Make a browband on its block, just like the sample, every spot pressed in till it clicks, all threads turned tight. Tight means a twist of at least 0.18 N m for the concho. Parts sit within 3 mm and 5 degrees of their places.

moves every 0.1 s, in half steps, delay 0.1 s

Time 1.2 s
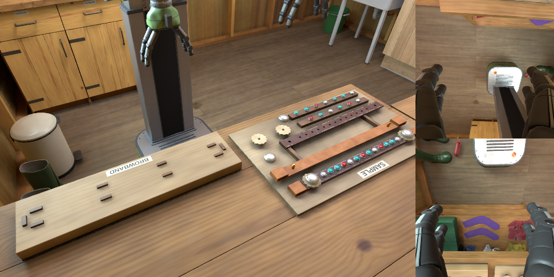C542 R465599461500600500588500548126t518426647i518574647m482574647r482426647e418560517 L573577478500600500412500452126t518574647i518426647m482426647r482574647e528541535

R499500502 L499498502
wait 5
R499498502
hold
hold
R500500500500498500500 L500500506
R509500492500490500500t500506500i500494500m500494500r500506500 L514502526500492500500
R520502483500482500500t500512500i500489500m500489500r500511500e520508477 L531506549500484500500
R532504475500474500500t500511500i500489500m500489500r500511500 L546510572500478500500
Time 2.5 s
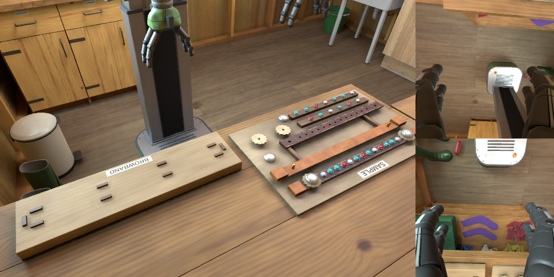C542 R466599460500600500586500551126t518428647i518572647m482572647r482428647e418560516 L574578480500600500413500450126t518574647i518426647m482426647r482574647e528541536

R541504469500466500500t500509499i500490499m500490499r500510499 L552514589500474500500
R545504465498462499500t500506500i500489500m500489500r500511500 L549522596500472500500
R543504466498464499500t500505500i500489500m500489500r500511500 L539534595500472500500
R543504466498464499500t500505500i500488500m500488500r500512500 L525556586501474498500
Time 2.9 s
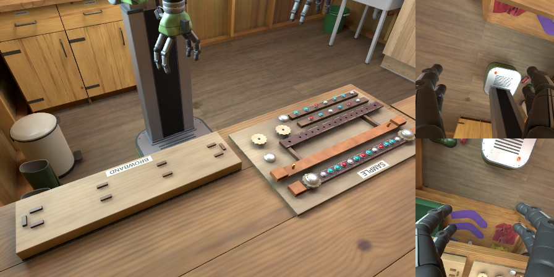C542 R476600452499600500569500572097t518442647i518555647m482555647r482445647e426561508 L586582500500600499426499433126t518574647i518426647m482426647r482574647e529546544

R543504466498464499500t500507500i500489497m500489497r500511497 L512576574501478498500
R545504467498464499500t500508500i500489492m500489492r500511492 L504586568503482500500
R545504467498464499500t500508500i500487486m500487486r500513486 L503588569503482500500
R545504467500464497500t500509497i500488487m500488487r500512487 L501586568501482498500
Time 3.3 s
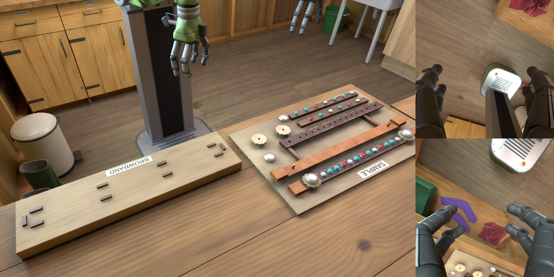C542 R485601446499600500550500587076t518450647i518542643m482542643r482458643e434559499 L589597515500600500437500423126t518574647i518426647m482426647r482574647e525557552

R545504467500462497500t500509493i500489492m500489492r500511492 L500588567498480499500
R545504470498464499500t500509490i500491497m500491497r500509497e535482469 L493588566500480500500
R546504472498464499500t500511487i500497499m500497499r500503499e538482469 L486586565501480498500e482524514
R546504472498464499500t500511491i500496500m500496500r500504500 L479586564501480498500
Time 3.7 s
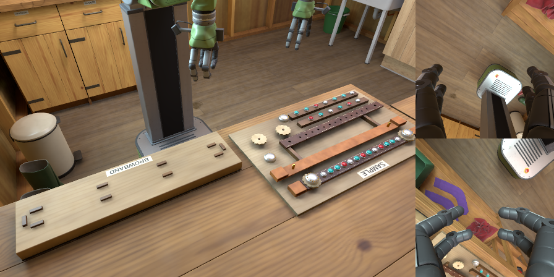C542 R497603438499600501521500598046t518464638i518526631m482526631r482474631e442556492 L589619531499600500450500413126t518574647i518426647m482426647r482574647e519568558

R548504470498464499500t500508495i500498500m500498500r500502500 L471588563500480497500
R546506472498464499500t500506499 L463586560500478497500
R546504472500464497500t500496502i500495498m500495498r500505498 L460584558501476498500
R548504473500462497500t500503500i500499500m500499500r500501500 L451584556500476500500
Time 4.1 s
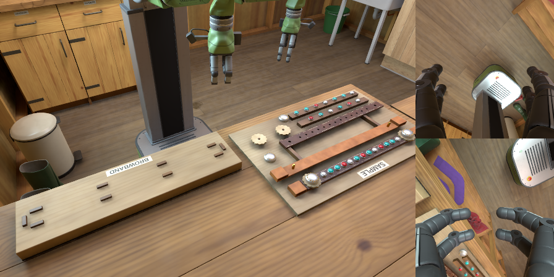C542 R507604431499600501493499600034t518474631i518524631m482524631r482476631e451553484 L582638545500600500465500406126t518574647i518426647m482426647r482574647e509574562

R549504471498462499500 L447582554500478500500
R549506474498464499500i500502501m500502501r500498501 L445580553501478498500
R548504476500466497500 L444580552501478498500
R538502481498472496500 L442580550501478498500
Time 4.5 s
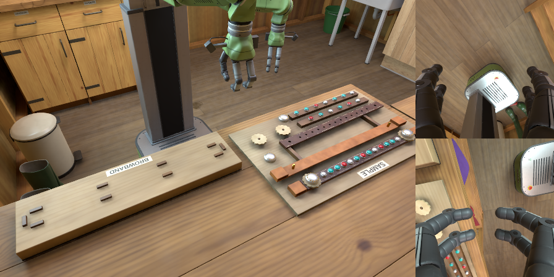C542 R519606425499600501466499594031t518476631i518523631m482523631r482477631e461548477 L571657556500600500482500402126t518574647i518426647m482426647r482574647e498578564

R526502486497480497500 L444580552501478498500
R512502492498490499500 L442580553501478498500
L441578552501478498500
L442580550501476498500
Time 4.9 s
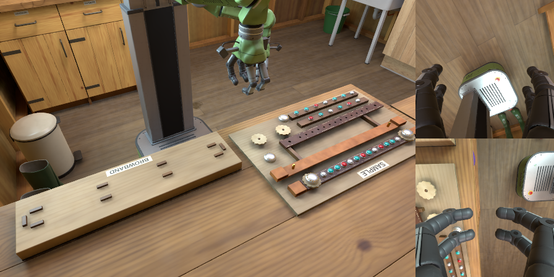C542 R524606422500600500454500589031t518477631i518523631m482523631r482477631e466544473 L559674567500600500499500400126t518574647i518426647m482426647r482574647e490580563

L446576549501478498500
L456564541500482500500
L468546530500486500500
L483524517
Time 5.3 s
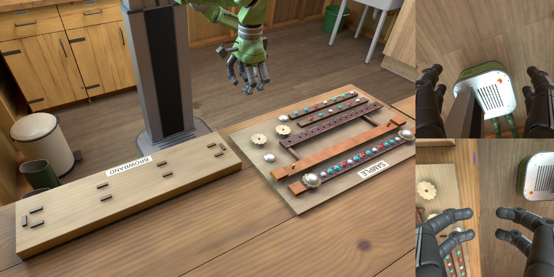C542 R524606422500600500454500589031t518477631i518523631m482523631r482477631e466544474 L549690577500600499514499401126t518574647i518426647m482426647r482574647e488583559

L493506508
hold
hold
hold
hold
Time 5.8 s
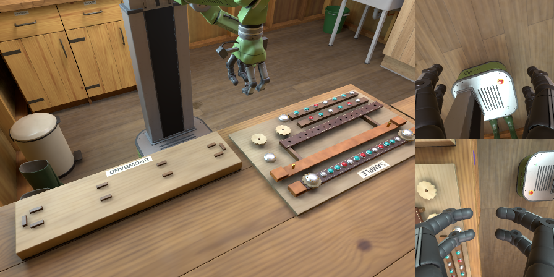C542 R524606422500600500454500589031t518477631i518523631m482523631r482477631e466544474 L547692578500600500516500401126t518574647i518426647m482426647r482574647e489583558

R497498503
hold
hold
hold
B502501500
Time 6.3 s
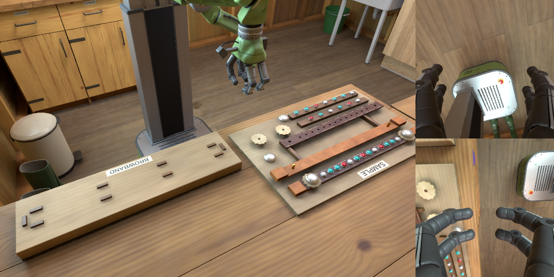C542 R524606423500600500454500589031t518477631i518523631m482523631r482477631e466545474 L547692578500600500516500401126t518574647i518426647m482426647r482574647e489583558

B508504500
B518508500
B528513500
B536517500
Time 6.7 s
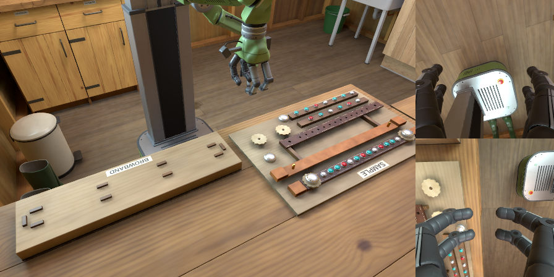C542 R526605421501600500454500589031t518477631i518523631m482523631r482477631e469545471 L550691576501600499516499401126t518574647i518426647m482426647r482574647e492583555

B542520500
B547523500
B551525500
B553525500
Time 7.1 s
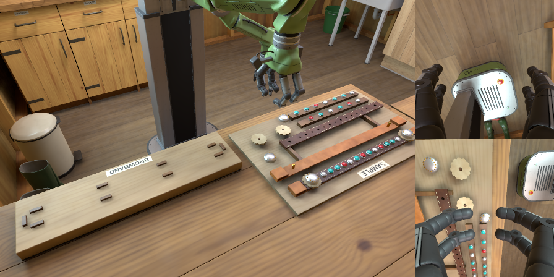C542 R546606407500600500454500589031t518477631i518523631m482523631r482477631e485545460 L569692562500600500516500401126t518574647i518426647m482426647r482574647e508583544

B554525500
R496498502 B553525500
B550524500
B545521500
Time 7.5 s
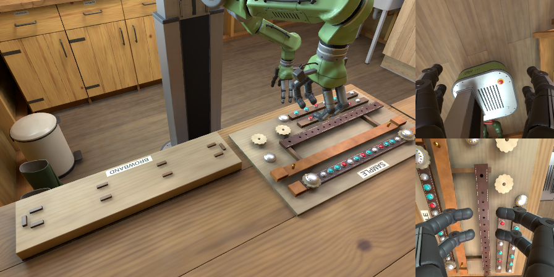C542 R567606392500600500454500589031t518477631i518523631m482523631r482477631e506545445 L590692547500600500516500401126t518574647i518426647m482426647r482574647e529583529

B540519500
L496498502 B533515500
B524511500
B515507500
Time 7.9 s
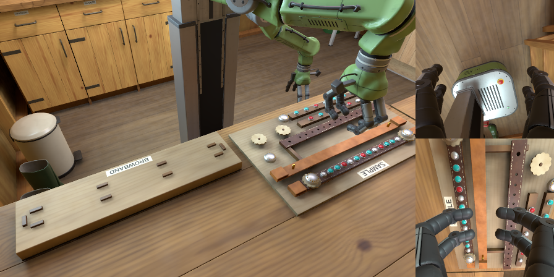C542 R581606382500600500454500589031t518477631i518523631m482523631r482477631e522545433 L604692537500600500516500401126t518574647i518426647m482426647r482574647e545583517

hold
hold
hold
hold
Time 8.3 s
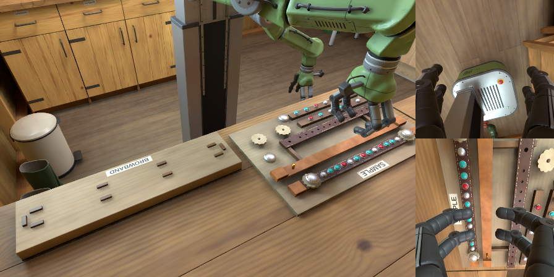C542 R583606380500600500454500589031t518477631i518523631m482523631r482477631e525545431 L607692535500600500516500401126t518574647i518426647m482426647r482574647e548583514

hold
hold
hold
hold
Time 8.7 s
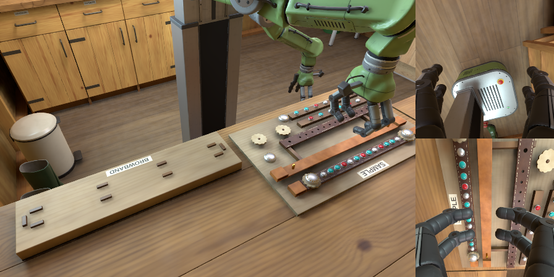C542 R583606379500600500454500589031t518477631i518523631m482523631r482477631e525545431 L607692535500600500516500401126t518574647i518426647m482426647r482574647e548583515

hold
hold
L499500502
R497510500e501510498 L500510500e500510500
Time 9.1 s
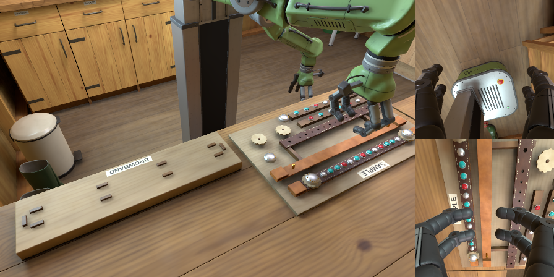C542 R583606380500600500454500589031t518477631i518523631m482523631r482477631e525545431 L607692535500600500516500401126t518574647i518426647m482426647r482574647e548583515

R498526499e501526498 L500526500e500528500
R499540502e501540498 L499538502e500540500
R499542502e501542498 L499542502e500542500
R497538503e501540498 L497538500e497540500
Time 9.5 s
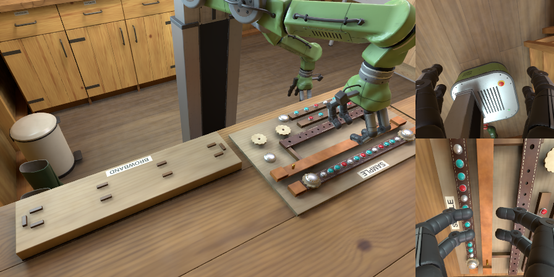C542 R583613379500600500454500589031t518477631i518523631m482523631r482477631e525550431 L607698535500600500516500401126t518574647i518426647m482426647r482574647e549589515

R497524503e501528498 L497524500e497528500
L499508502
hold
R497498500
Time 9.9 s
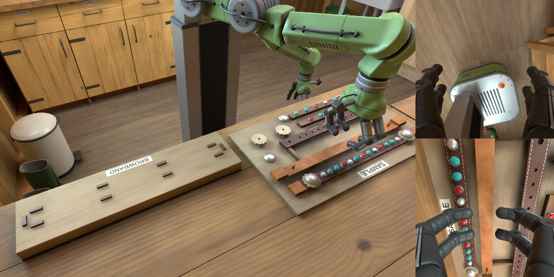C542 R583617380500600500454500589031t518477631i518523631m482523631r482477631e525556431 L607703535500600500516500401126t518574647i518426647m482426647r482574647e548594515

hold
hold
R502512504
R506524508
R505528510
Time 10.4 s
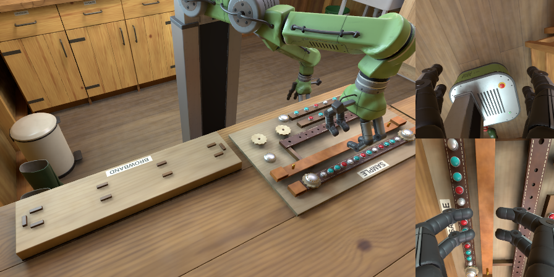C542 R583618380500600500454500589031t518477631i518523631m482523631r482477631e526556431 L607703535500600500516500401126t518574647i518426647m482426647r482574647e548594515

R502526504
R497526503
R499522502
R499512502
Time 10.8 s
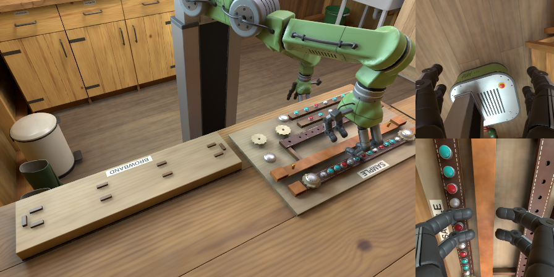C542 R585624381500600500454500589031t518477631i518523631m482523631r482477631e526559431 L607703535500600500516500401126t518574647i518426647m482426647r482574647e548594515

R497504500
R496502502
hold
Rt500503500i500497500m500497500r500503500
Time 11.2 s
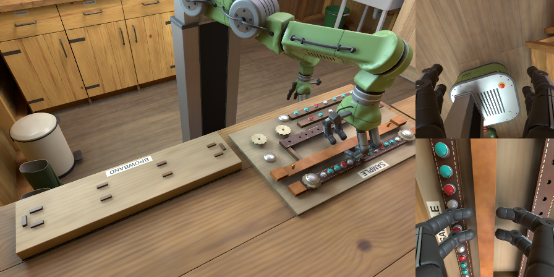C542 R585626381500600500454500589031t518477631i518523631m482523631r482477631e526559431 L607703535500600500516500401126t518574647i518426647m482426647r482574647e548594515

Rt500505500i500495500m500495500r500505500
Ri500495500m500495500r500505500
Rt500503500i500495500m500495500r500505500
Rt500499500i500498499m500498499r500502499
Rt500501498i500494497m500494497r500506497
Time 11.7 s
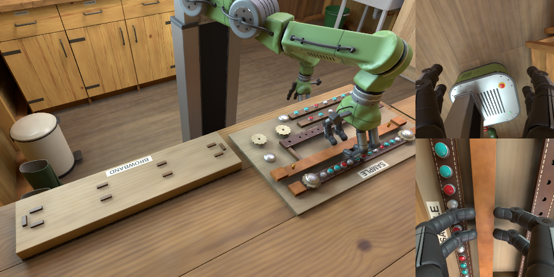C542 R585626381500600500454500589023t518480631i518520631m482520631r482480631e526559431 L607703535500600500516500401126t518574647i518426647m482426647r482574647e548594515

hold
R499494502i500495498m500495498
R499488502m500496498
R497478500t500502499m500495498
R497472500t500503499i500495498r500507497
R499478502i500494497m500494497r500508496
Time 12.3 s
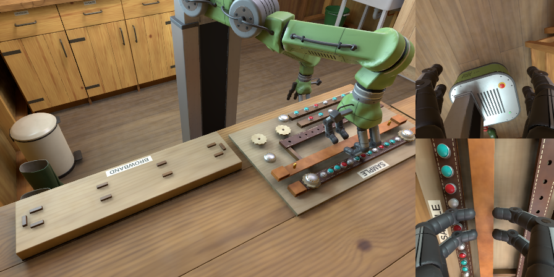C542 R585624381500600500454500589022t518480630i518518630m482519630r482481631e526559431 L607703535500600500516500401126t518574647i518426647m482426647r482574647e548594515

R499490502t500504499i500493497m500493497
Rt500504498i500492496m500492496r500509495
Rt500505498i500491496m500491496r500510495
R497494500r500511495
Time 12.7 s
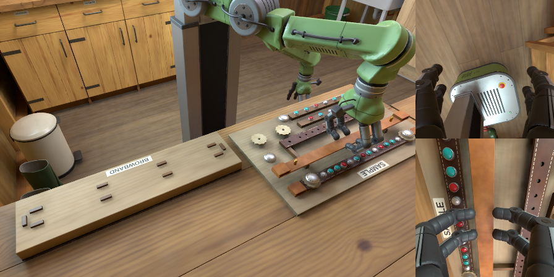C542 R585621381500600500454500589022t518480630i518518630m482519630r482481631e526558431 L607703535500600500516500401126t518574647i518426647m482426647r482574647e548594515

R492474501
R479454497i500491495
R445462489m500490495
R413482484
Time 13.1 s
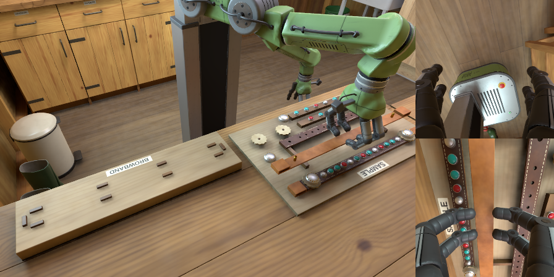C542 R584618380500600500454500589022t518480630i518518630m482519630r482481631e525556431 L607703535500600500516500401126t518574647i518426647m482426647r482574647e548594515

R397494481
R394496478
R395498477
R394500478 L500500500
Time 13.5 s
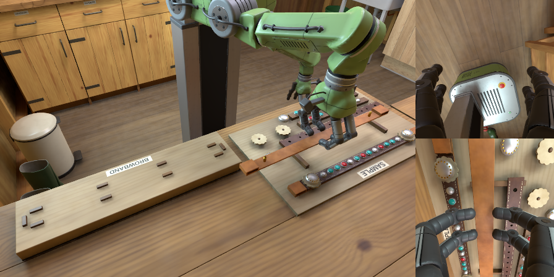C542 R563614376501600500454501589022t518480630i518518630m482519630r482481631e512560434 L607703535500600500516500401126t518574647i518426647m482426647r482574647e548594515

R395500480
R395500480e452498509 Le500502500
R395500477e454496507
R394500478e458498506 Le502500501
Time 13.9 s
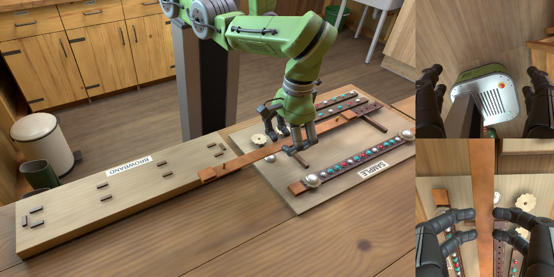C542 R540614371501600500454500589022t518480630i518518630m482519630r482481631e500562436 L607703535500600500516500401126t518574647i518426647m482426647r482574647e548594515

R395500480e461498505 Le500502500
R398500480
R397500478
R395498480
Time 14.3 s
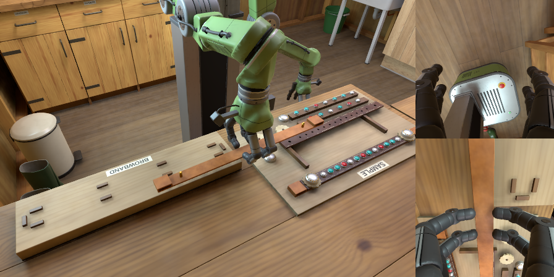C542 R517614366501600500454500589022t518480630i518518630m482519630r482481631e491561438 L607703535500600500516500401126t518574647i518426647m482426647r482574647e548595515

R395498480
R398498480e468504491
R398498480e469504486
R398498480
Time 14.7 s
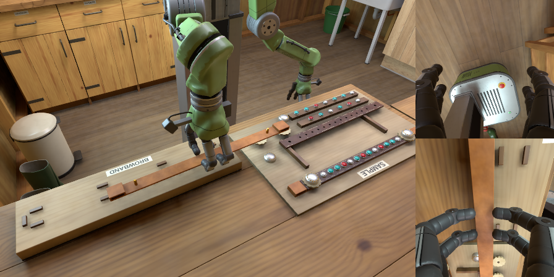C542 R494614361501600500454500589022t518480630i518518630m482519630r482481631e483561436 L607703535500600500516500401126t518574647i518426647m482426647r482574647e548595515

R397498478
R397498481
R397498481
R404500482
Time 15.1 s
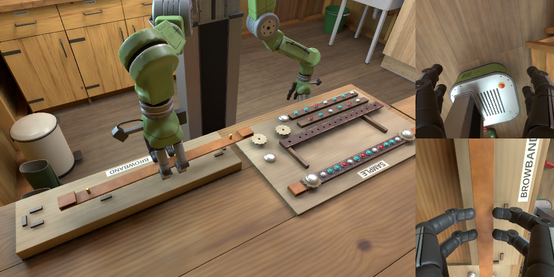C542 R472614356501600500454500589022t518480630i518518630m482519630r482481631e475560432 L607703535500600500516500401126t518574647i518426647m482426647r482574647e548595515

R431512487
R463522494
R486516498
hold
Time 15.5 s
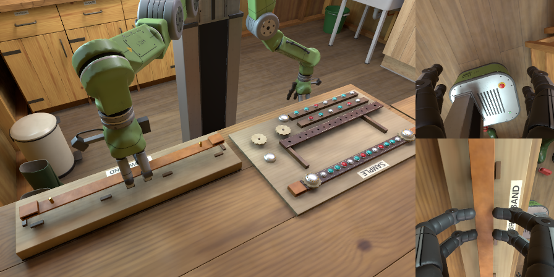C542 R456617352500600501454500589022t518480630i518518630m482519630r482481631e470560428 L607703535500600500516500401126t518574647i518426647m482426647r482574647e548595515

hold
hold
R500498503
Rt500505497i500491496m500491496r500511494
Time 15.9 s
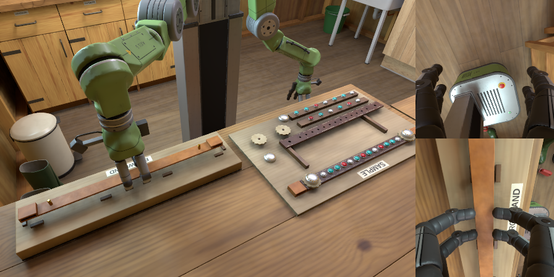C542 R456618352500600500454500589022t518480630i518518630m482519630r482481631e469560428 L607703535500600500516500401126t518574647i518426647m482426647r482574647e548595515

hold
R502498504
hold
hold
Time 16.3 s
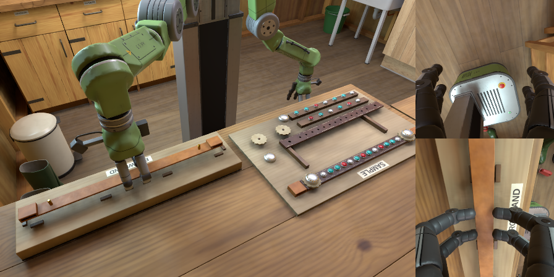C542 R456618352500600500454500589022t518480630i518519630m482519630r482481631e470560428 L607703535500600500516500401126t518574647i518426647m482426647r482574647e548595515

R502496501
hold
R500500503505500504500
R500504506513500509500
R500506506519500512500
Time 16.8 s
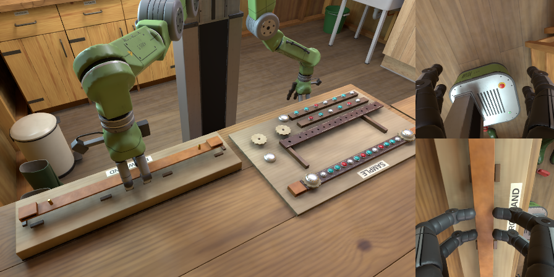C542 R456618353498600503454496589022t518480630i518519631m482519630r482481631e470560427 L607703535500600500516500401126t518574647i518426647m482426647r482574647e548595515

R500508506522500514500
R499508504518500513500
R500510503e505508486 Le500498500
R503510505
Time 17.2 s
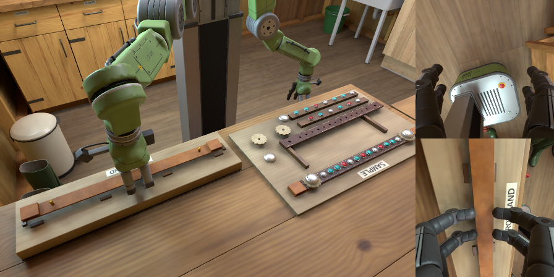C542 R455620353489598517456480587022t518480630i518519631m482519630r482481631e471556420 L607703535500600500516500401126t518574647i518426647m482426647r482574647e548595515

R506504508
R508500507
R505500504500500497500
R504502498501500496500
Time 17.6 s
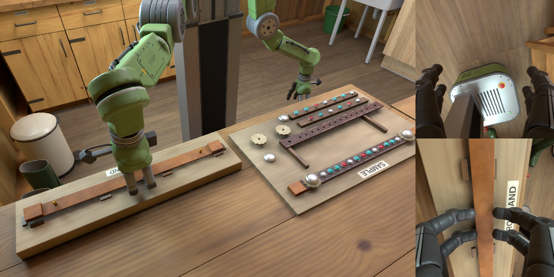C542 R456622354489598517456480587022t518480630i518519631m482519630r482481630e472559420 L607703535500600500516500401126t518574647i518426647m482426647r482574647e548595515

R505500494
R504500495495500496500
R500500500485500492500
R500500503478500489500t500504499i500489494m500489495
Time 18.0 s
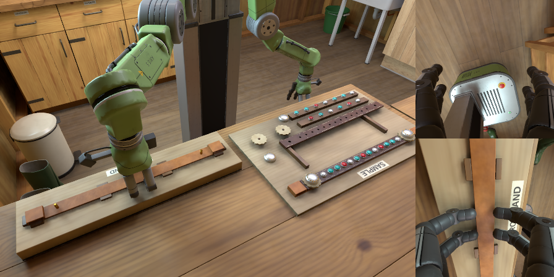C542 R457623353492599515455483588022t518482629i518520631m482520631r482482630e471559420 L607703535500600500516500401126t518574647i518426647m482426647r482574647e548595515

R499502504477500487500
R499502504481500491500
hold
R500500503498500499500t500504498
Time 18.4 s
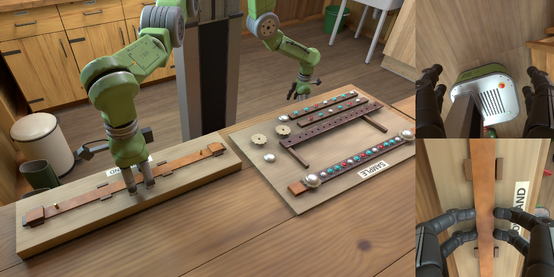C542 R457623353499600501455499589022t518481630i518519631m482519631r482482630e470565429 L607703535500600500516500401126t518574647i518426647m482426647r482574647e548595515

hold
hold
Rt500502499i500495497m500495497r500505497
Rt500501500i500500501m500499500r500501500
Rt500499500i500501500m500501500r500499500
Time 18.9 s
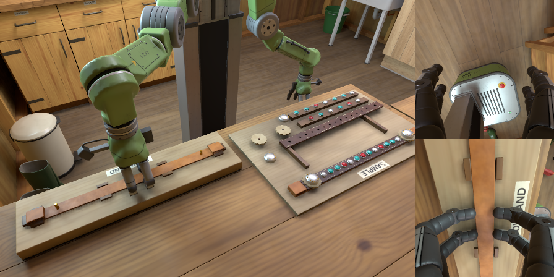C542 R457623353500600500455500589022t518481630i518519631m482519631r482481630e470565429 L607703535500600500516500401126t518574647i518426647m482426647r482574647e548595515

Rt500498500i500502500m500502500r500498500
Rt500497500i500503500m500503500r500497500
Rt500497500i500504500m500504500r500497500
Rr500497500
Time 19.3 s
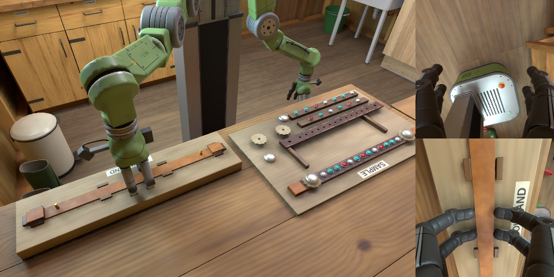C542 R457624353500600500455500589026t518479630i518521631m482521631r482480631e470565429 L607703535500600500516500401126t518574647i518426647m482426647r482574647e548595515

hold
hold
hold
R502484501t500499501
R503460503
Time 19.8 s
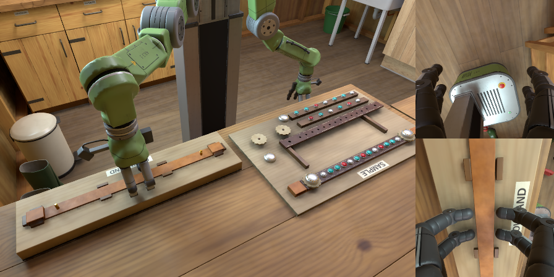C542 R457623353500600500455500589030t518477630i518524631m482524631r482477631e470565429 L607703535500600500516500401126t518574647i518426647m482426647r482574647e548595515

R525450511
R558460525
R585476537
R595488541
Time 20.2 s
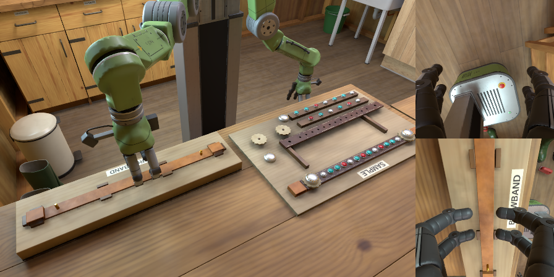C542 R460616354500600500455500589032t518476631i518524631m482524631r482477631e472563431 L607703535500600500516500401126t518574647i518426647m482426647r482574647e548595515

R600496540
R599500539
R598500541501498498500
R598500541
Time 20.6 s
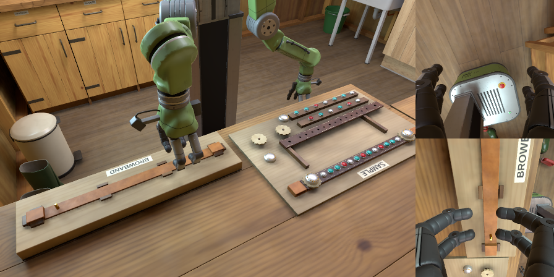C542 R481614363499600500455500589032t518476631i518524631m482524631r482477631e480565440 L607703535500600500516500401126t518574647i518426647m482426647r482574647e548595515

R599500542
R598498541
R599498539
R599500539
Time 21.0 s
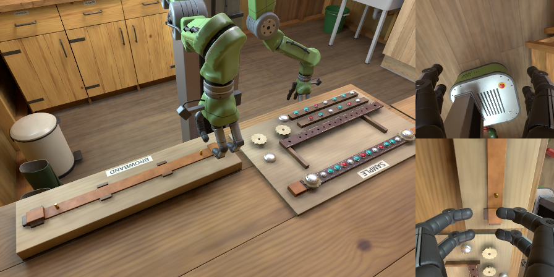C542 R505614372499600500454500589032t518476631i518524631m482524631r482477631e485567445 L607703535500600500516500401126t518574647i518426647m482426647r482574647e548595515

R598500541
R596498539
R596498539
R598500541
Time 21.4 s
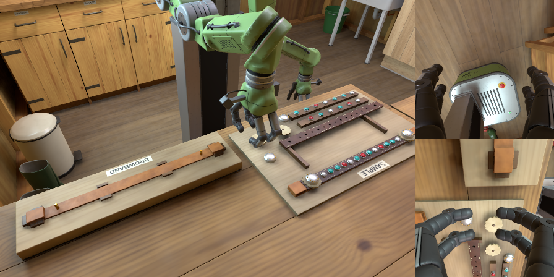C542 R527614381499600500454500589032t518476631i518524631m482524631r482477631e492568447 L607703535500600500516500401126t518574647i518426647m482426647r482574647e548595515

R598498541
R596498539e540494497
R596498539498498499500
R596498539
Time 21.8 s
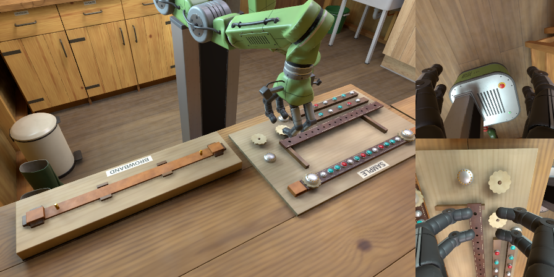C542 R549614390499600500454499589032t518476631i518524631m482524631r482477631e500568447 L607703535500600500516500401126t518574647i518426647m482426647r482574647e548595515

R597498538
R597498538
R596500539
R596500539
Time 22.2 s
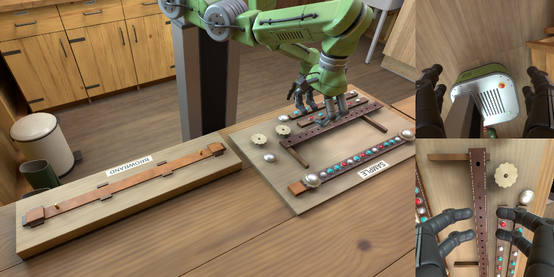C542 R570614398499600500453500588032t518476631i518524631m482524631r482477631e512567445 L607703535500600500516500401126t518574647i518426647m482426647r482574647e548595515

R574510531
R542530519
R515532508
R500514500
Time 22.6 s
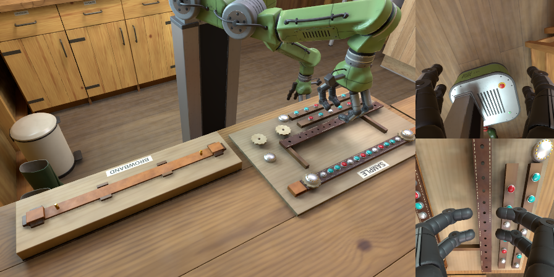C542 R587617405499600500453500588032t518476631i518524631m482524631r482477631e522566445 L607703535500600500516500401126t518574647i518426647m482426647r482574647e548595515

R496502499
hold
hold
hold
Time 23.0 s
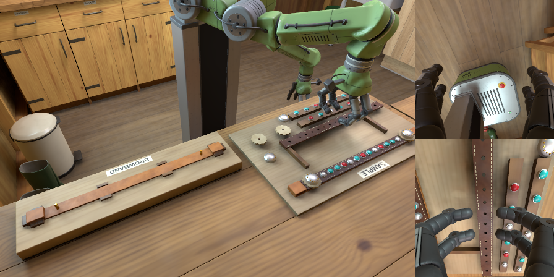C542 R587619405500600500453500588032t518476631i518524631m482524631r482477631e522567445 L607703535500600500516500401126t518574647i518426647m482426647r482574647e548595515

hold
R496498499
hold
hold
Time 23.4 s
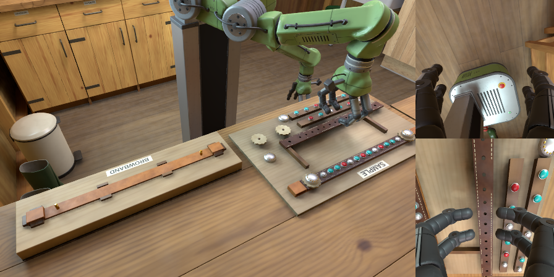C542 R587619405500600500453500588032t518476631i518524631m482524631r482477631e522567445 L607703535500600500516500401126t518574647i518426647m482426647r482574647e548595515

hold
R497512500
R497524500
R496530502
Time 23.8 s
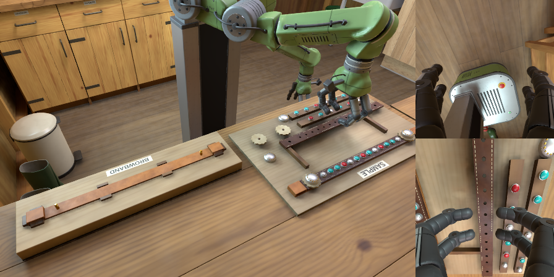C542 R587620404500600500453500588032t518476631i518524631m482524631r482477631e522568445 L607703535500600500516500401126t518574647i518426647m482426647r482574647e548595515

R496526502
R496516502
hold
hold
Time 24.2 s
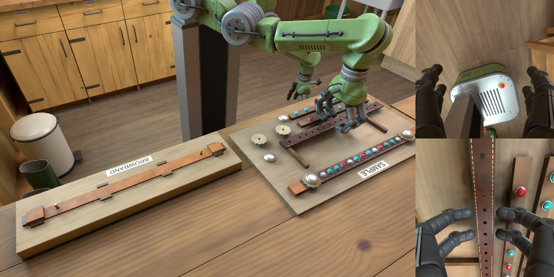C542 R587626404500600500453500588032t518476631i518524631m482524631r482477631e522570445 L607703535500600500516500401126t518574647i518426647m482426647r482574647e548595515

Rt500503500i500497500m500497500r500503500
Rt500506500i500495500m500495500r500505500
Ri500495500m500495500r500505500
Ri500495500m500495500r500505500
Rt500499499i500498499m500498499r500502499
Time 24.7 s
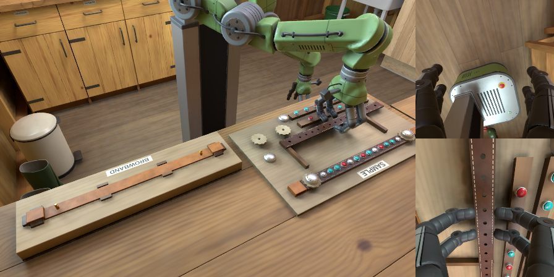C542 R587626404500600500453500588025t518480631i518521631m482521631r482480631e522570445 L607703535500600500516500401126t518574647i518426647m482426647r482574647e548595515

Rt500501498i500494497m500494497r500505497
hold
R499496502i500496498m500496498
R499488502
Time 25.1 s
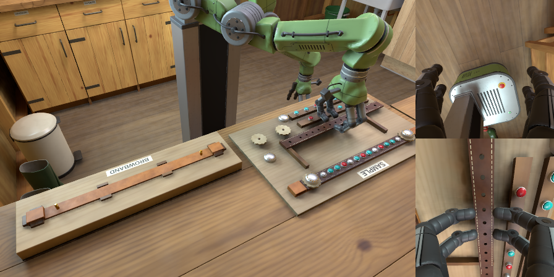C542 R587626404500600500453500588023t518480630i518519630m482519630r482481630e522570445 L607703535500600500516500401126t518574647i518426647m482426647r482574647e548595515

R499476502t500502499i500496498m500496498r500506498
R497470500i500495498m500495498
R497480500t500503498i500494497m500494497r500507497
Rt500504498i500493497m500493497r500508496
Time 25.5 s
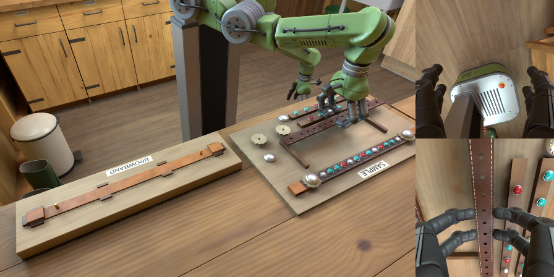C542 R587622404500600500453500588022t518480630i518518630m482519630r482481631e522569445 L607703535500600500516500401126t518574647i518426647m482426647r482574647e548595515

R499498502m500492496r500509495
Rt500505498i500492496m500491496r500510495
R497494500i500491496
R493474499
R483454495r500511495
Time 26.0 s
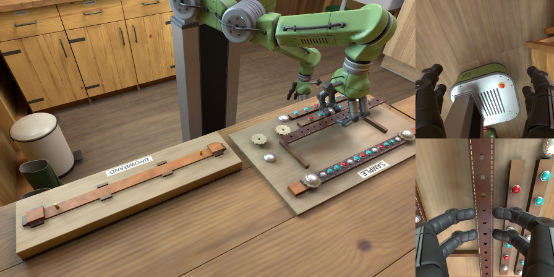C542 R587621404500600500453500588022t518480630i518519630m482519630r482481630e522568445 L607703535500600500516500401126t518574647i518426647m482426647r482574647e548595515

R452458485
R420476472
R404490464
R400498462
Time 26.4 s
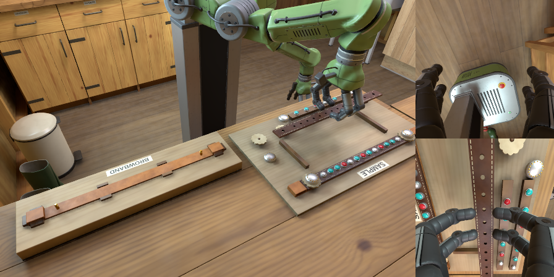C542 R577613401500600499453501588022t518480630i518519630m482519630r482481630e516567445 L607703535500600500516500401126t518574647i518426647m482426647r482574647e548595515

R400500462502500501500
R400500462
R400500462e451494505 Le500502500
R401500464
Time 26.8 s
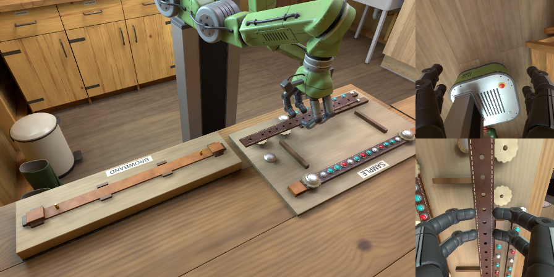C542 R556613392501600500453500588022t518480630i518519630m482519630r482481630e503568446 L607703535500600500516500401126t518574647i518426647m482426647r482574647e548595515

R401500464
R401500464499502502500
R401498461
R403500462
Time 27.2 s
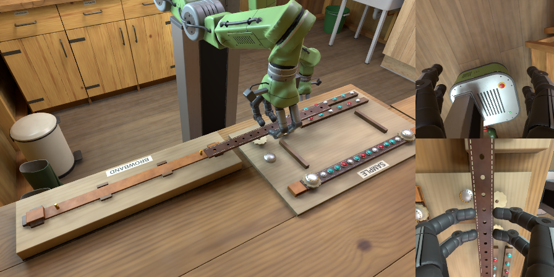C542 R535613384501600500454500589022t518480630i518519630m482519630r482481630e494568448 L607703535500600500516500401126t518574647i518426647m482426647r482574647e548595515

R403500465
R403498465
R401498464
R401498464
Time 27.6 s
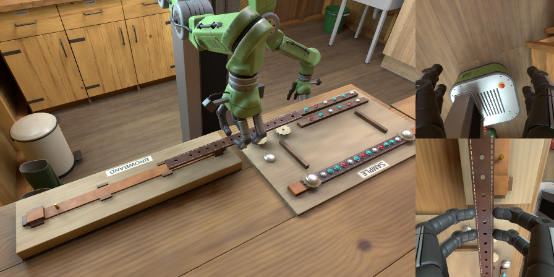C542 R513613375500600500454500589022t518480630i518519630m482519630r482481630e487567446 L607703535500600500516500401126t518574647i518426647m482426647r482574647e548595515

R403498465500502500500
R403498465
R404498464
R404498464
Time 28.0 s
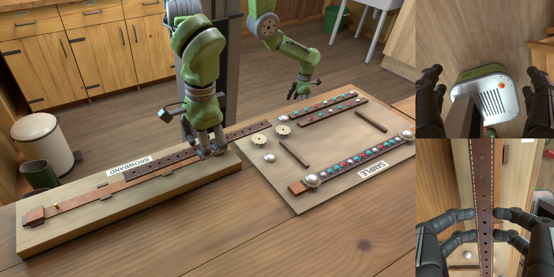C542 R492613367501600500455500589022t518480630i518519630m482519630r482481630e482565442 L607703535500600500516500401126t518574647i518426647m482426647r482574647e548595515

R403498465
R403498465
R404498464
R410500466
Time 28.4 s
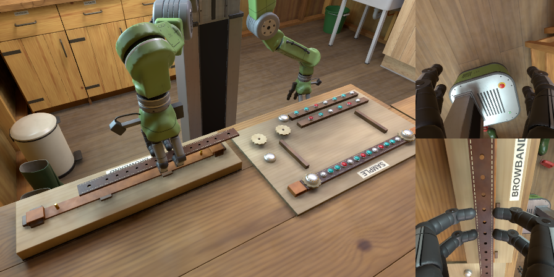C542 R470613359501600500455500589022t518480630i518519630m482519630r482481630e475563434 L607703535500600500516500401126t518574647i518426647m482426647r482574647e548595515

R435512477499502502500
R464524490
R489518498
hold
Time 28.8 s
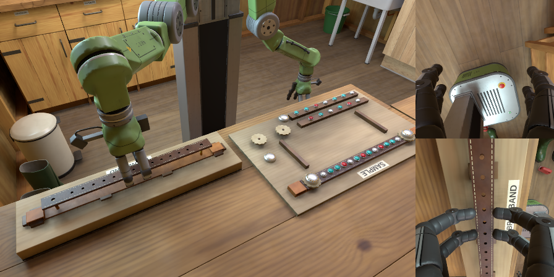C542 R456616353501600501455500589022t518480630i518519630m482519630r482481630e469562428 L607703535500600500516500401126t518574647i518426647m482426647r482574647e548595515

hold
hold
Rr500511494
hold
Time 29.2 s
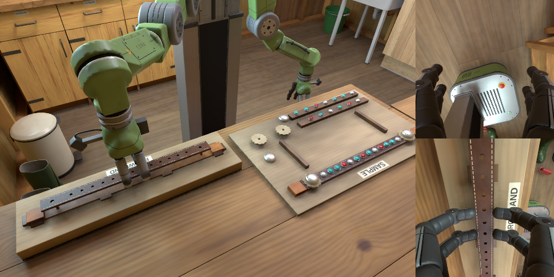C542 R456617353500600500455500589022t518480630i518519630m482519630r482481630e469563428 L607703535500600500516500401126t518574647i518426647m482426647r482574647e548595515

R502498504
hold
hold
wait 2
R502502501500498500500
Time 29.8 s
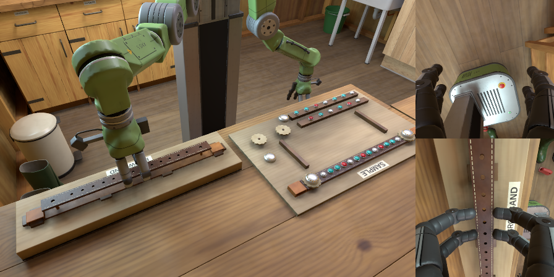C542 R456617353500600500455500589022t518480630i518519630m482519630r482481630e470563428 L607703535500600500516500401126t518574647i518426647m482426647r482574647e548595515

R503508503
R502510504
R502508504
R500508503
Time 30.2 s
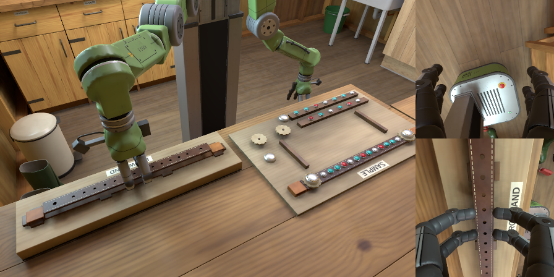C542 R456619353500600500454500589022t518481630i518519630m482519630r482481630e470564429 L607703535500600500516500401126t518574647i518426647m482426647r482574647e548595515

R500510503
R500510503
R500512503
R499506502
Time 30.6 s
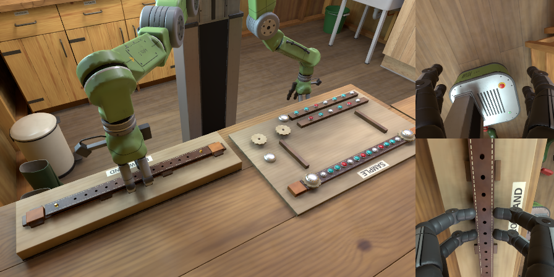C542 R456621353500600500455500589022t518481630i518519630m482519630r482481630e470565429 L607703535500600500516500401126t518574647i518426647m482426647r482574647e548595515

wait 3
Rt500502499i500495498m500495498r500506497
Rt500499500i500499500m500499500r500501500
Ri500501500m500501500r500499500
Rt500498500i500502500m500502500r500498500
Rt500497500i500503500m500503500r500497500
Rt500497500i500504500m500504500r500496500
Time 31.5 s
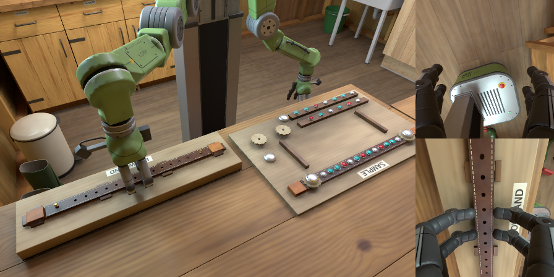C542 R456622353500600500455500589024t518479630i518519630m482520630r482480630e470566429 L607703535500600500516500401126t518574647i518426647m482426647r482574647e548595515

hold
hold
hold
hold
R503484503
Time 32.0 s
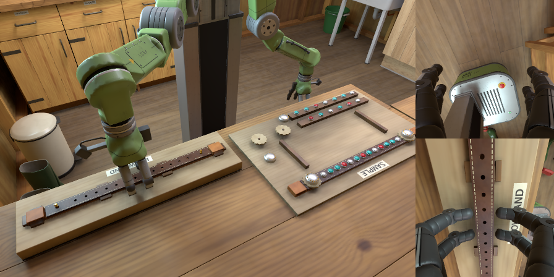C542 R456622353500600500455500589030t518477630i518523630m482523631r482477630e470566429 L607703535500600500516500401126t518574647i518426647m482426647r482574647e548595515

R508460507
R528450517499500502500
R560458532499500504500e526486534 Le500502500
R585474543498500506500
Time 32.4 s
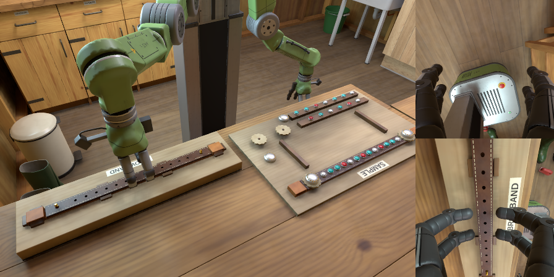C542 R457617354500600500455500589031t518477630i518523631m482523631r482476630e471563430 L607703535500600500516500401126t518574647i518426647m482426647r482574647e548595515

R595488549498500506500
R598496552498500506500
R598500549499500504500e531520543
R598502549499500504500e528524538 Le501498498
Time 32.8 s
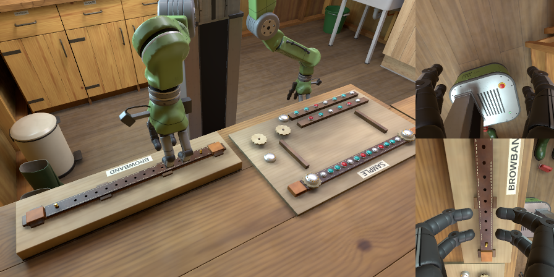C542 R475612363496600497454501589031t518477630i518523631m482524631r482476630e479565442 L607703535500600500516500401126t518574647i518426647m482426647r482574647e548595515

R598502549499500504500e526518534
R598500549499500504500e523508531
R597500551499500504500e523504525
R597498551498500506500e523502520
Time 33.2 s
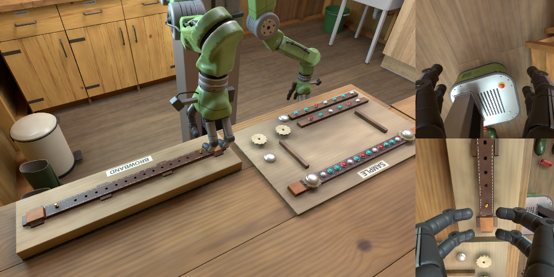C542 R497612373491600495454500589031t518477630i518523631m482524631r482476630e484568450 L607703535500600500516500401126t518574647i518426647m482426647r482574647e548595515

R597500551498500506500e525500514
R598500549499500504500
R598500549499500504500
R598500549499500504500
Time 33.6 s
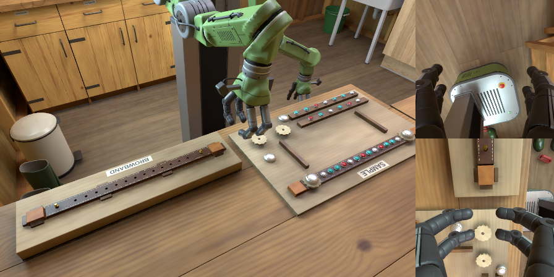C542 R521612385486599493454500589031t518477630i518523631m482524631r482476630e490569453 L607703535500600500516500401126t518574647i518426647m482426647r482574647e548595515

R597500548497500503500
R597500548496500505500
R595500549498500506500
R595498549499500504500
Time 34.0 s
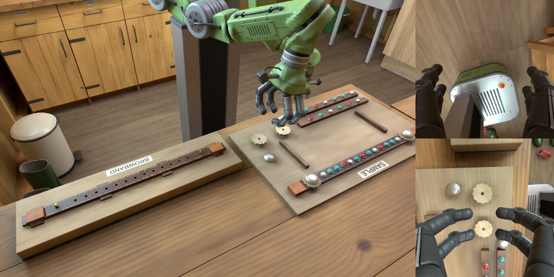C542 R540612394482598491455500589031t518477630i518523631m482524631r482476630e499568453 L607703535500600500516500401126t518574647i518426647m482426647r482574647e548595515

R595498549497500503500
R598498549497500503500
R597498548497500503500
R592502547497500503500
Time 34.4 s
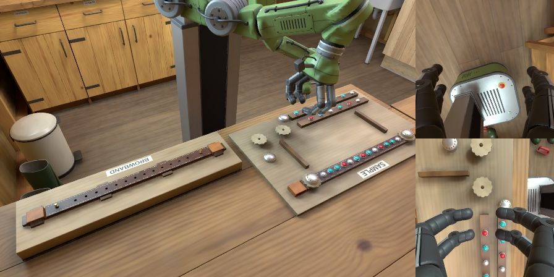C542 R561613405478597489455500589031t518477630i518523631m482524631r482476630e513565452 L607703535500600500516500401126t518574647i518426647m482426647r482574647e548595515

R588508545497500503500
R566520534497500503500
R535538518e527510503
R509538505
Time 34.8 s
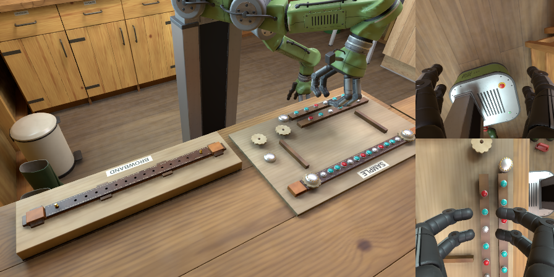C542 R583615416473595487455500589031t518477630i518523631m482524631r482476630e528562453 L607703535500600500516500401126t518574647i518426647m482426647r482574647e548595515

hold
hold
hold
hold
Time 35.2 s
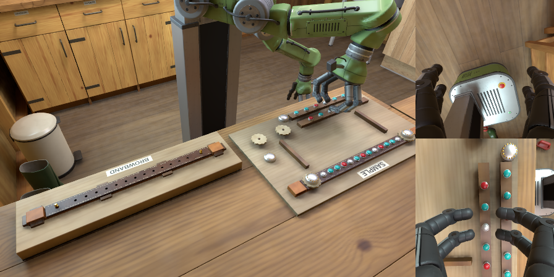C542 R584620416473595487455500589031t518477630i518523631m482524631r482476630e529564453 L607703535500600500516500401126t518574647i518426647m482426647r482574647e548595515

R499500502
Rt500504500i500497500m500497500r500503500
R497508500t500506500i500495500m500495500r500505500
R494516500i500495500m500495500
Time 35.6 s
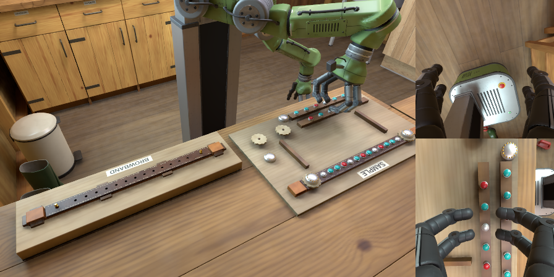C542 R584620417473595487455500589029t518477630i518523630m482523631r482477630e529565453 L607703535500600500516500401126t518574647i518426647m482426647r482574647e548595515

R494520500t500499500i500499500m500499500r500501500
R496518502t500500499i500497498m500497498r500503498
Rt500499500i500498500m500498500r500502500
Ri500498500m500498500
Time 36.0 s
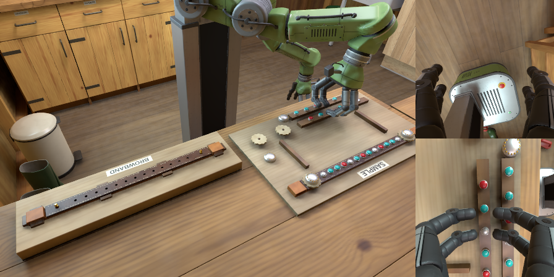C542 R584624417473595487455500589022t518481630i518519630m482519630r482481630e528567453 L607703535500600500516500401126t518574647i518426647m482426647r482574647e548595515

Rt500503499i500495498m500495498r500505498
R497500500t500501500i500499500m500499500r500501500
Rt500503500i500496499m500496499r500504499
Rt500501501i500499502m500499502r500501502
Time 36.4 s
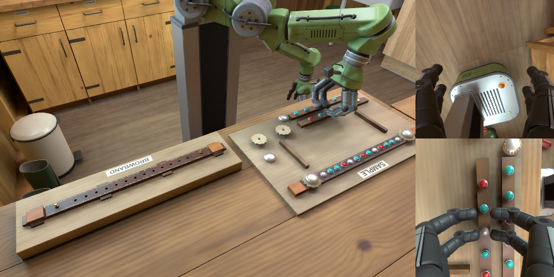C542 R584624417473595487455500589016t518483629i518515629m482515629r482485629e528567453 L607703535500600500516500401126t518574647i518426647m482426647r482574647e548595515

Rt500504501i500497501m500497501r500503501
Rt500504501i500496501m500496501r500504501
Rt500505500i500495500m500495500r500505500
Rt500504500i500495500m500498500r500500501
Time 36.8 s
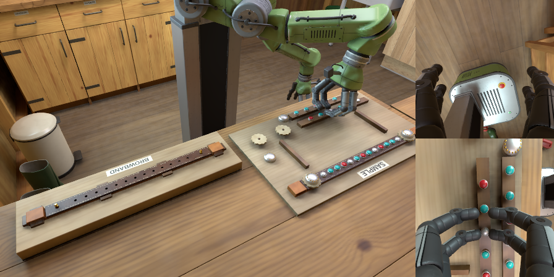C542 R584624417473595487455500589011t518485631i518513630m482513630r482487630e528567453 L607703535500600500516500401126t518574647i518426647m482426647r482574647e548595515

Rt500504500i500495500m500500499r500500499
Rt500504500i500495500m500500499r500500499
Rt500504500
Rt500504500
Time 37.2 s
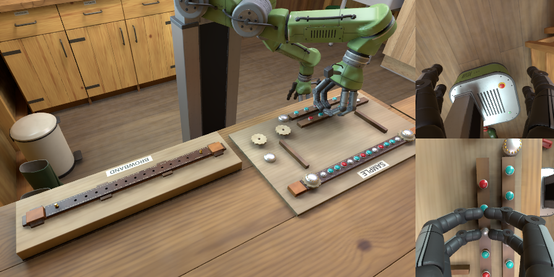C542 R584624417474595487455500589000t518491631i518506631m482512631r482487631e528567453 L607703535500600500516500401126t518574647i518426647m482426647r482574647e548595515

Rt500500499i500498499m500498499r500502499
R497498500t500500498i500496497m500497498r500503498
R497494500t500501498m500496499r500504499
R497488500i500496498r500504499
R499478502
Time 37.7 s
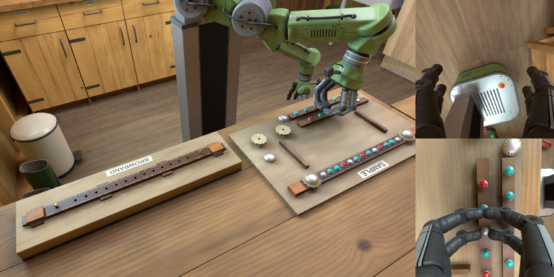C542 R584624416474595487455500589000t518492630i518505630m482512631r482487631e528567453 L607703535500600500516500401126t518574647i518426647m482426647r482574647e548595515

R499474502t500502499m500496498r500504498
R499482502
hold
R497498500
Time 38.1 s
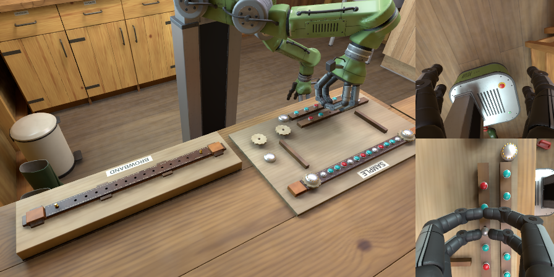C542 R584620417474595486455500589000t518492630i518504630m482512631r482488631e529565453 L607703535500600500516500401126t518574647i518426647m482426647r482574647e548595515

hold
hold
Ri500497499
R496498502
R494498500i500498498
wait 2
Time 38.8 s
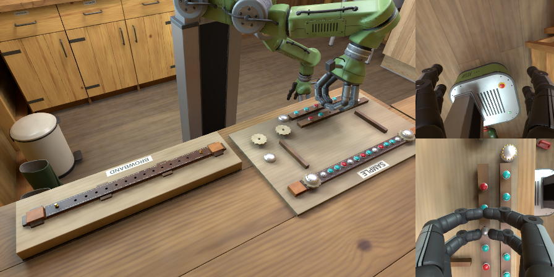C542 R583620416474595487455500589000t518492630i518505630m482512631r482488631e528565453 L607703535500600500516500401126t518574647i518426647m482426647r482574647e548595515

Rt500501499
hold
R494486500
R490460496
R469452486
R437464471
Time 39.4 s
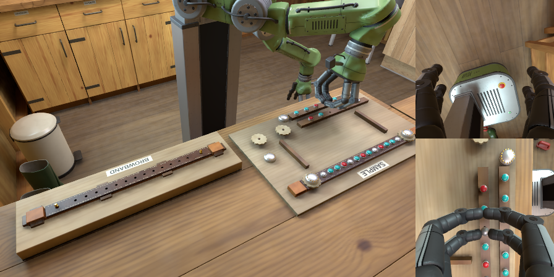C542 R583616416474596487455500589000t518492630i518505630m482512631r482488631e528563453 L607703535500600500516500401126t518574647i518426647m482426647r482574647e548595515

R411480459e436488497 Le500502500
R402490454
R401498452
R402500451
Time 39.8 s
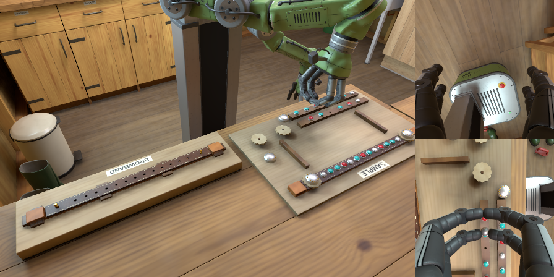C542 R566611408474596487455500589000t518492630i518505630m482512631r482488631e515561453 L607703535500600500516500401126t518574647i518426647m482426647r482574647e548595515

R402500451
R401500452
R399500454e451520505 Le503496500
R401500452e458526503
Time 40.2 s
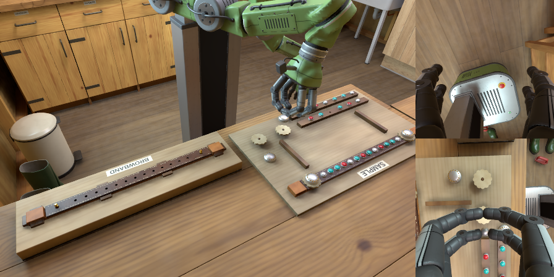C542 R545611397474596487455500589000t518492630i518505630m482512631r482488631e502563453 L607703535500600500516500401126t518574647i518426647m482426647r482574647e548595515

R401500452e462520501 Le500498500
R402500454
R402500454500498500500
R402500454e473518495 Le500498500
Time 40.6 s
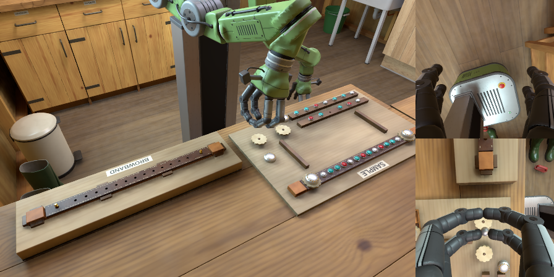C542 R524611387474596487455500589000t518492630i518505630m482512631r482488631e493567454 L607703535500600500516500401126t518574647i518426647m482426647r482574647e548595515

R402498454499500502500
R402498454
R403498452
R403500452
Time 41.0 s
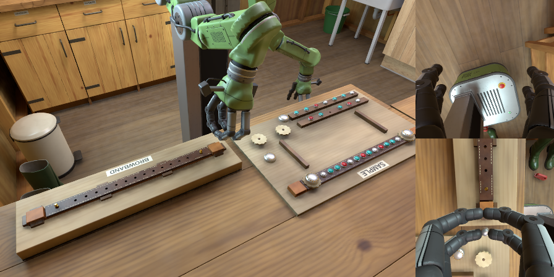C542 R505611377475596487454500589000t518492630i518505630m482512631r482488631e487570452 L607703535500600500516500401126t518574647i518426647m482426647r482574647e548595515

R404500455
R404498455
R403498452
R403498452
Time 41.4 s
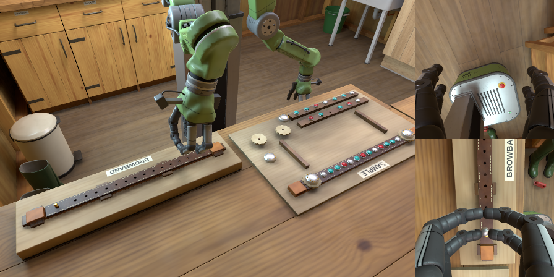C542 R484611367475596487454500589000t518492630i518505630m482512631r482488631e483570447 L607703535500600500516500401126t518574647i518426647m482426647r482574647e548595515

R405498454
R405498454
R403498452
R405498454
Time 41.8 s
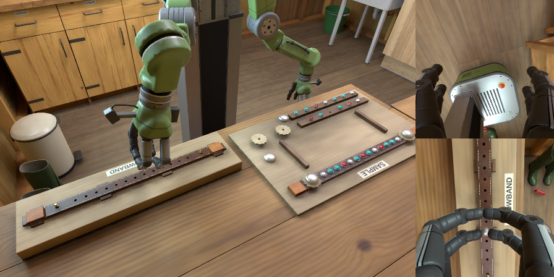C542 R460611355474596487454500589000t518492630i518505630m482512631r482488631e477569438 L607703535500600500516500401126t518574647i518426647m482426647r482574647e548595515

R405496454
R405496454
R405498454
R406500455
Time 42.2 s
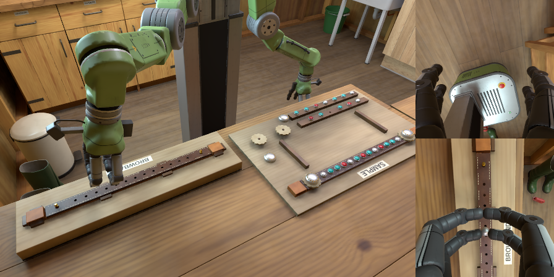C542 R439611344474596487454500589000t518492630i518505630m482512631r482488631e469565427 L607703535500600500516500401126t518574647i518426647m482426647r482574647e548595515

R425510464
R458528479
R485532492
hold
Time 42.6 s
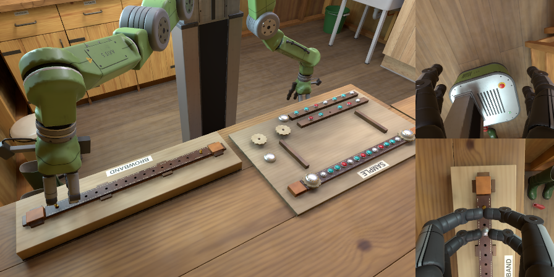C542 R423614336474596487455500589000t518492630i518505630m482512631r482488631e461562418 L607703535500600500516500401126t518574647i518426647m482426647r482574647e548595515

R503500503
hold
hold
hold
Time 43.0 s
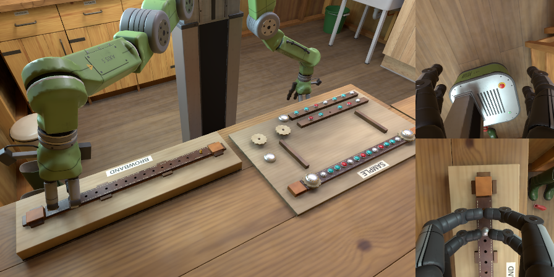C542 R423616336474596487454500589000t518492630i518505630m482512631r482488631e461563418 L607703535500600500516500401126t518574647i518426647m482426647r482574647e548595515

hold
R503496503
R505496504
hold
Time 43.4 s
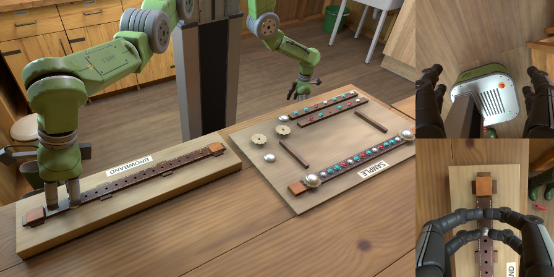C542 R423616336474596486454500589000t518492630i518505630m482512631r482488631e461563418 L607703535500600500516500401126t518574647i518426647m482426647r482574647e548595515

hold
hold
R502504501
R502508501
R503510503
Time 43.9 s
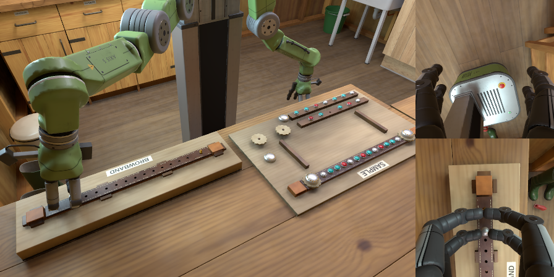C542 R423617336474596487454500589000t518492630i518505630m482512631r482488631e461563418 L607703535500600500516500401126t518574647i518426647m482426647r482574647e548595515

R502508504
R502506504
hold
hold
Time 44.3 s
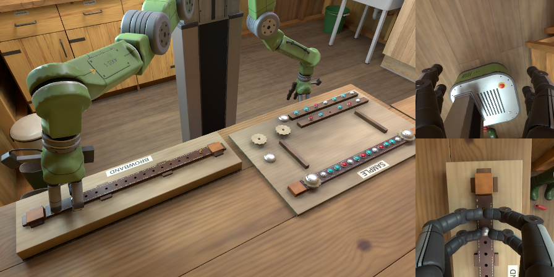C542 R423619336474596487454500589000t518492630i518505630m482512631r482488631e462564418 L607703535500600500516500401126t518574647i518426647m482426647r482574647e548595515

hold
Ri500499499m500497498r500503498
Rt500497500i500504500m500500499r500500499
Rt500492501i500511501m500503500r500497500
Rt500491501i500512501m500505501r500496501
Rt500495501i500508501m500505501r500495501
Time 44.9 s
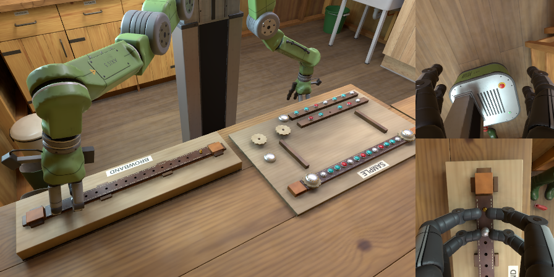C542 R423619336474596487454500589009t518486631i518511630m482514630r482486630e462564418 L607703535500600500516500401126t518574647i518426647m482426647r482574647e548595515

Rt500498500m500503500r500497500
Rm500501500r500499500
hold
R505484504
R512460508
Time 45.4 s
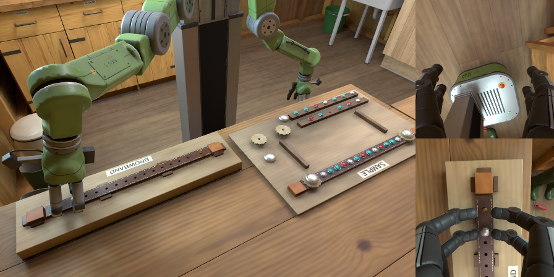C542 R423619336474596487454500589018t518483631i518517631m482517631r482483631e462565418 L607703535500600500516500401126t518574647i518426647m482426647r482574647e548595515

R532454521
R565470538
R587490553
R594496556
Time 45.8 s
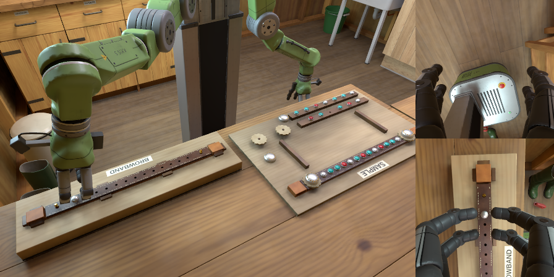C542 R429613339474596486454501589018t518483631i518517631m482517631r482483631e466565423 L607703535500600500516500401126t518574647i518426647m482426647r482574647e548595515

R596500558
R594502556
R594500556e533506553 Le500502500
R594500556
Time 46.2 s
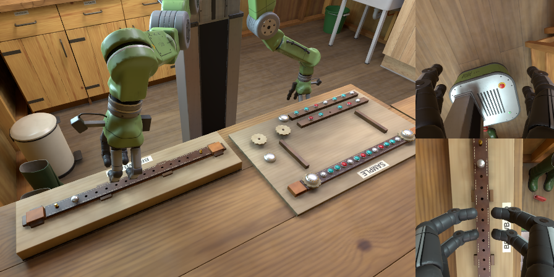C542 R451612352474595486454501589018t518483631i518517631m482517631r482483631e474570436 L607703535500600500516500401126t518574647i518426647m482426647r482574647e548595515

R594500556
R594500556
R594500556
R594502556
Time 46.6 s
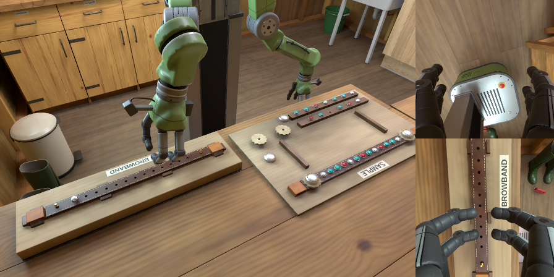C542 R469612363474595486454501589018t518483631i518517631m482517631r482483631e480571447 L607703535500600500516500401126t518574647i518426647m482426647r482574647e548595515

R594502556
R594500556
R594500556
R594502556
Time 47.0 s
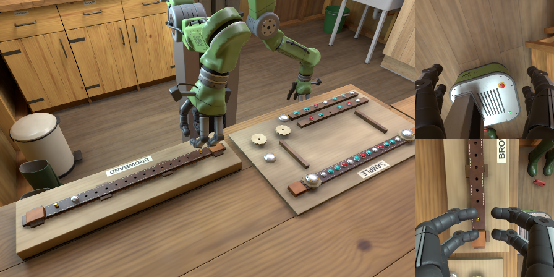C542 R492612376474595486454501589018t518483631i518517631m482517631r482483631e484572455 L607703535500600500516500401126t518574647i518426647m482426647r482574647e548595515

R594502556
R594500556
R594500556
R593500555
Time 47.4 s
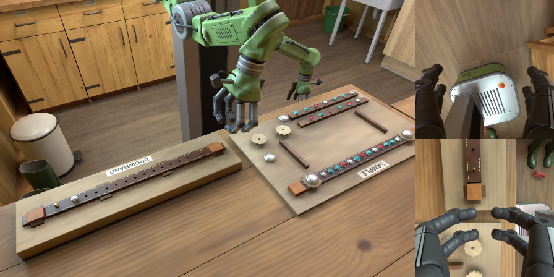C542 R513612388474595486454500589018t518483631i518517631m482517631r482483631e487571459 L607703535500600500516500401126t518574647i518426647m482426647r482574647e548595515

R594500554
R594502554
R593502555
R594500556
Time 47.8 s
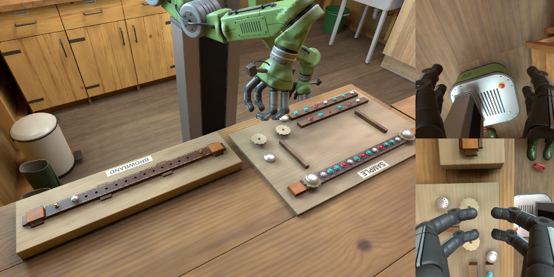C542 R534612400473595486454500589018t518483631i518517631m482517631r482483631e494570458 L607703535500600500516500401126t518574647i518426647m482426647r482574647e548595515

R591502554e546486496
R585510551e548480497 Le502500501
R565522538e537492500
R532538521
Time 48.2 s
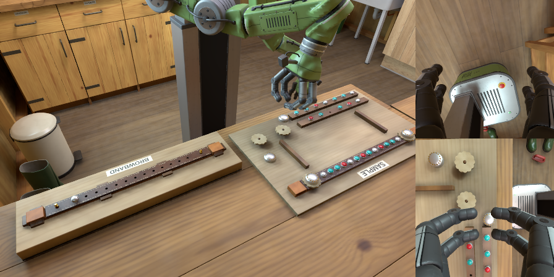C542 R554613412473595486454500589018t518483631i518517631m482517631r482483631e504566458 L607703535500600500516500401126t518574647i518426647m482426647r482574647e548595515

R509536508
R500518503
hold
hold
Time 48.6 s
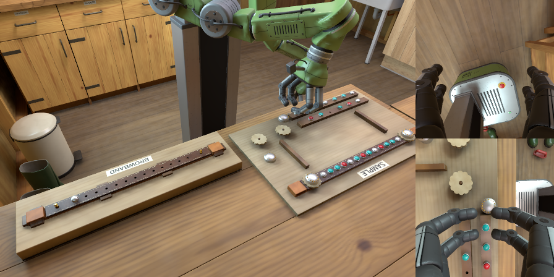C542 R558620414474596487454500589018t518483631i518517631m482517631r482483631e507569458 L607703535500600500516500401126t518574647i518426647m482426647r482574647e548595515

hold
hold
R497498500
R496498499
hold
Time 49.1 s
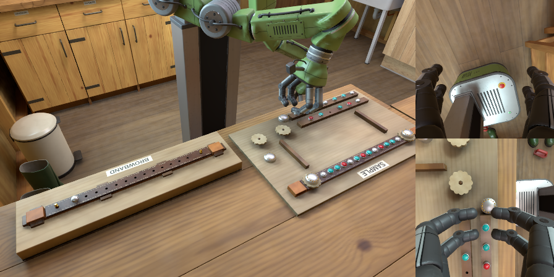C542 R558620414474596487454500589018t518483631i518517631m482517631r482483631e507569458 L607703535500600500516500401126t518574647i518426647m482426647r482574647e548595515

hold
hold
R497508503
R497518503
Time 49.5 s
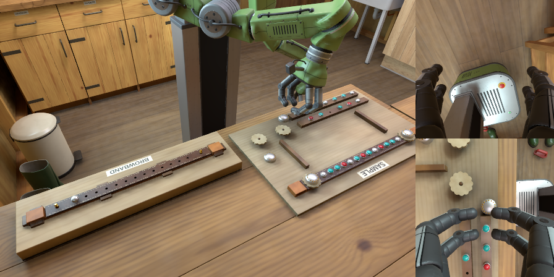C542 R558620414474596487454500589018t518483631i518517631m482517631r482483631e506569458 L607703535500600500516500401126t518574647i518426647m482426647r482574647e548595515

R497520503
R497516503
R497508503
hold
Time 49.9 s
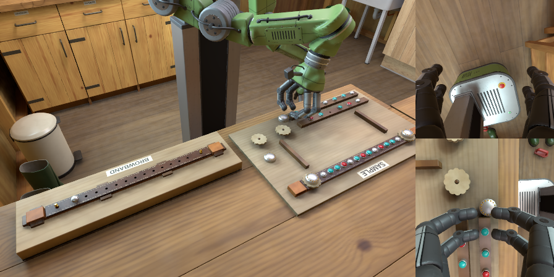C542 R558624415474596487454500589018t518483631i518517631m482517631r482483631e506572458 L607703535500600500516500401126t518574647i518426647m482426647r482574647e548595515

hold
Rt500504500i500497500m500497500r500503500
Rt500506500i500495500m500495500r500505500
Ri500495500m500495500r500505500
Rt500504500i500495500m500495500r500505500
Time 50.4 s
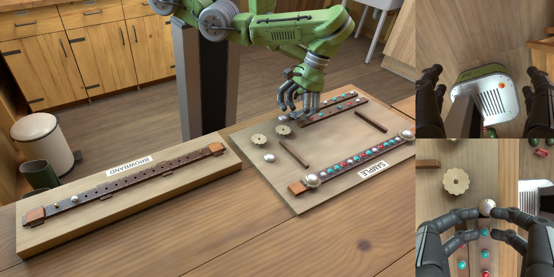C542 R558624415474596487454500589012t518486631i518514631m482515631r482485631e506572458 L607703535500600500516500401126t518574647i518426647m482426647r482574647e548595515

Rt500503500i500495500m500495500r500505500
Rt500503500i500495500m500497500r500500499
Rt500504500i500495500m500499499r500500499
Rt500504500i500496500
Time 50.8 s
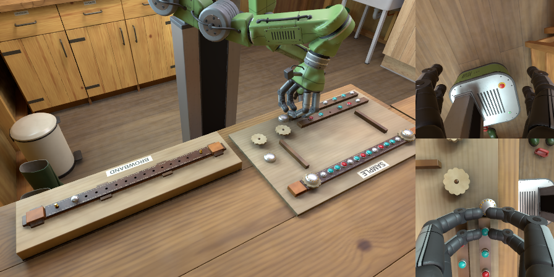C542 R558624415474596487454500589002t518491631i518508631m482512632r482488632e506572458 L607703535500600500516500401126t518574647i518426647m482426647r482574647e548595515

Rt500502499i500499499m500498499r500501499
R497494500t500501498i500497497m500495498r500505498
R497488500t500500498r500504498
R499480502i500497498
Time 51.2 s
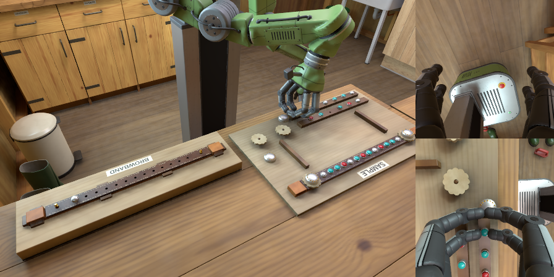C542 R558624415474596487454500589000t518493631i518506631m482511631r482487631e506572458 L607703535500600500516500401126t518574647i518426647m482426647r482574647e548595515

R499474502
R500482500
hold
R499498502
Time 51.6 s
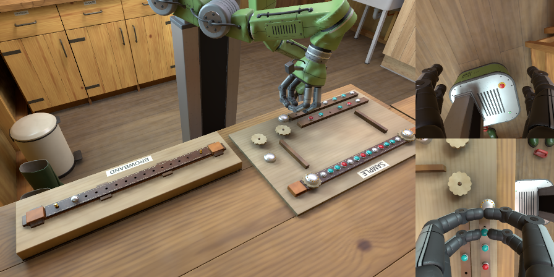C542 R558620415474596487454500589000t518492630i518506630m482511631r482487631e506569458 L607703535500600500516500401126t518574647i518426647m482426647r482574647e548595515

hold
hold
R494474498
R485452492
R456456477
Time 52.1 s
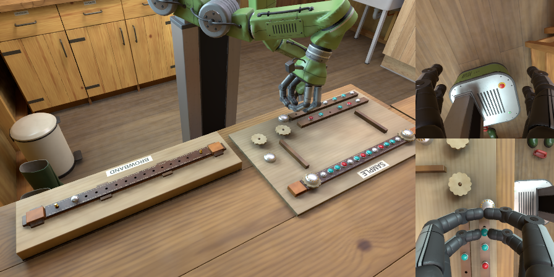C542 R557618414474596487454500589000t518492630i518506630m482511631r482487631e506568458 L607703535500600500516500401126t518574647i518426647m482426647r482574647e548595515

R427474462
R412486452
R407496448e459518501 Le500498500
R407500448e463522502
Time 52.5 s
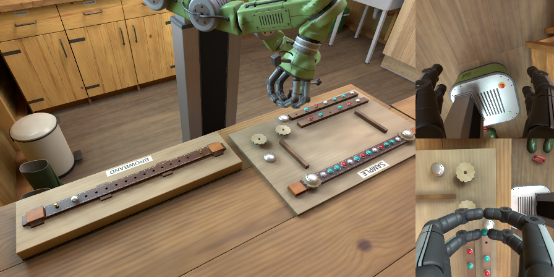C542 R547611408475596487454500589000t518492630i518506630m482511631r482487631e498565459 L607703535500600500516500401126t518574647i518426647m482426647r482574647e548595515

R409500449e466514502
R409500449e469508502
R409500449e474516499 Le498500499
R409498449
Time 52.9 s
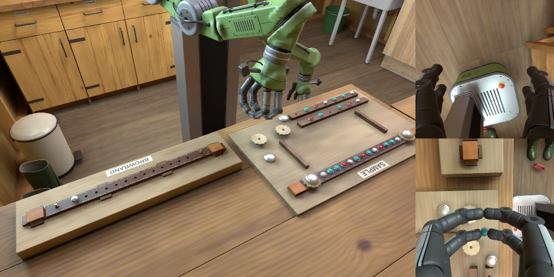C542 R524611395475596487454500589000t518492630i518506630m482511631r482487631e490569459 L607703535500600500516500401126t518574647i518426647m482426647r482574647e548595515

R407500448
R407500448
R409498449
R409498449
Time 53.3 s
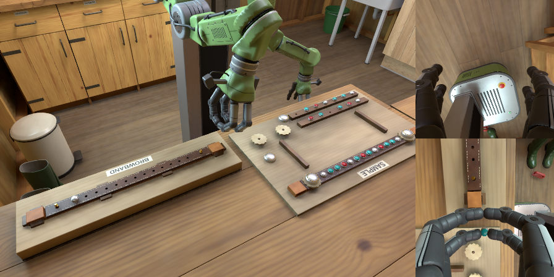C542 R505611384475596487454500589000t518492630i518506630m482511631r482487631e486571457 L607703535500600500516500401126t518574647i518426647m482426647r482574647e548595515

R410498448
R410500448
R409500449
R410498450
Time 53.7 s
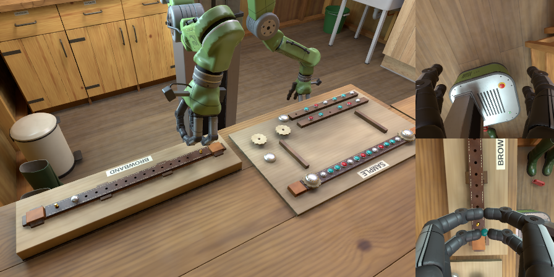C542 R485611372475596487454500589000t518492630i518506630m482511631r482487631e483572452 L607703535500600500516500401126t518574647i518426647m482426647r482574647e548595515

R410498448
R410498448
R410498448
R410498448
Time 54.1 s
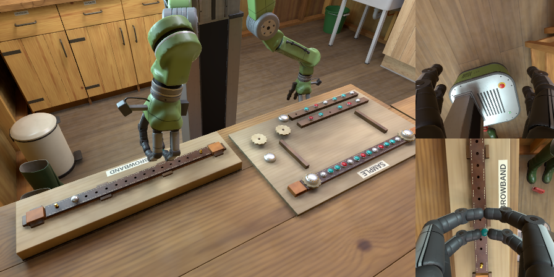C542 R465611360474596487454500589000t518492630i518506630m482511631r482487631e479571443 L607703535500600500516500401126t518574647i518426647m482426647r482574647e548595515

R410498448
R409498449
R412498449
R412498449
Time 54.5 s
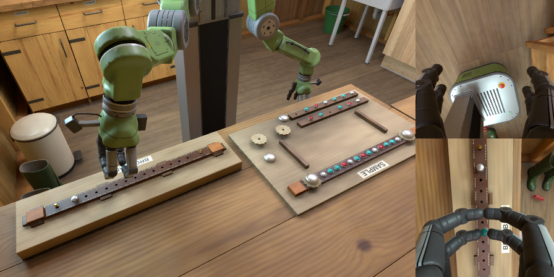C542 R447611350474596487454500589000t518492630i518506630m482511631r482487631e472568431 L607703535500600500516500401126t518574647i518426647m482426647r482574647e548595515

R419502453
R446518468
R475532486
R494524498
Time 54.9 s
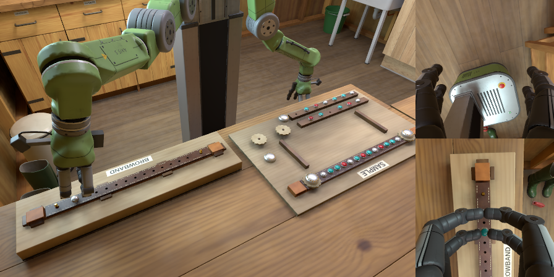C542 R428613339474596487455500589000t518492630i518506630m482511631r482487631e464564421 L607703535500600500516500401126t518574647i518426647m482426647r482574647e548595515

hold
hold
hold
R502498501
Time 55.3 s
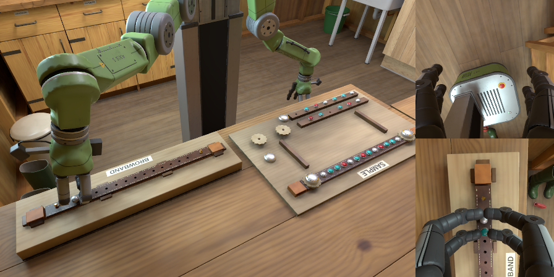C542 R427616339474596487454500589000t518492630i518506630m482511631r482487631e464566421 L607703535500600500516500401126t518574647i518426647m482426647r482574647e548595515

hold
R503498503
hold
R503496503
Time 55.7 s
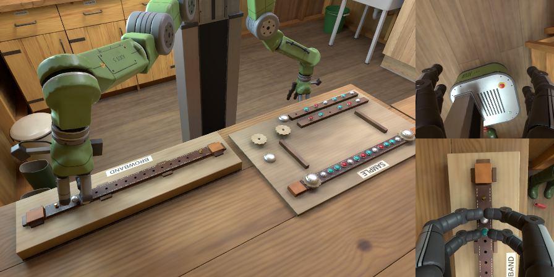C542 R427617338474596487454500589000t518492630i518506630m482511631r482487631e464566421 L607703535500600500516500401126t518574647i518426647m482426647r482574647e548595515

hold
hold
hold
R500502503
R500508503
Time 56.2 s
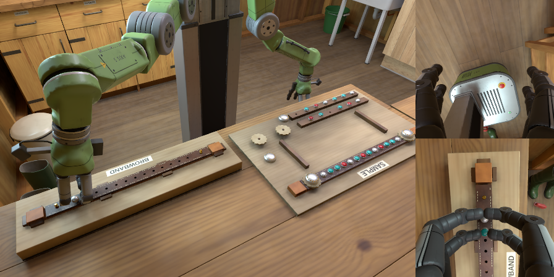C542 R428616338474596487454500589000t518492630i518506630m482511631r482487631e464566421 L607703535500600500516500401126t518574647i518426647m482426647r482574647e548595515

R503510503
R503508503
hold
hold
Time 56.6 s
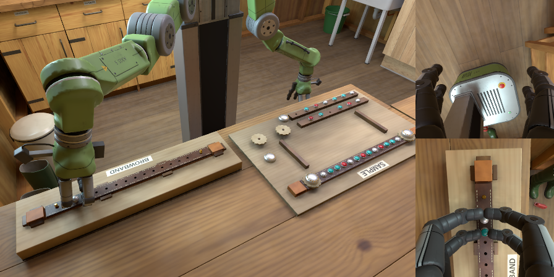C542 R428619339474596487454500589000t518492630i518506630m482511631r482487631e464567421 L607703535500600500516500401126t518574647i518426647m482426647r482574647e548595515

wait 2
Rt500499500i500501500m500498498r500502499
Rt500494501i500507501m500502499r500499500
Rt500492501i500511501m500505500r500496500
Rt500493501m500506500
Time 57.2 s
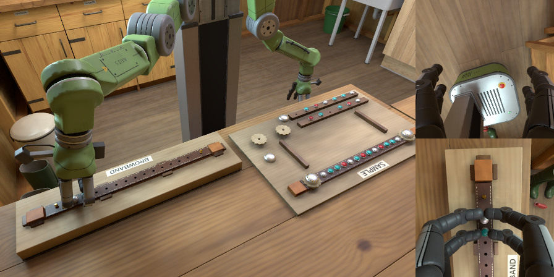C542 R428619339474596487454500589001t518490630i518507630m482512631r482487631e464567421 L607703535500600500516500401126t518574647i518426647m482426647r482574647e548595515

R500498503t500496500m500504500
hold
hold
R502494504
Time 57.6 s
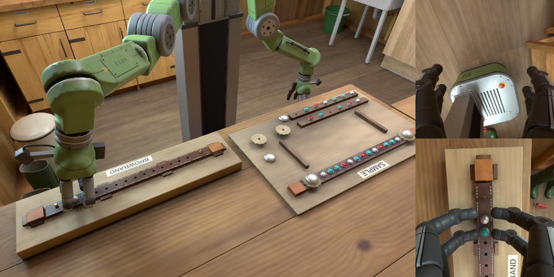C542 R428619338474596487454500589017t518483631i518516631m482517631r482483631e464567421 L607703535500600500516500401126t518574647i518426647m482426647r482574647e548595515

R509474508
R522456514
R553464531
R582484549
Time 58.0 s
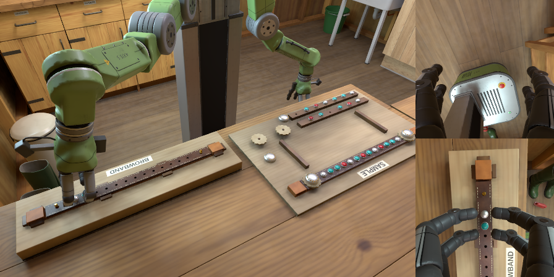C542 R430614340474596486454500589018t518483631i518517631m482517631r482483631e465566423 L607703535500600500516500401126t518574647i518426647m482426647r482574647e548595515

R596496558
R597500559
R599500558
R599500558
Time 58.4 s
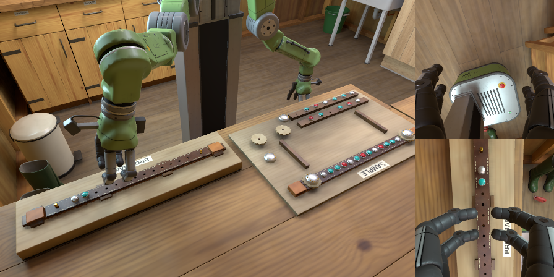C542 R447612349474595486454501589018t518483631i518517631m482517631r482483631e474570434 L607703535500600500516500401126t518574647i518426647m482426647r482574647e548595515

R596500558
R596502558
R599502558
R596500558
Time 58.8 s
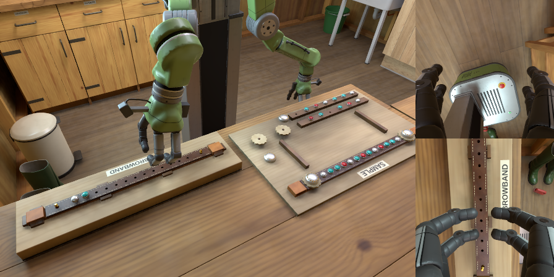C542 R470612363474595486454501589018t518483631i518517631m482517631r482483631e480573446 L607703535500600500516500401126t518574647i518426647m482426647r482574647e548595515

R596500558
R597502556
R597502556
R596500558
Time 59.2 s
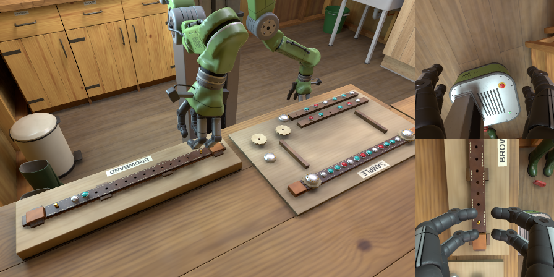C542 R491612375474595486454501589018t518483631i518517631m482517631r482483631e484573454 L607703535500600500516500401126t518574647i518426647m482426647r482574647e548595515

R596500558
R597500556
R597502556
R597502556
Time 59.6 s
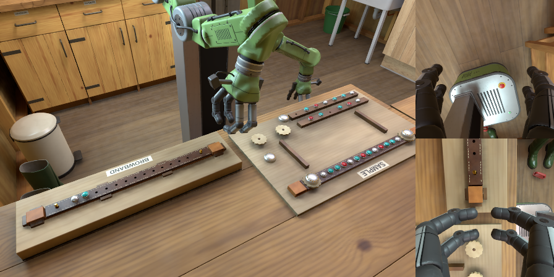C542 R512612387474595486454500589018t518483631i518517631m482517631r482483631e488572458 L607703535500600500516500401126t518574647i518426647m482426647r482574647e548595515

R594502556
R594500556
R596498555
R597500556
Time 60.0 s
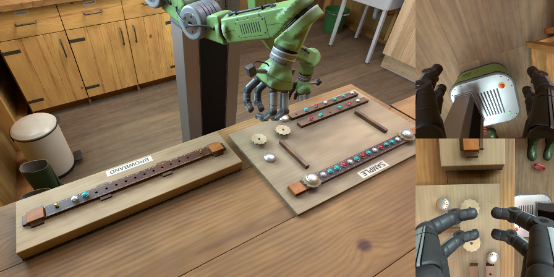C542 R533612399473595486454500589018t518483631i518517631m482517631r482483631e494571458 L607703535500600500516500401126t518574647i518426647m482426647r482574647e548595515

R597500556e549478495
R594500556e552470498 Le504496501
R591504554e554474499
R581516547e551482500
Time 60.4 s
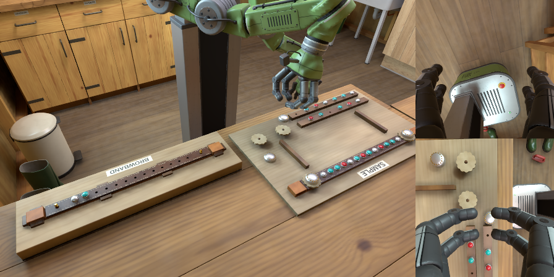C542 R555612411473595486454500589018t518483631i518517631m482517631r482483631e505566457 L607703535500600500516500401126t518574647i518426647m482426647r482574647e549594515

R553530531e534500501
R521542513
R502530504
hold
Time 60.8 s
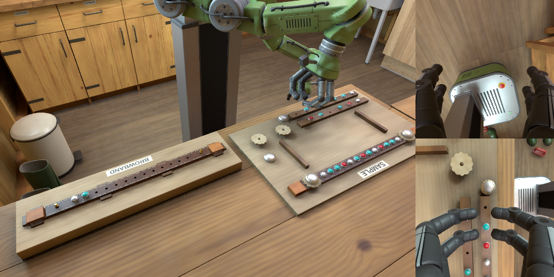C542 R567618419473595487455500589018t518483631i518517631m482517631r482483631e513566458 L607703535500600500516500401126t518574647i518426647m482426647r482574647e548595515

hold
hold
hold
hold
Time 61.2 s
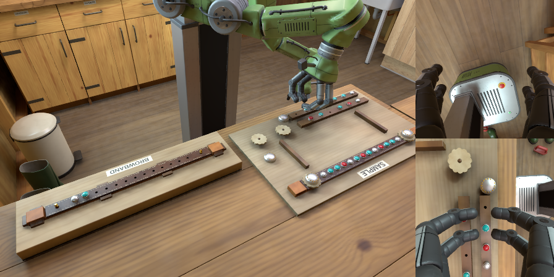C542 R567620419474596487454500589018t518483631i518517631m482517631r482483631e513567458 L607703535500600500516500401126t518574647i518426647m482426647r482574647e548595515

R497500500
R496500499
hold
hold
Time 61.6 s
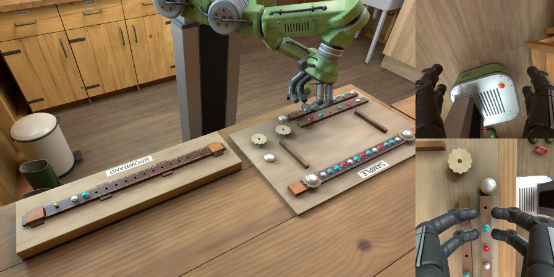C542 R567620418474596487454500589018t518483631i518517631m482517631r482483631e512567458 L607703535500600500516500401126t518574647i518426647m482426647r482574647e548595515

hold
R497508503
R497516503
R497518503
R497516503
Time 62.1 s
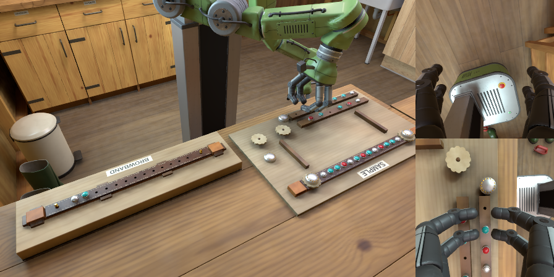C542 R566622419474596487454500589018t518483631i518517631m482517631r482483631e512568458 L607703535500600500516500401126t518574647i518426647m482426647r482574647e548595515

hold
hold
R497500500
hold
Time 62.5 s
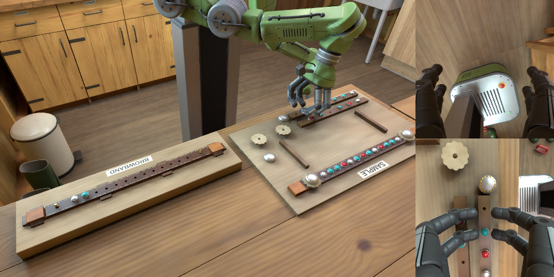C542 R566624419474596487454500589018t518483631i518517631m482517631r482483631e512569458 L607703535500600500516500401126t518574647i518426647m482426647r482574647e548595515

Rt500504500i500497500m500497500r500503500
Rt500506500i500495500m500495500r500505500
Ri500495500m500495500r500505500
R499498502t500504500i500495500m500495500r500506500
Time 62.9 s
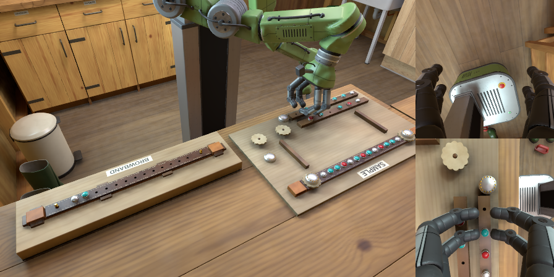C542 R566624419474596487454500589012t518486631i518514631m482515631r482485631e512569458 L607703535500600500516500401126t518574647i518426647m482426647r482574647e548595515

Rt500503500i500495500m500495500r500506500
Rt500503500i500495500m500499500r500501500
Rt500504500i500494500r500500499
Rt500504500
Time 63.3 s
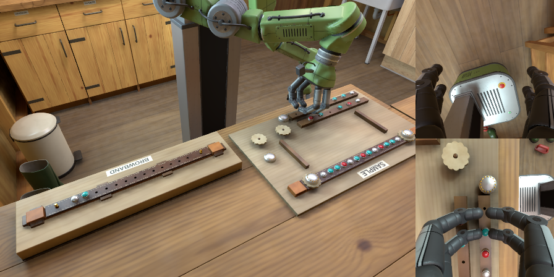C542 R566624419474596487454500589002t518491631i518508631m482512632r482488632e512569458 L607703535500600500516500401126t518574647i518426647m482426647r482574647e548595515

Rt500499499i500499499m500498498r500503498
R497494500t500500498i500497497m500495497r500506497
R497488500
R499480502t500504498i500494497m500492496r500509496
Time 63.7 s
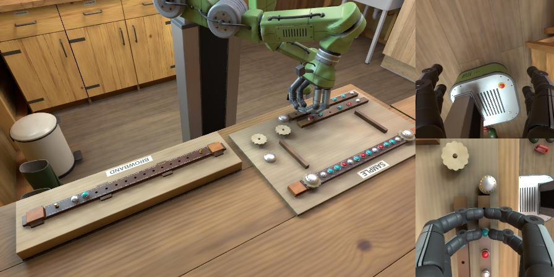C542 R566624419474596487454500589000t518492630i518506631m482512631r482488631e512569458 L607703535500600500516500401126t518574647i518426647m482426647r482574647e548595515

R499474502t500503498i500495497
R499482502t500501500i500498499m500495498r500505498
Rr500505497
hold
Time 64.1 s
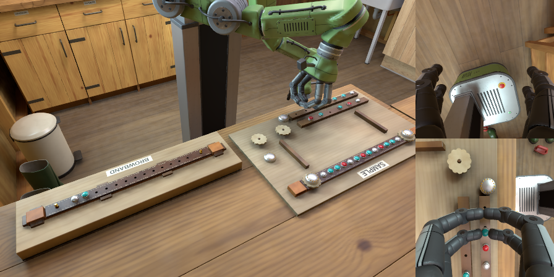C542 R566620419474596486454500589000t518492630i518505630m482512631r482488632e512567458 L607703535500600500516500401126t518574647i518426647m482426647r482574647e548595515

Rt500501499
hold
R497494500
R493472499
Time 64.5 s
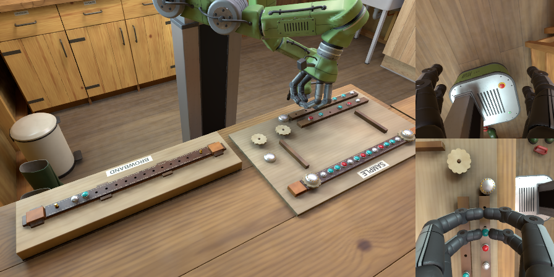C542 R566620419474596487454500589000t518492630i518505630m482513632r482488632e512567458 L607703535500600500516500401126t518574647i518426647m482426647r482574647e548595515

R484452494
R455456476
R425474458
R410488450e448506499
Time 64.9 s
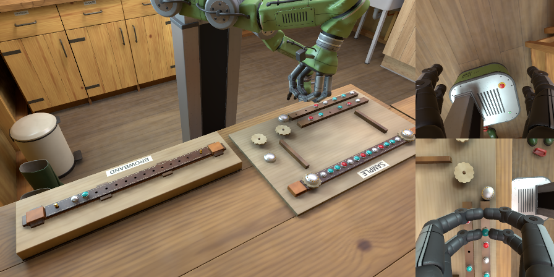C542 R562612416474596486454500589000t518492630i518505630m482513632r482488632e509563458 L607703535500600500516500401126t518574647i518426647m482426647r482574647e548595515

R405496448e449522500 Le498500499
R403500447e453520502
R406500446e459520501 Le500498500
R406498446e463516502
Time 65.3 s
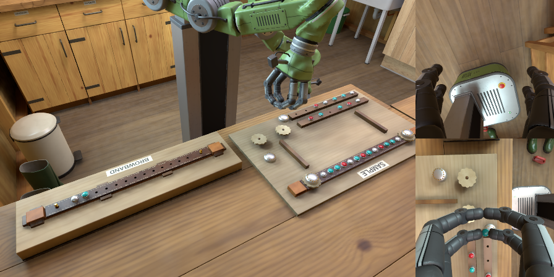C542 R542611405475596487454500589000t518492630i518505630m482513632r482488631e497566458 L607703535500600500516500401126t518574647i518426647m482426647r482574647e548595515

R406498446e467514501 Le500498500
R406500446e472518499 Le500496500
R405500448e476518497 Le500496500
R405500448
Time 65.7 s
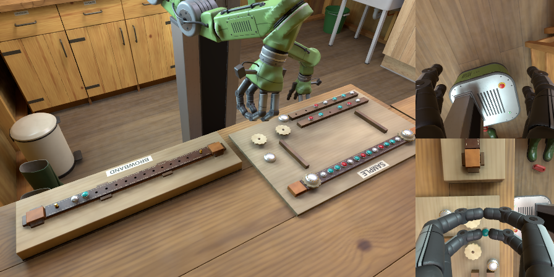C542 R522611393475596487454500589000t518492630i518505630m482513632r482488631e490569458 L607703535500600500516500401126t518574647i518426647m482426647r482574647e549594515

R406500446
R406500446
R407498448
R407498448
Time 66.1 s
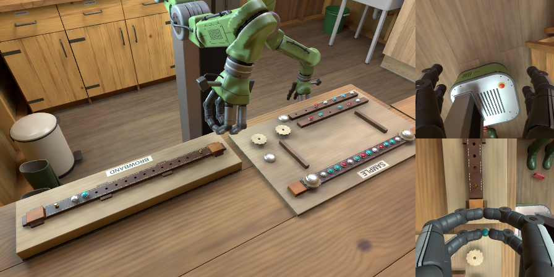C542 R501611381475596487454500589000t518492630i518505630m482513632r482488631e486571456 L607703535500600500516500401126t518574647i518426647m482426647r482574647e549594515

R406500446
R406498446
R407498448
R409498446
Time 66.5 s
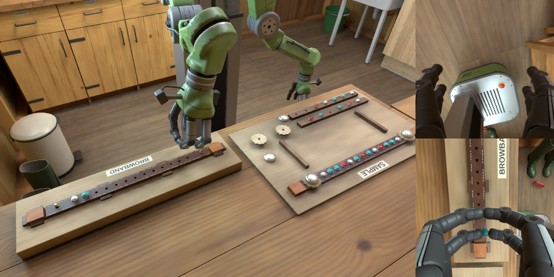C542 R481611369475596487454500589000t518492630i518505630m482513632r482488631e482572450 L607703535500600500516500401126t518574647i518426647m482426647r482574647e549594515

R406500446
R406498446
R407498448
R409498446
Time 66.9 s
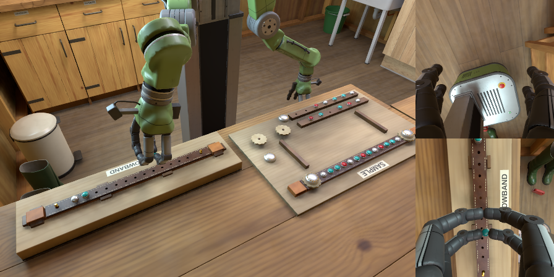C542 R461611357474596487454500589000t518492630i518505630m482513632r482488631e477571440 L607703535500600500516500401126t518574647i518426647m482426647r482574647e549594515

R409498446
R407498448
R415500452
R441516467
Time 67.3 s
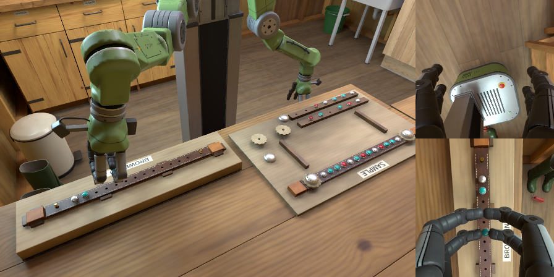C542 R441611346474596488455499589000t518492630i518505630m482513632r482488631e470567428 L607703535500600500516500401126t518574647i518426647m482426647r482574647e549594515

R472532483
R493524496
hold
R502498501
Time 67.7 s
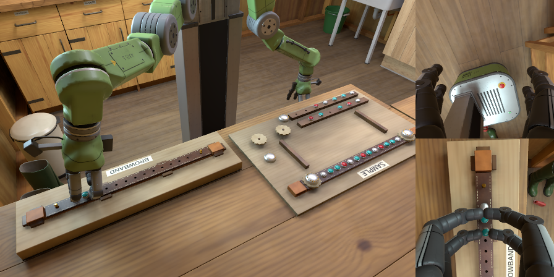C542 R432616341474596487454500589000t518492630i518505630m482513632r482488631e466567423 L607703535500600500516500401126t518574647i518426647m482426647r482574647e549594515

R502498501
hold
hold
hold
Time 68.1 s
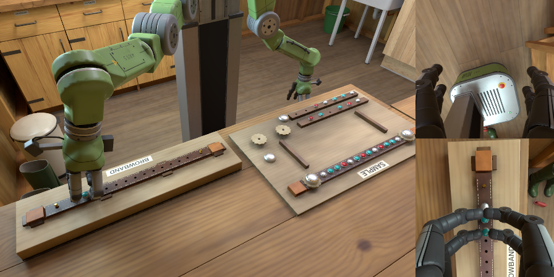C542 R432616340474596487454500589000t518492630i518505630m482513632r482488631e466567423 L607703535500600500516500401126t518574647i518426647m482426647r482574647e549594515

R502496504
hold
hold
hold
R503504503
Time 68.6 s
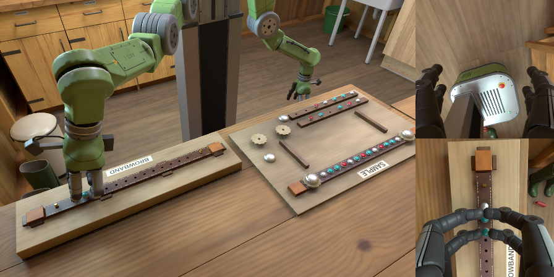C542 R432616341474596486454500589000t518492630i518505630m482513632r482488631e466567423 L607703535500600500516500401126t518574647i518426647m482426647r482574647e549594515

R503510503
R503512503
R502510504
R502506504
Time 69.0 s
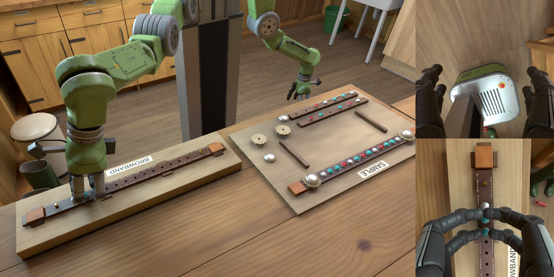C542 R433618341474596487454500589000t518492630i518505630m482513632r482489631e466568424 L607703535500600500516500401126t518574647i518426647m482426647r482574647e549594515

hold
hold
hold
Rt500500499i500499499m500496498r500504498
Rt500497500i500504500m500499498r500500498
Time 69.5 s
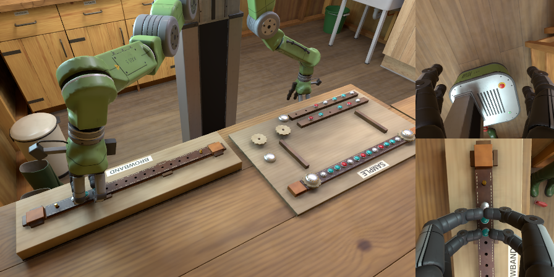C542 R433619341474596487454500589000t518492630i518505630m482513631r482488631e466569424 L607703535500600500516500401126t518574647i518426647m482426647r482574647e549594515

Rt500493501i500510501m500503499r500496499
Rt500492501i500511501m500504500r500495500
Rm500504500
hold
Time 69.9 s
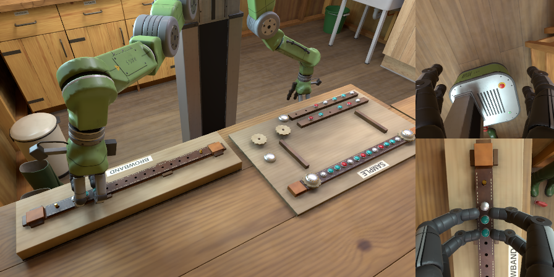C542 R433619341474596487454500589014t518484631i518514631m482515631r482485631e466569424 L607703535500600500516500401126t518574647i518426647m482426647r482574647e549594515

Rr500499500
hold
R506484505
R513460509
R538456520
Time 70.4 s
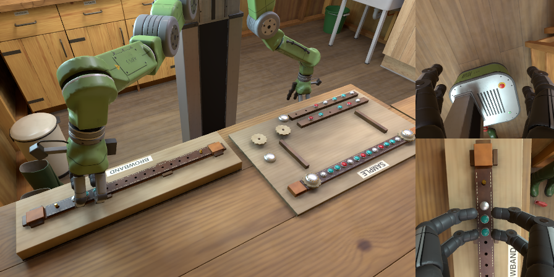C542 R433618341474596487454500589018t518483631i518517631m482517630r482483631e467569424 L607703535500600500516500401126t518574647i518426647m482426647r482574647e549594515

R572474537
R595492549
R601496552
R601498552
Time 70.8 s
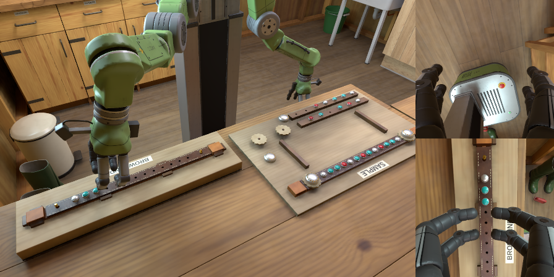C542 R447612348474596486454501589018t518483631i518517631m482517630r482483631e473570431 L607703535500600500516500401126t518574647i518426647m482426647r482574647e549594515

R601500552
R601500552
R601500552
R600500553
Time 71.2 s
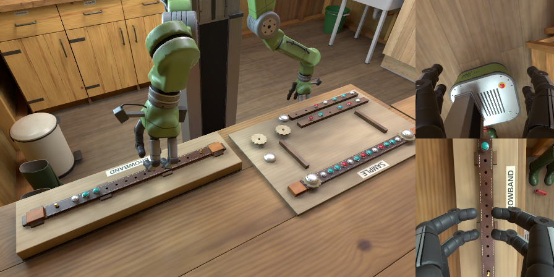C542 R469612359474595486454501589018t518483631i518517631m482517630r482483631e480572442 L607703535500600500516500401126t518574647i518426647m482426647r482574647e549594515

R600500553
R601502552
R600500550
R600500550
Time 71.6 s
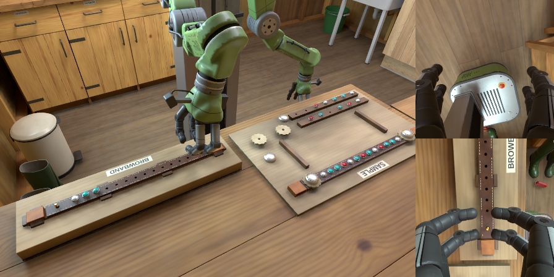C542 R491612370474595486454501589018t518483631i518517631m482517630r482483631e485573449 L607703535500600500516500401126t518574647i518426647m482426647r482574647e549594515

R600500550
R601502552
R600500550
R600500550
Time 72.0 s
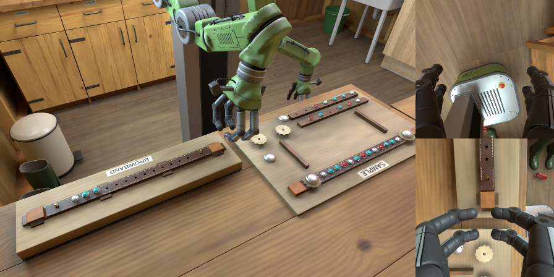C542 R513612381473595486454500589018t518483631i518517631m482517630r482483631e490572453 L607703535500600500516500401126t518574647i518426647m482426647r482574647e549594515

R600500550
R600500550e538480499
R600498550e542470497 Le500500500
R598498549e548474497
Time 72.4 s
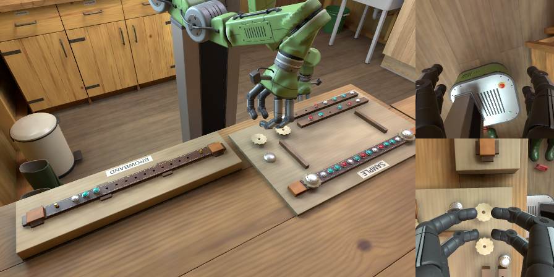C542 R535612392473595486454500589018t518483631i518517631m482517630r482483631e498570453 L607703535500600500516500401126t518574647i518426647m482426647r482574647e549594515

R600500550e552482495
R598502549e556486496
R592508547
R569520537
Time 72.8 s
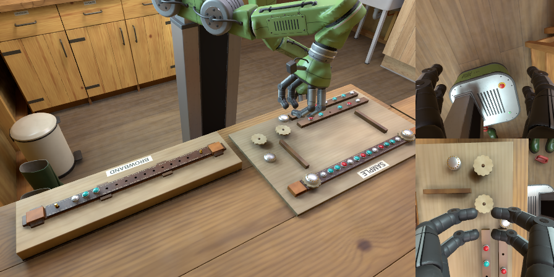C542 R557613402473595486454500589018t518483631i518517631m482517630r482483631e510565452 L607703535500600500516500401126t518574647i518426647m482426647r482574647e549594515

R537538522
R510538506
R500518500
hold
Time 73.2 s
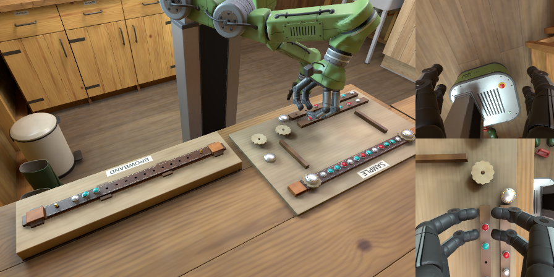C542 R567619408473595487454500589018t518483631i518517631m482517630r482483631e516568452 L607703535500600500516500401126t518574647i518426647m482426647r482574647e549594515

hold
hold
hold
hold
R494500500
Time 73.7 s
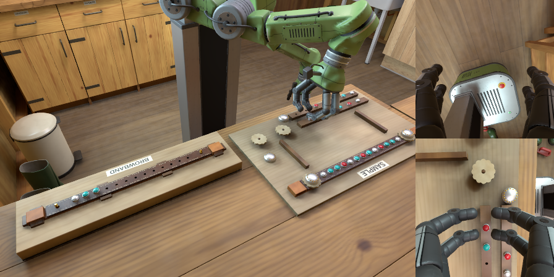C542 R567620407474596487454500589018t518483631i518517631m482517630r482483631e516568452 L607703535500600500516500401126t518574647i518426647m482426647r482574647e549594515

hold
hold
hold
R497508500
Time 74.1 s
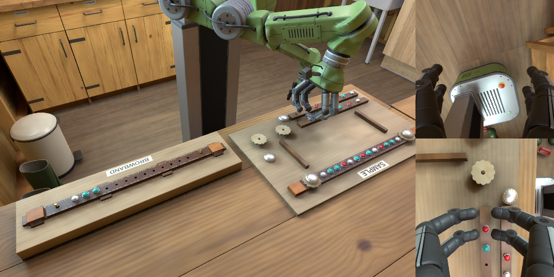C542 R567620407474596487454500589018t518483631i518517631m482517630r482483631e515569452 L607703535500600500516500401126t518574647i518426647m482426647r482574647e549594515

R496516502
R497518503
R497516503
R497508503
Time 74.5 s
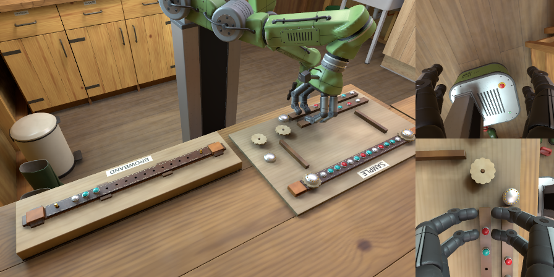C542 R566622407474596487454500589018t518483631i518517631m482517630r482483631e515570453 L607703535500600500516500401126t518574647i518426647m482426647r482574647e549594515

hold
hold
hold
Rt500506500i500495500m500495500r500505500
hold
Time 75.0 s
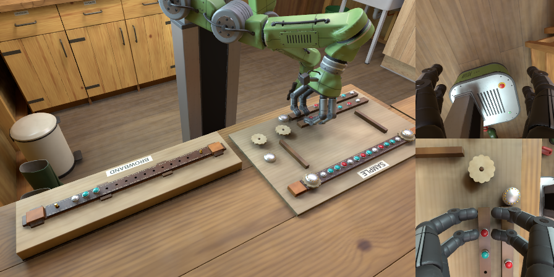C542 R566624408474596487454500589018t518483631i518517631m482517630r482483631e515571453 L607703535500600500516500401126t518574647i518426647m482426647r482574647e549594515

Rt500505500i500495500m500495500r500505500
Rt500503500i500495500m500495500r500505500
Rt500503500i500495500m500495500r500501500
Rt500503500i500495500m500500499
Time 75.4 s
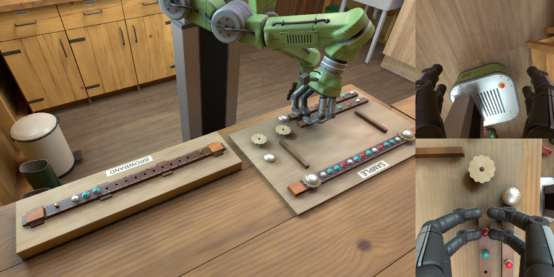C542 R566624408474596487454500589005t518490631i518510631m482512631r482488632e515571453 L607703535500600500516500401126t518574647i518426647m482426647r482574647e549594515

Rt500504500i500495500m500500499
Rt500504500r500501499
R499496502t500500499i500498498m500498499r500503498
R499492502t500500498i500497497m500496498r500505497
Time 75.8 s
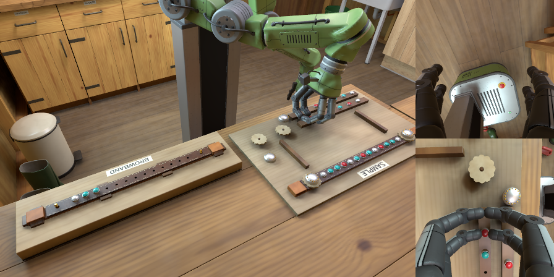C542 R566624408474596487454500589000t518493631i518507632m482512631r482488631e515571453 L607703535500600500516500401126t518574647i518426647m482426647r482574647e549594515

R497484500r500504498
R497476500
R499476502
R499488502
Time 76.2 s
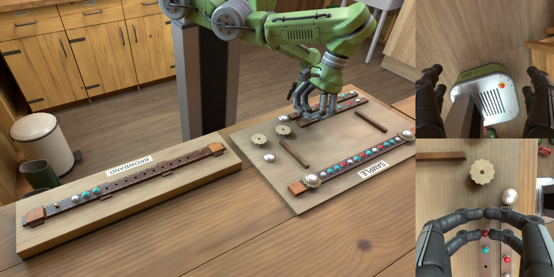C542 R566620408474596487454500589000t518492630i518506630m482512631r482488631e515569453 L607703535500600500516500401126t518574647i518426647m482426647r482574647e549594515

hold
hold
R493472499
R483450493
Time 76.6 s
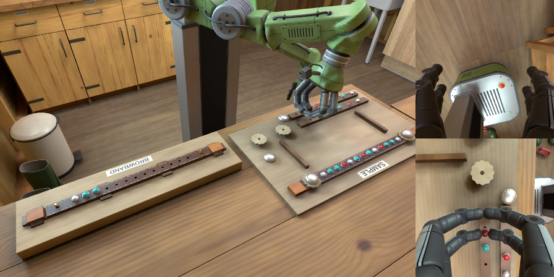C542 R566619408474596487454500589000t518492630i518506630m482512631r482488631e515568453 L607703535500600500516500401126t518574647i518426647m482426647r482574647e549594515

R452456479e472464499 Le500502500
R421474465
R405488456
R401496452
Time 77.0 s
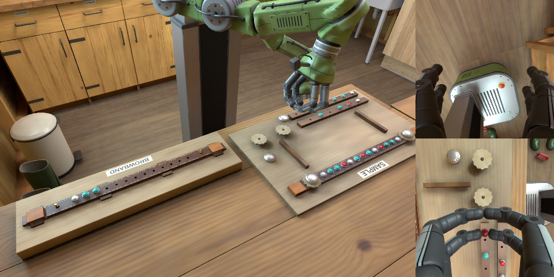C542 R557611403475596487454500589000t518492630i518506630m482512631r482488631e509563453 L607703535500600500516500401126t518574647i518426647m482426647r482574647e549594515

R402500451
R403500452e458514503
R402498454e460516503
R402498454e465522501 Le497502500
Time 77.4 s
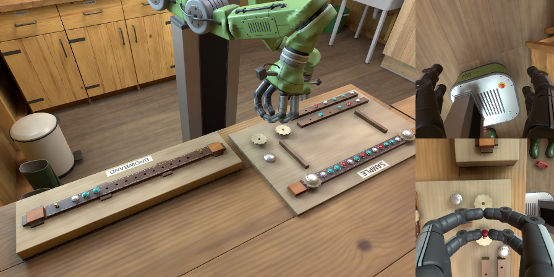C542 R533611391475596487454500589000t518492630i518506630m482512631r482488631e497565454 L607703535500600500516500401126t518574647i518426647m482426647r482574647e548595515

R402498454e470520498 Le500498500
R399500454
R401500452
R402500454
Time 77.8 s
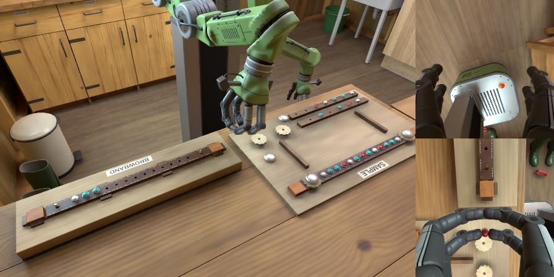C542 R512611381475596487454500589000t518492630i518506630m482512631r482488631e490569453 L607703535500600500516500401126t518574647i518426647m482426647r482574647e548595515

R405498454
R405498454
R402500454
R402500454
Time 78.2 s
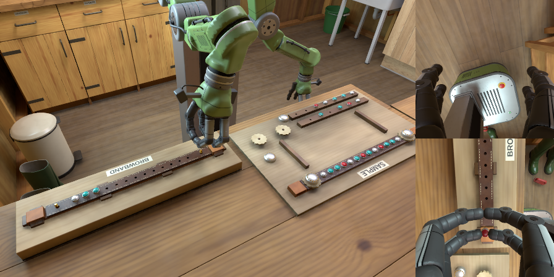C542 R493611371475596487454500589000t518492630i518506630m482512631r482488631e485569450 L607703535500600500516500401126t518574647i518426647m482426647r482574647e548595515

R405498454
R405498454
R402498454
R402498454
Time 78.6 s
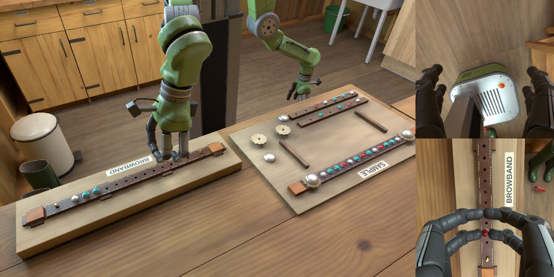C542 R469611359474596487454500589000t518492630i518506630m482512631r482488631e481569443 L607703535500600500516500401126t518574647i518426647m482426647r482574647e548595515

R405498454
R405496454499498502500
R405498454
R411502456
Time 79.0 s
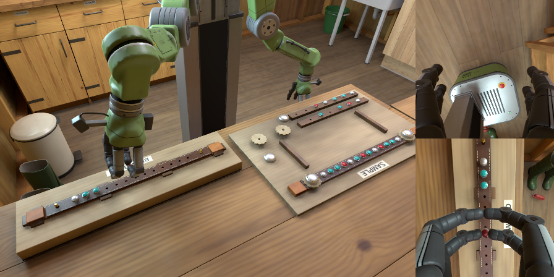C542 R448611349474596487454499589000t518492630i518506630m482512631r482488631e474567433 L607703535500600500516500401126t518574647i518426647m482426647r482574647e548595515

R440518471
R471532488
R491524498
hold
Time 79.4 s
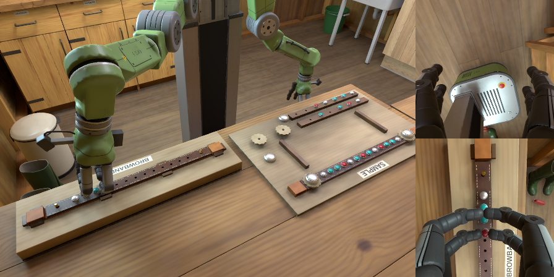C542 R437615343474596487454499589000t518492630i518506630m482512631r482488631e468567426 L607703535500600500516500401126t518574647i518426647m482426647r482574647e548595515

hold
hold
hold
R502498501
R503498503
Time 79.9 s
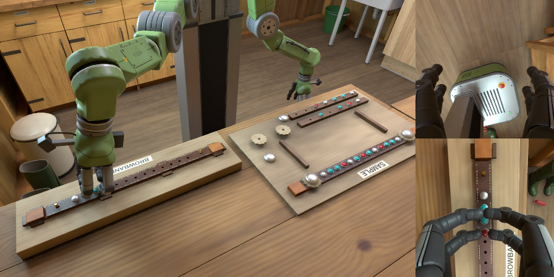C542 R437616343474596487454500589000t518492630i518506630m482512631r482488631e468567426 L607703535500600500516500401126t518574647i518426647m482426647r482574647e548595515

hold
hold
hold
hold
R502504501
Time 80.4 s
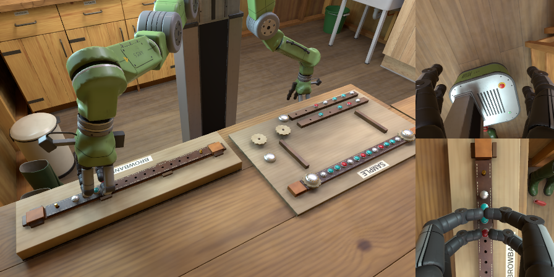C542 R437616343474596487454500589000t518492630i518506630m482512631r482488631e468567426 L607703535500600500516500401126t518574647i518426647m482426647r482574647e548595515

R503508503
R502510504
R502508504
R502504504
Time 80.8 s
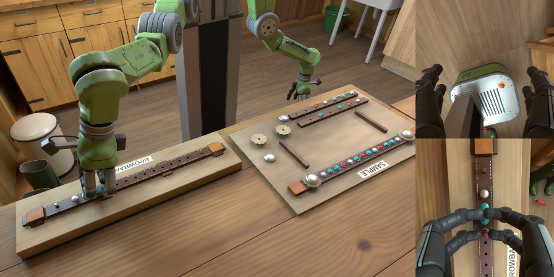C542 R437618343474596487454500589000t518492630i518506630m482512631r482488631e468568427 L607703535500600500516500401126t518574647i518426647m482426647r482574647e548595515

hold
hold
hold
Rt500499500i500501500m500498499r500502499
Rt500494500i500507500m500502499r500498499
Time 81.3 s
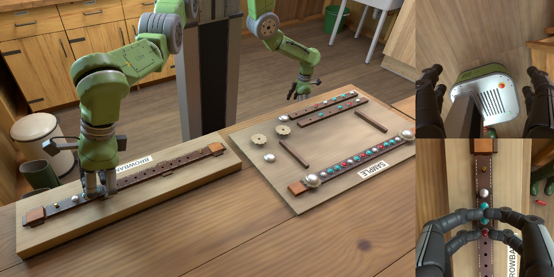C542 R437619343474596487454500589000t518492630i518506630m482512631r482488631e469569427 L607703535500600500516500401126t518574647i518426647m482426647r482574647e548595515

Rt500492501i500511501m500504500r500496500
Rt500493501m500505501r500495500
hold
Rm500502500
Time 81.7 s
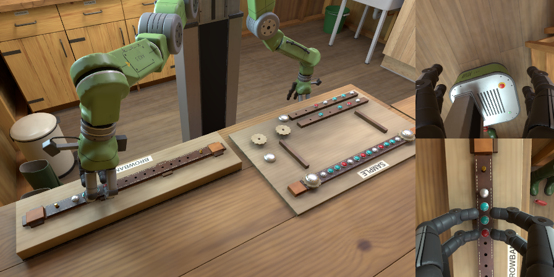C542 R437619343474596487454500589015t518484631i518515631m482516631r482484631e469569427 L607703535500600500516500401126t518574647i518426647m482426647r482574647e548595515

hold
R503494503
R508474507
R519456514
R550464531
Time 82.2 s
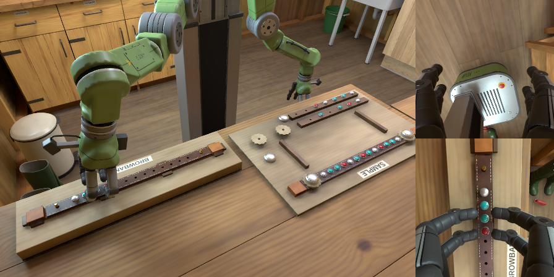C542 R438617344474596487454500589018t518483631i518517631m482517631r482483631e469568427 L607703535500600500516500401126t518574647i518426647m482426647r482574647e548595515

R581484547e534504546
R594496556e537510554
R596500558e533510553
R594502556e530508551 Le496504499
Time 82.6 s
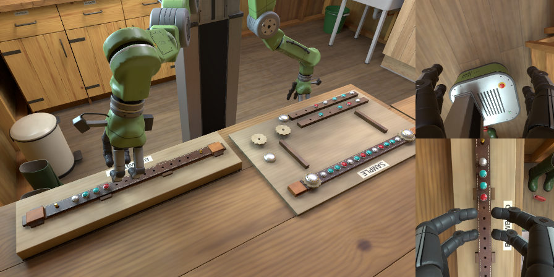C542 R453612352474595486454500589018t518483631i518517631m482517631r482483631e475568436 L607703535500600500516500401126t518574647i518426647m482426647r482574647e549594515

R596500555
R596500555
R596500555
R594502556
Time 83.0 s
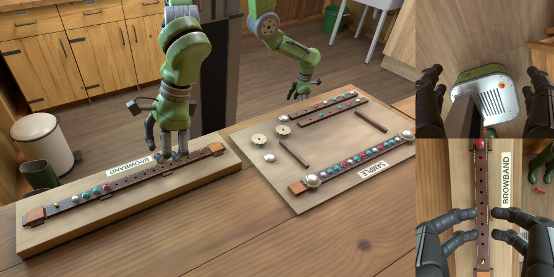C542 R471612363474595486454500589018t518483631i518517631m482517631r482483631e481570447 L607703535500600500516500401126t518574647i518426647m482426647r482574647e548595515

R596500558
R594500556
R594502556501502498500
R596502555
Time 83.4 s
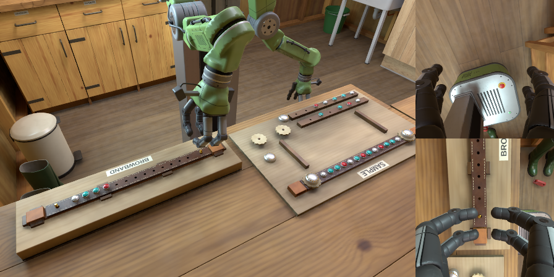C542 R494612376473595486454500589018t518483631i518517631m482517631r482483631e484571455 L607703535500600500516500401126t518574647i518426647m482426647r482574647e548595515

R594500554
R593500555
R594500556
R596500555
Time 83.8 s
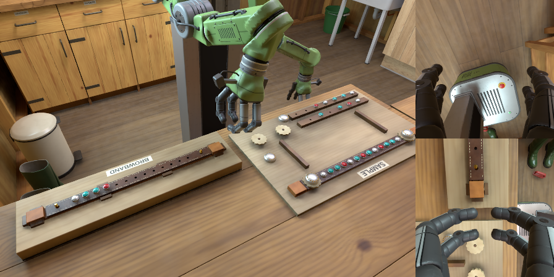C542 R515612388473595486454500589018t518483631i518517631m482517631r482483631e488570458 L607703535500600500516500401126t518574647i518426647m482426647r482574647e548595515

R594500554
R593500555
R593500555
R594500554
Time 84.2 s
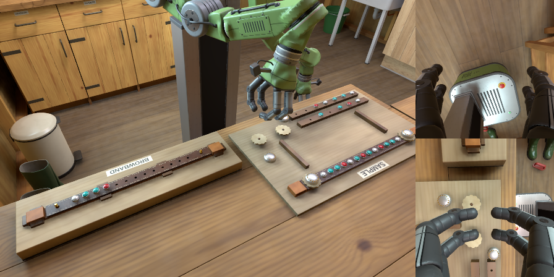C542 R536612400473595486454500589018t518483631i518517631m482517631r482483631e495568458 L607703535500600500516500401126t518574647i518426647m482426647r482574647e548595515

R594500554
R593500555e555478498 Le500502500
R594500556e558470501
R593498555e561468500 Le502500501
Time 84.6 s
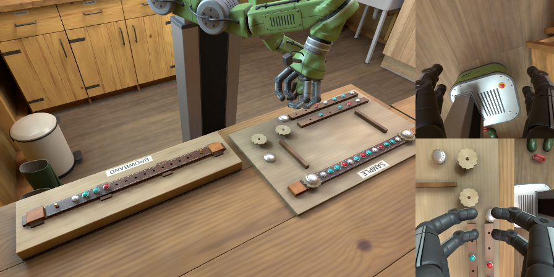C542 R556612411473595486454500589018t518483631i518517631m482517631r482483631e507565457 L607703535500600500516500401126t518574647i518426647m482426647r482574647e548595515

R591500554e565478502
R588506551e567488503
R579514546e563500505 Le502498501
R550528528
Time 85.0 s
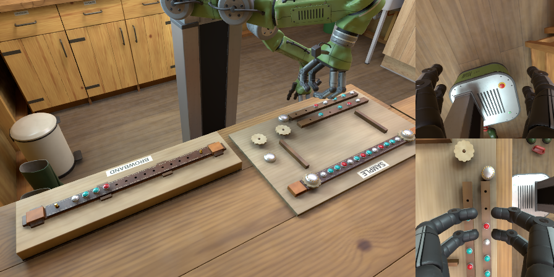C542 R576613423473595486454500589018t518483631i518517631m482517631r482483631e521560457 L607703535500600500516500401126t518574647i518426647m482426647r482574647e548595515

R519540512
R500530503
R497508500
hold
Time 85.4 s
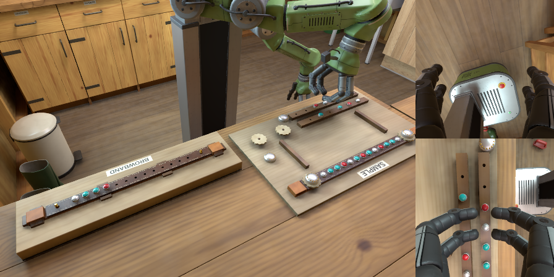C542 R584620427473595487454500589018t518483631i518517631m482517631r482483631e526564458 L607703535500600500516500401126t518574647i518426647m482426647r482574647e548594515

hold
hold
hold
R496500499
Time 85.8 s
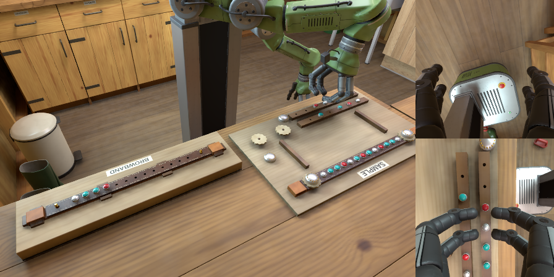C542 R584619427474596487454500589018t518483631i518517631m482517631r482483631e526564458 L607703535500600500516500401126t518574647i518426647m482426647r482574647e548595515

R493500499
hold
hold
hold
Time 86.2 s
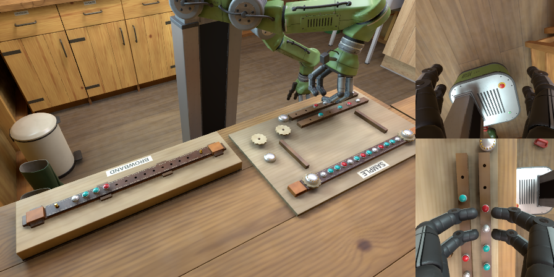C542 R583620427474596487454500589018t518483631i518517631m482517631r482483631e526564458 L607703535500600500516500401126t518574647i518426647m482426647r482574647e548595515

R499506502
R499516502
R497518503
R497516503
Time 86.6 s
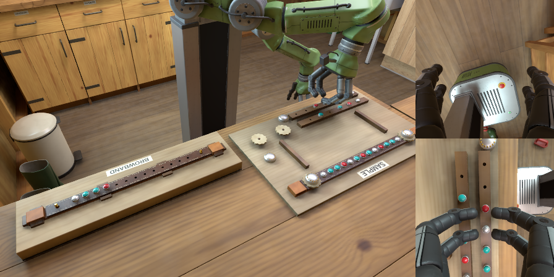C542 R583622427474596487454500589018t518483631i518517631m482517631r482483631e526565458 L607703535500600500516500401126t518574647i518426647m482426647r482574647e548595515

hold
hold
hold
hold
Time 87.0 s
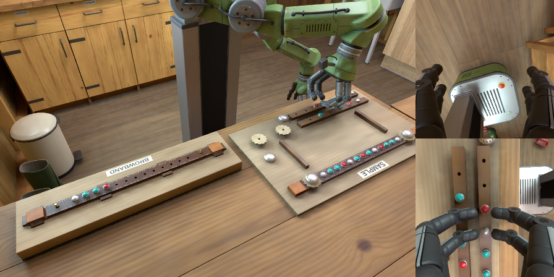C542 R583624427474596487454500589018t518483631i518517631m482517631r482483631e526566458 L607703535500600500516500401126t518574647i518426647m482426647r482574647e548594515

Rt500506500i500494500m500495500r500505500
hold
Rt500505500i500494500m500495500r500505500
Rt500503500i500494500m500495500r500505500
Rt500503500i500494500m500495500r500505500
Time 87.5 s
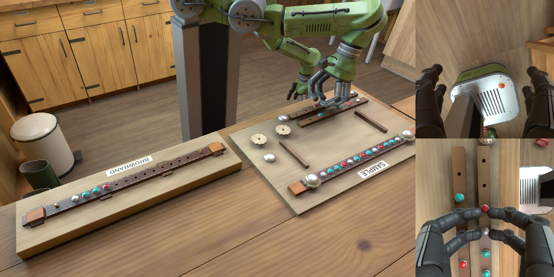C542 R583624427474596487454500589006t518489631i518511631m482512631r482488631e526566458 L607703535500600500516500401126t518574647i518426647m482426647r482574647e548595515

Rt500503500i500494500m500500499r500501500
Rt500504500i500496499m500500499r500500499
R497502500t500504499
R497498500t500501499i500497498m500496499r500504498
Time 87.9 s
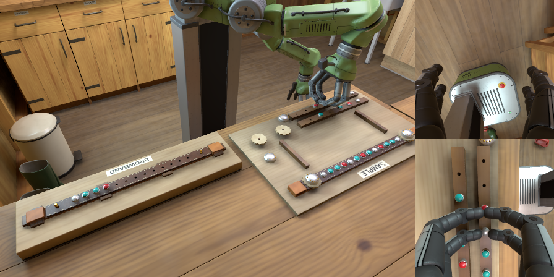C542 R583624427474596487454500589000t518493631i518506631m482512631r482488631e526566458 L607703535500600500516500401126t518574647i518426647m482426647r482574647e548595515

R499492502t500500498i500496497m500495498r500505498
R499484502
R497474500
R497476500
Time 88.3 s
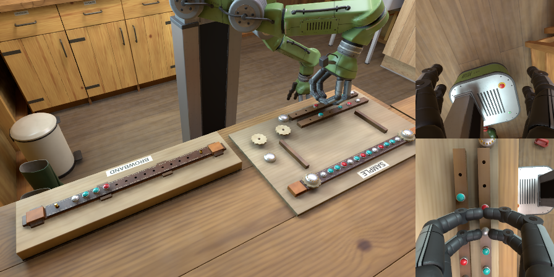C542 R583622427474596487454500589000t518492630i518505630m482512631r482488631e526566458 L607703535500600500516500401126t518574647i518426647m482426647r482574647e548595515

hold
hold
hold
R493472499
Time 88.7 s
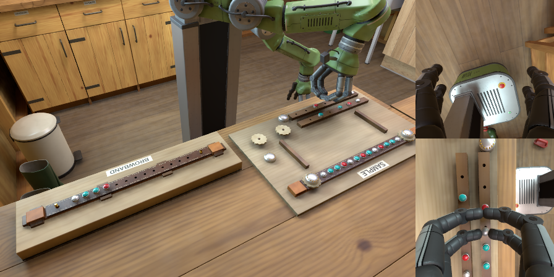C542 R583619427474596487454500589000t518492630i518505630m482512631r482488631e526564458 L607703535500600500516500401126t518574647i518426647m482426647r482574647e548595515

R484450494
R456456477e469470496 Le500502500
R425474461e446478495 Le500504500
R412488452
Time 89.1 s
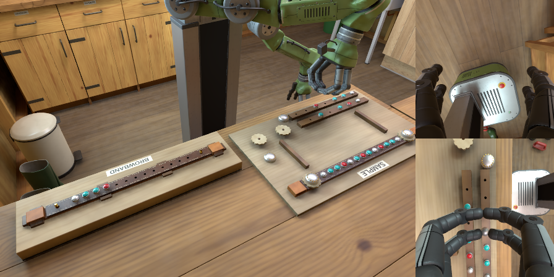C542 R577612424474596487454500589000t518492630i518505630m482512631r482488631e522560458 L607703535500600500516500401126t518574647i518426647m482426647r482574647e548595515

R407496448
R407498448e440518498
R407500448e445528499 Le500498500
R406500449e449526500
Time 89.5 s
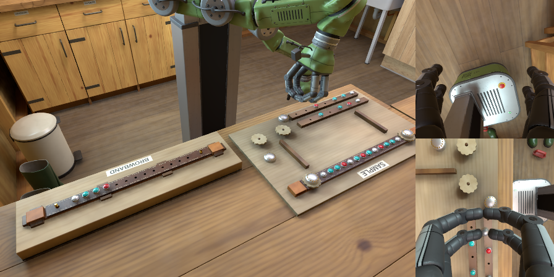C542 R558611412475596487454500589000t518492630i518505630m482512631r482488631e508560457 L607703535500600500516500401126t518574647i518426647m482426647r482574647e548595515

R406498449e451520502
R406500449e456524501 Le502498501
R407500448
R407500448
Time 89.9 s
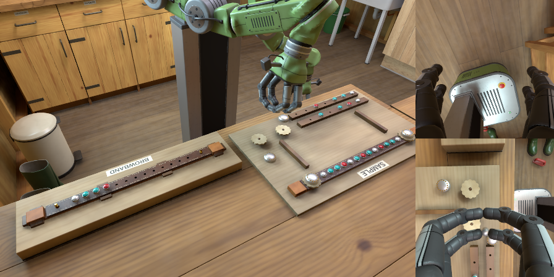C542 R538610401475596487454500589000t518492630i518505630m482512631r482488631e497566458 L607703535500600500516500401126t518574647i518426647m482426647r482574647e548595515

R406502449e469520499 Le500498500
R406500449
R407500448
R409498449
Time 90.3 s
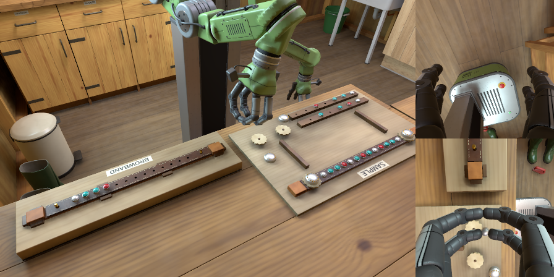C542 R517610389475596487454500589000t518492630i518505630m482512631r482488631e490570458 L607703535500600500516500401126t518574647i518426647m482426647r482574647e549594515

R409500449
R409500449
R409498449
R407498448
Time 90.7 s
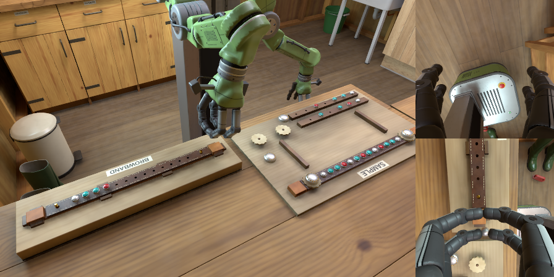C542 R498611378475596487454500589000t518492630i518505630m482512631r482488631e486571455 L607703535500600500516500401126t518574647i518426647m482426647r482574647e549594515

R409498449
R409498449
R409498449
R409500449
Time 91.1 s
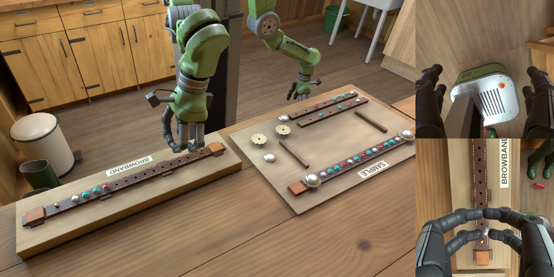C542 R480610368474596487454500589000t518492630i518505630m482512631r482488631e482571449 L607703535500600500516500401126t518574647i518426647m482426647r482574647e549594515

R409498449
R410498450
R410498450
R412498449
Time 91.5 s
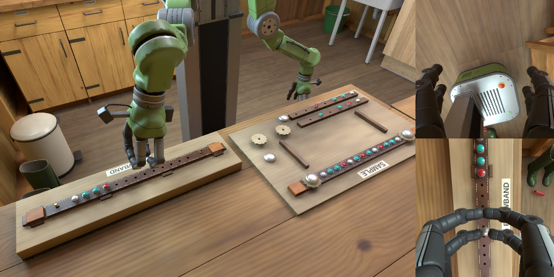C542 R458611355474596487454499589000t518492630i518505630m482512631r482488631e477570439 L607703535500600500516500401126t518574647i518426647m482426647r482574647e549594515

R416500453
R443518468
R474532485
R493524496
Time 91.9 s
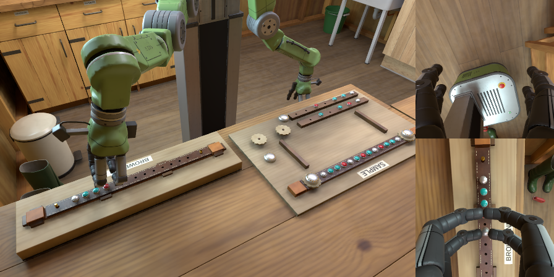C542 R443612346474596487454499589000t518492630i518505630m482512631r482488631e471568429 L607703535500600500516500401126t518574647i518426647m482426647r482574647e549594515

hold
hold
hold
R502498501500498500500
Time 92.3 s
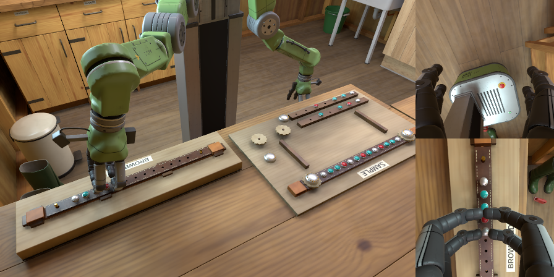C542 R442616346474596487454500589000t518492630i518505630m482512631r482488631e470569429 L607703535500600500516500401126t518574647i518426647m482426647r482574647e549594515

hold
R500502503
R502506504
R502510504
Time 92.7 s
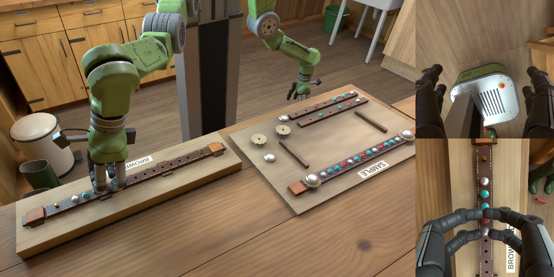C542 R442616346474596487454500589000t518492630i518505630m482512631r482488631e471569429 L607703535500600500516500401126t518574647i518426647m482426647r482574647e549594515

R503512503
R503508503
hold
R500500503
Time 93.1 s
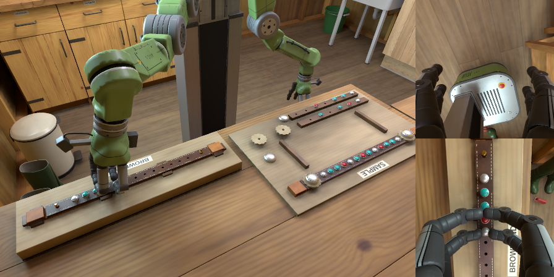C542 R442618346474596487454500589000t518492630i518505630m482512631r482488631e471570429 L607703535500600500516500401126t518574647i518426647m482426647r482574647e549594515

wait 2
Ri500498499m500496498r500504498
Rt500497500i500504500m500500499r500500499
Rt500493500i500510500m500503499r500496499
Rt500492500i500512500m500505499r500495499
Rm500504500
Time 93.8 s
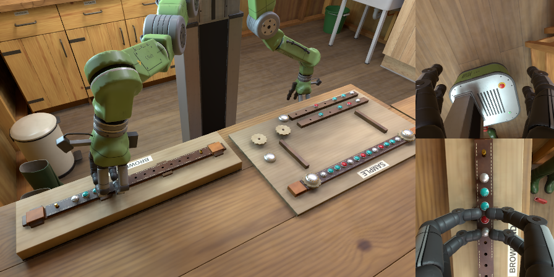C542 R442619346474596487454500589008t518487630i518510630m482514630r482486630e471570429 L607703535500600500516500401126t518574647i518426647m482426647r482574647e549594515

hold
hold
hold
R505484504
R513460509
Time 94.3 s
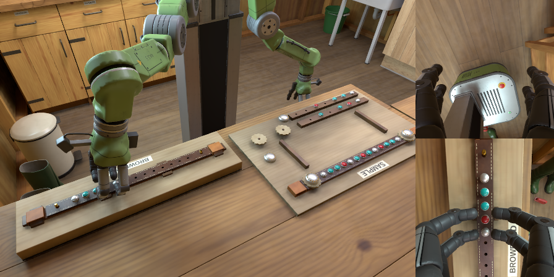C542 R442619346474596487454500589018t518483630i518517630m482517630r482483630e471570430 L607703535500600500516500401126t518574647i518426647m482426647r482574647e549594515

R538456520
R570476538
R594492548
R601498552
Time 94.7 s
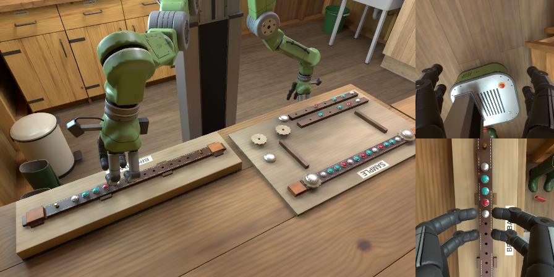C542 R451612350474596486453500589018t518483630i518517630m482517630r482483630e474570434 L607703535500600500516500401126t518574647i518426647m482426647r482574647e549594515

R600498550
R600500550
R600500550
R600500550501502498500
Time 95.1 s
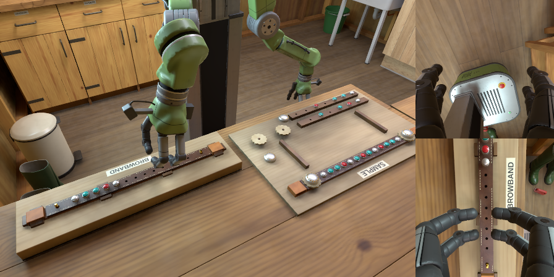C542 R473612361474595486454500589018t518483630i518517630m482517630r482483630e481572444 L607703535500600500516500401126t518574647i518426647m482426647r482574647e549594515

R601500552
R600502550
R600502550
R600500550
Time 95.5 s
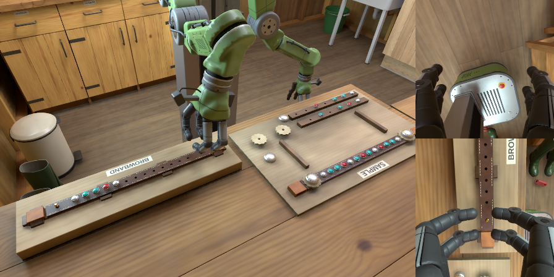C542 R494612372474595486454500589018t518483630i518517630m482517630r482483630e486572450 L607703535500600500516500401126t518574647i518426647m482426647r482574647e549594515

R600500550
R598500549
R598500549
R598500552
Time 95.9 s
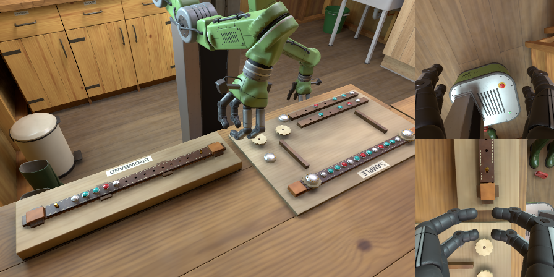C542 R516612382474595486454500589018t518483630i518517630m482517630r482483630e491571453 L607703535500600500516500401126t518574647i518426647m482426647r482574647e549594515

R600498550
R598498549e541478499 Le500502500
R598500549e545476497
R598500549e549478498
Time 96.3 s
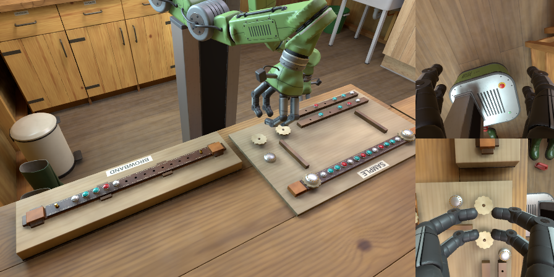C542 R535612392474595486454500589018t518483630i518517630m482517630r482483630e499568453 L607703535500600500516500401126t518574647i518426647m482426647r482574647e548594515

R598498549e554480497
R597498551e558484498
R595504549e562488499
R592508547
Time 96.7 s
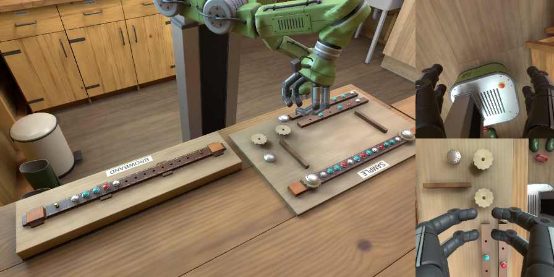C542 R560612404473595487454500589018t518483630i518517630m482517630r482483630e511564452 L607703535500600500516500401126t518574647i518426647m482426647r482574647e549594515

R570520535
R537538519
R510536506
R497518500
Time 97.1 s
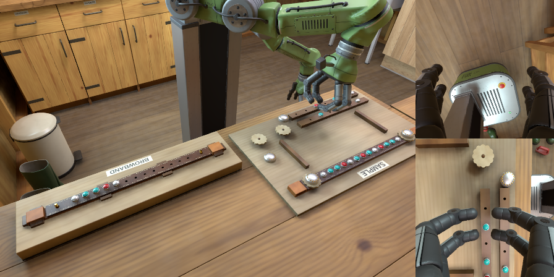C542 R575617412473595487454500589018t518483630i518517630m482517630r482483630e522565452 L607703535500600500516500401126t518574647i518426647m482426647r482574647e548594515

hold
hold
hold
R499508502
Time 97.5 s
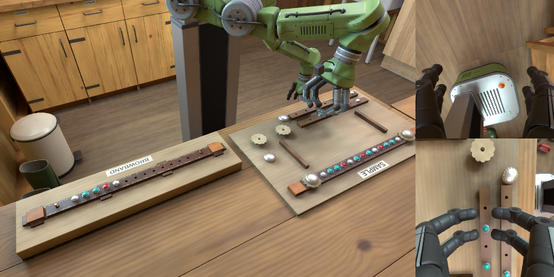C542 R575619412474596487454500589018t518483630i518517630m482517630r482483630e522566452 L607703535500600500516500401126t518574647i518426647m482426647r482574647e548594515

R497518503
R497520503
R496516502
R497508500
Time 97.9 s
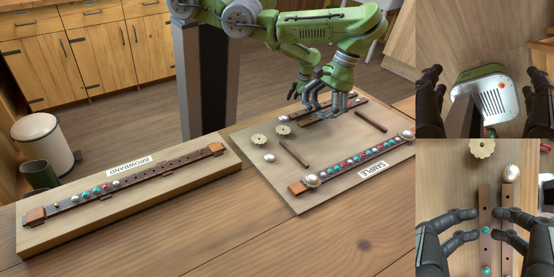C542 R575623412474596487454500589018t518483630i518517630m482517630r482483630e521568453 L607703535500600500516500401126t518574647i518426647m482426647r482574647e548594515

hold
hold
hold
Rt500506500i500495500m500495500r500505500
hold
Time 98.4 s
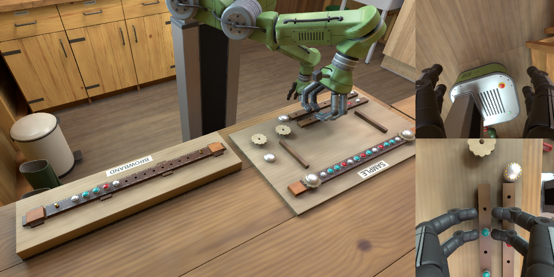C542 R575624412474596487454500589018t518483630i518517630m482517630r482483630e521569453 L607703535500600500516500401126t518574647i518426647m482426647r482574647e548594515

Rt500505500i500495500m500495500
Rt500503500i500495500m500495500r500505500
Rt500503500i500495500m500498500r500502500
Rt500503500i500495500m500501500r500499500
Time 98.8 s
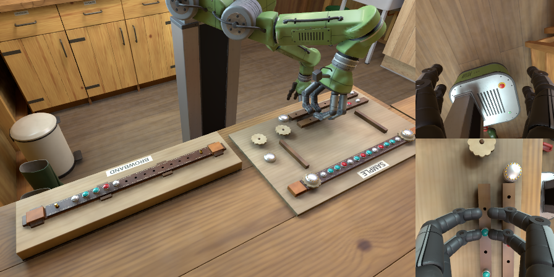C542 R575624412474596487454500589006t518489630i518512630m482512631r482487631e521569453 L607703535500600500516500401126t518574647i518426647m482426647r482574647e548594515

Rt500503500i500495500m500500499r500500499
Rt500503500i500496500
Rt500504500i500497500
Rt500500499i500498498m500497499r500503499
R497496503i500497498
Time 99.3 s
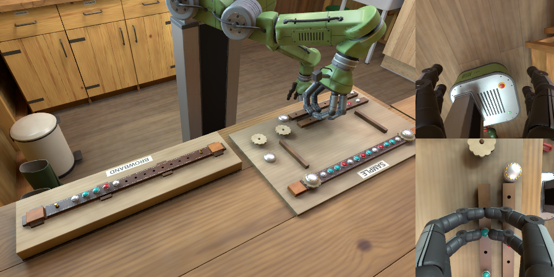C542 R575624412474596487454500589000t518494631i518507631m482512630r482487630e521569453 L607703535500600500516500401126t518574647i518426647m482426647r482574647e548595515

R497492503t500501498i500496497m500495498r500504498
R497484500t500502499i500496498r500504498
R497476500
R499476502i500497499
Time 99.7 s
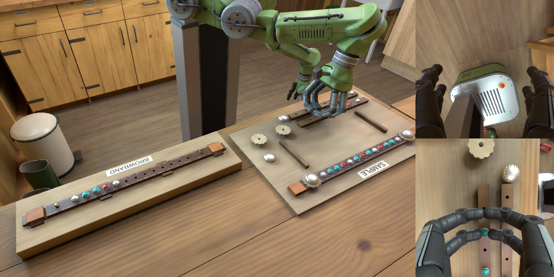C542 R575622412474596487454500589000t518493630i518505630m482512631r482487631e521568453 L607703535500600500516500401126t518574647i518426647m482426647r482574647e548594515

R499488502
hold
hold
hold
R493472499
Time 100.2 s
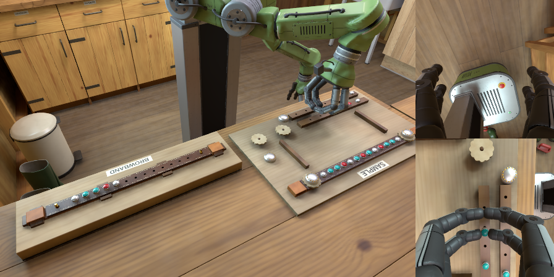C542 R575620412474596487454500589000t518493630i518505630m482512631r482487631e521567453 L607703535500600500516500401126t518574647i518426647m482426647r482574647e548594515

R483450493
R455454479
R424472465e450480499 Le500502500
R407486458e441488501 Le500504500
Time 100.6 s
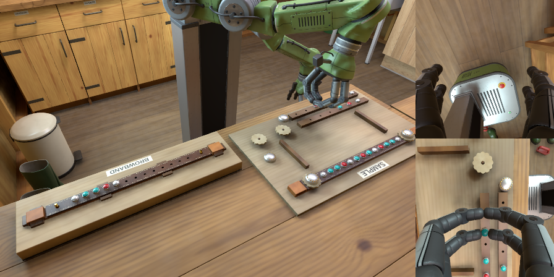C542 R571612410475596487454500589000t518493630i518505630m482512631r482487631e518563452 L607703535500600500516500401126t518574647i518426647m482426647r482574647e548594515

R402496454e441504501
R401500452e445514502
R401500452t500501499i500498498
R402500454
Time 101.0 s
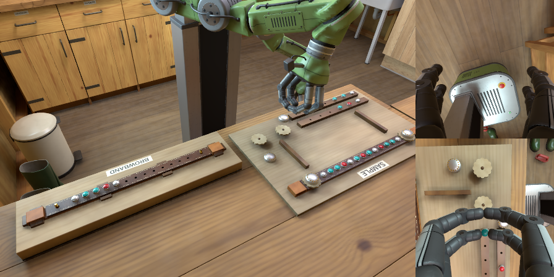C542 R553610401475596487454500589000t518493630i518505630m482512631r482487631e505563453 L607703535500600500516500401126t518574647i518426647m482426647r482574647e548595515

R402500454e458516503
R402500454e463522502 Le502496501
R402498454
R404498455
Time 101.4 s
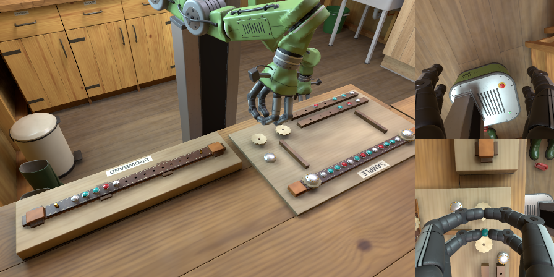C542 R529611389475596487454500589000t518492630i518505630m482512631r482487631e495567454 L607703535500600500516500401126t518574647i518426647m482426647r482574647e548595515

R404502455e474518496 Le502500501
R403500452e478516491
R403498452e478508489
R404498455e481504486
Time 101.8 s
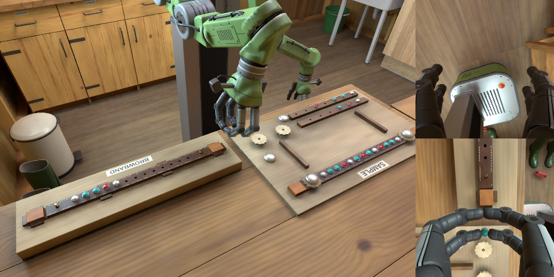C542 R508611379475596487454500589000t518492630i518505630m482512631r482487631e489569453 L607703535500600500516500401126t518574647i518426647m482426647r482574647e549594515

R404498455
R404498455
R405498454
R405498454
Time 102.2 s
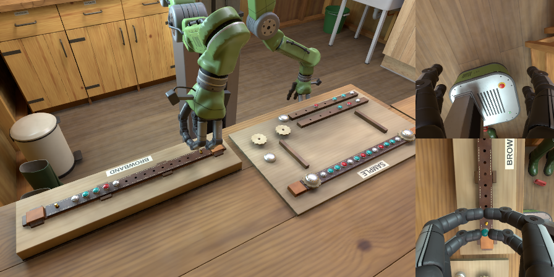C542 R487610368475596487454500589000t518492630i518505630m482512631r482487631e484570448 L607703535500600500516500401126t518574647i518426647m482426647r482574647e548595515

R405498454
R405498454
R404498455
R406500455
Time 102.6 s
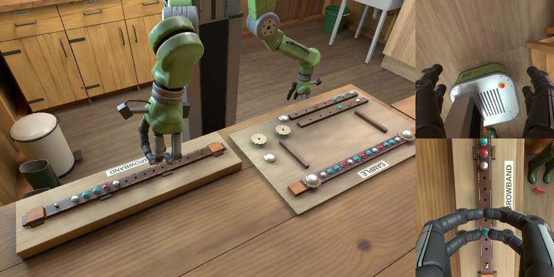C542 R466610358474596487454500589000t518492630i518505630m482512631r482487631e479569440 L607703535500600500516500401126t518574647i518426647m482426647r482574647e548595515

R412504457
R440520471
R471532488
R493524499
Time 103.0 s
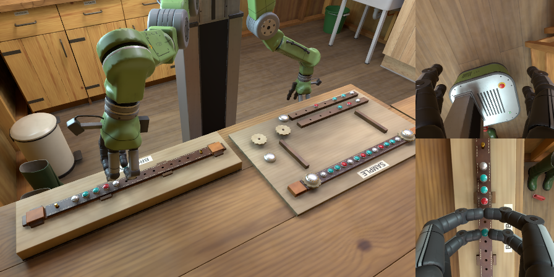C542 R449611349474596487454500589000t518492630i518505630m482512631r482487631e473568432 L607703535500600500516500401126t518574647i518426647m482426647r482574647e548595515

R502506501
hold
hold
hold
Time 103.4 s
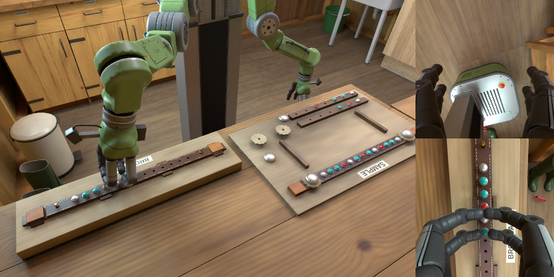C542 R447616348474596487454500589000t518492630i518505630m482512631r482487631e472570432 L607703535500600500516500401126t518574647i518426647m482426647r482574647e548595515

hold
R503498503
hold
hold
hold
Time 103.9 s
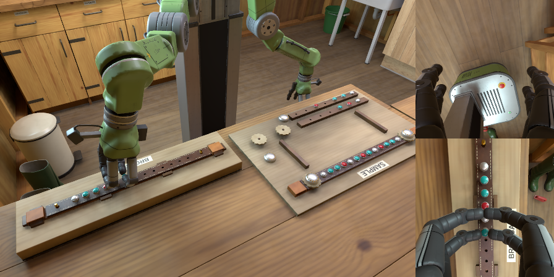C542 R447616348474596487454500589000t518492630i518505630m482512631r482487631e473570432 L607703535500600500516500401126t518574647i518426647m482426647r482574647e548595515

R500502503
R500508503
R500512503
R500510503
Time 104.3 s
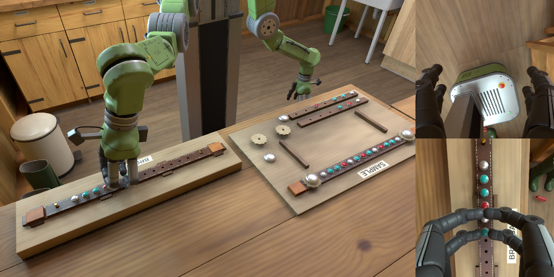C542 R447617348474596487454500589000t518492630i518505630m482512631r482487631e473570432 L607703535500600500516500401126t518574647i518426647m482426647r482574647e548595515

R500504503
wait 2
Rt500500499i500499499m500497498
Rt500496500i500504500m500500499r500500499
Rt500492501i500509501m500504500r500497500
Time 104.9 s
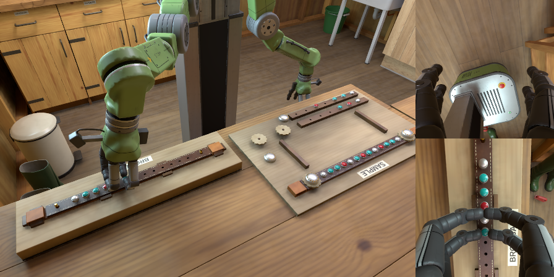C542 R447619348474596487454500589000t518492630i518506630m482512631r482488630e473571432 L607703535500600500516500401126t518574647i518426647m482426647r482574647e548595515

Rt500492501i500511501m500505500r500495500
hold
hold
hold
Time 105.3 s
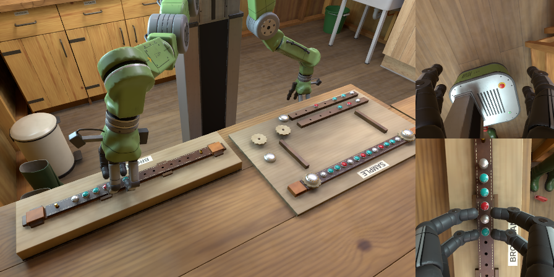C542 R447619348474596487454500589016t518484631i518515631m482516631r482484630e473571432 L607703535500600500516500401126t518574647i518426647m482426647r482574647e548595515

hold
R503486505
R512462511
R535458523
R568474541
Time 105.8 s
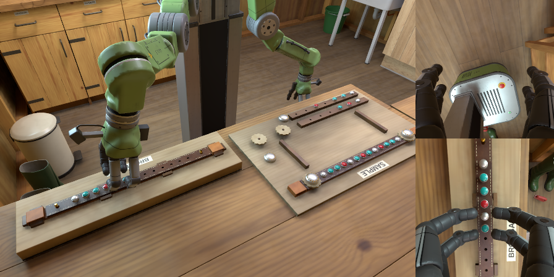C542 R448615349474596487454500589018t518483631i518517631m482517631r482483630e473570433 L607703535500600500516500401126t518574647i518426647m482426647r482574647e548595515

R590492555
R596498558
R599500558
R599500558
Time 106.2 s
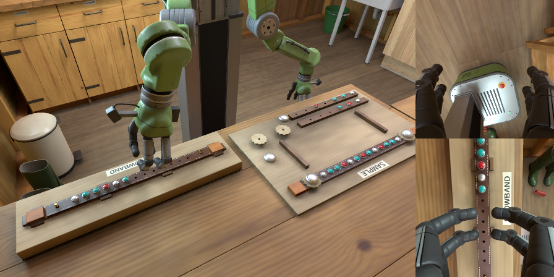C542 R466612359474596486454501589018t518483631i518517631m482517631r482483630e479571442 L607703535500600500516500401126t518574647i518426647m482426647r482574647e548595515

R596500558
R596500558
R596502558
R596502558
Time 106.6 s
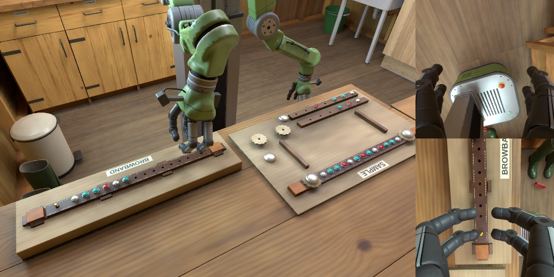C542 R487611371474595486454501589018t518483631i518517631m482517631r482483630e483572452 L607703535500600500516500401126t518574647i518426647m482426647r482574647e548595515

R596500558
R597500559
R599500558
R596502558
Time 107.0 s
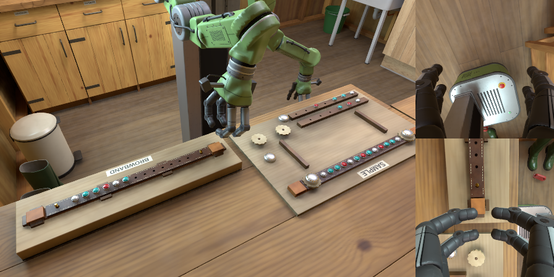C542 R505612382474595486454500589018t518483631i518517631m482517631r482483630e487571457 L607703535500600500516500401126t518574647i518426647m482426647r482574647e548595515

R594502556
R596500555
R597500556
R596500558
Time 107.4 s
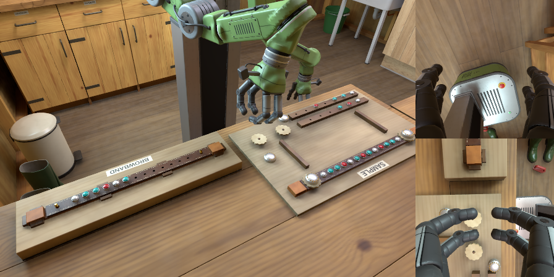C542 R529612396474595486454500589018t518483631i518517631m482517631r482483630e493570458 L607703535500600500516500401126t518574647i518426647m482426647r482574647e548595515

R596500558
R596500558e551482497
R597500556e554472499 Le504498501
R594500556e558468501
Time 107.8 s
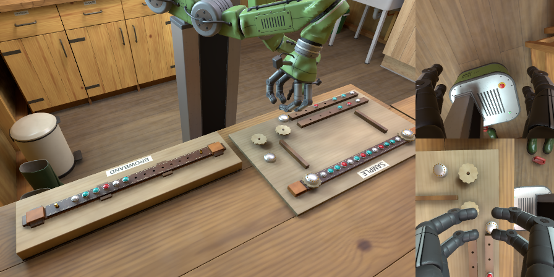C542 R550612408473595486454500589018t518483631i518517631m482517631r482483630e503567457 L607703535500600500516500401126t518574647i518426647m482426647r482574647e548594515

R593502555
R590508552
R568522541
R534538522
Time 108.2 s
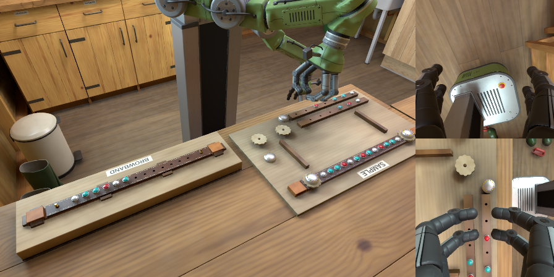C542 R568612419473595487454500589018t518483631i518517631m482517631r482483630e516563457 L607703535500600500516500401126t518574647i518426647m482426647r482574647e549594515

R509536508
R500518503
hold
hold
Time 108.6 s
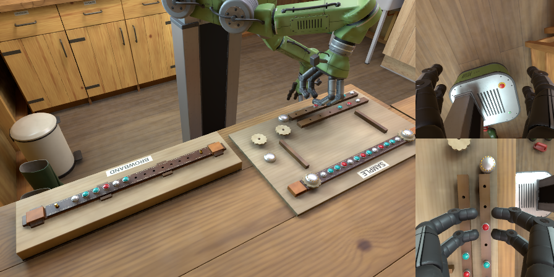C542 R575619423474596487454500589018t518483631i518517631m482517631r482483630e519566458 L607703535500600500516500401126t518574647i518426647m482426647r482574647e549594515

hold
hold
hold
R496500499
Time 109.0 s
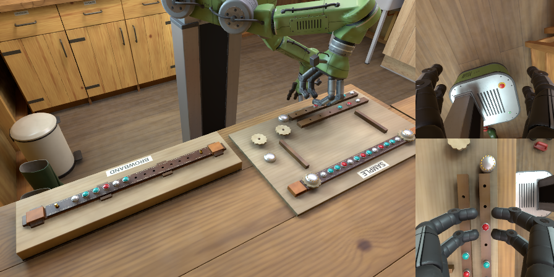C542 R575619423474596487454500589018t518483631i518517631m482517631r482483630e519567458 L607703535500600500516500401126t518574647i518426647m482426647r482574647e549594515

hold
hold
R497498500
hold
R497500500
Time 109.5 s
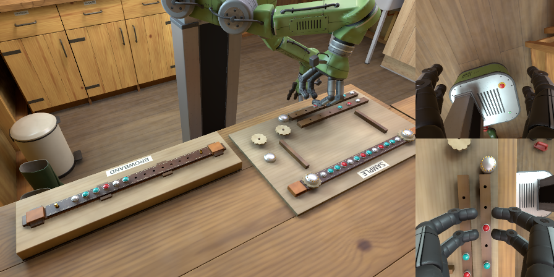C542 R575619423474596487454500589018t518483631i518517631m482517631r482483630e519567458 L607703535500600500516500401126t518574647i518426647m482426647r482574647e549594515

R497508503
R497516503
R496520505
R497518503
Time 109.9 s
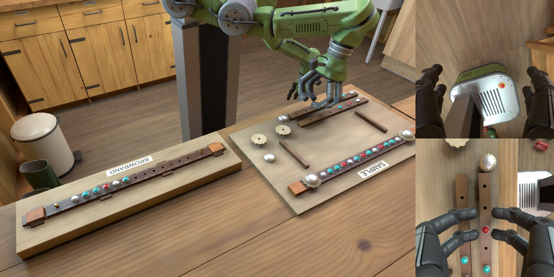C542 R575622423474596487454500589018t518483631i518517631m482517631r482483630e519568458 L607703535500600500516500401126t518574647i518426647m482426647r482574647e549594515

R496512502
hold
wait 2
Rt500506500i500495500m500495500r500505500
hold
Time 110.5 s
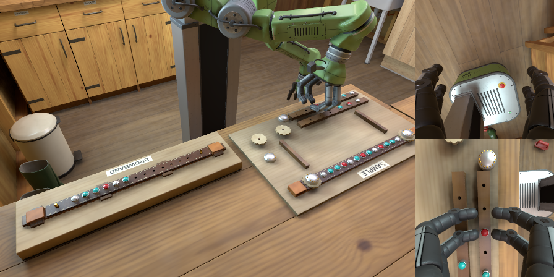C542 R575624423474596487454500589018t518483631i518517631m482517631r482483630e519570458 L607703535500600500516500401126t518574647i518426647m482426647r482574647e549594515

Rt500505500i500495500m500495500r500505500
Rt500503500i500495500m500495500r500505500
Rt500503500i500495500m500495500r500505500
Rt500503500i500495500m500500499r500500499
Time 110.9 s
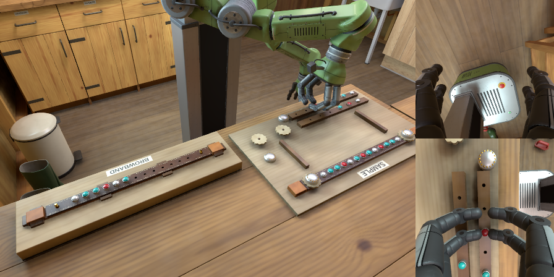C542 R575624423474596487454500589006t518489631i518511631m482512631r482488631e519570458 L607703535500600500516500401126t518574647i518426647m482426647r482574647e549594515

Rt500504500i500495500r500500499
Rt500504500i500496500m500500499
R499496502t500499499i500499499m500498499r500502499
R499492502t500500498i500497497m500496498r500504498
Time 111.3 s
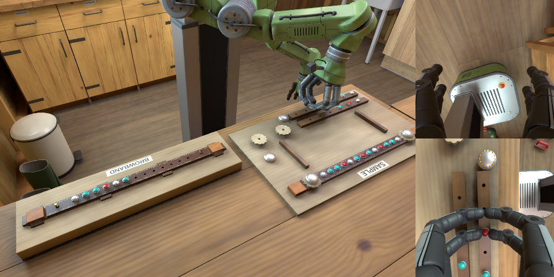C542 R575624423474596487454500589000t518493631i518507631m482512631r482488631e519570458 L607703535500600500516500401126t518574647i518426647m482426647r482574647e549594515

R497484500
R497474500t500503497i500494496m500492496r500507496
R499476502t500501499i500498499m500496498r500504498
R499488502t500501500
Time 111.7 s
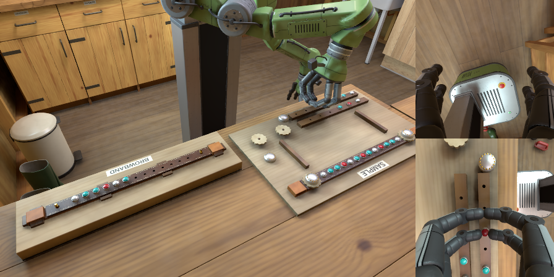C542 R575622423474596487454500589000t518492630i518506630m482512631r482488631e519568458 L607703535500600500516500401126t518574647i518426647m482426647r482574647e549594515

hold
Rt500501500
hold
R496484499
R491460498
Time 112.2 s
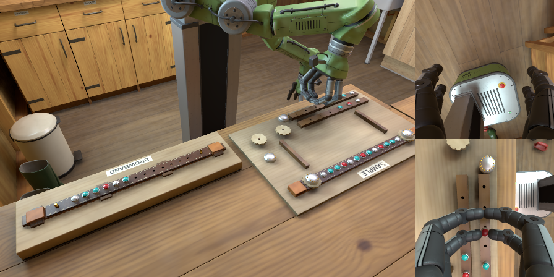C542 R575620423474596487454500589000t518492630i518505630m482512631r482488631e519567458 L607703535500600500516500401126t518574647i518426647m482426647r482574647e549594515

R472452486e482456500 Le500502500
R440464468e457464497 Le500504500
R415478454
R406492446
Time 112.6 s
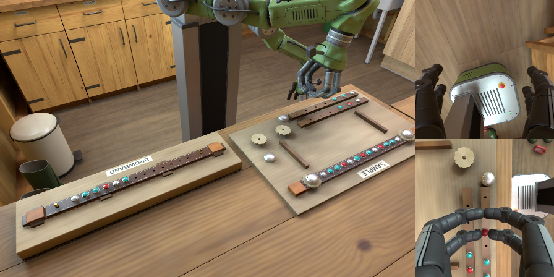C542 R569611419475596487454500589000t518492630i518505630m482512631r482488631e514560458 L607703535500600500516500401126t518574647i518426647m482426647r482574647e549594515

R404498445e445514499
R404500445e449520500
R406500446e453526502 Le501498498
R406498446e458522503
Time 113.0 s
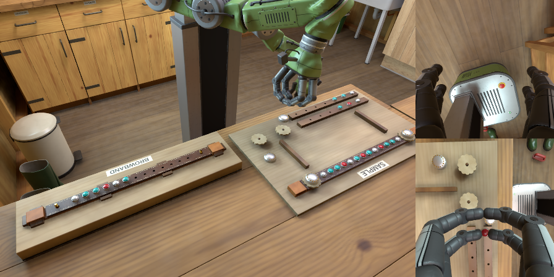C542 R549610408475596487454500589000t518492630i518505630m482512631r482488631e501563458 L607703535500600500516500401126t518574647i518426647m482426647r482574647e548595515

R406500446e462522501 Le500496500
R405500448e467518501
R403500447
R406500446
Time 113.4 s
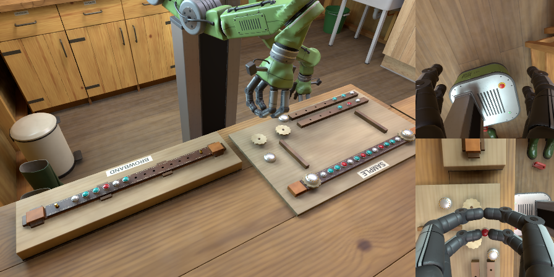C542 R528610396475596487454500589000t518492630i518505630m482512631r482488631e492568458 L607703535500600500516500401126t518574647i518426647m482426647r482574647e548594515

R406498446
R406498446
R407500448
R407500448
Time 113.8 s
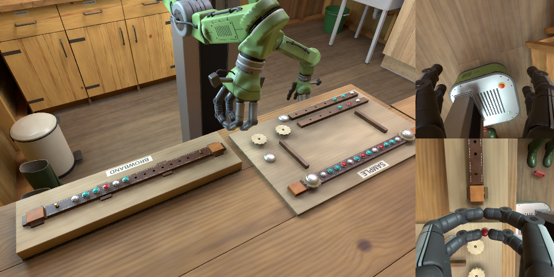C542 R508610384475596487454500589000t518492630i518505630m482512631r482488631e487569457 L607703535500600500516500401126t518574647i518426647m482426647r482574647e548594515

R406500446
R407498445
R409498446
R406498446
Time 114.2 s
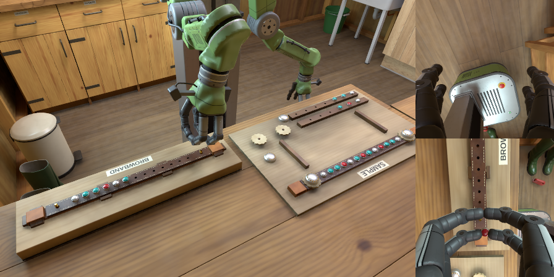C542 R488610372475596487454500589000t518492630i518505630m482512631r482488631e484570452 L607703535500600500516500401126t518574647i518426647m482426647r482574647e548594515

R406498446
R407498448
R409500446
R409500446
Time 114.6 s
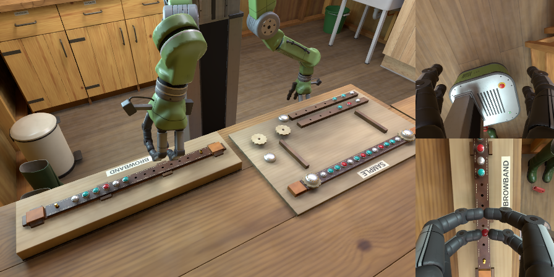C542 R467610360474596487454500589000t518492630i518505630m482512631r482488631e479569443 L607703535500600500516500401126t518574647i518426647m482426647r482574647e548594515

R428510458
R459530477
R485532492
R497514500
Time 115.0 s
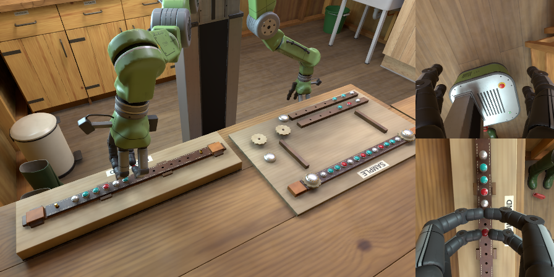C542 R452614351474596488454499589000t518492630i518505630m482512631r482488631e474569434 L607703535500600500516500401126t518574647i518426647m482426647r482574647e548594515

hold
hold
R502500501
hold
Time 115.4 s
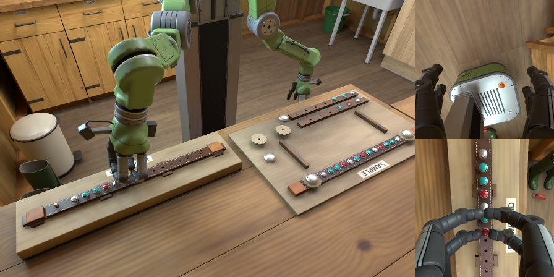C542 R451616351474596487454500589000t518492630i518505630m482512631r482488631e474570434 L607703535500600500516500401126t518574647i518426647m482426647r482574647e548594515

hold
hold
R500504503
R500508503
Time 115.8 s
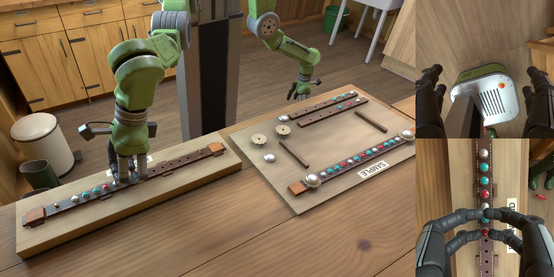C542 R452616350474596487454500589000t518492630i518505630m482512631r482488631e474570434 L607703535500600500516500401126t518574647i518426647m482426647r482574647e548594515

R500512503
R502510504
R499506504
hold
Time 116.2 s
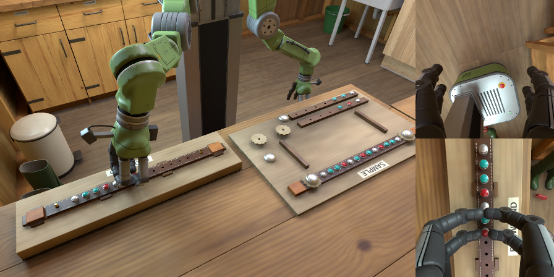C542 R452618351474596487454500589000t518492630i518505630m482512631r482488630e474571435 L607703535500600500516500401126t518574647i518426647m482426647r482574647e548594515

hold
hold
Rr500504499
R499496502
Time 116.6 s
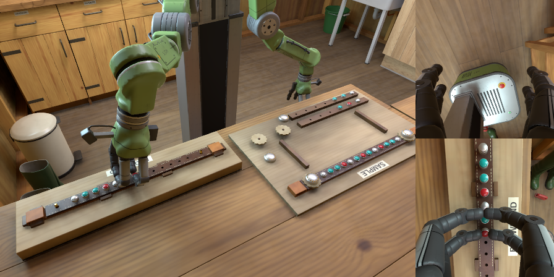C542 R452619351474596487454500589000t518492630i518505630m482512630r482488630e474571435 L607703535500600500516500401126t518574647i518426647m482426647r482574647e548594515

R500486503
R500482503
R500488503
hold
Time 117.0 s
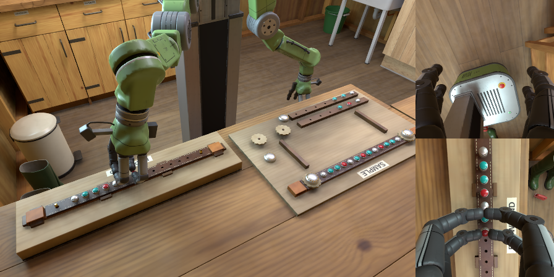C542 R452616351474596487454500589000t518492630i518505630m482512630r482488631e474570435 L607703535500600500516500401126t518574647i518426647m482426647r482574647e548594515

hold
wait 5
R500502503
R500508503
R500512503
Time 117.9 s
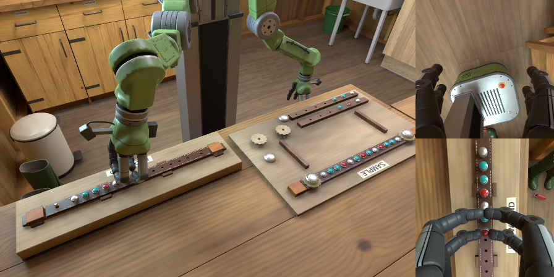C542 R452616351474596487454500589000t518492630i518505630m482512630r482488631e474570435 L607703535500600500516500401126t518574647i518426647m482426647r482574647e548594515

R500510503
R500504503
hold
hold
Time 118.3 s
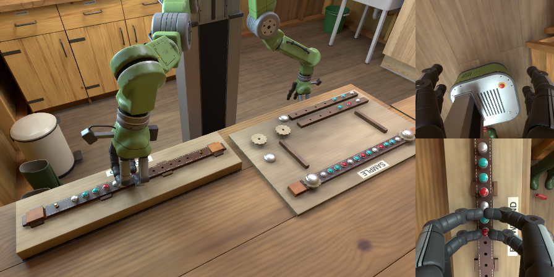C542 R452619351474596487454500589000t518492630i518505630m482512630r482488631e474571435 L607703535500600500516500401126t518574647i518426647m482426647r482574647e548594515

hold
Rt500500499i500500499r500503498
Rt500496500i500504500m500500499r500500499
Rt500492501i500509501m500504500r500496500
Rt500492501i500510501m500505500r500495500
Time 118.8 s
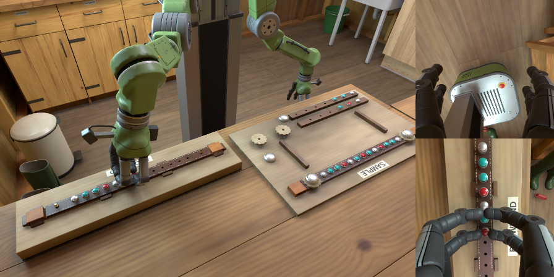C542 R452619351474596487454500589000t518491630i518507630m482512630r482488631e474571435 L607703535500600500516500401126t518574647i518426647m482426647r482574647e548594515

hold
Ri500504500
hold
hold
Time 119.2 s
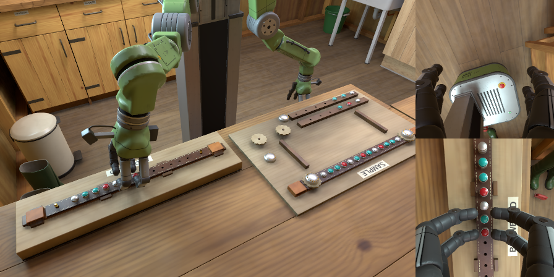C542 R452619351474596487454500589017t518483631i518516631m482517630r482483631e474571435 L607703535500600500516500401126t518574647i518426647m482426647r482574647e548594515

R505486504
R512462508
R534456519
R567472535
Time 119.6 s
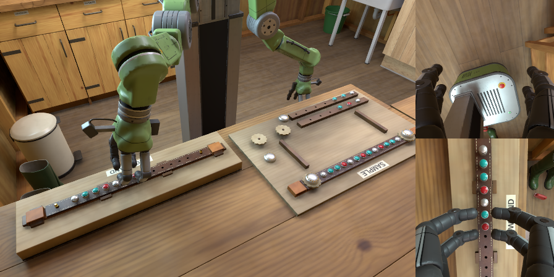C542 R454614352474596486454500589018t518483631i518517630m482517630r482483631e475570435 L607703535500600500516500401126t518574647i518426647m482426647r482574647e548594515

R591490548
R598496549
R598498549
R598500549
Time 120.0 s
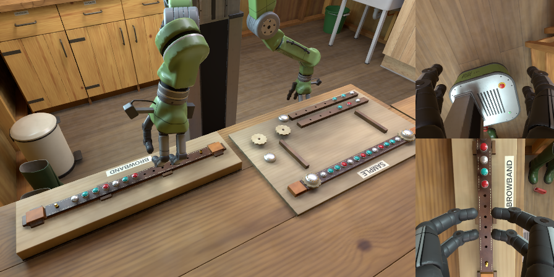C542 R473611361474595486454500589018t518483631i518517630m482517630r482483631e480570443 L607703535500600500516500401126t518574647i518426647m482426647r482574647e548594515

R600502550
R600502550
R597500551
R597500551
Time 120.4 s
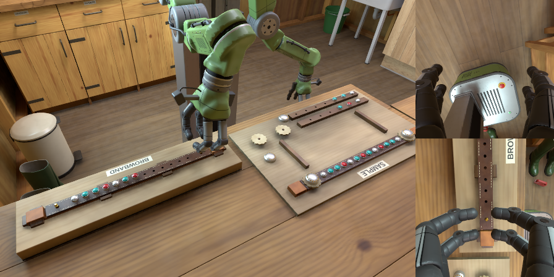C542 R494612372474595486454500589018t518483631i518517630m482517630r482483631e485571450 L607703535500600500516500401126t518574647i518426647m482426647r482574647e548594515

R598500549
R598500549
R598500549
R598500549
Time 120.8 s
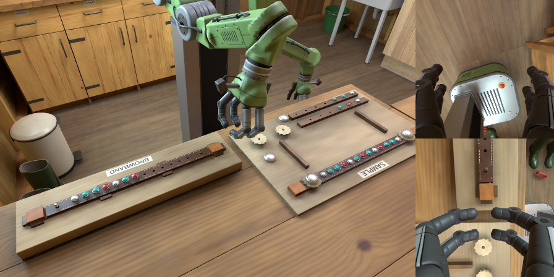C542 R516612383474595486454500589018t518483631i518517630m482517630r482483631e490570453 L607703535500600500516500401126t518574647i518426647m482426647r482574647e548594515

R597500548
R595500549
R595500549
R597498548e545480497
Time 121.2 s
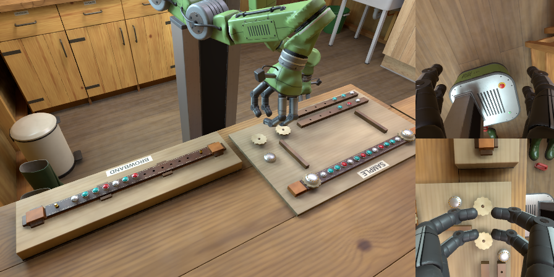C542 R537612393473595486454500589018t518483631i518517630m482517630r482483631e498569453 L607703535500600500516500401126t518574647i518426647m482426647r482574647e548594515

R597498548e551476497
R595500549e555482498
R595500549e558484498
R597498548e562480499
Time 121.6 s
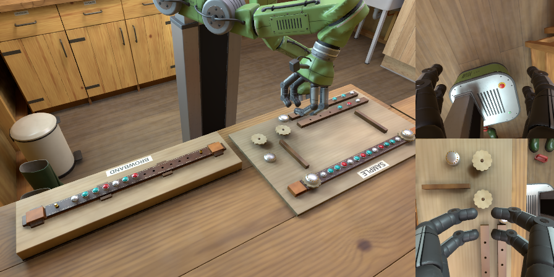C542 R559612404473595487454500589018t518483631i518517630m482517630r482483631e509565452 L607703535500600500516500401126t518574647i518426647m482426647r482574647e549594515

R597498548e567480500
R594498548e570480503
R592502547498500499500
R589508544
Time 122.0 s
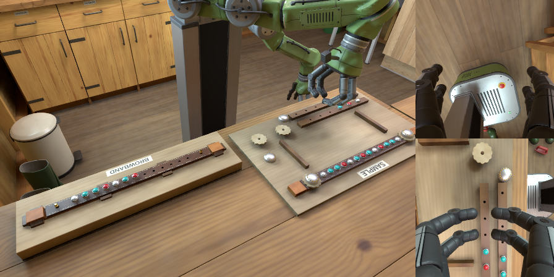C542 R580612414473595486454500589018t518483631i518517630m482517630r482483631e524560453 L607703535500600500516500401126t518574647i518426647m482426647r482574647e548594515

R569520534500500497500
R535538518
R507536504
R497518500
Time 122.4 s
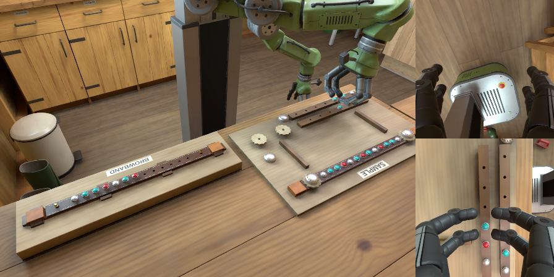C542 R592617421472595486455500589018t518483631i518517630m482517630r482483631e536559454 L607703535500600500516500401126t518574647i518426647m482426647r482574647e548595515

hold
hold
hold
hold
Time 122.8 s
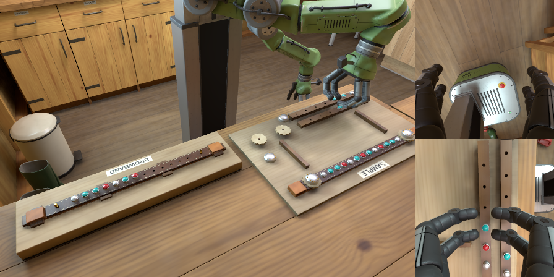C542 R592619421474595486455500589018t518483631i518517630m482517630r482483631e536561454 L607703535500600500516500401126t518574647i518426647m482426647r482574647e548595515

hold
R496500499
hold
R496498499
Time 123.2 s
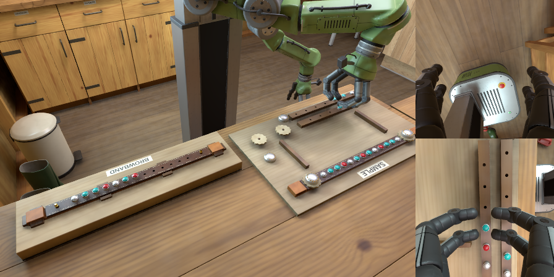C542 R592620420474596486455500589018t518483631i518517630m482517630r482483631e535561454 L607703535500600500516500401126t518574647i518426647m482426647r482574647e548595515

hold
hold
R497508503
R497518503
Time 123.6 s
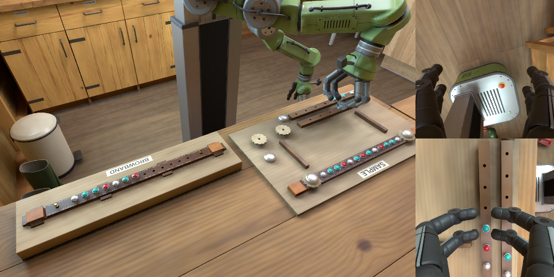C542 R592620420474596486455500589018t518483631i518517630m482517630r482483631e535561453 L607703535500600500516500401126t518574647i518426647m482426647r482574647e548595515

R496522502
R496518502
hold
R499502502
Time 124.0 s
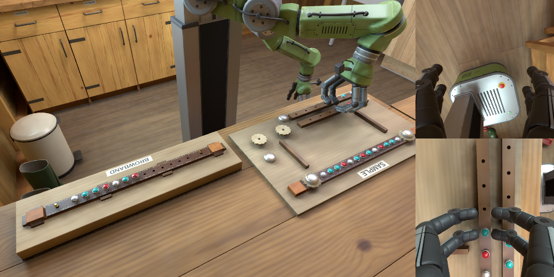C542 R592624421474595486455500589018t518483631i518517630m482517630r482483631e535564454 L607703535500600500516500401126t518574647i518426647m482426647r482574647e548595515

hold
hold
Rt500504500i500497500m500498500r500503500
Rt500506500i500495500m500495500r500505500
Ri500495500r500505500
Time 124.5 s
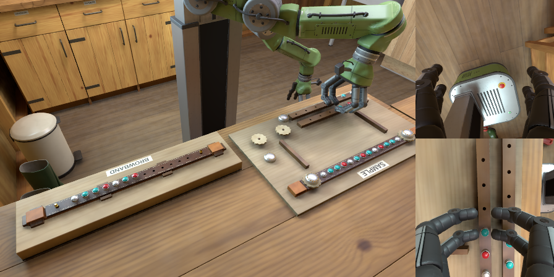C542 R592624421474596486455500589016t518484631i518516630m482517630r482483631e535564454 L607703535500600500516500401126t518574647i518426647m482426647r482574647e548595515

Rt500504500i500495500m500495500r500505500
Rt500503500i500495500m500495500r500505500
Rt500503500i500495500m500500501r500501500
Rt500503500i500495500m500500499r500500499
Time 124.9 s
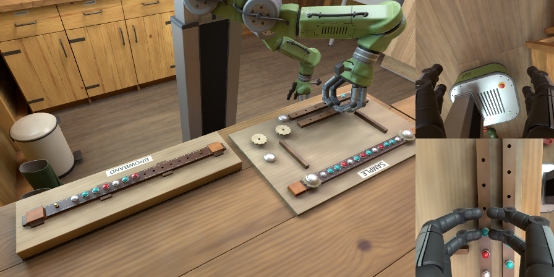C542 R592624421474596486455500589004t518490631i518510631m482512631r482488631e535564454 L607703535500600500516500401126t518574647i518426647m482426647r482574647e548595515

Rt500504500i500495500m500500499
R497498500t500504500i500497500
R497494500t500500498i500497498m500496498r500504498
R497488500t500501498i500496497m500495498r500506498
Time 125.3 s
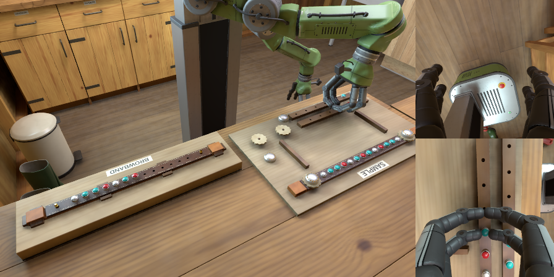C542 R592624421474596486455500589000t518493631i518506632m482513631r482488631e535564454 L607703535500600500516500401126t518574647i518426647m482426647r482574647e548595515

R497480500
R497474500
R496482502m500494498
R497492500
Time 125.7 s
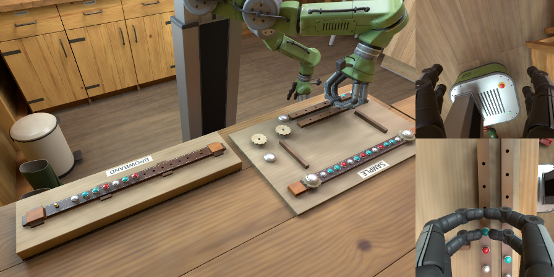C542 R592621421474596486454500589000t518493630i518505630m482513631r482488631e535562454 L607703535500600500516500401126t518574647i518426647m482426647r482574647e548595515

hold
R499498502
hold
hold
hold
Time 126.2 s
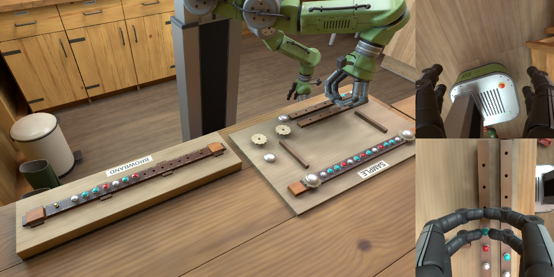C542 R592620421474596486455500589000t518493630i518505630m482512632r482488631e535562454 L607703535500600500516500401126t518574647i518426647m482426647r482574647e548595515

R496498502
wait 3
R494474500
R486450495
R456454480t500501499i500498498
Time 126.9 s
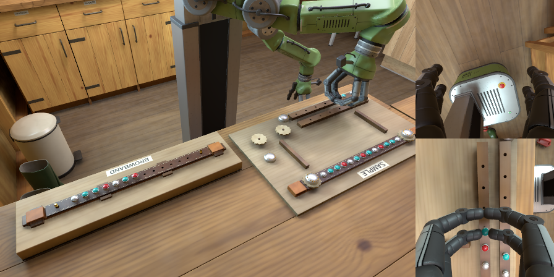C542 R592618421474596486454500589000t518493630i518505630m482512632r482488631e535561454 L607703535500600500516500401126t518574647i518426647m482426647r482574647e548595515

R424470465
R406484455
R402494454i500498499
R402500454
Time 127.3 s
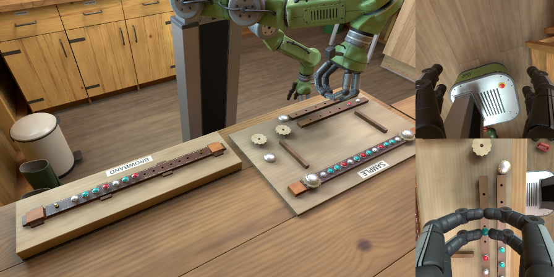C542 R578610414475596486454501589000t518493630i518506630m482512632r482488631e524560453 L607703535500600500516500401126t518574647i518426647m482426647r482574647e548595515

R403500452
R403500452
R402500454
R402500454
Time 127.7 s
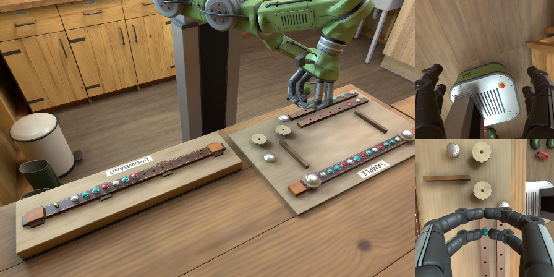C542 R558610404475596486454501589000t518493630i518506630m482512632r482488631e509563453 L607703535500600500516500401126t518574647i518426647m482426647r482574647e548595515

R402500454
R402500454
R402500454e459514504 Le500498500
R402500454t500502499i500497499e465516501
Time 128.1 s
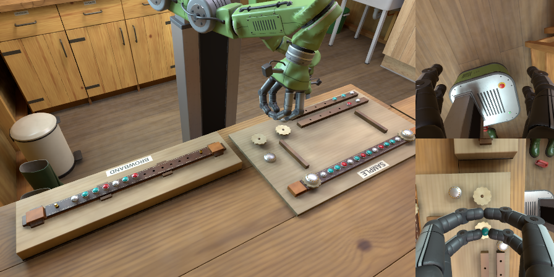C542 R537610393475596487455500589000t518493630i518506630m482512632r482488631e498564454 L607703535500600500516500401126t518574647i518426647m482426647r482574647e548595515

R404500455
R405498454
R405498454t500501499
R404500455
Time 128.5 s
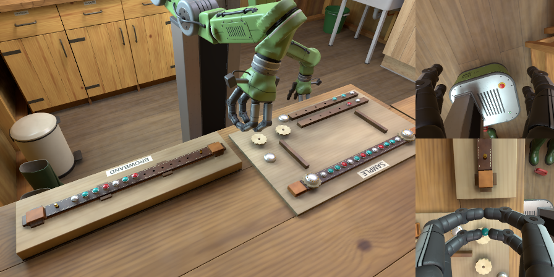C542 R516610383474596487454500589000t518493630i518505630m482512632r482488631e490567454 L607703535500600500516500401126t518574647i518426647m482426647r482574647e548595515

R404500455
R405498454
R406498455
R405500456
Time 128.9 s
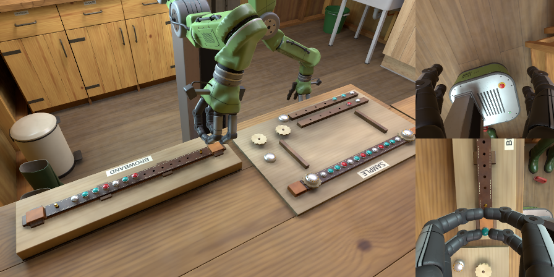C542 R495610373474596487454500589000t518492630i518505630m482512632r482488631e486568451 L607703535500600500516500401126t518574647i518426647m482426647r482574647e548595515

R405498456
R406496455
R406498455
R406500455
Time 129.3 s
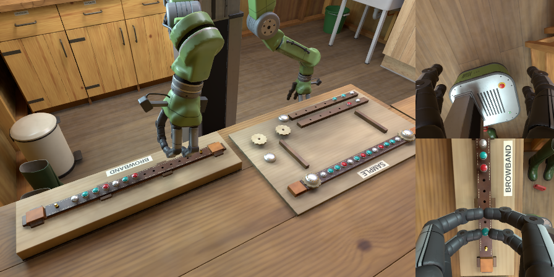C542 R474610362474596487455500589000t518492630i518505630m482512632r482488631e481568445 L607703535500600500516500401126t518574647i518426647m482426647r482574647e548595515

R414504459
R442520473
R474534487
R494524498
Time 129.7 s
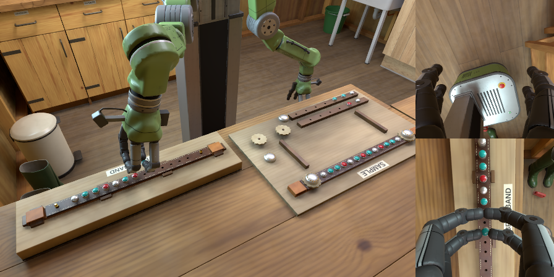C542 R457613354474596487455500589000t518492630i518505630m482512632r482488631e476568438 L607703535500600500516500401126t518574647i518426647m482426647r482574647e548595515

hold
hold
hold
R500500503
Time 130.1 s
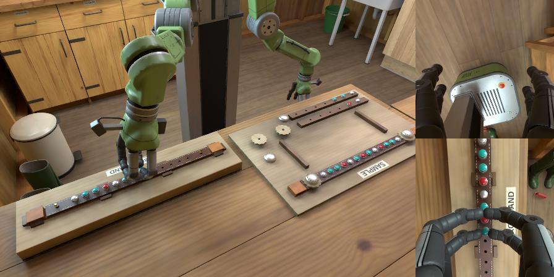C542 R456616353474596486455500589000t518492630i518505630m482512632r482488631e476569438 L607703535500600500516500401126t518574647i518426647m482426647r482574647e548595515

hold
R502502501
R503508503
R503512503
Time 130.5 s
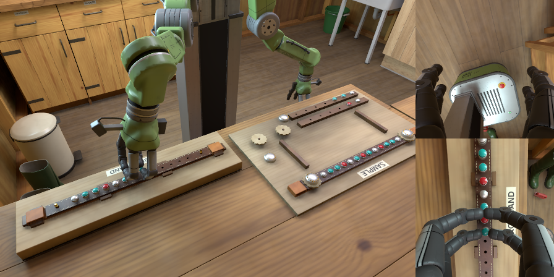C542 R456616353474595486455500589000t518492630i518505630m482512632r482488631e476569438 L607703535500600500516500401126t518574647i518426647m482426647r482574647e548595515

R503514503i500498498
R503510503i500498499
hold
hold
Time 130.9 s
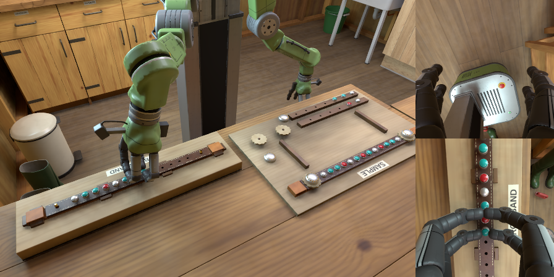C542 R457618353474595486455501589000t518492630i518505630m482513631r482488631e476570438 L607703535500600500516500401126t518574647i518426647m482426647r482574647e548595515

hold
R499494502
R499486502
R499486502
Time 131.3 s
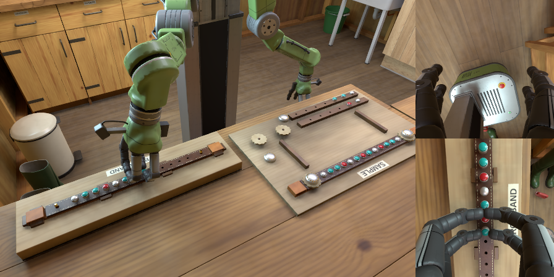C542 R457618353474596486455500589000t518492630i518505630m482512631r482488631e476570438 L607703535500600500516500401126t518574647i518426647m482426647r482574647e548595515

hold
hold
hold
hold
hold
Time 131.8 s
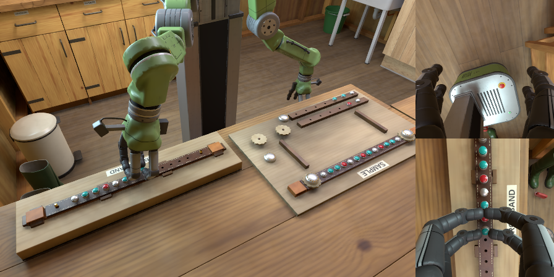C542 R457617353474595486455500589000t518492630i518505630m482512631r482488631e476570438 L607703535500600500516500401126t518574647i518426647m482426647r482574647e548595515

R502498501
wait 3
R500504503
R500508503
R502510504
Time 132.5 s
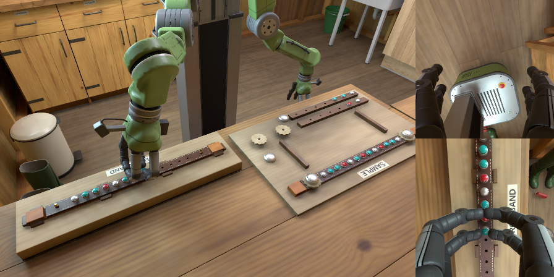C542 R457617353474595486455500589000t518492630i518505630m482512631r482488631e476570438 L607703535500600500516500401126t518574647i518426647m482426647r482574647e548595515

R502510504
hold
hold
hold
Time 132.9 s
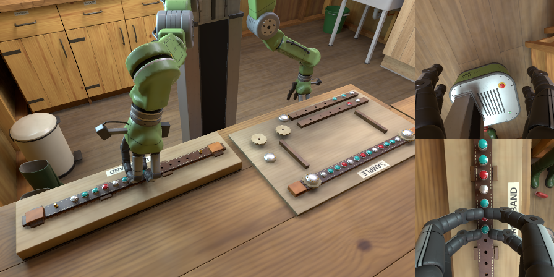C542 R457619354474596486455500589000t518492630i518505630m482512631r482488631e476571438 L607703535500600500516500401126t518574647i518426647m482426647r482574647e548595515

hold
Rt500500499i500499499m500496498r500504498
Rt500496501i500505500m500499499r500501499
Rt500492500i500510500m500503499r500496499
Rt500491501i500511501m500505500r500495500
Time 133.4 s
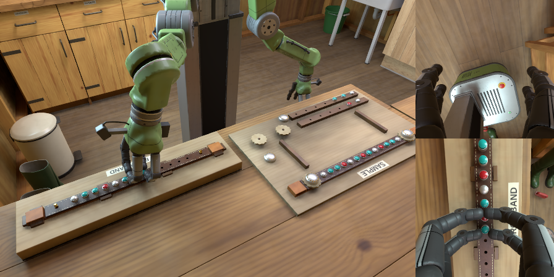C542 R457619354474596486455500589000t518491630i518506630m482512631r482488631e476571438 L607703535500600500516500401126t518574647i518426647m482426647r482574647e548595515

Rt500495500m500505500r500495500
hold
hold
hold
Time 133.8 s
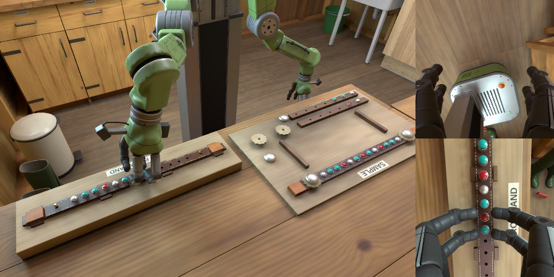C542 R457619354474595486455500589017t518483630i518516631m482516631r482484631e476571438 L607703535500600500516500401126t518574647i518426647m482426647r482574647e548595515

R505484504
R510460506
R534456519
R566474537
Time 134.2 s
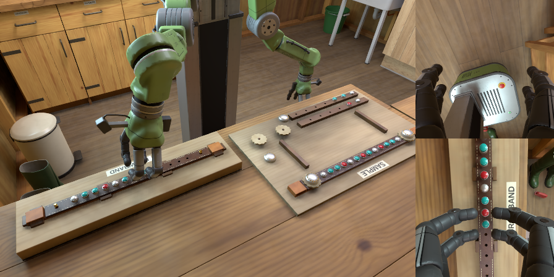C542 R459614354474595486454501589018t518483630i518517631m482517631r482483631e477569439 L607703535500600500516500401126t518574647i518426647m482426647r482574647e548595515

R589490547
R598496552
R600500550501500498500
R600500550
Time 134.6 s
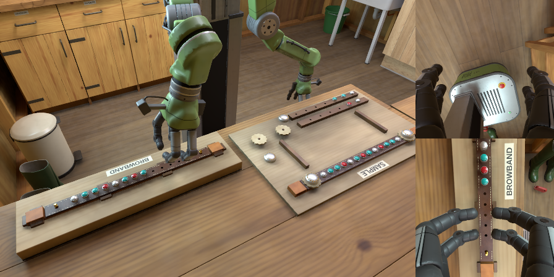C542 R479612364474595486454501589018t518483630i518517631m482517631r482483631e482569446 L607703535500600500516500401126t518574647i518426647m482426647r482574647e548595515

R598500549
R597500551
R597500551
R598500549
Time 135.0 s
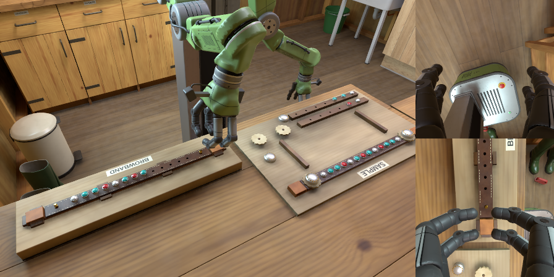C542 R500612375474595486454501589018t518483630i518517631m482517631r482483631e486570452 L607703535500600500516500401126t518574647i518426647m482426647r482574647e548595515

R598500549
R598500549
R598500549
R598500549
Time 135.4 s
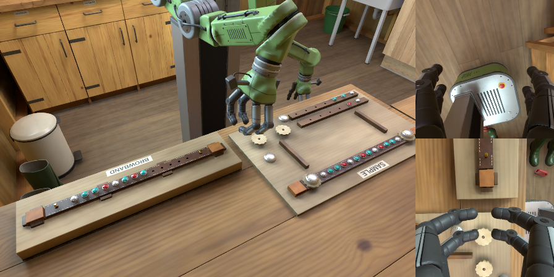C542 R521612385474595486454501589018t518483630i518517631m482517631r482483631e491569454 L607703535500600500516500401126t518574647i518426647m482426647r482574647e548595515

R598500549
R595500549
R597500551
R597498548e552480495
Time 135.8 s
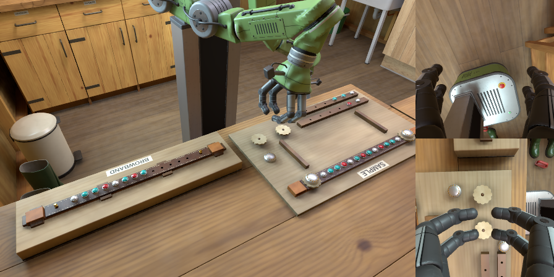C542 R543612396473595486454500589018t518483630i518517631m482517631r482483631e500567453 L607703535500600500516500401126t518574647i518426647m482426647r482574647e548595515

R597498548
R595498549
R595500549
R597498548
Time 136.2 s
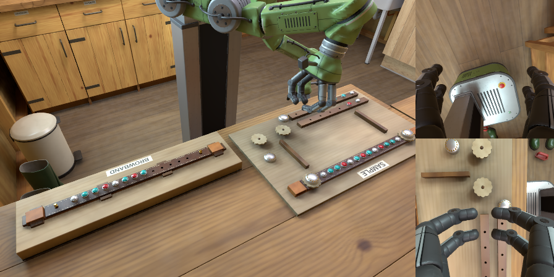C542 R565612407473595486454500589018t518483630i518517631m482517631r482483631e513564453 L607703535500600500516500401126t518574647i518426647m482426647r482574647e549594515

R597498548
R595498549
R595498549
R597498548
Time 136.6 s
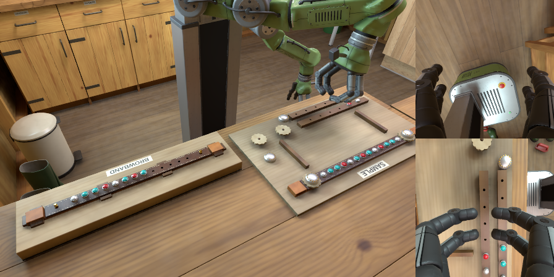C542 R586612418473595486454500589018t518483630i518517631m482517631r482483631e529560453 L607703535500600500516500401126t518574647i518426647m482426647r482574647e549594515

R594502545
R589508544500500497500
R569522534
R535536518
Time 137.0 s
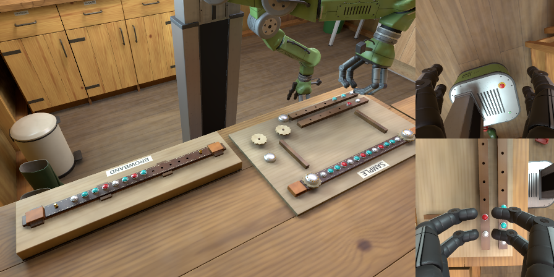C542 R606614428473595486455500589018t518483630i518517631m482517631r482483631e546554455 L607703535500600500516500401126t518574647i518426647m482426647r482574647e549594515

R509536502
R498518499
hold
hold
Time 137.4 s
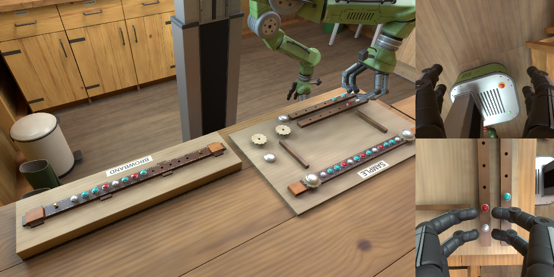C542 R609619429474595486455500589018t518483630i518517631m482517631r482483631e551553456 L607703535500600500516500401126t518574647i518426647m482426647r482574647e549594515

hold
hold
hold
R495498496
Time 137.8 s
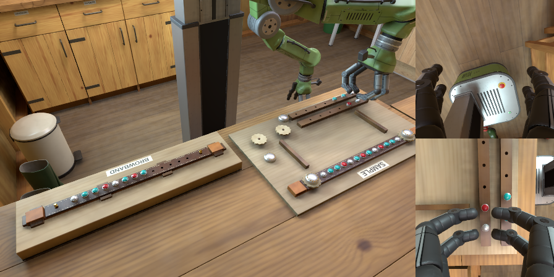C542 R609619429474596486455500589018t518483630i518517631m482517631r482483631e550553456 L607703535500600500516500401126t518574647i518426647m482426647r482574647e549594515

hold
hold
hold
R497508503
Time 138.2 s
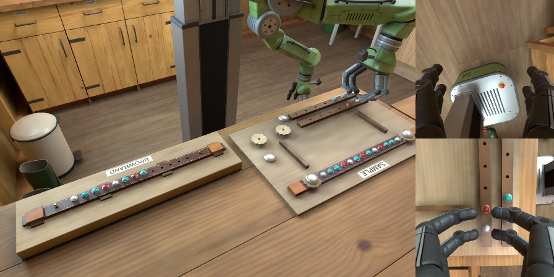C542 R609619429474596486455500589018t518483630i518517631m482517631r482483631e550553455 L607703535500600500516500401126t518574647i518426647m482426647r482574647e549594515

R496518505
R496520505
R496518505
R497510503
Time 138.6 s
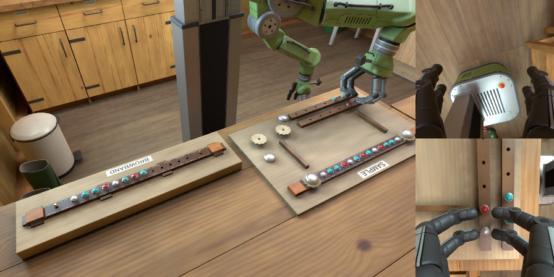C542 R609623429474596486455500589018t518483630i518517631m482517631r482483631e550554456 L607703535500600500516500401126t518574647i518426647m482426647r482574647e549594515

R497502503
hold
hold
Rt500504500i500497500m500497500r500503500
Rt500506500i500495500m500495500r500505500
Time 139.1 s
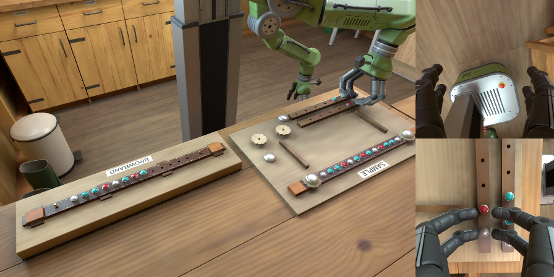C542 R609624430474596486455500589018t518483630i518517631m482517631r482483631e550555456 L607703535500600500516500401126t518574647i518426647m482426647r482574647e549594515

Ri500495500m500495500r500505500
Rt500504500i500495500m500495500r500505500
Ri500495500m500495500r500505500
Rt500503501i500495500m500497500r500501500
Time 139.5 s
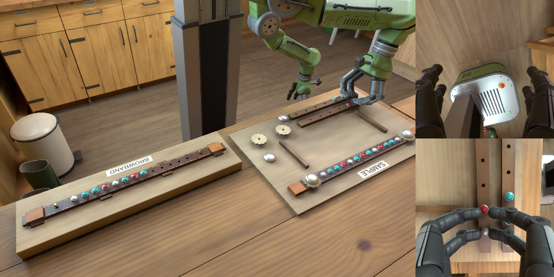C542 R609624430474596486455500589007t518489630i518512631m482512631r482488631e550555456 L607703535500600500516500401126t518574647i518426647m482426647r482574647e549594515

Rt500503500i500494500m500499499r500500499
Rt500504500
Rt500500499i500499499m500498498r500502498
R497494500t500501498i500497497m500495497r500506497
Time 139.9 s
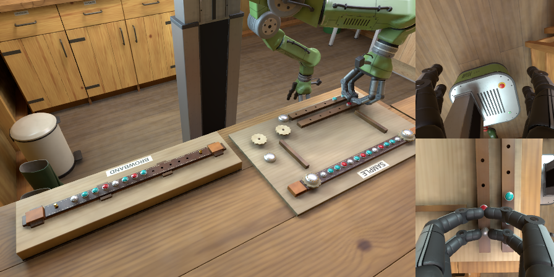C542 R609624430474596486455500589000t518493631i518506631m482512631r482487631e550555456 L607703535500600500516500401126t518574647i518426647m482426647r482574647e549594515

R497488500m500495498r500505498
R497478500t500503498i500494496m500492496r500508496
R496474502t500501500i500498499m500495498r500505498
R496482502
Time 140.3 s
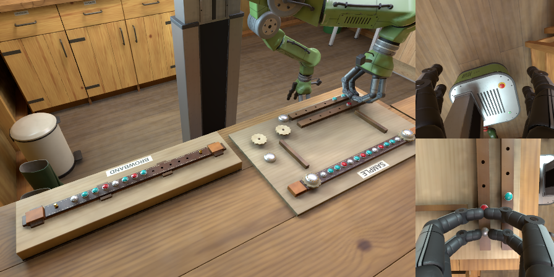C542 R609623429474596486454500589000t518493630i518506630m482512631r482487631e550554456 L607703535500600500516500401126t518574647i518426647m482426647r482574647e549594515

hold
hold
R497498500t500501499
hold
hold
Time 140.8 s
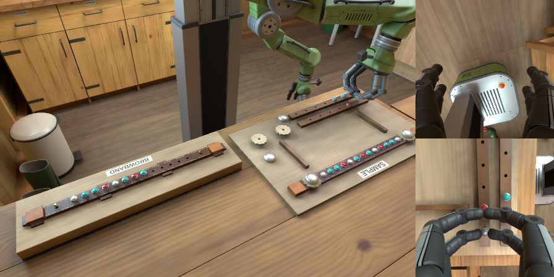C542 R609620429474596486455500589000t518492630i518506630m482512631r482487631e550554456 L607703535500600500516500401126t518574647i518426647m482426647r482574647e549594515

R493472499
R484450494
R453454480
R423470464
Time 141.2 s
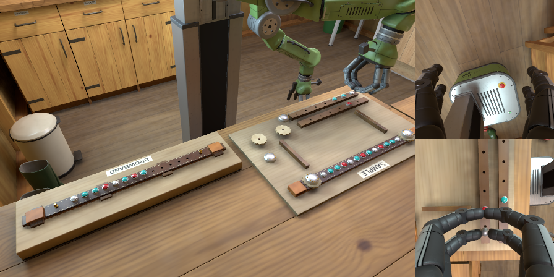C542 R608614429474596486454501589000t518492630i518506630m482512631r482487631e549553456 L607703535500600500516500401126t518574647i518426647m482426647r482574647e549594515

R405486456
R402494454e426510491 Le502502501
R401500452e426502491 Le502504501
R402500454
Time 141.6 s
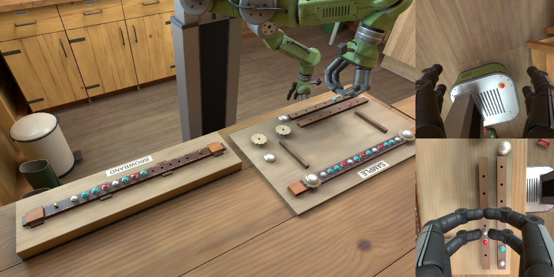C542 R587610419475596486454501589000t518492630i518506630m482512631r482487631e533559454 L607703535500600500516500401126t518574647i518426647m482426647r482574647e549594515

R402502454
R401500452
R399500451
R399500451
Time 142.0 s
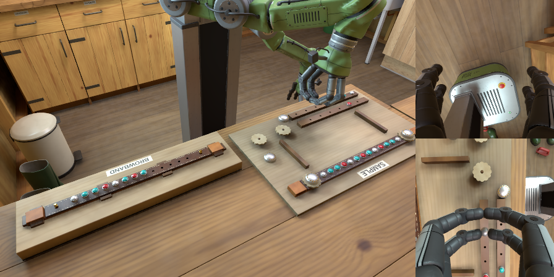C542 R569610410475596486454501589000t518492630i518506630m482512631r482487631e517561453 L607703535500600500516500401126t518574647i518426647m482426647r482574647e549594515

R401500452
R402500454
R401502452
R401502452
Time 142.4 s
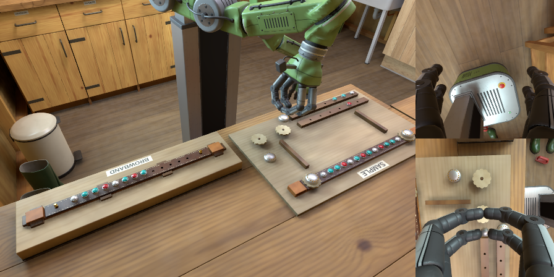C542 R545610398475596486455501589000t518492630i518506630m482512631r482487631e503564454 L607703535500600500516500401126t518574647i518426647m482426647r482574647e549594515

R402500454
R402500454e465514501
R402500454e470524498 Le500498500
R402500454
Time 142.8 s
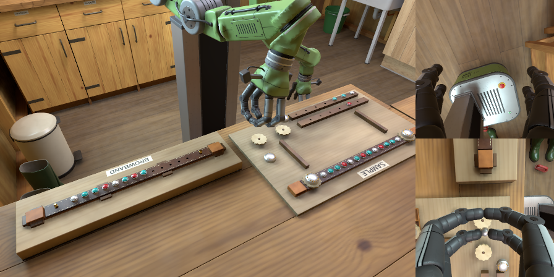C542 R524611387475596487455500589000t518492630i518506630m482512631r482487631e494566454 L607703535500600500516500401126t518574647i518426647m482426647r482574647e548595515

R403498452
R405500454
R405498454
R404498455
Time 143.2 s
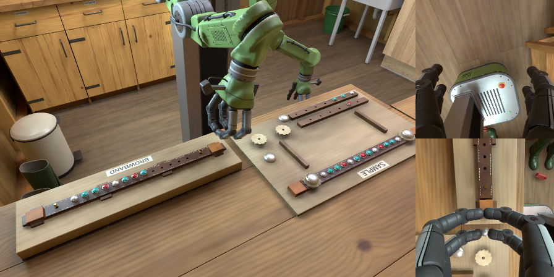C542 R503610377474596487454500589000t518492630i518506630m482512631r482487631e488569453 L607703535500600500516500401126t518574647i518426647m482426647r482574647e549594515

R404500455
R405500454
R405498454
R405498454
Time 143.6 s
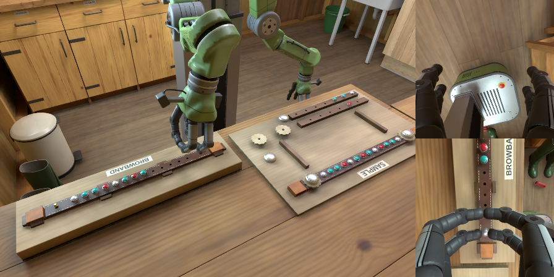C542 R482611366474596487455500589000t518492630i518506630m482512631r482487631e483569449 L607703535500600500516500401126t518574647i518426647m482426647r482574647e549594515

R404500455
R411504459
R442520473
R472532486
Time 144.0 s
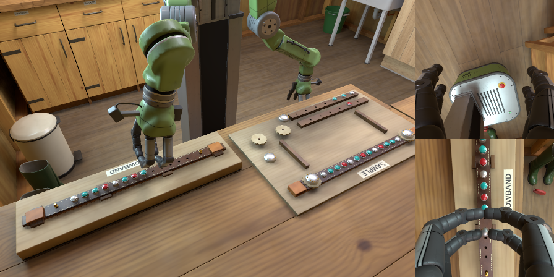C542 R464611357474596487455500589000t518492630i518506630m482512631r482487631e479569441 L607703535500600500516500401126t518574647i518426647m482426647r482574647e549594515

R491524498
R500508503
hold
hold
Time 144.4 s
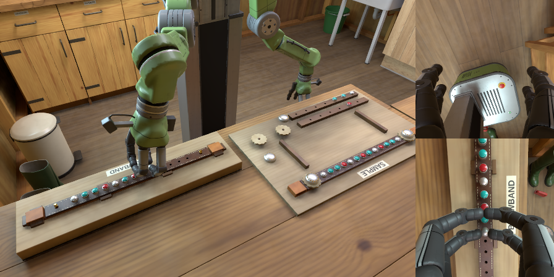C542 R461616355474596486455500589000t518492630i518506630m482512631r482487631e477571440 L607703535500600500516500401126t518574647i518426647m482426647r482574647e549594515

hold
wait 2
R502498504
hold
hold
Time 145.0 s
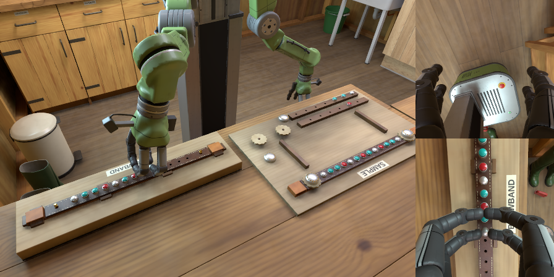C542 R461616356474596486455500589000t518492630i518506630m482512631r482487631e478571440 L607703535500600500516500401126t518574647i518426647m482426647r482574647e549594515

hold
R500504500 Le493510496
R502510501
R500510503
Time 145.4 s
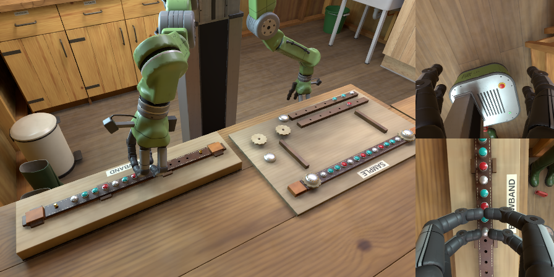C542 R461617356474596486455500589000t518492630i518506630m482512631r482487631e478571440 L607703535500600500516500401126t518574647i518426647m482426647r482574647e548595515

R500508503
hold
hold
hold
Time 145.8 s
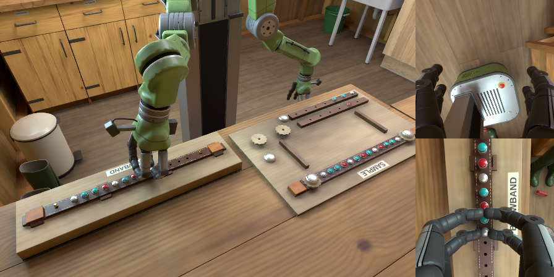C542 R461619356474596486454500589000t518492630i518506630m482512631r482487631e478573440 L607703535500600500516500401126t518574647i518426647m482426647r482574647e548595515

hold
Rt500498500i500501499m500498498r500503498
Rt500494500i500507500m500502499r500499499
Rt500492501i500511501m500505500r500496500
Rt500493501m500505500r500495500
hold
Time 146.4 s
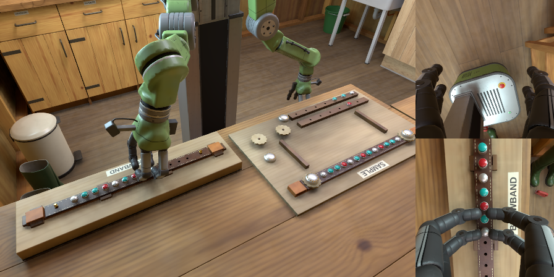C542 R461619356474596486455500589008t518487630i518511630m482513631r482486630e478573440 L607703535500600500516500401126t518574647i518426647m482426647r482574647e548595515

hold
hold
R502496501
R508474507
R519456512
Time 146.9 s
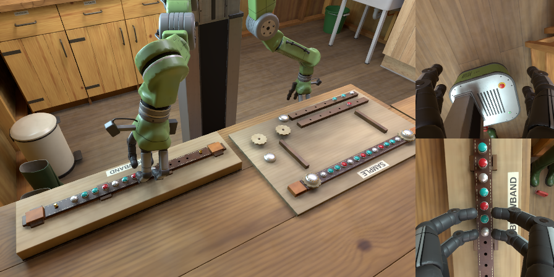C542 R461619356474596486455500589018t518483631i518517631m482517631r482483631e478573440 L607703535500600500516500401126t518574647i518426647m482426647r482574647e548595515

R550464528
R581484542
R595494549
R597498551
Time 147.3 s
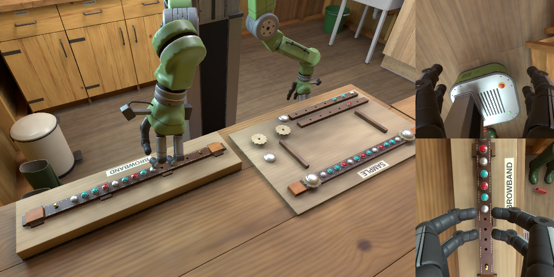C542 R472612361474595486454501589018t518483631i518517631m482517631r482483631e481571444 L607703535500600500516500401126t518574647i518426647m482426647r482574647e548595515

R598500549
R597500548
R597502548
R598502549
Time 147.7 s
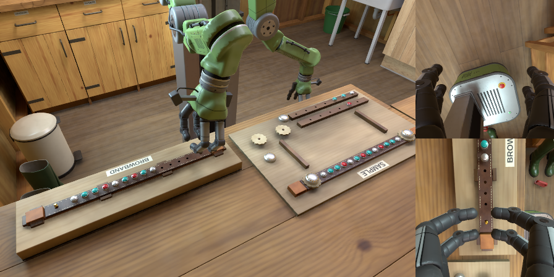C542 R490612370474595486454501589018t518483631i518517631m482517631r482483631e485571451 L607703535500600500516500401126t518574647i518426647m482426647r482574647e548595515

R598500549
R595500549
R595500549
R597500548
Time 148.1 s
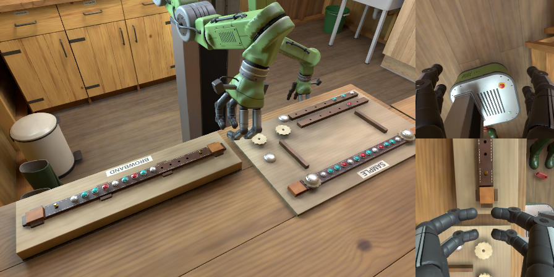C542 R514612382473595486454501589018t518483631i518517631m482517631r482483631e490571454 L607703535500600500516500401126t518574647i518426647m482426647r482574647e548595515

R597500548
R595498549
R594498548e541484496
R597498548e546478496 Le503498500
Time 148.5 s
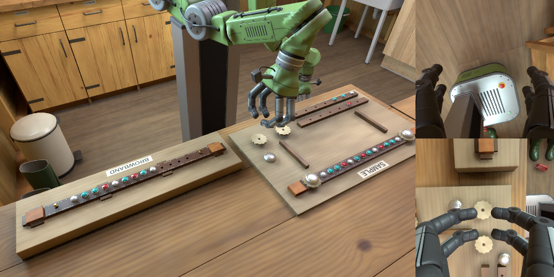C542 R535612392473595486454500589018t518483631i518517631m482517631r482483631e498569453 L607703535500600500516500401126t518574647i518426647m482426647r482574647e548595515

R597500548e552482495
R594500548e554478497 Le498504499
R594498548
R594498548
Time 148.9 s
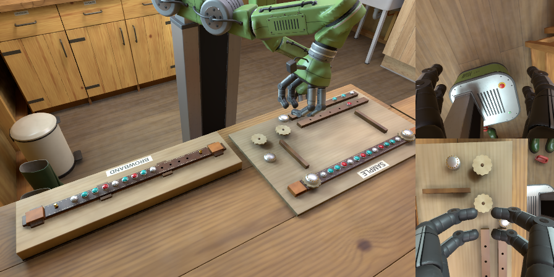C542 R557612403473595486455500589018t518483631i518517631m482517631r482483631e509564453 L607703535500600500516500401126t518574647i518426647m482426647r482574647e548595515

R597498548
R595500546
R595500546
R592500547
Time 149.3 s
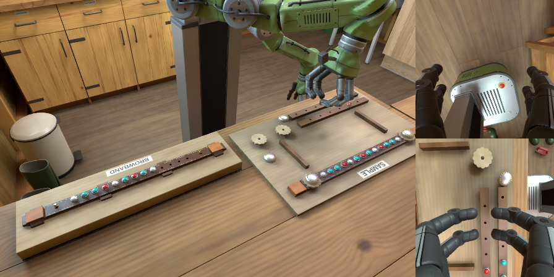C542 R578612413473595486455500589018t518483631i518517631m482517631r482483631e525561453 L607703535500600500516500401126t518574647i518426647m482426647r482574647e548595515

R589504544
R579514540
R550528525
R519538509
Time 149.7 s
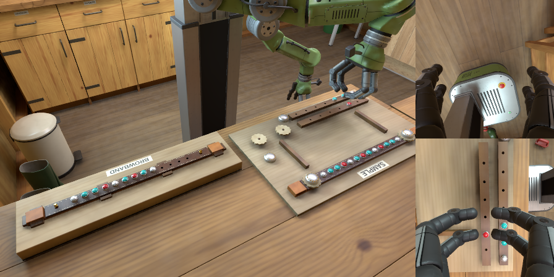C542 R596613422473595486455500589018t518483631i518517631m482517631r482483631e541557454 L607703535500600500516500401126t518574647i518426647m482426647r482574647e548595515

R503528500
hold
hold
hold
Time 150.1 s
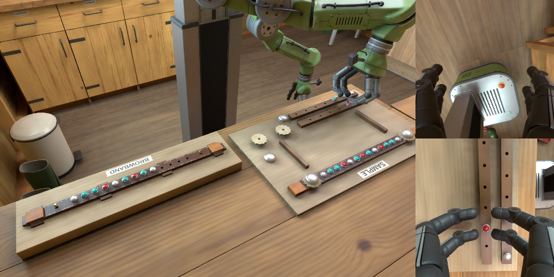C542 R601619425474595486455500589018t518483631i518517631m482517631r482483631e543559454 L607703535500600500516500401126t518574647i518426647m482426647r482574647e548595514

hold
R497500500
R496500499
R494500498
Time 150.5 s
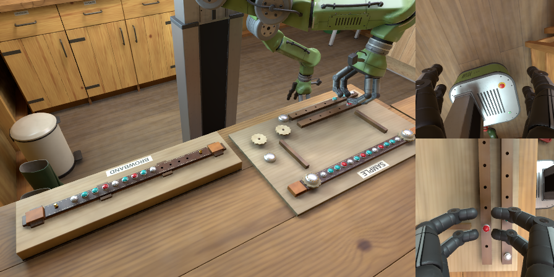C542 R601620425474596486455500589018t518483631i518517631m482517631r482483631e543559454 L607703535500600500516500401126t518574647i518426647m482426647r482574647e548595515

hold
hold
hold
R497506503
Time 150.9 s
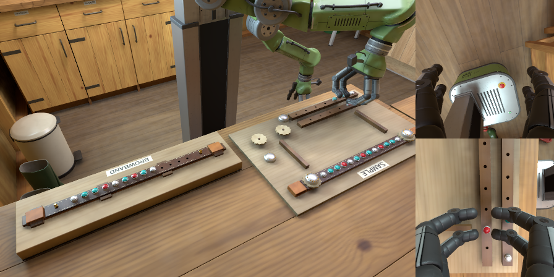C542 R600620424474596486455500589018t518483631i518517631m482517631r482483631e542559454 L607703535500600500516500401126t518574647i518426647m482426647r482574647e548595514

R498516506
R498518506
R499516504
hold
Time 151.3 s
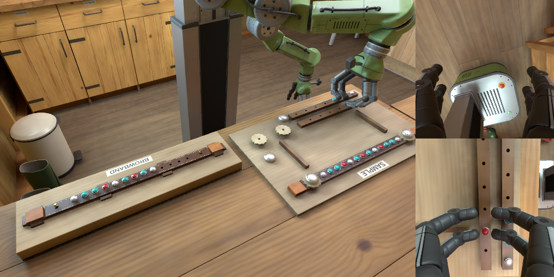C542 R600622425474596486454500589018t518483631i518517631m482517631r482483631e542561455 L607703535500600500516500401126t518574647i518426647m482426647r482574647e548595514

R496502502
hold
hold
hold
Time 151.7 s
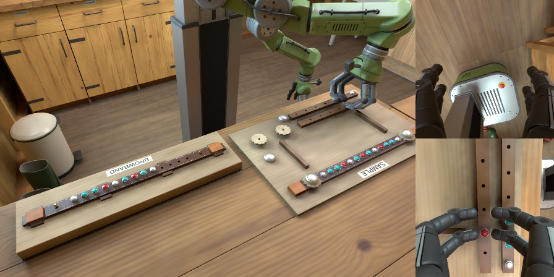C542 R600624425474596486454500589018t518483631i518517631m482517631r482483631e542561455 L607703535500600500516500401126t518574647i518426647m482426647r482574647e548595514

hold
R499498502
R499496502
hold
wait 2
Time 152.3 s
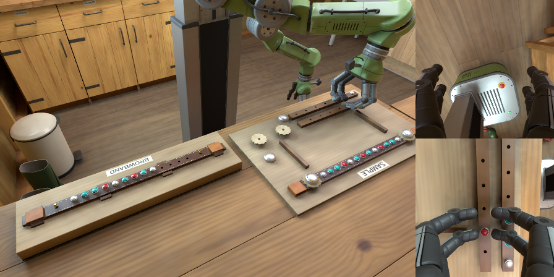C542 R600624425474596486455500589018t518483631i518517631m482517631r482483631e542561455 L607703535500600500516500401126t518574647i518426647m482426647r482574647e548595514

Rt500506500i500495500m500495500r500505500
hold
Rt500505500i500495500m500495500r500505500
Rt500503500i500495500m500495500r500505500
Rt500503500i500495500m500495500r500505500
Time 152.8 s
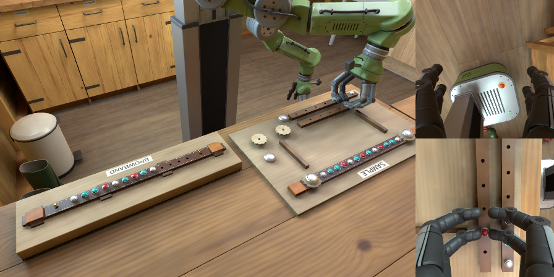C542 R600624425474596486455500589007t518489631i518512631m482512631r482487631e542561455 L607703535500600500516500401126t518574647i518426647m482426647r482574647e548595514

Rt500503500i500495500m500499500r500500499
Rt500504500i500495500r500500499
Rt500504500
R497496500t500500499i500498499m500497498r500503499
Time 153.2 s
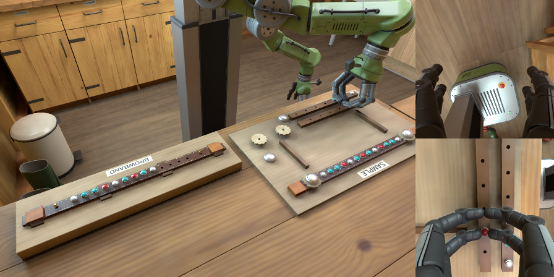C542 R600624425474596486455500589000t518493631i518506631m482512632r482487631e542561455 L607703535500600500516500401126t518574647i518426647m482426647r482574647e548595514

R497492500t500500498i500497497m500495497r500505498
R497484500
R497474500
R499476502
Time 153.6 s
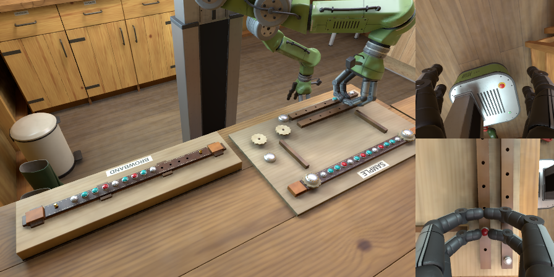C542 R600622425474596486454500589000t518492630i518505630m482512631r482487631e542561455 L607703535500600500516500401126t518574647i518426647m482426647r482574647e548595514

hold
hold
hold
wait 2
R496498502
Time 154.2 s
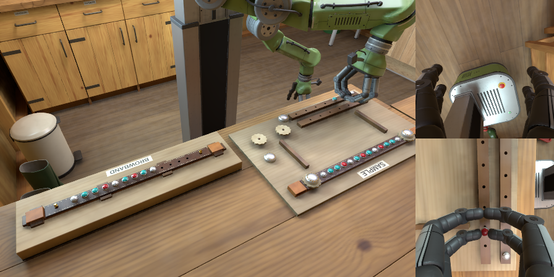C542 R601619425474596486455500589000t518492630i518505630m482512631r482487631e542559455 L607703535500600500516500401126t518574647i518426647m482426647r482574647e548595514

hold
hold
R497498500
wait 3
R493474499
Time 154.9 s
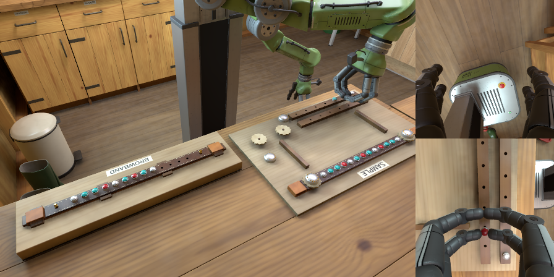C542 R600619425474596486455500589000t518492630i518505630m482512631r482487631e542559455 L607703535500600500516500401126t518574647i518426647m482426647r482574647e548595514

R484452494
R455456479
R424472465
R407486458
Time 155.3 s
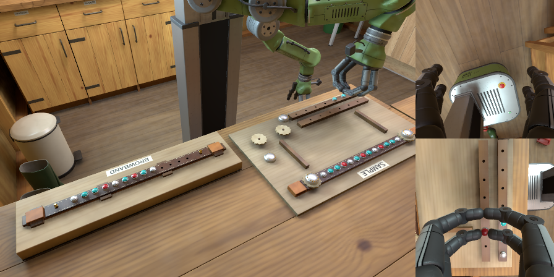C542 R594612422475596486454501589000t518492630i518505630m482512631r482487631e538558454 L607703535500600500516500401126t518574647i518426647m482426647r482574647e548595514

R404496455e429504493 Le500502500
R402500454e430498495 Le500504500
R404500455e432502496 Le500504500
R404500455
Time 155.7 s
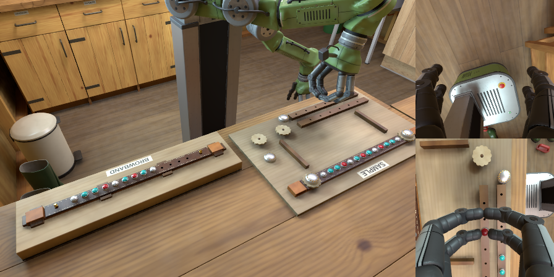C542 R574610412475596486454501589000t518492630i518505630m482512631r482487631e522560453 L607703535500600500516500401126t518574647i518426647m482426647r482574647e548596514

R402500454
R402500454
R403500452
R405500454
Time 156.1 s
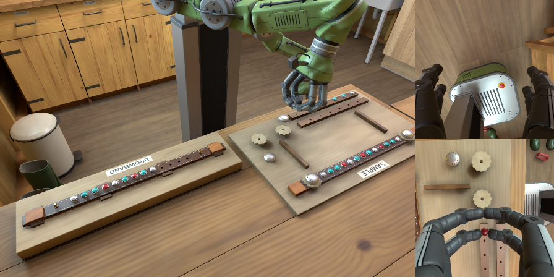C542 R553610402475596486454501589000t518492630i518505630m482512631r482487631e508562453 L607703535500600500516500401126t518574647i518426647m482426647r482574647e547596514

R404500455e455520503
R404500455
R404500455
R402498454e467522498 Le507486501
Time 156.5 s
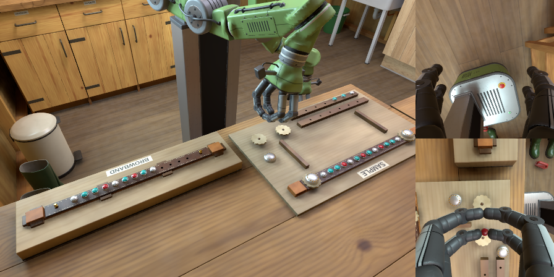C542 R533610392475596486455501589000t518492630i518505630m482512631r482487631e497565454 L607703535500600500516500401126t518574647i518426647m482426647r482574647e547597514

R404502455e471528496
R406500455
R405500456
R406498455
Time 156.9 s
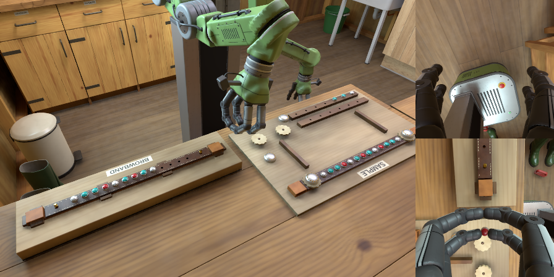C542 R515611383475596487454500589000t518492630i518505630m482512631r482487631e490569454 L607703535500600500516500401126t518574647i518426647m482426647r482574647e548596514

R404500455
R405498454
R408498456
R408500456
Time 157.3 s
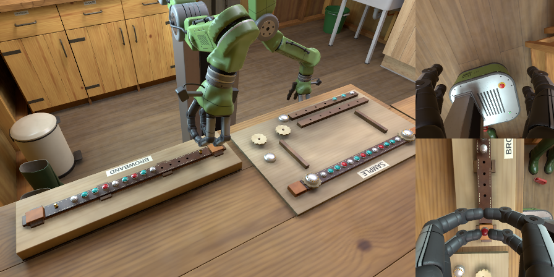C542 R491611371474596487455500589000t518492630i518505630m482512631r482487631e485570451 L607703535500600500516500401126t518574647i518426647m482426647r482574647e548596514

R406498455
R405500456
R412502460
R442518473
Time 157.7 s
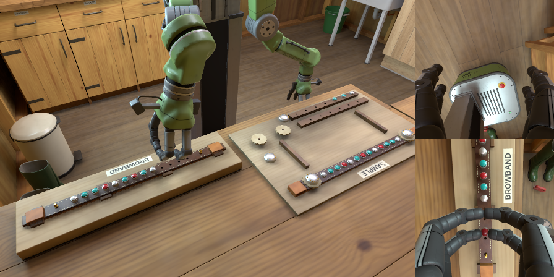C542 R473611362474596487455500589000t518492630i518505630m482512631r482487631e481570445 L607703535500600500516500401126t518574647i518426647m482426647r482574647e548596514

R474532487
R491524498
hold
hold
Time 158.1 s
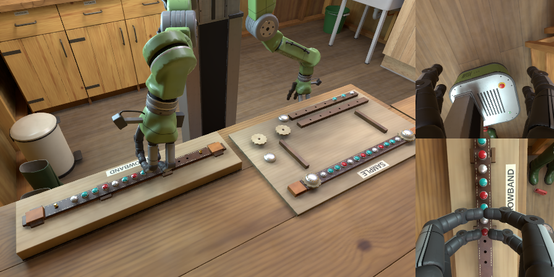C542 R465616358474596487455500589000t518492630i518505630m482512631r482487631e479572442 L607703535500600500516500401126t518574647i518426647m482426647r482574647e548596514

R502500504
hold
hold
hold
hold
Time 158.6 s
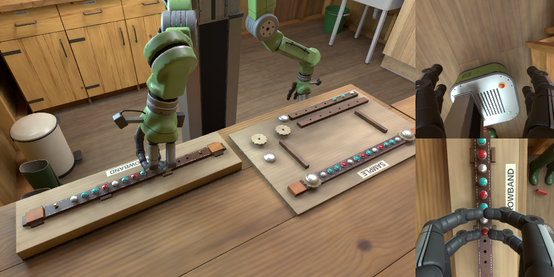C542 R465616358474596486455500589000t518492630i518505630m482512631r482487631e479572442 L607703535500600500516500401126t518574647i518426647m482426647r482574647e547596514

R502504501
R503510503
R503512503
R503510503
R502506501
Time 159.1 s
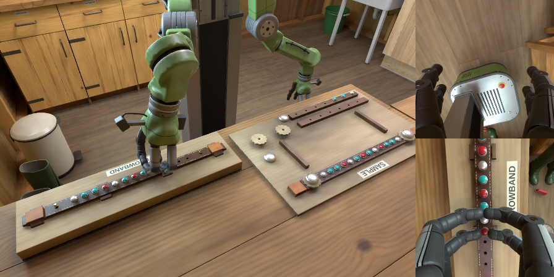C542 R465617358474596486455500589000t518492630i518505630m482512631r482487631e479573442 L607703535500600500516500401126t518574647i518426647m482426647r482574647e547596514

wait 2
Rr500504498
Rt500499500i500501500m500497499r500502499
Rt500494500i500507500m500502499r500498499
Rt500492501i500511501m500505500r500496500
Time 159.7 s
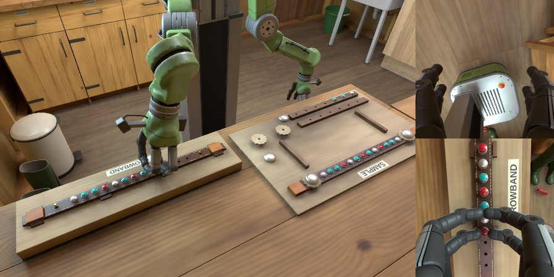C542 R466619358474596486455501589000t518492630i518505630m482512631r482488631e479573442 L607703535500600500516500401126t518574647i518426647m482426647r482574647e547596514

Rm500506500r500495500
Rt500496500m500504500r500497500
hold
hold
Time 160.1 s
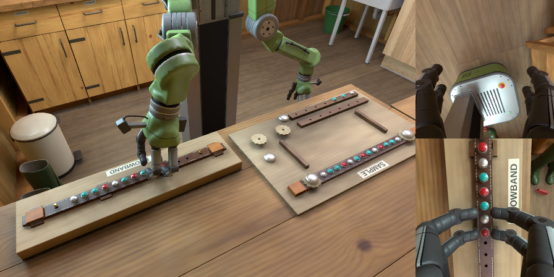C542 R466619358474596486455500589016t518484631i518516631m482517631r482483631e479573442 L607703535500600500516500401126t518574647i518426647m482426647r482574647e547596514

R502494504
R508474507
R521456513
R550464531
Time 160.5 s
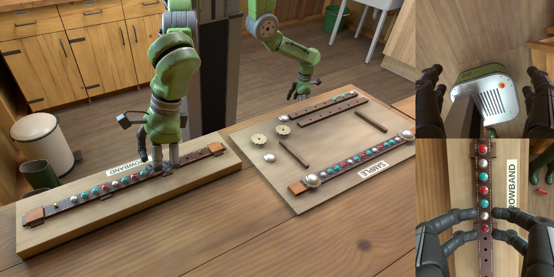C542 R467617358474596486454501589018t518483630i518516631m482517631r482483631e479573443 L607703535500600500516500401126t518574647i518426647m482426647r482574647e547596514

R578484547
R593494555
R594498556
R594500556
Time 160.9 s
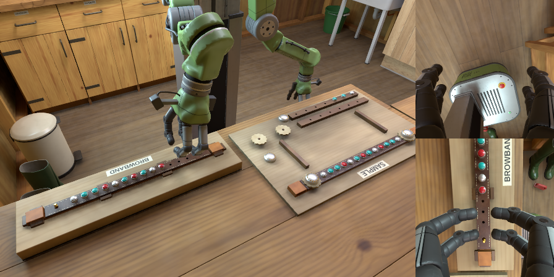C542 R484612369474595486454501589018t518483630i518516631m482517631r482483630e483572449 L607703535500600500516500401126t518574647i518426647m482426647r482574647e547596514

R596502555
R596502555
R594500556
R594498556
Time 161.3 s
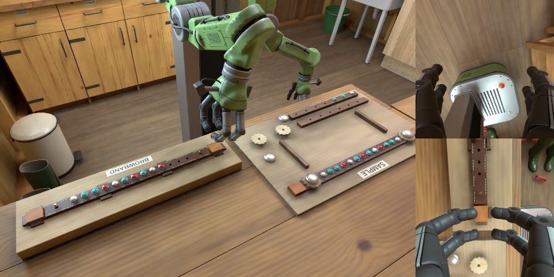C542 R505612381473595486454501589018t518483630i518516631m482517631r482483630e486572455 L607703535500600500516500401126t518574647i518426647m482426647r482574647e547596514

R594500556
R594500556
R593500555
R594500554
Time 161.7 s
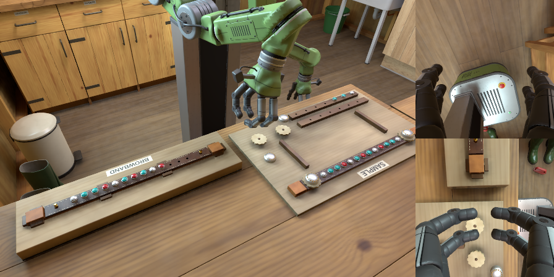C542 R525612393473595486454501589018t518483630i518516631m482517631r482483630e491571457 L607703535500600500516500401126t518574647i518426647m482426647r482574647e547596514

R596500555
R594500556
R593500555e547480498 Le500502500
R593498555e551474497
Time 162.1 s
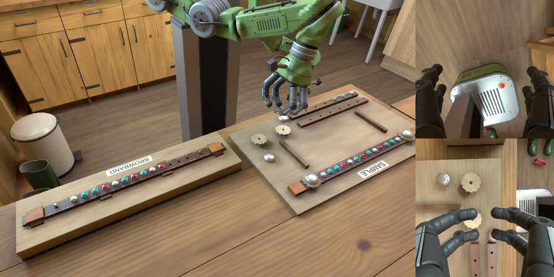C542 R546612405473595486455500589018t518483630i518516631m482517631r482483630e500569457 L607703535500600500516500401126t518574647i518426647m482426647r482574647e547596514

R593498555e555472498 Le502500501
R593500555e559470499 Le500502500
R593500555e564478500
R594498554
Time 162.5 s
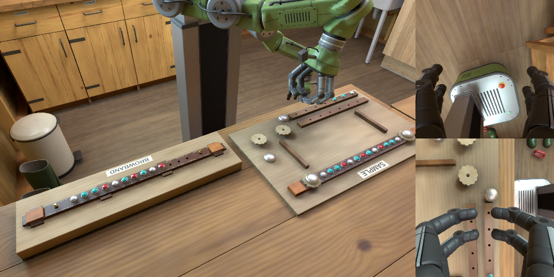C542 R567612417473595486455500589018t518483630i518516631m482517631r482483630e512562457 L607703535500600500516500401126t518574647i518426647m482426647r482574647e547596514

R593500552e538498502 Le504492501
R588504551
R579514546
R551530529
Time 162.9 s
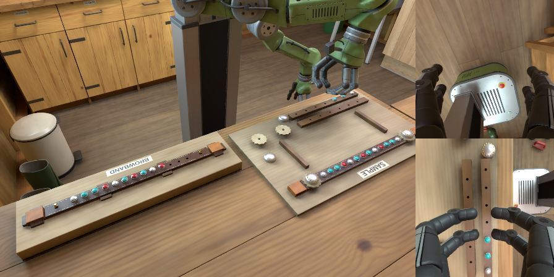C542 R587613428473595486455500589018t518483630i518516631m482517631r482483630e527559458 L607703535500600500516500401126t518574647i518426647m482426647r482574647e548595515

R519540512
R502528501
hold
R497500500
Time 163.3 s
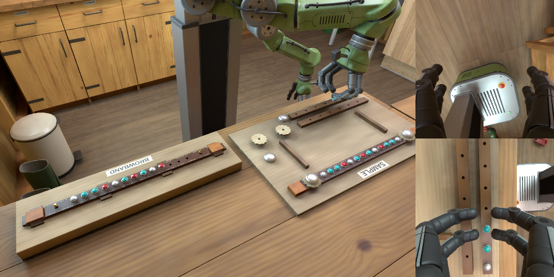C542 R592620431473595486455500589018t518483630i518516631m482517631r482483631e533562459 L607703535500600500516500401126t518574647i518426647m482426647r482574647e548595515

hold
R499500502
R499506502
R497516503
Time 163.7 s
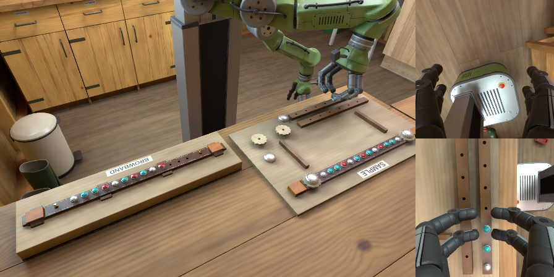C542 R592620431474596486455500589018t518483630i518516631m482517631r482483630e533562459 L607703535500600500516500401126t518574647i518426647m482426647r482574647e548595515

R496518505
R496518505
hold
R499502502
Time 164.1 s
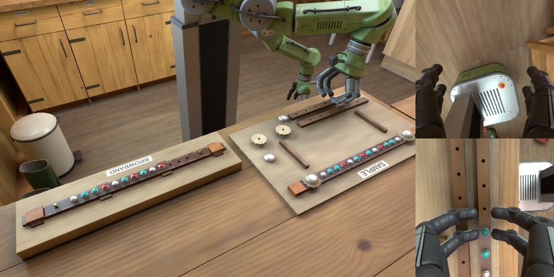C542 R592624432474596486454500589018t518483630i518516631m482517631r482483630e533565459 L607703535500600500516500401126t518574647i518426647m482426647r482574647e548595515

hold
hold
Rt500504500i500497500m500497500r500503500
Rt500506500i500494500m500495500r500505500
Rm500495500r500505500
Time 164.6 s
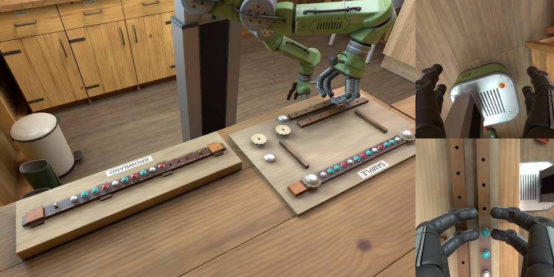C542 R592624432474596486455500589014t518485630i518515631m482516631r482485631e533565459 L607703535500600500516500401126t518574647i518426647m482426647r482574647e548595515

Rt500504500i500494499m500495500r500505500
Ri500494499m500495500r500505500
Rt500503500i500495500m500499500r500501500
Rt500503500i500495500m500500499r500500499
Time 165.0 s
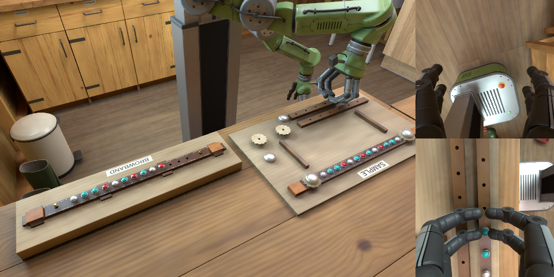C542 R592624432474596486455500589002t518490630i518508630m482512632r482488632e533565459 L607703535500600500516500401126t518574647i518426647m482426647r482574647e548595515

Rt500504500i500497500
Rt500504500
R497494500t500500499i500498499m500497499r500503499
R497488500t500500498i500496497m500496498r500504498
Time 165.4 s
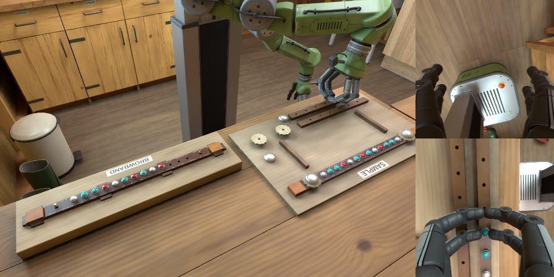C542 R592624432474596486455500589000t518493631i518506631m482513631r482488631e533565459 L607703535500600500516500401126t518574647i518426647m482426647r482574647e548595515

R497478500
R497474500
R499482502
hold
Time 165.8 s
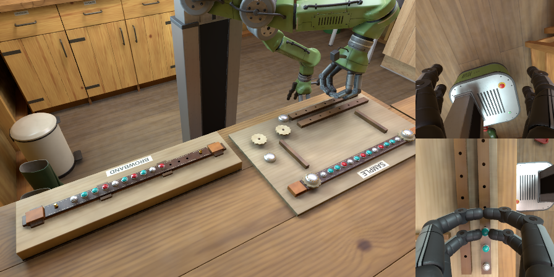C542 R592620432474596486454500589000t518492630i518505630m482512631r482488631e533563459 L607703535500600500516500401126t518574647i518426647m482426647r482574647e548595515

hold
hold
R491472498
R483450493
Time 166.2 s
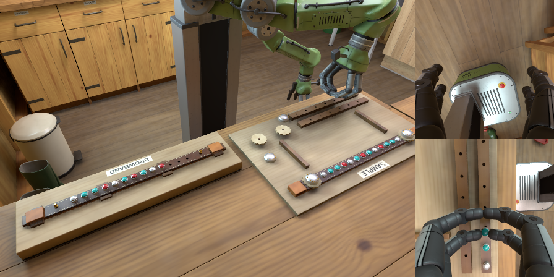C542 R592619432474596486454500589000t518492630i518505630m482512631r482488631e533563459 L607703535500600500516500401126t518574647i518426647m482426647r482574647e548595515

R456456477500502500500
R427472462
R410486450
R406496446
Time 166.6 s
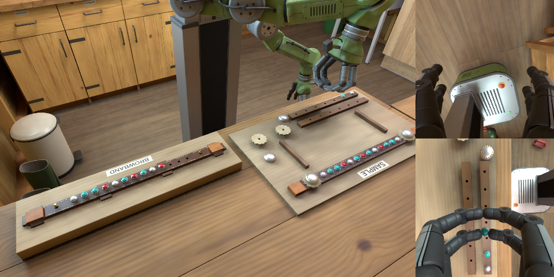C542 R583611427475596487455501589000t518492630i518505630m482512631r482488631e526560458 L607703535500600500516500401126t518574647i518426647m482426647r482574647e548595515

R406500446
R406500446
R405500448
R405500448
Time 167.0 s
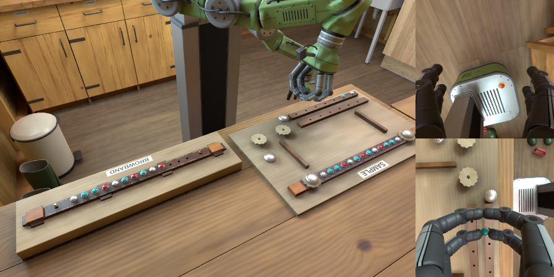C542 R563611415475596487455501589000t518492630i518505630m482512631r482488631e511562457 L607703535500600500516500401126t518574647i518426647m482426647r482574647e548595515

R406500446e449516500
R406500446e453520502
R406500446e459526501 Le500498500
R405500448
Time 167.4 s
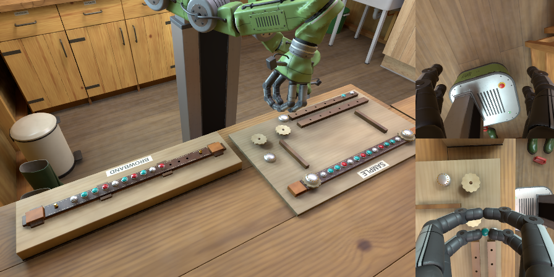C542 R541610402475596487455501589000t518492630i518505630m482512631r482488631e499565457 L607703535500600500516500401126t518574647i518426647m482426647r482574647e547596514

R405500448
R407500448
R407500448e476518494 Le500498500
R407500448e478518491
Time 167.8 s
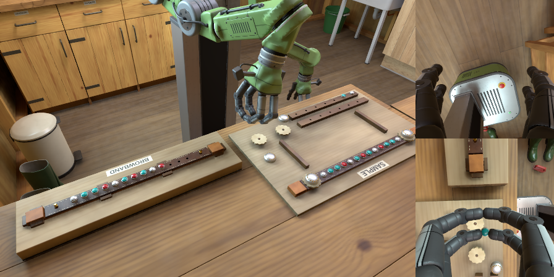C542 R521610390475596487455500589000t518492630i518505630m482512631r482488631e491568457 L607703535500600500516500401126t518574647i518426647m482426647r482574647e548595515

R407500448
R407500448
R407498448
R407498448
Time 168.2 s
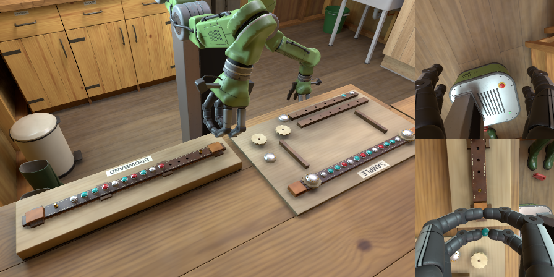C542 R501611378474596487455500589000t518492630i518505630m482512631r482488631e487571455 L607703535500600500516500401126t518574647i518426647m482426647r482574647e548595515

R407498448
R407500448
R409500449
R416506453
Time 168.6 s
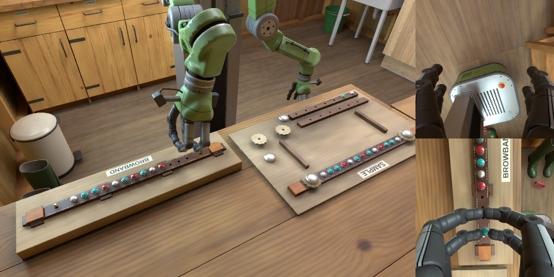C542 R480611367474596487455500589000t518492630i518505630m482512631r482488631e483571449 L607703535500600500516500401126t518574647i518426647m482426647r482574647e548595515

R443522468
R474534485
R493524496
hold
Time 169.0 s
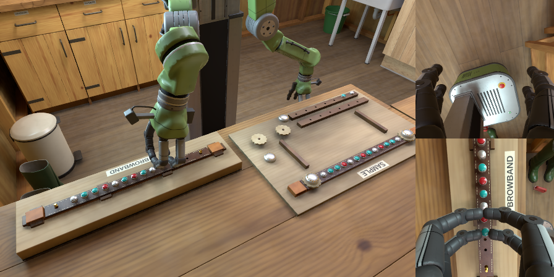C542 R470615361474596487455500589000t518492630i518505630m482512631r482488631e480573443 L607703535500600500516500401126t518574647i518426647m482426647r482574647e548595515

hold
hold
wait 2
R502500501
hold
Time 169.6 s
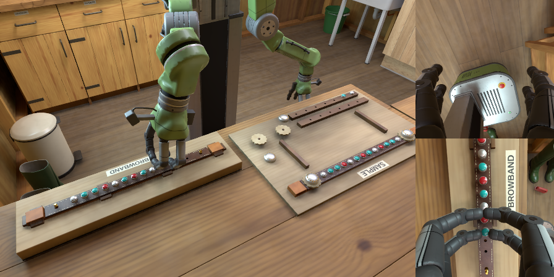C542 R470616360474596486455500589000t518492630i518505630m482512631r482488631e480573444 L607703535500600500516500401126t518574647i518426647m482426647r482574647e548595515

hold
R500500503
hold
R500498503
hold
R500500503
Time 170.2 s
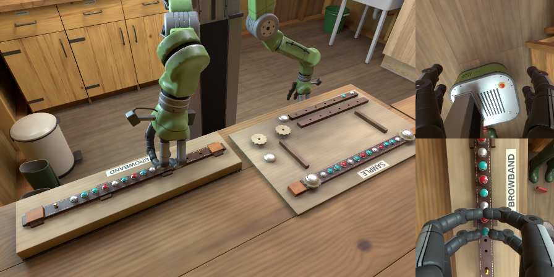C542 R470616360474596486455500589000t518492630i518505630m482512631r482488631e480574444 L607703535500600500516500401126t518574647i518426647m482426647r482574647e548595515

R502506501
R502510501
R502510501e500498503
R502506501
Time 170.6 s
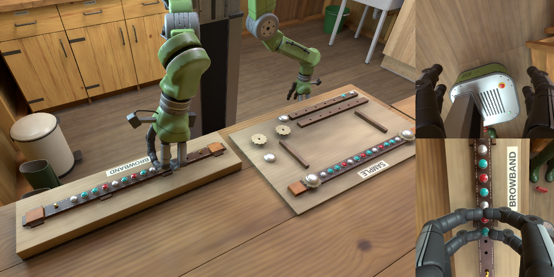C542 R471618360474596487455500589000t518492630i518505630m482512631r482488631e480574444 L607703535500600500516500401126t518574647i518426647m482426647r482574647e548595515

hold
hold
hold
Ri500499499r500503498
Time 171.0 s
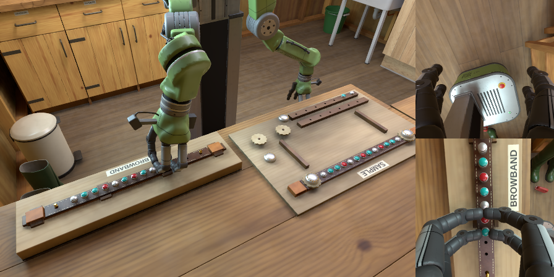C542 R471619360474596486455500589000t518492630i518505630m482513631r482488631e480574444 L607703535500600500516500401126t518574647i518426647m482426647r482574647e548595515

Rt500497500i500504500m500500499r500500499
Rt500493501i500510501m500503500r500496500
Rt500492501i500511501m500504500r500495500
R499500502m500504500
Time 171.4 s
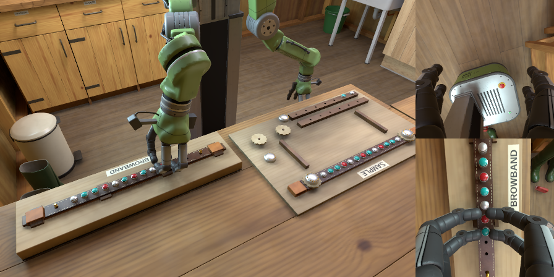C542 R471619360474596486455500589008t518487631i518511630m482514630r482486630e480574444 L607703535500600500516500401126t518574647i518426647m482426647r482574647e548595515

hold
hold
hold
R503486505
R509462508
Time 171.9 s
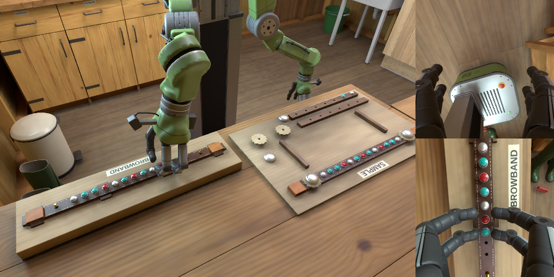C542 R471619360474596486455500589018t518483631i518517631m482517630r482483630e480574444 L607703535500600500516500401126t518574647i518426647m482426647r482574647e548595515

R531458519
R562474539
R584490550
R590496552
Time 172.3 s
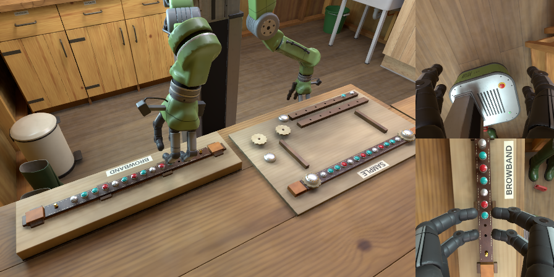C542 R478612365474596486455501589018t518483631i518517631m482517630r482483630e482571447 L607703535500600500516500401126t518574647i518426647m482426647r482574647e548595515

R591500554
R591500554
R590500552
R590500552
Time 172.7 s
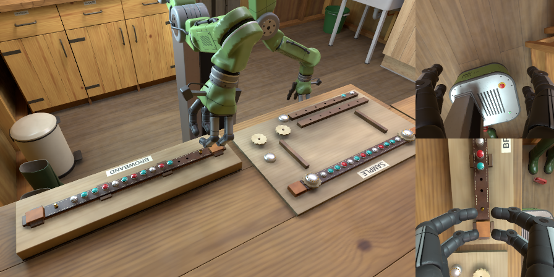C542 R498612376473595486455501589018t518483631i518517631m482517630r482483630e486572454 L607703535500600500516500401126t518574647i518426647m482426647r482574647e548595515

R588502554
R590500552
R591500554
R590498552
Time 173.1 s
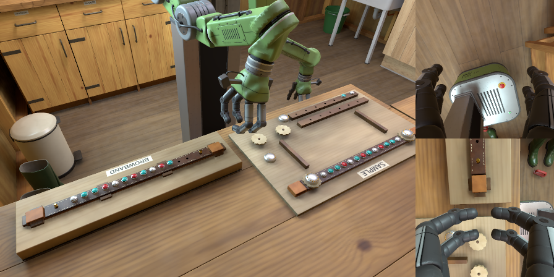C542 R515612386473595486455501589018t518483631i518517631m482517630r482483630e490571456 L607703535500600500516500401126t518574647i518426647m482426647r482574647e548595515

R590500552
R590500552
R590500552
R590498552e544482499 Le500502500
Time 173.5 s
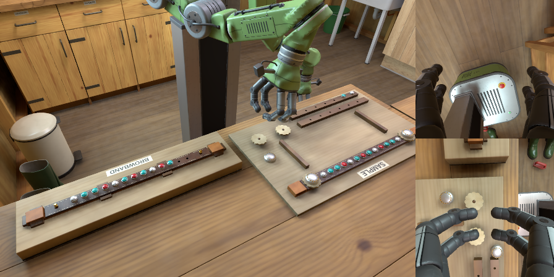C542 R537612399473595486455500589018t518483631i518517631m482517630r482483630e497569456 L607703535500600500516500401126t518574647i518426647m482426647r482574647e548595515

R587498553e547478498
R587498553e551474500 Le500500500
R590500552e555472501 Le500502500
R590500552e560480502
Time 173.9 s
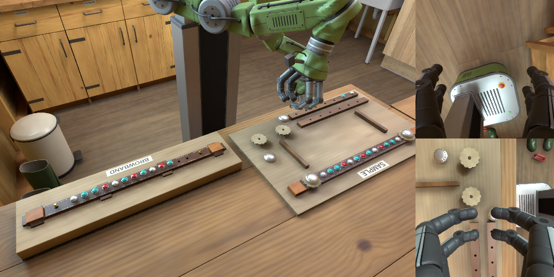C542 R557612410473595486455500589018t518483631i518517631m482517630r482483630e508564456 L607703535500600500516500401126t518574647i518426647m482426647r482574647e548595515

R590498552e564486503
R588498551e565486504
R588498551e570488505 Le503496500
R588498551
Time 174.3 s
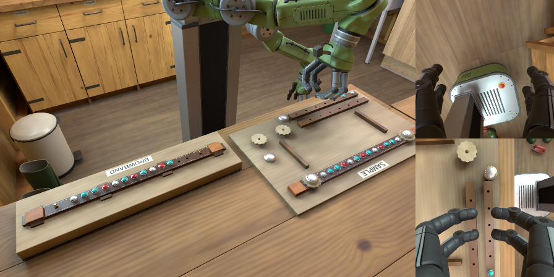C542 R577612422473595486455500589018t518483631i518517631m482517630r482483630e522560457 L607703535500600500516500401126t518574647i518426647m482426647r482574647e547596514

R587502550
R580510549
R559522536
R531536516
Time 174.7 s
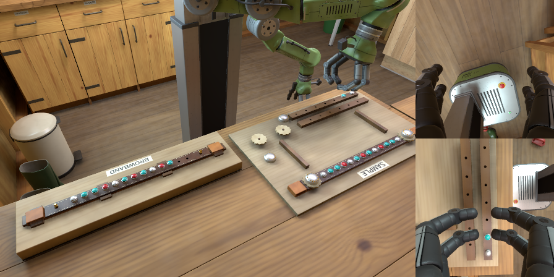C542 R596613433473595486455500589018t518483631i518517631m482517630r482483630e538557459 L607703535500600500516500401126t518574647i518426647m482426647r482574647e548595515

R507534501
R497518497
hold
hold
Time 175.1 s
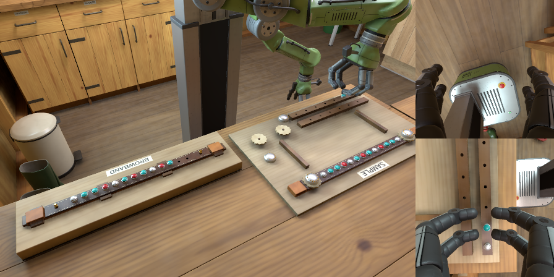C542 R601619436473595487455500589018t518483631i518517631m482517630r482483630e542559460 L607703535500600500516500401126t518574647i518426647m482426647r482574647e548595514

hold
hold
hold
R496498499
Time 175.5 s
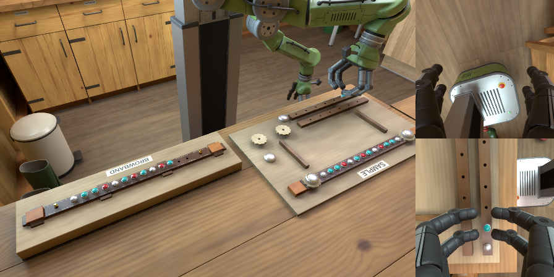C542 R601620435474596487455500589018t518483631i518517631m482517630r482483630e541560460 L607703535500600500516500401126t518574647i518426647m482426647r482574647e548595515

hold
hold
hold
R496508502
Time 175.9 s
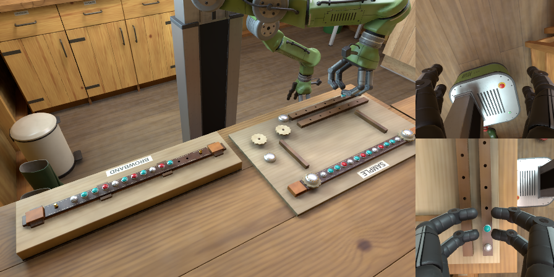C542 R600619435474596487455500589018t518483631i518517631m482517630r482483630e541560460 L607703535500600500516500401126t518574647i518426647m482426647r482574647e548595515

R496518505
R495520506
R496516505
R497510503
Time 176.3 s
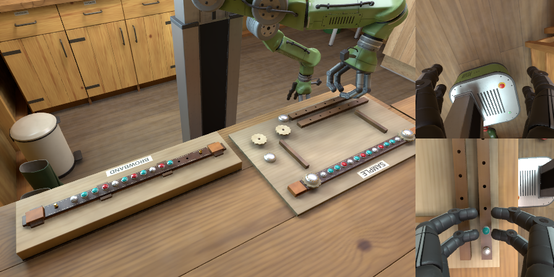C542 R600623436474596487455500589018t518483631i518517631m482517630r482483630e541562460 L607703535500600500516500401126t518574647i518426647m482426647r482574647e548595515

hold
hold
hold
Rt500506500i500494500m500495500r500505500
hold
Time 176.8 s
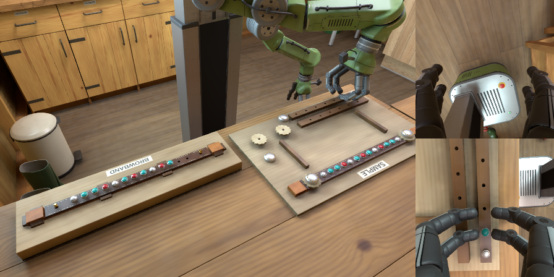C542 R600624436474596487455500589017t518483631i518516631m482517630r482483630e541562460 L607703535500600500516500401126t518574647i518426647m482426647r482574647e548595515

Rt500506499i500494499m500495500r500505500
Rt500504499i500494499m500495500r500505500
Rt500503500i500495500m500495500r500505500
Rt500503500i500495500m500500499r500500499
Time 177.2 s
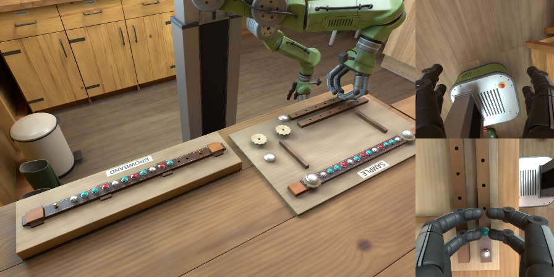C542 R600624436474596487455500589002t518491630i518509630m482512631r482488631e541562460 L607703535500600500516500401126t518574647i518426647m482426647r482574647e548595515

Rt500503500i500496500m500500499r500500499
Rt500504500
R497496500t500500499i500498498m500497498r500503498
R497492500t500500498i500497497m500495498r500504498
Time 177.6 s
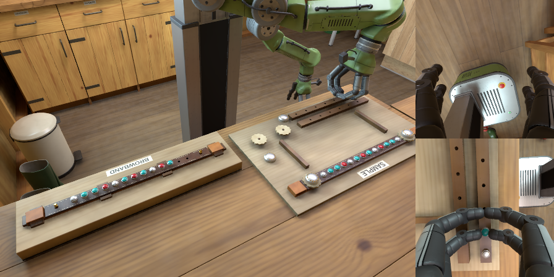C542 R600624436474596487455500589000t518493631i518506631m482513631r482488631e541562460 L607703535500600500516500401126t518574647i518426647m482426647r482574647e548595515

R496484502
R497474503t500501499
R499476502m500496498
hold
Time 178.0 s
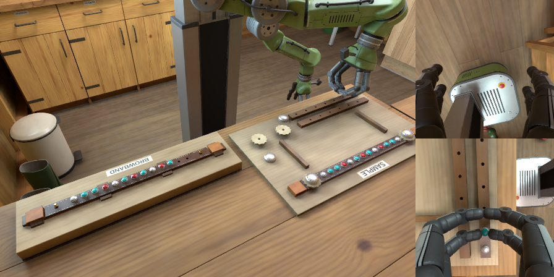C542 R600620436474596487455500589000t518492630i518505630m482512631r482488631e541561460 L607703535500600500516500401126t518574647i518426647m482426647r482574647e548595515

hold
hold
R493472496
R483448493
R455452476
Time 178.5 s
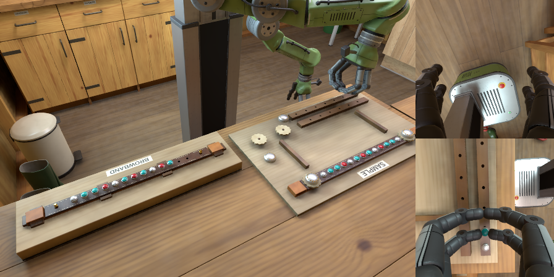C542 R600618436474596486455500589000t518492630i518505630m482512631r482488631e540559460 L607703535500600500516500401126t518574647i518426647m482426647r482574647e548595515

R422474458e438492488 Le500502500
R406488449e426494488 Le500504500
R402496445
R404500445
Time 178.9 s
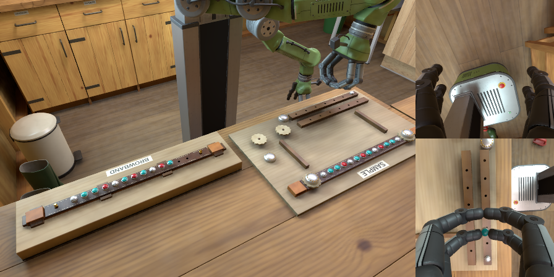C542 R586611428475596487455501589000t518492630i518505630m482512631r482488631e528557458 L607703535500600500516500401126t518574647i518426647m482426647r482574647e548596514

R404500445
R403500447
R402500445
R402500445e440516498
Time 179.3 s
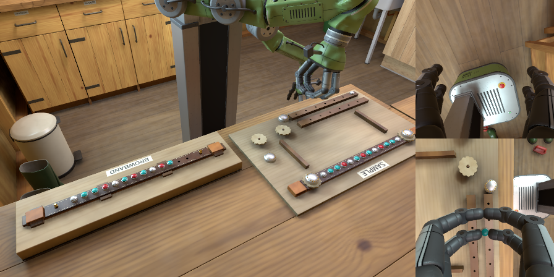C542 R566610416475596487455501589000t518492630i518505630m482512631r482488631e512560457 L607703535500600500516500401126t518574647i518426647m482426647r482574647e548596514

R402500445e446526501 Le500498500
R403502447e452528500
R404500445e456524501 Le503496500
R404502445e460522500
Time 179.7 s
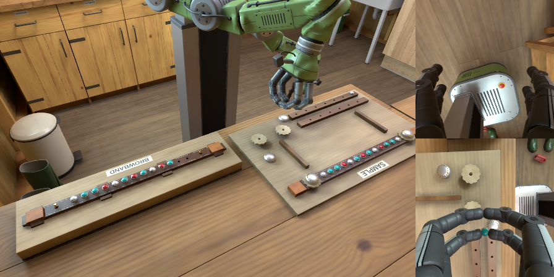C542 R548610405475596487455501589000t518492630i518505630m482512631r482488631e500564457 L607703535500600500516500401126t518574647i518426647m482426647r482574647e548596514

R402500445e463516500
R402500445e467514501 Le500498500
R404498445
R404500445
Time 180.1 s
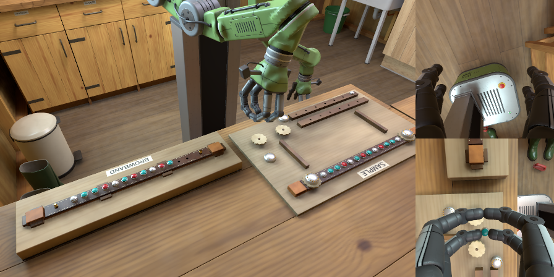C542 R524610392475596487455500589000t518492630i518505630m482512631r482488631e491568457 L607703535500600500516500401126t518574647i518426647m482426647r482574647e548596514

R405502448
R405500448499498502500
R406498446
R406498446
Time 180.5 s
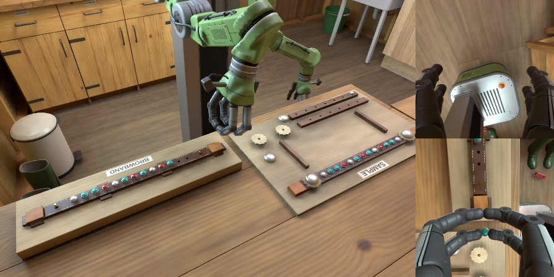C542 R504611380474596487455500589000t518492630i518505630m482512631r482488631e487570455 L607703535500600500516500401126t518574647i518426647m482426647r482574647e548595515

R406500446
R406500446
R412504449
R440520466
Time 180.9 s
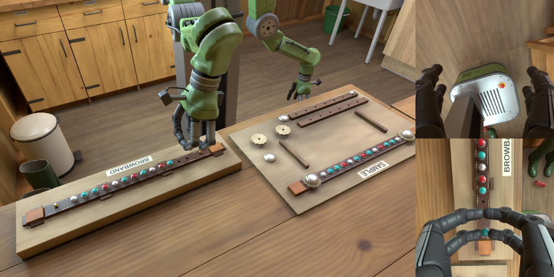C542 R483611368475596487455500589000t518492630i518505630m482512631r482488631e483570449 L607703535500600500516500401126t518574647i518426647m482426647r482574647e548595515

R469534484
R490526496
hold
hold
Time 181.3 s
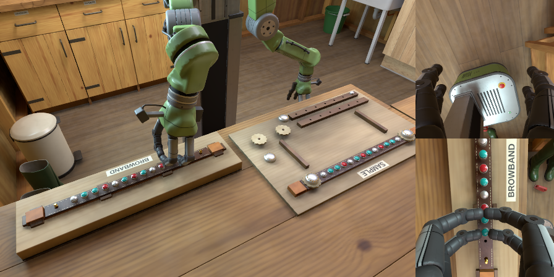C542 R475616362474596487455500589000t518492630i518505630m482512631r482488631e481572446 L607703535500600500516500401126t518574647i518426647m482426647r482574647e548595515

hold
hold
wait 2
R502498501
hold
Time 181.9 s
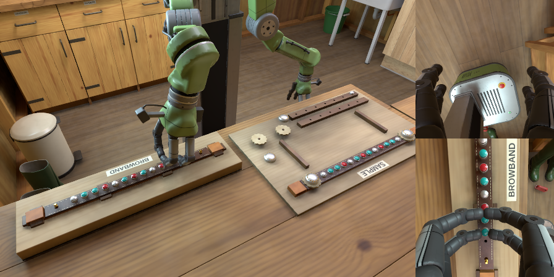C542 R475616363474596486454500589000t518492630i518505630m482512631r482488631e481573446 L607703535500600500516500401126t518574647i518426647m482426647r482574647e548595515

hold
R500500503
hold
R500502503
R500506503
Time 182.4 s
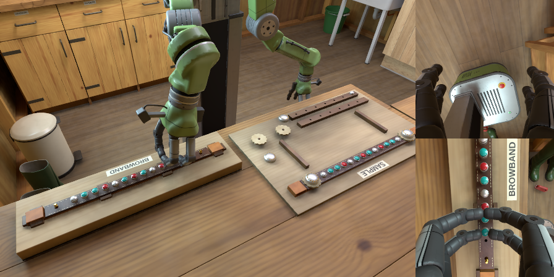C542 R475616363474596486454500589000t518492630i518505630m482512631r482488631e481573446 L607703535500600500516500401126t518574647i518426647m482426647r482574647e548595515

R500510503
R502512504
R502510504
hold
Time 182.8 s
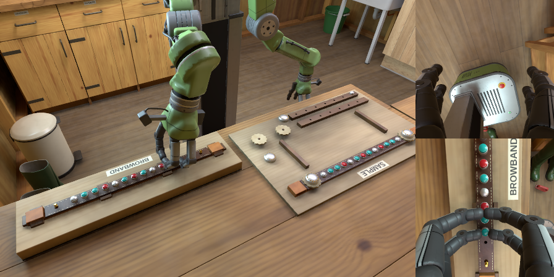C542 R475619363474596486454500589000t518492630i518505630m482512631r482488631e481574446 L607703535500600500516500401126t518574647i518426647m482426647r482574647e548595515

hold
Ri500498499
Rt500499500i500501500m500498499r500502499
Rt500494501i500507501m500502500r500498500
Rt500492501i500511501m500504500r500496500
R500500500t500493501m500505500r500495500
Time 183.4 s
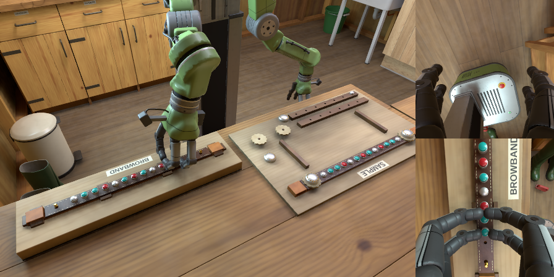C542 R475619363474596486454500589001t518490630i518507630m482512631r482488631e481574447 L607703535500600500516500401126t518574647i518426647m482426647r482574647e548595515

Rt500496500i500506500
hold
hold
R500494503
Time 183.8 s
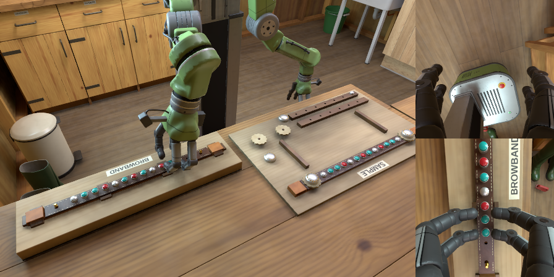C542 R476619363474596486454500589018t518483631i518517631m482517631r482483631e481574446 L607703535500600500516500401126t518574647i518426647m482426647r482574647e548595515

R506474505
R518456513
R547464531
R577482546
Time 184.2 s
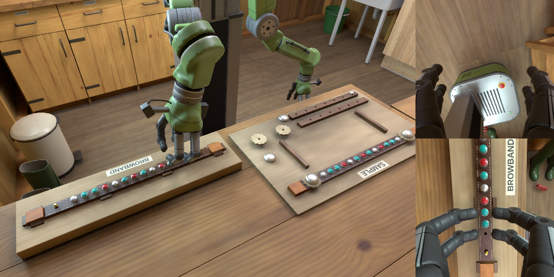C542 R477614364474596486454501589018t518483631i518517631m482517631r482483631e482572447 L607703535500600500516500401126t518574647i518426647m482426647r482574647e548595515

R590494552
R593498555
R593500555
R591500554
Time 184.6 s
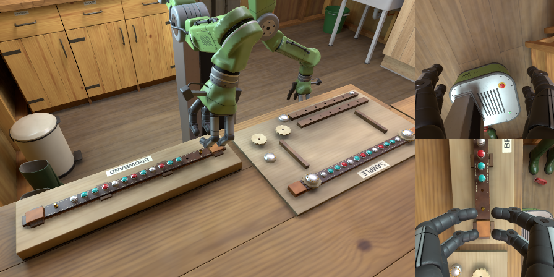C542 R498612376474595486454501589018t518483631i518517631m482517631r482483631e485571453 L607703535500600500516500401126t518574647i518426647m482426647r482574647e548595515

R593500555
R593500555
R593500552
R593500552
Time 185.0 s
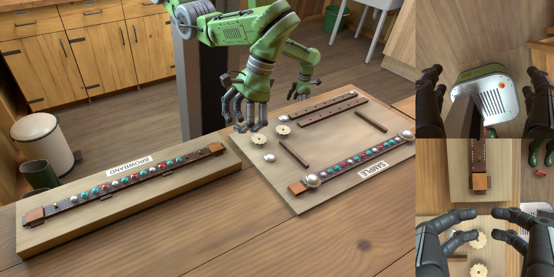C542 R518612388473595486454501589018t518483631i518517631m482517631r482483631e489571456 L607703535500600500516500401126t518574647i518426647m482426647r482574647e548595515

R593500555
R593500555
R591500554
R591498554
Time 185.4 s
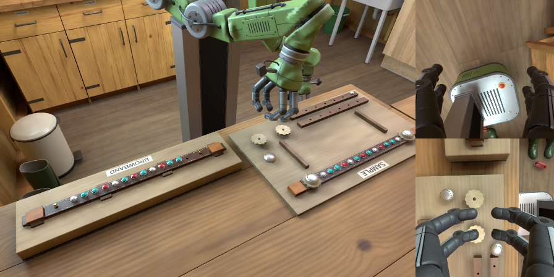C542 R539612399473595486455501589018t518483631i518517631m482517631r482483631e496569456 L607703535500600500516500401126t518574647i518426647m482426647r482574647e548595515

R591498554e548478497 Le500502500
R591500554e552472498
R591498554e557468499 Le502500501
R591498554e561474500
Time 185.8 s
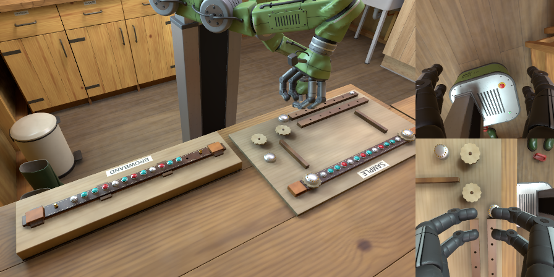C542 R559612411473595486455500589018t518483631i518517631m482517631r482483631e507565456 L607703535500600500516500401126t518574647i518426647m482426647r482574647e548595515

R591500554e565482502
R591500554
R591498554
R591498551
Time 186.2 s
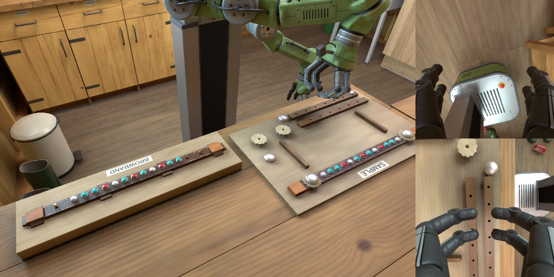C542 R580612423473595486455500589018t518483631i518517631m482517631r482483631e522560457 L607703535500600500516500401126t518574647i518426647m482426647r482574647e547596514

R593498552
R590500552
R587504550
R576514543
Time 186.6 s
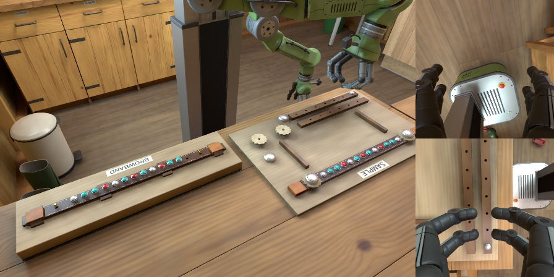C542 R600613435473595486455500589018t518483631i518517631m482517631r482483631e539556459 L607703535500600500516500401126t518574647i518426647m482426647r482574647e547596514

R548528527
R518540510
R502528501
hold
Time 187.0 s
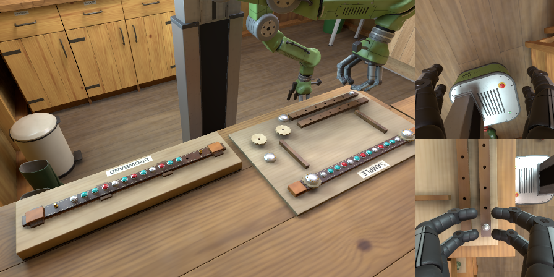C542 R609619440473595486455500589018t518483631i518517631m482517631r482483631e549554461 L607703535500600500516500401126t518574647i518426647m482426647r482574647e547596514

hold
R497500500
hold
hold
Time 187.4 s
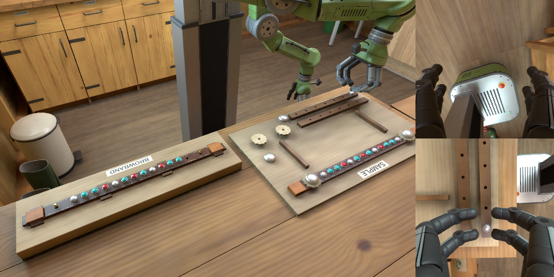C542 R609620440474596486455500589018t518483631i518517631m482517631r482483631e549555461 L607703535500600500516500401126t518574647i518426647m482426647r482574647e547596514

hold
R496498499
hold
hold
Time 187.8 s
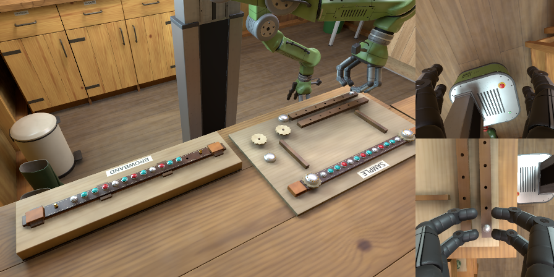C542 R609620440474596486454500589018t518483631i518517631m482517631r482483631e549555461 L607703535500600500516500401126t518574647i518426647m482426647r482574647e547596514

hold
R496508502
R497518503
R496520505
R496516505
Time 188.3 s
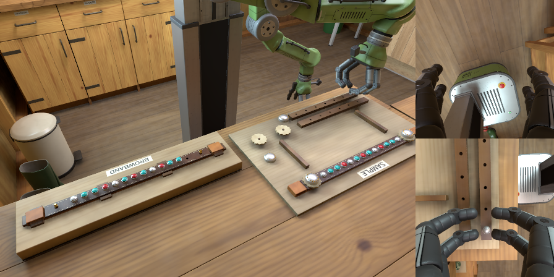C542 R609622440474596486454500589018t518483631i518517631m482517631r482483631e549556461 L607703535500600500516500401126t518574647i518426647m482426647r482574647e547596514

hold
hold
R499498502
hold
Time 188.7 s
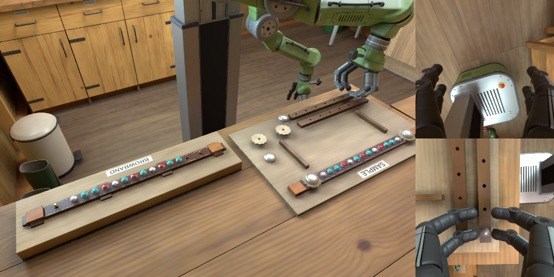C542 R609624440474596486454500589018t518483631i518517631m482517631r482483631e549557461 L607703535500600500516500401126t518574647i518426647m482426647r482574647e547596514

hold
Rt500504500i500497500m500497500r500503500
Rt500506500i500495500m500495500r500505500
Ri500495500m500495500r500505500
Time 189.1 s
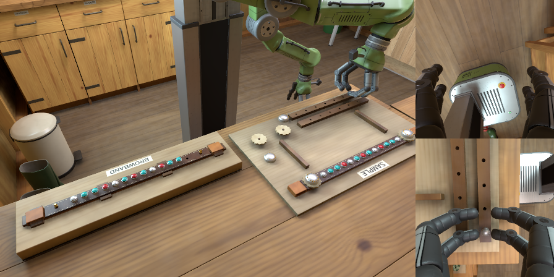C542 R609624440474596486455500589015t518485631i518516631m482516631r482484631e549557461 L607703535500600500516500401126t518574647i518426647m482426647r482574647e547596514

Rt500504500i500495500m500495500r500505500
Rt500503500i500495500m500495500r500505500
Rt500503500i500495500m500499500r500501500
Rt500503500i500495500m500500499r500500499
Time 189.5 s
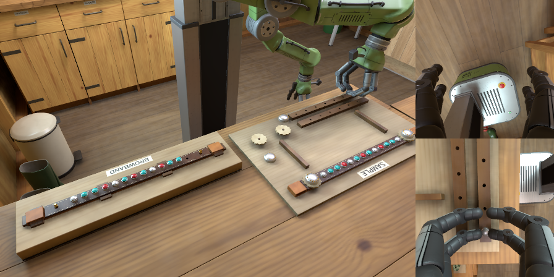C542 R609624440474596486454500589003t518490631i518509631m482512632r482488632e549557461 L607703535500600500516500401126t518574647i518426647m482426647r482574647e547596514

Rt500504500i500495500
Rt500504500
R497494500t500500498i500498498m500496498r500504498
R497488500t500500498i500497497
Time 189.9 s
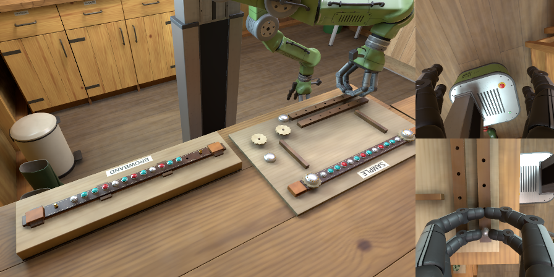C542 R609624440474596486454500589000t518493631i518506632m482512631r482488631e549557461 L607703535500600500516500401126t518574647i518426647m482426647r482574647e547596514

R496480502t500501498i500496497m500494498r500505498
R496474502
R497480500i500497499
Rr500506498
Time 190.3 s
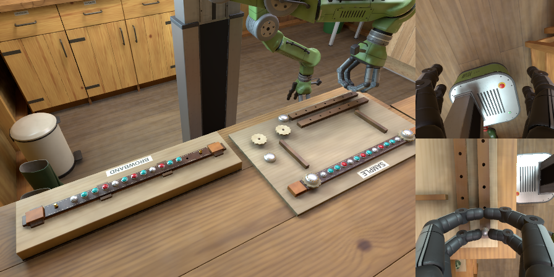C542 R609620440474596486454500589000t518492630i518505630m482512631r482488631e548556461 L607703535500600500516500401126t518574647i518426647m482426647r482574647e547596514

hold
hold
hold
hold
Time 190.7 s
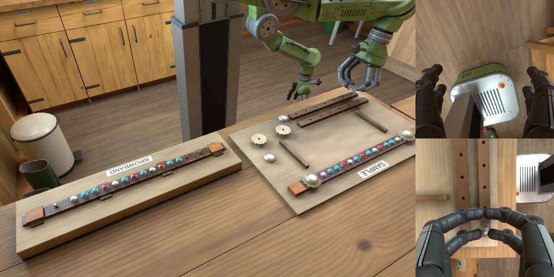C542 R609620440474596486454500589000t518492630i518505630m482512631r482488632e549555461 L607703535500600500516500401126t518574647i518426647m482426647r482574647e547596514

R491472498
R481448491
R453452475
R421474457
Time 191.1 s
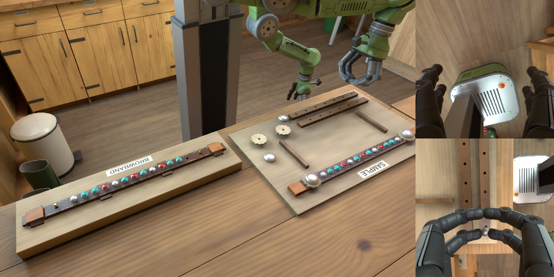C542 R607614439474596486454501589000t518492630i518505630m482512631r482488632e547554461 L607703535500600500516500401126t518574647i518426647m482426647r482574647e547596514

R403490447
R397496444e420502485 Le502502501
R400498444
R402500445
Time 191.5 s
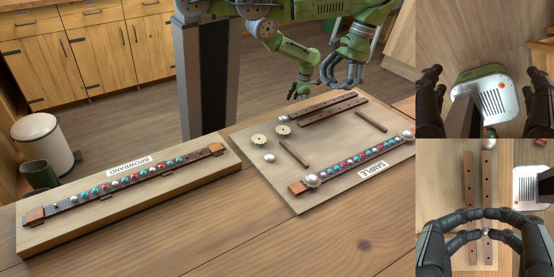C542 R586610427475596486454501589000t518492630i518505630m482512631r482488632e530557458 L607703535500600500516500401126t518574647i518426647m482426647r482574647e547596514

R400500444
R400500444
R400500444
R400500444i500498498e439514497
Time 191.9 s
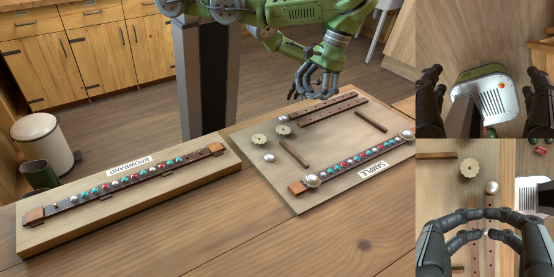C542 R565611415475596486454501589000t518492630i518505630m482512631r482488632e514560457 L607703535500600500516500401126t518574647i518426647m482426647r482574647e547596514

R399500443t500501499e445522499
R400500444e450528499 Le503494503
R400498444i500498499e455526500
R400500444e457520500
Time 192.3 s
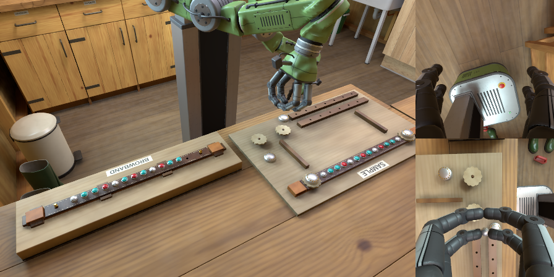C542 R547610404475596487454501589000t518492630i518505630m482512631r482488632e501564456 L607703535500600500516500401126t518574647i518426647m482426647r482574647e547596514

R400502444e463518500 Le500498500
R400498444e467512498
R402500445
R402502445
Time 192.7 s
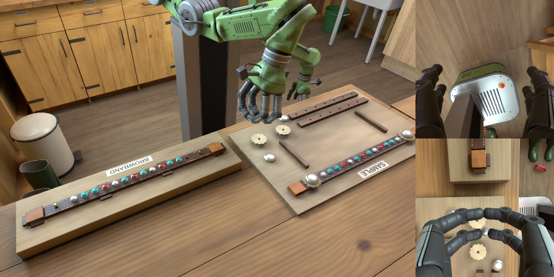C542 R523610390475596487454500589000t518492630i518505630m482512631r482488632e492568456 L607703535500600500516500401126t518574647i518426647m482426647r482574647e548595515

R402498445
R402500445
R402500445
R403498444
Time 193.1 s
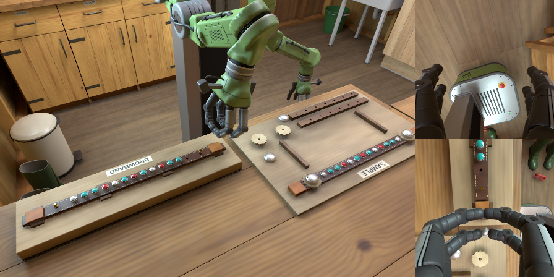C542 R502611378475596487455500589000t518492630i518505630m482512631r482488632e487569454 L607703535500600500516500401126t518574647i518426647m482426647r482574647e548596514

R404498445
R409504449
R437522466
R468534482t500502499i500497499
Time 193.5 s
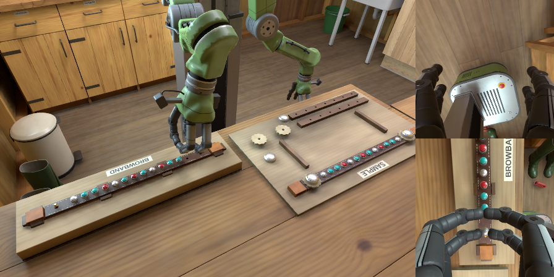C542 R482611366474596487455500589000t518492630i518505630m482512631r482488632e483570448 L607703535500600500516500401126t518574647i518426647m482426647r482574647e548596514

R488526495
hold
hold
hold
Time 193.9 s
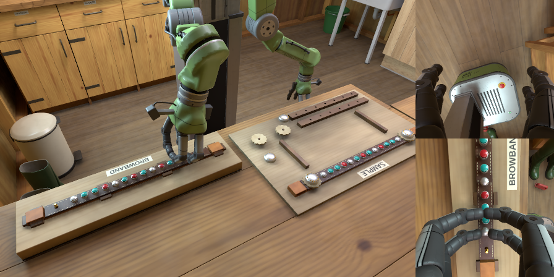C542 R480616365474596486455500589000t518492630i518505630m482512631r482488632e482572447 L607703535500600500516500401126t518574647i518426647m482426647r482574647e548596514

hold
hold
Ri500498498
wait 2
R502504504i500498499
R503510505
R503512505t500501499
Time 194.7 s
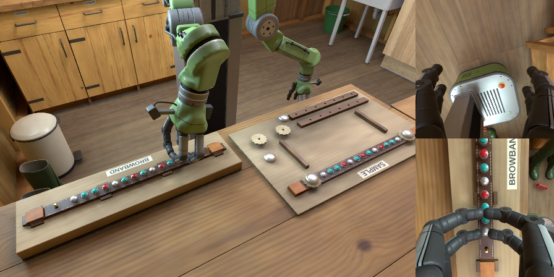C542 R480616365474596486454500589000t518493630i518505630m482512631r482488632e482573448 L607703535500600500516500401126t518574647i518426647m482426647r482574647e548596514

R505512504
hold
Rt500501500
hold
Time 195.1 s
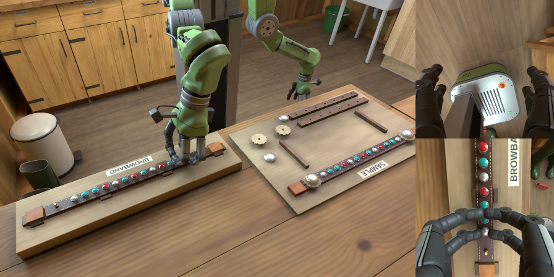C542 R480619366474596486455500589000t518492630i518505630m482512631r482488632e482574448 L607703535500600500516500401126t518574647i518426647m482426647r482574647e548596514

hold
Rt500500499i500499500m500496498r500505498
Rt500496500i500504500m500499498r500501498
Rt500492501i500510501m500503499r500497499
R500500503t500492501i500511501m500505500r500495499
Rm500505500
R499498502m500503500
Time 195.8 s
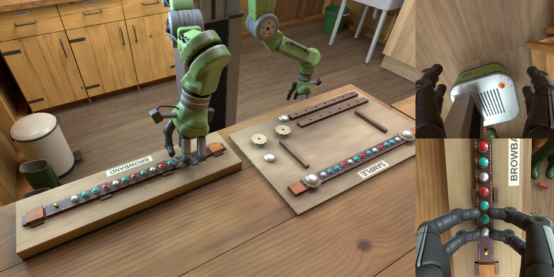C542 R481619366474596486454500589012t518485631i518513631m482514630r482486631e482574449 L607703535500600500516500401126t518574647i518426647m482426647r482574647e548596514

hold
hold
R499492502
R499480502501500498500
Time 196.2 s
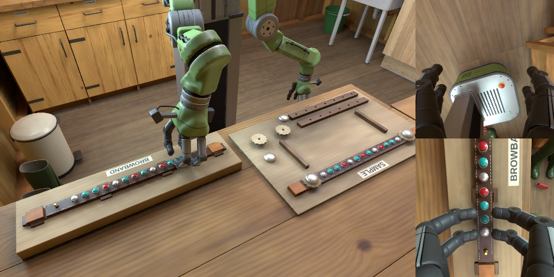C542 R481619366474596486454500589018t518483631i518517631m482517631r482483631e482574449 L607703535500600500516500401126t518574647i518426647m482426647r482574647e548596514

R500474500502500494500
R500474500505500488500
R499478502508500485500
R499484502508500488500
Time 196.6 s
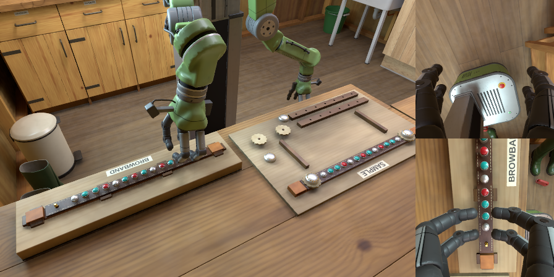C542 R481614365480597489454501589018t518483631i518517631m482517631r482483631e482571447 L607703535500600500516500401126t518574647i518426647m482426647r482574647e548596514

R500490500504500493500
R499494502501500496500
hold
hold
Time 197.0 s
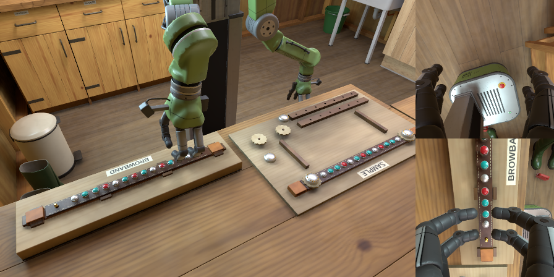C542 R481612365485598492454501589018t518483631i518517631m482517631r482483631e481569445 L607703535500600500516500401126t518574647i518426647m482426647r482574647e548596514

hold
Rt500510508i500489503m500489503r500511503
Rt500517507
Rt500514506i500489503m500489503r500511503
Rt500507503i500488502m500488502r500512502
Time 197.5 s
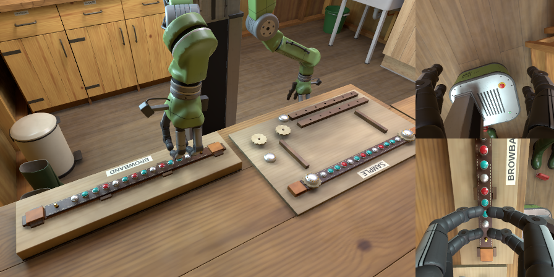C542 R481612365485598492454500589000t518495638i518509634m482509634r482491634e481569445 L607703535500600500516500401126t518574647i518426647m482426647r482574647e548596514

Rt500502502i500490502m500490502r500510502
Rt500502501i500493503m500494503r500506503
Rt500503500i500498504m500497504r500503504
Rt500503499i500500504m500499504r500501504
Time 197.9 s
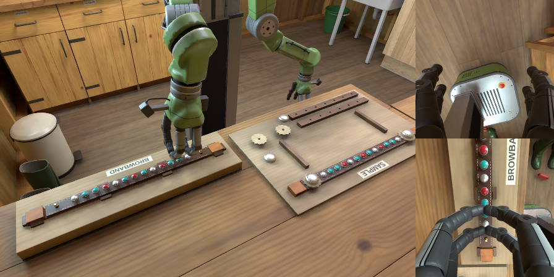C542 R481612366485598492454500589000t518494644i518505641m482506641r482494641e481569445 L607703535500600500516500401126t518574647i518426647m482426647r482574647e548596514

Rt500500501i500502505m500501505r500499505
Rt500498502i500501503m500501503r500499503
hold
hold
R502518504502500501500
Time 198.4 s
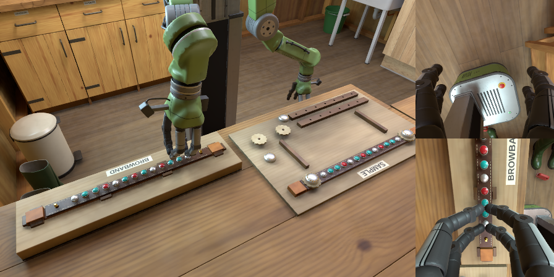C542 R481612365485598492454500589000t518492646i518508647m482508646r482492647e481569445 L607703535500600500516500401126t518574647i518426647m482426647r482574647e548596514

R503538505
R500548506503500503500
R498554509505500504500
R498552509m500496501
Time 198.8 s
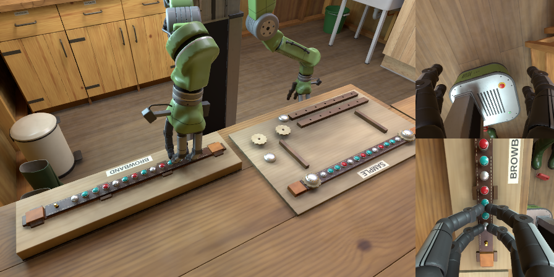C542 R481616366484598492454500589000t518492646i518508646m482510646r482491646e481571445 L607703535500600500516500401126t518574647i518426647m482426647r482574647e548596514

Rm500495502r500504501
Rm500492502r500507502
Rm500489501r500512501
R499544507m500488500
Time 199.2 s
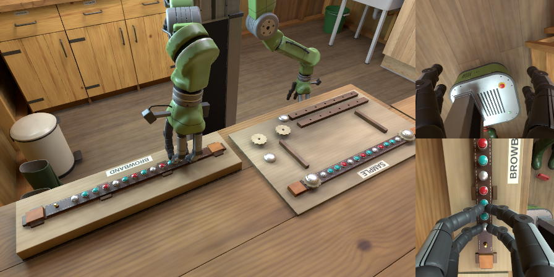C542 R481617366484598492454500589000t518492646i518508646m482510646r482489646e481571445 L607703536500600499516499401126t518574647i518426647m482426647r482574647e548596515

R499524504503500503500
R499498502500500500500
R498480499m500499497r500504497
R500468500m500504497r500501496
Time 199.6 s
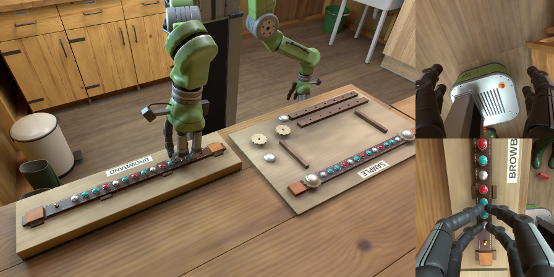C542 R481615366485599492454500589000t518492646i518508646m482508649r482489649e481571445 L607703535500600500516500401126t518574647i518426647m482426647r482574647e548596515

R499470502m500510498r500495497
Rm500502499r500499498
Rm500498500r500501500
Rm500495500r500502501
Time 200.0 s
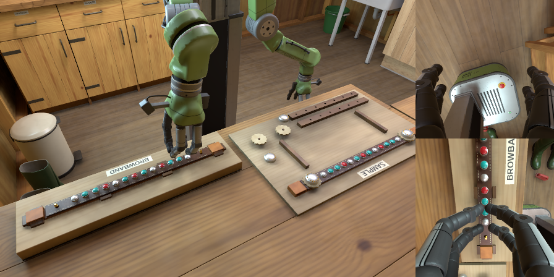C542 R481611366484598492454500589000t518492646i518508646m482513646r482490646e481569445 L607703535500600500516500401126t518574647i518426647m482426647r482574647e548596514

hold
hold
hold
hold
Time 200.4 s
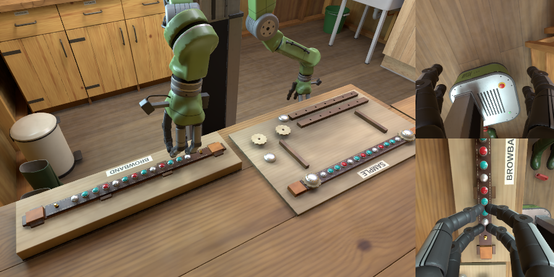C542 R481611366484598492454500589000t518492646i518508646m482509646r482492646e481569445 L607703535500600500516500401126t518574647i518426647m482426647r482574647e548596514

hold
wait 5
R500524503
R502548504502500501500
R500554506503500503500
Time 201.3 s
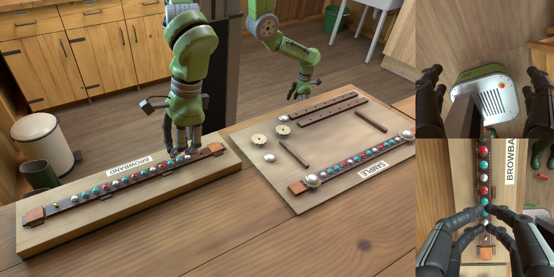C542 R481613366484598492454500589000t518492646i518508646m482508646r482492647e481570445 L607703535500600500516500401126t518574647i518426647m482426647r482574647e548596514

R499550507505500504500m500498500
R498552509m500496501r500499502
R496552507m500494502r500499503
Rm500492502r500503503
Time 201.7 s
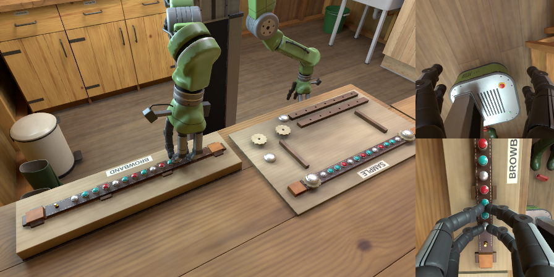C542 R481616366483598492454500589000t518492646i518508646m482509645r482491645e481571445 L607703536500600499516499401126t518574647i518426647m482426647r482574647e548595515

R498550506m500489501r500506502
R499546504r500509501
R499524504502500501500
R499498502500500500500
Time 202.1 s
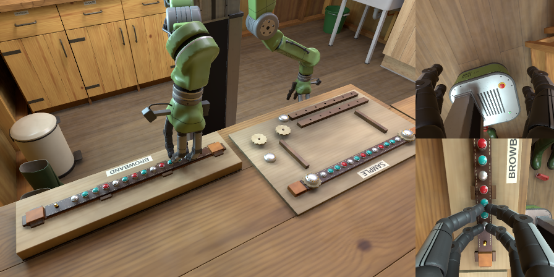C542 R481616366484598492454500589000t518492646i518508646m482508647r482491647e481571444 L607703536500600499516499401126t518574647i518426647m482426647r482574647e548596515

R500480500500502500500m500502498r500502498
R500466500m500506498r500501496
R500468503m500507498
Rm500501499r500500499
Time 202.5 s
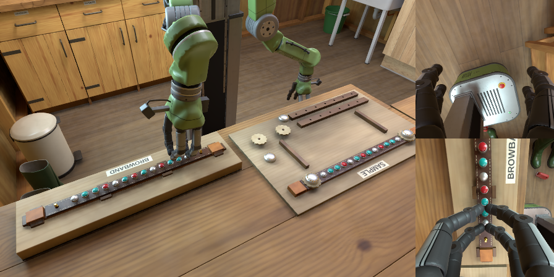C542 R481612366485599492455500589000t518492646i518508646m482508647r482493647e481569445 L607703535500600500516500401126t518574647i518426647m482426647r482574647e548596514

Rm500498500r500499501
Rm500497500
R500500500
hold
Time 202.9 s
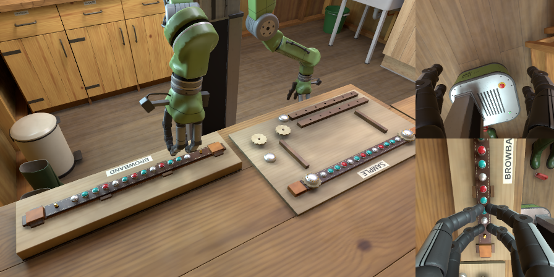C542 R481610367484598492455500589000t518492646i518508646m482509646r482492646e481569445 L607703535500600500516500401126t518574647i518426647m482426647r482574647e548596514

R493498496
R480498490
R475508489
R481522491
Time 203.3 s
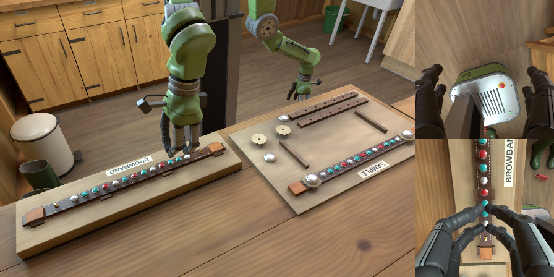C542 R479610365484598492455500589000t518492646i518508646m482508646r482492646e481568444 L607703535500600500516500401126t518574647i518426647m482426647r482574647e548596514

R487528494
R494530500
R496532505500500503500
R499542507505498504500m500498500
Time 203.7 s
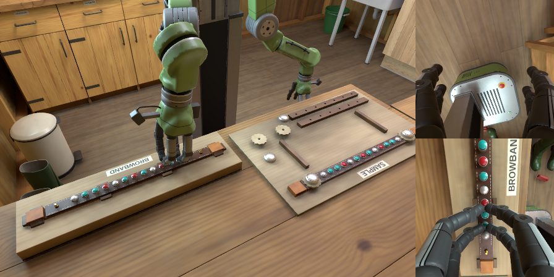C542 R476615363484598492455500589000t518492646i518508646m482509646r482491646e480571443 L607703535500600500516500401126t518574647i518426647m482426647r482574647e548596514

R499548507505500504500m500497501r500502501
R498546509m500493501r500506501
Rm500490501r500510501
R498546506m500488500r500512500
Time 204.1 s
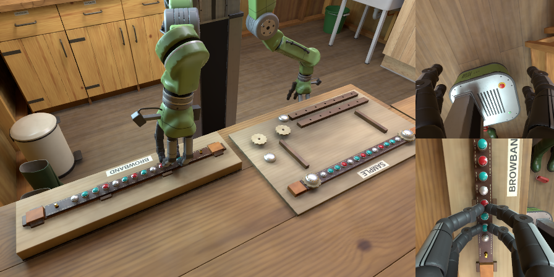C542 R476616363483598492455500589000t518492646i518508646m482511646r482489646e480572443 L607703536500600499516499401126t518574647i518426647m482426647r482574647e548595515

Rm500487500r500512500
Rm500485498r500515498
Rm500484496r500517496
Rm500483493r500519493
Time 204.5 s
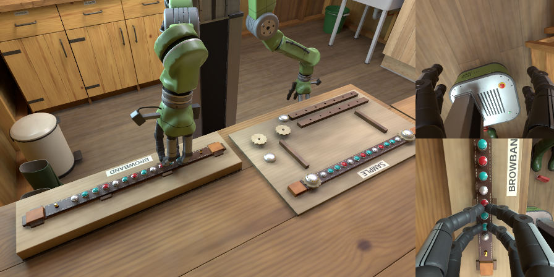C542 R476616364484598491455500589000t518492646i518508646m482510649r482489649e480571442 L607703536500600499516499401126t518574647i518426647m482426647r482574647e548596515

R498536506505500504500m500484491r500520490
R497510503502500501500m500486492r500518491
R499486502500500500500r500517491
R498466499m500484491r500517490
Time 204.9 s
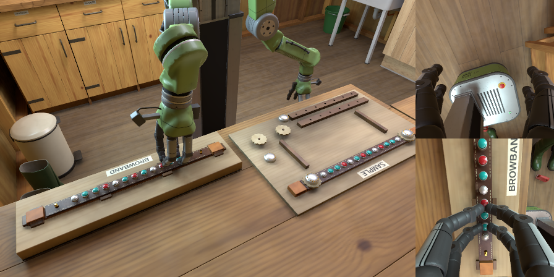C542 R476616364485599492455500589000t518492646i518508646m482511648r482490648e480571443 L607703535500600500516500401126t518574647i518426647m482426647r482574647e548596515

R500466503m500484491
R500478506
hold
hold
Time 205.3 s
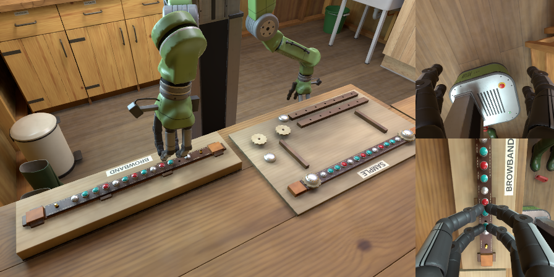C542 R476610363484598492455500589000t518492646i518508646m482509646r482492646e480568443 L607703535500600500516500401126t518574647i518426647m482426647r482574647e548596514

hold
hold
R499526502
R500552503502500501500
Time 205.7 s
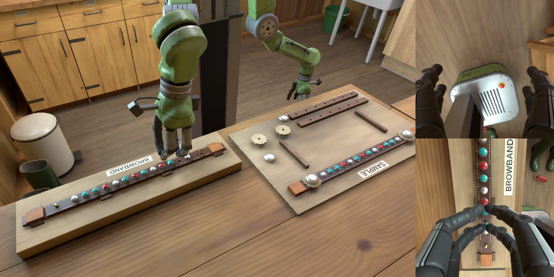C542 R476610363484598492455500589000t518492646i518508646m482509646r482492646e480568443 L607703535500600500516500401126t518574647i518426647m482426647r482574647e548596514

R500556506503500503500e502520507
R499550507503500503500e502514507
R499550510m500497502r500499503
Rm500493502r500502503
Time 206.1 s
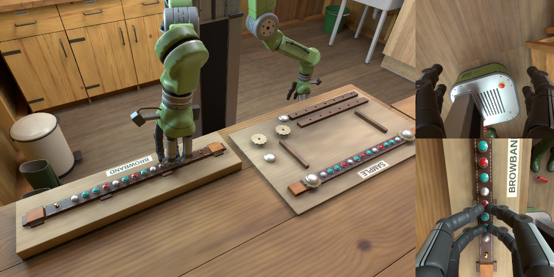C542 R476616363483598492455500589000t518492646i518508646m482510644r482492644e480571443 L607703535500600499516499401126t518574647i518426647m482426647r482574647e548595515

R500546506506500502500m500488501r500508502
Rm500488501r500512501
hold
R498544506m500487499r500513499
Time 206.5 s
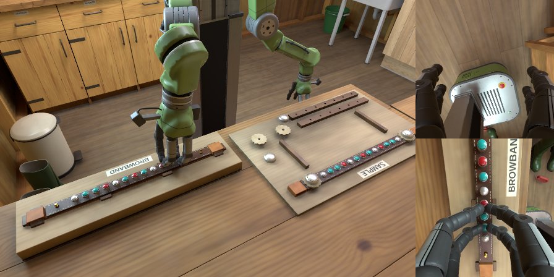C542 R476616364484598492455500589000t518492646i518508646m482509647r482490647e480571443 L607703536500600499516499401126t518574647i518426647m482426647r482574647e548596515

R497524503502500501500
R497500500500500500500
R498482499500500500500m500500496r500502496
R498468499m500507498r500495497
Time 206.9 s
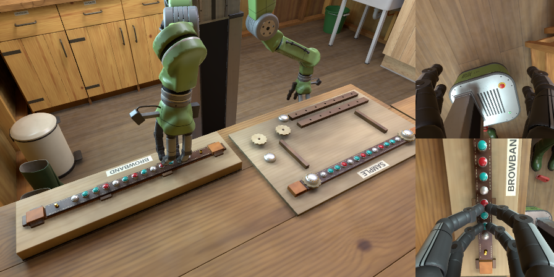C542 R476615364485599492454500589000t518492646i518508646m482508650r482492650e480570443 L607703535500600500516500401126t518574647i518426647m482426647r482574647e548596515

R499470502m500512498r500489498
Rm500504498r500496498
Rm500497499r500503499
Rm500493500r500506500
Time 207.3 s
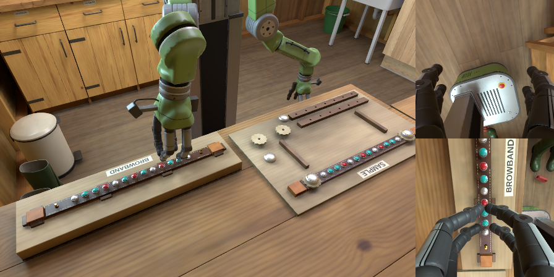C542 R476610363484598492454500589000t518492646i518508646m482515647r482486646e480568443 L607703535500600500516500401126t518574647i518426647m482426647r482574647e548596514

Rm500491498r500510497
Rm500488494r500511494
Rr500509495
hold
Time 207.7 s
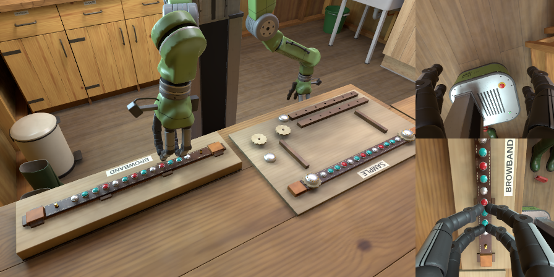C542 R476610363484598492454500589000t518492646i518508646m482507645r482494644e480568443 L607703535500600500516500401126t518574647i518426647m482426647r482574647e548596514

hold
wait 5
R512504508499500502500
R523510513496500505500
R528516514496500507500
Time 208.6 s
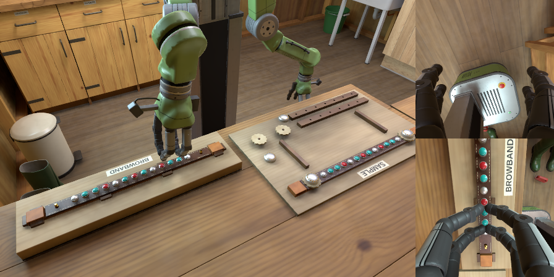C542 R476611364484598492454500589000t518492646i518508646m482506644r482495643e480568443 L607703535500600500516500401126t518574647i518426647m482426647r482574647e548596514

R522520511498500506500
R512524508499500504500
R503528505
R498540506503500503500m500490495
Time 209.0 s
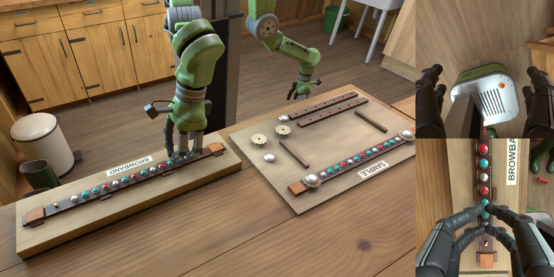C542 R481615366479597489454500589000t518492646i518508646m482507643r482495643e482571446 L607703535500600500516500401126t518574647i518426647m482426647r482574647e548596514

R496558507506500502500m500483493r500509496
R496560507m500482493r500515494
Rm500484495r500516495
R498558506507500504500m500485497r500515498
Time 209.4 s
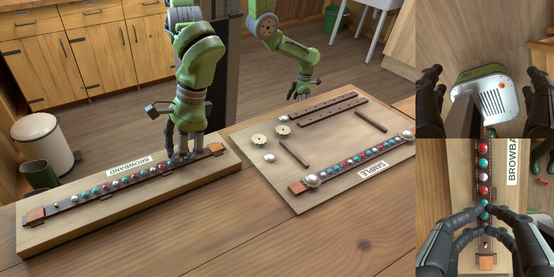C542 R481616366479597488454501589000t518492646i518508646m482506641r482493641e482572446 L607703536500600499516499401126t518574647i518426647m482426647r482574647e548596515

Rm500487499r500513500
Rm500488501r500512501
R496554507
R498524506503500503500
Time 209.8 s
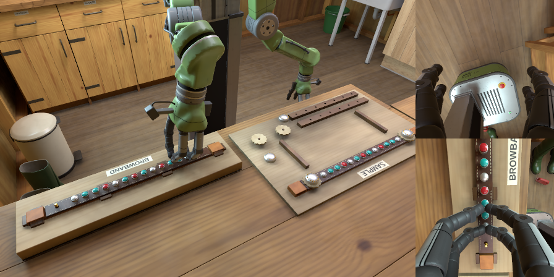C542 R481615366480597489454501589000t518492646i518508646m482507642r482494642e482572445 L607703536500600499516499401126t518574647i518426647m482426647r482574647e548596515

R497494500502500501500
R488490492m500494495r500509494
R477492487499500502500m500494494r500509493
R478498491r500507494
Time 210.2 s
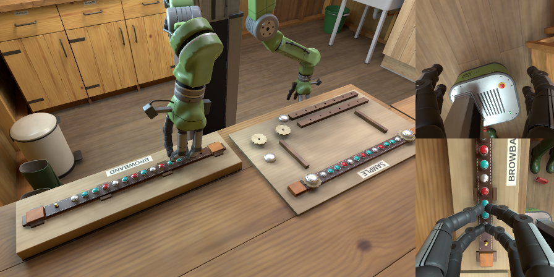C542 R480614365480598490454500589000t518492646i518508646m482506646r482494646e482571446 L607703535500600500516500401126t518574647i518426647m482426647r482574647e547596514

R484504497
R492514501499500502500r500506497
R497524503500500503500
R499538504502500504500m500491496r500507497
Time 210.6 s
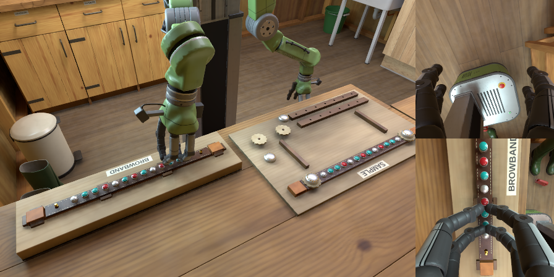C542 R477615363480597490454500589000t518492646i518508646m482506643r482495643e481571444 L607703535500600500516500401126t518574647i518426647m482426647r482574647e548596514

R496554507505500504500m500484494r500510496
R496556507m500482494r500516494
R495556506m500484496r500517495
Rm500485497r500516497
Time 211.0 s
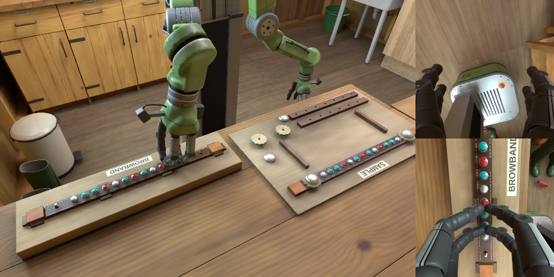C542 R477616364479597488454501589000t518492646i518508646m482506641r482493641e481572444 L607703536500600499516499401126t518574647i518426647m482426647r482574647e548595515

Rm500486498r500515498
R496550505m500486499r500514498
R497520503504500501500
R497492500503500500500
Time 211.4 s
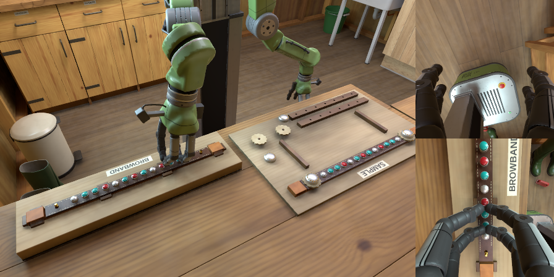C542 R477615363480597489454501589000t518492646i518508646m482507643r482494643e481572444 L607703536500600499516499401126t518574647i518426647m482426647r482574647e548596515

R487488491m500492494r500509494
R475490486497502503500m500493494r500508494
R475496492r500507495
R484504497m500493496
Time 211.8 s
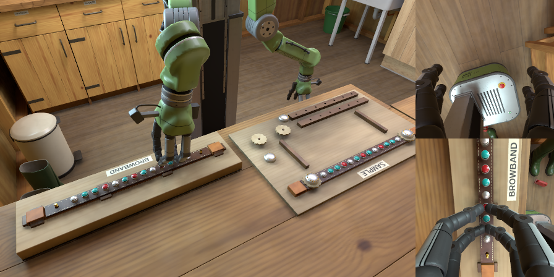C542 R474614361480597490454500589000t518492646i518508646m482506644r482494644e480570443 L607703535500600500516500401126t518574647i518426647m482426647r482574647e547596514

R492514501m500493497
R496526502502500501500
R496542505503500503500m500491496
R495558506505500504500m500485493r500510495
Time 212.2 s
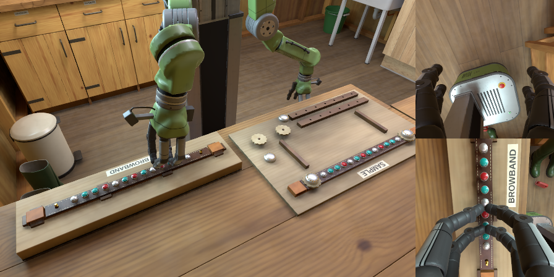C542 R472615361480597489454500589000t518492646i518508646m482506643r482494643e480571442 L607703535500600500516500401126t518574647i518426647m482426647r482574647e548596514

R495558506m500482493r500516493
Rm500484496r500517495
R496556505m500486498r500515497
Rm500488500r500514499
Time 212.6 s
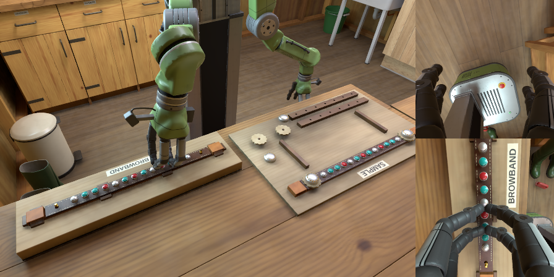C542 R472616361479597489454501589000t518492646i518508646m482506641r482493641e480572442 L607703536500600499516499401126t518574647i518426647m482426647r482574647e548596515

R496550505m500488500r500512500
R497520503503500503500
R497492497502500501500
R485488490500500500500m500494496r500510494
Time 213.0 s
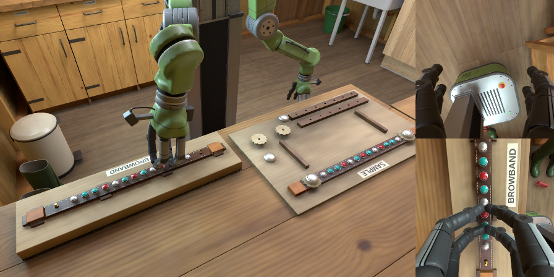C542 R472615361480597490454500589000t518492646i518508646m482505644r482493644e479571442 L607703536500600499516499401126t518574647i518426647m482426647r482574647e548596515

R475490486m500494495r500509493
R475496492r500507494
R484504497r500507496
R492514501m500493497r500507497
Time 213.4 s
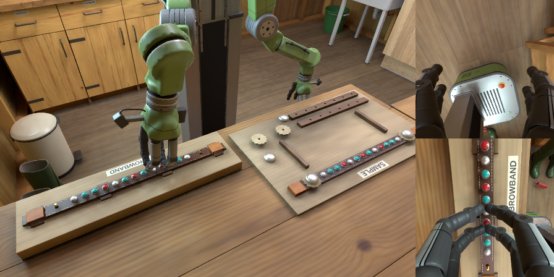C542 R467614358481598490454500589000t518492646i518508646m482506643r482494643e478570440 L607703535500600500516500401126t518574647i518426647m482426647r482574647e547596514

R497526503500500503500r500507497
R496542505502500504500m500490496
R496558507505500504500m500485494r500508497
R495560506m500483495r500515495
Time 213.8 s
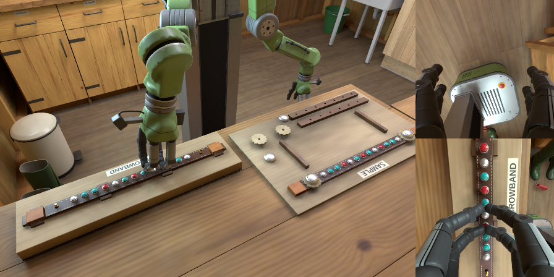C542 R467615358480597489454500589000t518492646i518508646m482505642r482494643e478571440 L607703535500600500516500401126t518574647i518426647m482426647r482574647e548596514

Rm500485497r500517495
Rm500487499r500515497
Rm500488500r500514499
R496552505r500513500
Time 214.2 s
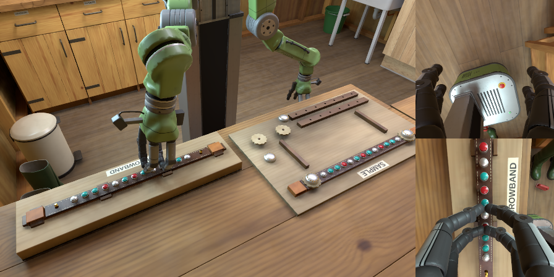C542 R467616358480597488454501589000t518492646i518508646m482504640r482493641e478571439 L607703536500600499516499401126t518574647i518426647m482426647r482574647e548596515

R497522503505502504500m500488500
R497492497502502501500
R487488491m500496497r500509495
R474492487m500495494
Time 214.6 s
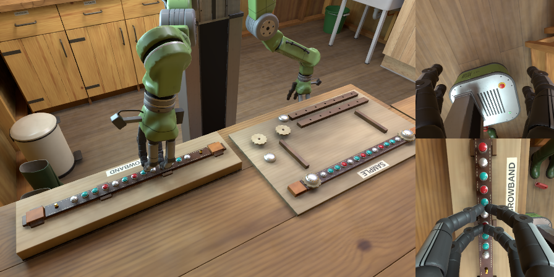C542 R467615359481598490454500589000t518492646i518508646m482503644r482492646e478571439 L607703535500600500516500401126t518574647i518426647m482426647r482574647e547596514

R477498493m500495494r500508494
R486502498m500494496
R493514502
R497526503502500501500
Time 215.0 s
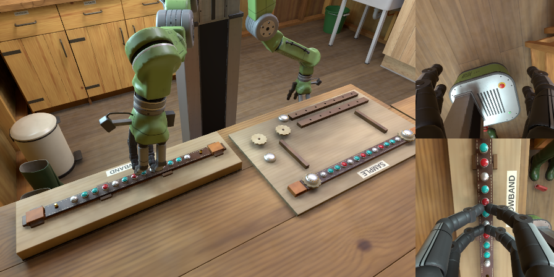C542 R462614356480597490454500589000t518492646i518508646m482505643r482494644e477570437 L607703535500600500516500401126t518574647i518426647m482426647r482574647e547596514

R498542506503500503500m500492497
R496560507505500504500m500486495r500513494
R496560507506500502500m500484495r500519491
Rm500486498r500518494
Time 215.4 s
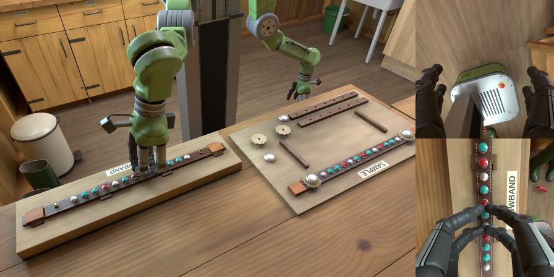C542 R462615356479597489454500589000t518492646i518508646m482505641r482493642e477571437 L607703535500600499516499401126t518574647i518426647m482426647r482574647e548595515

R493550505m500488500r500518494
Rm500488500r500516495
R495546503m500488499r500514495
R497522500503500503500m500488500r500513496
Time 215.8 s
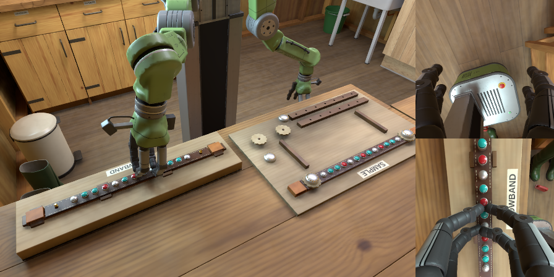C542 R462617356480597489454500589000t518492646i518508646m482498637r482488644e477571437 L607703536500600499516499401126t518574647i518426647m482426647r482574647e548596514

R498496499500500500500m500490500
R500484497m500495502e502486507 Le500502500
R500480497m500500501
R502480501m500502499
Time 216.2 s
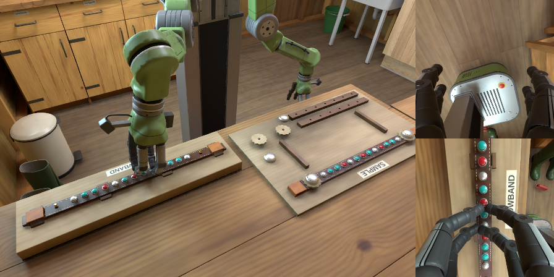C542 R462615356481598490454500589000t518492646i518508646m482495641r482485647e476570438 L607703535500600500516500401126t518574647i518426647m482426647r482574647e547596514

Rm500503498
hold
hold
Rm500502502r500505499
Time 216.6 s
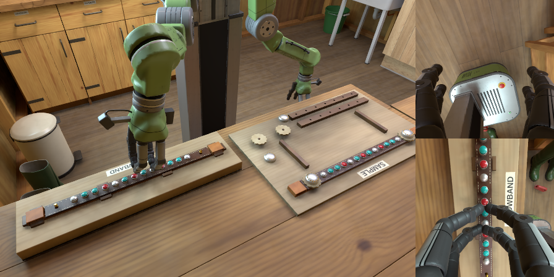C542 R462613356480597490454500589000t518492646i518508646m482502642r482491645e477569438 L607703535500600500516500401126t518574647i518426647m482426647r482574647e547596514

R499500502
hold
hold
hold
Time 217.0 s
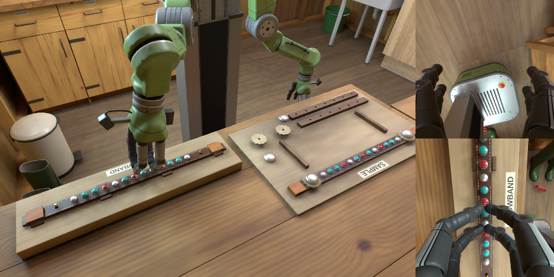C542 R462613356480597490454500589000t518492646i518508646m482506645r482492646e477569438 L607703535500600500516500401126t518574647i518426647m482426647r482574647e547596514

hold
hold
hold
hold
Rr500505497
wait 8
R500516503
R499536504502500501500
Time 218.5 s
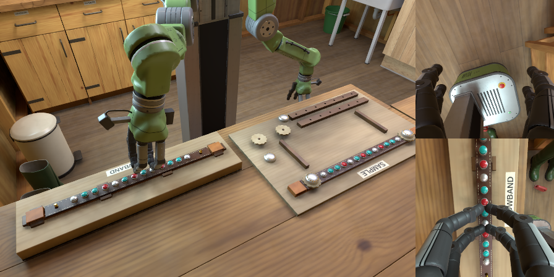C542 R462613356480597490454500589000t518492646i518508646m482507645r482494644e477569438 L607703535500600500516500401126t518574647i518426647m482426647r482574647e547596514

R498546506503500503500
R496562507506500502500m500495499r500507498
R496564507m500492500r500510498
Rm500489501r500514499
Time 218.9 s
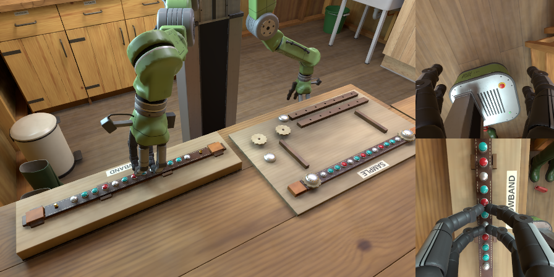C542 R462615356479597489454500589000t518492646i518508646m482508643r482493642e477570437 L607703536500600499516499401126t518574647i518426647m482426647r482574647e548596514

Rm500488500r500512500
Rm500488500r500512500
R495558506m500488500r500513500
R497526503503500503500
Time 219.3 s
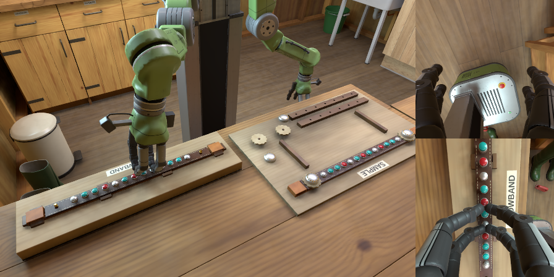C542 R462615356480597489454501589000t518492646i518508646m482507645r482494644e477570437 L607703536500600499516499401126t518574647i518426647m482426647r482574647e547596514

R496496499502500501500
R485492492m500498496r500504495
R474494487497500503500m500498496r500500496
R478498491m500497496r500502495
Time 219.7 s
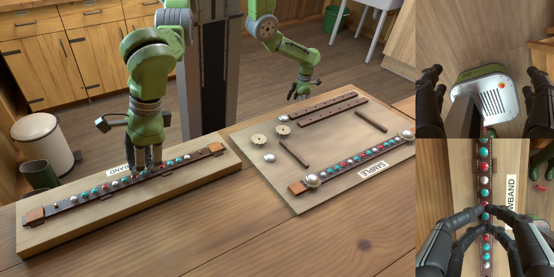C542 R461614355481598491454499589000t518492646i518508646m482507648r482495647e476569437 L607703535500600500516500401126t518574647i518426647m482426647r482574647e547596514

R484504497
R492512501r500504498
R497524503502500501500
R498542506503500503500m500496499r500504499
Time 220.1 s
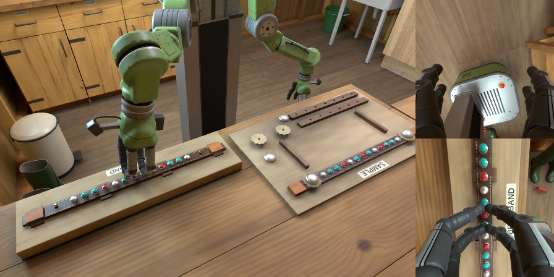C542 R457615353480597489454501589000t518492646i518508646m482507645r482494644e475569435 L607703535500600500516500401126t518574647i518426647m482426647r482574647e547596514

R498558509505500504500m500493498r500507498
R498560509m500490499r500510498
R499560507507500501500m500488499r500514498
R498560506m500488500r500513500
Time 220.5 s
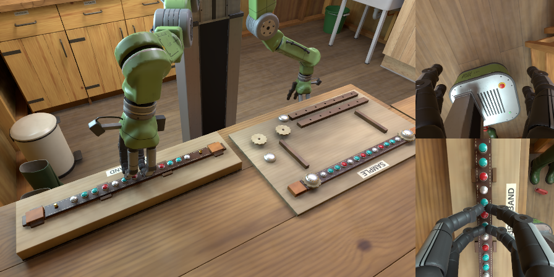C542 R457615354479597488454501589000t518492646i518508646m482507643r482493643e475570435 L607703536500600499516499401126t518574647i518426647m482426647r482574647e548596514

Rm500488500r500512500
R496556507m500488500r500513500
R499526504504502501500
R497496500500502500500
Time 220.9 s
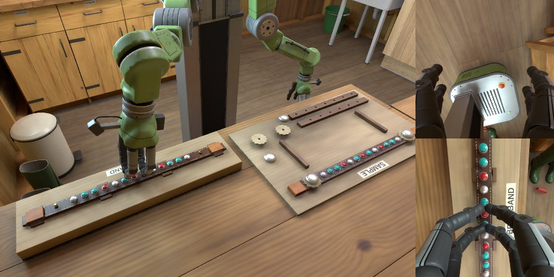C542 R457614354480597489454500589000t518492646i518508646m482506647r482494646e475569434 L607703536500600499516499401126t518574647i518426647m482426647r482574647e547596514

R487492494m500498497r500504495
R475494489m500498496r500500496
R478500491m500497496r500502496
R486502495r500503497
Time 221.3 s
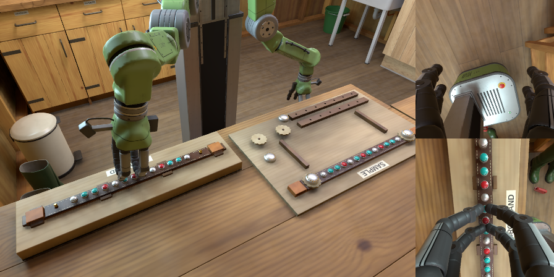C542 R454614351480597490455500589000t518492646i518508646m482507646r482494645e474568434 L607703535500600500516500401126t518574647i518426647m482426647r482574647e547596514

R492512501r500504498
R497524503502500501500
R499542504503500503500m500495498
R499560507506500502500m500493498r500506498
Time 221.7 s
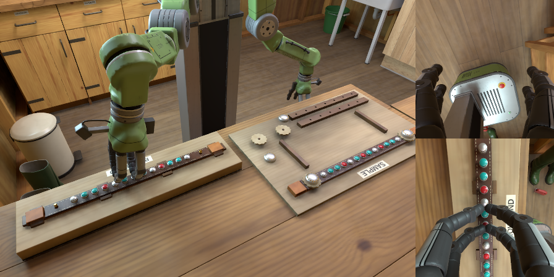C542 R452615351479597489455500589000t518492646i518508646m482508645r482494644e473569432 L607703535500600500516500401126t518574647i518426647m482426647r482574647e547596514

R498560509m500490498r500508498
Rm500487499r500512498
R498560506m500488500r500514499
Rr500512500
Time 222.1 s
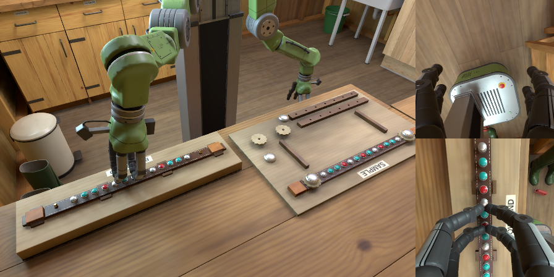C542 R452615351479597489455500589000t518492646i518508646m482507644r482493643e473569432 L607703536500600499516499401126t518574647i518426647m482426647r482574647e548596514

R498554506m500488500r500513500
R497526503504500501500
R496496499500500500500
R485492492m500498496r500504495
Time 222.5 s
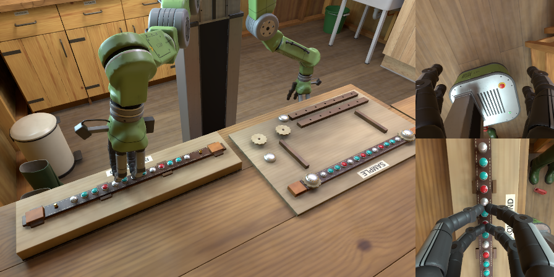C542 R453614351481598490454500589000t518492646i518508646m482506648r482495647e473568431 L607703535500600500516500401126t518574647i518426647m482426647r482574647e547596514

R474494487m500498496r500501496
R475498492r500502495
R484504497r500503498
R493514502
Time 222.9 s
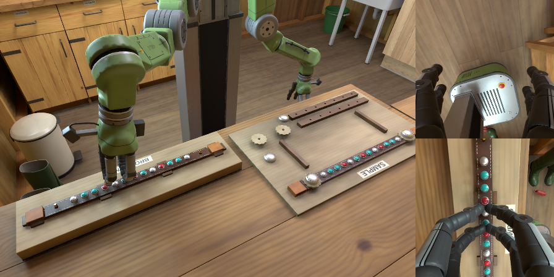C542 R448614349480597490454500589000t518492646i518508646m482507645r482494644e472567430 L607703535500600500516500401126t518574647i518426647m482426647r482574647e547596514

R499524504502500501500
R499542507504500501500m500495498r500504498
R498560509506500502500m500492498r500507497
R498562509m500489498r500510497
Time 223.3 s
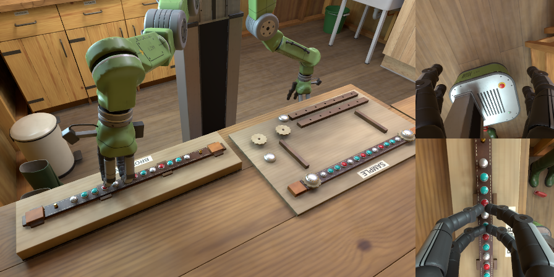C542 R447615348479597489454500589000t518492646i518508646m482508644r482494643e471568429 L607703535500600500516500401126t518574647i518426647m482426647r482574647e547596514

Rm500486499r500514498
Rm500488500r500513500
Rm500488500r500512500
R498556506
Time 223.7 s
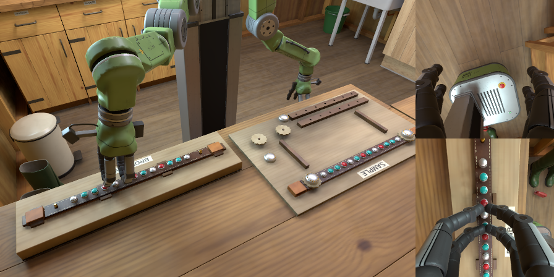C542 R447615349479597489454500589000t518492646i518508646m482507645r482494644e471568429 L607703536500600499516499401126t518574647i518426647m482426647r482574647e547596514

R499526504503500500500
R497496500500500500500
R487492491m500498496r500505496
R477492487m500499496
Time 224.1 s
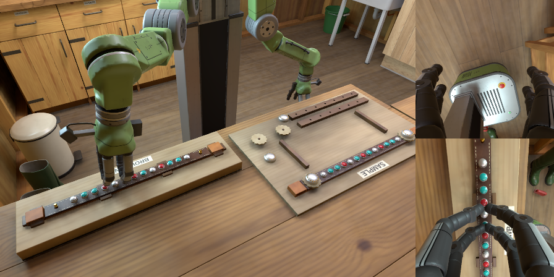C542 R447614348481598490454500589000t518492646i518508646m482506648r482494647e471567429 L607703535500600500516500401126t518574647i518426647m482426647r482574647e547596514

R480498493m500498496r500504496
R486502498m500497498r500503498
R493512502
R497524503502500501500
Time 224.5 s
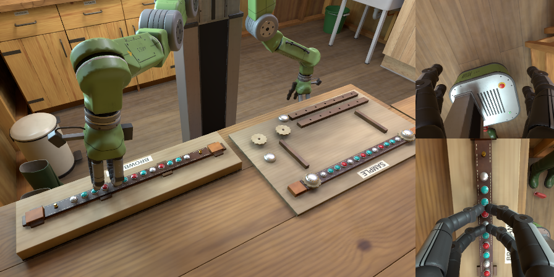C542 R443614346480597490454500589000t518492646i518508646m482508645r482495644e469567427 L607703535500600500516500401126t518574647i518426647m482426647r482574647e547596514

R500542506m500495499r500504499
R499558507504500501500m500491498r500506498
R498560509m500486497r500507499
Rm500484497r500509501
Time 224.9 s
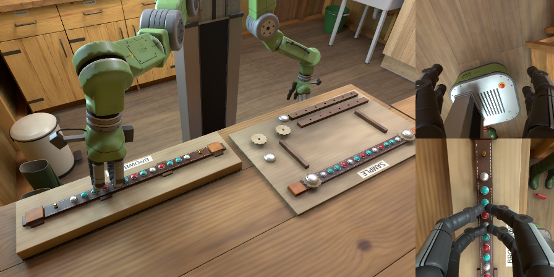C542 R443615346479597489454500589000t518492646i518508646m482510645r482495642e469567426 L607703536500600499516499401126t518574647i518426647m482426647r482574647e548596514

Rr500512500
R499560507507500501500m500483496r500512500
hold
hold
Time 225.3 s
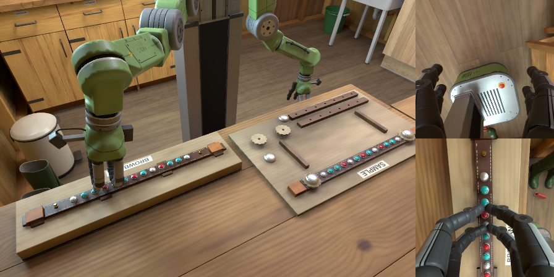C542 R443615346479597490454500589000t518492646i518508646m482509647r482496644e469567426 L607703536500600499516499401126t518574647i518426647m482426647r482574647e547596514

R498526506503500500500
R496494502500500500500
R487488494m500494495r500502498
R477490487m500496495r500502495
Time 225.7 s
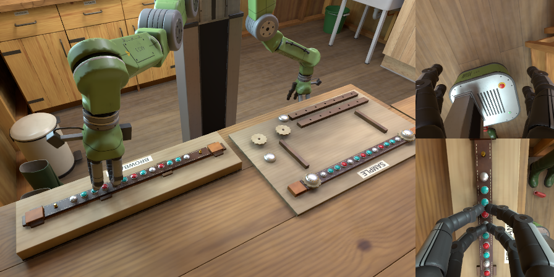C542 R442614346480598490454500589000t518492646i518508646m482507648r482496646e469566426 L607703535500600500516500401126t518574647i518426647m482426647r482574647e547596514

R478494491497500500500m500497496r500502497
R487496497497500500500r500502499
R494498500
hold
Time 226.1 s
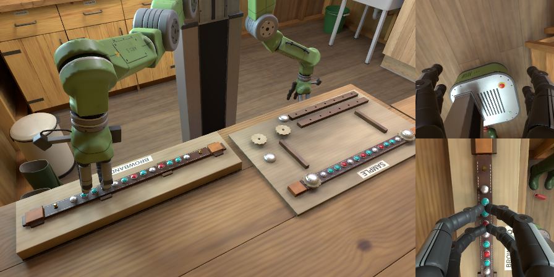C542 R438613343480597490454500589000t518492646i518508646m482508646r482495644e467565424 L607703535500600500516500401126t518574647i518426647m482426647r482574647e547596514

hold
hold
Rr500501500
hold
Rr500501500
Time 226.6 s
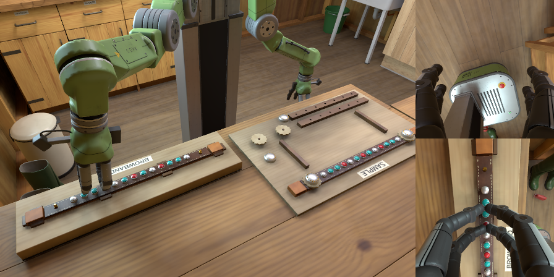C542 R438613343480597489454500589000t518492646i518508646m482508645r482495644e467565424 L607703535500600500516500401126t518574647i518426647m482426647r482574647e547596514

R500498503
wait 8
R502498504
hold
hold
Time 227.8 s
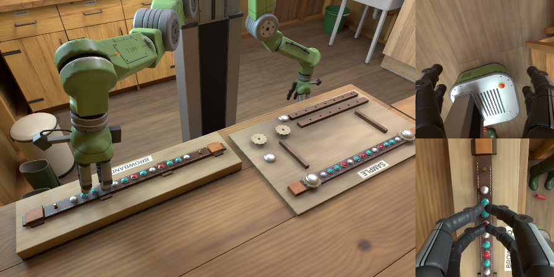C542 R438613343480597489454500589000t518492646i518508646m482508645r482494645e467565424 L607703535500600500516500401126t518574647i518426647m482426647r482574647e547596514

hold
R500514503
R500530503502500501500
R500542506504500501500m500496499
R499560507m500492499r500503500
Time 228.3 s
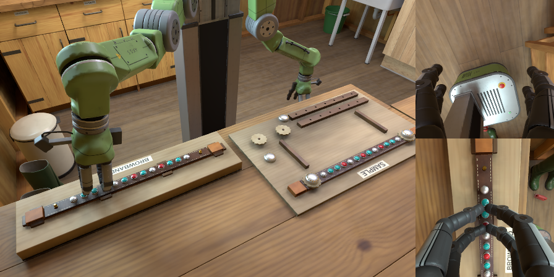C542 R438615343479597489454500589000t518492646i518508646m482508645r482494644e467566424 L607703535500600500516500401126t518574647i518426647m482426647r482574647e547596514

R499562507m500489499r500504501
Rm500486499r500506502
R500562506507502501500m500487500r500509501
Rr500512500
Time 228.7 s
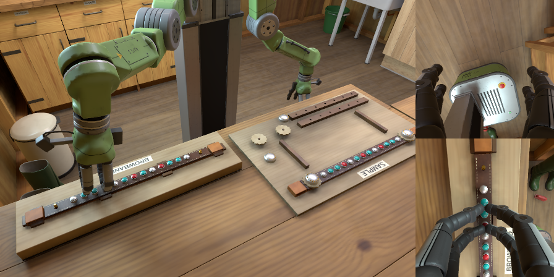C542 R438615344480597489454501589000t518492646i518508646m482507644r482493644e467566423 L607703536500600499516499401126t518574647i518426647m482426647r482574647e548596515

R496510489501500498500m500485497
hold
Rm500497495r500501497 L498498496
Rm500499496
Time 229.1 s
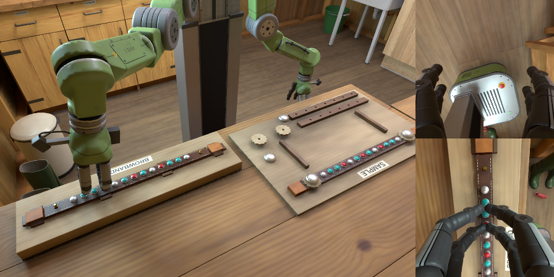C542 R438614343481598490455500589000t518492646i518508646m482508648r482496647e466565423 L607703535500600500516500401126t518574647i518426647m482426647r482574647e547596514

R500516497497500503500m500499496
R498510499m500493494
R500506500m500488494
R499504502m500483494r500501500
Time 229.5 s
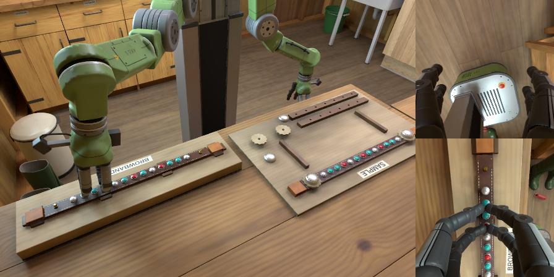C542 R438615343480598490454500589000t518492646i518508646m482510644r482495644e466565423 L607703535500600500516500401126t518574647i518426647m482426647r482574647e548596514

R500502503m500486498r500502500
R500500503m500488500r500503500
R502502501m500488500
R502502501m500487498r500504498
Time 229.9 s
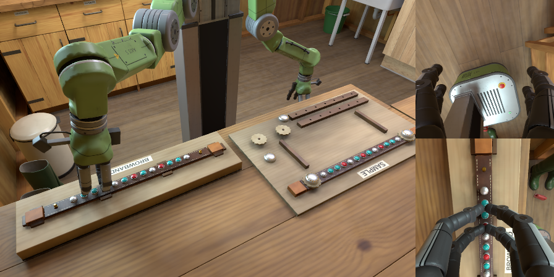C542 R437614343480597490454500589000t518492646i518508646m482506645r482493646e467566424 L607703535500600500516500401126t518574647i518426647m482426647r482574647e548596514

R500502503m500487496r500504498
Rm500487492r500504498
R502502501m500493494
R502498501m500499496
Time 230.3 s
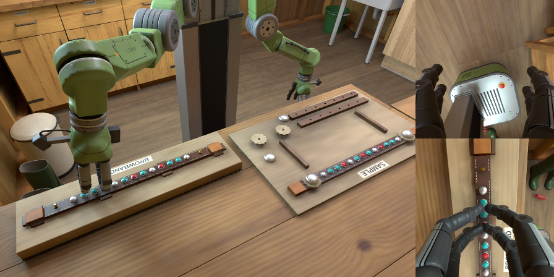C542 R437614344480597490454500589000t518492646i518508646m482503647r482491646e467566424 L607703535500600500516500401126t518574647i518426647m482426647r482574647e548596514

R502490501m500499496
R494488498500500500500m500500498
R484492491m500499500
R481496488m500499500
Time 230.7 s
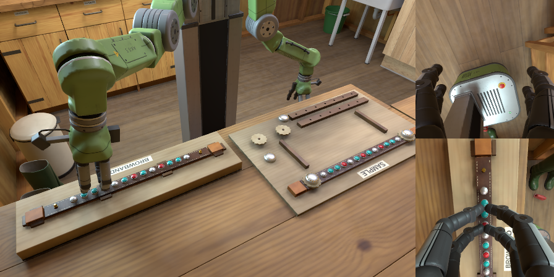C542 R437613343480597490454500589000t518492646i518508646m482505644r482492646e466565424 L607703535500600500516500401126t518574647i518426647m482426647r482574647e548596514

R485500492m500499500
R491500498
hold
hold
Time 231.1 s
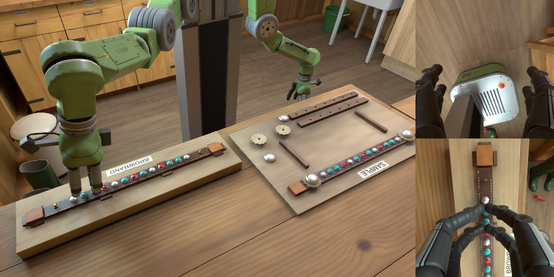C542 R434613341480598490454500589000t518492646i518508646m482506645r482493646e465563421 L607703535500600500516500401126t518574647i518426647m482426647r482574647e548596514

hold
R500502503
R497518503
R496532505502500501500
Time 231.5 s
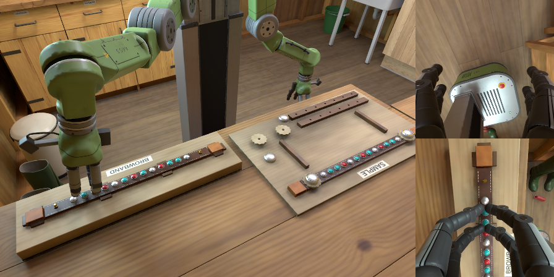C542 R434613341480597490454500589000t518492646i518508646m482506645r482493646e465564421 L607703535500600500516500401126t518574647i518426647m482426647r482574647e548596514

R496542507503500503500m500498500
R498560509506500502500m500496500r500506497
R498560509m500495502r500511496
R498560506m500493502r500515496
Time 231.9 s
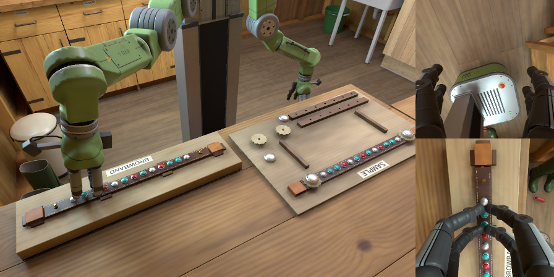C542 R433615341479597489454500589000t518492646i518508646m482506643r482491645e465565421 L607703536500600499516499401126t518574647i518426647m482426647r482574647e548596515

R498560506m500490501r500516497
Rm500488500r500515497
R498554506m500488500r500516497
R499526502504500501500
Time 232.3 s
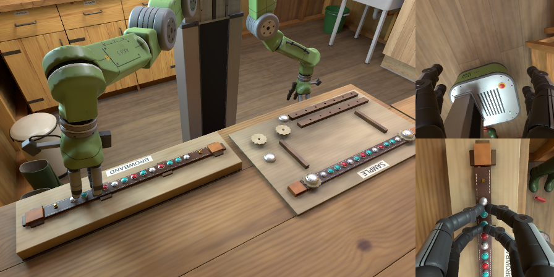C542 R433615342480597489454500589000t518492646i518508646m482504643r482490646e464565421 L607704536500600499516499401126t518574647i518426647m482426647r482574647e548596514

R497496497500500500500
R485490490
R474492485m500504497r500514494
R475498489m500504497
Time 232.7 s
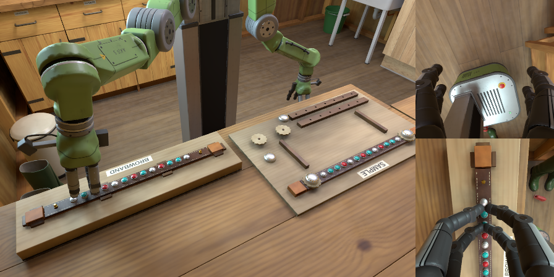C542 R433614341481598490454500589000t518492646i518508646m482503647r482492648e464564421 L607703535500600500516500401126t518574647i518426647m482426647r482574647e547596514

R484498497m500500497
R492496501
hold
hold
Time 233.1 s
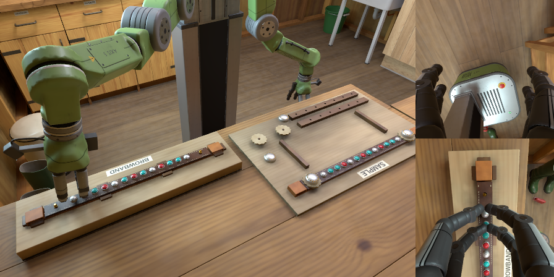C542 R428614339480597490454500589000t518492646i518508646m482510646r482497646e462562419 L607703535500600500516500401126t518574647i518426647m482426647r482574647e548596514

hold
Rr500498498
hold
hold
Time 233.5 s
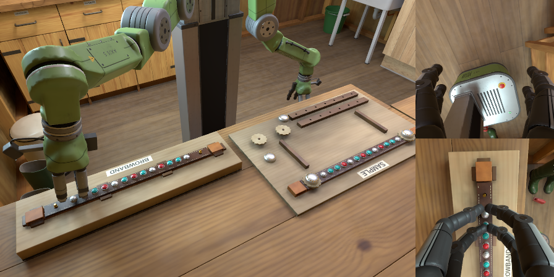C542 R428614339480597490454500589000t518492646i518508646m482509646r482496646e462562419 L607703535500600500516500401126t518574647i518426647m482426647r482574647e548596514

hold
hold
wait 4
R502512504
R503528505502500501500
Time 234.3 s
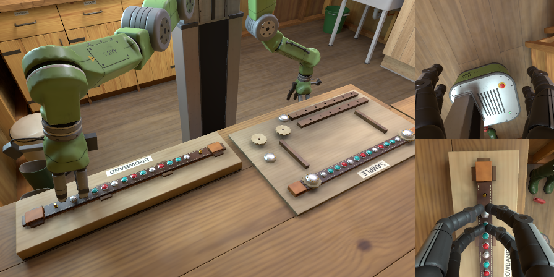C542 R428614339480597490454500589000t518492646i518508646m482507645r482493645e462562419 L607703535500600500516500401126t518574647i518426647m482426647r482574647e548596514

R503542508504500501500m500497499r500503499
R502560510506500500500m500494499r500505499
R504562511506500500500m500491499r500508499
Rm500488500r500510499
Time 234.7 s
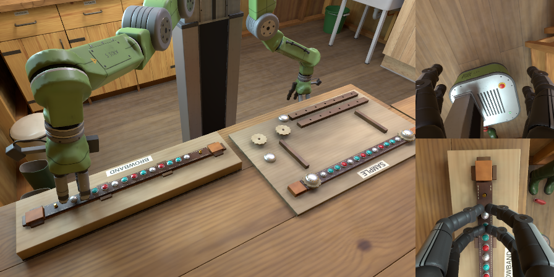C542 R428615339479597489454500589000t518492646i518508646m482507643r482492644e462563418 L607703536500600499516499401126t518574647i518426647m482426647r482574647e548596514

R502562510m500488500r500513499
Rm500488500r500512500
R503558508m500487499r500513499
R503528505504500501500
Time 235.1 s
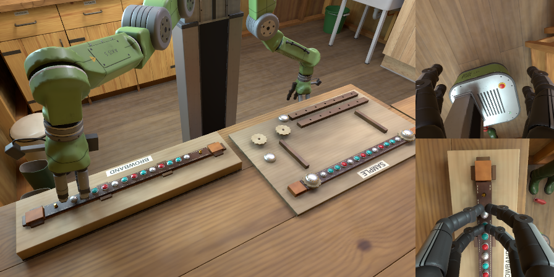C542 R428614339480597489454500589000t518492646i518508646m482506646r482492646e462563418 L607704536500600499516499401126t518574647i518426647m482426647r482574647e548596514

R500496500501500498500
R488490492m500501496r500504495
R478492489m500504497r500502496
R478498494m500499496r500503496
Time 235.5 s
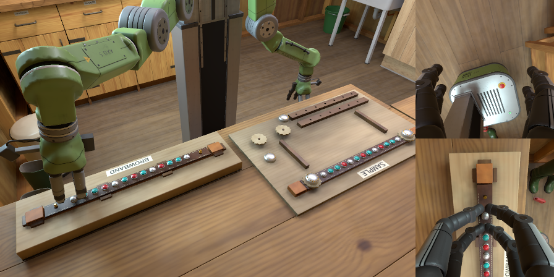C542 R426614337481598490454500589000t518492646i518508646m482506647r482493647e461562418 L607703535500600500516500401126t518574647i518426647m482426647r482574647e547596514

R484502500
R493512502r500502499
R499526504500500503500m500497499
R502544507503500503500
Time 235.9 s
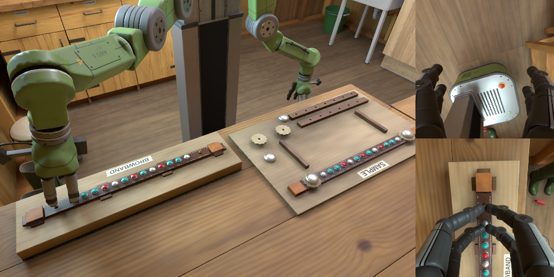C542 R424614337481598490454500589000t518492646i518508646m482507645r482494644e459561416 L607703535500600500516500401126t518574647i518426647m482426647r482574647e548596514

R499560510506500502500m500495499r500503500
R499562510m500492499r500504502
R499562510507500498500m500489499r500506502
Rm500487499r500511501
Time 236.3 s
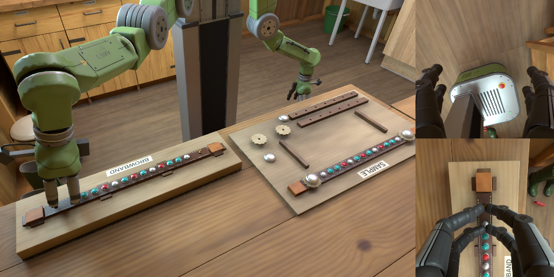C542 R424615337479597489454500589000t518492646i518508646m482507644r482494643e459561415 L607704536500600499516499401126t518574647i518426647m482426647r482574647e548596515

Rm500487499r500512500
R499558510t500487501i500516501m500504503r500501499
R498526506503500500500t500474495i500527489m500537501r500479490
R502494504500500500500t500479488i500521484r500474486
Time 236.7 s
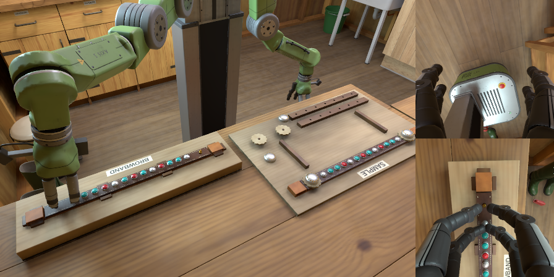C542 R424615337480598490454499589015t518484647i518516647m482508646r482493643e459561415 L607704536500600499516499401126t518574647i518426647m482426647r482574647e548596514

R522476509497500500500t500489485r500481490
R550476522498500499500t500500489i500505494
R573488541501500498500t500503495i500499498
R591492548503500497500t500504501i500497499m500494499r500504498
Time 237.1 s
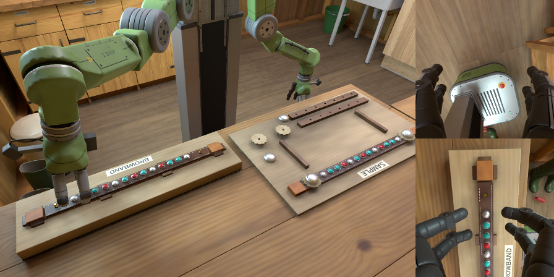C542 R430613339482598490454500589045t518470631i518531631m482543647r482473631e462563419 L607703535500600500516500401126t518574647i518426647m482426647r482574647e547596514

R595498549504500495500t500509504i500482493m500469493r500518492
R594502545504500493500t500493504i500498500m500497494r500499501
R594502545504502493500t500496497m500500487
R592500547505502494500t500498496m500504488r500490504
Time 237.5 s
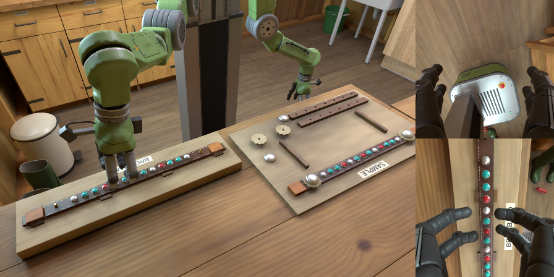C542 R449613349484598491454501589031t518474635i518521628m482525643r482482627e470567429 L607703535500600500516500401126t518574647i518426647m482426647r482574647e548596515

R594498548504500495500t500502497m500497491e531502541
R595498549502500494500t500501499m500499496r500498500
R597500548504500493500t500502499i500499499m500497498r500501499
R595500546505500494500t500500499i500501500m500499500r500499500
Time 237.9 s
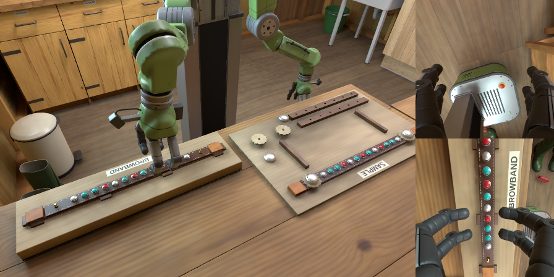C542 R469612359488599493454501589040t518472631i518527631m482529631r482473631e477569438 L607703535500600500516500401126t518574647i518426647m482426647r482574647e548595515

R594498545505500494500i500501500
R595500546504500493500t500499500r500499500
R594500548504500493500
R594500548504500493500
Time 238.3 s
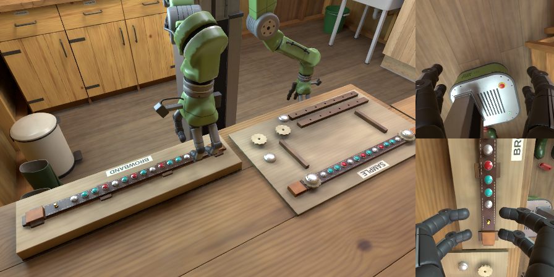C542 R490613369491600495454500589040t518472630i518528631m482528631r482472631e482570445 L607703535500600500516500401126t518574647i518426647m482426647r482574647e548595515

R595500546504500493500
R595500546504500493500
R592498547
R591500545502500494500
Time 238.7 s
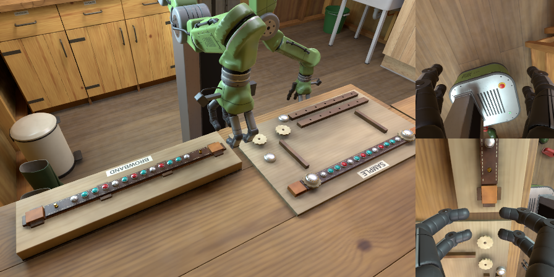C542 R513612380496600498454500589040t518472630i518528631m482528631r482472630e487571450 L607703535500600500516500401126t518574647i518426647m482426647r482574647e548595515

R585510543504500493500
R575520536504500493500
R548532524
R518538510
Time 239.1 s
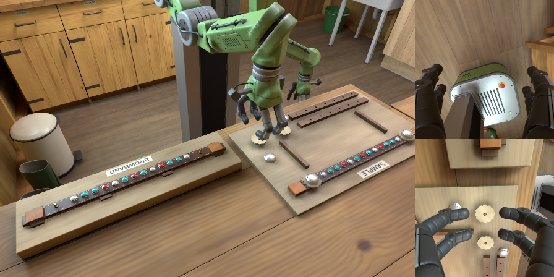C542 R530616388499600500454500589040t518472630i518528631m482528631r482472630e491573451 L607703535500600500516500401126t518574647i518426647m482426647r482574647e548595515

R502526504
R499508502
hold
hold
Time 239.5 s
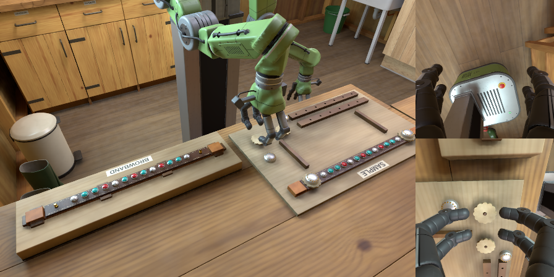C542 R532620389500600500454500589040t518472630i518528631m482528631r482472630e491577452 L607703535500600500516500401126t518574647i518426647m482426647r482574647e548595515

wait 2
R497500500
R496500499
hold
R499498502
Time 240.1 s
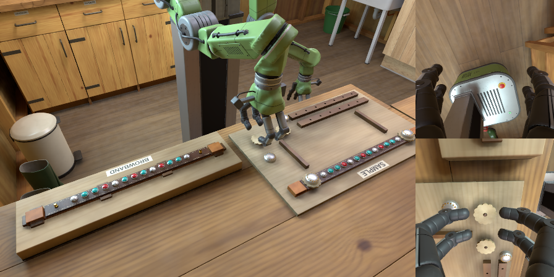C542 R531620389500600500454500589040t518472630i518528631m482528631r482472630e491577452 L607703535500600500516500401126t518574647i518426647m482426647r482574647e548595515

hold
hold
R499512502
R497524503
R497528503
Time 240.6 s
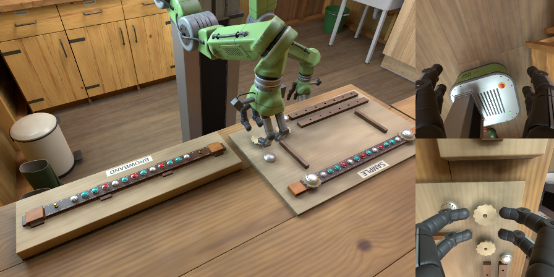C542 R531622389500600500454500589040t518472630i518528631m482528631r482472630e491577452 L607703535500600500516500401126t518574647i518426647m482426647r482574647e548595515

R499524502
R499514502
hold
hold
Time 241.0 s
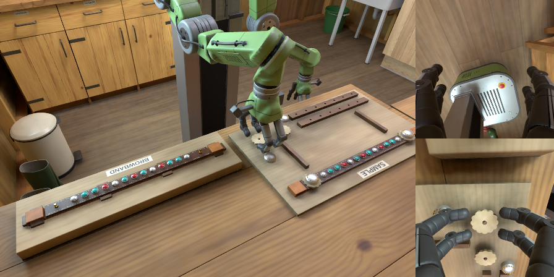C542 R531626389500600500454500589040t518472630i518528631m482528631r482472630e491580453 L607703535500600500516500401126t518574647i518426647m482426647r482574647e548595515

Rt500503500i500497500m500497500r500503500
Rt500506500i500495500m500495500r500505500
R499500502i500495500m500495500
Ri500495500m500495500r500505500
Ri500495500m500495500r500505500
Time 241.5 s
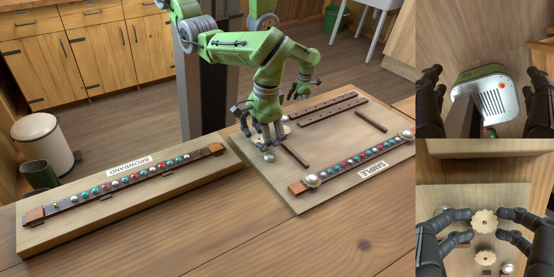C542 R531627389500600500454500589030t518477630i518523631m482523631r482476630e490580453 L607703535500600500516500401126t518574647i518426647m482426647r482574647e548595515

Rt500502500i500495500m500495500r500505500
Rt500503500i500495500m500495500r500505500
Rt500503500i500495500m500495500r500505500
Rt500499500i500499499m500499499r500501499
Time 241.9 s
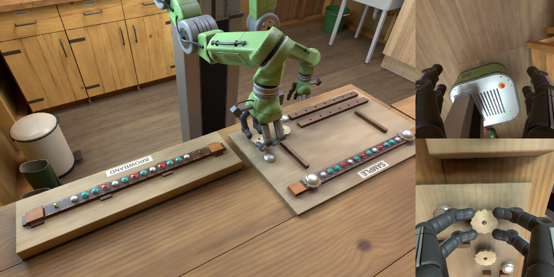C542 R531626389500600500454500589024t518479631i518519631m482518631r482480631e490580453 L607703535500600500516500401126t518574647i518426647m482426647r482574647e548595515

Rt500502498i500495497m500495497r500505497
Rt500505497i500492495m500492495r500509495
Rt500506497i500490495m500490495r500511494
hold
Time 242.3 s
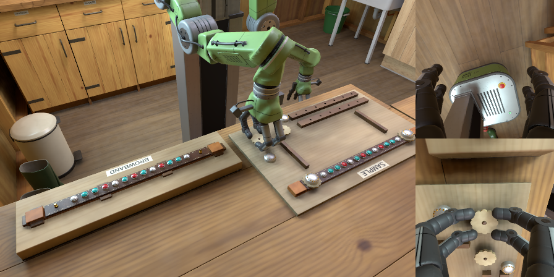C542 R531627389500600500454500589023t518479630i518518630m482517630r482481631e490580453 L607703535500600500516500401126t518574647i518426647m482426647r482574647e548595515

R499492502
R499486502
R500478503m500492497
R500474503
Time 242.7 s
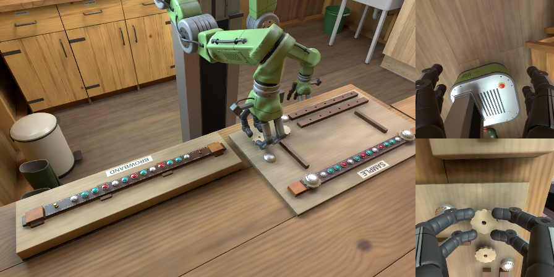C542 R531625389500600500454500589022t519479631i518517629m482516629r482481631e491579453 L607703535500600500516500401126t518574647i518426647m482426647r482574647e548595515

R499480502
hold
hold
hold
R494472498
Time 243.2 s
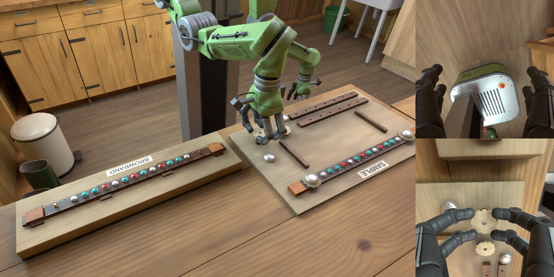C542 R531622389500600500454500589022t519479631i518517629m482516630r482481631e491578452 L607703535500600500516500401126t518574647i518426647m482426647r482574647e548595515

R484446494
R453450480
R421470465
R405486456
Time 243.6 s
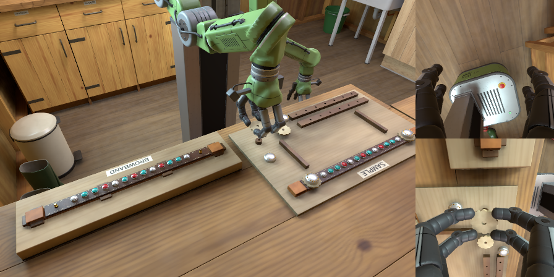C542 R527614387500600499454501589022t519479631i518517629m482516630r482481631e490573451 L607703535500600500516500401126t518574647i518426647m482426647r482574647e548595515

R401496452t500506496i500492497
R398500453
R398500453
R401498452
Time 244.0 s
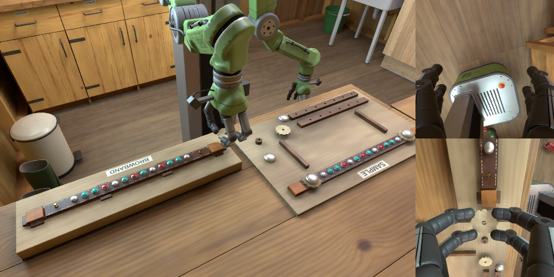C542 R505612376501600500454500589022t519479630i518518630m482516630r482481631e485571448 L607703535500600500516500401126t518574647i518426647m482426647r482574647e548595515

R402500454499498502500
R399500454
R398498453
R399498451
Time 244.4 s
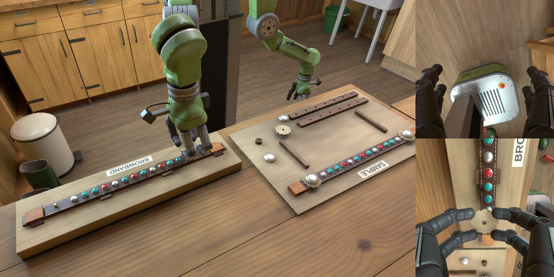C542 R483612366501600500453500588022t519479630i518518630m482516630r482481631e479568440 L607703535500600500516500401126t518574647i518426647m482426647r482574647e548595515

R401498452
R402498454
R401498452499498502500
R401498452
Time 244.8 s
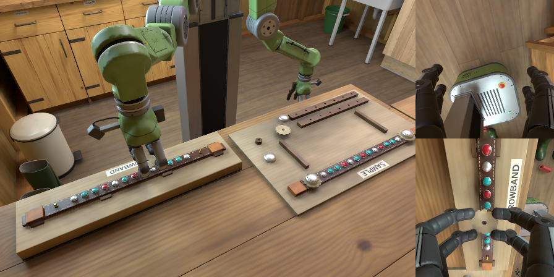C542 R461612355501600500453500588022t519479630i518518630m482516630r482481631e472565430 L607703535500600500516500401126t518574647i518426647m482426647r482574647e548595515

R401498452
R399496454
R402496454
R402498454
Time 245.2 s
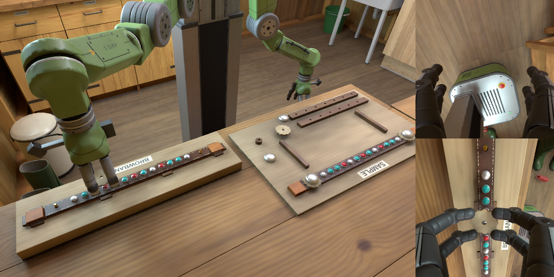C542 R439612344501600501453500588022t519479630i518518630m482516630r482481631e461559417 L607703535500600500516500401126t518574647i518426647m482426647r482574647e548595515

R409502455
R437518469r500512493
R471532485
R493526496
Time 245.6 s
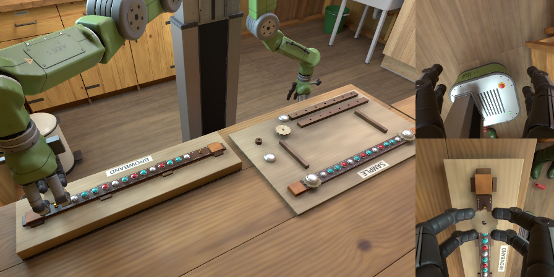C542 R420614335501600501453500588022t519479630i518518630m482516630r482481631e450549406 L607703535500600500516500401126t518574647i518426647m482426647r482574647e548595515

hold
hold
hold
hold
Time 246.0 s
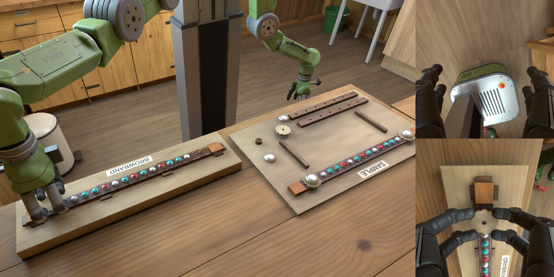C542 R419618334500600500453500588022t519480630i518518630m482516630r482481630e449550405 L607703535500600500516500401126t518574647i518426647m482426647r482574647e548595515

hold
hold
hold
hold
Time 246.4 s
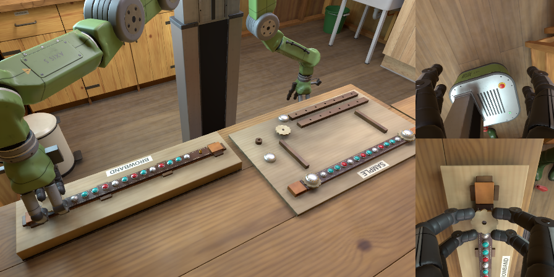C542 R419618334500600500453500588022t519480630i518518630m482516630r482481630e449550405 L607703535500600500516500401126t518574647i518426647m482426647r482574647e548595515

R503500505
R503502505
R502506504
R500508503
R500508503
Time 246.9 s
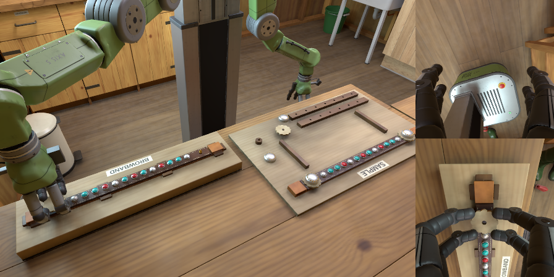C542 R420619335500600500453500588022t519480630i518518630m482516630r482481630e449551406 L607703535500600500516500401126t518574647i518426647m482426647r482574647e548595515

R500508503
hold
hold
hold
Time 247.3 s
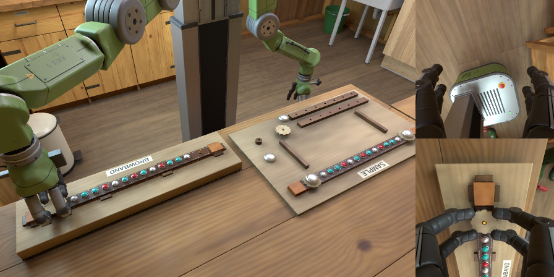C542 R419621334500600500453500588022t519480630i518518630m482516630r482481630e449552406 L607703535500600500516500401126t518574647i518426647m482426647r482574647e548595515

hold
hold
R502496504
hold
R502496504
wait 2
Rt500503498i500496499m500496499r500506497
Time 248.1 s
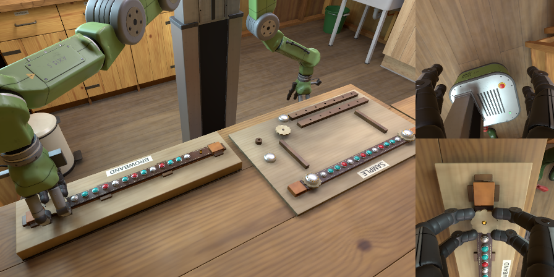C542 R420621335500600500453500588022t519480630i518518630m482516630r482481630e449552406 L607703535500600500516500401126t518574647i518426647m482426647r482574647e548595515

Rt500501500i500499500m500499500r500501500
Rt500499500i500501500m500501500r500499500
Rt500498500i500502500m500502500r500498500
Rt500497500i500503500m500503500r500497500
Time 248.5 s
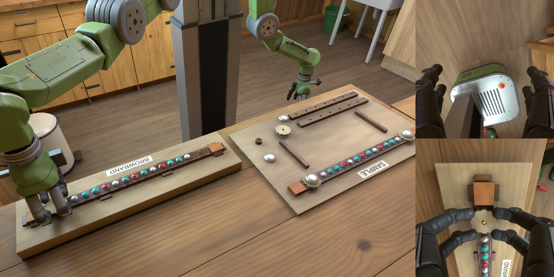C542 R420621335500600500453500588024t519479630i518519630m482517630r482480631e449552406 L607703535500600500516500401126t518574647i518426647m482426647r482574647e548595515

Rt500497500i500503500m500503500r500497500
Rt500494500i500508500m500509500r500493500
Rm500509500
hold
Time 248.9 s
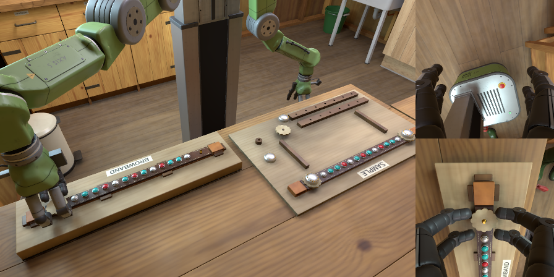C542 R420621335500600500453500588032t519475630i518523630m482521630r482476631e449552406 L607703535500600500516500401126t518574647i518426647m482426647r482574647e548595515

hold
hold
hold
R505484504
R509458508
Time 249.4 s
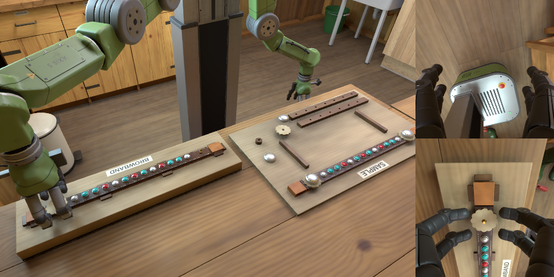C542 R420621335500600500453500588040t519471630i518528630m482528631r482472631e449552406 L607703535500600500516500401126t518574647i518426647m482426647r482574647e548595515

R532452518
R566468534
R592486547t500501501
R600494550e554532553 Le500502500
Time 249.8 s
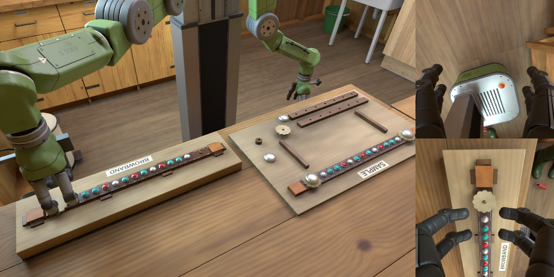C542 R427613338500600499453501588040t519471630i518528630m482528631r482472631e454555411 L607703535500600500516500401126t518574647i518426647m482426647r482574647e548595515

R601498552
R601500552
R600500550
R600500550
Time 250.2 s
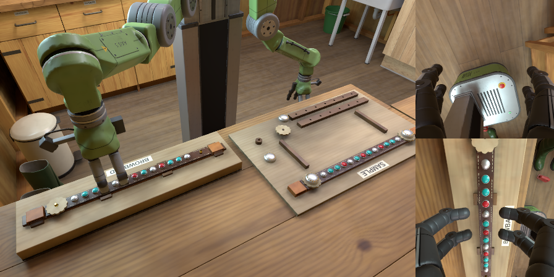C542 R448612349500600499453501588039t519472631i518528630m482528631r482472631e466562424 L607703535500600500516500401126t518574647i518426647m482426647r482574647e548595515

R600500550
R602500550
R602500550
R600500550501502498500
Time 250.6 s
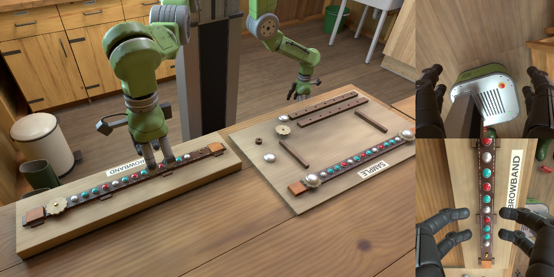C542 R470612359500600499453501588039t519472631i518528630m482528631r482472631e475567435 L607703535500600500516500401126t518574647i518426647m482426647r482574647e548595515

R600500550
R600500550
R600502550
R598500549
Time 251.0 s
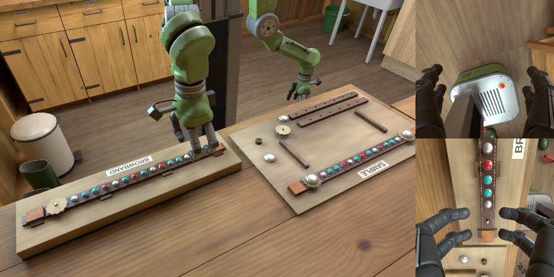C542 R492612370500600499453501589039t519472631i518528630m482528631r482472631e482569444 L607703535500600500516500401126t518574647i518426647m482426647r482574647e548595515

R598500549
R598500549
R598500549501502498500
R597500551
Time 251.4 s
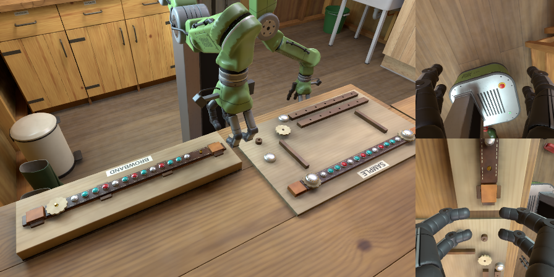C542 R513612380500600499453501589039t519472631i518528630m482528631r482472631e487571450 L607703535500600500516500401126t518574647i518426647m482426647r482574647e548595515

R598500549
R597500548
R594504548
R591510545
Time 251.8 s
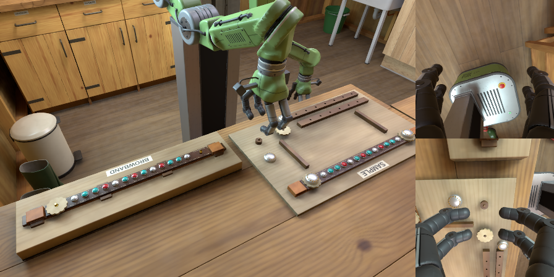C542 R535612391499600499454500589039t519472631i518528630m482528631r482472631e493572452 L607703535500600500516500401126t518574647i518426647m482426647r482574647e548595515

R569522534
R532538518
R508536507
R499518502
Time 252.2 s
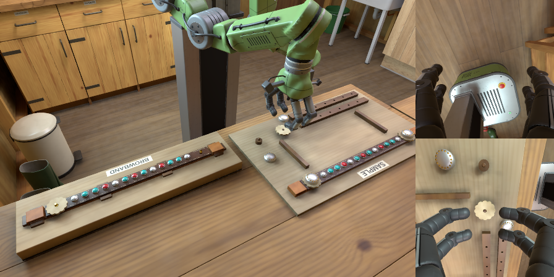C542 R549618398499600500454500589039t519472631i518528630m482528631r482472631e498576452 L607703535500600500516500401126t518574647i518426647m482426647r482574647e548595515

hold
hold
R499498502
hold
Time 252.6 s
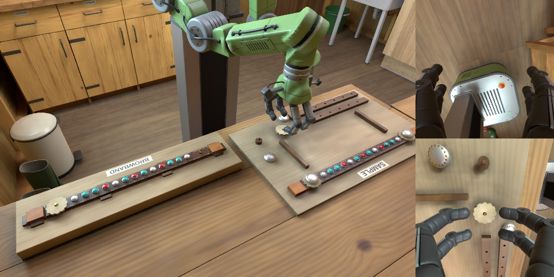C542 R549620398500600500454500589039t519472631i518528630m482528631r482472631e498578452 L607703535500600500516500401126t518574647i518426647m482426647r482574647e548595515

hold
R496500499
hold
hold
hold
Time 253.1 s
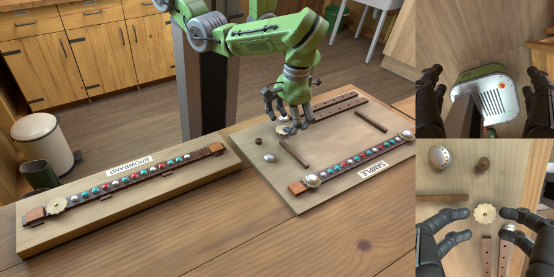C542 R549620398500600500454500589039t519472631i518528630m482528631r482472631e498578452 L607703535500600500516500401126t518574647i518426647m482426647r482574647e548595515

R499510502
R497524500
R496528502
R496524502
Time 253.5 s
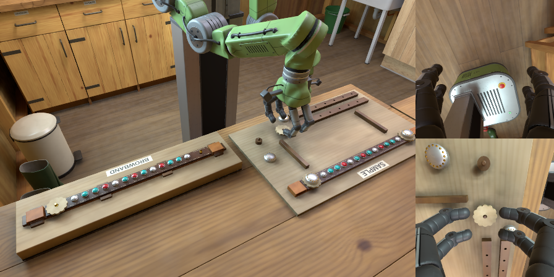C542 R549623398500600500454500589039t519472631i518528630m482528631r482472631e497579452 L607703535500600500516500401126t518574647i518426647m482426647r482574647e548595515

R497514500
R499504502
hold
hold
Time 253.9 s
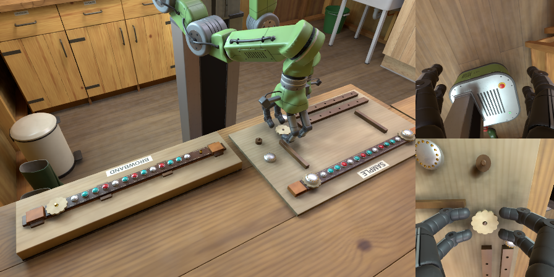C542 R549627398500600500454500589039t519472631i518528630m482528631r482472631e497581453 L607703535500600500516500401126t518574647i518426647m482426647r482574647e548595515

Rt500503500i500497500m500497500r500503500
Rt500505500i500495500m500495500r500505500
Rm500495500r500505500
Ri500495500m500495500r500505500
Rt500502500i500495500m500495500r500505500
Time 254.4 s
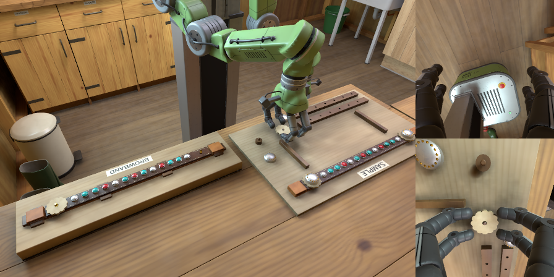C542 R549627398500600500454500589033t519476631i518524630m482525630r482475631e497581453 L607703535500600500516500401126t518574647i518426647m482426647r482574647e548595515

Rt500502500i500495500m500495500r500505500
Rt500503500i500495500m500495500r500505500
Rt500503500i500500501m500495500r500501500
Rt500504500i500501500m500501500
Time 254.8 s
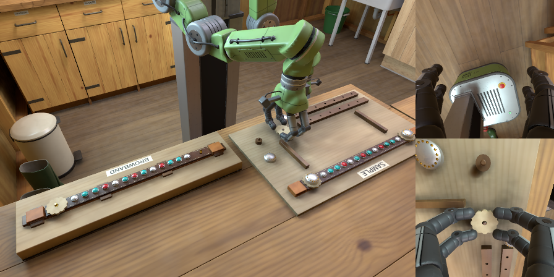C542 R549626398500600500454500589024t519479631i518519631m482519631r482481631e497581453 L607703535500600500516500401126t518574647i518426647m482426647r482574647e548595515

Rt500501498i500497498m500497498r500504498
Rt500502497i500492496m500493496r500508496
Rt500504497i500489495m500489495r500510495
Rr500509496
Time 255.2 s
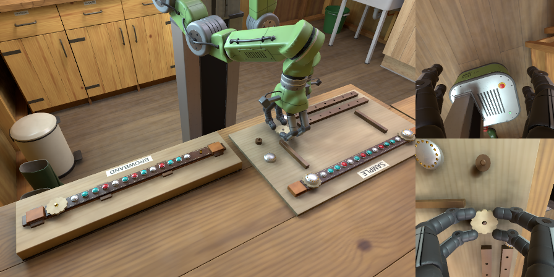C542 R549627398500600500454500589022t519481630i518519631m482518631r482482630e497581453 L607703535500600500516500401126t518574647i518426647m482426647r482574647e548595515

R497492500
R497486500r500510496
R497478500i500489495
R499472502i500488494m500489494r500511495
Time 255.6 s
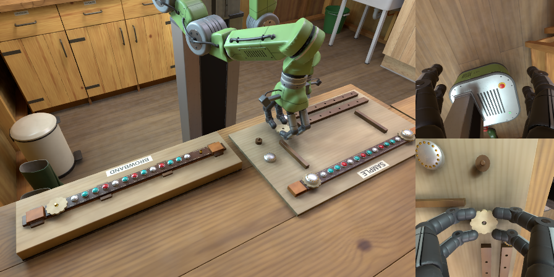C542 R549625398500600500454500589021t519481630i518519631m482518631r482482630e497580453 L607703535500600500516500401126t518574647i518426647m482426647r482574647e548595515

R499480502
Ri500489494
hold
hold
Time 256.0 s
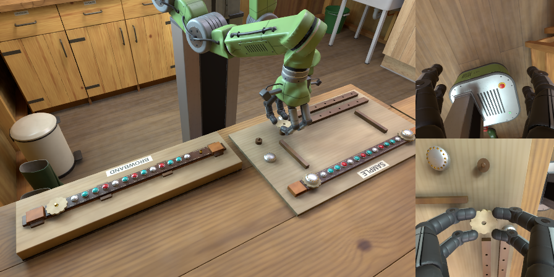C542 R549621398500600500454500589021t519481630i518518631m482518631r482482630e497578452 L607703535500600500516500401126t518574647i518426647m482426647r482574647e548595515

R496472499
R484448494
R455452482
R423470469
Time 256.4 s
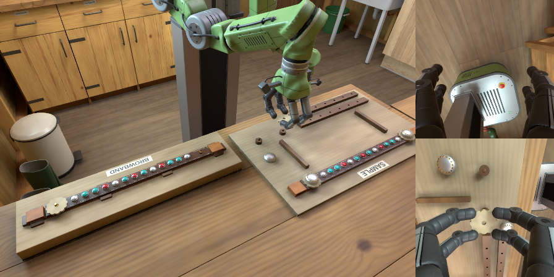C542 R546615397501600500454501589021t519481630i518518631m482518631r482482630e497575452 L607703535500600500516500401126t518574647i518426647m482426647r482574647e548595515

R405484459
R401494455
R401500455
R401500455
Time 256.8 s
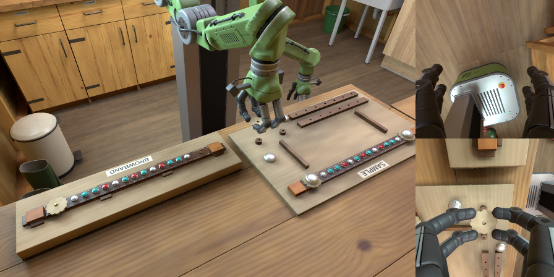C542 R526612387501600500454500589021t519481630i518518631m482518631r482482630e490573452 L607703535500600500516500401126t518574647i518426647m482426647r482574647e548595515

R399500457500498503500
R401498455
R401500455
R408504459
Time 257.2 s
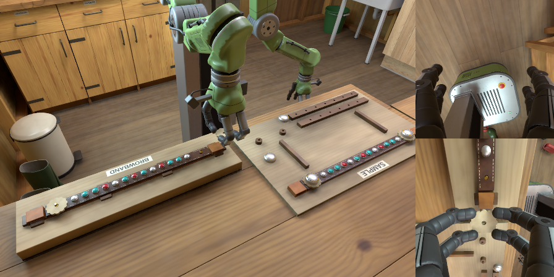C542 R504612377500600500453500588021t519481630i518518631m482518631r482482630e485571449 L607703535500600500516500401126t518574647i518426647m482426647r482574647e548595515

R436520473
R468534488
R490524496
R499508502
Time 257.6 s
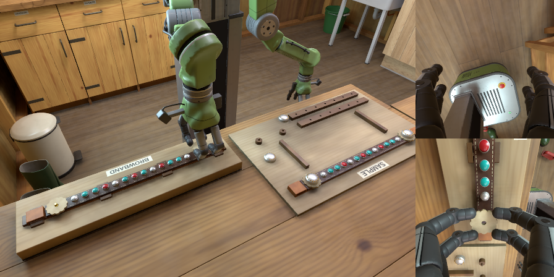C542 R492617372500600501453499588021t519481630i518518631m482518631r482482630e482572446 L607703535500600500516500401126t518574647i518426647m482426647r482574647e548595515

hold
hold
R499504504
R500508506
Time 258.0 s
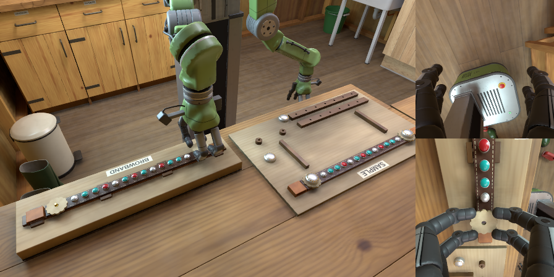C542 R492617372500600500453500588021t519481630i518518631m482518631r482482630e482573446 L607703535500600500516500401126t518574647i518426647m482426647r482574647e548595515

R500510506
R500510503e499498504 Le500502500
R500510503
R500508503
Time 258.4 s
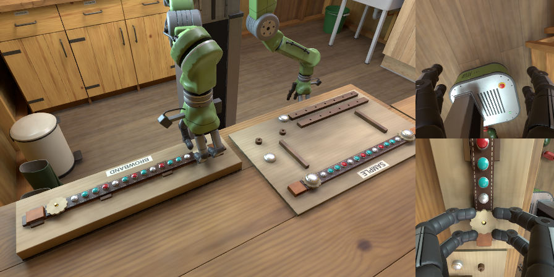C542 R492620372500600500453500588021t519481630i518518631m482518631r482482630e482573447 L607703535500600500516500401126t518574647i518426647m482426647r482574647e548596515

hold
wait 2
Rt500502499i500494497m500494497r500506498
Rt500499500i500499500m500499500r500501500
Ri500501500m500501500r500499500
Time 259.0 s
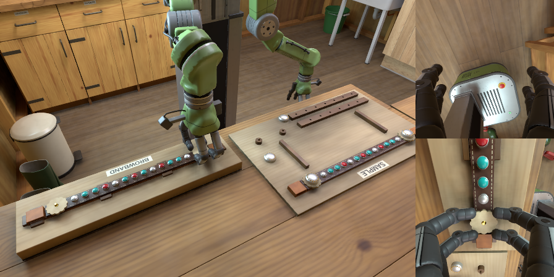C542 R493621373500600500453500588022t519481630i518518631m482518631r482481630e482574447 L607703535500600500516500401126t518574647i518426647m482426647r482574647e548596515

Rt500498500i500502500m500502500r500498500
Rt500498500i500503500m500503500r500498500
Rt500497500i500503500m500504500r500497500
Rt500493500i500508500m500509500r500492500
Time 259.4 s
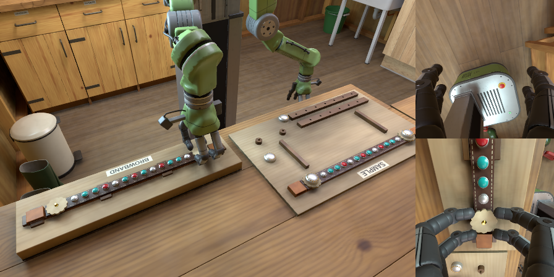C542 R493621373500600500453500588026t519479630i518521631m482520631r482479631e482574447 L607703535500600500516500401126t518574647i518426647m482426647r482574647e548596515

hold
hold
hold
hold
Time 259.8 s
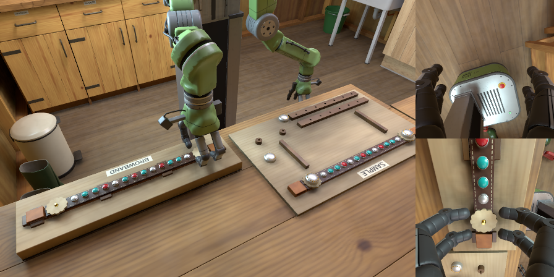C542 R493621373500600500453500588040t519472630i518528631m482528631r482472631e482574447 L607703535500600500516500401126t518574647i518426647m482426647r482574647e548596515

hold
R500486503t499500501
R506462505
R525454520499500502500
R555466540496500507500
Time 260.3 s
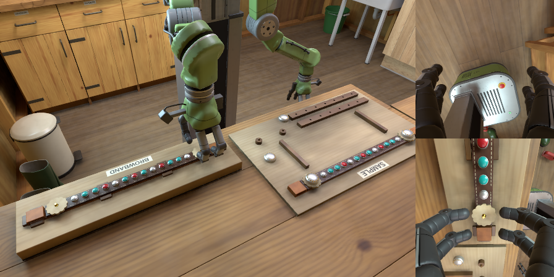C542 R494616373500600500453500589040t518472631i518528631m482528631r482472631e482572447 L607703535500600500516500401126t518574647i518426647m482426647r482574647e548596515

R577482555495500512500
R586492560494500513500
R586498560495500512500
R586500560494500510500
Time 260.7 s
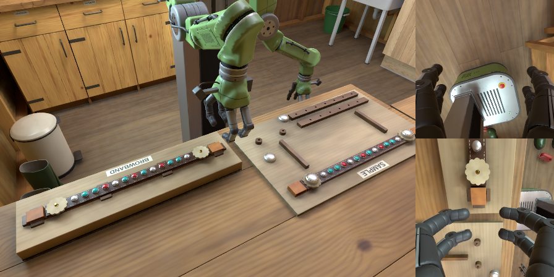C542 R510612385491599495453500588040t518472631i518528631m482528631r482472631e485571454 L607703535500600500516500401126t518574647i518426647m482426647r482574647e548596515

R586500560494502510500
R586500560496502510500
R586500560496500510500
R586500560495500512500
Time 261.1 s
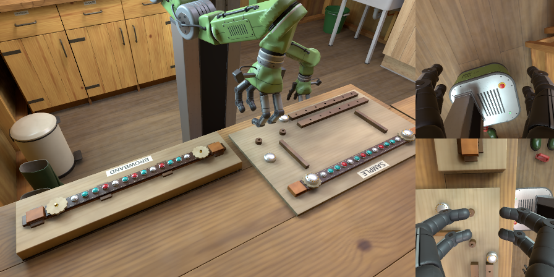C542 R529612398482598491454500589040t518472631i518528631m482528631r482472631e490571459 L607703535500600500516500401126t518574647i518426647m482426647r482574647e548596515

R581508556494500510500
R571520549496500507500
R547534534498500506500e526500501 Le500502500
R522542517e510506501
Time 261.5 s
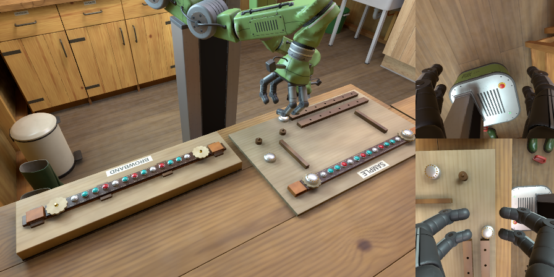C542 R544615408475596487454500589040t518472631i518528631m482528631r482472631e498570459 L607703535500600500516500401126t518574647i518426647m482426647r482574647e548596515

R506534505e499512502
R497516500e497508500
Re497502500
hold
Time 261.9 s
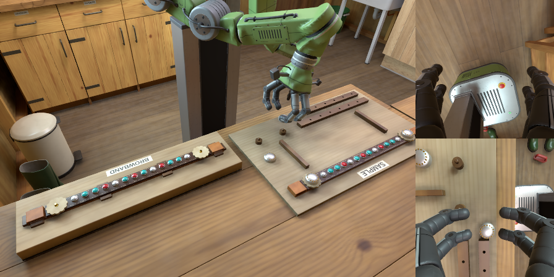C542 R547621410474595486454500589040t518472631i518528631m482528631r482472631e499572459 L607703535500600500516500401126t518574647i518426647m482426647r482574647e547596514

hold
R502508507t500501499i500498499m500498499r500501499
R506518511t500503499i500494498m500494498r500505498
R505520507t500501500i500499500m500499500r500501500
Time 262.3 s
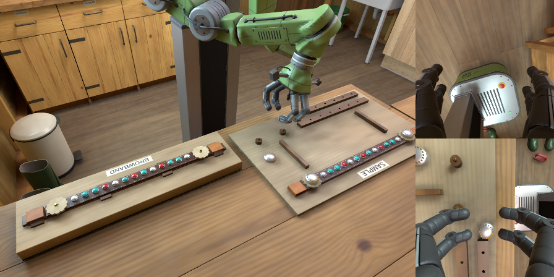C542 R548623411474596487454500589039t518472630i518527631m482527630r482472630e499572459 L607703535500600500516500401126t518574647i518426647m482426647r482574647e547596514

R500518503t500503499i500496499m500496499r500504499
R499512502t500501500i500501501m500501501r500500501
Ri500497499m500497499r500503499
Ri500501501m500501501r500499501
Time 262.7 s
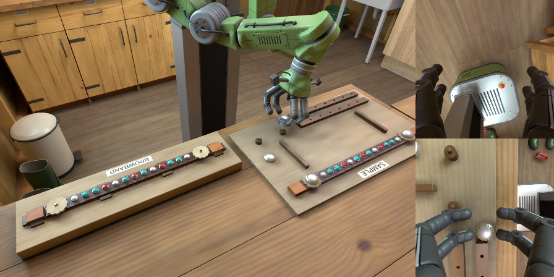C542 R549626411474596486454500589033t518475630i518524630m482524630r482476629e499574460 L607703535500600500516500401126t518574647i518426647m482426647r482574647e547596514

hold
Rt500502501i500498501m500498501r500502501
Rt500505500i500495500m500495500r500504500
Ri500495500m500495500r500505500
Rt500504500i500495500m500495500r500505500
Rm500496500r500504500
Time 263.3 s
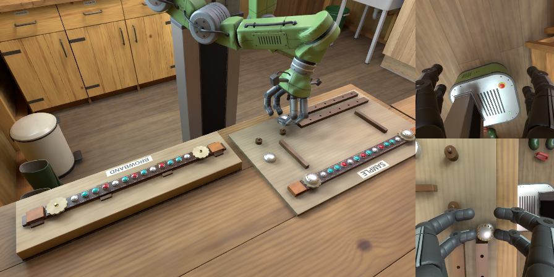C542 R549626411474596486454500589025t518479630i518520631m482520631r482479630e499574460 L607703535500600500516500401126t518574647i518426647m482426647r482574647e547596514

Rt500502500m500499500r500500501
Rt500498500m500499499r500501500
Rt500500499i500496498m500494498r500505498
Rt500501498i500495497m500493497r500506497
Rt500503499i500495498r500507497
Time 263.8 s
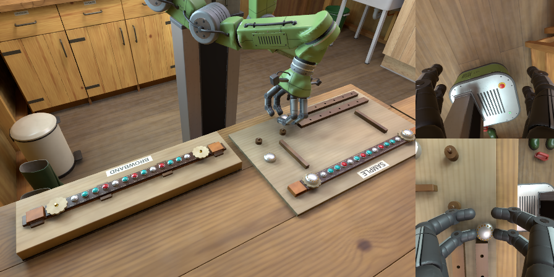C542 R549626411474596486454500589019t518480630i518516630m482519631r482480631e499574460 L607703535500600500516500401126t518574647i518426647m482426647r482574647e547596514

Rt500502499i500496498m500492496r500508496
Rt500502499i500497499m500491496r500509496
Rt500502499i500497498m500490495r500510495
R499494502i500497499m500489495r500511495
R499486502t500502499
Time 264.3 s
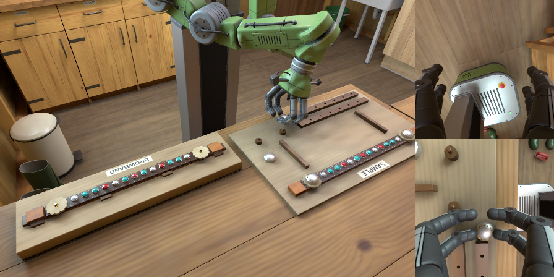C542 R548626411474596486454500589011t518484628i518511627m482519631r482480631e499574460 L607703535500600500516500401126t518574647i518426647m482426647r482574647e547596514

R499476502t500499503i500507504m500497500r500503500
R499472502r500504500
R497482500m500497499
Rm500496498r500505498
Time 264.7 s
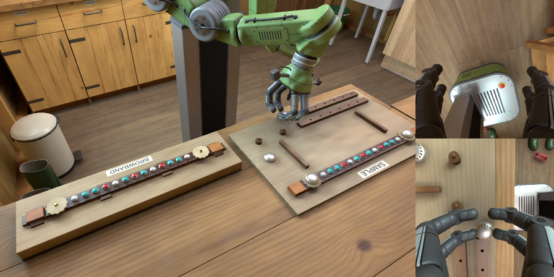C542 R548622411474596486454500589015t518483630i518514630m482519632r482480632e499572460 L607703535500600500516500401126t518574647i518426647m482426647r482574647e547596514

R499498502r500505498
Rm500495498r500506498
Rr500506497
R497494500m500494497r500507496
R496472499
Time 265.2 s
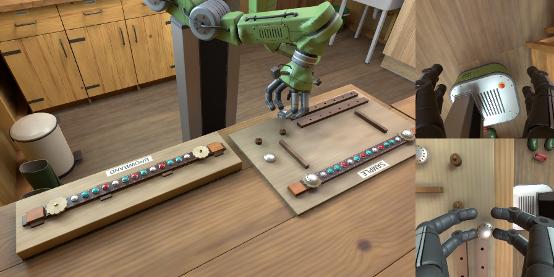C542 R548621411474596486454500589017t518483631i518516631m482519632r482480632e499572460 L607703535500600500516500401126t518574647i518426647m482426647r482574647e547596514

R487452494r500508496
R462452477m500492496
R437464460r500508496
R420480448501500498500m500491496r500509496e467500498
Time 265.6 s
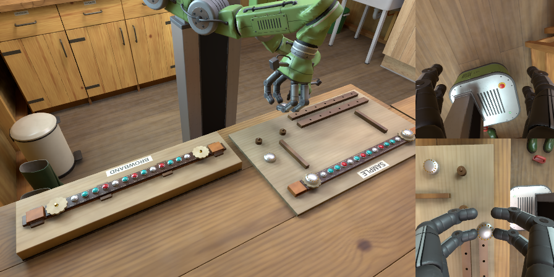C542 R545613409474596486454500589017t518483631i518516631m482520632r482481632e498567460 L607703535500600500516500401126t518574647i518426647m482426647r482574647e547596514

R413492442m500491495e470520495 Le500498500
R411498440m500490495r500509495
R411500440r500510495
R411502440500500500500
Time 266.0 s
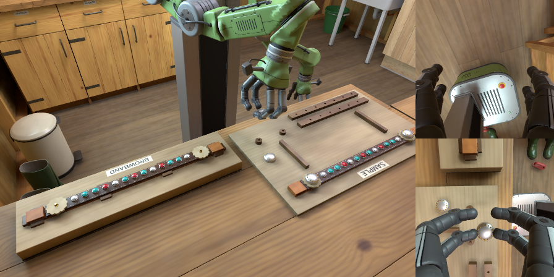C542 R529611398475596487454500589017t518483631i518516631m482520632r482481632e491569459 L607703535500600500516500401126t518574647i518426647m482426647r482574647e547596514

R413500442m500489494r500511494
R413498442
R413498442500500500500m500488494
R413498442r500512494
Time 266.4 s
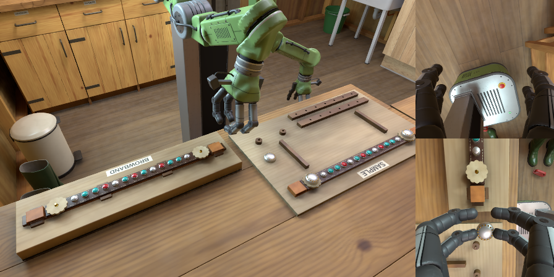C542 R508611383476596488454500589017t518483631i518516631m482520632r482481632e487570456 L607703535500600500516500401126t518574647i518426647m482426647r482574647e548596514

R416500444m500487493
R438510459r500513493
R463516475m500486493
R482512490m500486492
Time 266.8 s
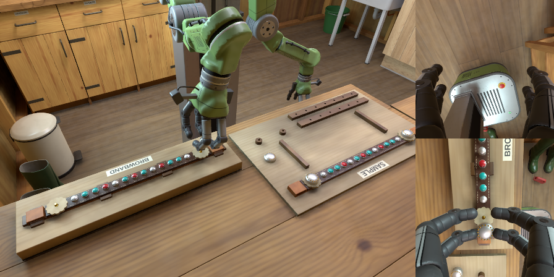C542 R491612372476596488454499589017t518483631i518516631m482520632r482481632e484571450 L607703535500600500516500401126t518574647i518426647m482426647r482574647e548596514

Rm500485492r500514492
hold
Rr500515492
Rm500484491
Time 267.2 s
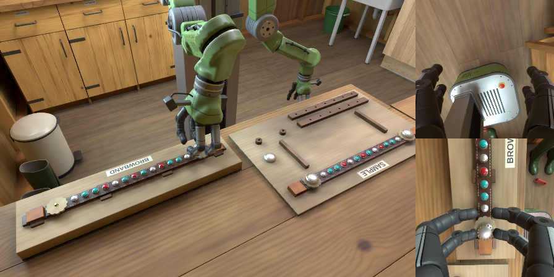C542 R488614370476596488454500589017t518483631i518516631m482520632r482481632e484572450 L607703535500600500516500401126t518574647i518426647m482426647r482574647e547596514

Rr500515491
R499502502m500483491r500516491
R500508503m500483490
R500512503
R499510502m500482490r500517490
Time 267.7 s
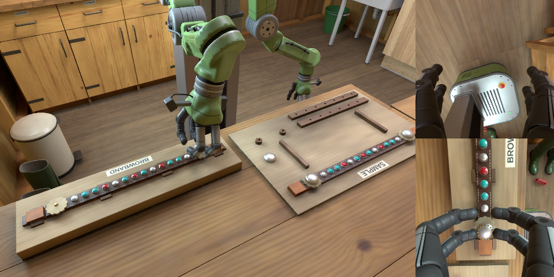C542 R488615370476596488454500589017t518483631i518516631m482520632r482481632e484573450 L607703535500600500516500401126t518574647i518426647m482426647r482574647e547596514

R500506500
R502504501m500481489
R500504503r500518489
hold
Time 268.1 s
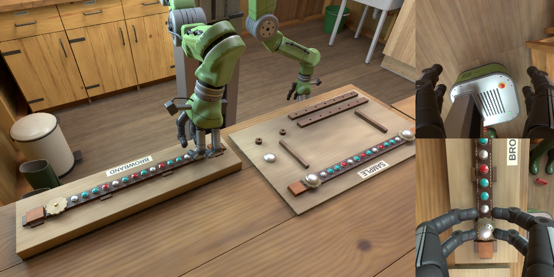C542 R489617370476596488454500589017t518483631i518516631m482520631r482481631e484573450 L607703535500600500516500401126t518574647i518426647m482426647r482574647e547596514

Rm500480488r500519489
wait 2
Rt500494500i500507500m500485489r500514490
Rt500492499i500509500m500489489r500511490
Rm500490490r500510491
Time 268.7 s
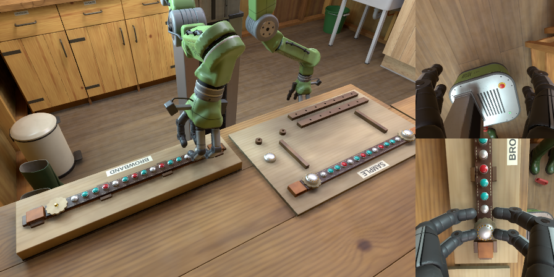C542 R488617370476596488454500589024t518480631i518520631m482520630r482480630e484574450 L607703535500600500516500401126t518574647i518426647m482426647r482574647e548596514

Rm500491492r500509492
Rm500491493r500508494
Rm500492494r500507495
Rm500493495r500506496
Rm500494496r500506497
R503490503501500496500m500495497r500505498
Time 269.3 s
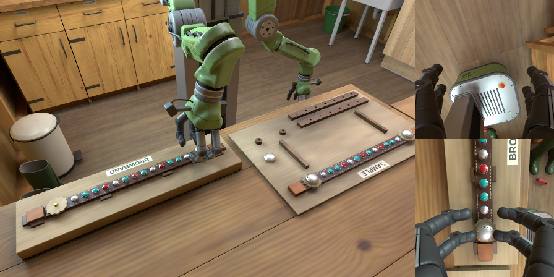C542 R488617370476596488454500589034t518475630i518525631m482520627r482479627e484574450 L607703535500600500516500401126t518574647i518426647m482426647r482574647e547596514

R505478504504500493500m500496498r500504499
R508476507506500487500m500497499r500503499
R512486508510500480500m500502501r500499501
R513496509513500474500m500507504r500494503
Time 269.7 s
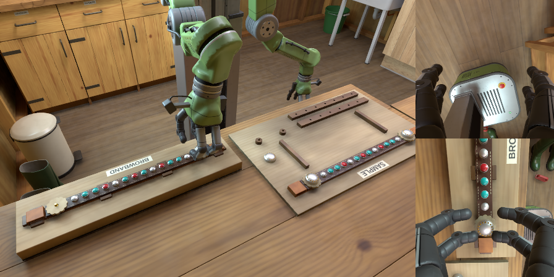C542 R489614370481598490454500589034t518475630i518525631m482517626r482482627e483572449 L607703535500600500516500401126t518574647i518426647m482426647r482574647e547596514

R513498506514500472500m500507504r500493504
R510498506510500480500m500505503
R505498504505500491500m500503501
hold
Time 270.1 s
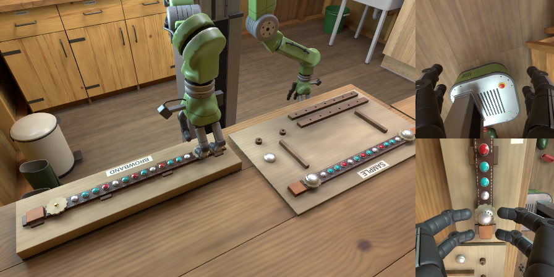C542 R493614372499600499454500589034t518475630i518525631m482524630r482476630e482570446 L607703535500600500516500401126t518574647i518426647m482426647r482574647e548596514

hold
hold
hold
R499500502
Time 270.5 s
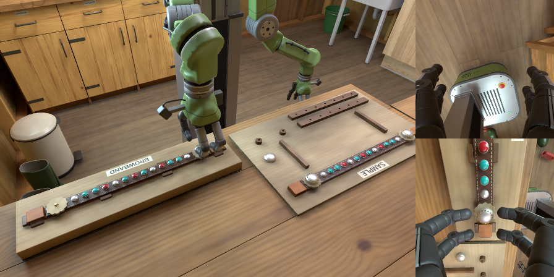C542 R493614372500600500454500589034t518475630i518525631m482525630r482475631e482570446 L607703535500600500516500401126t518574647i518426647m482426647r482574647e548596514

R500502503
hold
hold
hold
R499504502t500506500i500495500m500495500r500505500
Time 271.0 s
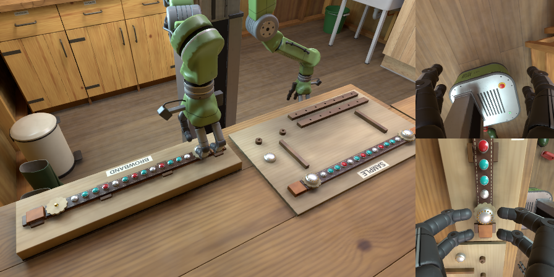C542 R493614372500600500454500589034t518475630i518525631m482525630r482475631e482570446 L607703535500600500516500401126t518574647i518426647m482426647r482574647e547596514

R497510503500492500500
R499506502500458500500i500495500m500495500r500505500
R499500502498420499500i500495500m500495500r500505500e498480506 Le500502500
R500498503500402497500t500501500i500495500m500495500r500505500
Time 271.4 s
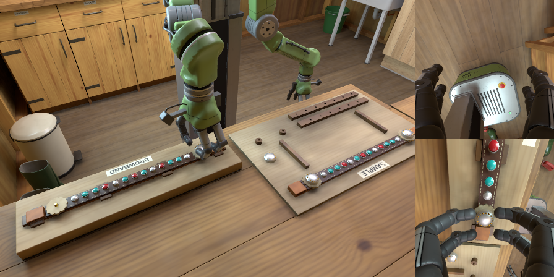C542 R493616372500600500436500577024t518481630i518520631m482520630r482480631e482570447 L607703535500600500516500401126t518574647i518426647m482426647r482574647e547596514

R500498503500400500500t500502500i500495500m500495500r500505500e499490502
R499500502500400500500t500503500i500495500m500495500r500505500e500502500
R499500502500398500500t500503500i500495500m500495500r500505500
R500498500500398500500t500504500i500495500m500495500r500505500
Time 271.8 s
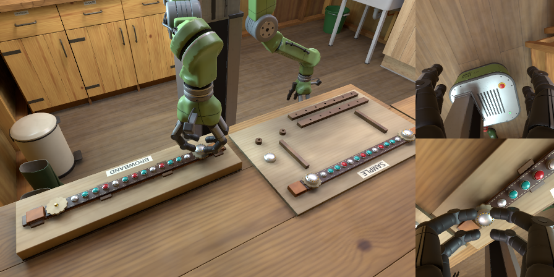C542 R493616372500600500401500511015t518483630i518514631m482514630r482486631e482568447 L607703535500600500516500401126t518574647i518426647m482426647r482574647e547597514

R500498503500406500500t500504500i500495500m500495500r500505500
R500498503498442499500t500504500i500495500m500495500r500505500
R500502503500480500500t500504500i500495500m500495500r500505500
R497512503t500504500i500495500m500495500r500505500
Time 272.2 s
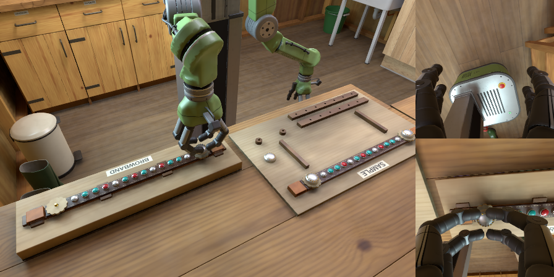C542 R493616372500600500409500458004t518488630i518508631m482509631r482492631e482565448 L607703535500600500516500401126t518574647i518426647m482426647r482574647e547597514

R497524503501508498500t500504500
R497520503501546498500t500504500
R497518503502586501500
R497518503503604503500t500504500
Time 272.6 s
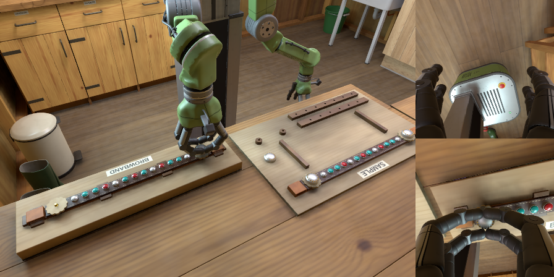C542 R493617372500600500402500479000t518491630i518505630m482507631r482494631e481566448 L607703535500600500516500401126t518574647i518426647m482426647r482574647e547597514

R496518505503610500500
R496518505503610500500
R496516505504610501500t500504500
R496516505504610501500
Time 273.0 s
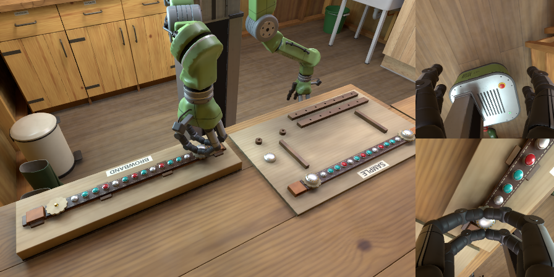C542 R493618372500600499412501547000t518492630i518505630m482507631r482494631e482570447 L607703535500600500516500401126t518574647i518426647m482426647r482574647e547597514

R496516505502610501500t500501500i500500501m500499499r500502499
R496516505502610501500t500503498i500493496m500491495r500509494
R498516506503610500500t500508495i500486491m500484490r500516489
R498516506503612500500t500512492i500482487m500479485r500521485
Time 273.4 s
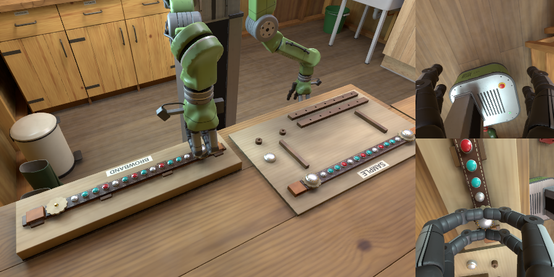C542 R493618372500600500483500599000t518493629i518504629m482506630r482495630e482575446 L607703535500600500516500401126t518574647i518426647m482426647r482574647e547597514

R496514505503612500500m500480486
R496514505502610501500t500511494
R498514506502610501500i500483489r500520486e500512500
R498514506503610500500e502504501
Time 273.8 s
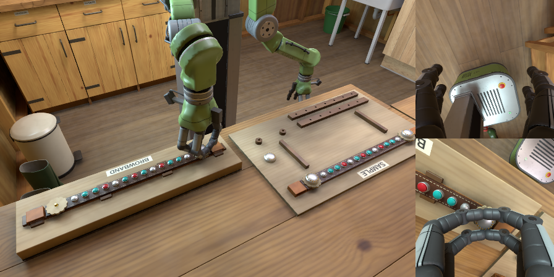C542 R493618372500600500561500580000t518493628i518504628m482506630r482495630e482579445 L607703535500600500516500401126t518574647i518426647m482426647r482574647e547597514

R498514506503610500500e502504501
R498512506502610501500e502506501
R498512506502610501500e500504503 L500498500
R498514506503610500500e500504503
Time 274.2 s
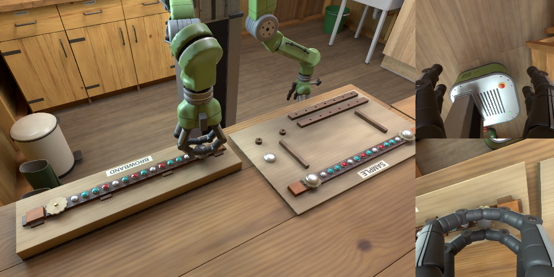C542 R493618372500600500599500511000t518493628i518504628m482506630r482495630e482579445 L607703535500600500516500401126t518574647i518426647m482426647r482574647e547596514

R498512506503610500500e500506503
R498512506502610501500e500506503
R498512506502610501500e502506504
R499512504502610501500e500506503
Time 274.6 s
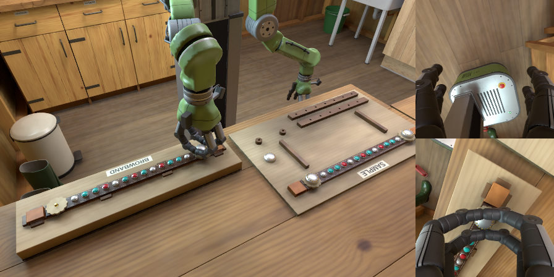C542 R493618372500600500576500435000t518493628i518504629m482506630r482495630e482579445 L607703535500600500516500401126t518574647i518426647m482426647r482574647e547596514

R499512504502610501500e500506503
R499512504502610501500e500506503
R499512504500610500500e499508504
R499512504500610500500
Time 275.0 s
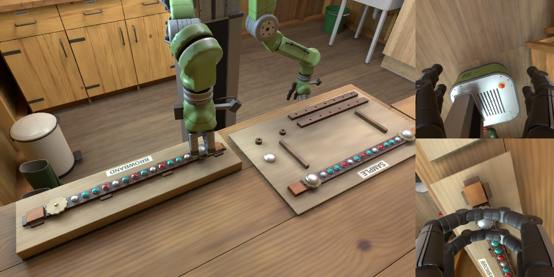C542 R493618372500600500505500400000t518493628i518504629m482506630r482495630e482579445 L607703535500600500516500401126t518574647i518426647m482426647r482574647e547596514

R499512504502604501500
R499512504503566500500
hold
hold
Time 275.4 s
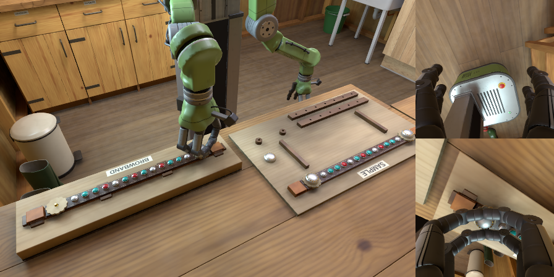C542 R493618372500600500449500414000t518493628i518504629m482506630r482495630e482581444 L607703535500600500516500401126t518574647i518426647m482426647r482574647e547596514

R499512504502502501500
hold
hold
R499498504
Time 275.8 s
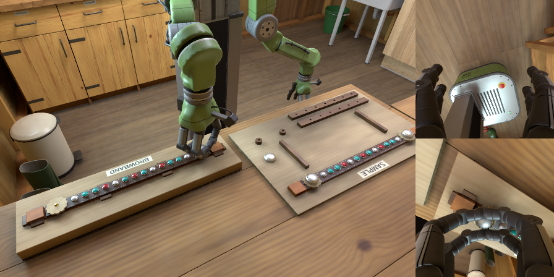C542 R493618372500600500448500414000t518493628i518504629m482506630r482495630e482581444 L607703535500600500516500401126t518574647i518426647m482426647r482574647e547596514

R499486502500494500500
R499486502498458499500i500483488
R499492502498418499500t500511493e498472509 Le500502500
R500496503500400500500
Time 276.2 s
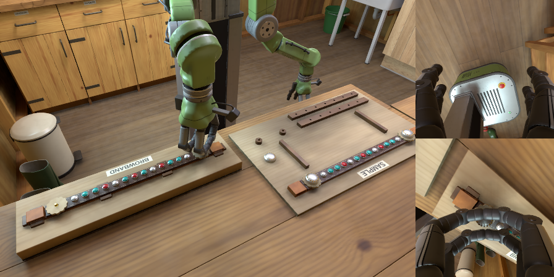C542 R492616372500600500468500405000t518494629i518504629m482506630r482495630e482579444 L607703535500600500516500401126t518574647i518426647m482426647r482574647e547596514

R500498503500396500500
R500500503500396500500r500521485
R499500502500398500500
R500498500500398500500r500520485
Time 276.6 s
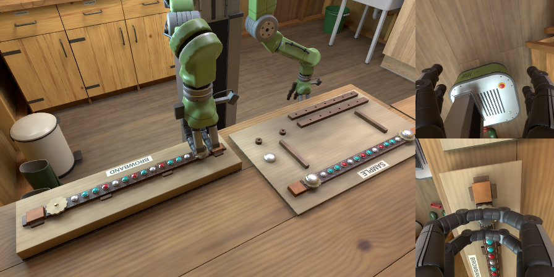C542 R492616373500600500544500410000t518494629i518504629m482506630r482495631e482574446 L607703535500600500516500401126t518574647i518426647m482426647r482574647e547597514

R499498502500396500500t500507495i500488492m500485490r500515490
R500498503500396500500t500502498i500494496m500491494r500509494
R500498503500398500500t500498500i500501500m500497498r500503498
R500500503500396500500
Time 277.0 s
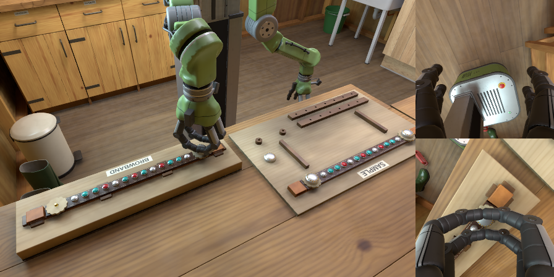C542 R493616373500600500595500468000t518492629i518504629m482506631r482495631e482571447 L607703535500600500516500401126t518574647i518426647m482426647r482574647e547597514

R499500502500396500500t501499500r500502498
R499500502501396498500m500497498
R499498502501396498500t500505497i500493495m500491494r500509494e499496502
R499498502498396499500t500510493i500486489m500484488r500516488e500506500
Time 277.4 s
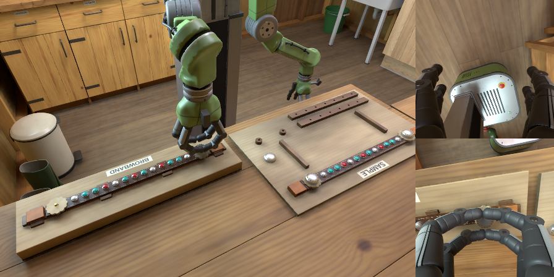C542 R492616373500600501590500544000t519491630i518505629m482506630r482494630e481567447 L607703535500600500516500401126t518574647i518426647m482426647r482574647e547597514

R499500502498396499500i500486489
R500498503500396500500t500504497i500493495m500490493r500510493e500500500 Le507490501
R500498503500396500500t500499501i500499500m500497499r500503498
R500498500498396499500t500497501i500502501m500501500r500500499e500502500
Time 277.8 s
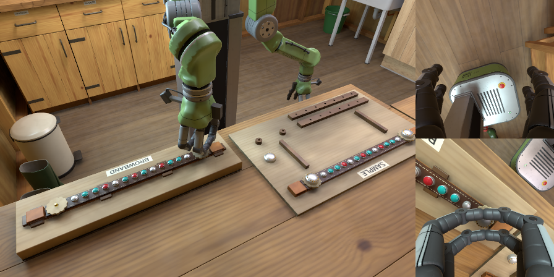C542 R492616373500600500532500595000t519493628i518504628m482506629r482495629e481567447 L607703535500600500516500401126t518574647i518426647m482426647r482574647e547596514

R499500502500398500500t500498501r500500499e500508500
R499498502499398502500
R500498503500396500500t500505497i500493496m500492495r500508495e500496503
R500500503500396500500t500510494i500486491m500486490r500514490e500504500 Le503496500
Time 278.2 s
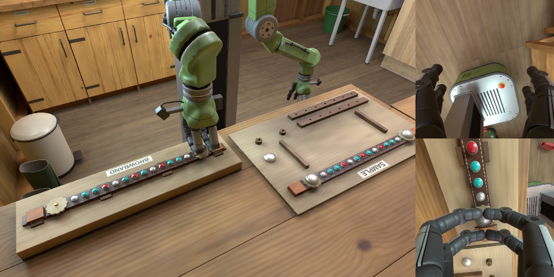C542 R492616373500600500456500590000t519490629i518505629m482507629r482494629e481567448 L607703535500600500516500401126t518574647i518426647m482426647r482574647e547597514

R500498500498396499500t500501502i500502503m500502502r500497502
R500498500498396499500i500503503e500500500
R500500503500396500500t500500502i500503502e500504500 Le500500500
R499498502500396500500t500498499i500501499m500502499r500498499e501504498
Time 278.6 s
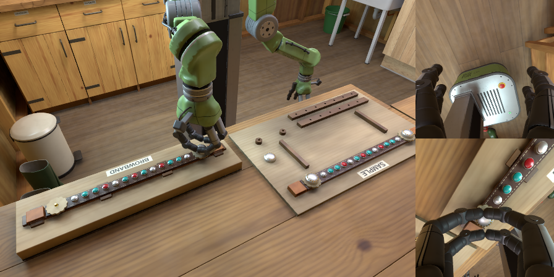C542 R493616373500600500405500533000t519491631i518506630m482508630r482492630e481567448 L607703535500600500516500401126t518574647i518426647m482426647r482574647e547596514

R499500502500404500500t500503496i500493495m500494495r500507495
R499514504501440498500t500509493i500485490m500486490r500515490
R499524504503486500500t500512492i500483487m500483488r500517488
R499520502502542501500t500507496i500490494m500490494r500510494
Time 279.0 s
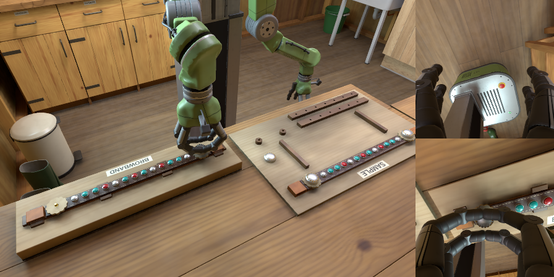C542 R492618373500600501402500478000t519493628i518504628m482506628r482494628e481567448 L607703535500600500516500401126t518574647i518426647m482426647r482574647e547596514

R500512503502586501500
R499510504502606501500t500510495i500485490m500484490r500516490
R498510506502610501500
R498510506502612501500i500484490
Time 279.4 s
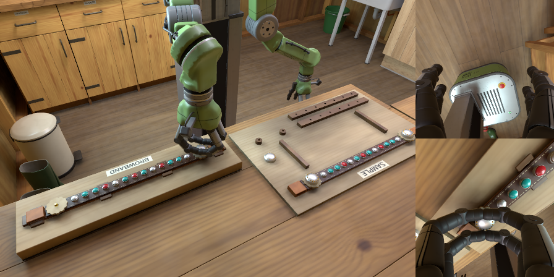C542 R493619372500600500408500538000t519493627i518503627m482506628r482494628e482570447 L607703535500600500516500401126t518574647i518426647m482426647r482574647e547596514

R499510504502612501500m500483489
R499510504502610501500t500511494r500517489e500516500
R498510506500610500500
R498510506502610501500
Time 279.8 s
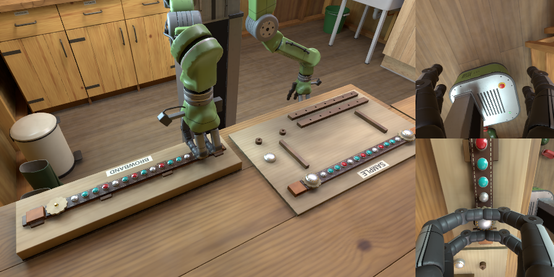C542 R493618372500600500464500593000t519493628i518503628m482506628r482494628e482574446 L607703535500600500516500401126t518574647i518426647m482426647r482574647e547596514

R497510503502610501500
R497510503502612501500i500484489
R499510504500612500500m500483490
R499510504500612500500e500512500
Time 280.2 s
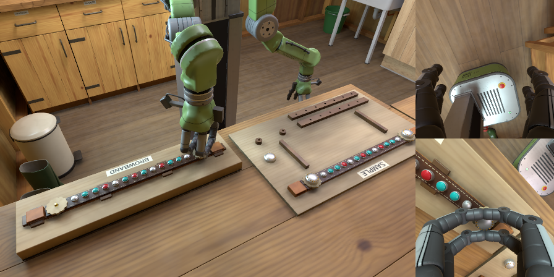C542 R493619372500600500544500590000t519493628i518503628m482506628r482495628e482578445 L607703535500600500516500401126t518574647i518426647m482426647r482574647e547596514

R497510503503610500500e500502500
R496510505503610500500e500502500
R498510506502610501500e500506503
R498510506502610501500e500506503
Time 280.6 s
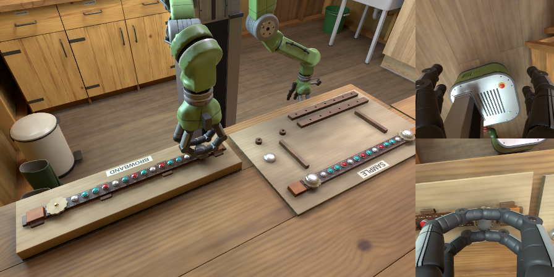C542 R493619372500600500595500530000t519493628i518503628m482505628r482495628e482579445 L607703535500600500516500401126t518574647i518426647m482426647r482574647e548596514

R498510506502612501500e500504503
R498510506502610501500e500504503
R498510506500610500500e500506503
R498510506500610500500e500506503
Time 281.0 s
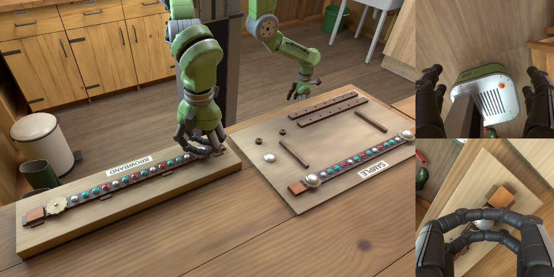C542 R493619372500600500587501451000t519493628i518503628m482505628r482495628e482579445 L607703535500600500516500401126t518574647i518426647m482426647r482574647e547596514

R498510506502610501500e500504503
R498510506502610501500e502504501
R498510506500612500500e500504503
R498510506500612500500e499508504
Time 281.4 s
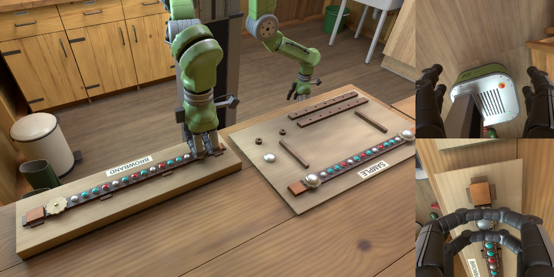C542 R493619372500600500525500403000t519493628i518503628m482506628r482495628e482579445 L607703535500600500516500401126t518574647i518426647m482426647r482574647e547596514

R498510506502610501500
R498510506502610501500
R499510504500602500500
R499510504500566500500
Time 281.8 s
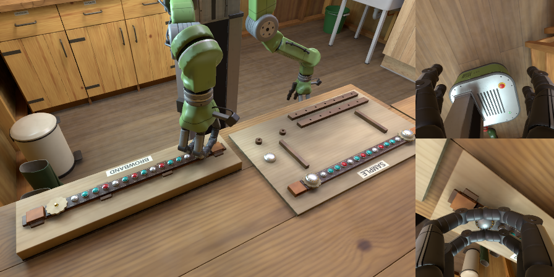C542 R493619372500600500455500411000t519493628i518503628m482506628r482495628e482581444 L607703535500600500516500401126t518574647i518426647m482426647r482574647e547596514

hold
R498510506503506500500
hold
hold
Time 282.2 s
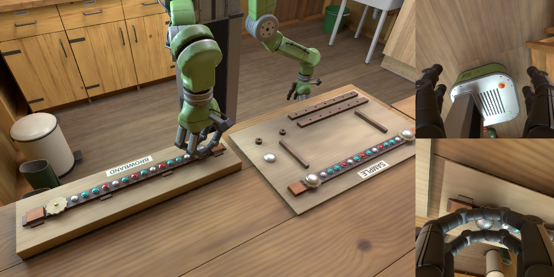C542 R493619372500600500432500427000t519493628i518503628m482505628r482495628e482583444 L607703535500600500516500401126t518574647i518426647m482426647r482574647e547596514

R499496504500502500500
R499484504500494500500
R499484502499456502500i500483489
R499490502498416499500
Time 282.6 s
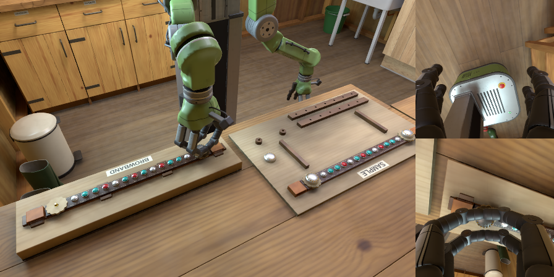C542 R492617372500600500436500423000t519493628i518504628m482505629r482495629e482581444 L607703535500600500516500401126t518574647i518426647m482426647r482574647e547596514

R500498503500398500500t500511493r500517488e499470510 Le500502500
R499498502500394500500i500483488
R500498503500394500500t500512493m500483489
R500500503498394499500
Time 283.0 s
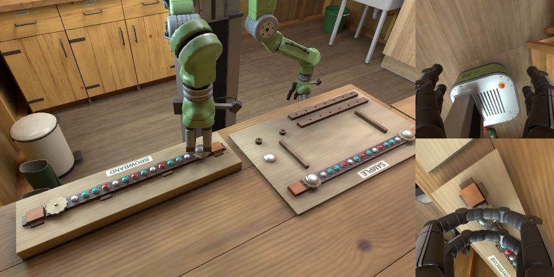C542 R492616373500600500507500400000t519493629i518503629m482505629r482495629e482576445 L607703535500600500516500401126t518574647i518426647m482426647r482574647e547597514

R500500500500392500500t500511493m500484489
R499498502500394500500t500507495i500488492m500489493r500512492
R500498503500394500500t500503498i500494496m500495497r500506497e499474507 Le500502500
R499500502500392500500t500498500i500501500m500501500r500499500
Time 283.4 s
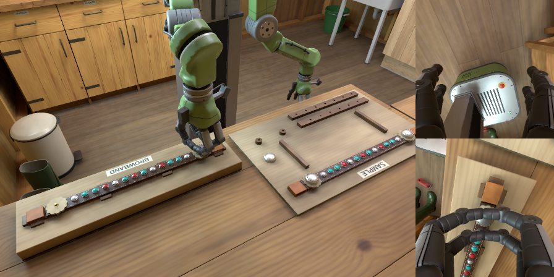C542 R493616373500600500577500436000t519493629i518503629m482505629r482495629e482573446 L607703535500600500516500401126t518574647i518426647m482426647r482574647e547597514

R499498502500392500500m500501500
R500498503500394500500
R500500503500394500500
R499500502500392500500t500505497i500493495m500493495r500508495e500502500
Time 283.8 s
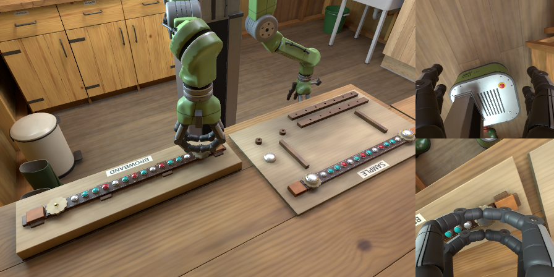C542 R493616373500600500599500512000t519491630i518505630m482507629r482493629e481568447 L607703535500600500516500401126t518574647i518426647m482426647r482574647e547597514

R500498500500392500500t500510493i500486489m500486490r500515490
R500498500500394500500i500486490m500486490r500515490
R499498502500394500500t500505497i500492495m500492495r500508495
R499500504500392500500t499500500i500499499m500499499r500501499e500510500 Le509488502
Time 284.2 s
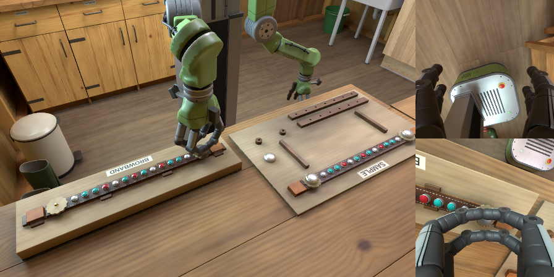C542 R493616372500600500560500580000t519493628i518504628m482506628r482495628e481566448 L607703535500600500516500401126t518574647i518426647m482426647r482574647e546598514

R500498503500394500500t499498501i500502501m500502501r500498501e500522497
R500498500498394499500t500498501
R499500502500392500500e500498500
R500498503500392500500t500502499i500497498m500497498r500503498e500500500
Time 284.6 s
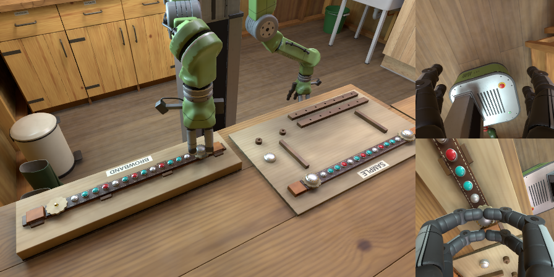C542 R493616372500600500484500599000t518491629i518506629m482508629r482493629e481568448 L607703535500600500516500401126t518574647i518426647m482426647r482574647e547596514

R500498503500394500500t500508495i500489493m500489493r500511493e500502500
R499498502500392500500t500512492i500483488m500483488r500517488e500502500
R499500502500392500500t500509494i500487491m500487492r500513491e500502500 Le503496500
R499500502500394500500t500504498i500493496m500493497r500507496
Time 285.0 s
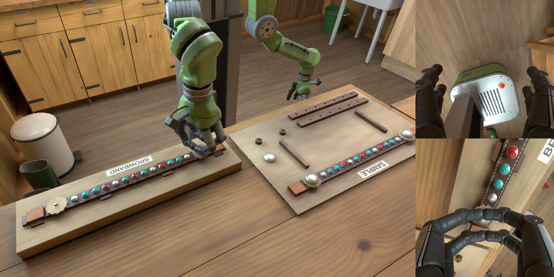C542 R492616372500600500417500556000t519493628i518504628m482506627r482495628e482568447 L607703535500600500516500401126t518574647i518426647m482426647r482574647e547597514

R500498503500394500500t500499501i500499500m500499501r500501500
R500502503501400498500t500497501i500502501m500502501r500498501
R500514503501438498500m500502501
R497526503500486500500t500499500r500499500
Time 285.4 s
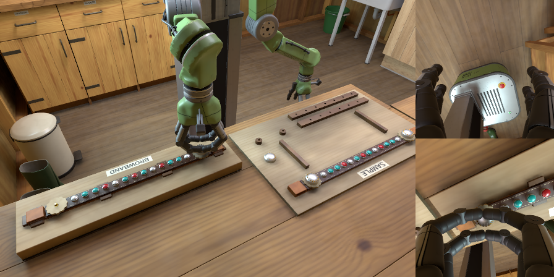C542 R493617373500600501401500485000t519490629i518505629m482507629r482493629e481565448 L607703535500600500516500401126t518574647i518426647m482426647r482574647e547596514

R500520503500542500500t500505497i500493496m500494496r500506496
R499514504502586501500t500510495i500487492m500486491r500514491
R499512504502606501500t500512494i500484490m500483489r500517489
R496512505502610501500t500512494i500485491
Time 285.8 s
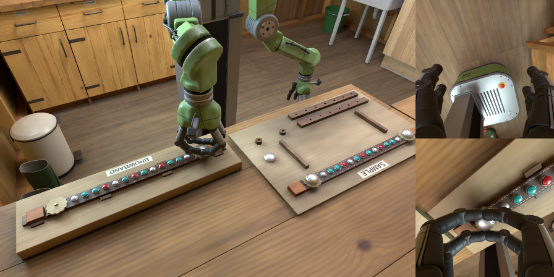C542 R493619372500600500403500523000t519492627i518503627m482507627r482494627e482568448 L607703535500600500516500401126t518574647i518426647m482426647r482574647e547596514

R496512505503612500500i500484491m500483490
R496512505503612500500t500511495r500517490
R498512506502612501500
R498512506502610501500i500484490m500483489
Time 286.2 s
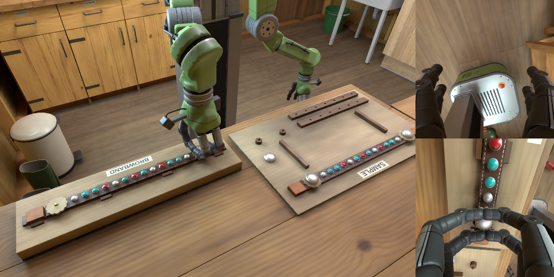C542 R493619372500600500450500587000t519493628i518503627m482506628r482494628e482572447 L607703535500600500516500401126t518574647i518426647m482426647r482574647e547596514

R498512506502610501500t500512494r500518489
R498512506503610500500
R498512506503612500500i500483489m500482489
R498514506502612501500
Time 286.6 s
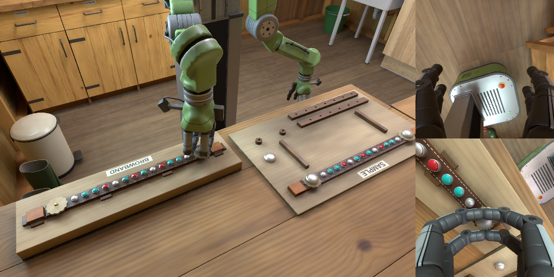C542 R493619372500600500529500596000t519493628i518503628m482506629r482494629e482576446 L607703535500600500516500401126t518574647i518426647m482426647r482574647e547596514

R498514506502610501500
R498514506502610501500e500518500
R498514506502610501500e500510503
R498514506502612501500e500508503
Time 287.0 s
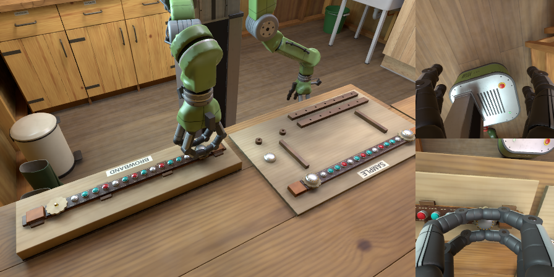C542 R493619372500600500589500545000t519493628i518503628m482506629r482494629e482579445 L607703535500600500516500401126t518574647i518426647m482426647r482574647e547596514

R498514506500610500500e500506503
R498514506500610500500e499504504
R499514504503610500500r500518488e500506503
R499514504503610500500e502508501
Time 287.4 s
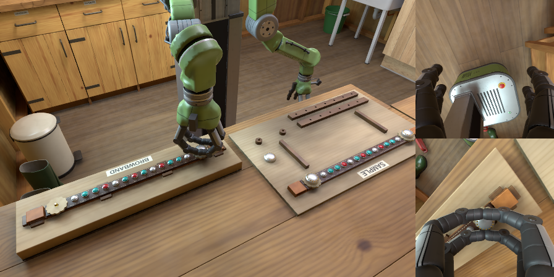C542 R493619372500600500594500466000t519493628i518503628m482506629r482494629e482579445 L607703535500600500516500401126t518574647i518426647m482426647r482574647e547596514

R499514504502612501500e500508503
R499514504502612501500e502508504
R499512504502610501500e499506504
R499512504502610501500e499506504
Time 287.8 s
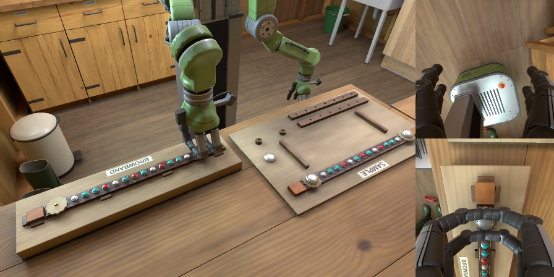C542 R493619372500600500549500413000t519493628i518503628m482506629r482494629e482579445 L607703535500600500516500401126t518574647i518426647m482426647r482574647e547596514

R499514504502612501500e499506504
R499512504502612501500e497510503
R499512504502610501500 Le503498500
R497512503500602500500r500518488
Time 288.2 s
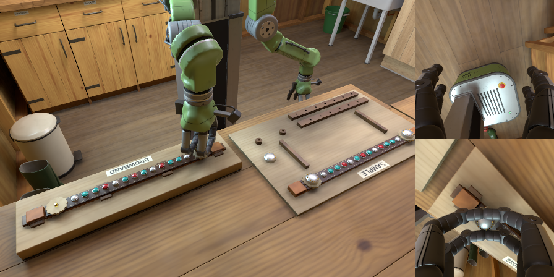C542 R493619372500600500460500408000t519493628i518504628m482506629r482494629e482580445 L607703535500600500516500401126t518574647i518426647m482426647r482574647e547597514

R497512503500566500500
hold
R497512503503506500500
hold
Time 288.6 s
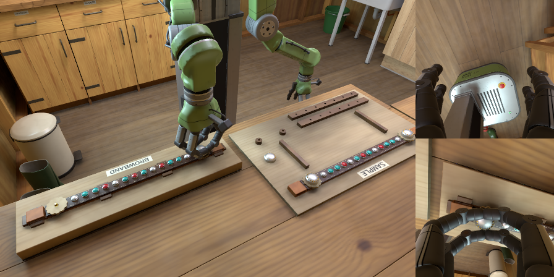C542 R493619372500600500429500430000t519493628i518503628m482506629r482494629e482582444 L607703535500600500516500401126t518574647i518426647m482426647r482574647e547596514

hold
R497498503500502500500
R500486503500494500500
R499484502500456500500i500482488m500482487
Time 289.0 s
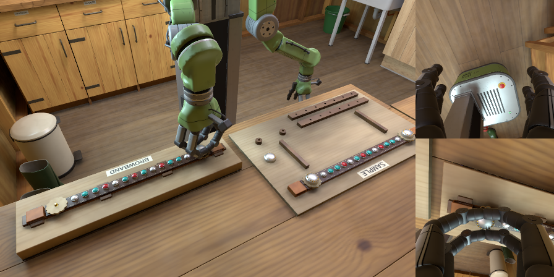C542 R493618373500600500429500430000t519494629i518504629m482506630r482494630e482582444 L607703535500600500516500401126t518574647i518426647m482426647r482574647e547596514

R497490503500416500500t500512493
R499496504500396500500
R500498503500392500500
R500500500498392499500m500481487r500519487
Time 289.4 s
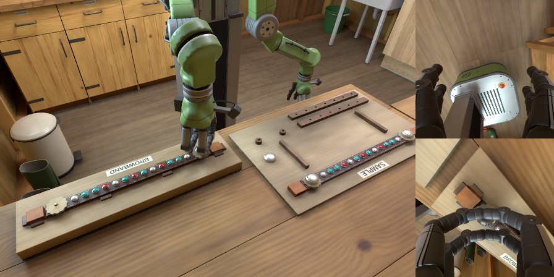C542 R493617373500600500484500401000t519494630i518504630m482506630r482494630e482578445 L607703535500600500516500401126t518574647i518426647m482426647r482574647e547596514

R500500500498392499500
R500498500500392500500t500511492i500482487m500482487e499476507 Le500502500
R500498503500392500500t500508494i500487491m500486491r500514491
R500498503500392500500t500503497i500493495m500492495r500508495
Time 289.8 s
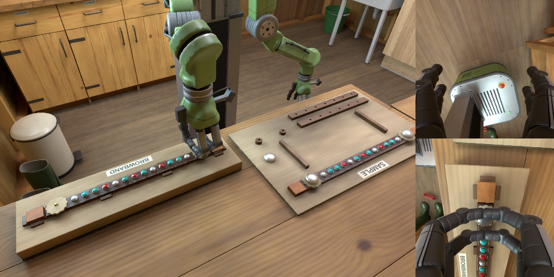C542 R493617372500600500552500415000t519494630i518504630m482506630r482494630e482574446 L607703535500600500516500401126t518574647i518426647m482426647r482574647e547596514

R500500503500392500500t499499500i500500499m500499499r500501499
R499500502500392500500t499499500
R499500502500392500500
R499498502500390500500t500500499
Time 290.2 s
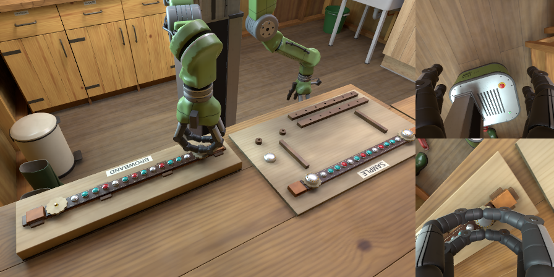C542 R493617373500600500600500490000t518492630i518505629m482507630r482494630e482570447 L607703535500600500516500401126t518574647i518426647m482426647r482574647e547596514

R500498503500392500500
R500500503500392500500e499496502
R499498502500392500500
R499498502500392500500t500506497i500492496m500492495r500508495e500500500
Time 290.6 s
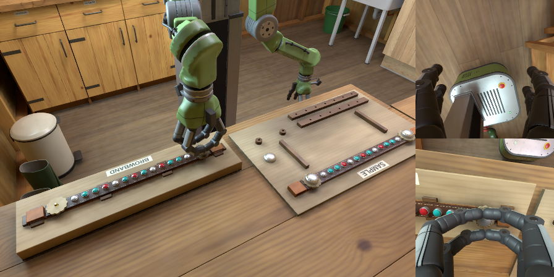C542 R493617373500600500575500566000t518491630i518505629m482507630r482494630e481567448 L607703535500600500516500401126t518574647i518426647m482426647r482574647e547596514

R499498502500392500500t500511493i500485490m500485489r500515489e500506500 Le503496500
R502500501498392499500i500485490m500485489r500515489
R502498501498392499500t500505497i500492495m500491494r500509494e500498500
R500500503500392500500t500500499i500498499m500497498r500503498e501506498
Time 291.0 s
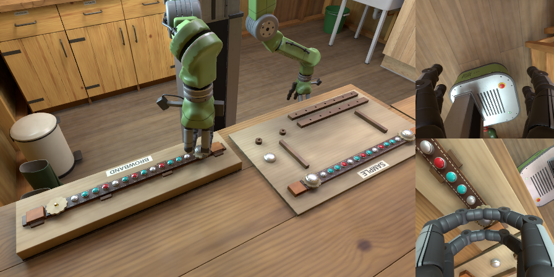C542 R493617373500600500503500600000t518493629i518504629m482506629r482494629e481567448 L607703535500600500516500401126t518574647i518426647m482426647r482574647e547596514

R499498502500392500500t500498501i500501501m500500499r500500499 Le501498498
R499498502500392500500i500501500e500500500
R499498502500392500500i500501500e500506500 Le503498500
R499500502500390500500t500502498i500497498m500496498r500504498e500506500
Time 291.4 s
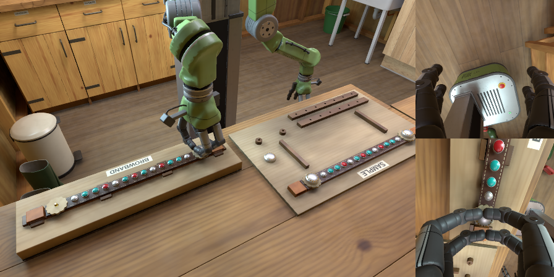C542 R493617373500600500429500571000t518491630i518505629m482507629r482493629e481567448 L607703535500600500516500401126t518574647i518426647m482426647r482574647e547596514

R499498502498392499500t500507495i500490493m500489493r500511493e500500500
R500500503500392500500t500512492i500484487m500483488r500517488
R500500503500398500500t500507496i500490493m500489493r500511493
R500514503500436500500t500502499i500496498m500494497r500505497
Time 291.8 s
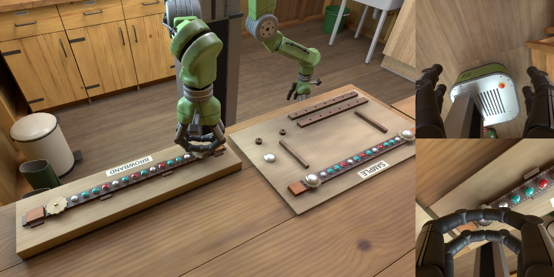C542 R493617373500600500400500507000t518493628i518504628m482506628r482494629e481567448 L607703535500600500516500401126t518574647i518426647m482426647r482574647e547596514

R497526503501486498500t500497501i500502501m500500501r500499500
R497520503503542500500m500501500
R497514503502586501500t500501501i500498500m500497498r500504498
R497514503502606501500t500507498i500491496m500489493r500512493
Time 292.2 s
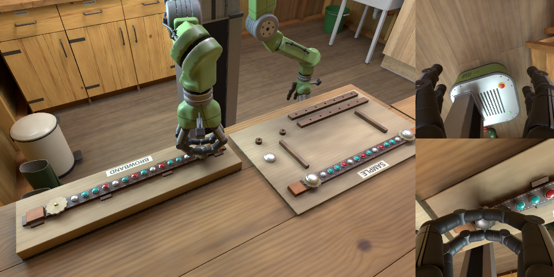C542 R493619373500600500400500501000t518491627i518504627m482507629r482493629e481567448 L607703535500600500516500401126t518574647i518426647m482426647r482574647e547596514

R497512503502610501500t500512495i500484491m500482488r500518488
R497512503503610500500
R497512503503610500500
R496512505502612501500t500512495i500484490r500518488
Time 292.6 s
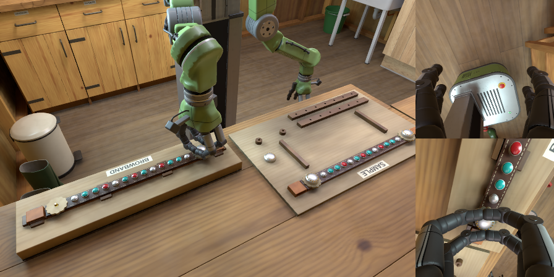C542 R493619372500600500431500573000t518493627i518503627m482506629r482494629e482572447 L607703535500600500516500401126t518574647i518426647m482426647r482574647e547596514

R496512505502610501500i500483490m500482488
R498512506503610500500
R498514506503612500500
R498514506503612500500
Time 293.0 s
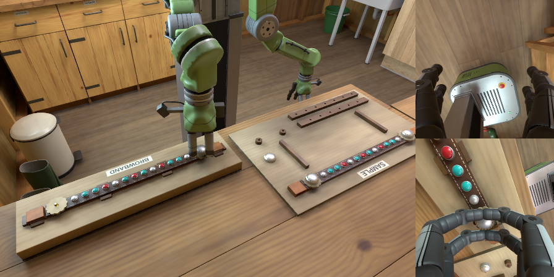C542 R493619372500600500506500600000t518493628i518503628m482506629r482494629e482576446 L607703535500600500516500401126t518574647i518426647m482426647r482574647e547596514

R498514506503610500500t500513494i500482489m500481488r500519488
R498514506501610498500
R498514506500610500500e500514503
R498514506502612501500r500519487e500506503
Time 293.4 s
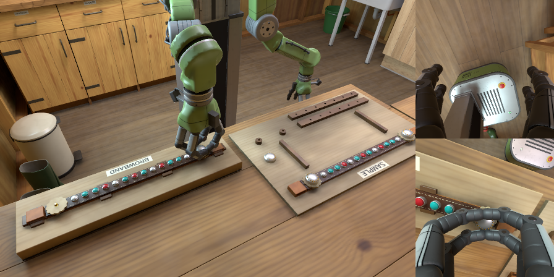C542 R493619372500600500576500564000t518493628i518504628m482506630r482494630e482580445 L607703535500600500516500401126t518574647i518426647m482426647r482574647e547596514

R498514506503610500500e500504503
R499514507503610500500e500506503
R499514507502610501500e502508504
R499514507500612500500e500506506
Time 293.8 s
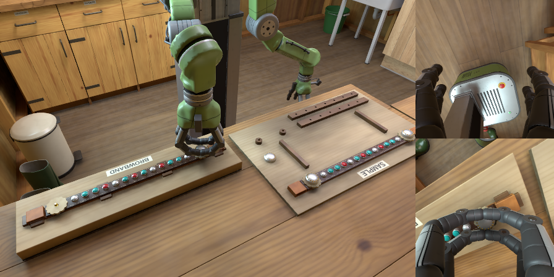C542 R492619372500600500599500489000t518494628i518504628m482506630r482495630e482579445 L607703535500600500516500401126t518574647i518426647m482426647r482574647e548596515

R500514506500612500500e499508504
R500514506503610500500e500510503
R500514506502610501500e500508503
R499514504502612501500e500506506
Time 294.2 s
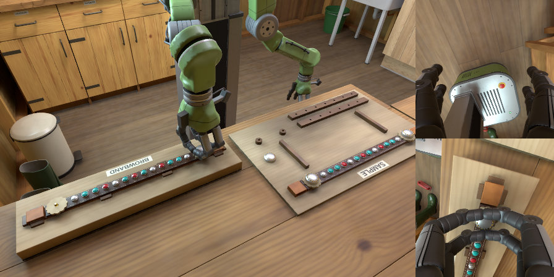C542 R492619372500600500560500420000t518494628i518504628m482506630r482495630e482580445 L607703535500600500516500401126t518574647i518426647m482426647r482574647e548596514

R499514504502610501500e502508504
R499514504502610501500e500510503
R499514504502610501500e499514504
R499514504502610501500
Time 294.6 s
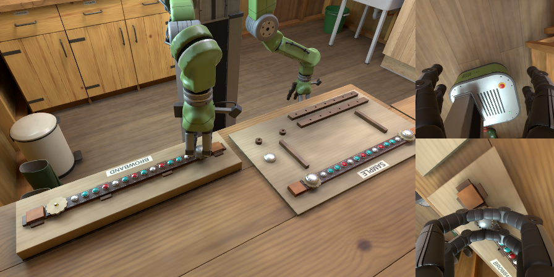C542 R493619373500600500483500401000t518494628i518504628m482506630r482495630e482580445 L607703535500600500516500401126t518574647i518426647m482426647r482574647e547596514

R499514504502604501500
R499514504502566501500
R497514503502526501500
hold
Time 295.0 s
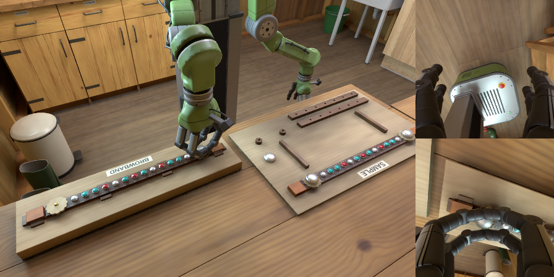C542 R493619373500600500432500426000t518494628i518504628m482506630r482495630e482583444 L607703535500600500516500401126t518574647i518426647m482426647r482574647e547597514

hold
R497498503
R499486502500494500500
R499486502500456500500
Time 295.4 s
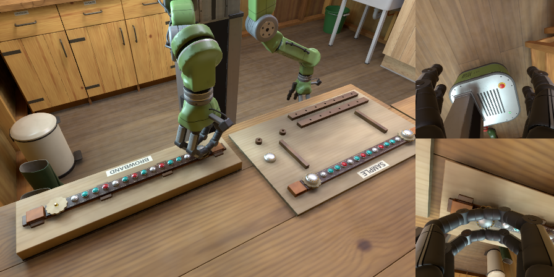C542 R493618373500600500431500427000t518494629i518504629m482506630r482495630e482582444 L607703535500600500516500401126t518574647i518426647m482426647r482574647e547597514

R500492503500416500500i500481487
R499496504500398500500m500481486e498472509 Le499500502
R500498503500394500500e499480507 Le504494501
R502498501500392500500
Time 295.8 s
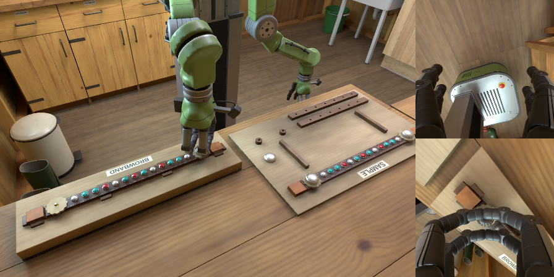C542 R492617373500600500486500401000t518494630i518504630m482506630r482495630e482578445 L607703535500600500516500401126t518574647i518426647m482426647r482574647e547597514

R500500500500392500500
R499500502500392500500t500510493i500484488m500483488r500517488
R499498502500394500500t500506496i500490493m500489493r500511493
R499498502500394500500t500501498i500496497m500495497r500505497
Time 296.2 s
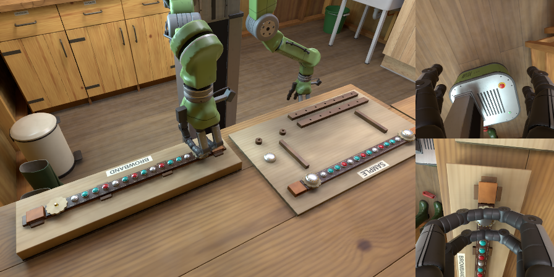C542 R493617373500600500563500422000t518494630i518504630m482506630r482495630e482575446 L607703535500600500516500401126t518574647i518426647m482426647r482574647e548596514

R500498503501394498500t501499500i500499500m500498499r500502499
R500500503501392498500i500500499r500501498
R499500502498392499500t500500499m500499498
R499498502498394499500
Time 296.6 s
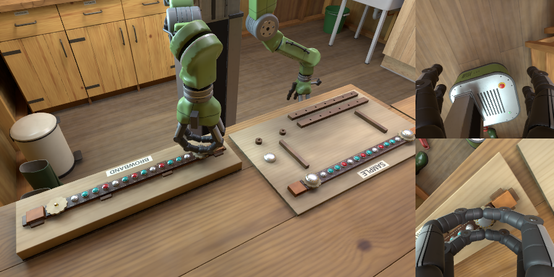C542 R493617373500600501598500482000t519492630i518505630m482506630r482494630e482571447 L607703535500600500516500401126t518574647i518426647m482426647r482574647e548596514

R499498502500394500500r500502499
R499498502500392500500m500498499
R500500503500392500500i500498500e500496503
R500500503500392500500t500501500
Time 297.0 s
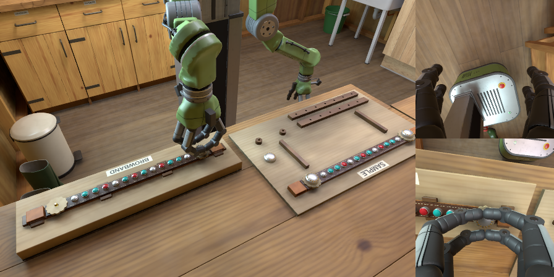C542 R493617373500600500575500567000t518491630i518505629m482507629r482494630e481568447 L607703535500600500516500401126t518574647i518426647m482426647r482574647e548596514

R500500503500394500500e500500500
R499498502498394499500i500498499
R499498502498394499500t500502499e500500500
R499498502500394500500e500506500 Le503496500
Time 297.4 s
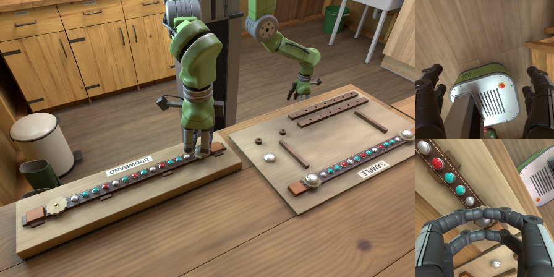C542 R493617373500600500504500600000t518491630i518505630m482507629r482494630e481567448 L607703535500600500516500401126t518574647i518426647m482426647r482574647e547597514

R500498500500392500500
R500498500498392499500e500500500
R500500503498392499500e499508502 Le502498501
R500498503500392500500
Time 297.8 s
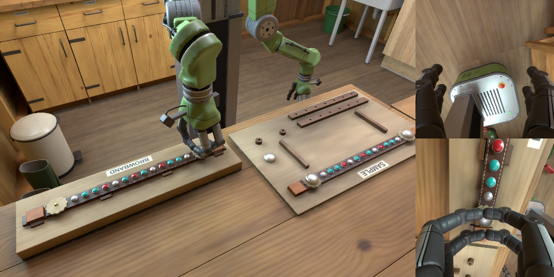C542 R493617373500600500438500578000t518492630i518505630m482507629r482494630e481567448 L607703535500600500516500401126t518574647i518426647m482426647r482574647e547596514

R499498502500392500500e500498500
R499500502500392500500
R499502502500400500500r500503499
R499522504501438498500
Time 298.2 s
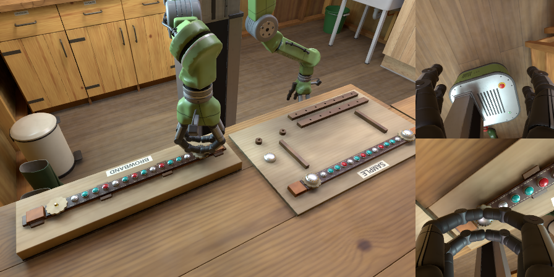C542 R493617373500600500400500499000t518492630i518505630m482507629r482494630e481567448 L607703535500600500516500401126t518574647i518426647m482426647r482574647e547596514

R499542507503486500500
R498534506502542501500m500497499
R498532506504584501500t500506499i500492497m500490495r500509495
R498530506506604500500t500510496i500485492m500484490r500515490
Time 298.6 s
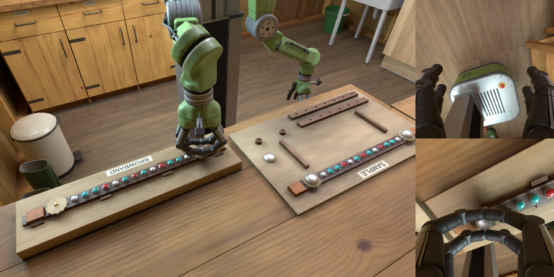C542 R493619373500600499400500502000t518492627i518505627m482507629r482494629e481568448 L607703535500600500516500401126t518574647i518426647m482426647r482574647e547596514

R498530506504610501500t500512495i500482490m500481488r500518488
R498530506504610501500
R496528507504608501500i500482491
R496528507504608501500t500512496
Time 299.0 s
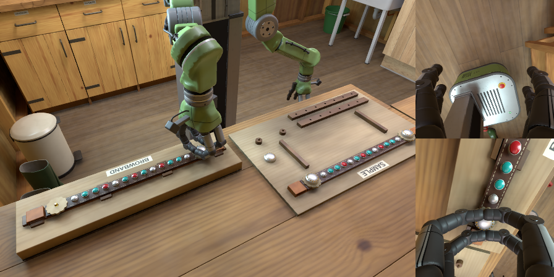C542 R493619373500600499432501573000t518493627i518504627m482506628r482495628e482572447 L607703535500600500516500401126t518574647i518426647m482426647r482574647e547596514

R498530506506610500500r500518489
R496530507506610500500i500482490
R496530507506610500500
R496530507506608500500
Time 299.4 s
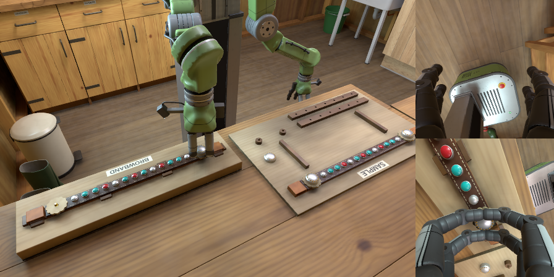C542 R493619372500600499505501600000t518493627i518504627m482506629r482495629e482576446 L607703535500600500516500401126t518574647i518426647m482426647r482574647e547596514

R496530507504608501500
R496530507504608501500
R496530507503608500500
R495530509503610500500e496520507
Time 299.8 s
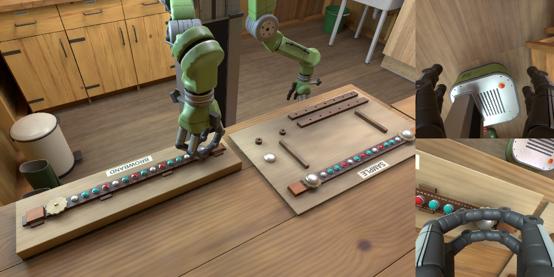C542 R493619372499600500575501566000t518493627i518504627m482506629r482495629e482579445 L607703535500600500516500401126t518574647i518426647m482426647r482574647e547596514

R495530509503610500500m500481488e498512509
R495530509503610500500e498512509
R496530510503608500500e499514507
R498530509504608501500e499514507
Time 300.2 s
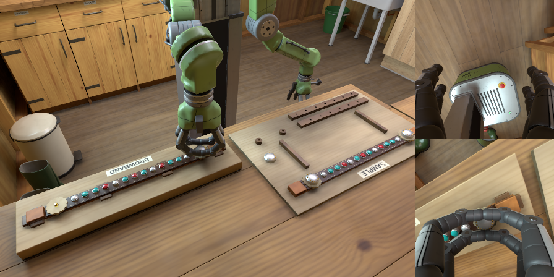C542 R493619372500600500600500492000t518493627i518504627m482506629r482496629e482580444 L607703535500600500516500401126t518574647i518426647m482426647r482574647e548596514

R498530509504610501500e499514507
R498530509502610501500e499516510
R498530509502610501500e498516511
R498530509503610503500t500513495e498514511
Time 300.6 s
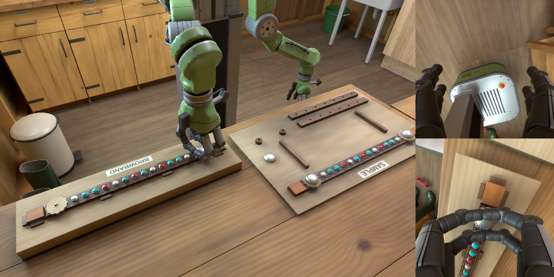C542 R493619372500600500565500424000t518493627i518503627m482507629r482496629e482580444 L607703535500600500516500401126t518574647i518426647m482426647r482574647e547596514

R498530509504610501500e498512509
R499530507504610501500e498514509
R499530504503604503500
R498530506504568501500
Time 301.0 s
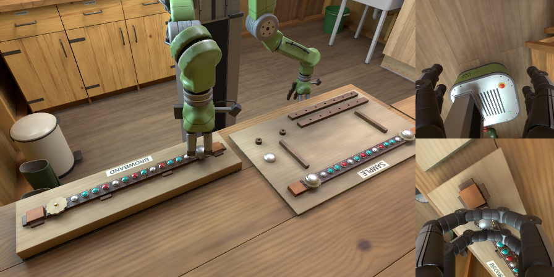C542 R493619373500600500491500400000t518492628i518502628m482508629r482498628e482580444 L607703535500600500516500401126t518574647i518426647m482426647r482574647e547596514

hold
R496530505504508501500
hold
hold
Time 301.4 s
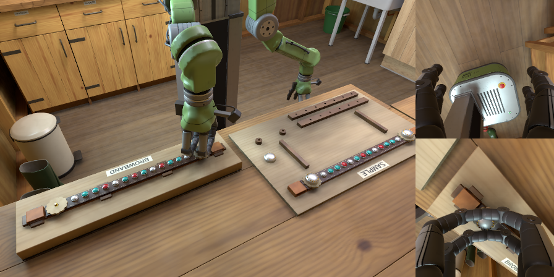C542 R493619373500600500472500404000t518492628i518502628m482508629r482498628e482581444 L607703535500600500516500401126t518574647i518426647m482426647r482574647e547596514

R499506504503504500500m500479489
R500482503500504500500t500506497i500492494m500488494r500507494e500478506 Le500502500
R506468500t500492500i500509499m500505499r500490499e502466504 Le500502500
R513460501497496503500t500482502i500521501m500517501r500479501e506464500 Le500502500
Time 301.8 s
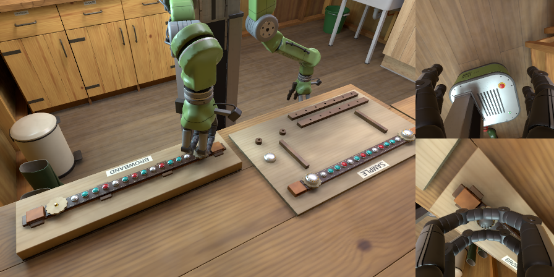C542 R493618373500600500472500404000t518493630i518503630m482507629r482497629e482580445 L607703535500600500516500401126t518574647i518426647m482426647r482574647e547596514

R520474504499466504500t500483503i500521502m500518502r500480502e507474501 Le500504500
R527490505499432504500
R530498502499416507500t500496500
R527500500501416508500
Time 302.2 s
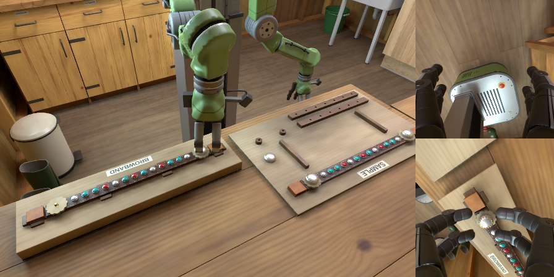C542 R497613373498600499498498400032t518475632i518523630m482523630r482477630e483574445 L607703535500600500516500401126t518574647i518426647m482426647r482574647e547597514

R527500500502416507500t500500499
R528500501502414507500m500501500
R528500501503414508500
R528498501503416508500
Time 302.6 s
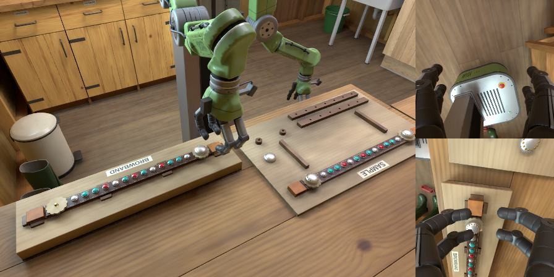C542 R504613372492600496565502424035t518475631i518525631m482525631r482475630e486571446 L607703535500600500516500401126t518574647i518426647m482426647r482574647e547597514

R530498502506416508500
R528500501508414509500
R527500500506414511500
R527500503508416509500
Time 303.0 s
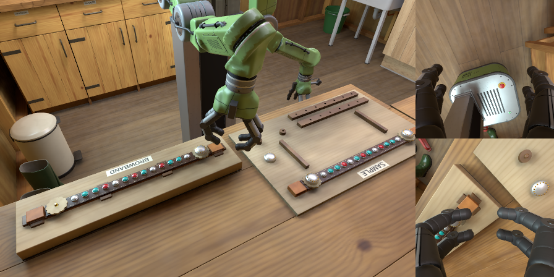C542 R510613372488599495597511479035t518475631i518525631m482525631r482475630e489568445 L607703535500600500516500401126t518574647i518426647m482426647r482574647e547597514

R527498503508416509500
R527498503509416511500
R528498501511416512500
R528500501511416512500
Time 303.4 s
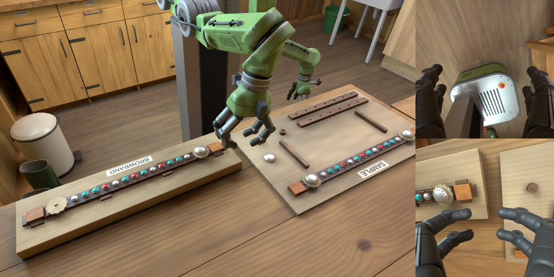C542 R516613372484598492589518541035t518475631i518525631m482525631r482475630e492565445 L607703535500600500516500401126t518574647i518426647m482426647r482574647e547597514

R528500501512416511500
R528500501514416512500e517498493
R527498503514418512500e517502493
R527498503514416515500
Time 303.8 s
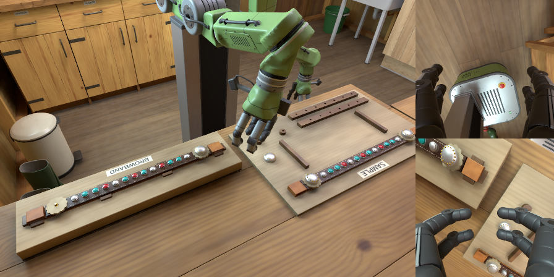C542 R523613372480598490545518588035t518475631i518525631m482525631r482475630e495562444 L607703535500600500516500401126t518574647i518426647m482426647r482574647e547597514

R528500501514416515500
R530506502515418516500
R530516500518418516500
R526526501518424513500
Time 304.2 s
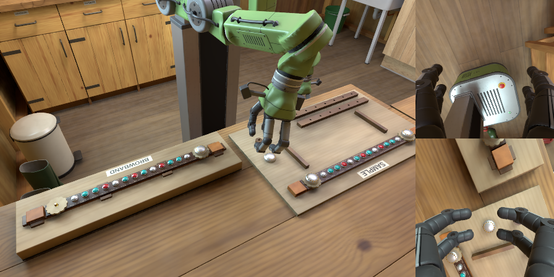C542 R528613372476596488490510599035t518475631i518525631m482525631r482475630e499560442 L607703535500600500516500401126t518574647i518426647m482426647r482574647e547597514

R517536502510454506500
R506538502503484503500
R500522503
R499506502
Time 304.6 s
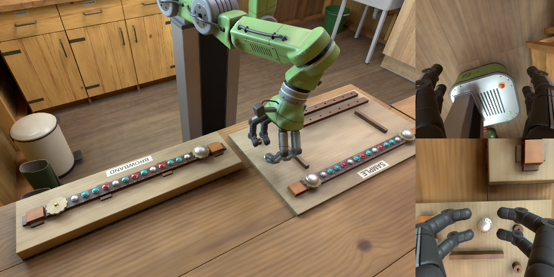C542 R533621372474596487455499589035t518475631i518525631m482525631r482475630e502561441 L607703535500600500516500401126t518574647i518426647m482426647r482574647e547597514

hold
hold
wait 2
R496510499
R493518496
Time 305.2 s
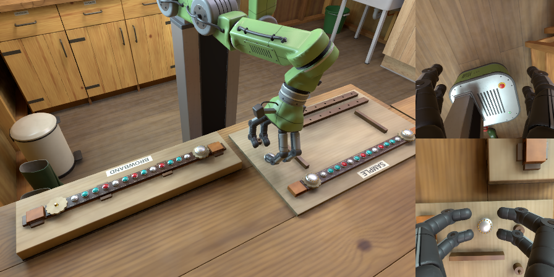C542 R533622372474596487455500589035t518475631i518525631m482525631r482475630e502561441 L607703535500600500516500401126t518574647i518426647m482426647r482574647e547597514

R494520498
R497518500
R497512500
hold
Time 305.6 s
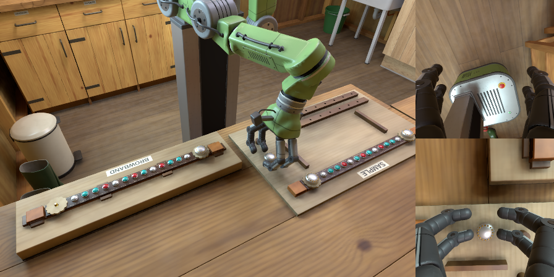C542 R532626371474596487455500589035t518475631i518525631m482525631r482475630e502563441 L607703535500600500516500401126t518574647i518426647m482426647r482574647e547597514

hold
Rt500503500i500497500m500497500r500502500
Rt500505500i500495500m500495500r500505500
Ri500495500m500495500
Rt500503500i500495500m500495500r500505500
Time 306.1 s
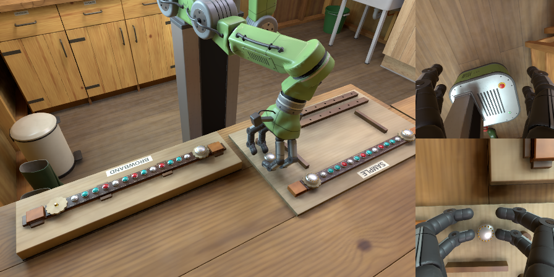C542 R532626371474596487455500589030t518477631i518523631m482523631r482477630e502564441 L607703535500600500516500401126t518574647i518426647m482426647r482574647e547597514

Rt500502500i500496500m500495500r500505500
Rt500502500i500497500m500499500r500501500
Rt500503500r500499500
Rt500500499i500497498m500495498r500504498
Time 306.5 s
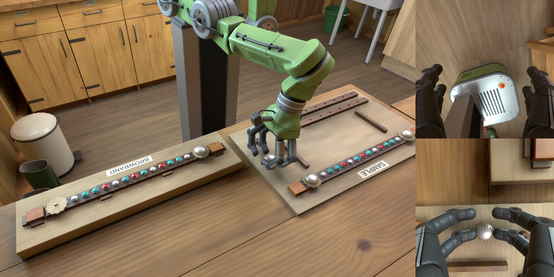C542 R532626371474596487455500589021t518481631i518518631m482520631r482480631e502564441 L607703535500600500516500401126t518574647i518426647m482426647r482574647e547597514

Rt500500498i500496497m500493497r500506497
Rt500501498i500495498m500492497r500508497
Rt500502499r500507498
hold
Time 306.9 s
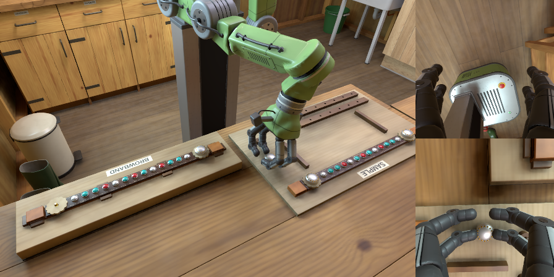C542 R532626371474596487455500589015t518482629i518513628m482519630r482481630e502564441 L607703535500600500516500401126t518574647i518426647m482426647r482574647e547597514

R499498502
R499494502
R499488502
R499476502t500500502i500505503m500499500r500503500
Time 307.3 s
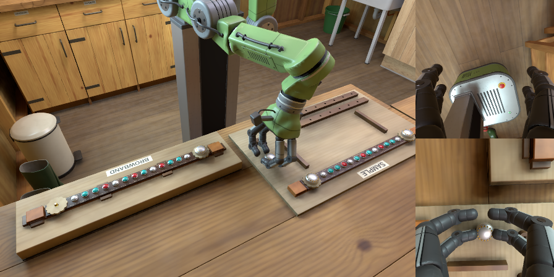C542 R532626371474596487455500589013t518483629i518512628m482518631r482481631e502563441 L607703535500600500516500401126t518574647i518426647m482426647r482574647e547597514

R499470502m500498500
R499480502i500504502
Rr500503499
Rm500497499r500504499
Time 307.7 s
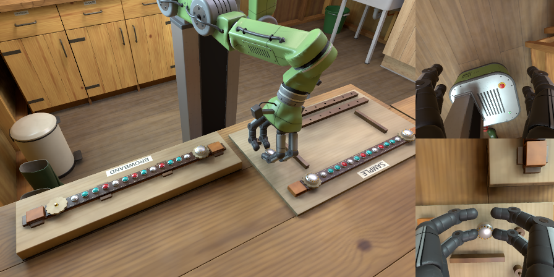C542 R532621371474596487455500589017t518483631i518516631m482519631r482481632e501561441 L607703535500600500516500401126t518574647i518426647m482426647r482574647e547597514

hold
R499494502m500496498r500504498
R494472500
R486450498
R455450487501500498500m500495498r500505497e480490498
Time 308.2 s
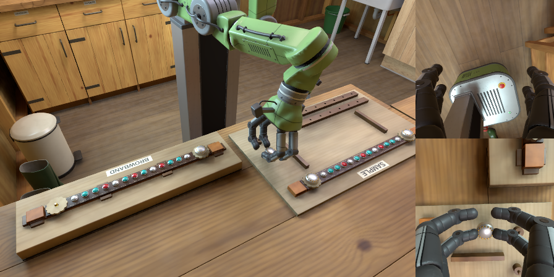C542 R531619371474596487455500589017t518483631i518517631m482519632r482482632e501560441 L607703535500600500516500401126t518574647i518426647m482426647r482574647e547597514

R422464477501500496500m500495497
R402482469502500494500m500494497
R396492467504500495500e461522493 Le509486502
R394498466504500495500r500506497e464528487
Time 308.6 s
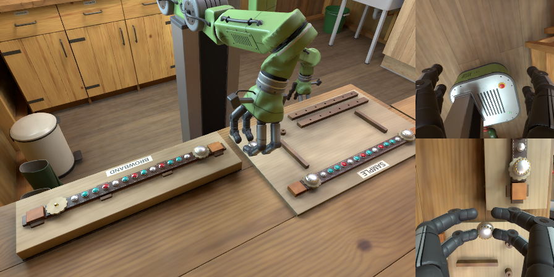C542 R517611366477597488455501589017t518483631i518517631m482519631r482481631e495559441 L607703535500600500516500401126t518574647i518426647m482426647r482574647e546598514

R394500466502500494500m500493497e464512487
R395500468501500496500e464502487
R396496467501500496500m500493496r500507496e466496481
R397498468501500496500m500492496e466494475
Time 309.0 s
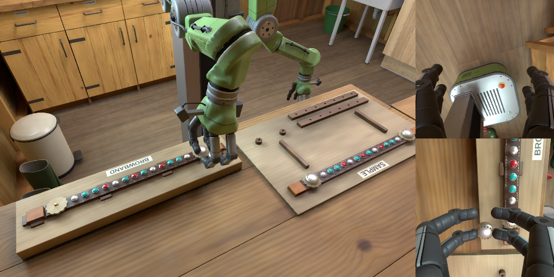C542 R497611359481598490455500589017t518483631i518517631m482519631r482481631e487563438 L607703535500600500516500401126t518574647i518426647m482426647r482574647e547596514

R397498468501500496500e464492471
R397498468504500495500r500508496e462488467
R396498467503500497500e461486463
R395498468501500496500m500491496
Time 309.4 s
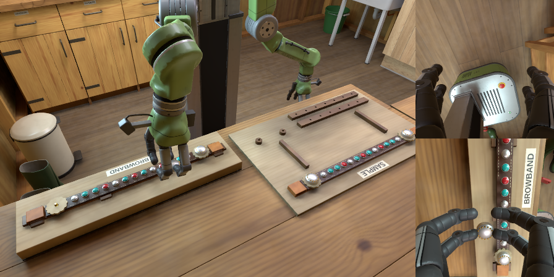C542 R471611351485599493455500589017t518483631i518517631m482519631r482481631e479561432 L607703535500600500516500401126t518574647i518426647m482426647r482574647e547597514

R395498468501500496500
R396496467501500496500m500491495r500509495
R396496467501500496500m500490495
R397496468501500496500
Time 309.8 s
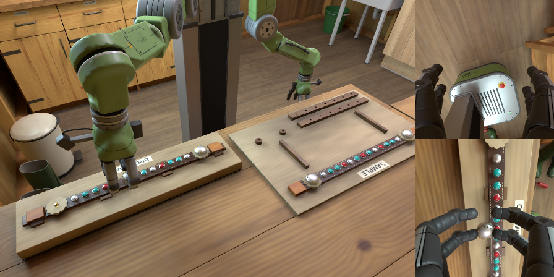C542 R448612343489599495455499589017t518483631i518517631m482519631r482481631e469557422 L607703535500600500516500401126t518574647i518426647m482426647r482574647e547597514

R397496468501500496500r500510495e440476450 Le500498500
R397496468500498494500e437474447 Le500496500
R402500469501498496500m500489494e437472447 Le500496500
R429512478500500497500
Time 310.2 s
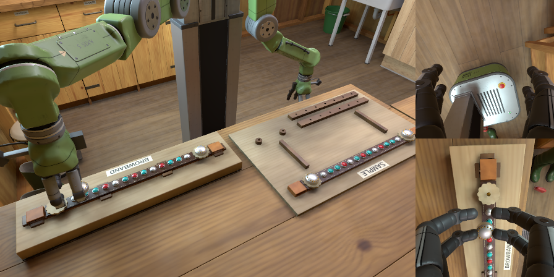C542 R426611336494600497454500589017t518483631i518517631m482519631r482481631e455550411 L607703535500600500516500401126t518574647i518426647m482426647r482574647e547596514

R461520487r500511495
R486514495m500488494
hold
Rr500512494
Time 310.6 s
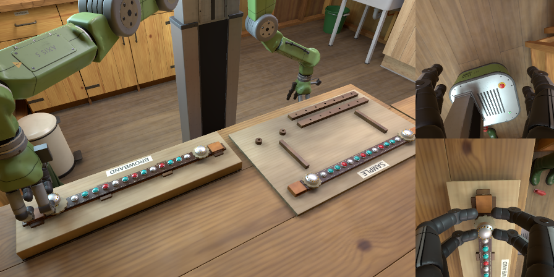C542 R414615332496600498454500589017t518483631i518517631m482519631r482481631e448547405 L607703535500600500516500401126t518574647i518426647m482426647r482574647e548596514

hold
Rm500487493
Rr500513494
hold
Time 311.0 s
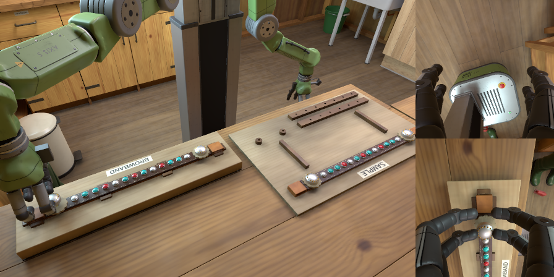C542 R415615332495600497454500589017t518483631i518517631m482519631r482481631e448547405 L607703535500600500516500401126t518574647i518426647m482426647r482574647e548596514

Rr500513493
R503496503m500486493
Rr500514493
hold
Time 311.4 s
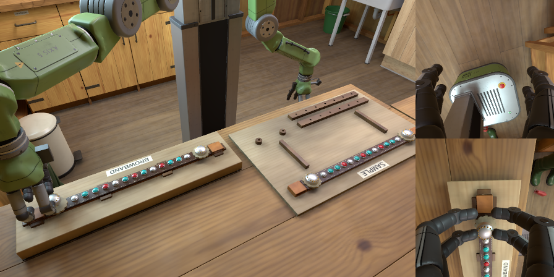C542 R415615332495600497454500589017t518483631i518517631m482519631r482481631e448547405 L607703535500600500516500401126t518574647i518426647m482426647r482574647e548596514

Rm500486492r500514492
R500500503m500485492
R500506506r500515492
R502508507
R502508504
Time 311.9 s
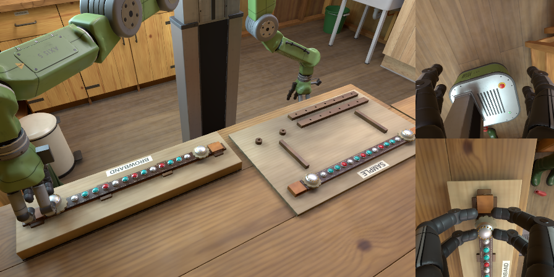C542 R415615332495600497454500589017t518483631i518517631m482519631r482481631e448548405 L607703535500600500516500401126t518574647i518426647m482426647r482574647e548596514

R502504501
R500504503m500484491r500516491
R502502504
hold
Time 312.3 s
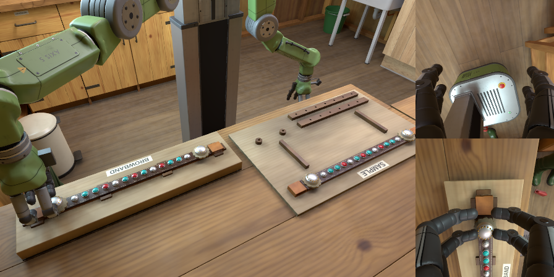C542 R415617332495600497454500589017t518483631i518517631m482519631r482481631e448548405 L607703535500600500516500401126t518574647i518426647m482426647r482574647e548596514

Rr500517491
Rm500483491
hold
Rt500494500i500506500m500489492r500511492
Rt500491500i500509500m500492492r500508492
Rm500494493r500506493
Rm500495494r500506494
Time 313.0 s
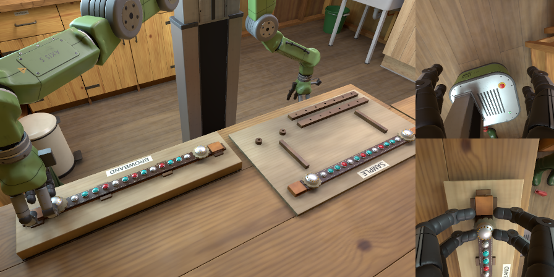C542 R415618332495600497454500589027t518478631i518521631m482519630r482481630e448548405 L607703535500600500516500401126t518574647i518426647m482426647r482574647e548596514

Rm500496496r500505496
Rm500497497r500504497
Rm500498498r500503498
Rm500499499r500502499
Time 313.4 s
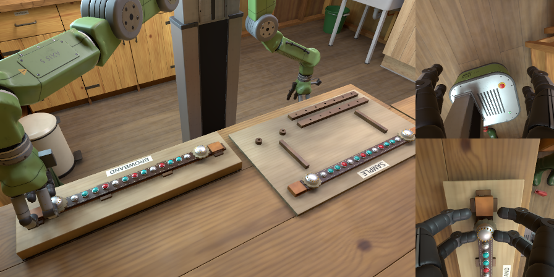C542 R415618332495600497454500589035t518474631i518526631m482519627r482480627e448549405 L607703535500600500516500401126t518574647i518426647m482426647r482574647e548596514

Rm500501500r500501500
Rr500499501
R505488504m500503501r500498501
R506478505501500498500m500503502r500497502
R513476509502500494500m500504502r500496502
R524486516504500493500m500504502r500496502
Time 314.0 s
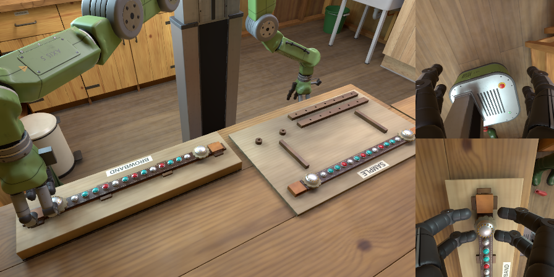C542 R416616332495600497454500589035t518474631i518526631m482522628r482479628e449548405 L607703535500600500516500401126t518574647i518426647m482426647r482574647e548596514

R522494514504500493500
R512496508r500498501
hold
R502498504
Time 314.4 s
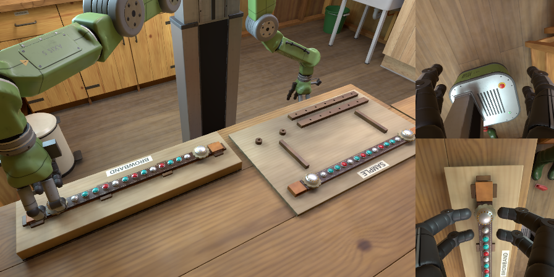C542 R419614334500600500454500589035t518474631i518526631m482525630r482475630e449548406 L607703535500600500516500401126t518574647i518426647m482426647r482574647e548596514

hold
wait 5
R502504504t500506500i500495500m500496501r500505500
R502510504500494500500
R502508504500464500500i500495500m500495500r500505500e500512500 Le500498500
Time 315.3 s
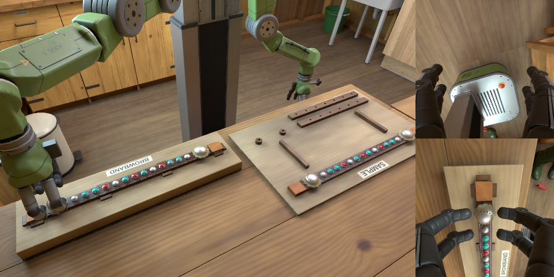C542 R419614335500600500454500589035t518475631i518525631m482525630r482475631e449548406 L607703535500600500516500401126t518574647i518426647m482426647r482574647e548596514

R500500503500432500500t500502500i500495500m500495500r500505500e500506500
R500498503500416500500t500502500i500495500m500495500r500505500
R500496503500414500500i500495500m500495500r500505500e502498501
R500496503500414500500t500503500i500495500m500495500r500505500
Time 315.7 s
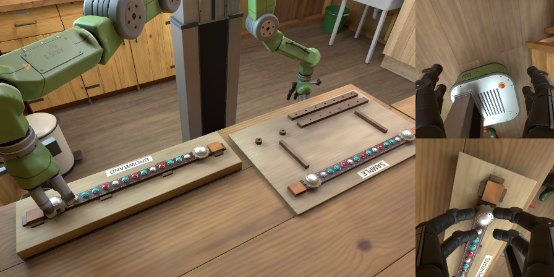C542 R419616335500600500427500568023t518480631i518519631m482519631r482481631e449549406 L607703535500600500516500401126t518574647i518426647m482426647r482574647e548596515

R500498503498414499500t500504500i500495500m500495500r500505500
R500496503498414499500t500504500i500495500m500495500r500505500e500498500 Le500498500
R502498504500420500500t500504500i500495500m500495500r500505500e500506500
R500498503500450500500t500504500i500495500m500495500r500505500
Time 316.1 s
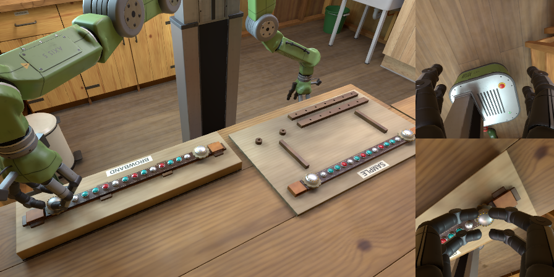C542 R419616335500600500400500501011t518485631i518512631m482513631r482488631e449548406 L607703535500600500516500401126t518574647i518426647m482426647r482574647e548596514

R500500503500482500500t500504500i500495500m500495500r500505500
R502514504t500505500i500495500m500495500r500505500
R503526505501508498500t500505500m500496500
R503522505503546500500t500504500
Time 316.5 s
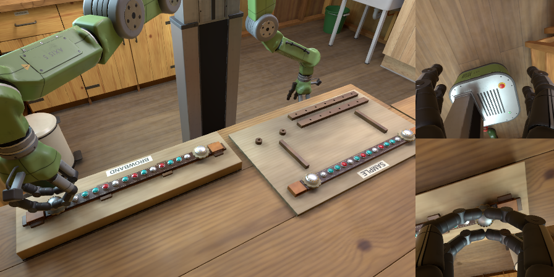C542 R419617335500600500402500479000t518490631i518506631m482507631r482493631e449549406 L607703535500600500516500401126t518574647i518426647m482426647r482574647e548596514

R502520507503586500500t500504500
R500520506503604500500t500504500
R500520506503610500500t500502499i500496498m500494497r500505497
R501520508503610500500t500507496i500489494m500487492r500513492
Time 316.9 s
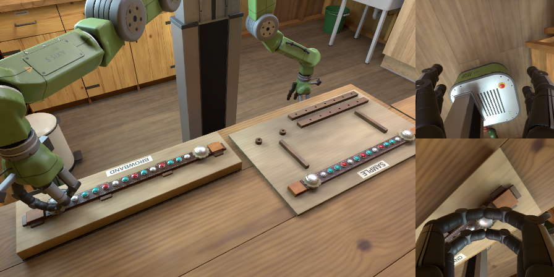C542 R420617334500600500405500530000t518492630i518506630m482507631r482494631e449551405 L607703535500600500516500401126t518574647i518426647m482426647r482574647e548596514

R501520508503610500500t500511492i500482488m500481486r500519486
R501518508503610500500t500512492i500482487m500480485r500520485
R501518508503612500500i500483488m500480486
R501516508503610500500r500520486
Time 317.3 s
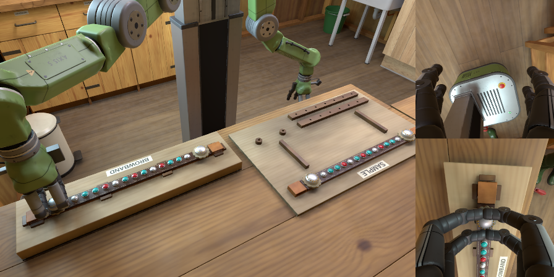C542 R420618334500600500457500590000t518493629i518503629m482506630r482495630e449554406 L607703535500600500516500401126t518574647i518426647m482426647r482574647e547596514

R502516510501610498500
R502516510501610498500
R502516510503610500500
R502516510503612500500t500511494m500481487
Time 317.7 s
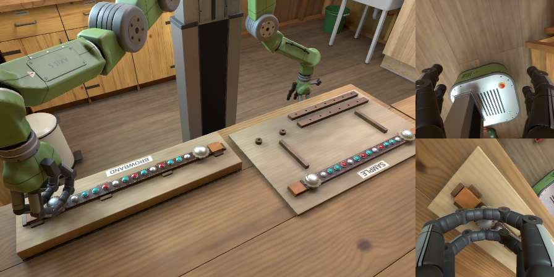C542 R419618334500600500536501593000t518493628i518503628m482506630r482496630e449557406 L607703535500600500516500401126t518574647i518426647m482426647r482574647e547596514

R503516508501610498500
R503516508501610498500
R503516508501610498500
R503516508503612500500
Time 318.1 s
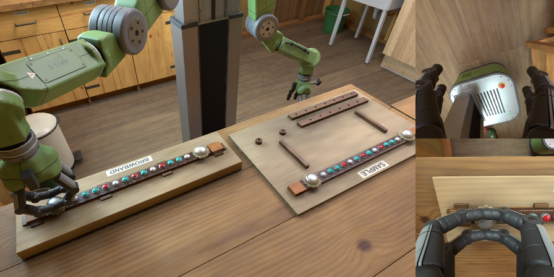C542 R419618334500600500588500547000t518493628i518503628m482506629r482496630e449558405 L607703535500600500516500401126t518574647i518426647m482426647r482574647e547596514

R503516508503612500500
R503516508501610498500
R503516508501610498500
R505516507503610500500
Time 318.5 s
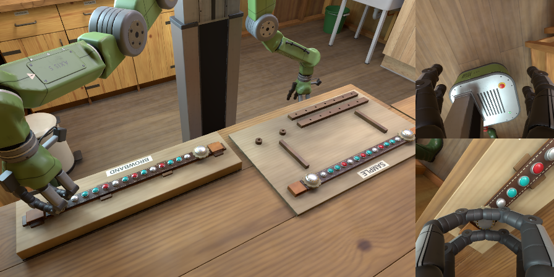C542 R419618334500600500591500458000t518493628i518503628m482506629r482496630e449559405 L607703535500600500516500401126t518574647i518426647m482426647r482574647e547596514

R505516507503610500500
R505516507502608501500
R505514507502610501500
R505514507501610498500
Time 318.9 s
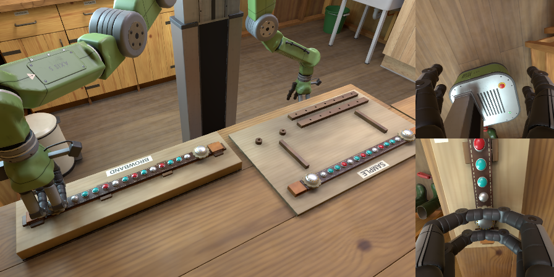C542 R419618335500600500532500405000t518493628i518503628m482506629r482496630e449560405 L607703535500600500516500401126t518574647i518426647m482426647r482574647e547596514

R503514505501610498500
R503514505503610500500
R503514505502602501500
R503514505502564501500
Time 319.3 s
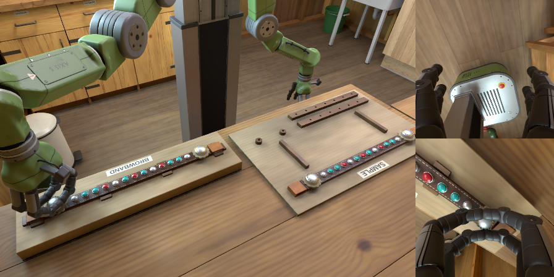C542 R419618335501600500453500412000t518493628i518503628m482506629r482496630e449560405 L607703535500600500516500401126t518574647i518426647m482426647r482574647e547596514

R503514505503524500500
hold
hold
R502500504500502500500
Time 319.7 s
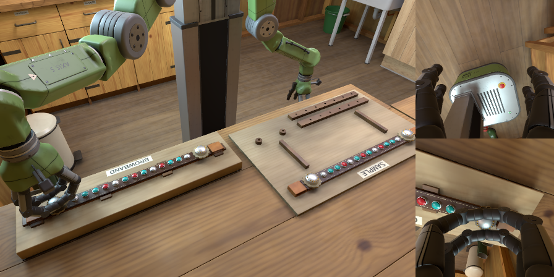C542 R419618335500600500431500428000t518493628i518503628m482506629r482496630e449561405 L607703535500600500516500401126t518574647i518426647m482426647r482574647e547596514

R502486504500494500500
R500484503500456500500t500511493
R500488503499416502500t500510494i500484490m500482489r500518488
R502494507499400502500t500511493i500483488m500481487r500519486
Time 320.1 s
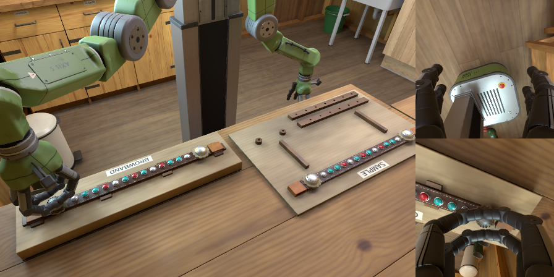C542 R419617335500600500441500419000t518494629i518504629m482506630r482496630e449561406 L607703535500600500516500401126t518574647i518426647m482426647r482574647e547596514

R502496504500396500500
R500498503500394500500i500482488m500480487r500520486
R500498503500394500500
R500498503500394500500
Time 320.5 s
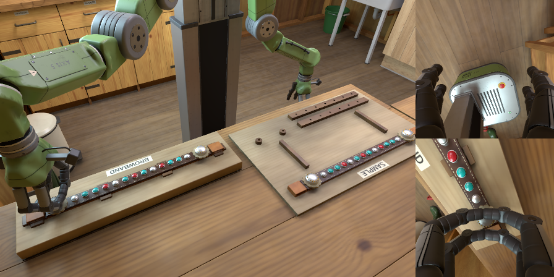C542 R419616335500600500505500400000t518494629i518504629m482505630r482496630e449561406 L607703535500600500516500401126t518574647i518426647m482426647r482574647e548596514

R500498503500394500500t500510493i500485489m500483488r500517487
R500498503500394500500t500505496i500491493m500489492r500511492
R503498503500396500500t500501499i500497498m500496497r500505497
R503498503500394500500t500499500i500501500m500499499r500502499
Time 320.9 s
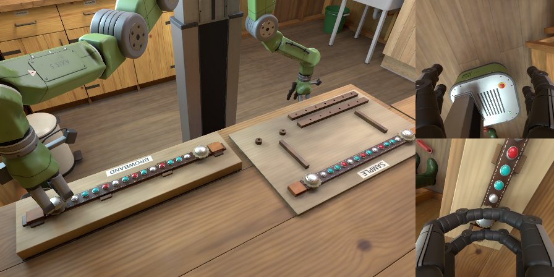C542 R419616335500600500581500442000t518493629i518503629m482505630r482495630e449560406 L607703535500600500516500401126t518574647i518426647m482426647r482574647e547596514

R500498503500394500500t500499500r500502498
R500498503500394500500r500502498
R500496503500394500500i500499499m500498498r500502498
R500498503500394500500t500505497i500492495m500491494r500508494
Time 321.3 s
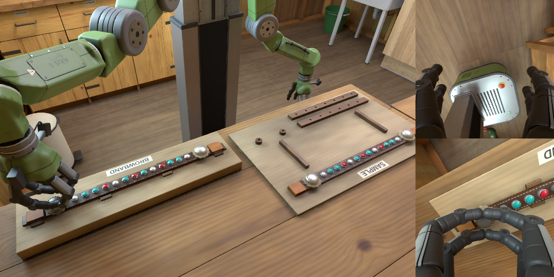C542 R419616335500600500598500517000t518491630i518505630m482507630r482494630e449558406 L607703535500600500516500401126t518574647i518426647m482426647r482574647e548596514

R500498503500396500500t500510493i500486489m500485488r500515488
R502498504498394499500t500510493i500486489r500515488
R503498503498394499500t500505497i500492495m500491494r500510494
R500498503499394502500t500499500i500499499m500497498r500503498
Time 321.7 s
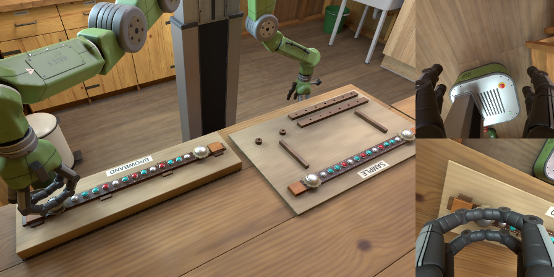C542 R419616335500600500556500583000t518493628i518504628m482506629r482494629e449556406 L607703535500600500516500401126t518574647i518426647m482426647r482574647e548596514

R500496503499394502500t500498501i500502501m500499500r500501500
R502496504500394500500m500500499r500500499
R500498503500394500500r500500499
R500498503500394500500t500504497i500493496m500493495r500507495
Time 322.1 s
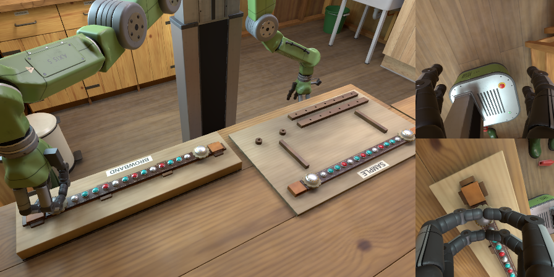C542 R419616335500600500490500599000t518491629i518505629m482507629r482494630e450554406 L607703535500600500516500401126t518574647i518426647m482426647r482574647e548596514

R500498503500394500500t500509494i500486490m500486490r500514490
R500498503498396499500t500511492i500484488m500484488r500516488
R502496501498396499500t500499502i500504503m500502502r500497502
R500498503500394500500i500505503m500503503r500496503
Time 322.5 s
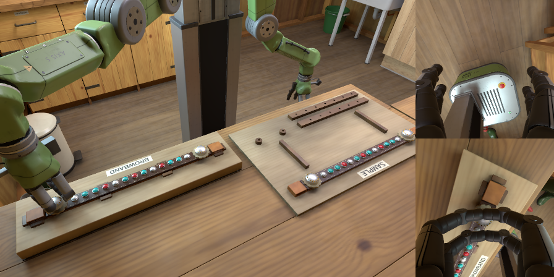C542 R419616335500600500416500554000t518493628i518503628m482506627r482495628e449552406 L607703535500600500516500401126t518574647i518426647m482426647r482574647e548596514

R502500504500402500500m500504503
R502514504500440500500m500502501
R503526503501486498500t500497500i500503500m500504500r500496500
R502520504501542498500t500502498i500495497m500495496r500505496
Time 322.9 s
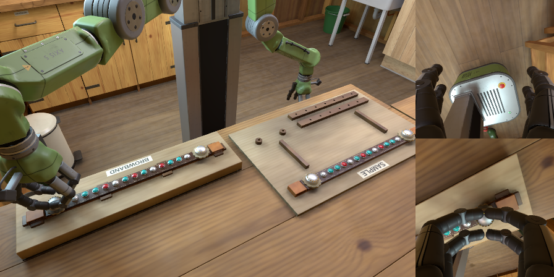C542 R419618335500600500400500492000t518491630i518508630m482509630r482491630e449549406 L607703535500600500516500401126t518574647i518426647m482426647r482574647e548596514

R502516507503586500500t500507496i500488493m500487491r500513490
R500514506503606500500t500511494i500484490m500482487r500518487
R502512507503610500500t500510496i500486492m500485491r500515491
R501512508502612501500i500486492
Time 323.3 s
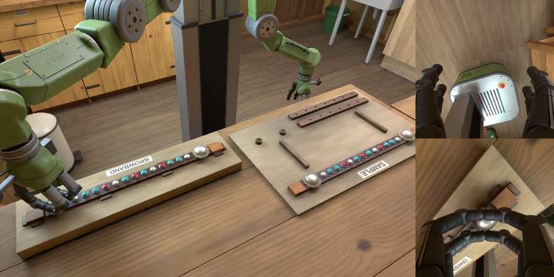C542 R420619335500600500405500531000t518493626i518504626m482506627r482494627e449551405 L607703535500600500516500401126t518574647i518426647m482426647r482574647e547596514

R501510508503612500500
R502512510503610500500r500515491
R502512510503610500500i500485491
R502512510503612500500t500510495m500485491
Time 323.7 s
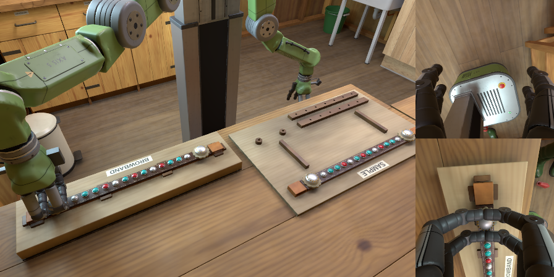C542 R419619334500600500467500594000t518493627i518504627m482505627r482494628e449554405 L607703535500600500516500401126t518574647i518426647m482426647r482574647e547596514

R502512510501612498500r500516490
R502512510501610498500
R502512510503612500500
R503512508503612500500
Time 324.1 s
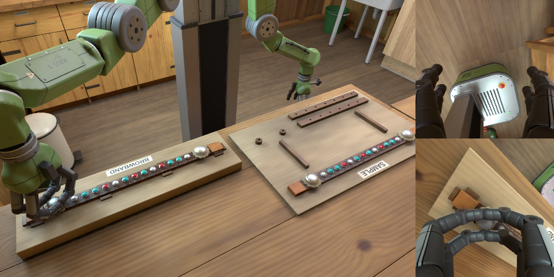C542 R419619334500600500546500589000t518493627i518504627m482505627r482494628e449557406 L607703535500600500516500401126t518574647i518426647m482426647r482574647e547596514

R505512510503612500500
R505512510503610500500
R503512508502610501500
R503512508502610501500
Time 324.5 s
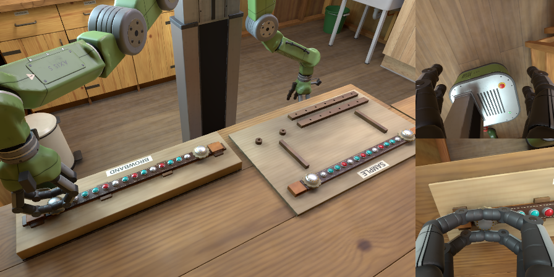C542 R419619334500600500593500537000t518493628i518504628m482505627r482494628e449558405 L607703535500600500516500401126t518574647i518426647m482426647r482574647e547596514

R503512508501610498500
R503512508501612498500
R503512508503612500500
R505512507502610501500
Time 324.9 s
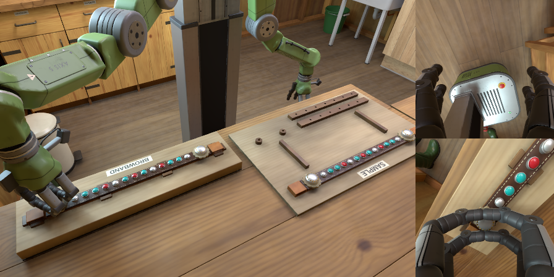C542 R419619335500600500591500458000t518493628i518504628m482505627r482494628e449559405 L607703535500600500516500401126t518574647i518426647m482426647r482574647e547596514

R505512507502612501500i500485490
R505512507501612498500
R505512507501610498500
R503512505502610501500
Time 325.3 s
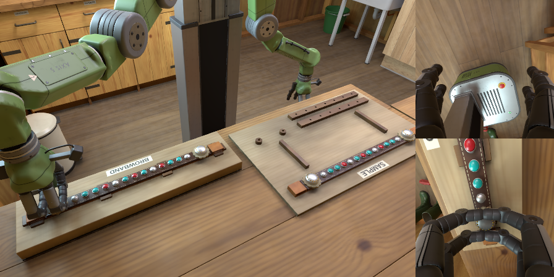C542 R419619335500600500522500402000t518493628i518504628m482505628r482494628e449560405 L607703535500600500516500401126t518574647i518426647m482426647r482574647e547596514

R503512505502610501500
R502512507500612500500
R502512507501604498500
R502512507503566500500
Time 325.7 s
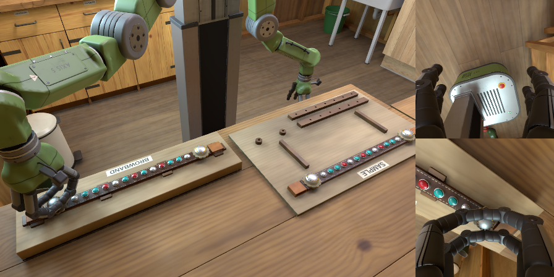C542 R419619335500600500453500412000t518493628i518504628m482505628r482495628e449561406 L607703535500600500516500401126t518574647i518426647m482426647r482574647e547596514

hold
hold
hold
R502496507500502500500
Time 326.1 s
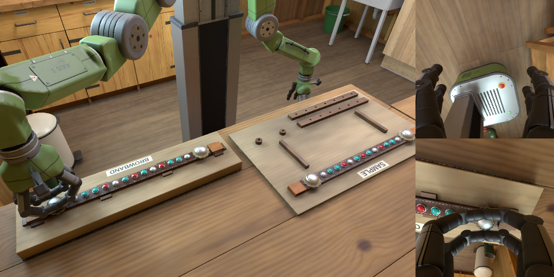C542 R420619335500600500423500436000t518493628i518504628m482505628r482494628e449561405 L607703535500600500516500401126t518574647i518426647m482426647r482574647e547596514

R502484504500496500500
R500482503500458500500t500511494i500484489m500484490r500517489
R500486503498416499500
R500496506500396500500
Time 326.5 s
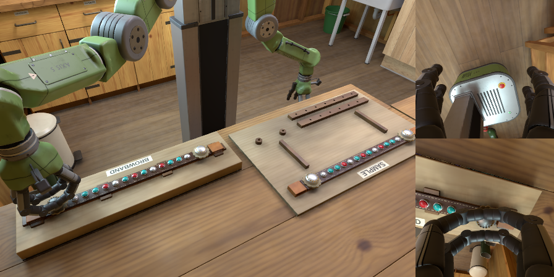C542 R420617335500600500433500426000t518494628i518504628m482505628r482495628e449561406 L607703535500600500516500401126t518574647i518426647m482426647r482574647e547596514

R502498504499392502500t500511493i500483488m500483489
R503498503500392500500
R502498501500392500500
R499498502500392500500t500509494i500485490m500486491r500515490
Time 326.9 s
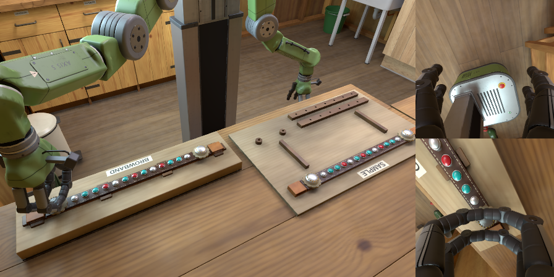C542 R420617335500600500505500400000t518494629i518504629m482505628r482495629e450561406 L607703535500600500516500401126t518574647i518426647m482426647r482574647e548596514

R500498503500392500500t500505497i500491495m500492495r500509495
R502496504498394499500t500501500i500498499m500498499r500503499
R502498504500394500500t500498500i500501500m500501500r500499500
R500498503500392500500m500501500
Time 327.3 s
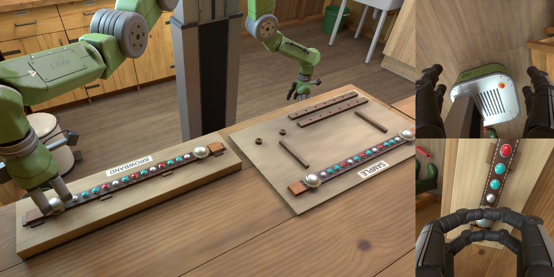C542 R420617335500600500576500435000t518493629i518505629m482506629r482494629e449560406 L607703535500600500516500401126t518574647i518426647m482426647r482574647e547596514

R500498503500392500500
R500498503500392500500t500502499i500497498m500496498r500504498
R500498503500392500500t500508496i500489493m500489493r500511493
R500496503500392500500t500512492i500483488m500483488r500517487
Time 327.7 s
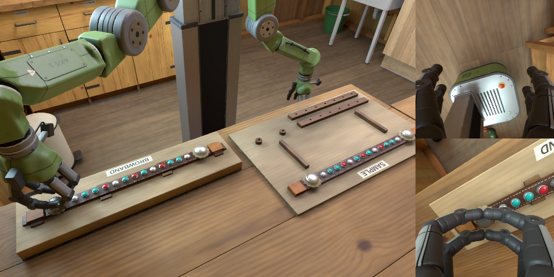C542 R419617335500600500599500511000t518492629i518506629m482507629r482493629e449558406 L607703535500600500516500401126t518574647i518426647m482426647r482574647e548596514

R502496504498392499500t500507495i500489493m500489493r500511492
R503498503498392499500t500502498i500496497m500496497r500505497
R502498501499392502500t500497501i500502501m500502501r500499501
R500498503499392502500r500498501
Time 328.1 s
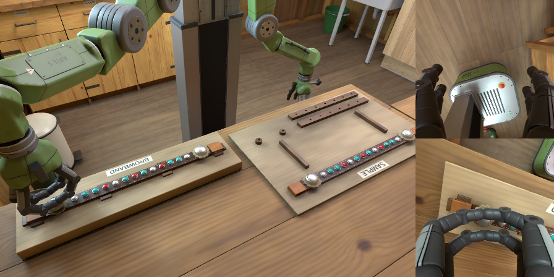C542 R420617335501600500560500580000t518493628i518504628m482505628r482494628e449556406 L607703535500600500516500401126t518574647i518426647m482426647r482574647e548596514

R502498504500392500500
R500498503500392500500t500502499i500497498m500497498r500503498
R500498503500392500500t500508495i500490493m500490493r500510492
R500496503498392499500t500512492i500484488m500484488r500516488
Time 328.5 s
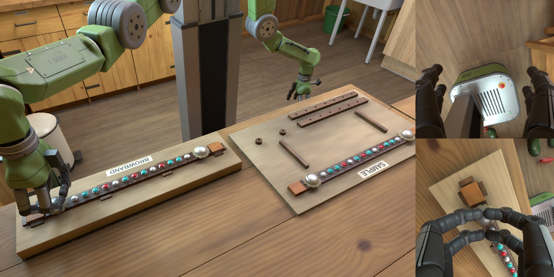C542 R420617335500600500483500599000t518491629i518506629m482507629r482493629e450554406 L607703535500600500516500401126t518574647i518426647m482426647r482574647e548596514

R500498503498392499500t500509494i500487491m500487491r500513491
R500498503500394500500t500503498i500493496m500494497r500507496
R503498503500392500500t500499501i500499500m500500501r500501500
R503496503500392500500t500497502i500503502m500503502r500498502
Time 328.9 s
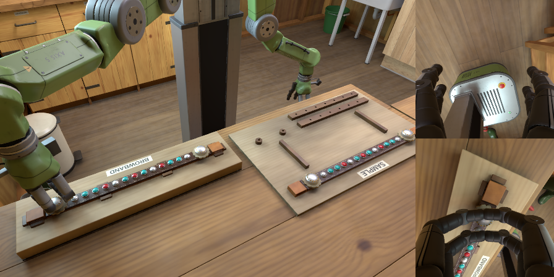C542 R419617335500600500417500556000t518494628i518504628m482505627r482494627e449551406 L607703535500600500516500401126t518574647i518426647m482426647r482574647e548596514

R500500503500400500500i500503501r500498501
R499514504500438500500
R500526506500486500500t500505497i500493496m500493496r500507496
R502520504500542500500t500510494i500485491m500486491r500514491
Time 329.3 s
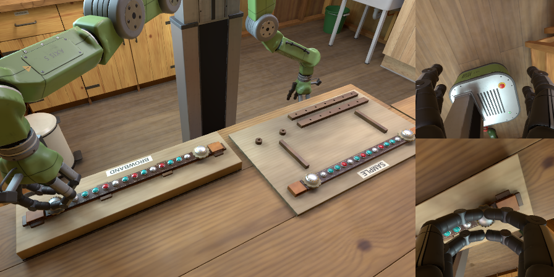C542 R420618335500600501400500492000t518491629i518507629m482508629r482492629e449549406 L607703535500600500516500401126t518574647i518426647m482426647r482574647e548596514

R500516506501586498500t500511494i500483490m500483489r500516489
R499514507503606500500r500516489
R501514508503610500500t501510495r500516490
R501514508503612500500
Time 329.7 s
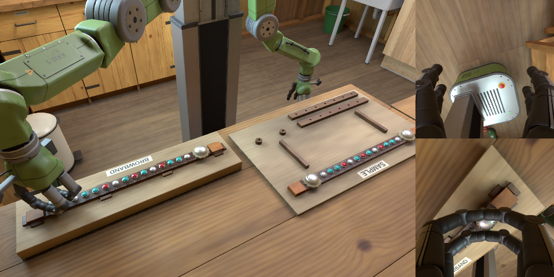C542 R420619334500600500405500531000t518493627i518504627m482505627r482495628e449551405 L607703535500600500516500401126t518574647i518426647m482426647r482574647e547596514

R501514508503612500500t500511495i500484491m500484490
R502514510503610500500
R502514510501610498500r500517490
R502514510501612498500t500512495i500484490m500483490
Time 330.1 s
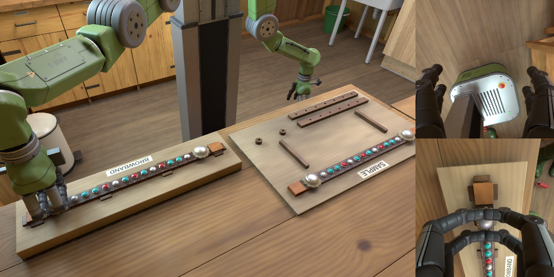C542 R419619334500600500458500591000t518493627i518504627m482505628r482494628e449554405 L607703535500600500516500401126t518574647i518426647m482426647r482574647e547596514

R502514510503612500500
R502514510503610500500
R504516511501610498500i500483489
R504516511501612498500r500518488
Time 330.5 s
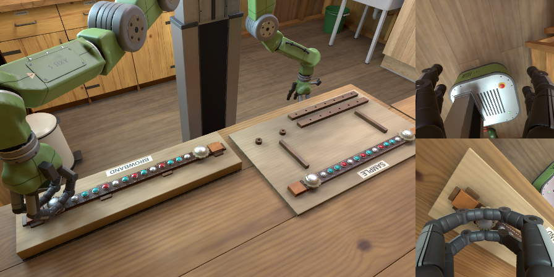C542 R419619334500600500546500589000t518494628i518504628m482505628r482494629e449556405 L607703535500600500516500401126t518574647i518426647m482426647r482574647e547596514

R504516511501612498500
R505516510503610500500
R505516510503610500500
R505516510501612498500
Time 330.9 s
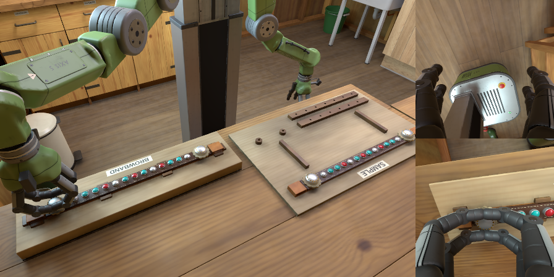C542 R419619334500600500596500528000t518494628i518504628m482505628r482494629e449558405 L607703535500600500516500401126t518574647i518426647m482426647r482574647e547596514

R505516510501612498500
R505516510501612498500
R506516508503610500500
R505516507503610500500
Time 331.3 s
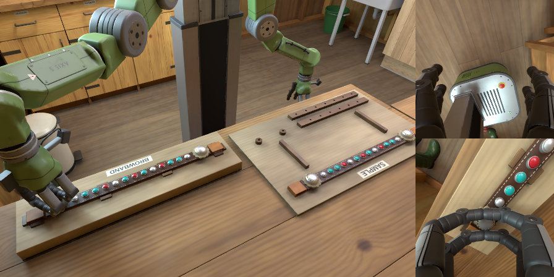C542 R419619335500600500586500449000t518494628i518504628m482505628r482494629e449559406 L607703535500600500516500401126t518574647i518426647m482426647r482574647e547596514

R505516507501612498500
R505516507500610500500
R505516507503610500500
R505516507503610500500
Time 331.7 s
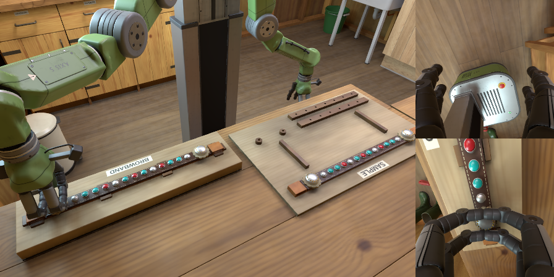C542 R419619335500600500522500402000t518494628i518504628m482505628r482494629e449560406 L607703535500600500516500401126t518574647i518426647m482426647r482574647e547596514

R503514505503612500500
R503514505502612501500
R503514505502602501500
R502514507503566500500
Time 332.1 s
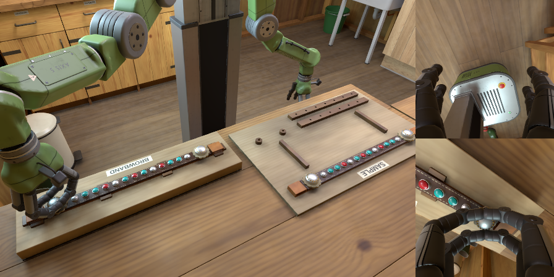C542 R419619335500600500444500417000t518494628i518504628m482505629r482494629e449561405 L607703535500600500516500401126t518574647i518426647m482426647r482574647e547596514

hold
hold
hold
R502498507500502500500
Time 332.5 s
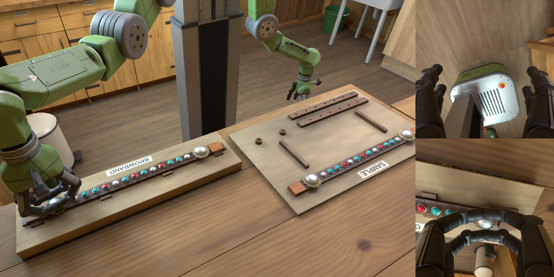C542 R420619335500600500423501436000t518494628i518504628m482505629r482494629e449561405 L607703535500600500516500401126t518574647i518426647m482426647r482574647e547596514

R502486504499496502500
R500484503499458502500t500511493
R502488504500416500500r500518488
R500494506500396500500m500483488
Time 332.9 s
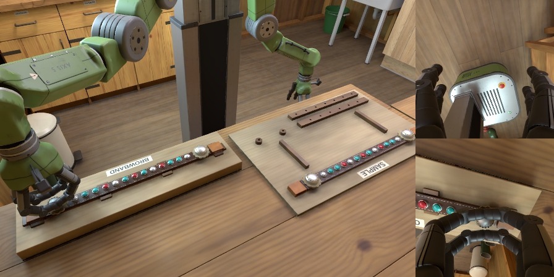C542 R419617335500600500427500432000t518495629i518505629m482505629r482494629e450562406 L607703535500600500516500401126t518574647i518426647m482426647r482574647e547596514

R500496503500392500500
R502498501500392500500
R503500503500392500500
R500498503500392500500
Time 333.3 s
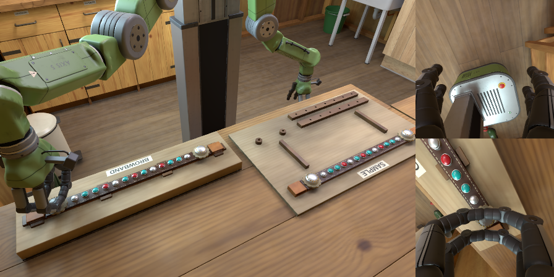C542 R420617335500600500505500400000t518495629i518505629m482505629r482495629e449561406 L607703535500600500516500401126t518574647i518426647m482426647r482574647e547596514

R500498503500392500500t500509493i500484489m500485490r500516489
R500496503500392500500t500505496i500490494m500491494r500510494
R502498504500392500500t500500499i500497498m500498498r500503498
R500496503500392500500t500499500i500500499m500501500r500500499
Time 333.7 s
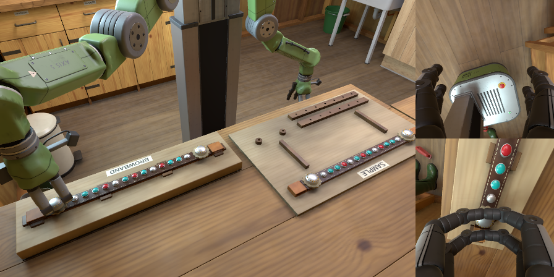C542 R419617335500600500576500435000t518494629i518504629m482505629r482495629e449560406 L607703535500600500516500401126t518574647i518426647m482426647r482574647e547596514

R500498503500392500500t500499500i500501500
R500498503500392500500
R502498504500392500500r500501500
R503498503498392499500t500503498i500496498m500496498r500504498
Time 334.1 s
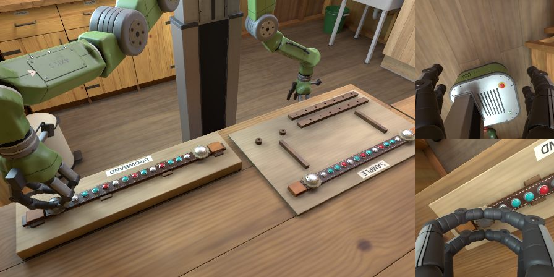C542 R419617335500600500599500511000t518492630i518506630m482507629r482493629e449558406 L607703535500600500516500401126t518574647i518426647m482426647r482574647e548596514

R502498501498392499500t500508495i500489493m500489493r500511493
R500498503500392500500t500512491i500483487m500483487r500517487
R500498503499392502500t500507495i500489492m500489492r500512492
R502498504500394500500t500502499i500495497m500495497r500506497
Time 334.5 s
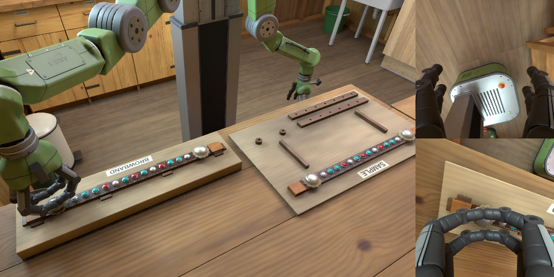C542 R419617335500600500560500580000t518494628i518504628m482506629r482494629e449556406 L607703535500600500516500401126t518574647i518426647m482426647r482574647e548596514

R502496504500394500500t500498501i500501501m500501500r500499500
R502496501498392499500t500498501i500502501
R500498503498392499500
R500496503499392502500t500502499i500497498m500496498r500504498
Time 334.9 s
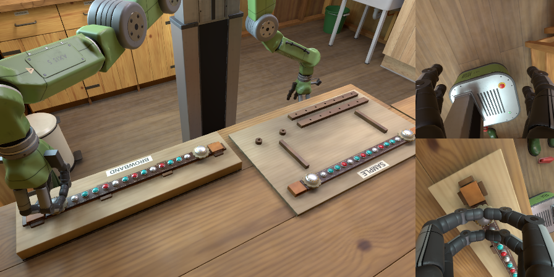C542 R420617335501600500483500599000t518492629i518506629m482507629r482493629e450554406 L607703535500600500516500401126t518574647i518426647m482426647r482574647e548596514

R500498503499392502500t500507495i500490492m500489493r500511493
R500498503500392500500t500511492i500484487m500483488r500517488
R500498503500392500500t500508494i500487491m500486491r500514491
R500498503500392500500t500503498i500493496m500493496r500507496
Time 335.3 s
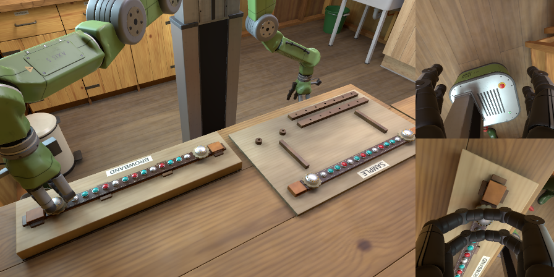C542 R419617335500600500417500556000t518494628i518505627m482505628r482495628e450551406 L607703535500600500516500401126t518574647i518426647m482426647r482574647e548596514

R502500504500400500500t500499501i500500501m500499500r500501500
R502512504500438497500t500497502i500503502m500502501r500498501
R502528504501484498500t500497501m500502501
R500520503502542501500
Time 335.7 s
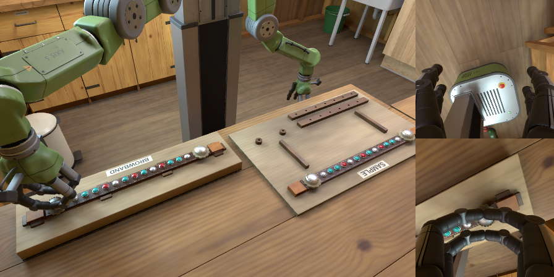C542 R420618335500600500400501492000t518492629i518506629m482507629r482493629e449549406 L607703535500600500516500401126t518574647i518426647m482426647r482574647e548596514

R500516506502586501500t500504499i500494498m500493496r500507496
R500514506503606500500t500510496i500488493m500486490r500515490
R499514507503610500500t500512494i500485491m500483488r500517488
R501514508503612500500t500512495i500485492m500483489
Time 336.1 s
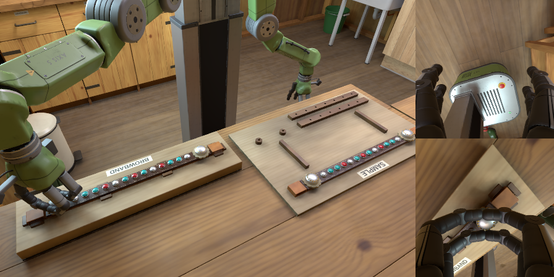C542 R420619334500600500408500540000t518492627i518504626m482506628r482494628e449551405 L607703535500600500516500401126t518574647i518426647m482426647r482574647e547596514

R501514508501612498500r500516490
R501514511501612498500t500512495i500484491
R501514511503610500500r500517489
R502514510503612500500t500512494m500484490
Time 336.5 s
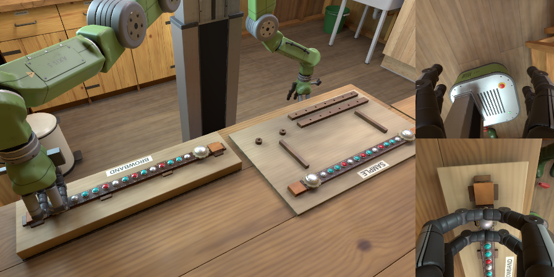C542 R419619334500600499467501594000t518493628i518504627m482505628r482494628e449555406 L607703535500600500516500401126t518574647i518426647m482426647r482574647e547596514

R504514511503612500500i500484490m500483490
R504514511501610498500
R502516510501610498500t500513494i500483490r500518489
R505516510503610500500i500483489m500483489
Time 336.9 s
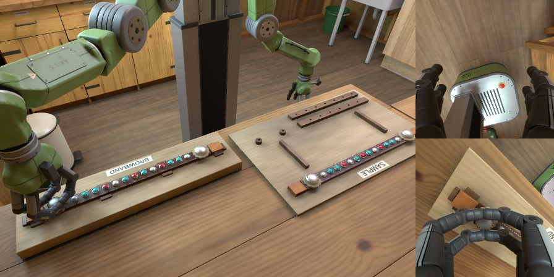C542 R419619334500600500546501589000t518493628i518504628m482505628r482494628e449557406 L607703535500600500516500401126t518574647i518426647m482426647r482574647e547596514

R505516510504612498500
R505516510503612497500t500512493
R505516510501612498500
R505516510502610501500
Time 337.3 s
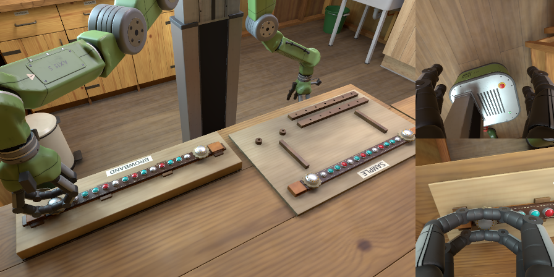C542 R419619334500600500596500527000t519494629i518504628m482505628r482494629e449558405 L607703535500600500516500401126t518574647i518426647m482426647r482574647e547596514

R505516510503610500500
R505516510501610498500
R505516510501612498500
R505516507503612500500
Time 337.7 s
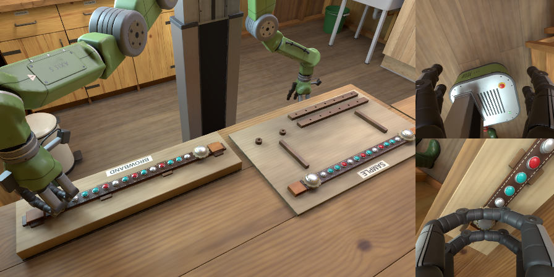C542 R419619335500600500586500449000t519494629i518504628m482505628r482494629e449559405 L607703535500600500516500401126t518574647i518426647m482426647r482574647e547596514

R505516507503610500500
R505516507502610501500
R505516507502612501500
R505516507503612500500
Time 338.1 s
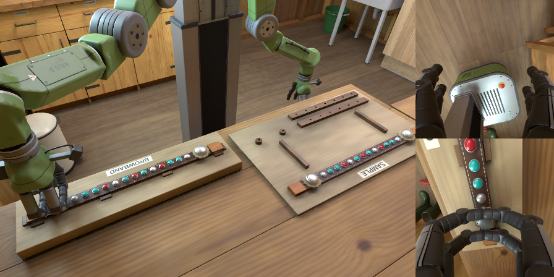C542 R419619335500600500522500402000t519494629i518504628m482505629r482494629e449560405 L607703535500600500516500401126t518574647i518426647m482426647r482574647e547596514

R505516507501610498500r500518488
R503516505500610500500
R502516507503604500500
R502516507503566500500
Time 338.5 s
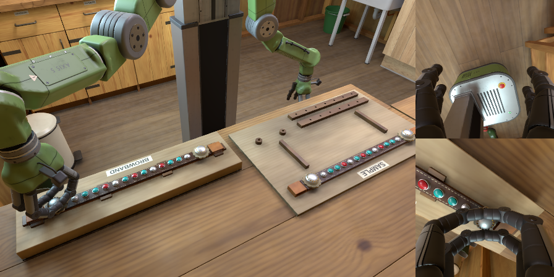C542 R419619335500600500453500412000t519494629i518504629m482505629r482494629e449561406 L607703535500600500516500401126t518574647i518426647m482426647r482574647e547596514

hold
R502516507503506500500
hold
hold
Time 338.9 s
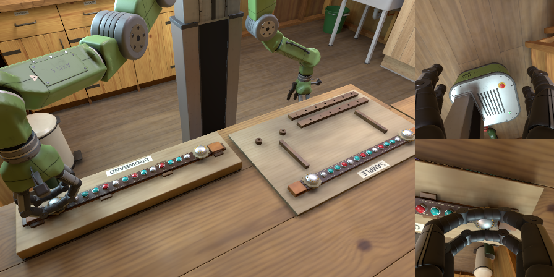C542 R419619335500600500423500436000t519494629i518504629m482505629r482494629e449561405 L607703535500600500516500401126t518574647i518426647m482426647r482574647e547596514

R502500507500502500500
R502486504500494500500
R500484503500456500500
R500488503499416502500
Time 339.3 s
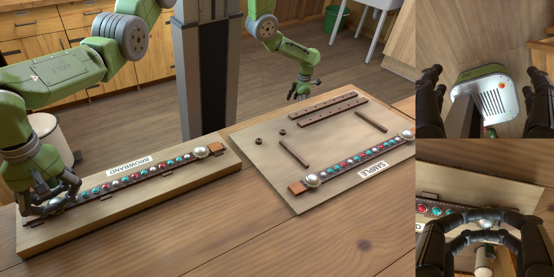C542 R420618335500600500424500435000t519494629i518504629m482505629r482494629e449562406 L607703535500600500516500401126t518574647i518426647m482426647r482574647e547596514

R502494507500396500500
R502496504500392500500
R500498503500392500500
R502500501500390500500
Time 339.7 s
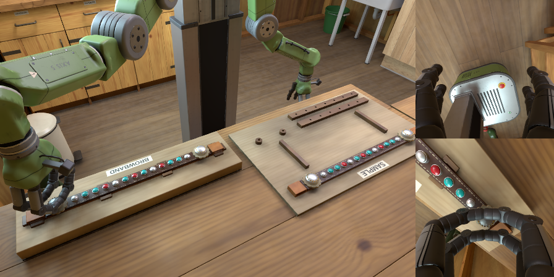C542 R419617335500600500485500401000t519494629i518504629m482505629r482494629e449561406 L607703535500600500516500401126t518574647i518426647m482426647r482574647e547596514

R502498501500392500500
R502498504500392500500t500510493i500485489m500485490r500516489
R500496503500392500500t500505496i500491494m500491494r500510494
R500496503500392500500t500501499i500497498m500498498r500503498
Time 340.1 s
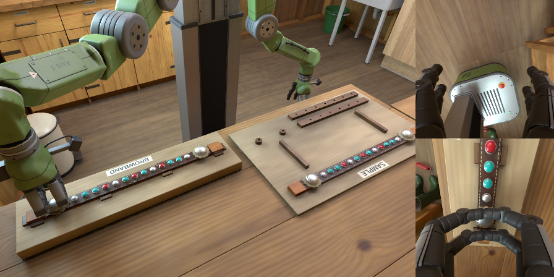C542 R420617335500600500562500422000t519494629i518504629m482505629r482494629e450560406 L607703535500600500516500401126t518574647i518426647m482426647r482574647e547596514

R500496503498392499500t500499500i500501500m500501500r500500499
R502500504500392500500t500499500
R500500503500392500500
R502498501500392500500
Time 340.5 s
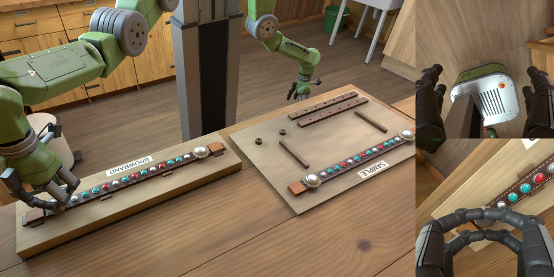C542 R419617335500600500600500491000t519492630i518506630m482507629r482493629e449559406 L607703535500600500516500401126t518574647i518426647m482426647r482574647e548596514

R500496503500392500500t500505496i500492495m500493495r500508495
R502496504500392500500t500510493i500485490m500486490r500515490
R500498503498392499500t500510493i500486490m500486490
R500498503498392499500t500505497i500493495m500491495r500508495
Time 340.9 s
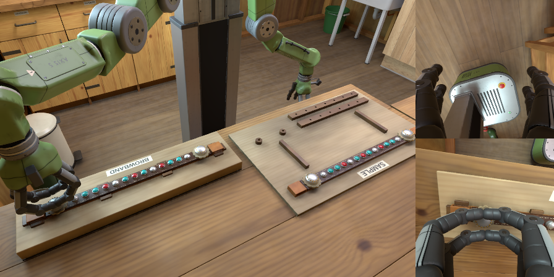C542 R419617335500600500575500567000t519493629i518504628m482506628r482494628e449557406 L607703535500600500516500401126t518574647i518426647m482426647r482574647e548596514

R500498503499392502500t500501500i500499499m500498499r500502499
R503498503499392502500t500498501i500502501m500500501r500499501
R503498503500392500500m500501500
R500496503500392500500
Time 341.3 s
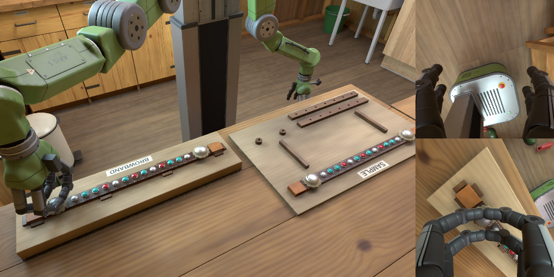C542 R419617335500600500513500599000t519493629i518505629m482506629r482494629e450555406 L607703535500600500516500401126t518574647i518426647m482426647r482574647e548596514

R500496503500392500500t500502499i500497498m500497498r500504498
R500498503500392500500t500507495i500490493m500489493r500511493
R500498503498392499500t500511492i500484488m500483488r500517488
R500498503498392499500t500508494i500487491m500486490r500514490
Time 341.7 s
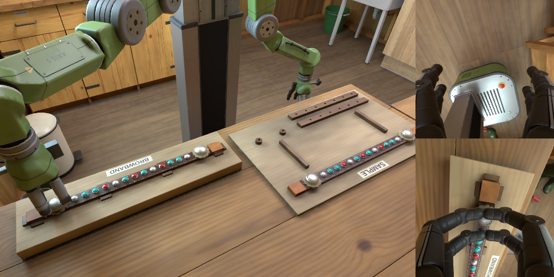C542 R420617335500600500429500570000t519493629i518505628m482506628r482494629e450552406 L607703535500600500516500401126t518574647i518426647m482426647r482574647e548596514

R502498504500392500500t500503498i500494496m500493496r500507495
R502502504500400500500t500499501i500499500m500499500r500501499
R503526505501438498500t500497502i500503502m500502501r500498501
R502546507504486498500t500498501i500503501e497518495 Le500498500
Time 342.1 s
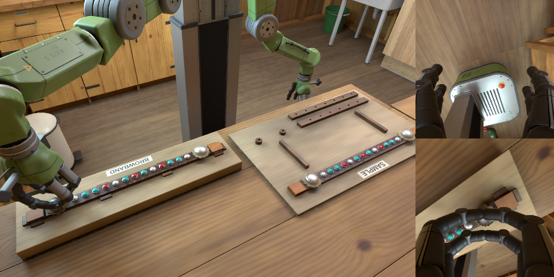C542 R420617335500600500400500498000t519492628i518504628m482506628r482494629e450549406 L607703535500600500516500401126t518574647i518426647m482426647r482574647e548596514

R501538508504540498500t500500501i500499500m500498498r500502498
R502536510504584498500t500506498i500492497m500490494r500510494
R502536510506606500500t500511495i500485492m500483489r500516489
R501534511506610500500i500485493m500483490r500516490
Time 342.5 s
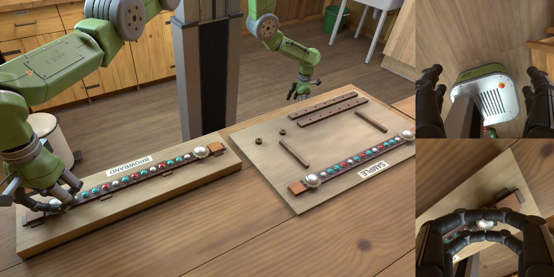C542 R420620335500600500402501519000t519492627i518505625m482507627r482494627e449551405 L607703535500600500516500401126t518574647i518426647m482426647r482574647e548596515

R501534511506608500500t500512496
R502534513506610500500i500485494r500516491
R502534513506610500500i500484493m500484491
R502534513505610497500t500512495r500517490
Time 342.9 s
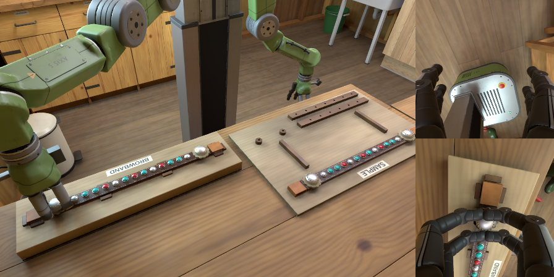C542 R420620334500600500446500584000t519492627i518504626m482505627r482494627e449554405 L607703535500600500516500401126t518574647i518426647m482426647r482574647e548596514

R504534514505608497500m500483490
R504534514504608498500t500513495i500484492
R504536514504608498500r500518489
R504536514504610498500i500483492
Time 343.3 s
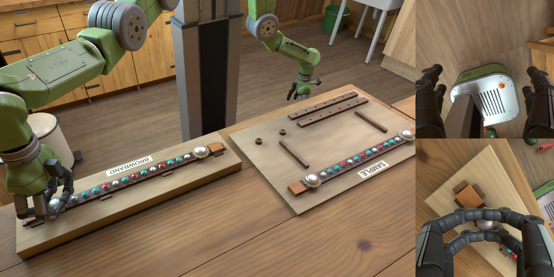C542 R419619334500600500512500599000t519492627i518504626m482505628r482494628e449556405 L607703535500600500516500401126t518574647i518426647m482426647r482574647e548596514

R504536514505610497500i500483491
R504536514505610497500
R505536515504610498500
R507536514504608498500
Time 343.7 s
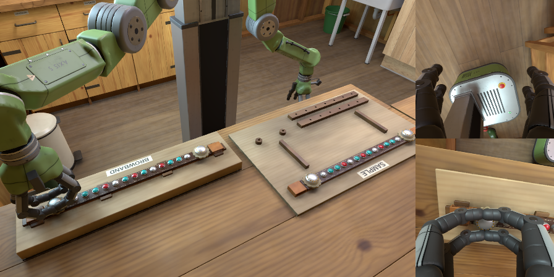C542 R419619334500600501586500552000t519492628i518504627m482505628r482494628e449557404 L607703535500600500516500401126t518574647i518426647m482426647r482574647e548596514

R507536514504608498500
R507536514503610500500
R507536514503610500500
R508536512503610500500
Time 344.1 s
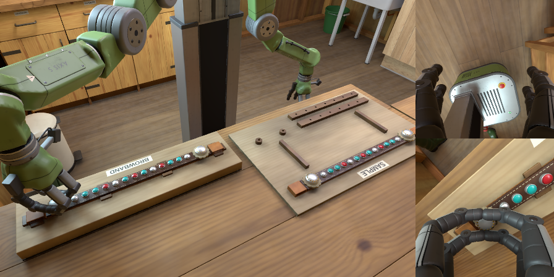C542 R419619334500600501597500475000t519492628i518504627m482505628r482494628e449558405 L607703535500600500516500401126t518574647i518426647m482426647r482574647e548596514

R508536512504608498500r500518489
R506536511504608498500
R506536511504608501500
R508536509504610501500m500482489
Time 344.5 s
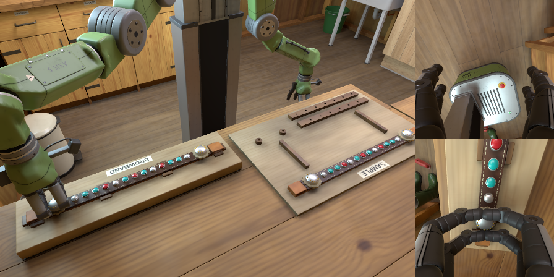C542 R419619335501600500550500413000t519492628i518504627m482506628r482495628e448559405 L607703535500600500516500401126t518574647i518426647m482426647r482574647e548596514

R508536509504612501500
R506536508504604501500
R506536508506566500500
R503536508504526498500t499514493
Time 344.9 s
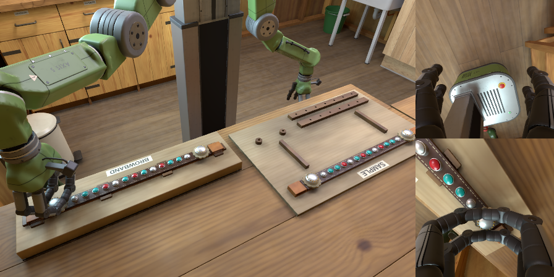C542 R419619335500600500475500403000t519492628i518502628m482507628r482497628e449560405 L607703535500600499516499401126t518574647i518426647m482426647r482574647e548596515

hold
Rt500514493
R503532508t500513494m500481490
R503508505503504500500t500505498i500495496m500491495r500505495
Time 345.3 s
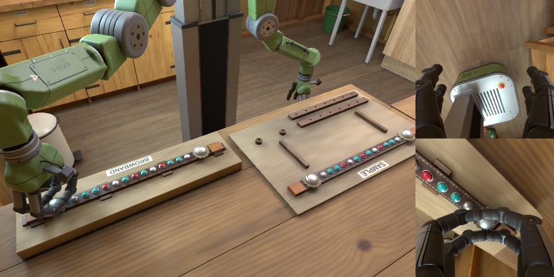C542 R419619335500600500465500406000t518492628i518502628m482507628r482497628e449561405 L607703535500600500516500401126t518574647i518426647m482426647r482574647e548596514

R502482504500504500500t500488502i500515502m500511501r500486501
R500462503t500476503i500529502m500525502r500472502
R502448507t500476503i500528503m500526503r500473503
R511442523r500482501
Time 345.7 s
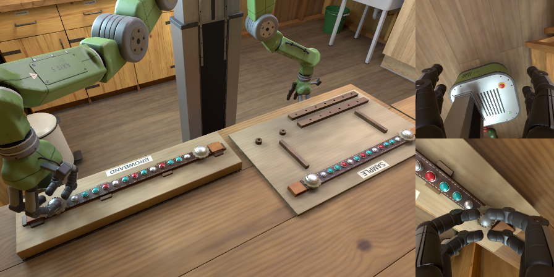C542 R419616335500600500464500407018t518481630i518515630m482516629r482485629e449562406 L607703535500600500516500401126t518574647i518426647m482426647r482574647e547596514

R520440541m500507500
R523448555t500499500m500502500r500498500
R525460562e518510543 Le500502500
R523470555t500502499i500499500m500499500r500501500e520496541 Le500504500
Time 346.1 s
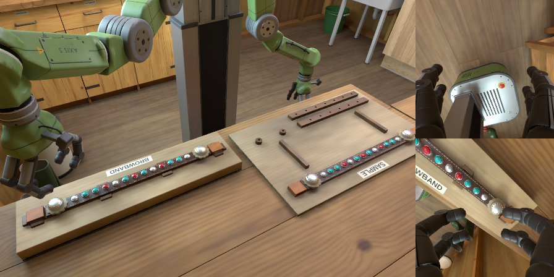C542 R423604342500600499464499407050t518466632i518532631m482533631r482467631e451565411 L607703535500600500516500401126t518574647i518426647m482426647r482574647e548596514

R520478544i500499500
R512488526
hold
hold
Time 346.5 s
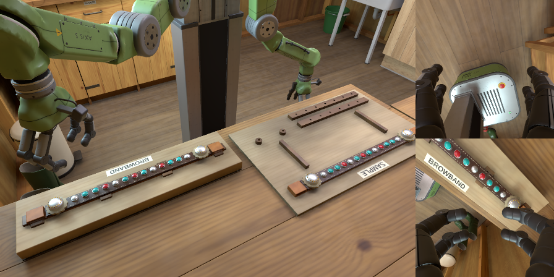C542 R426599351500600499464499407048t518468631i518532631m482532631r482468631e454565418 L607703535500600500516500401126t518574647i518426647m482426647r482574647e547596514

hold
hold
hold
hold
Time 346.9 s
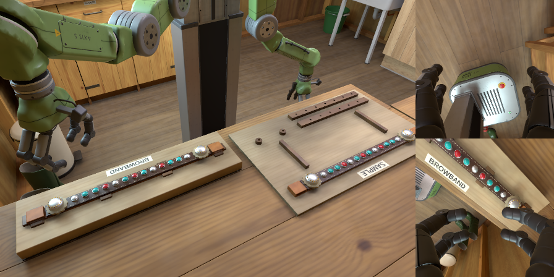C542 R426599351500600500464500407048t518468631i518532631m482532631r482468631e454564418 L607703535500600500516500401126t518574647i518426647m482426647r482574647e547596514

hold
hold
hold
hold
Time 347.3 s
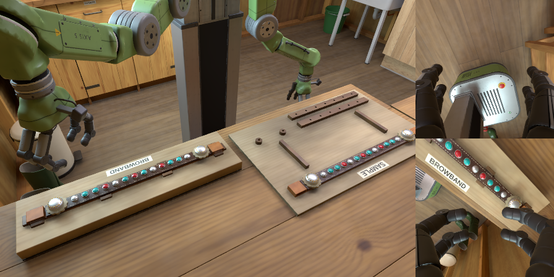C542 R426599351500600500464500407048t518468631i518532631m482532631r482468631e454564418 L607703535500600500516500401126t518574647i518426647m482426647r482574647e547596514

hold
hold
hold
hold
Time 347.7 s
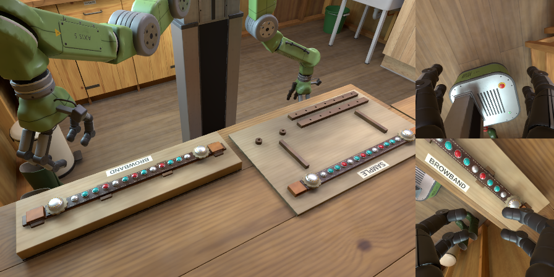C542 R426599351500600500464500407048t518468631i518532631m482532631r482468631e454564418 L607703535500600500516500401126t518574647i518426647m482426647r482574647e547596514

done
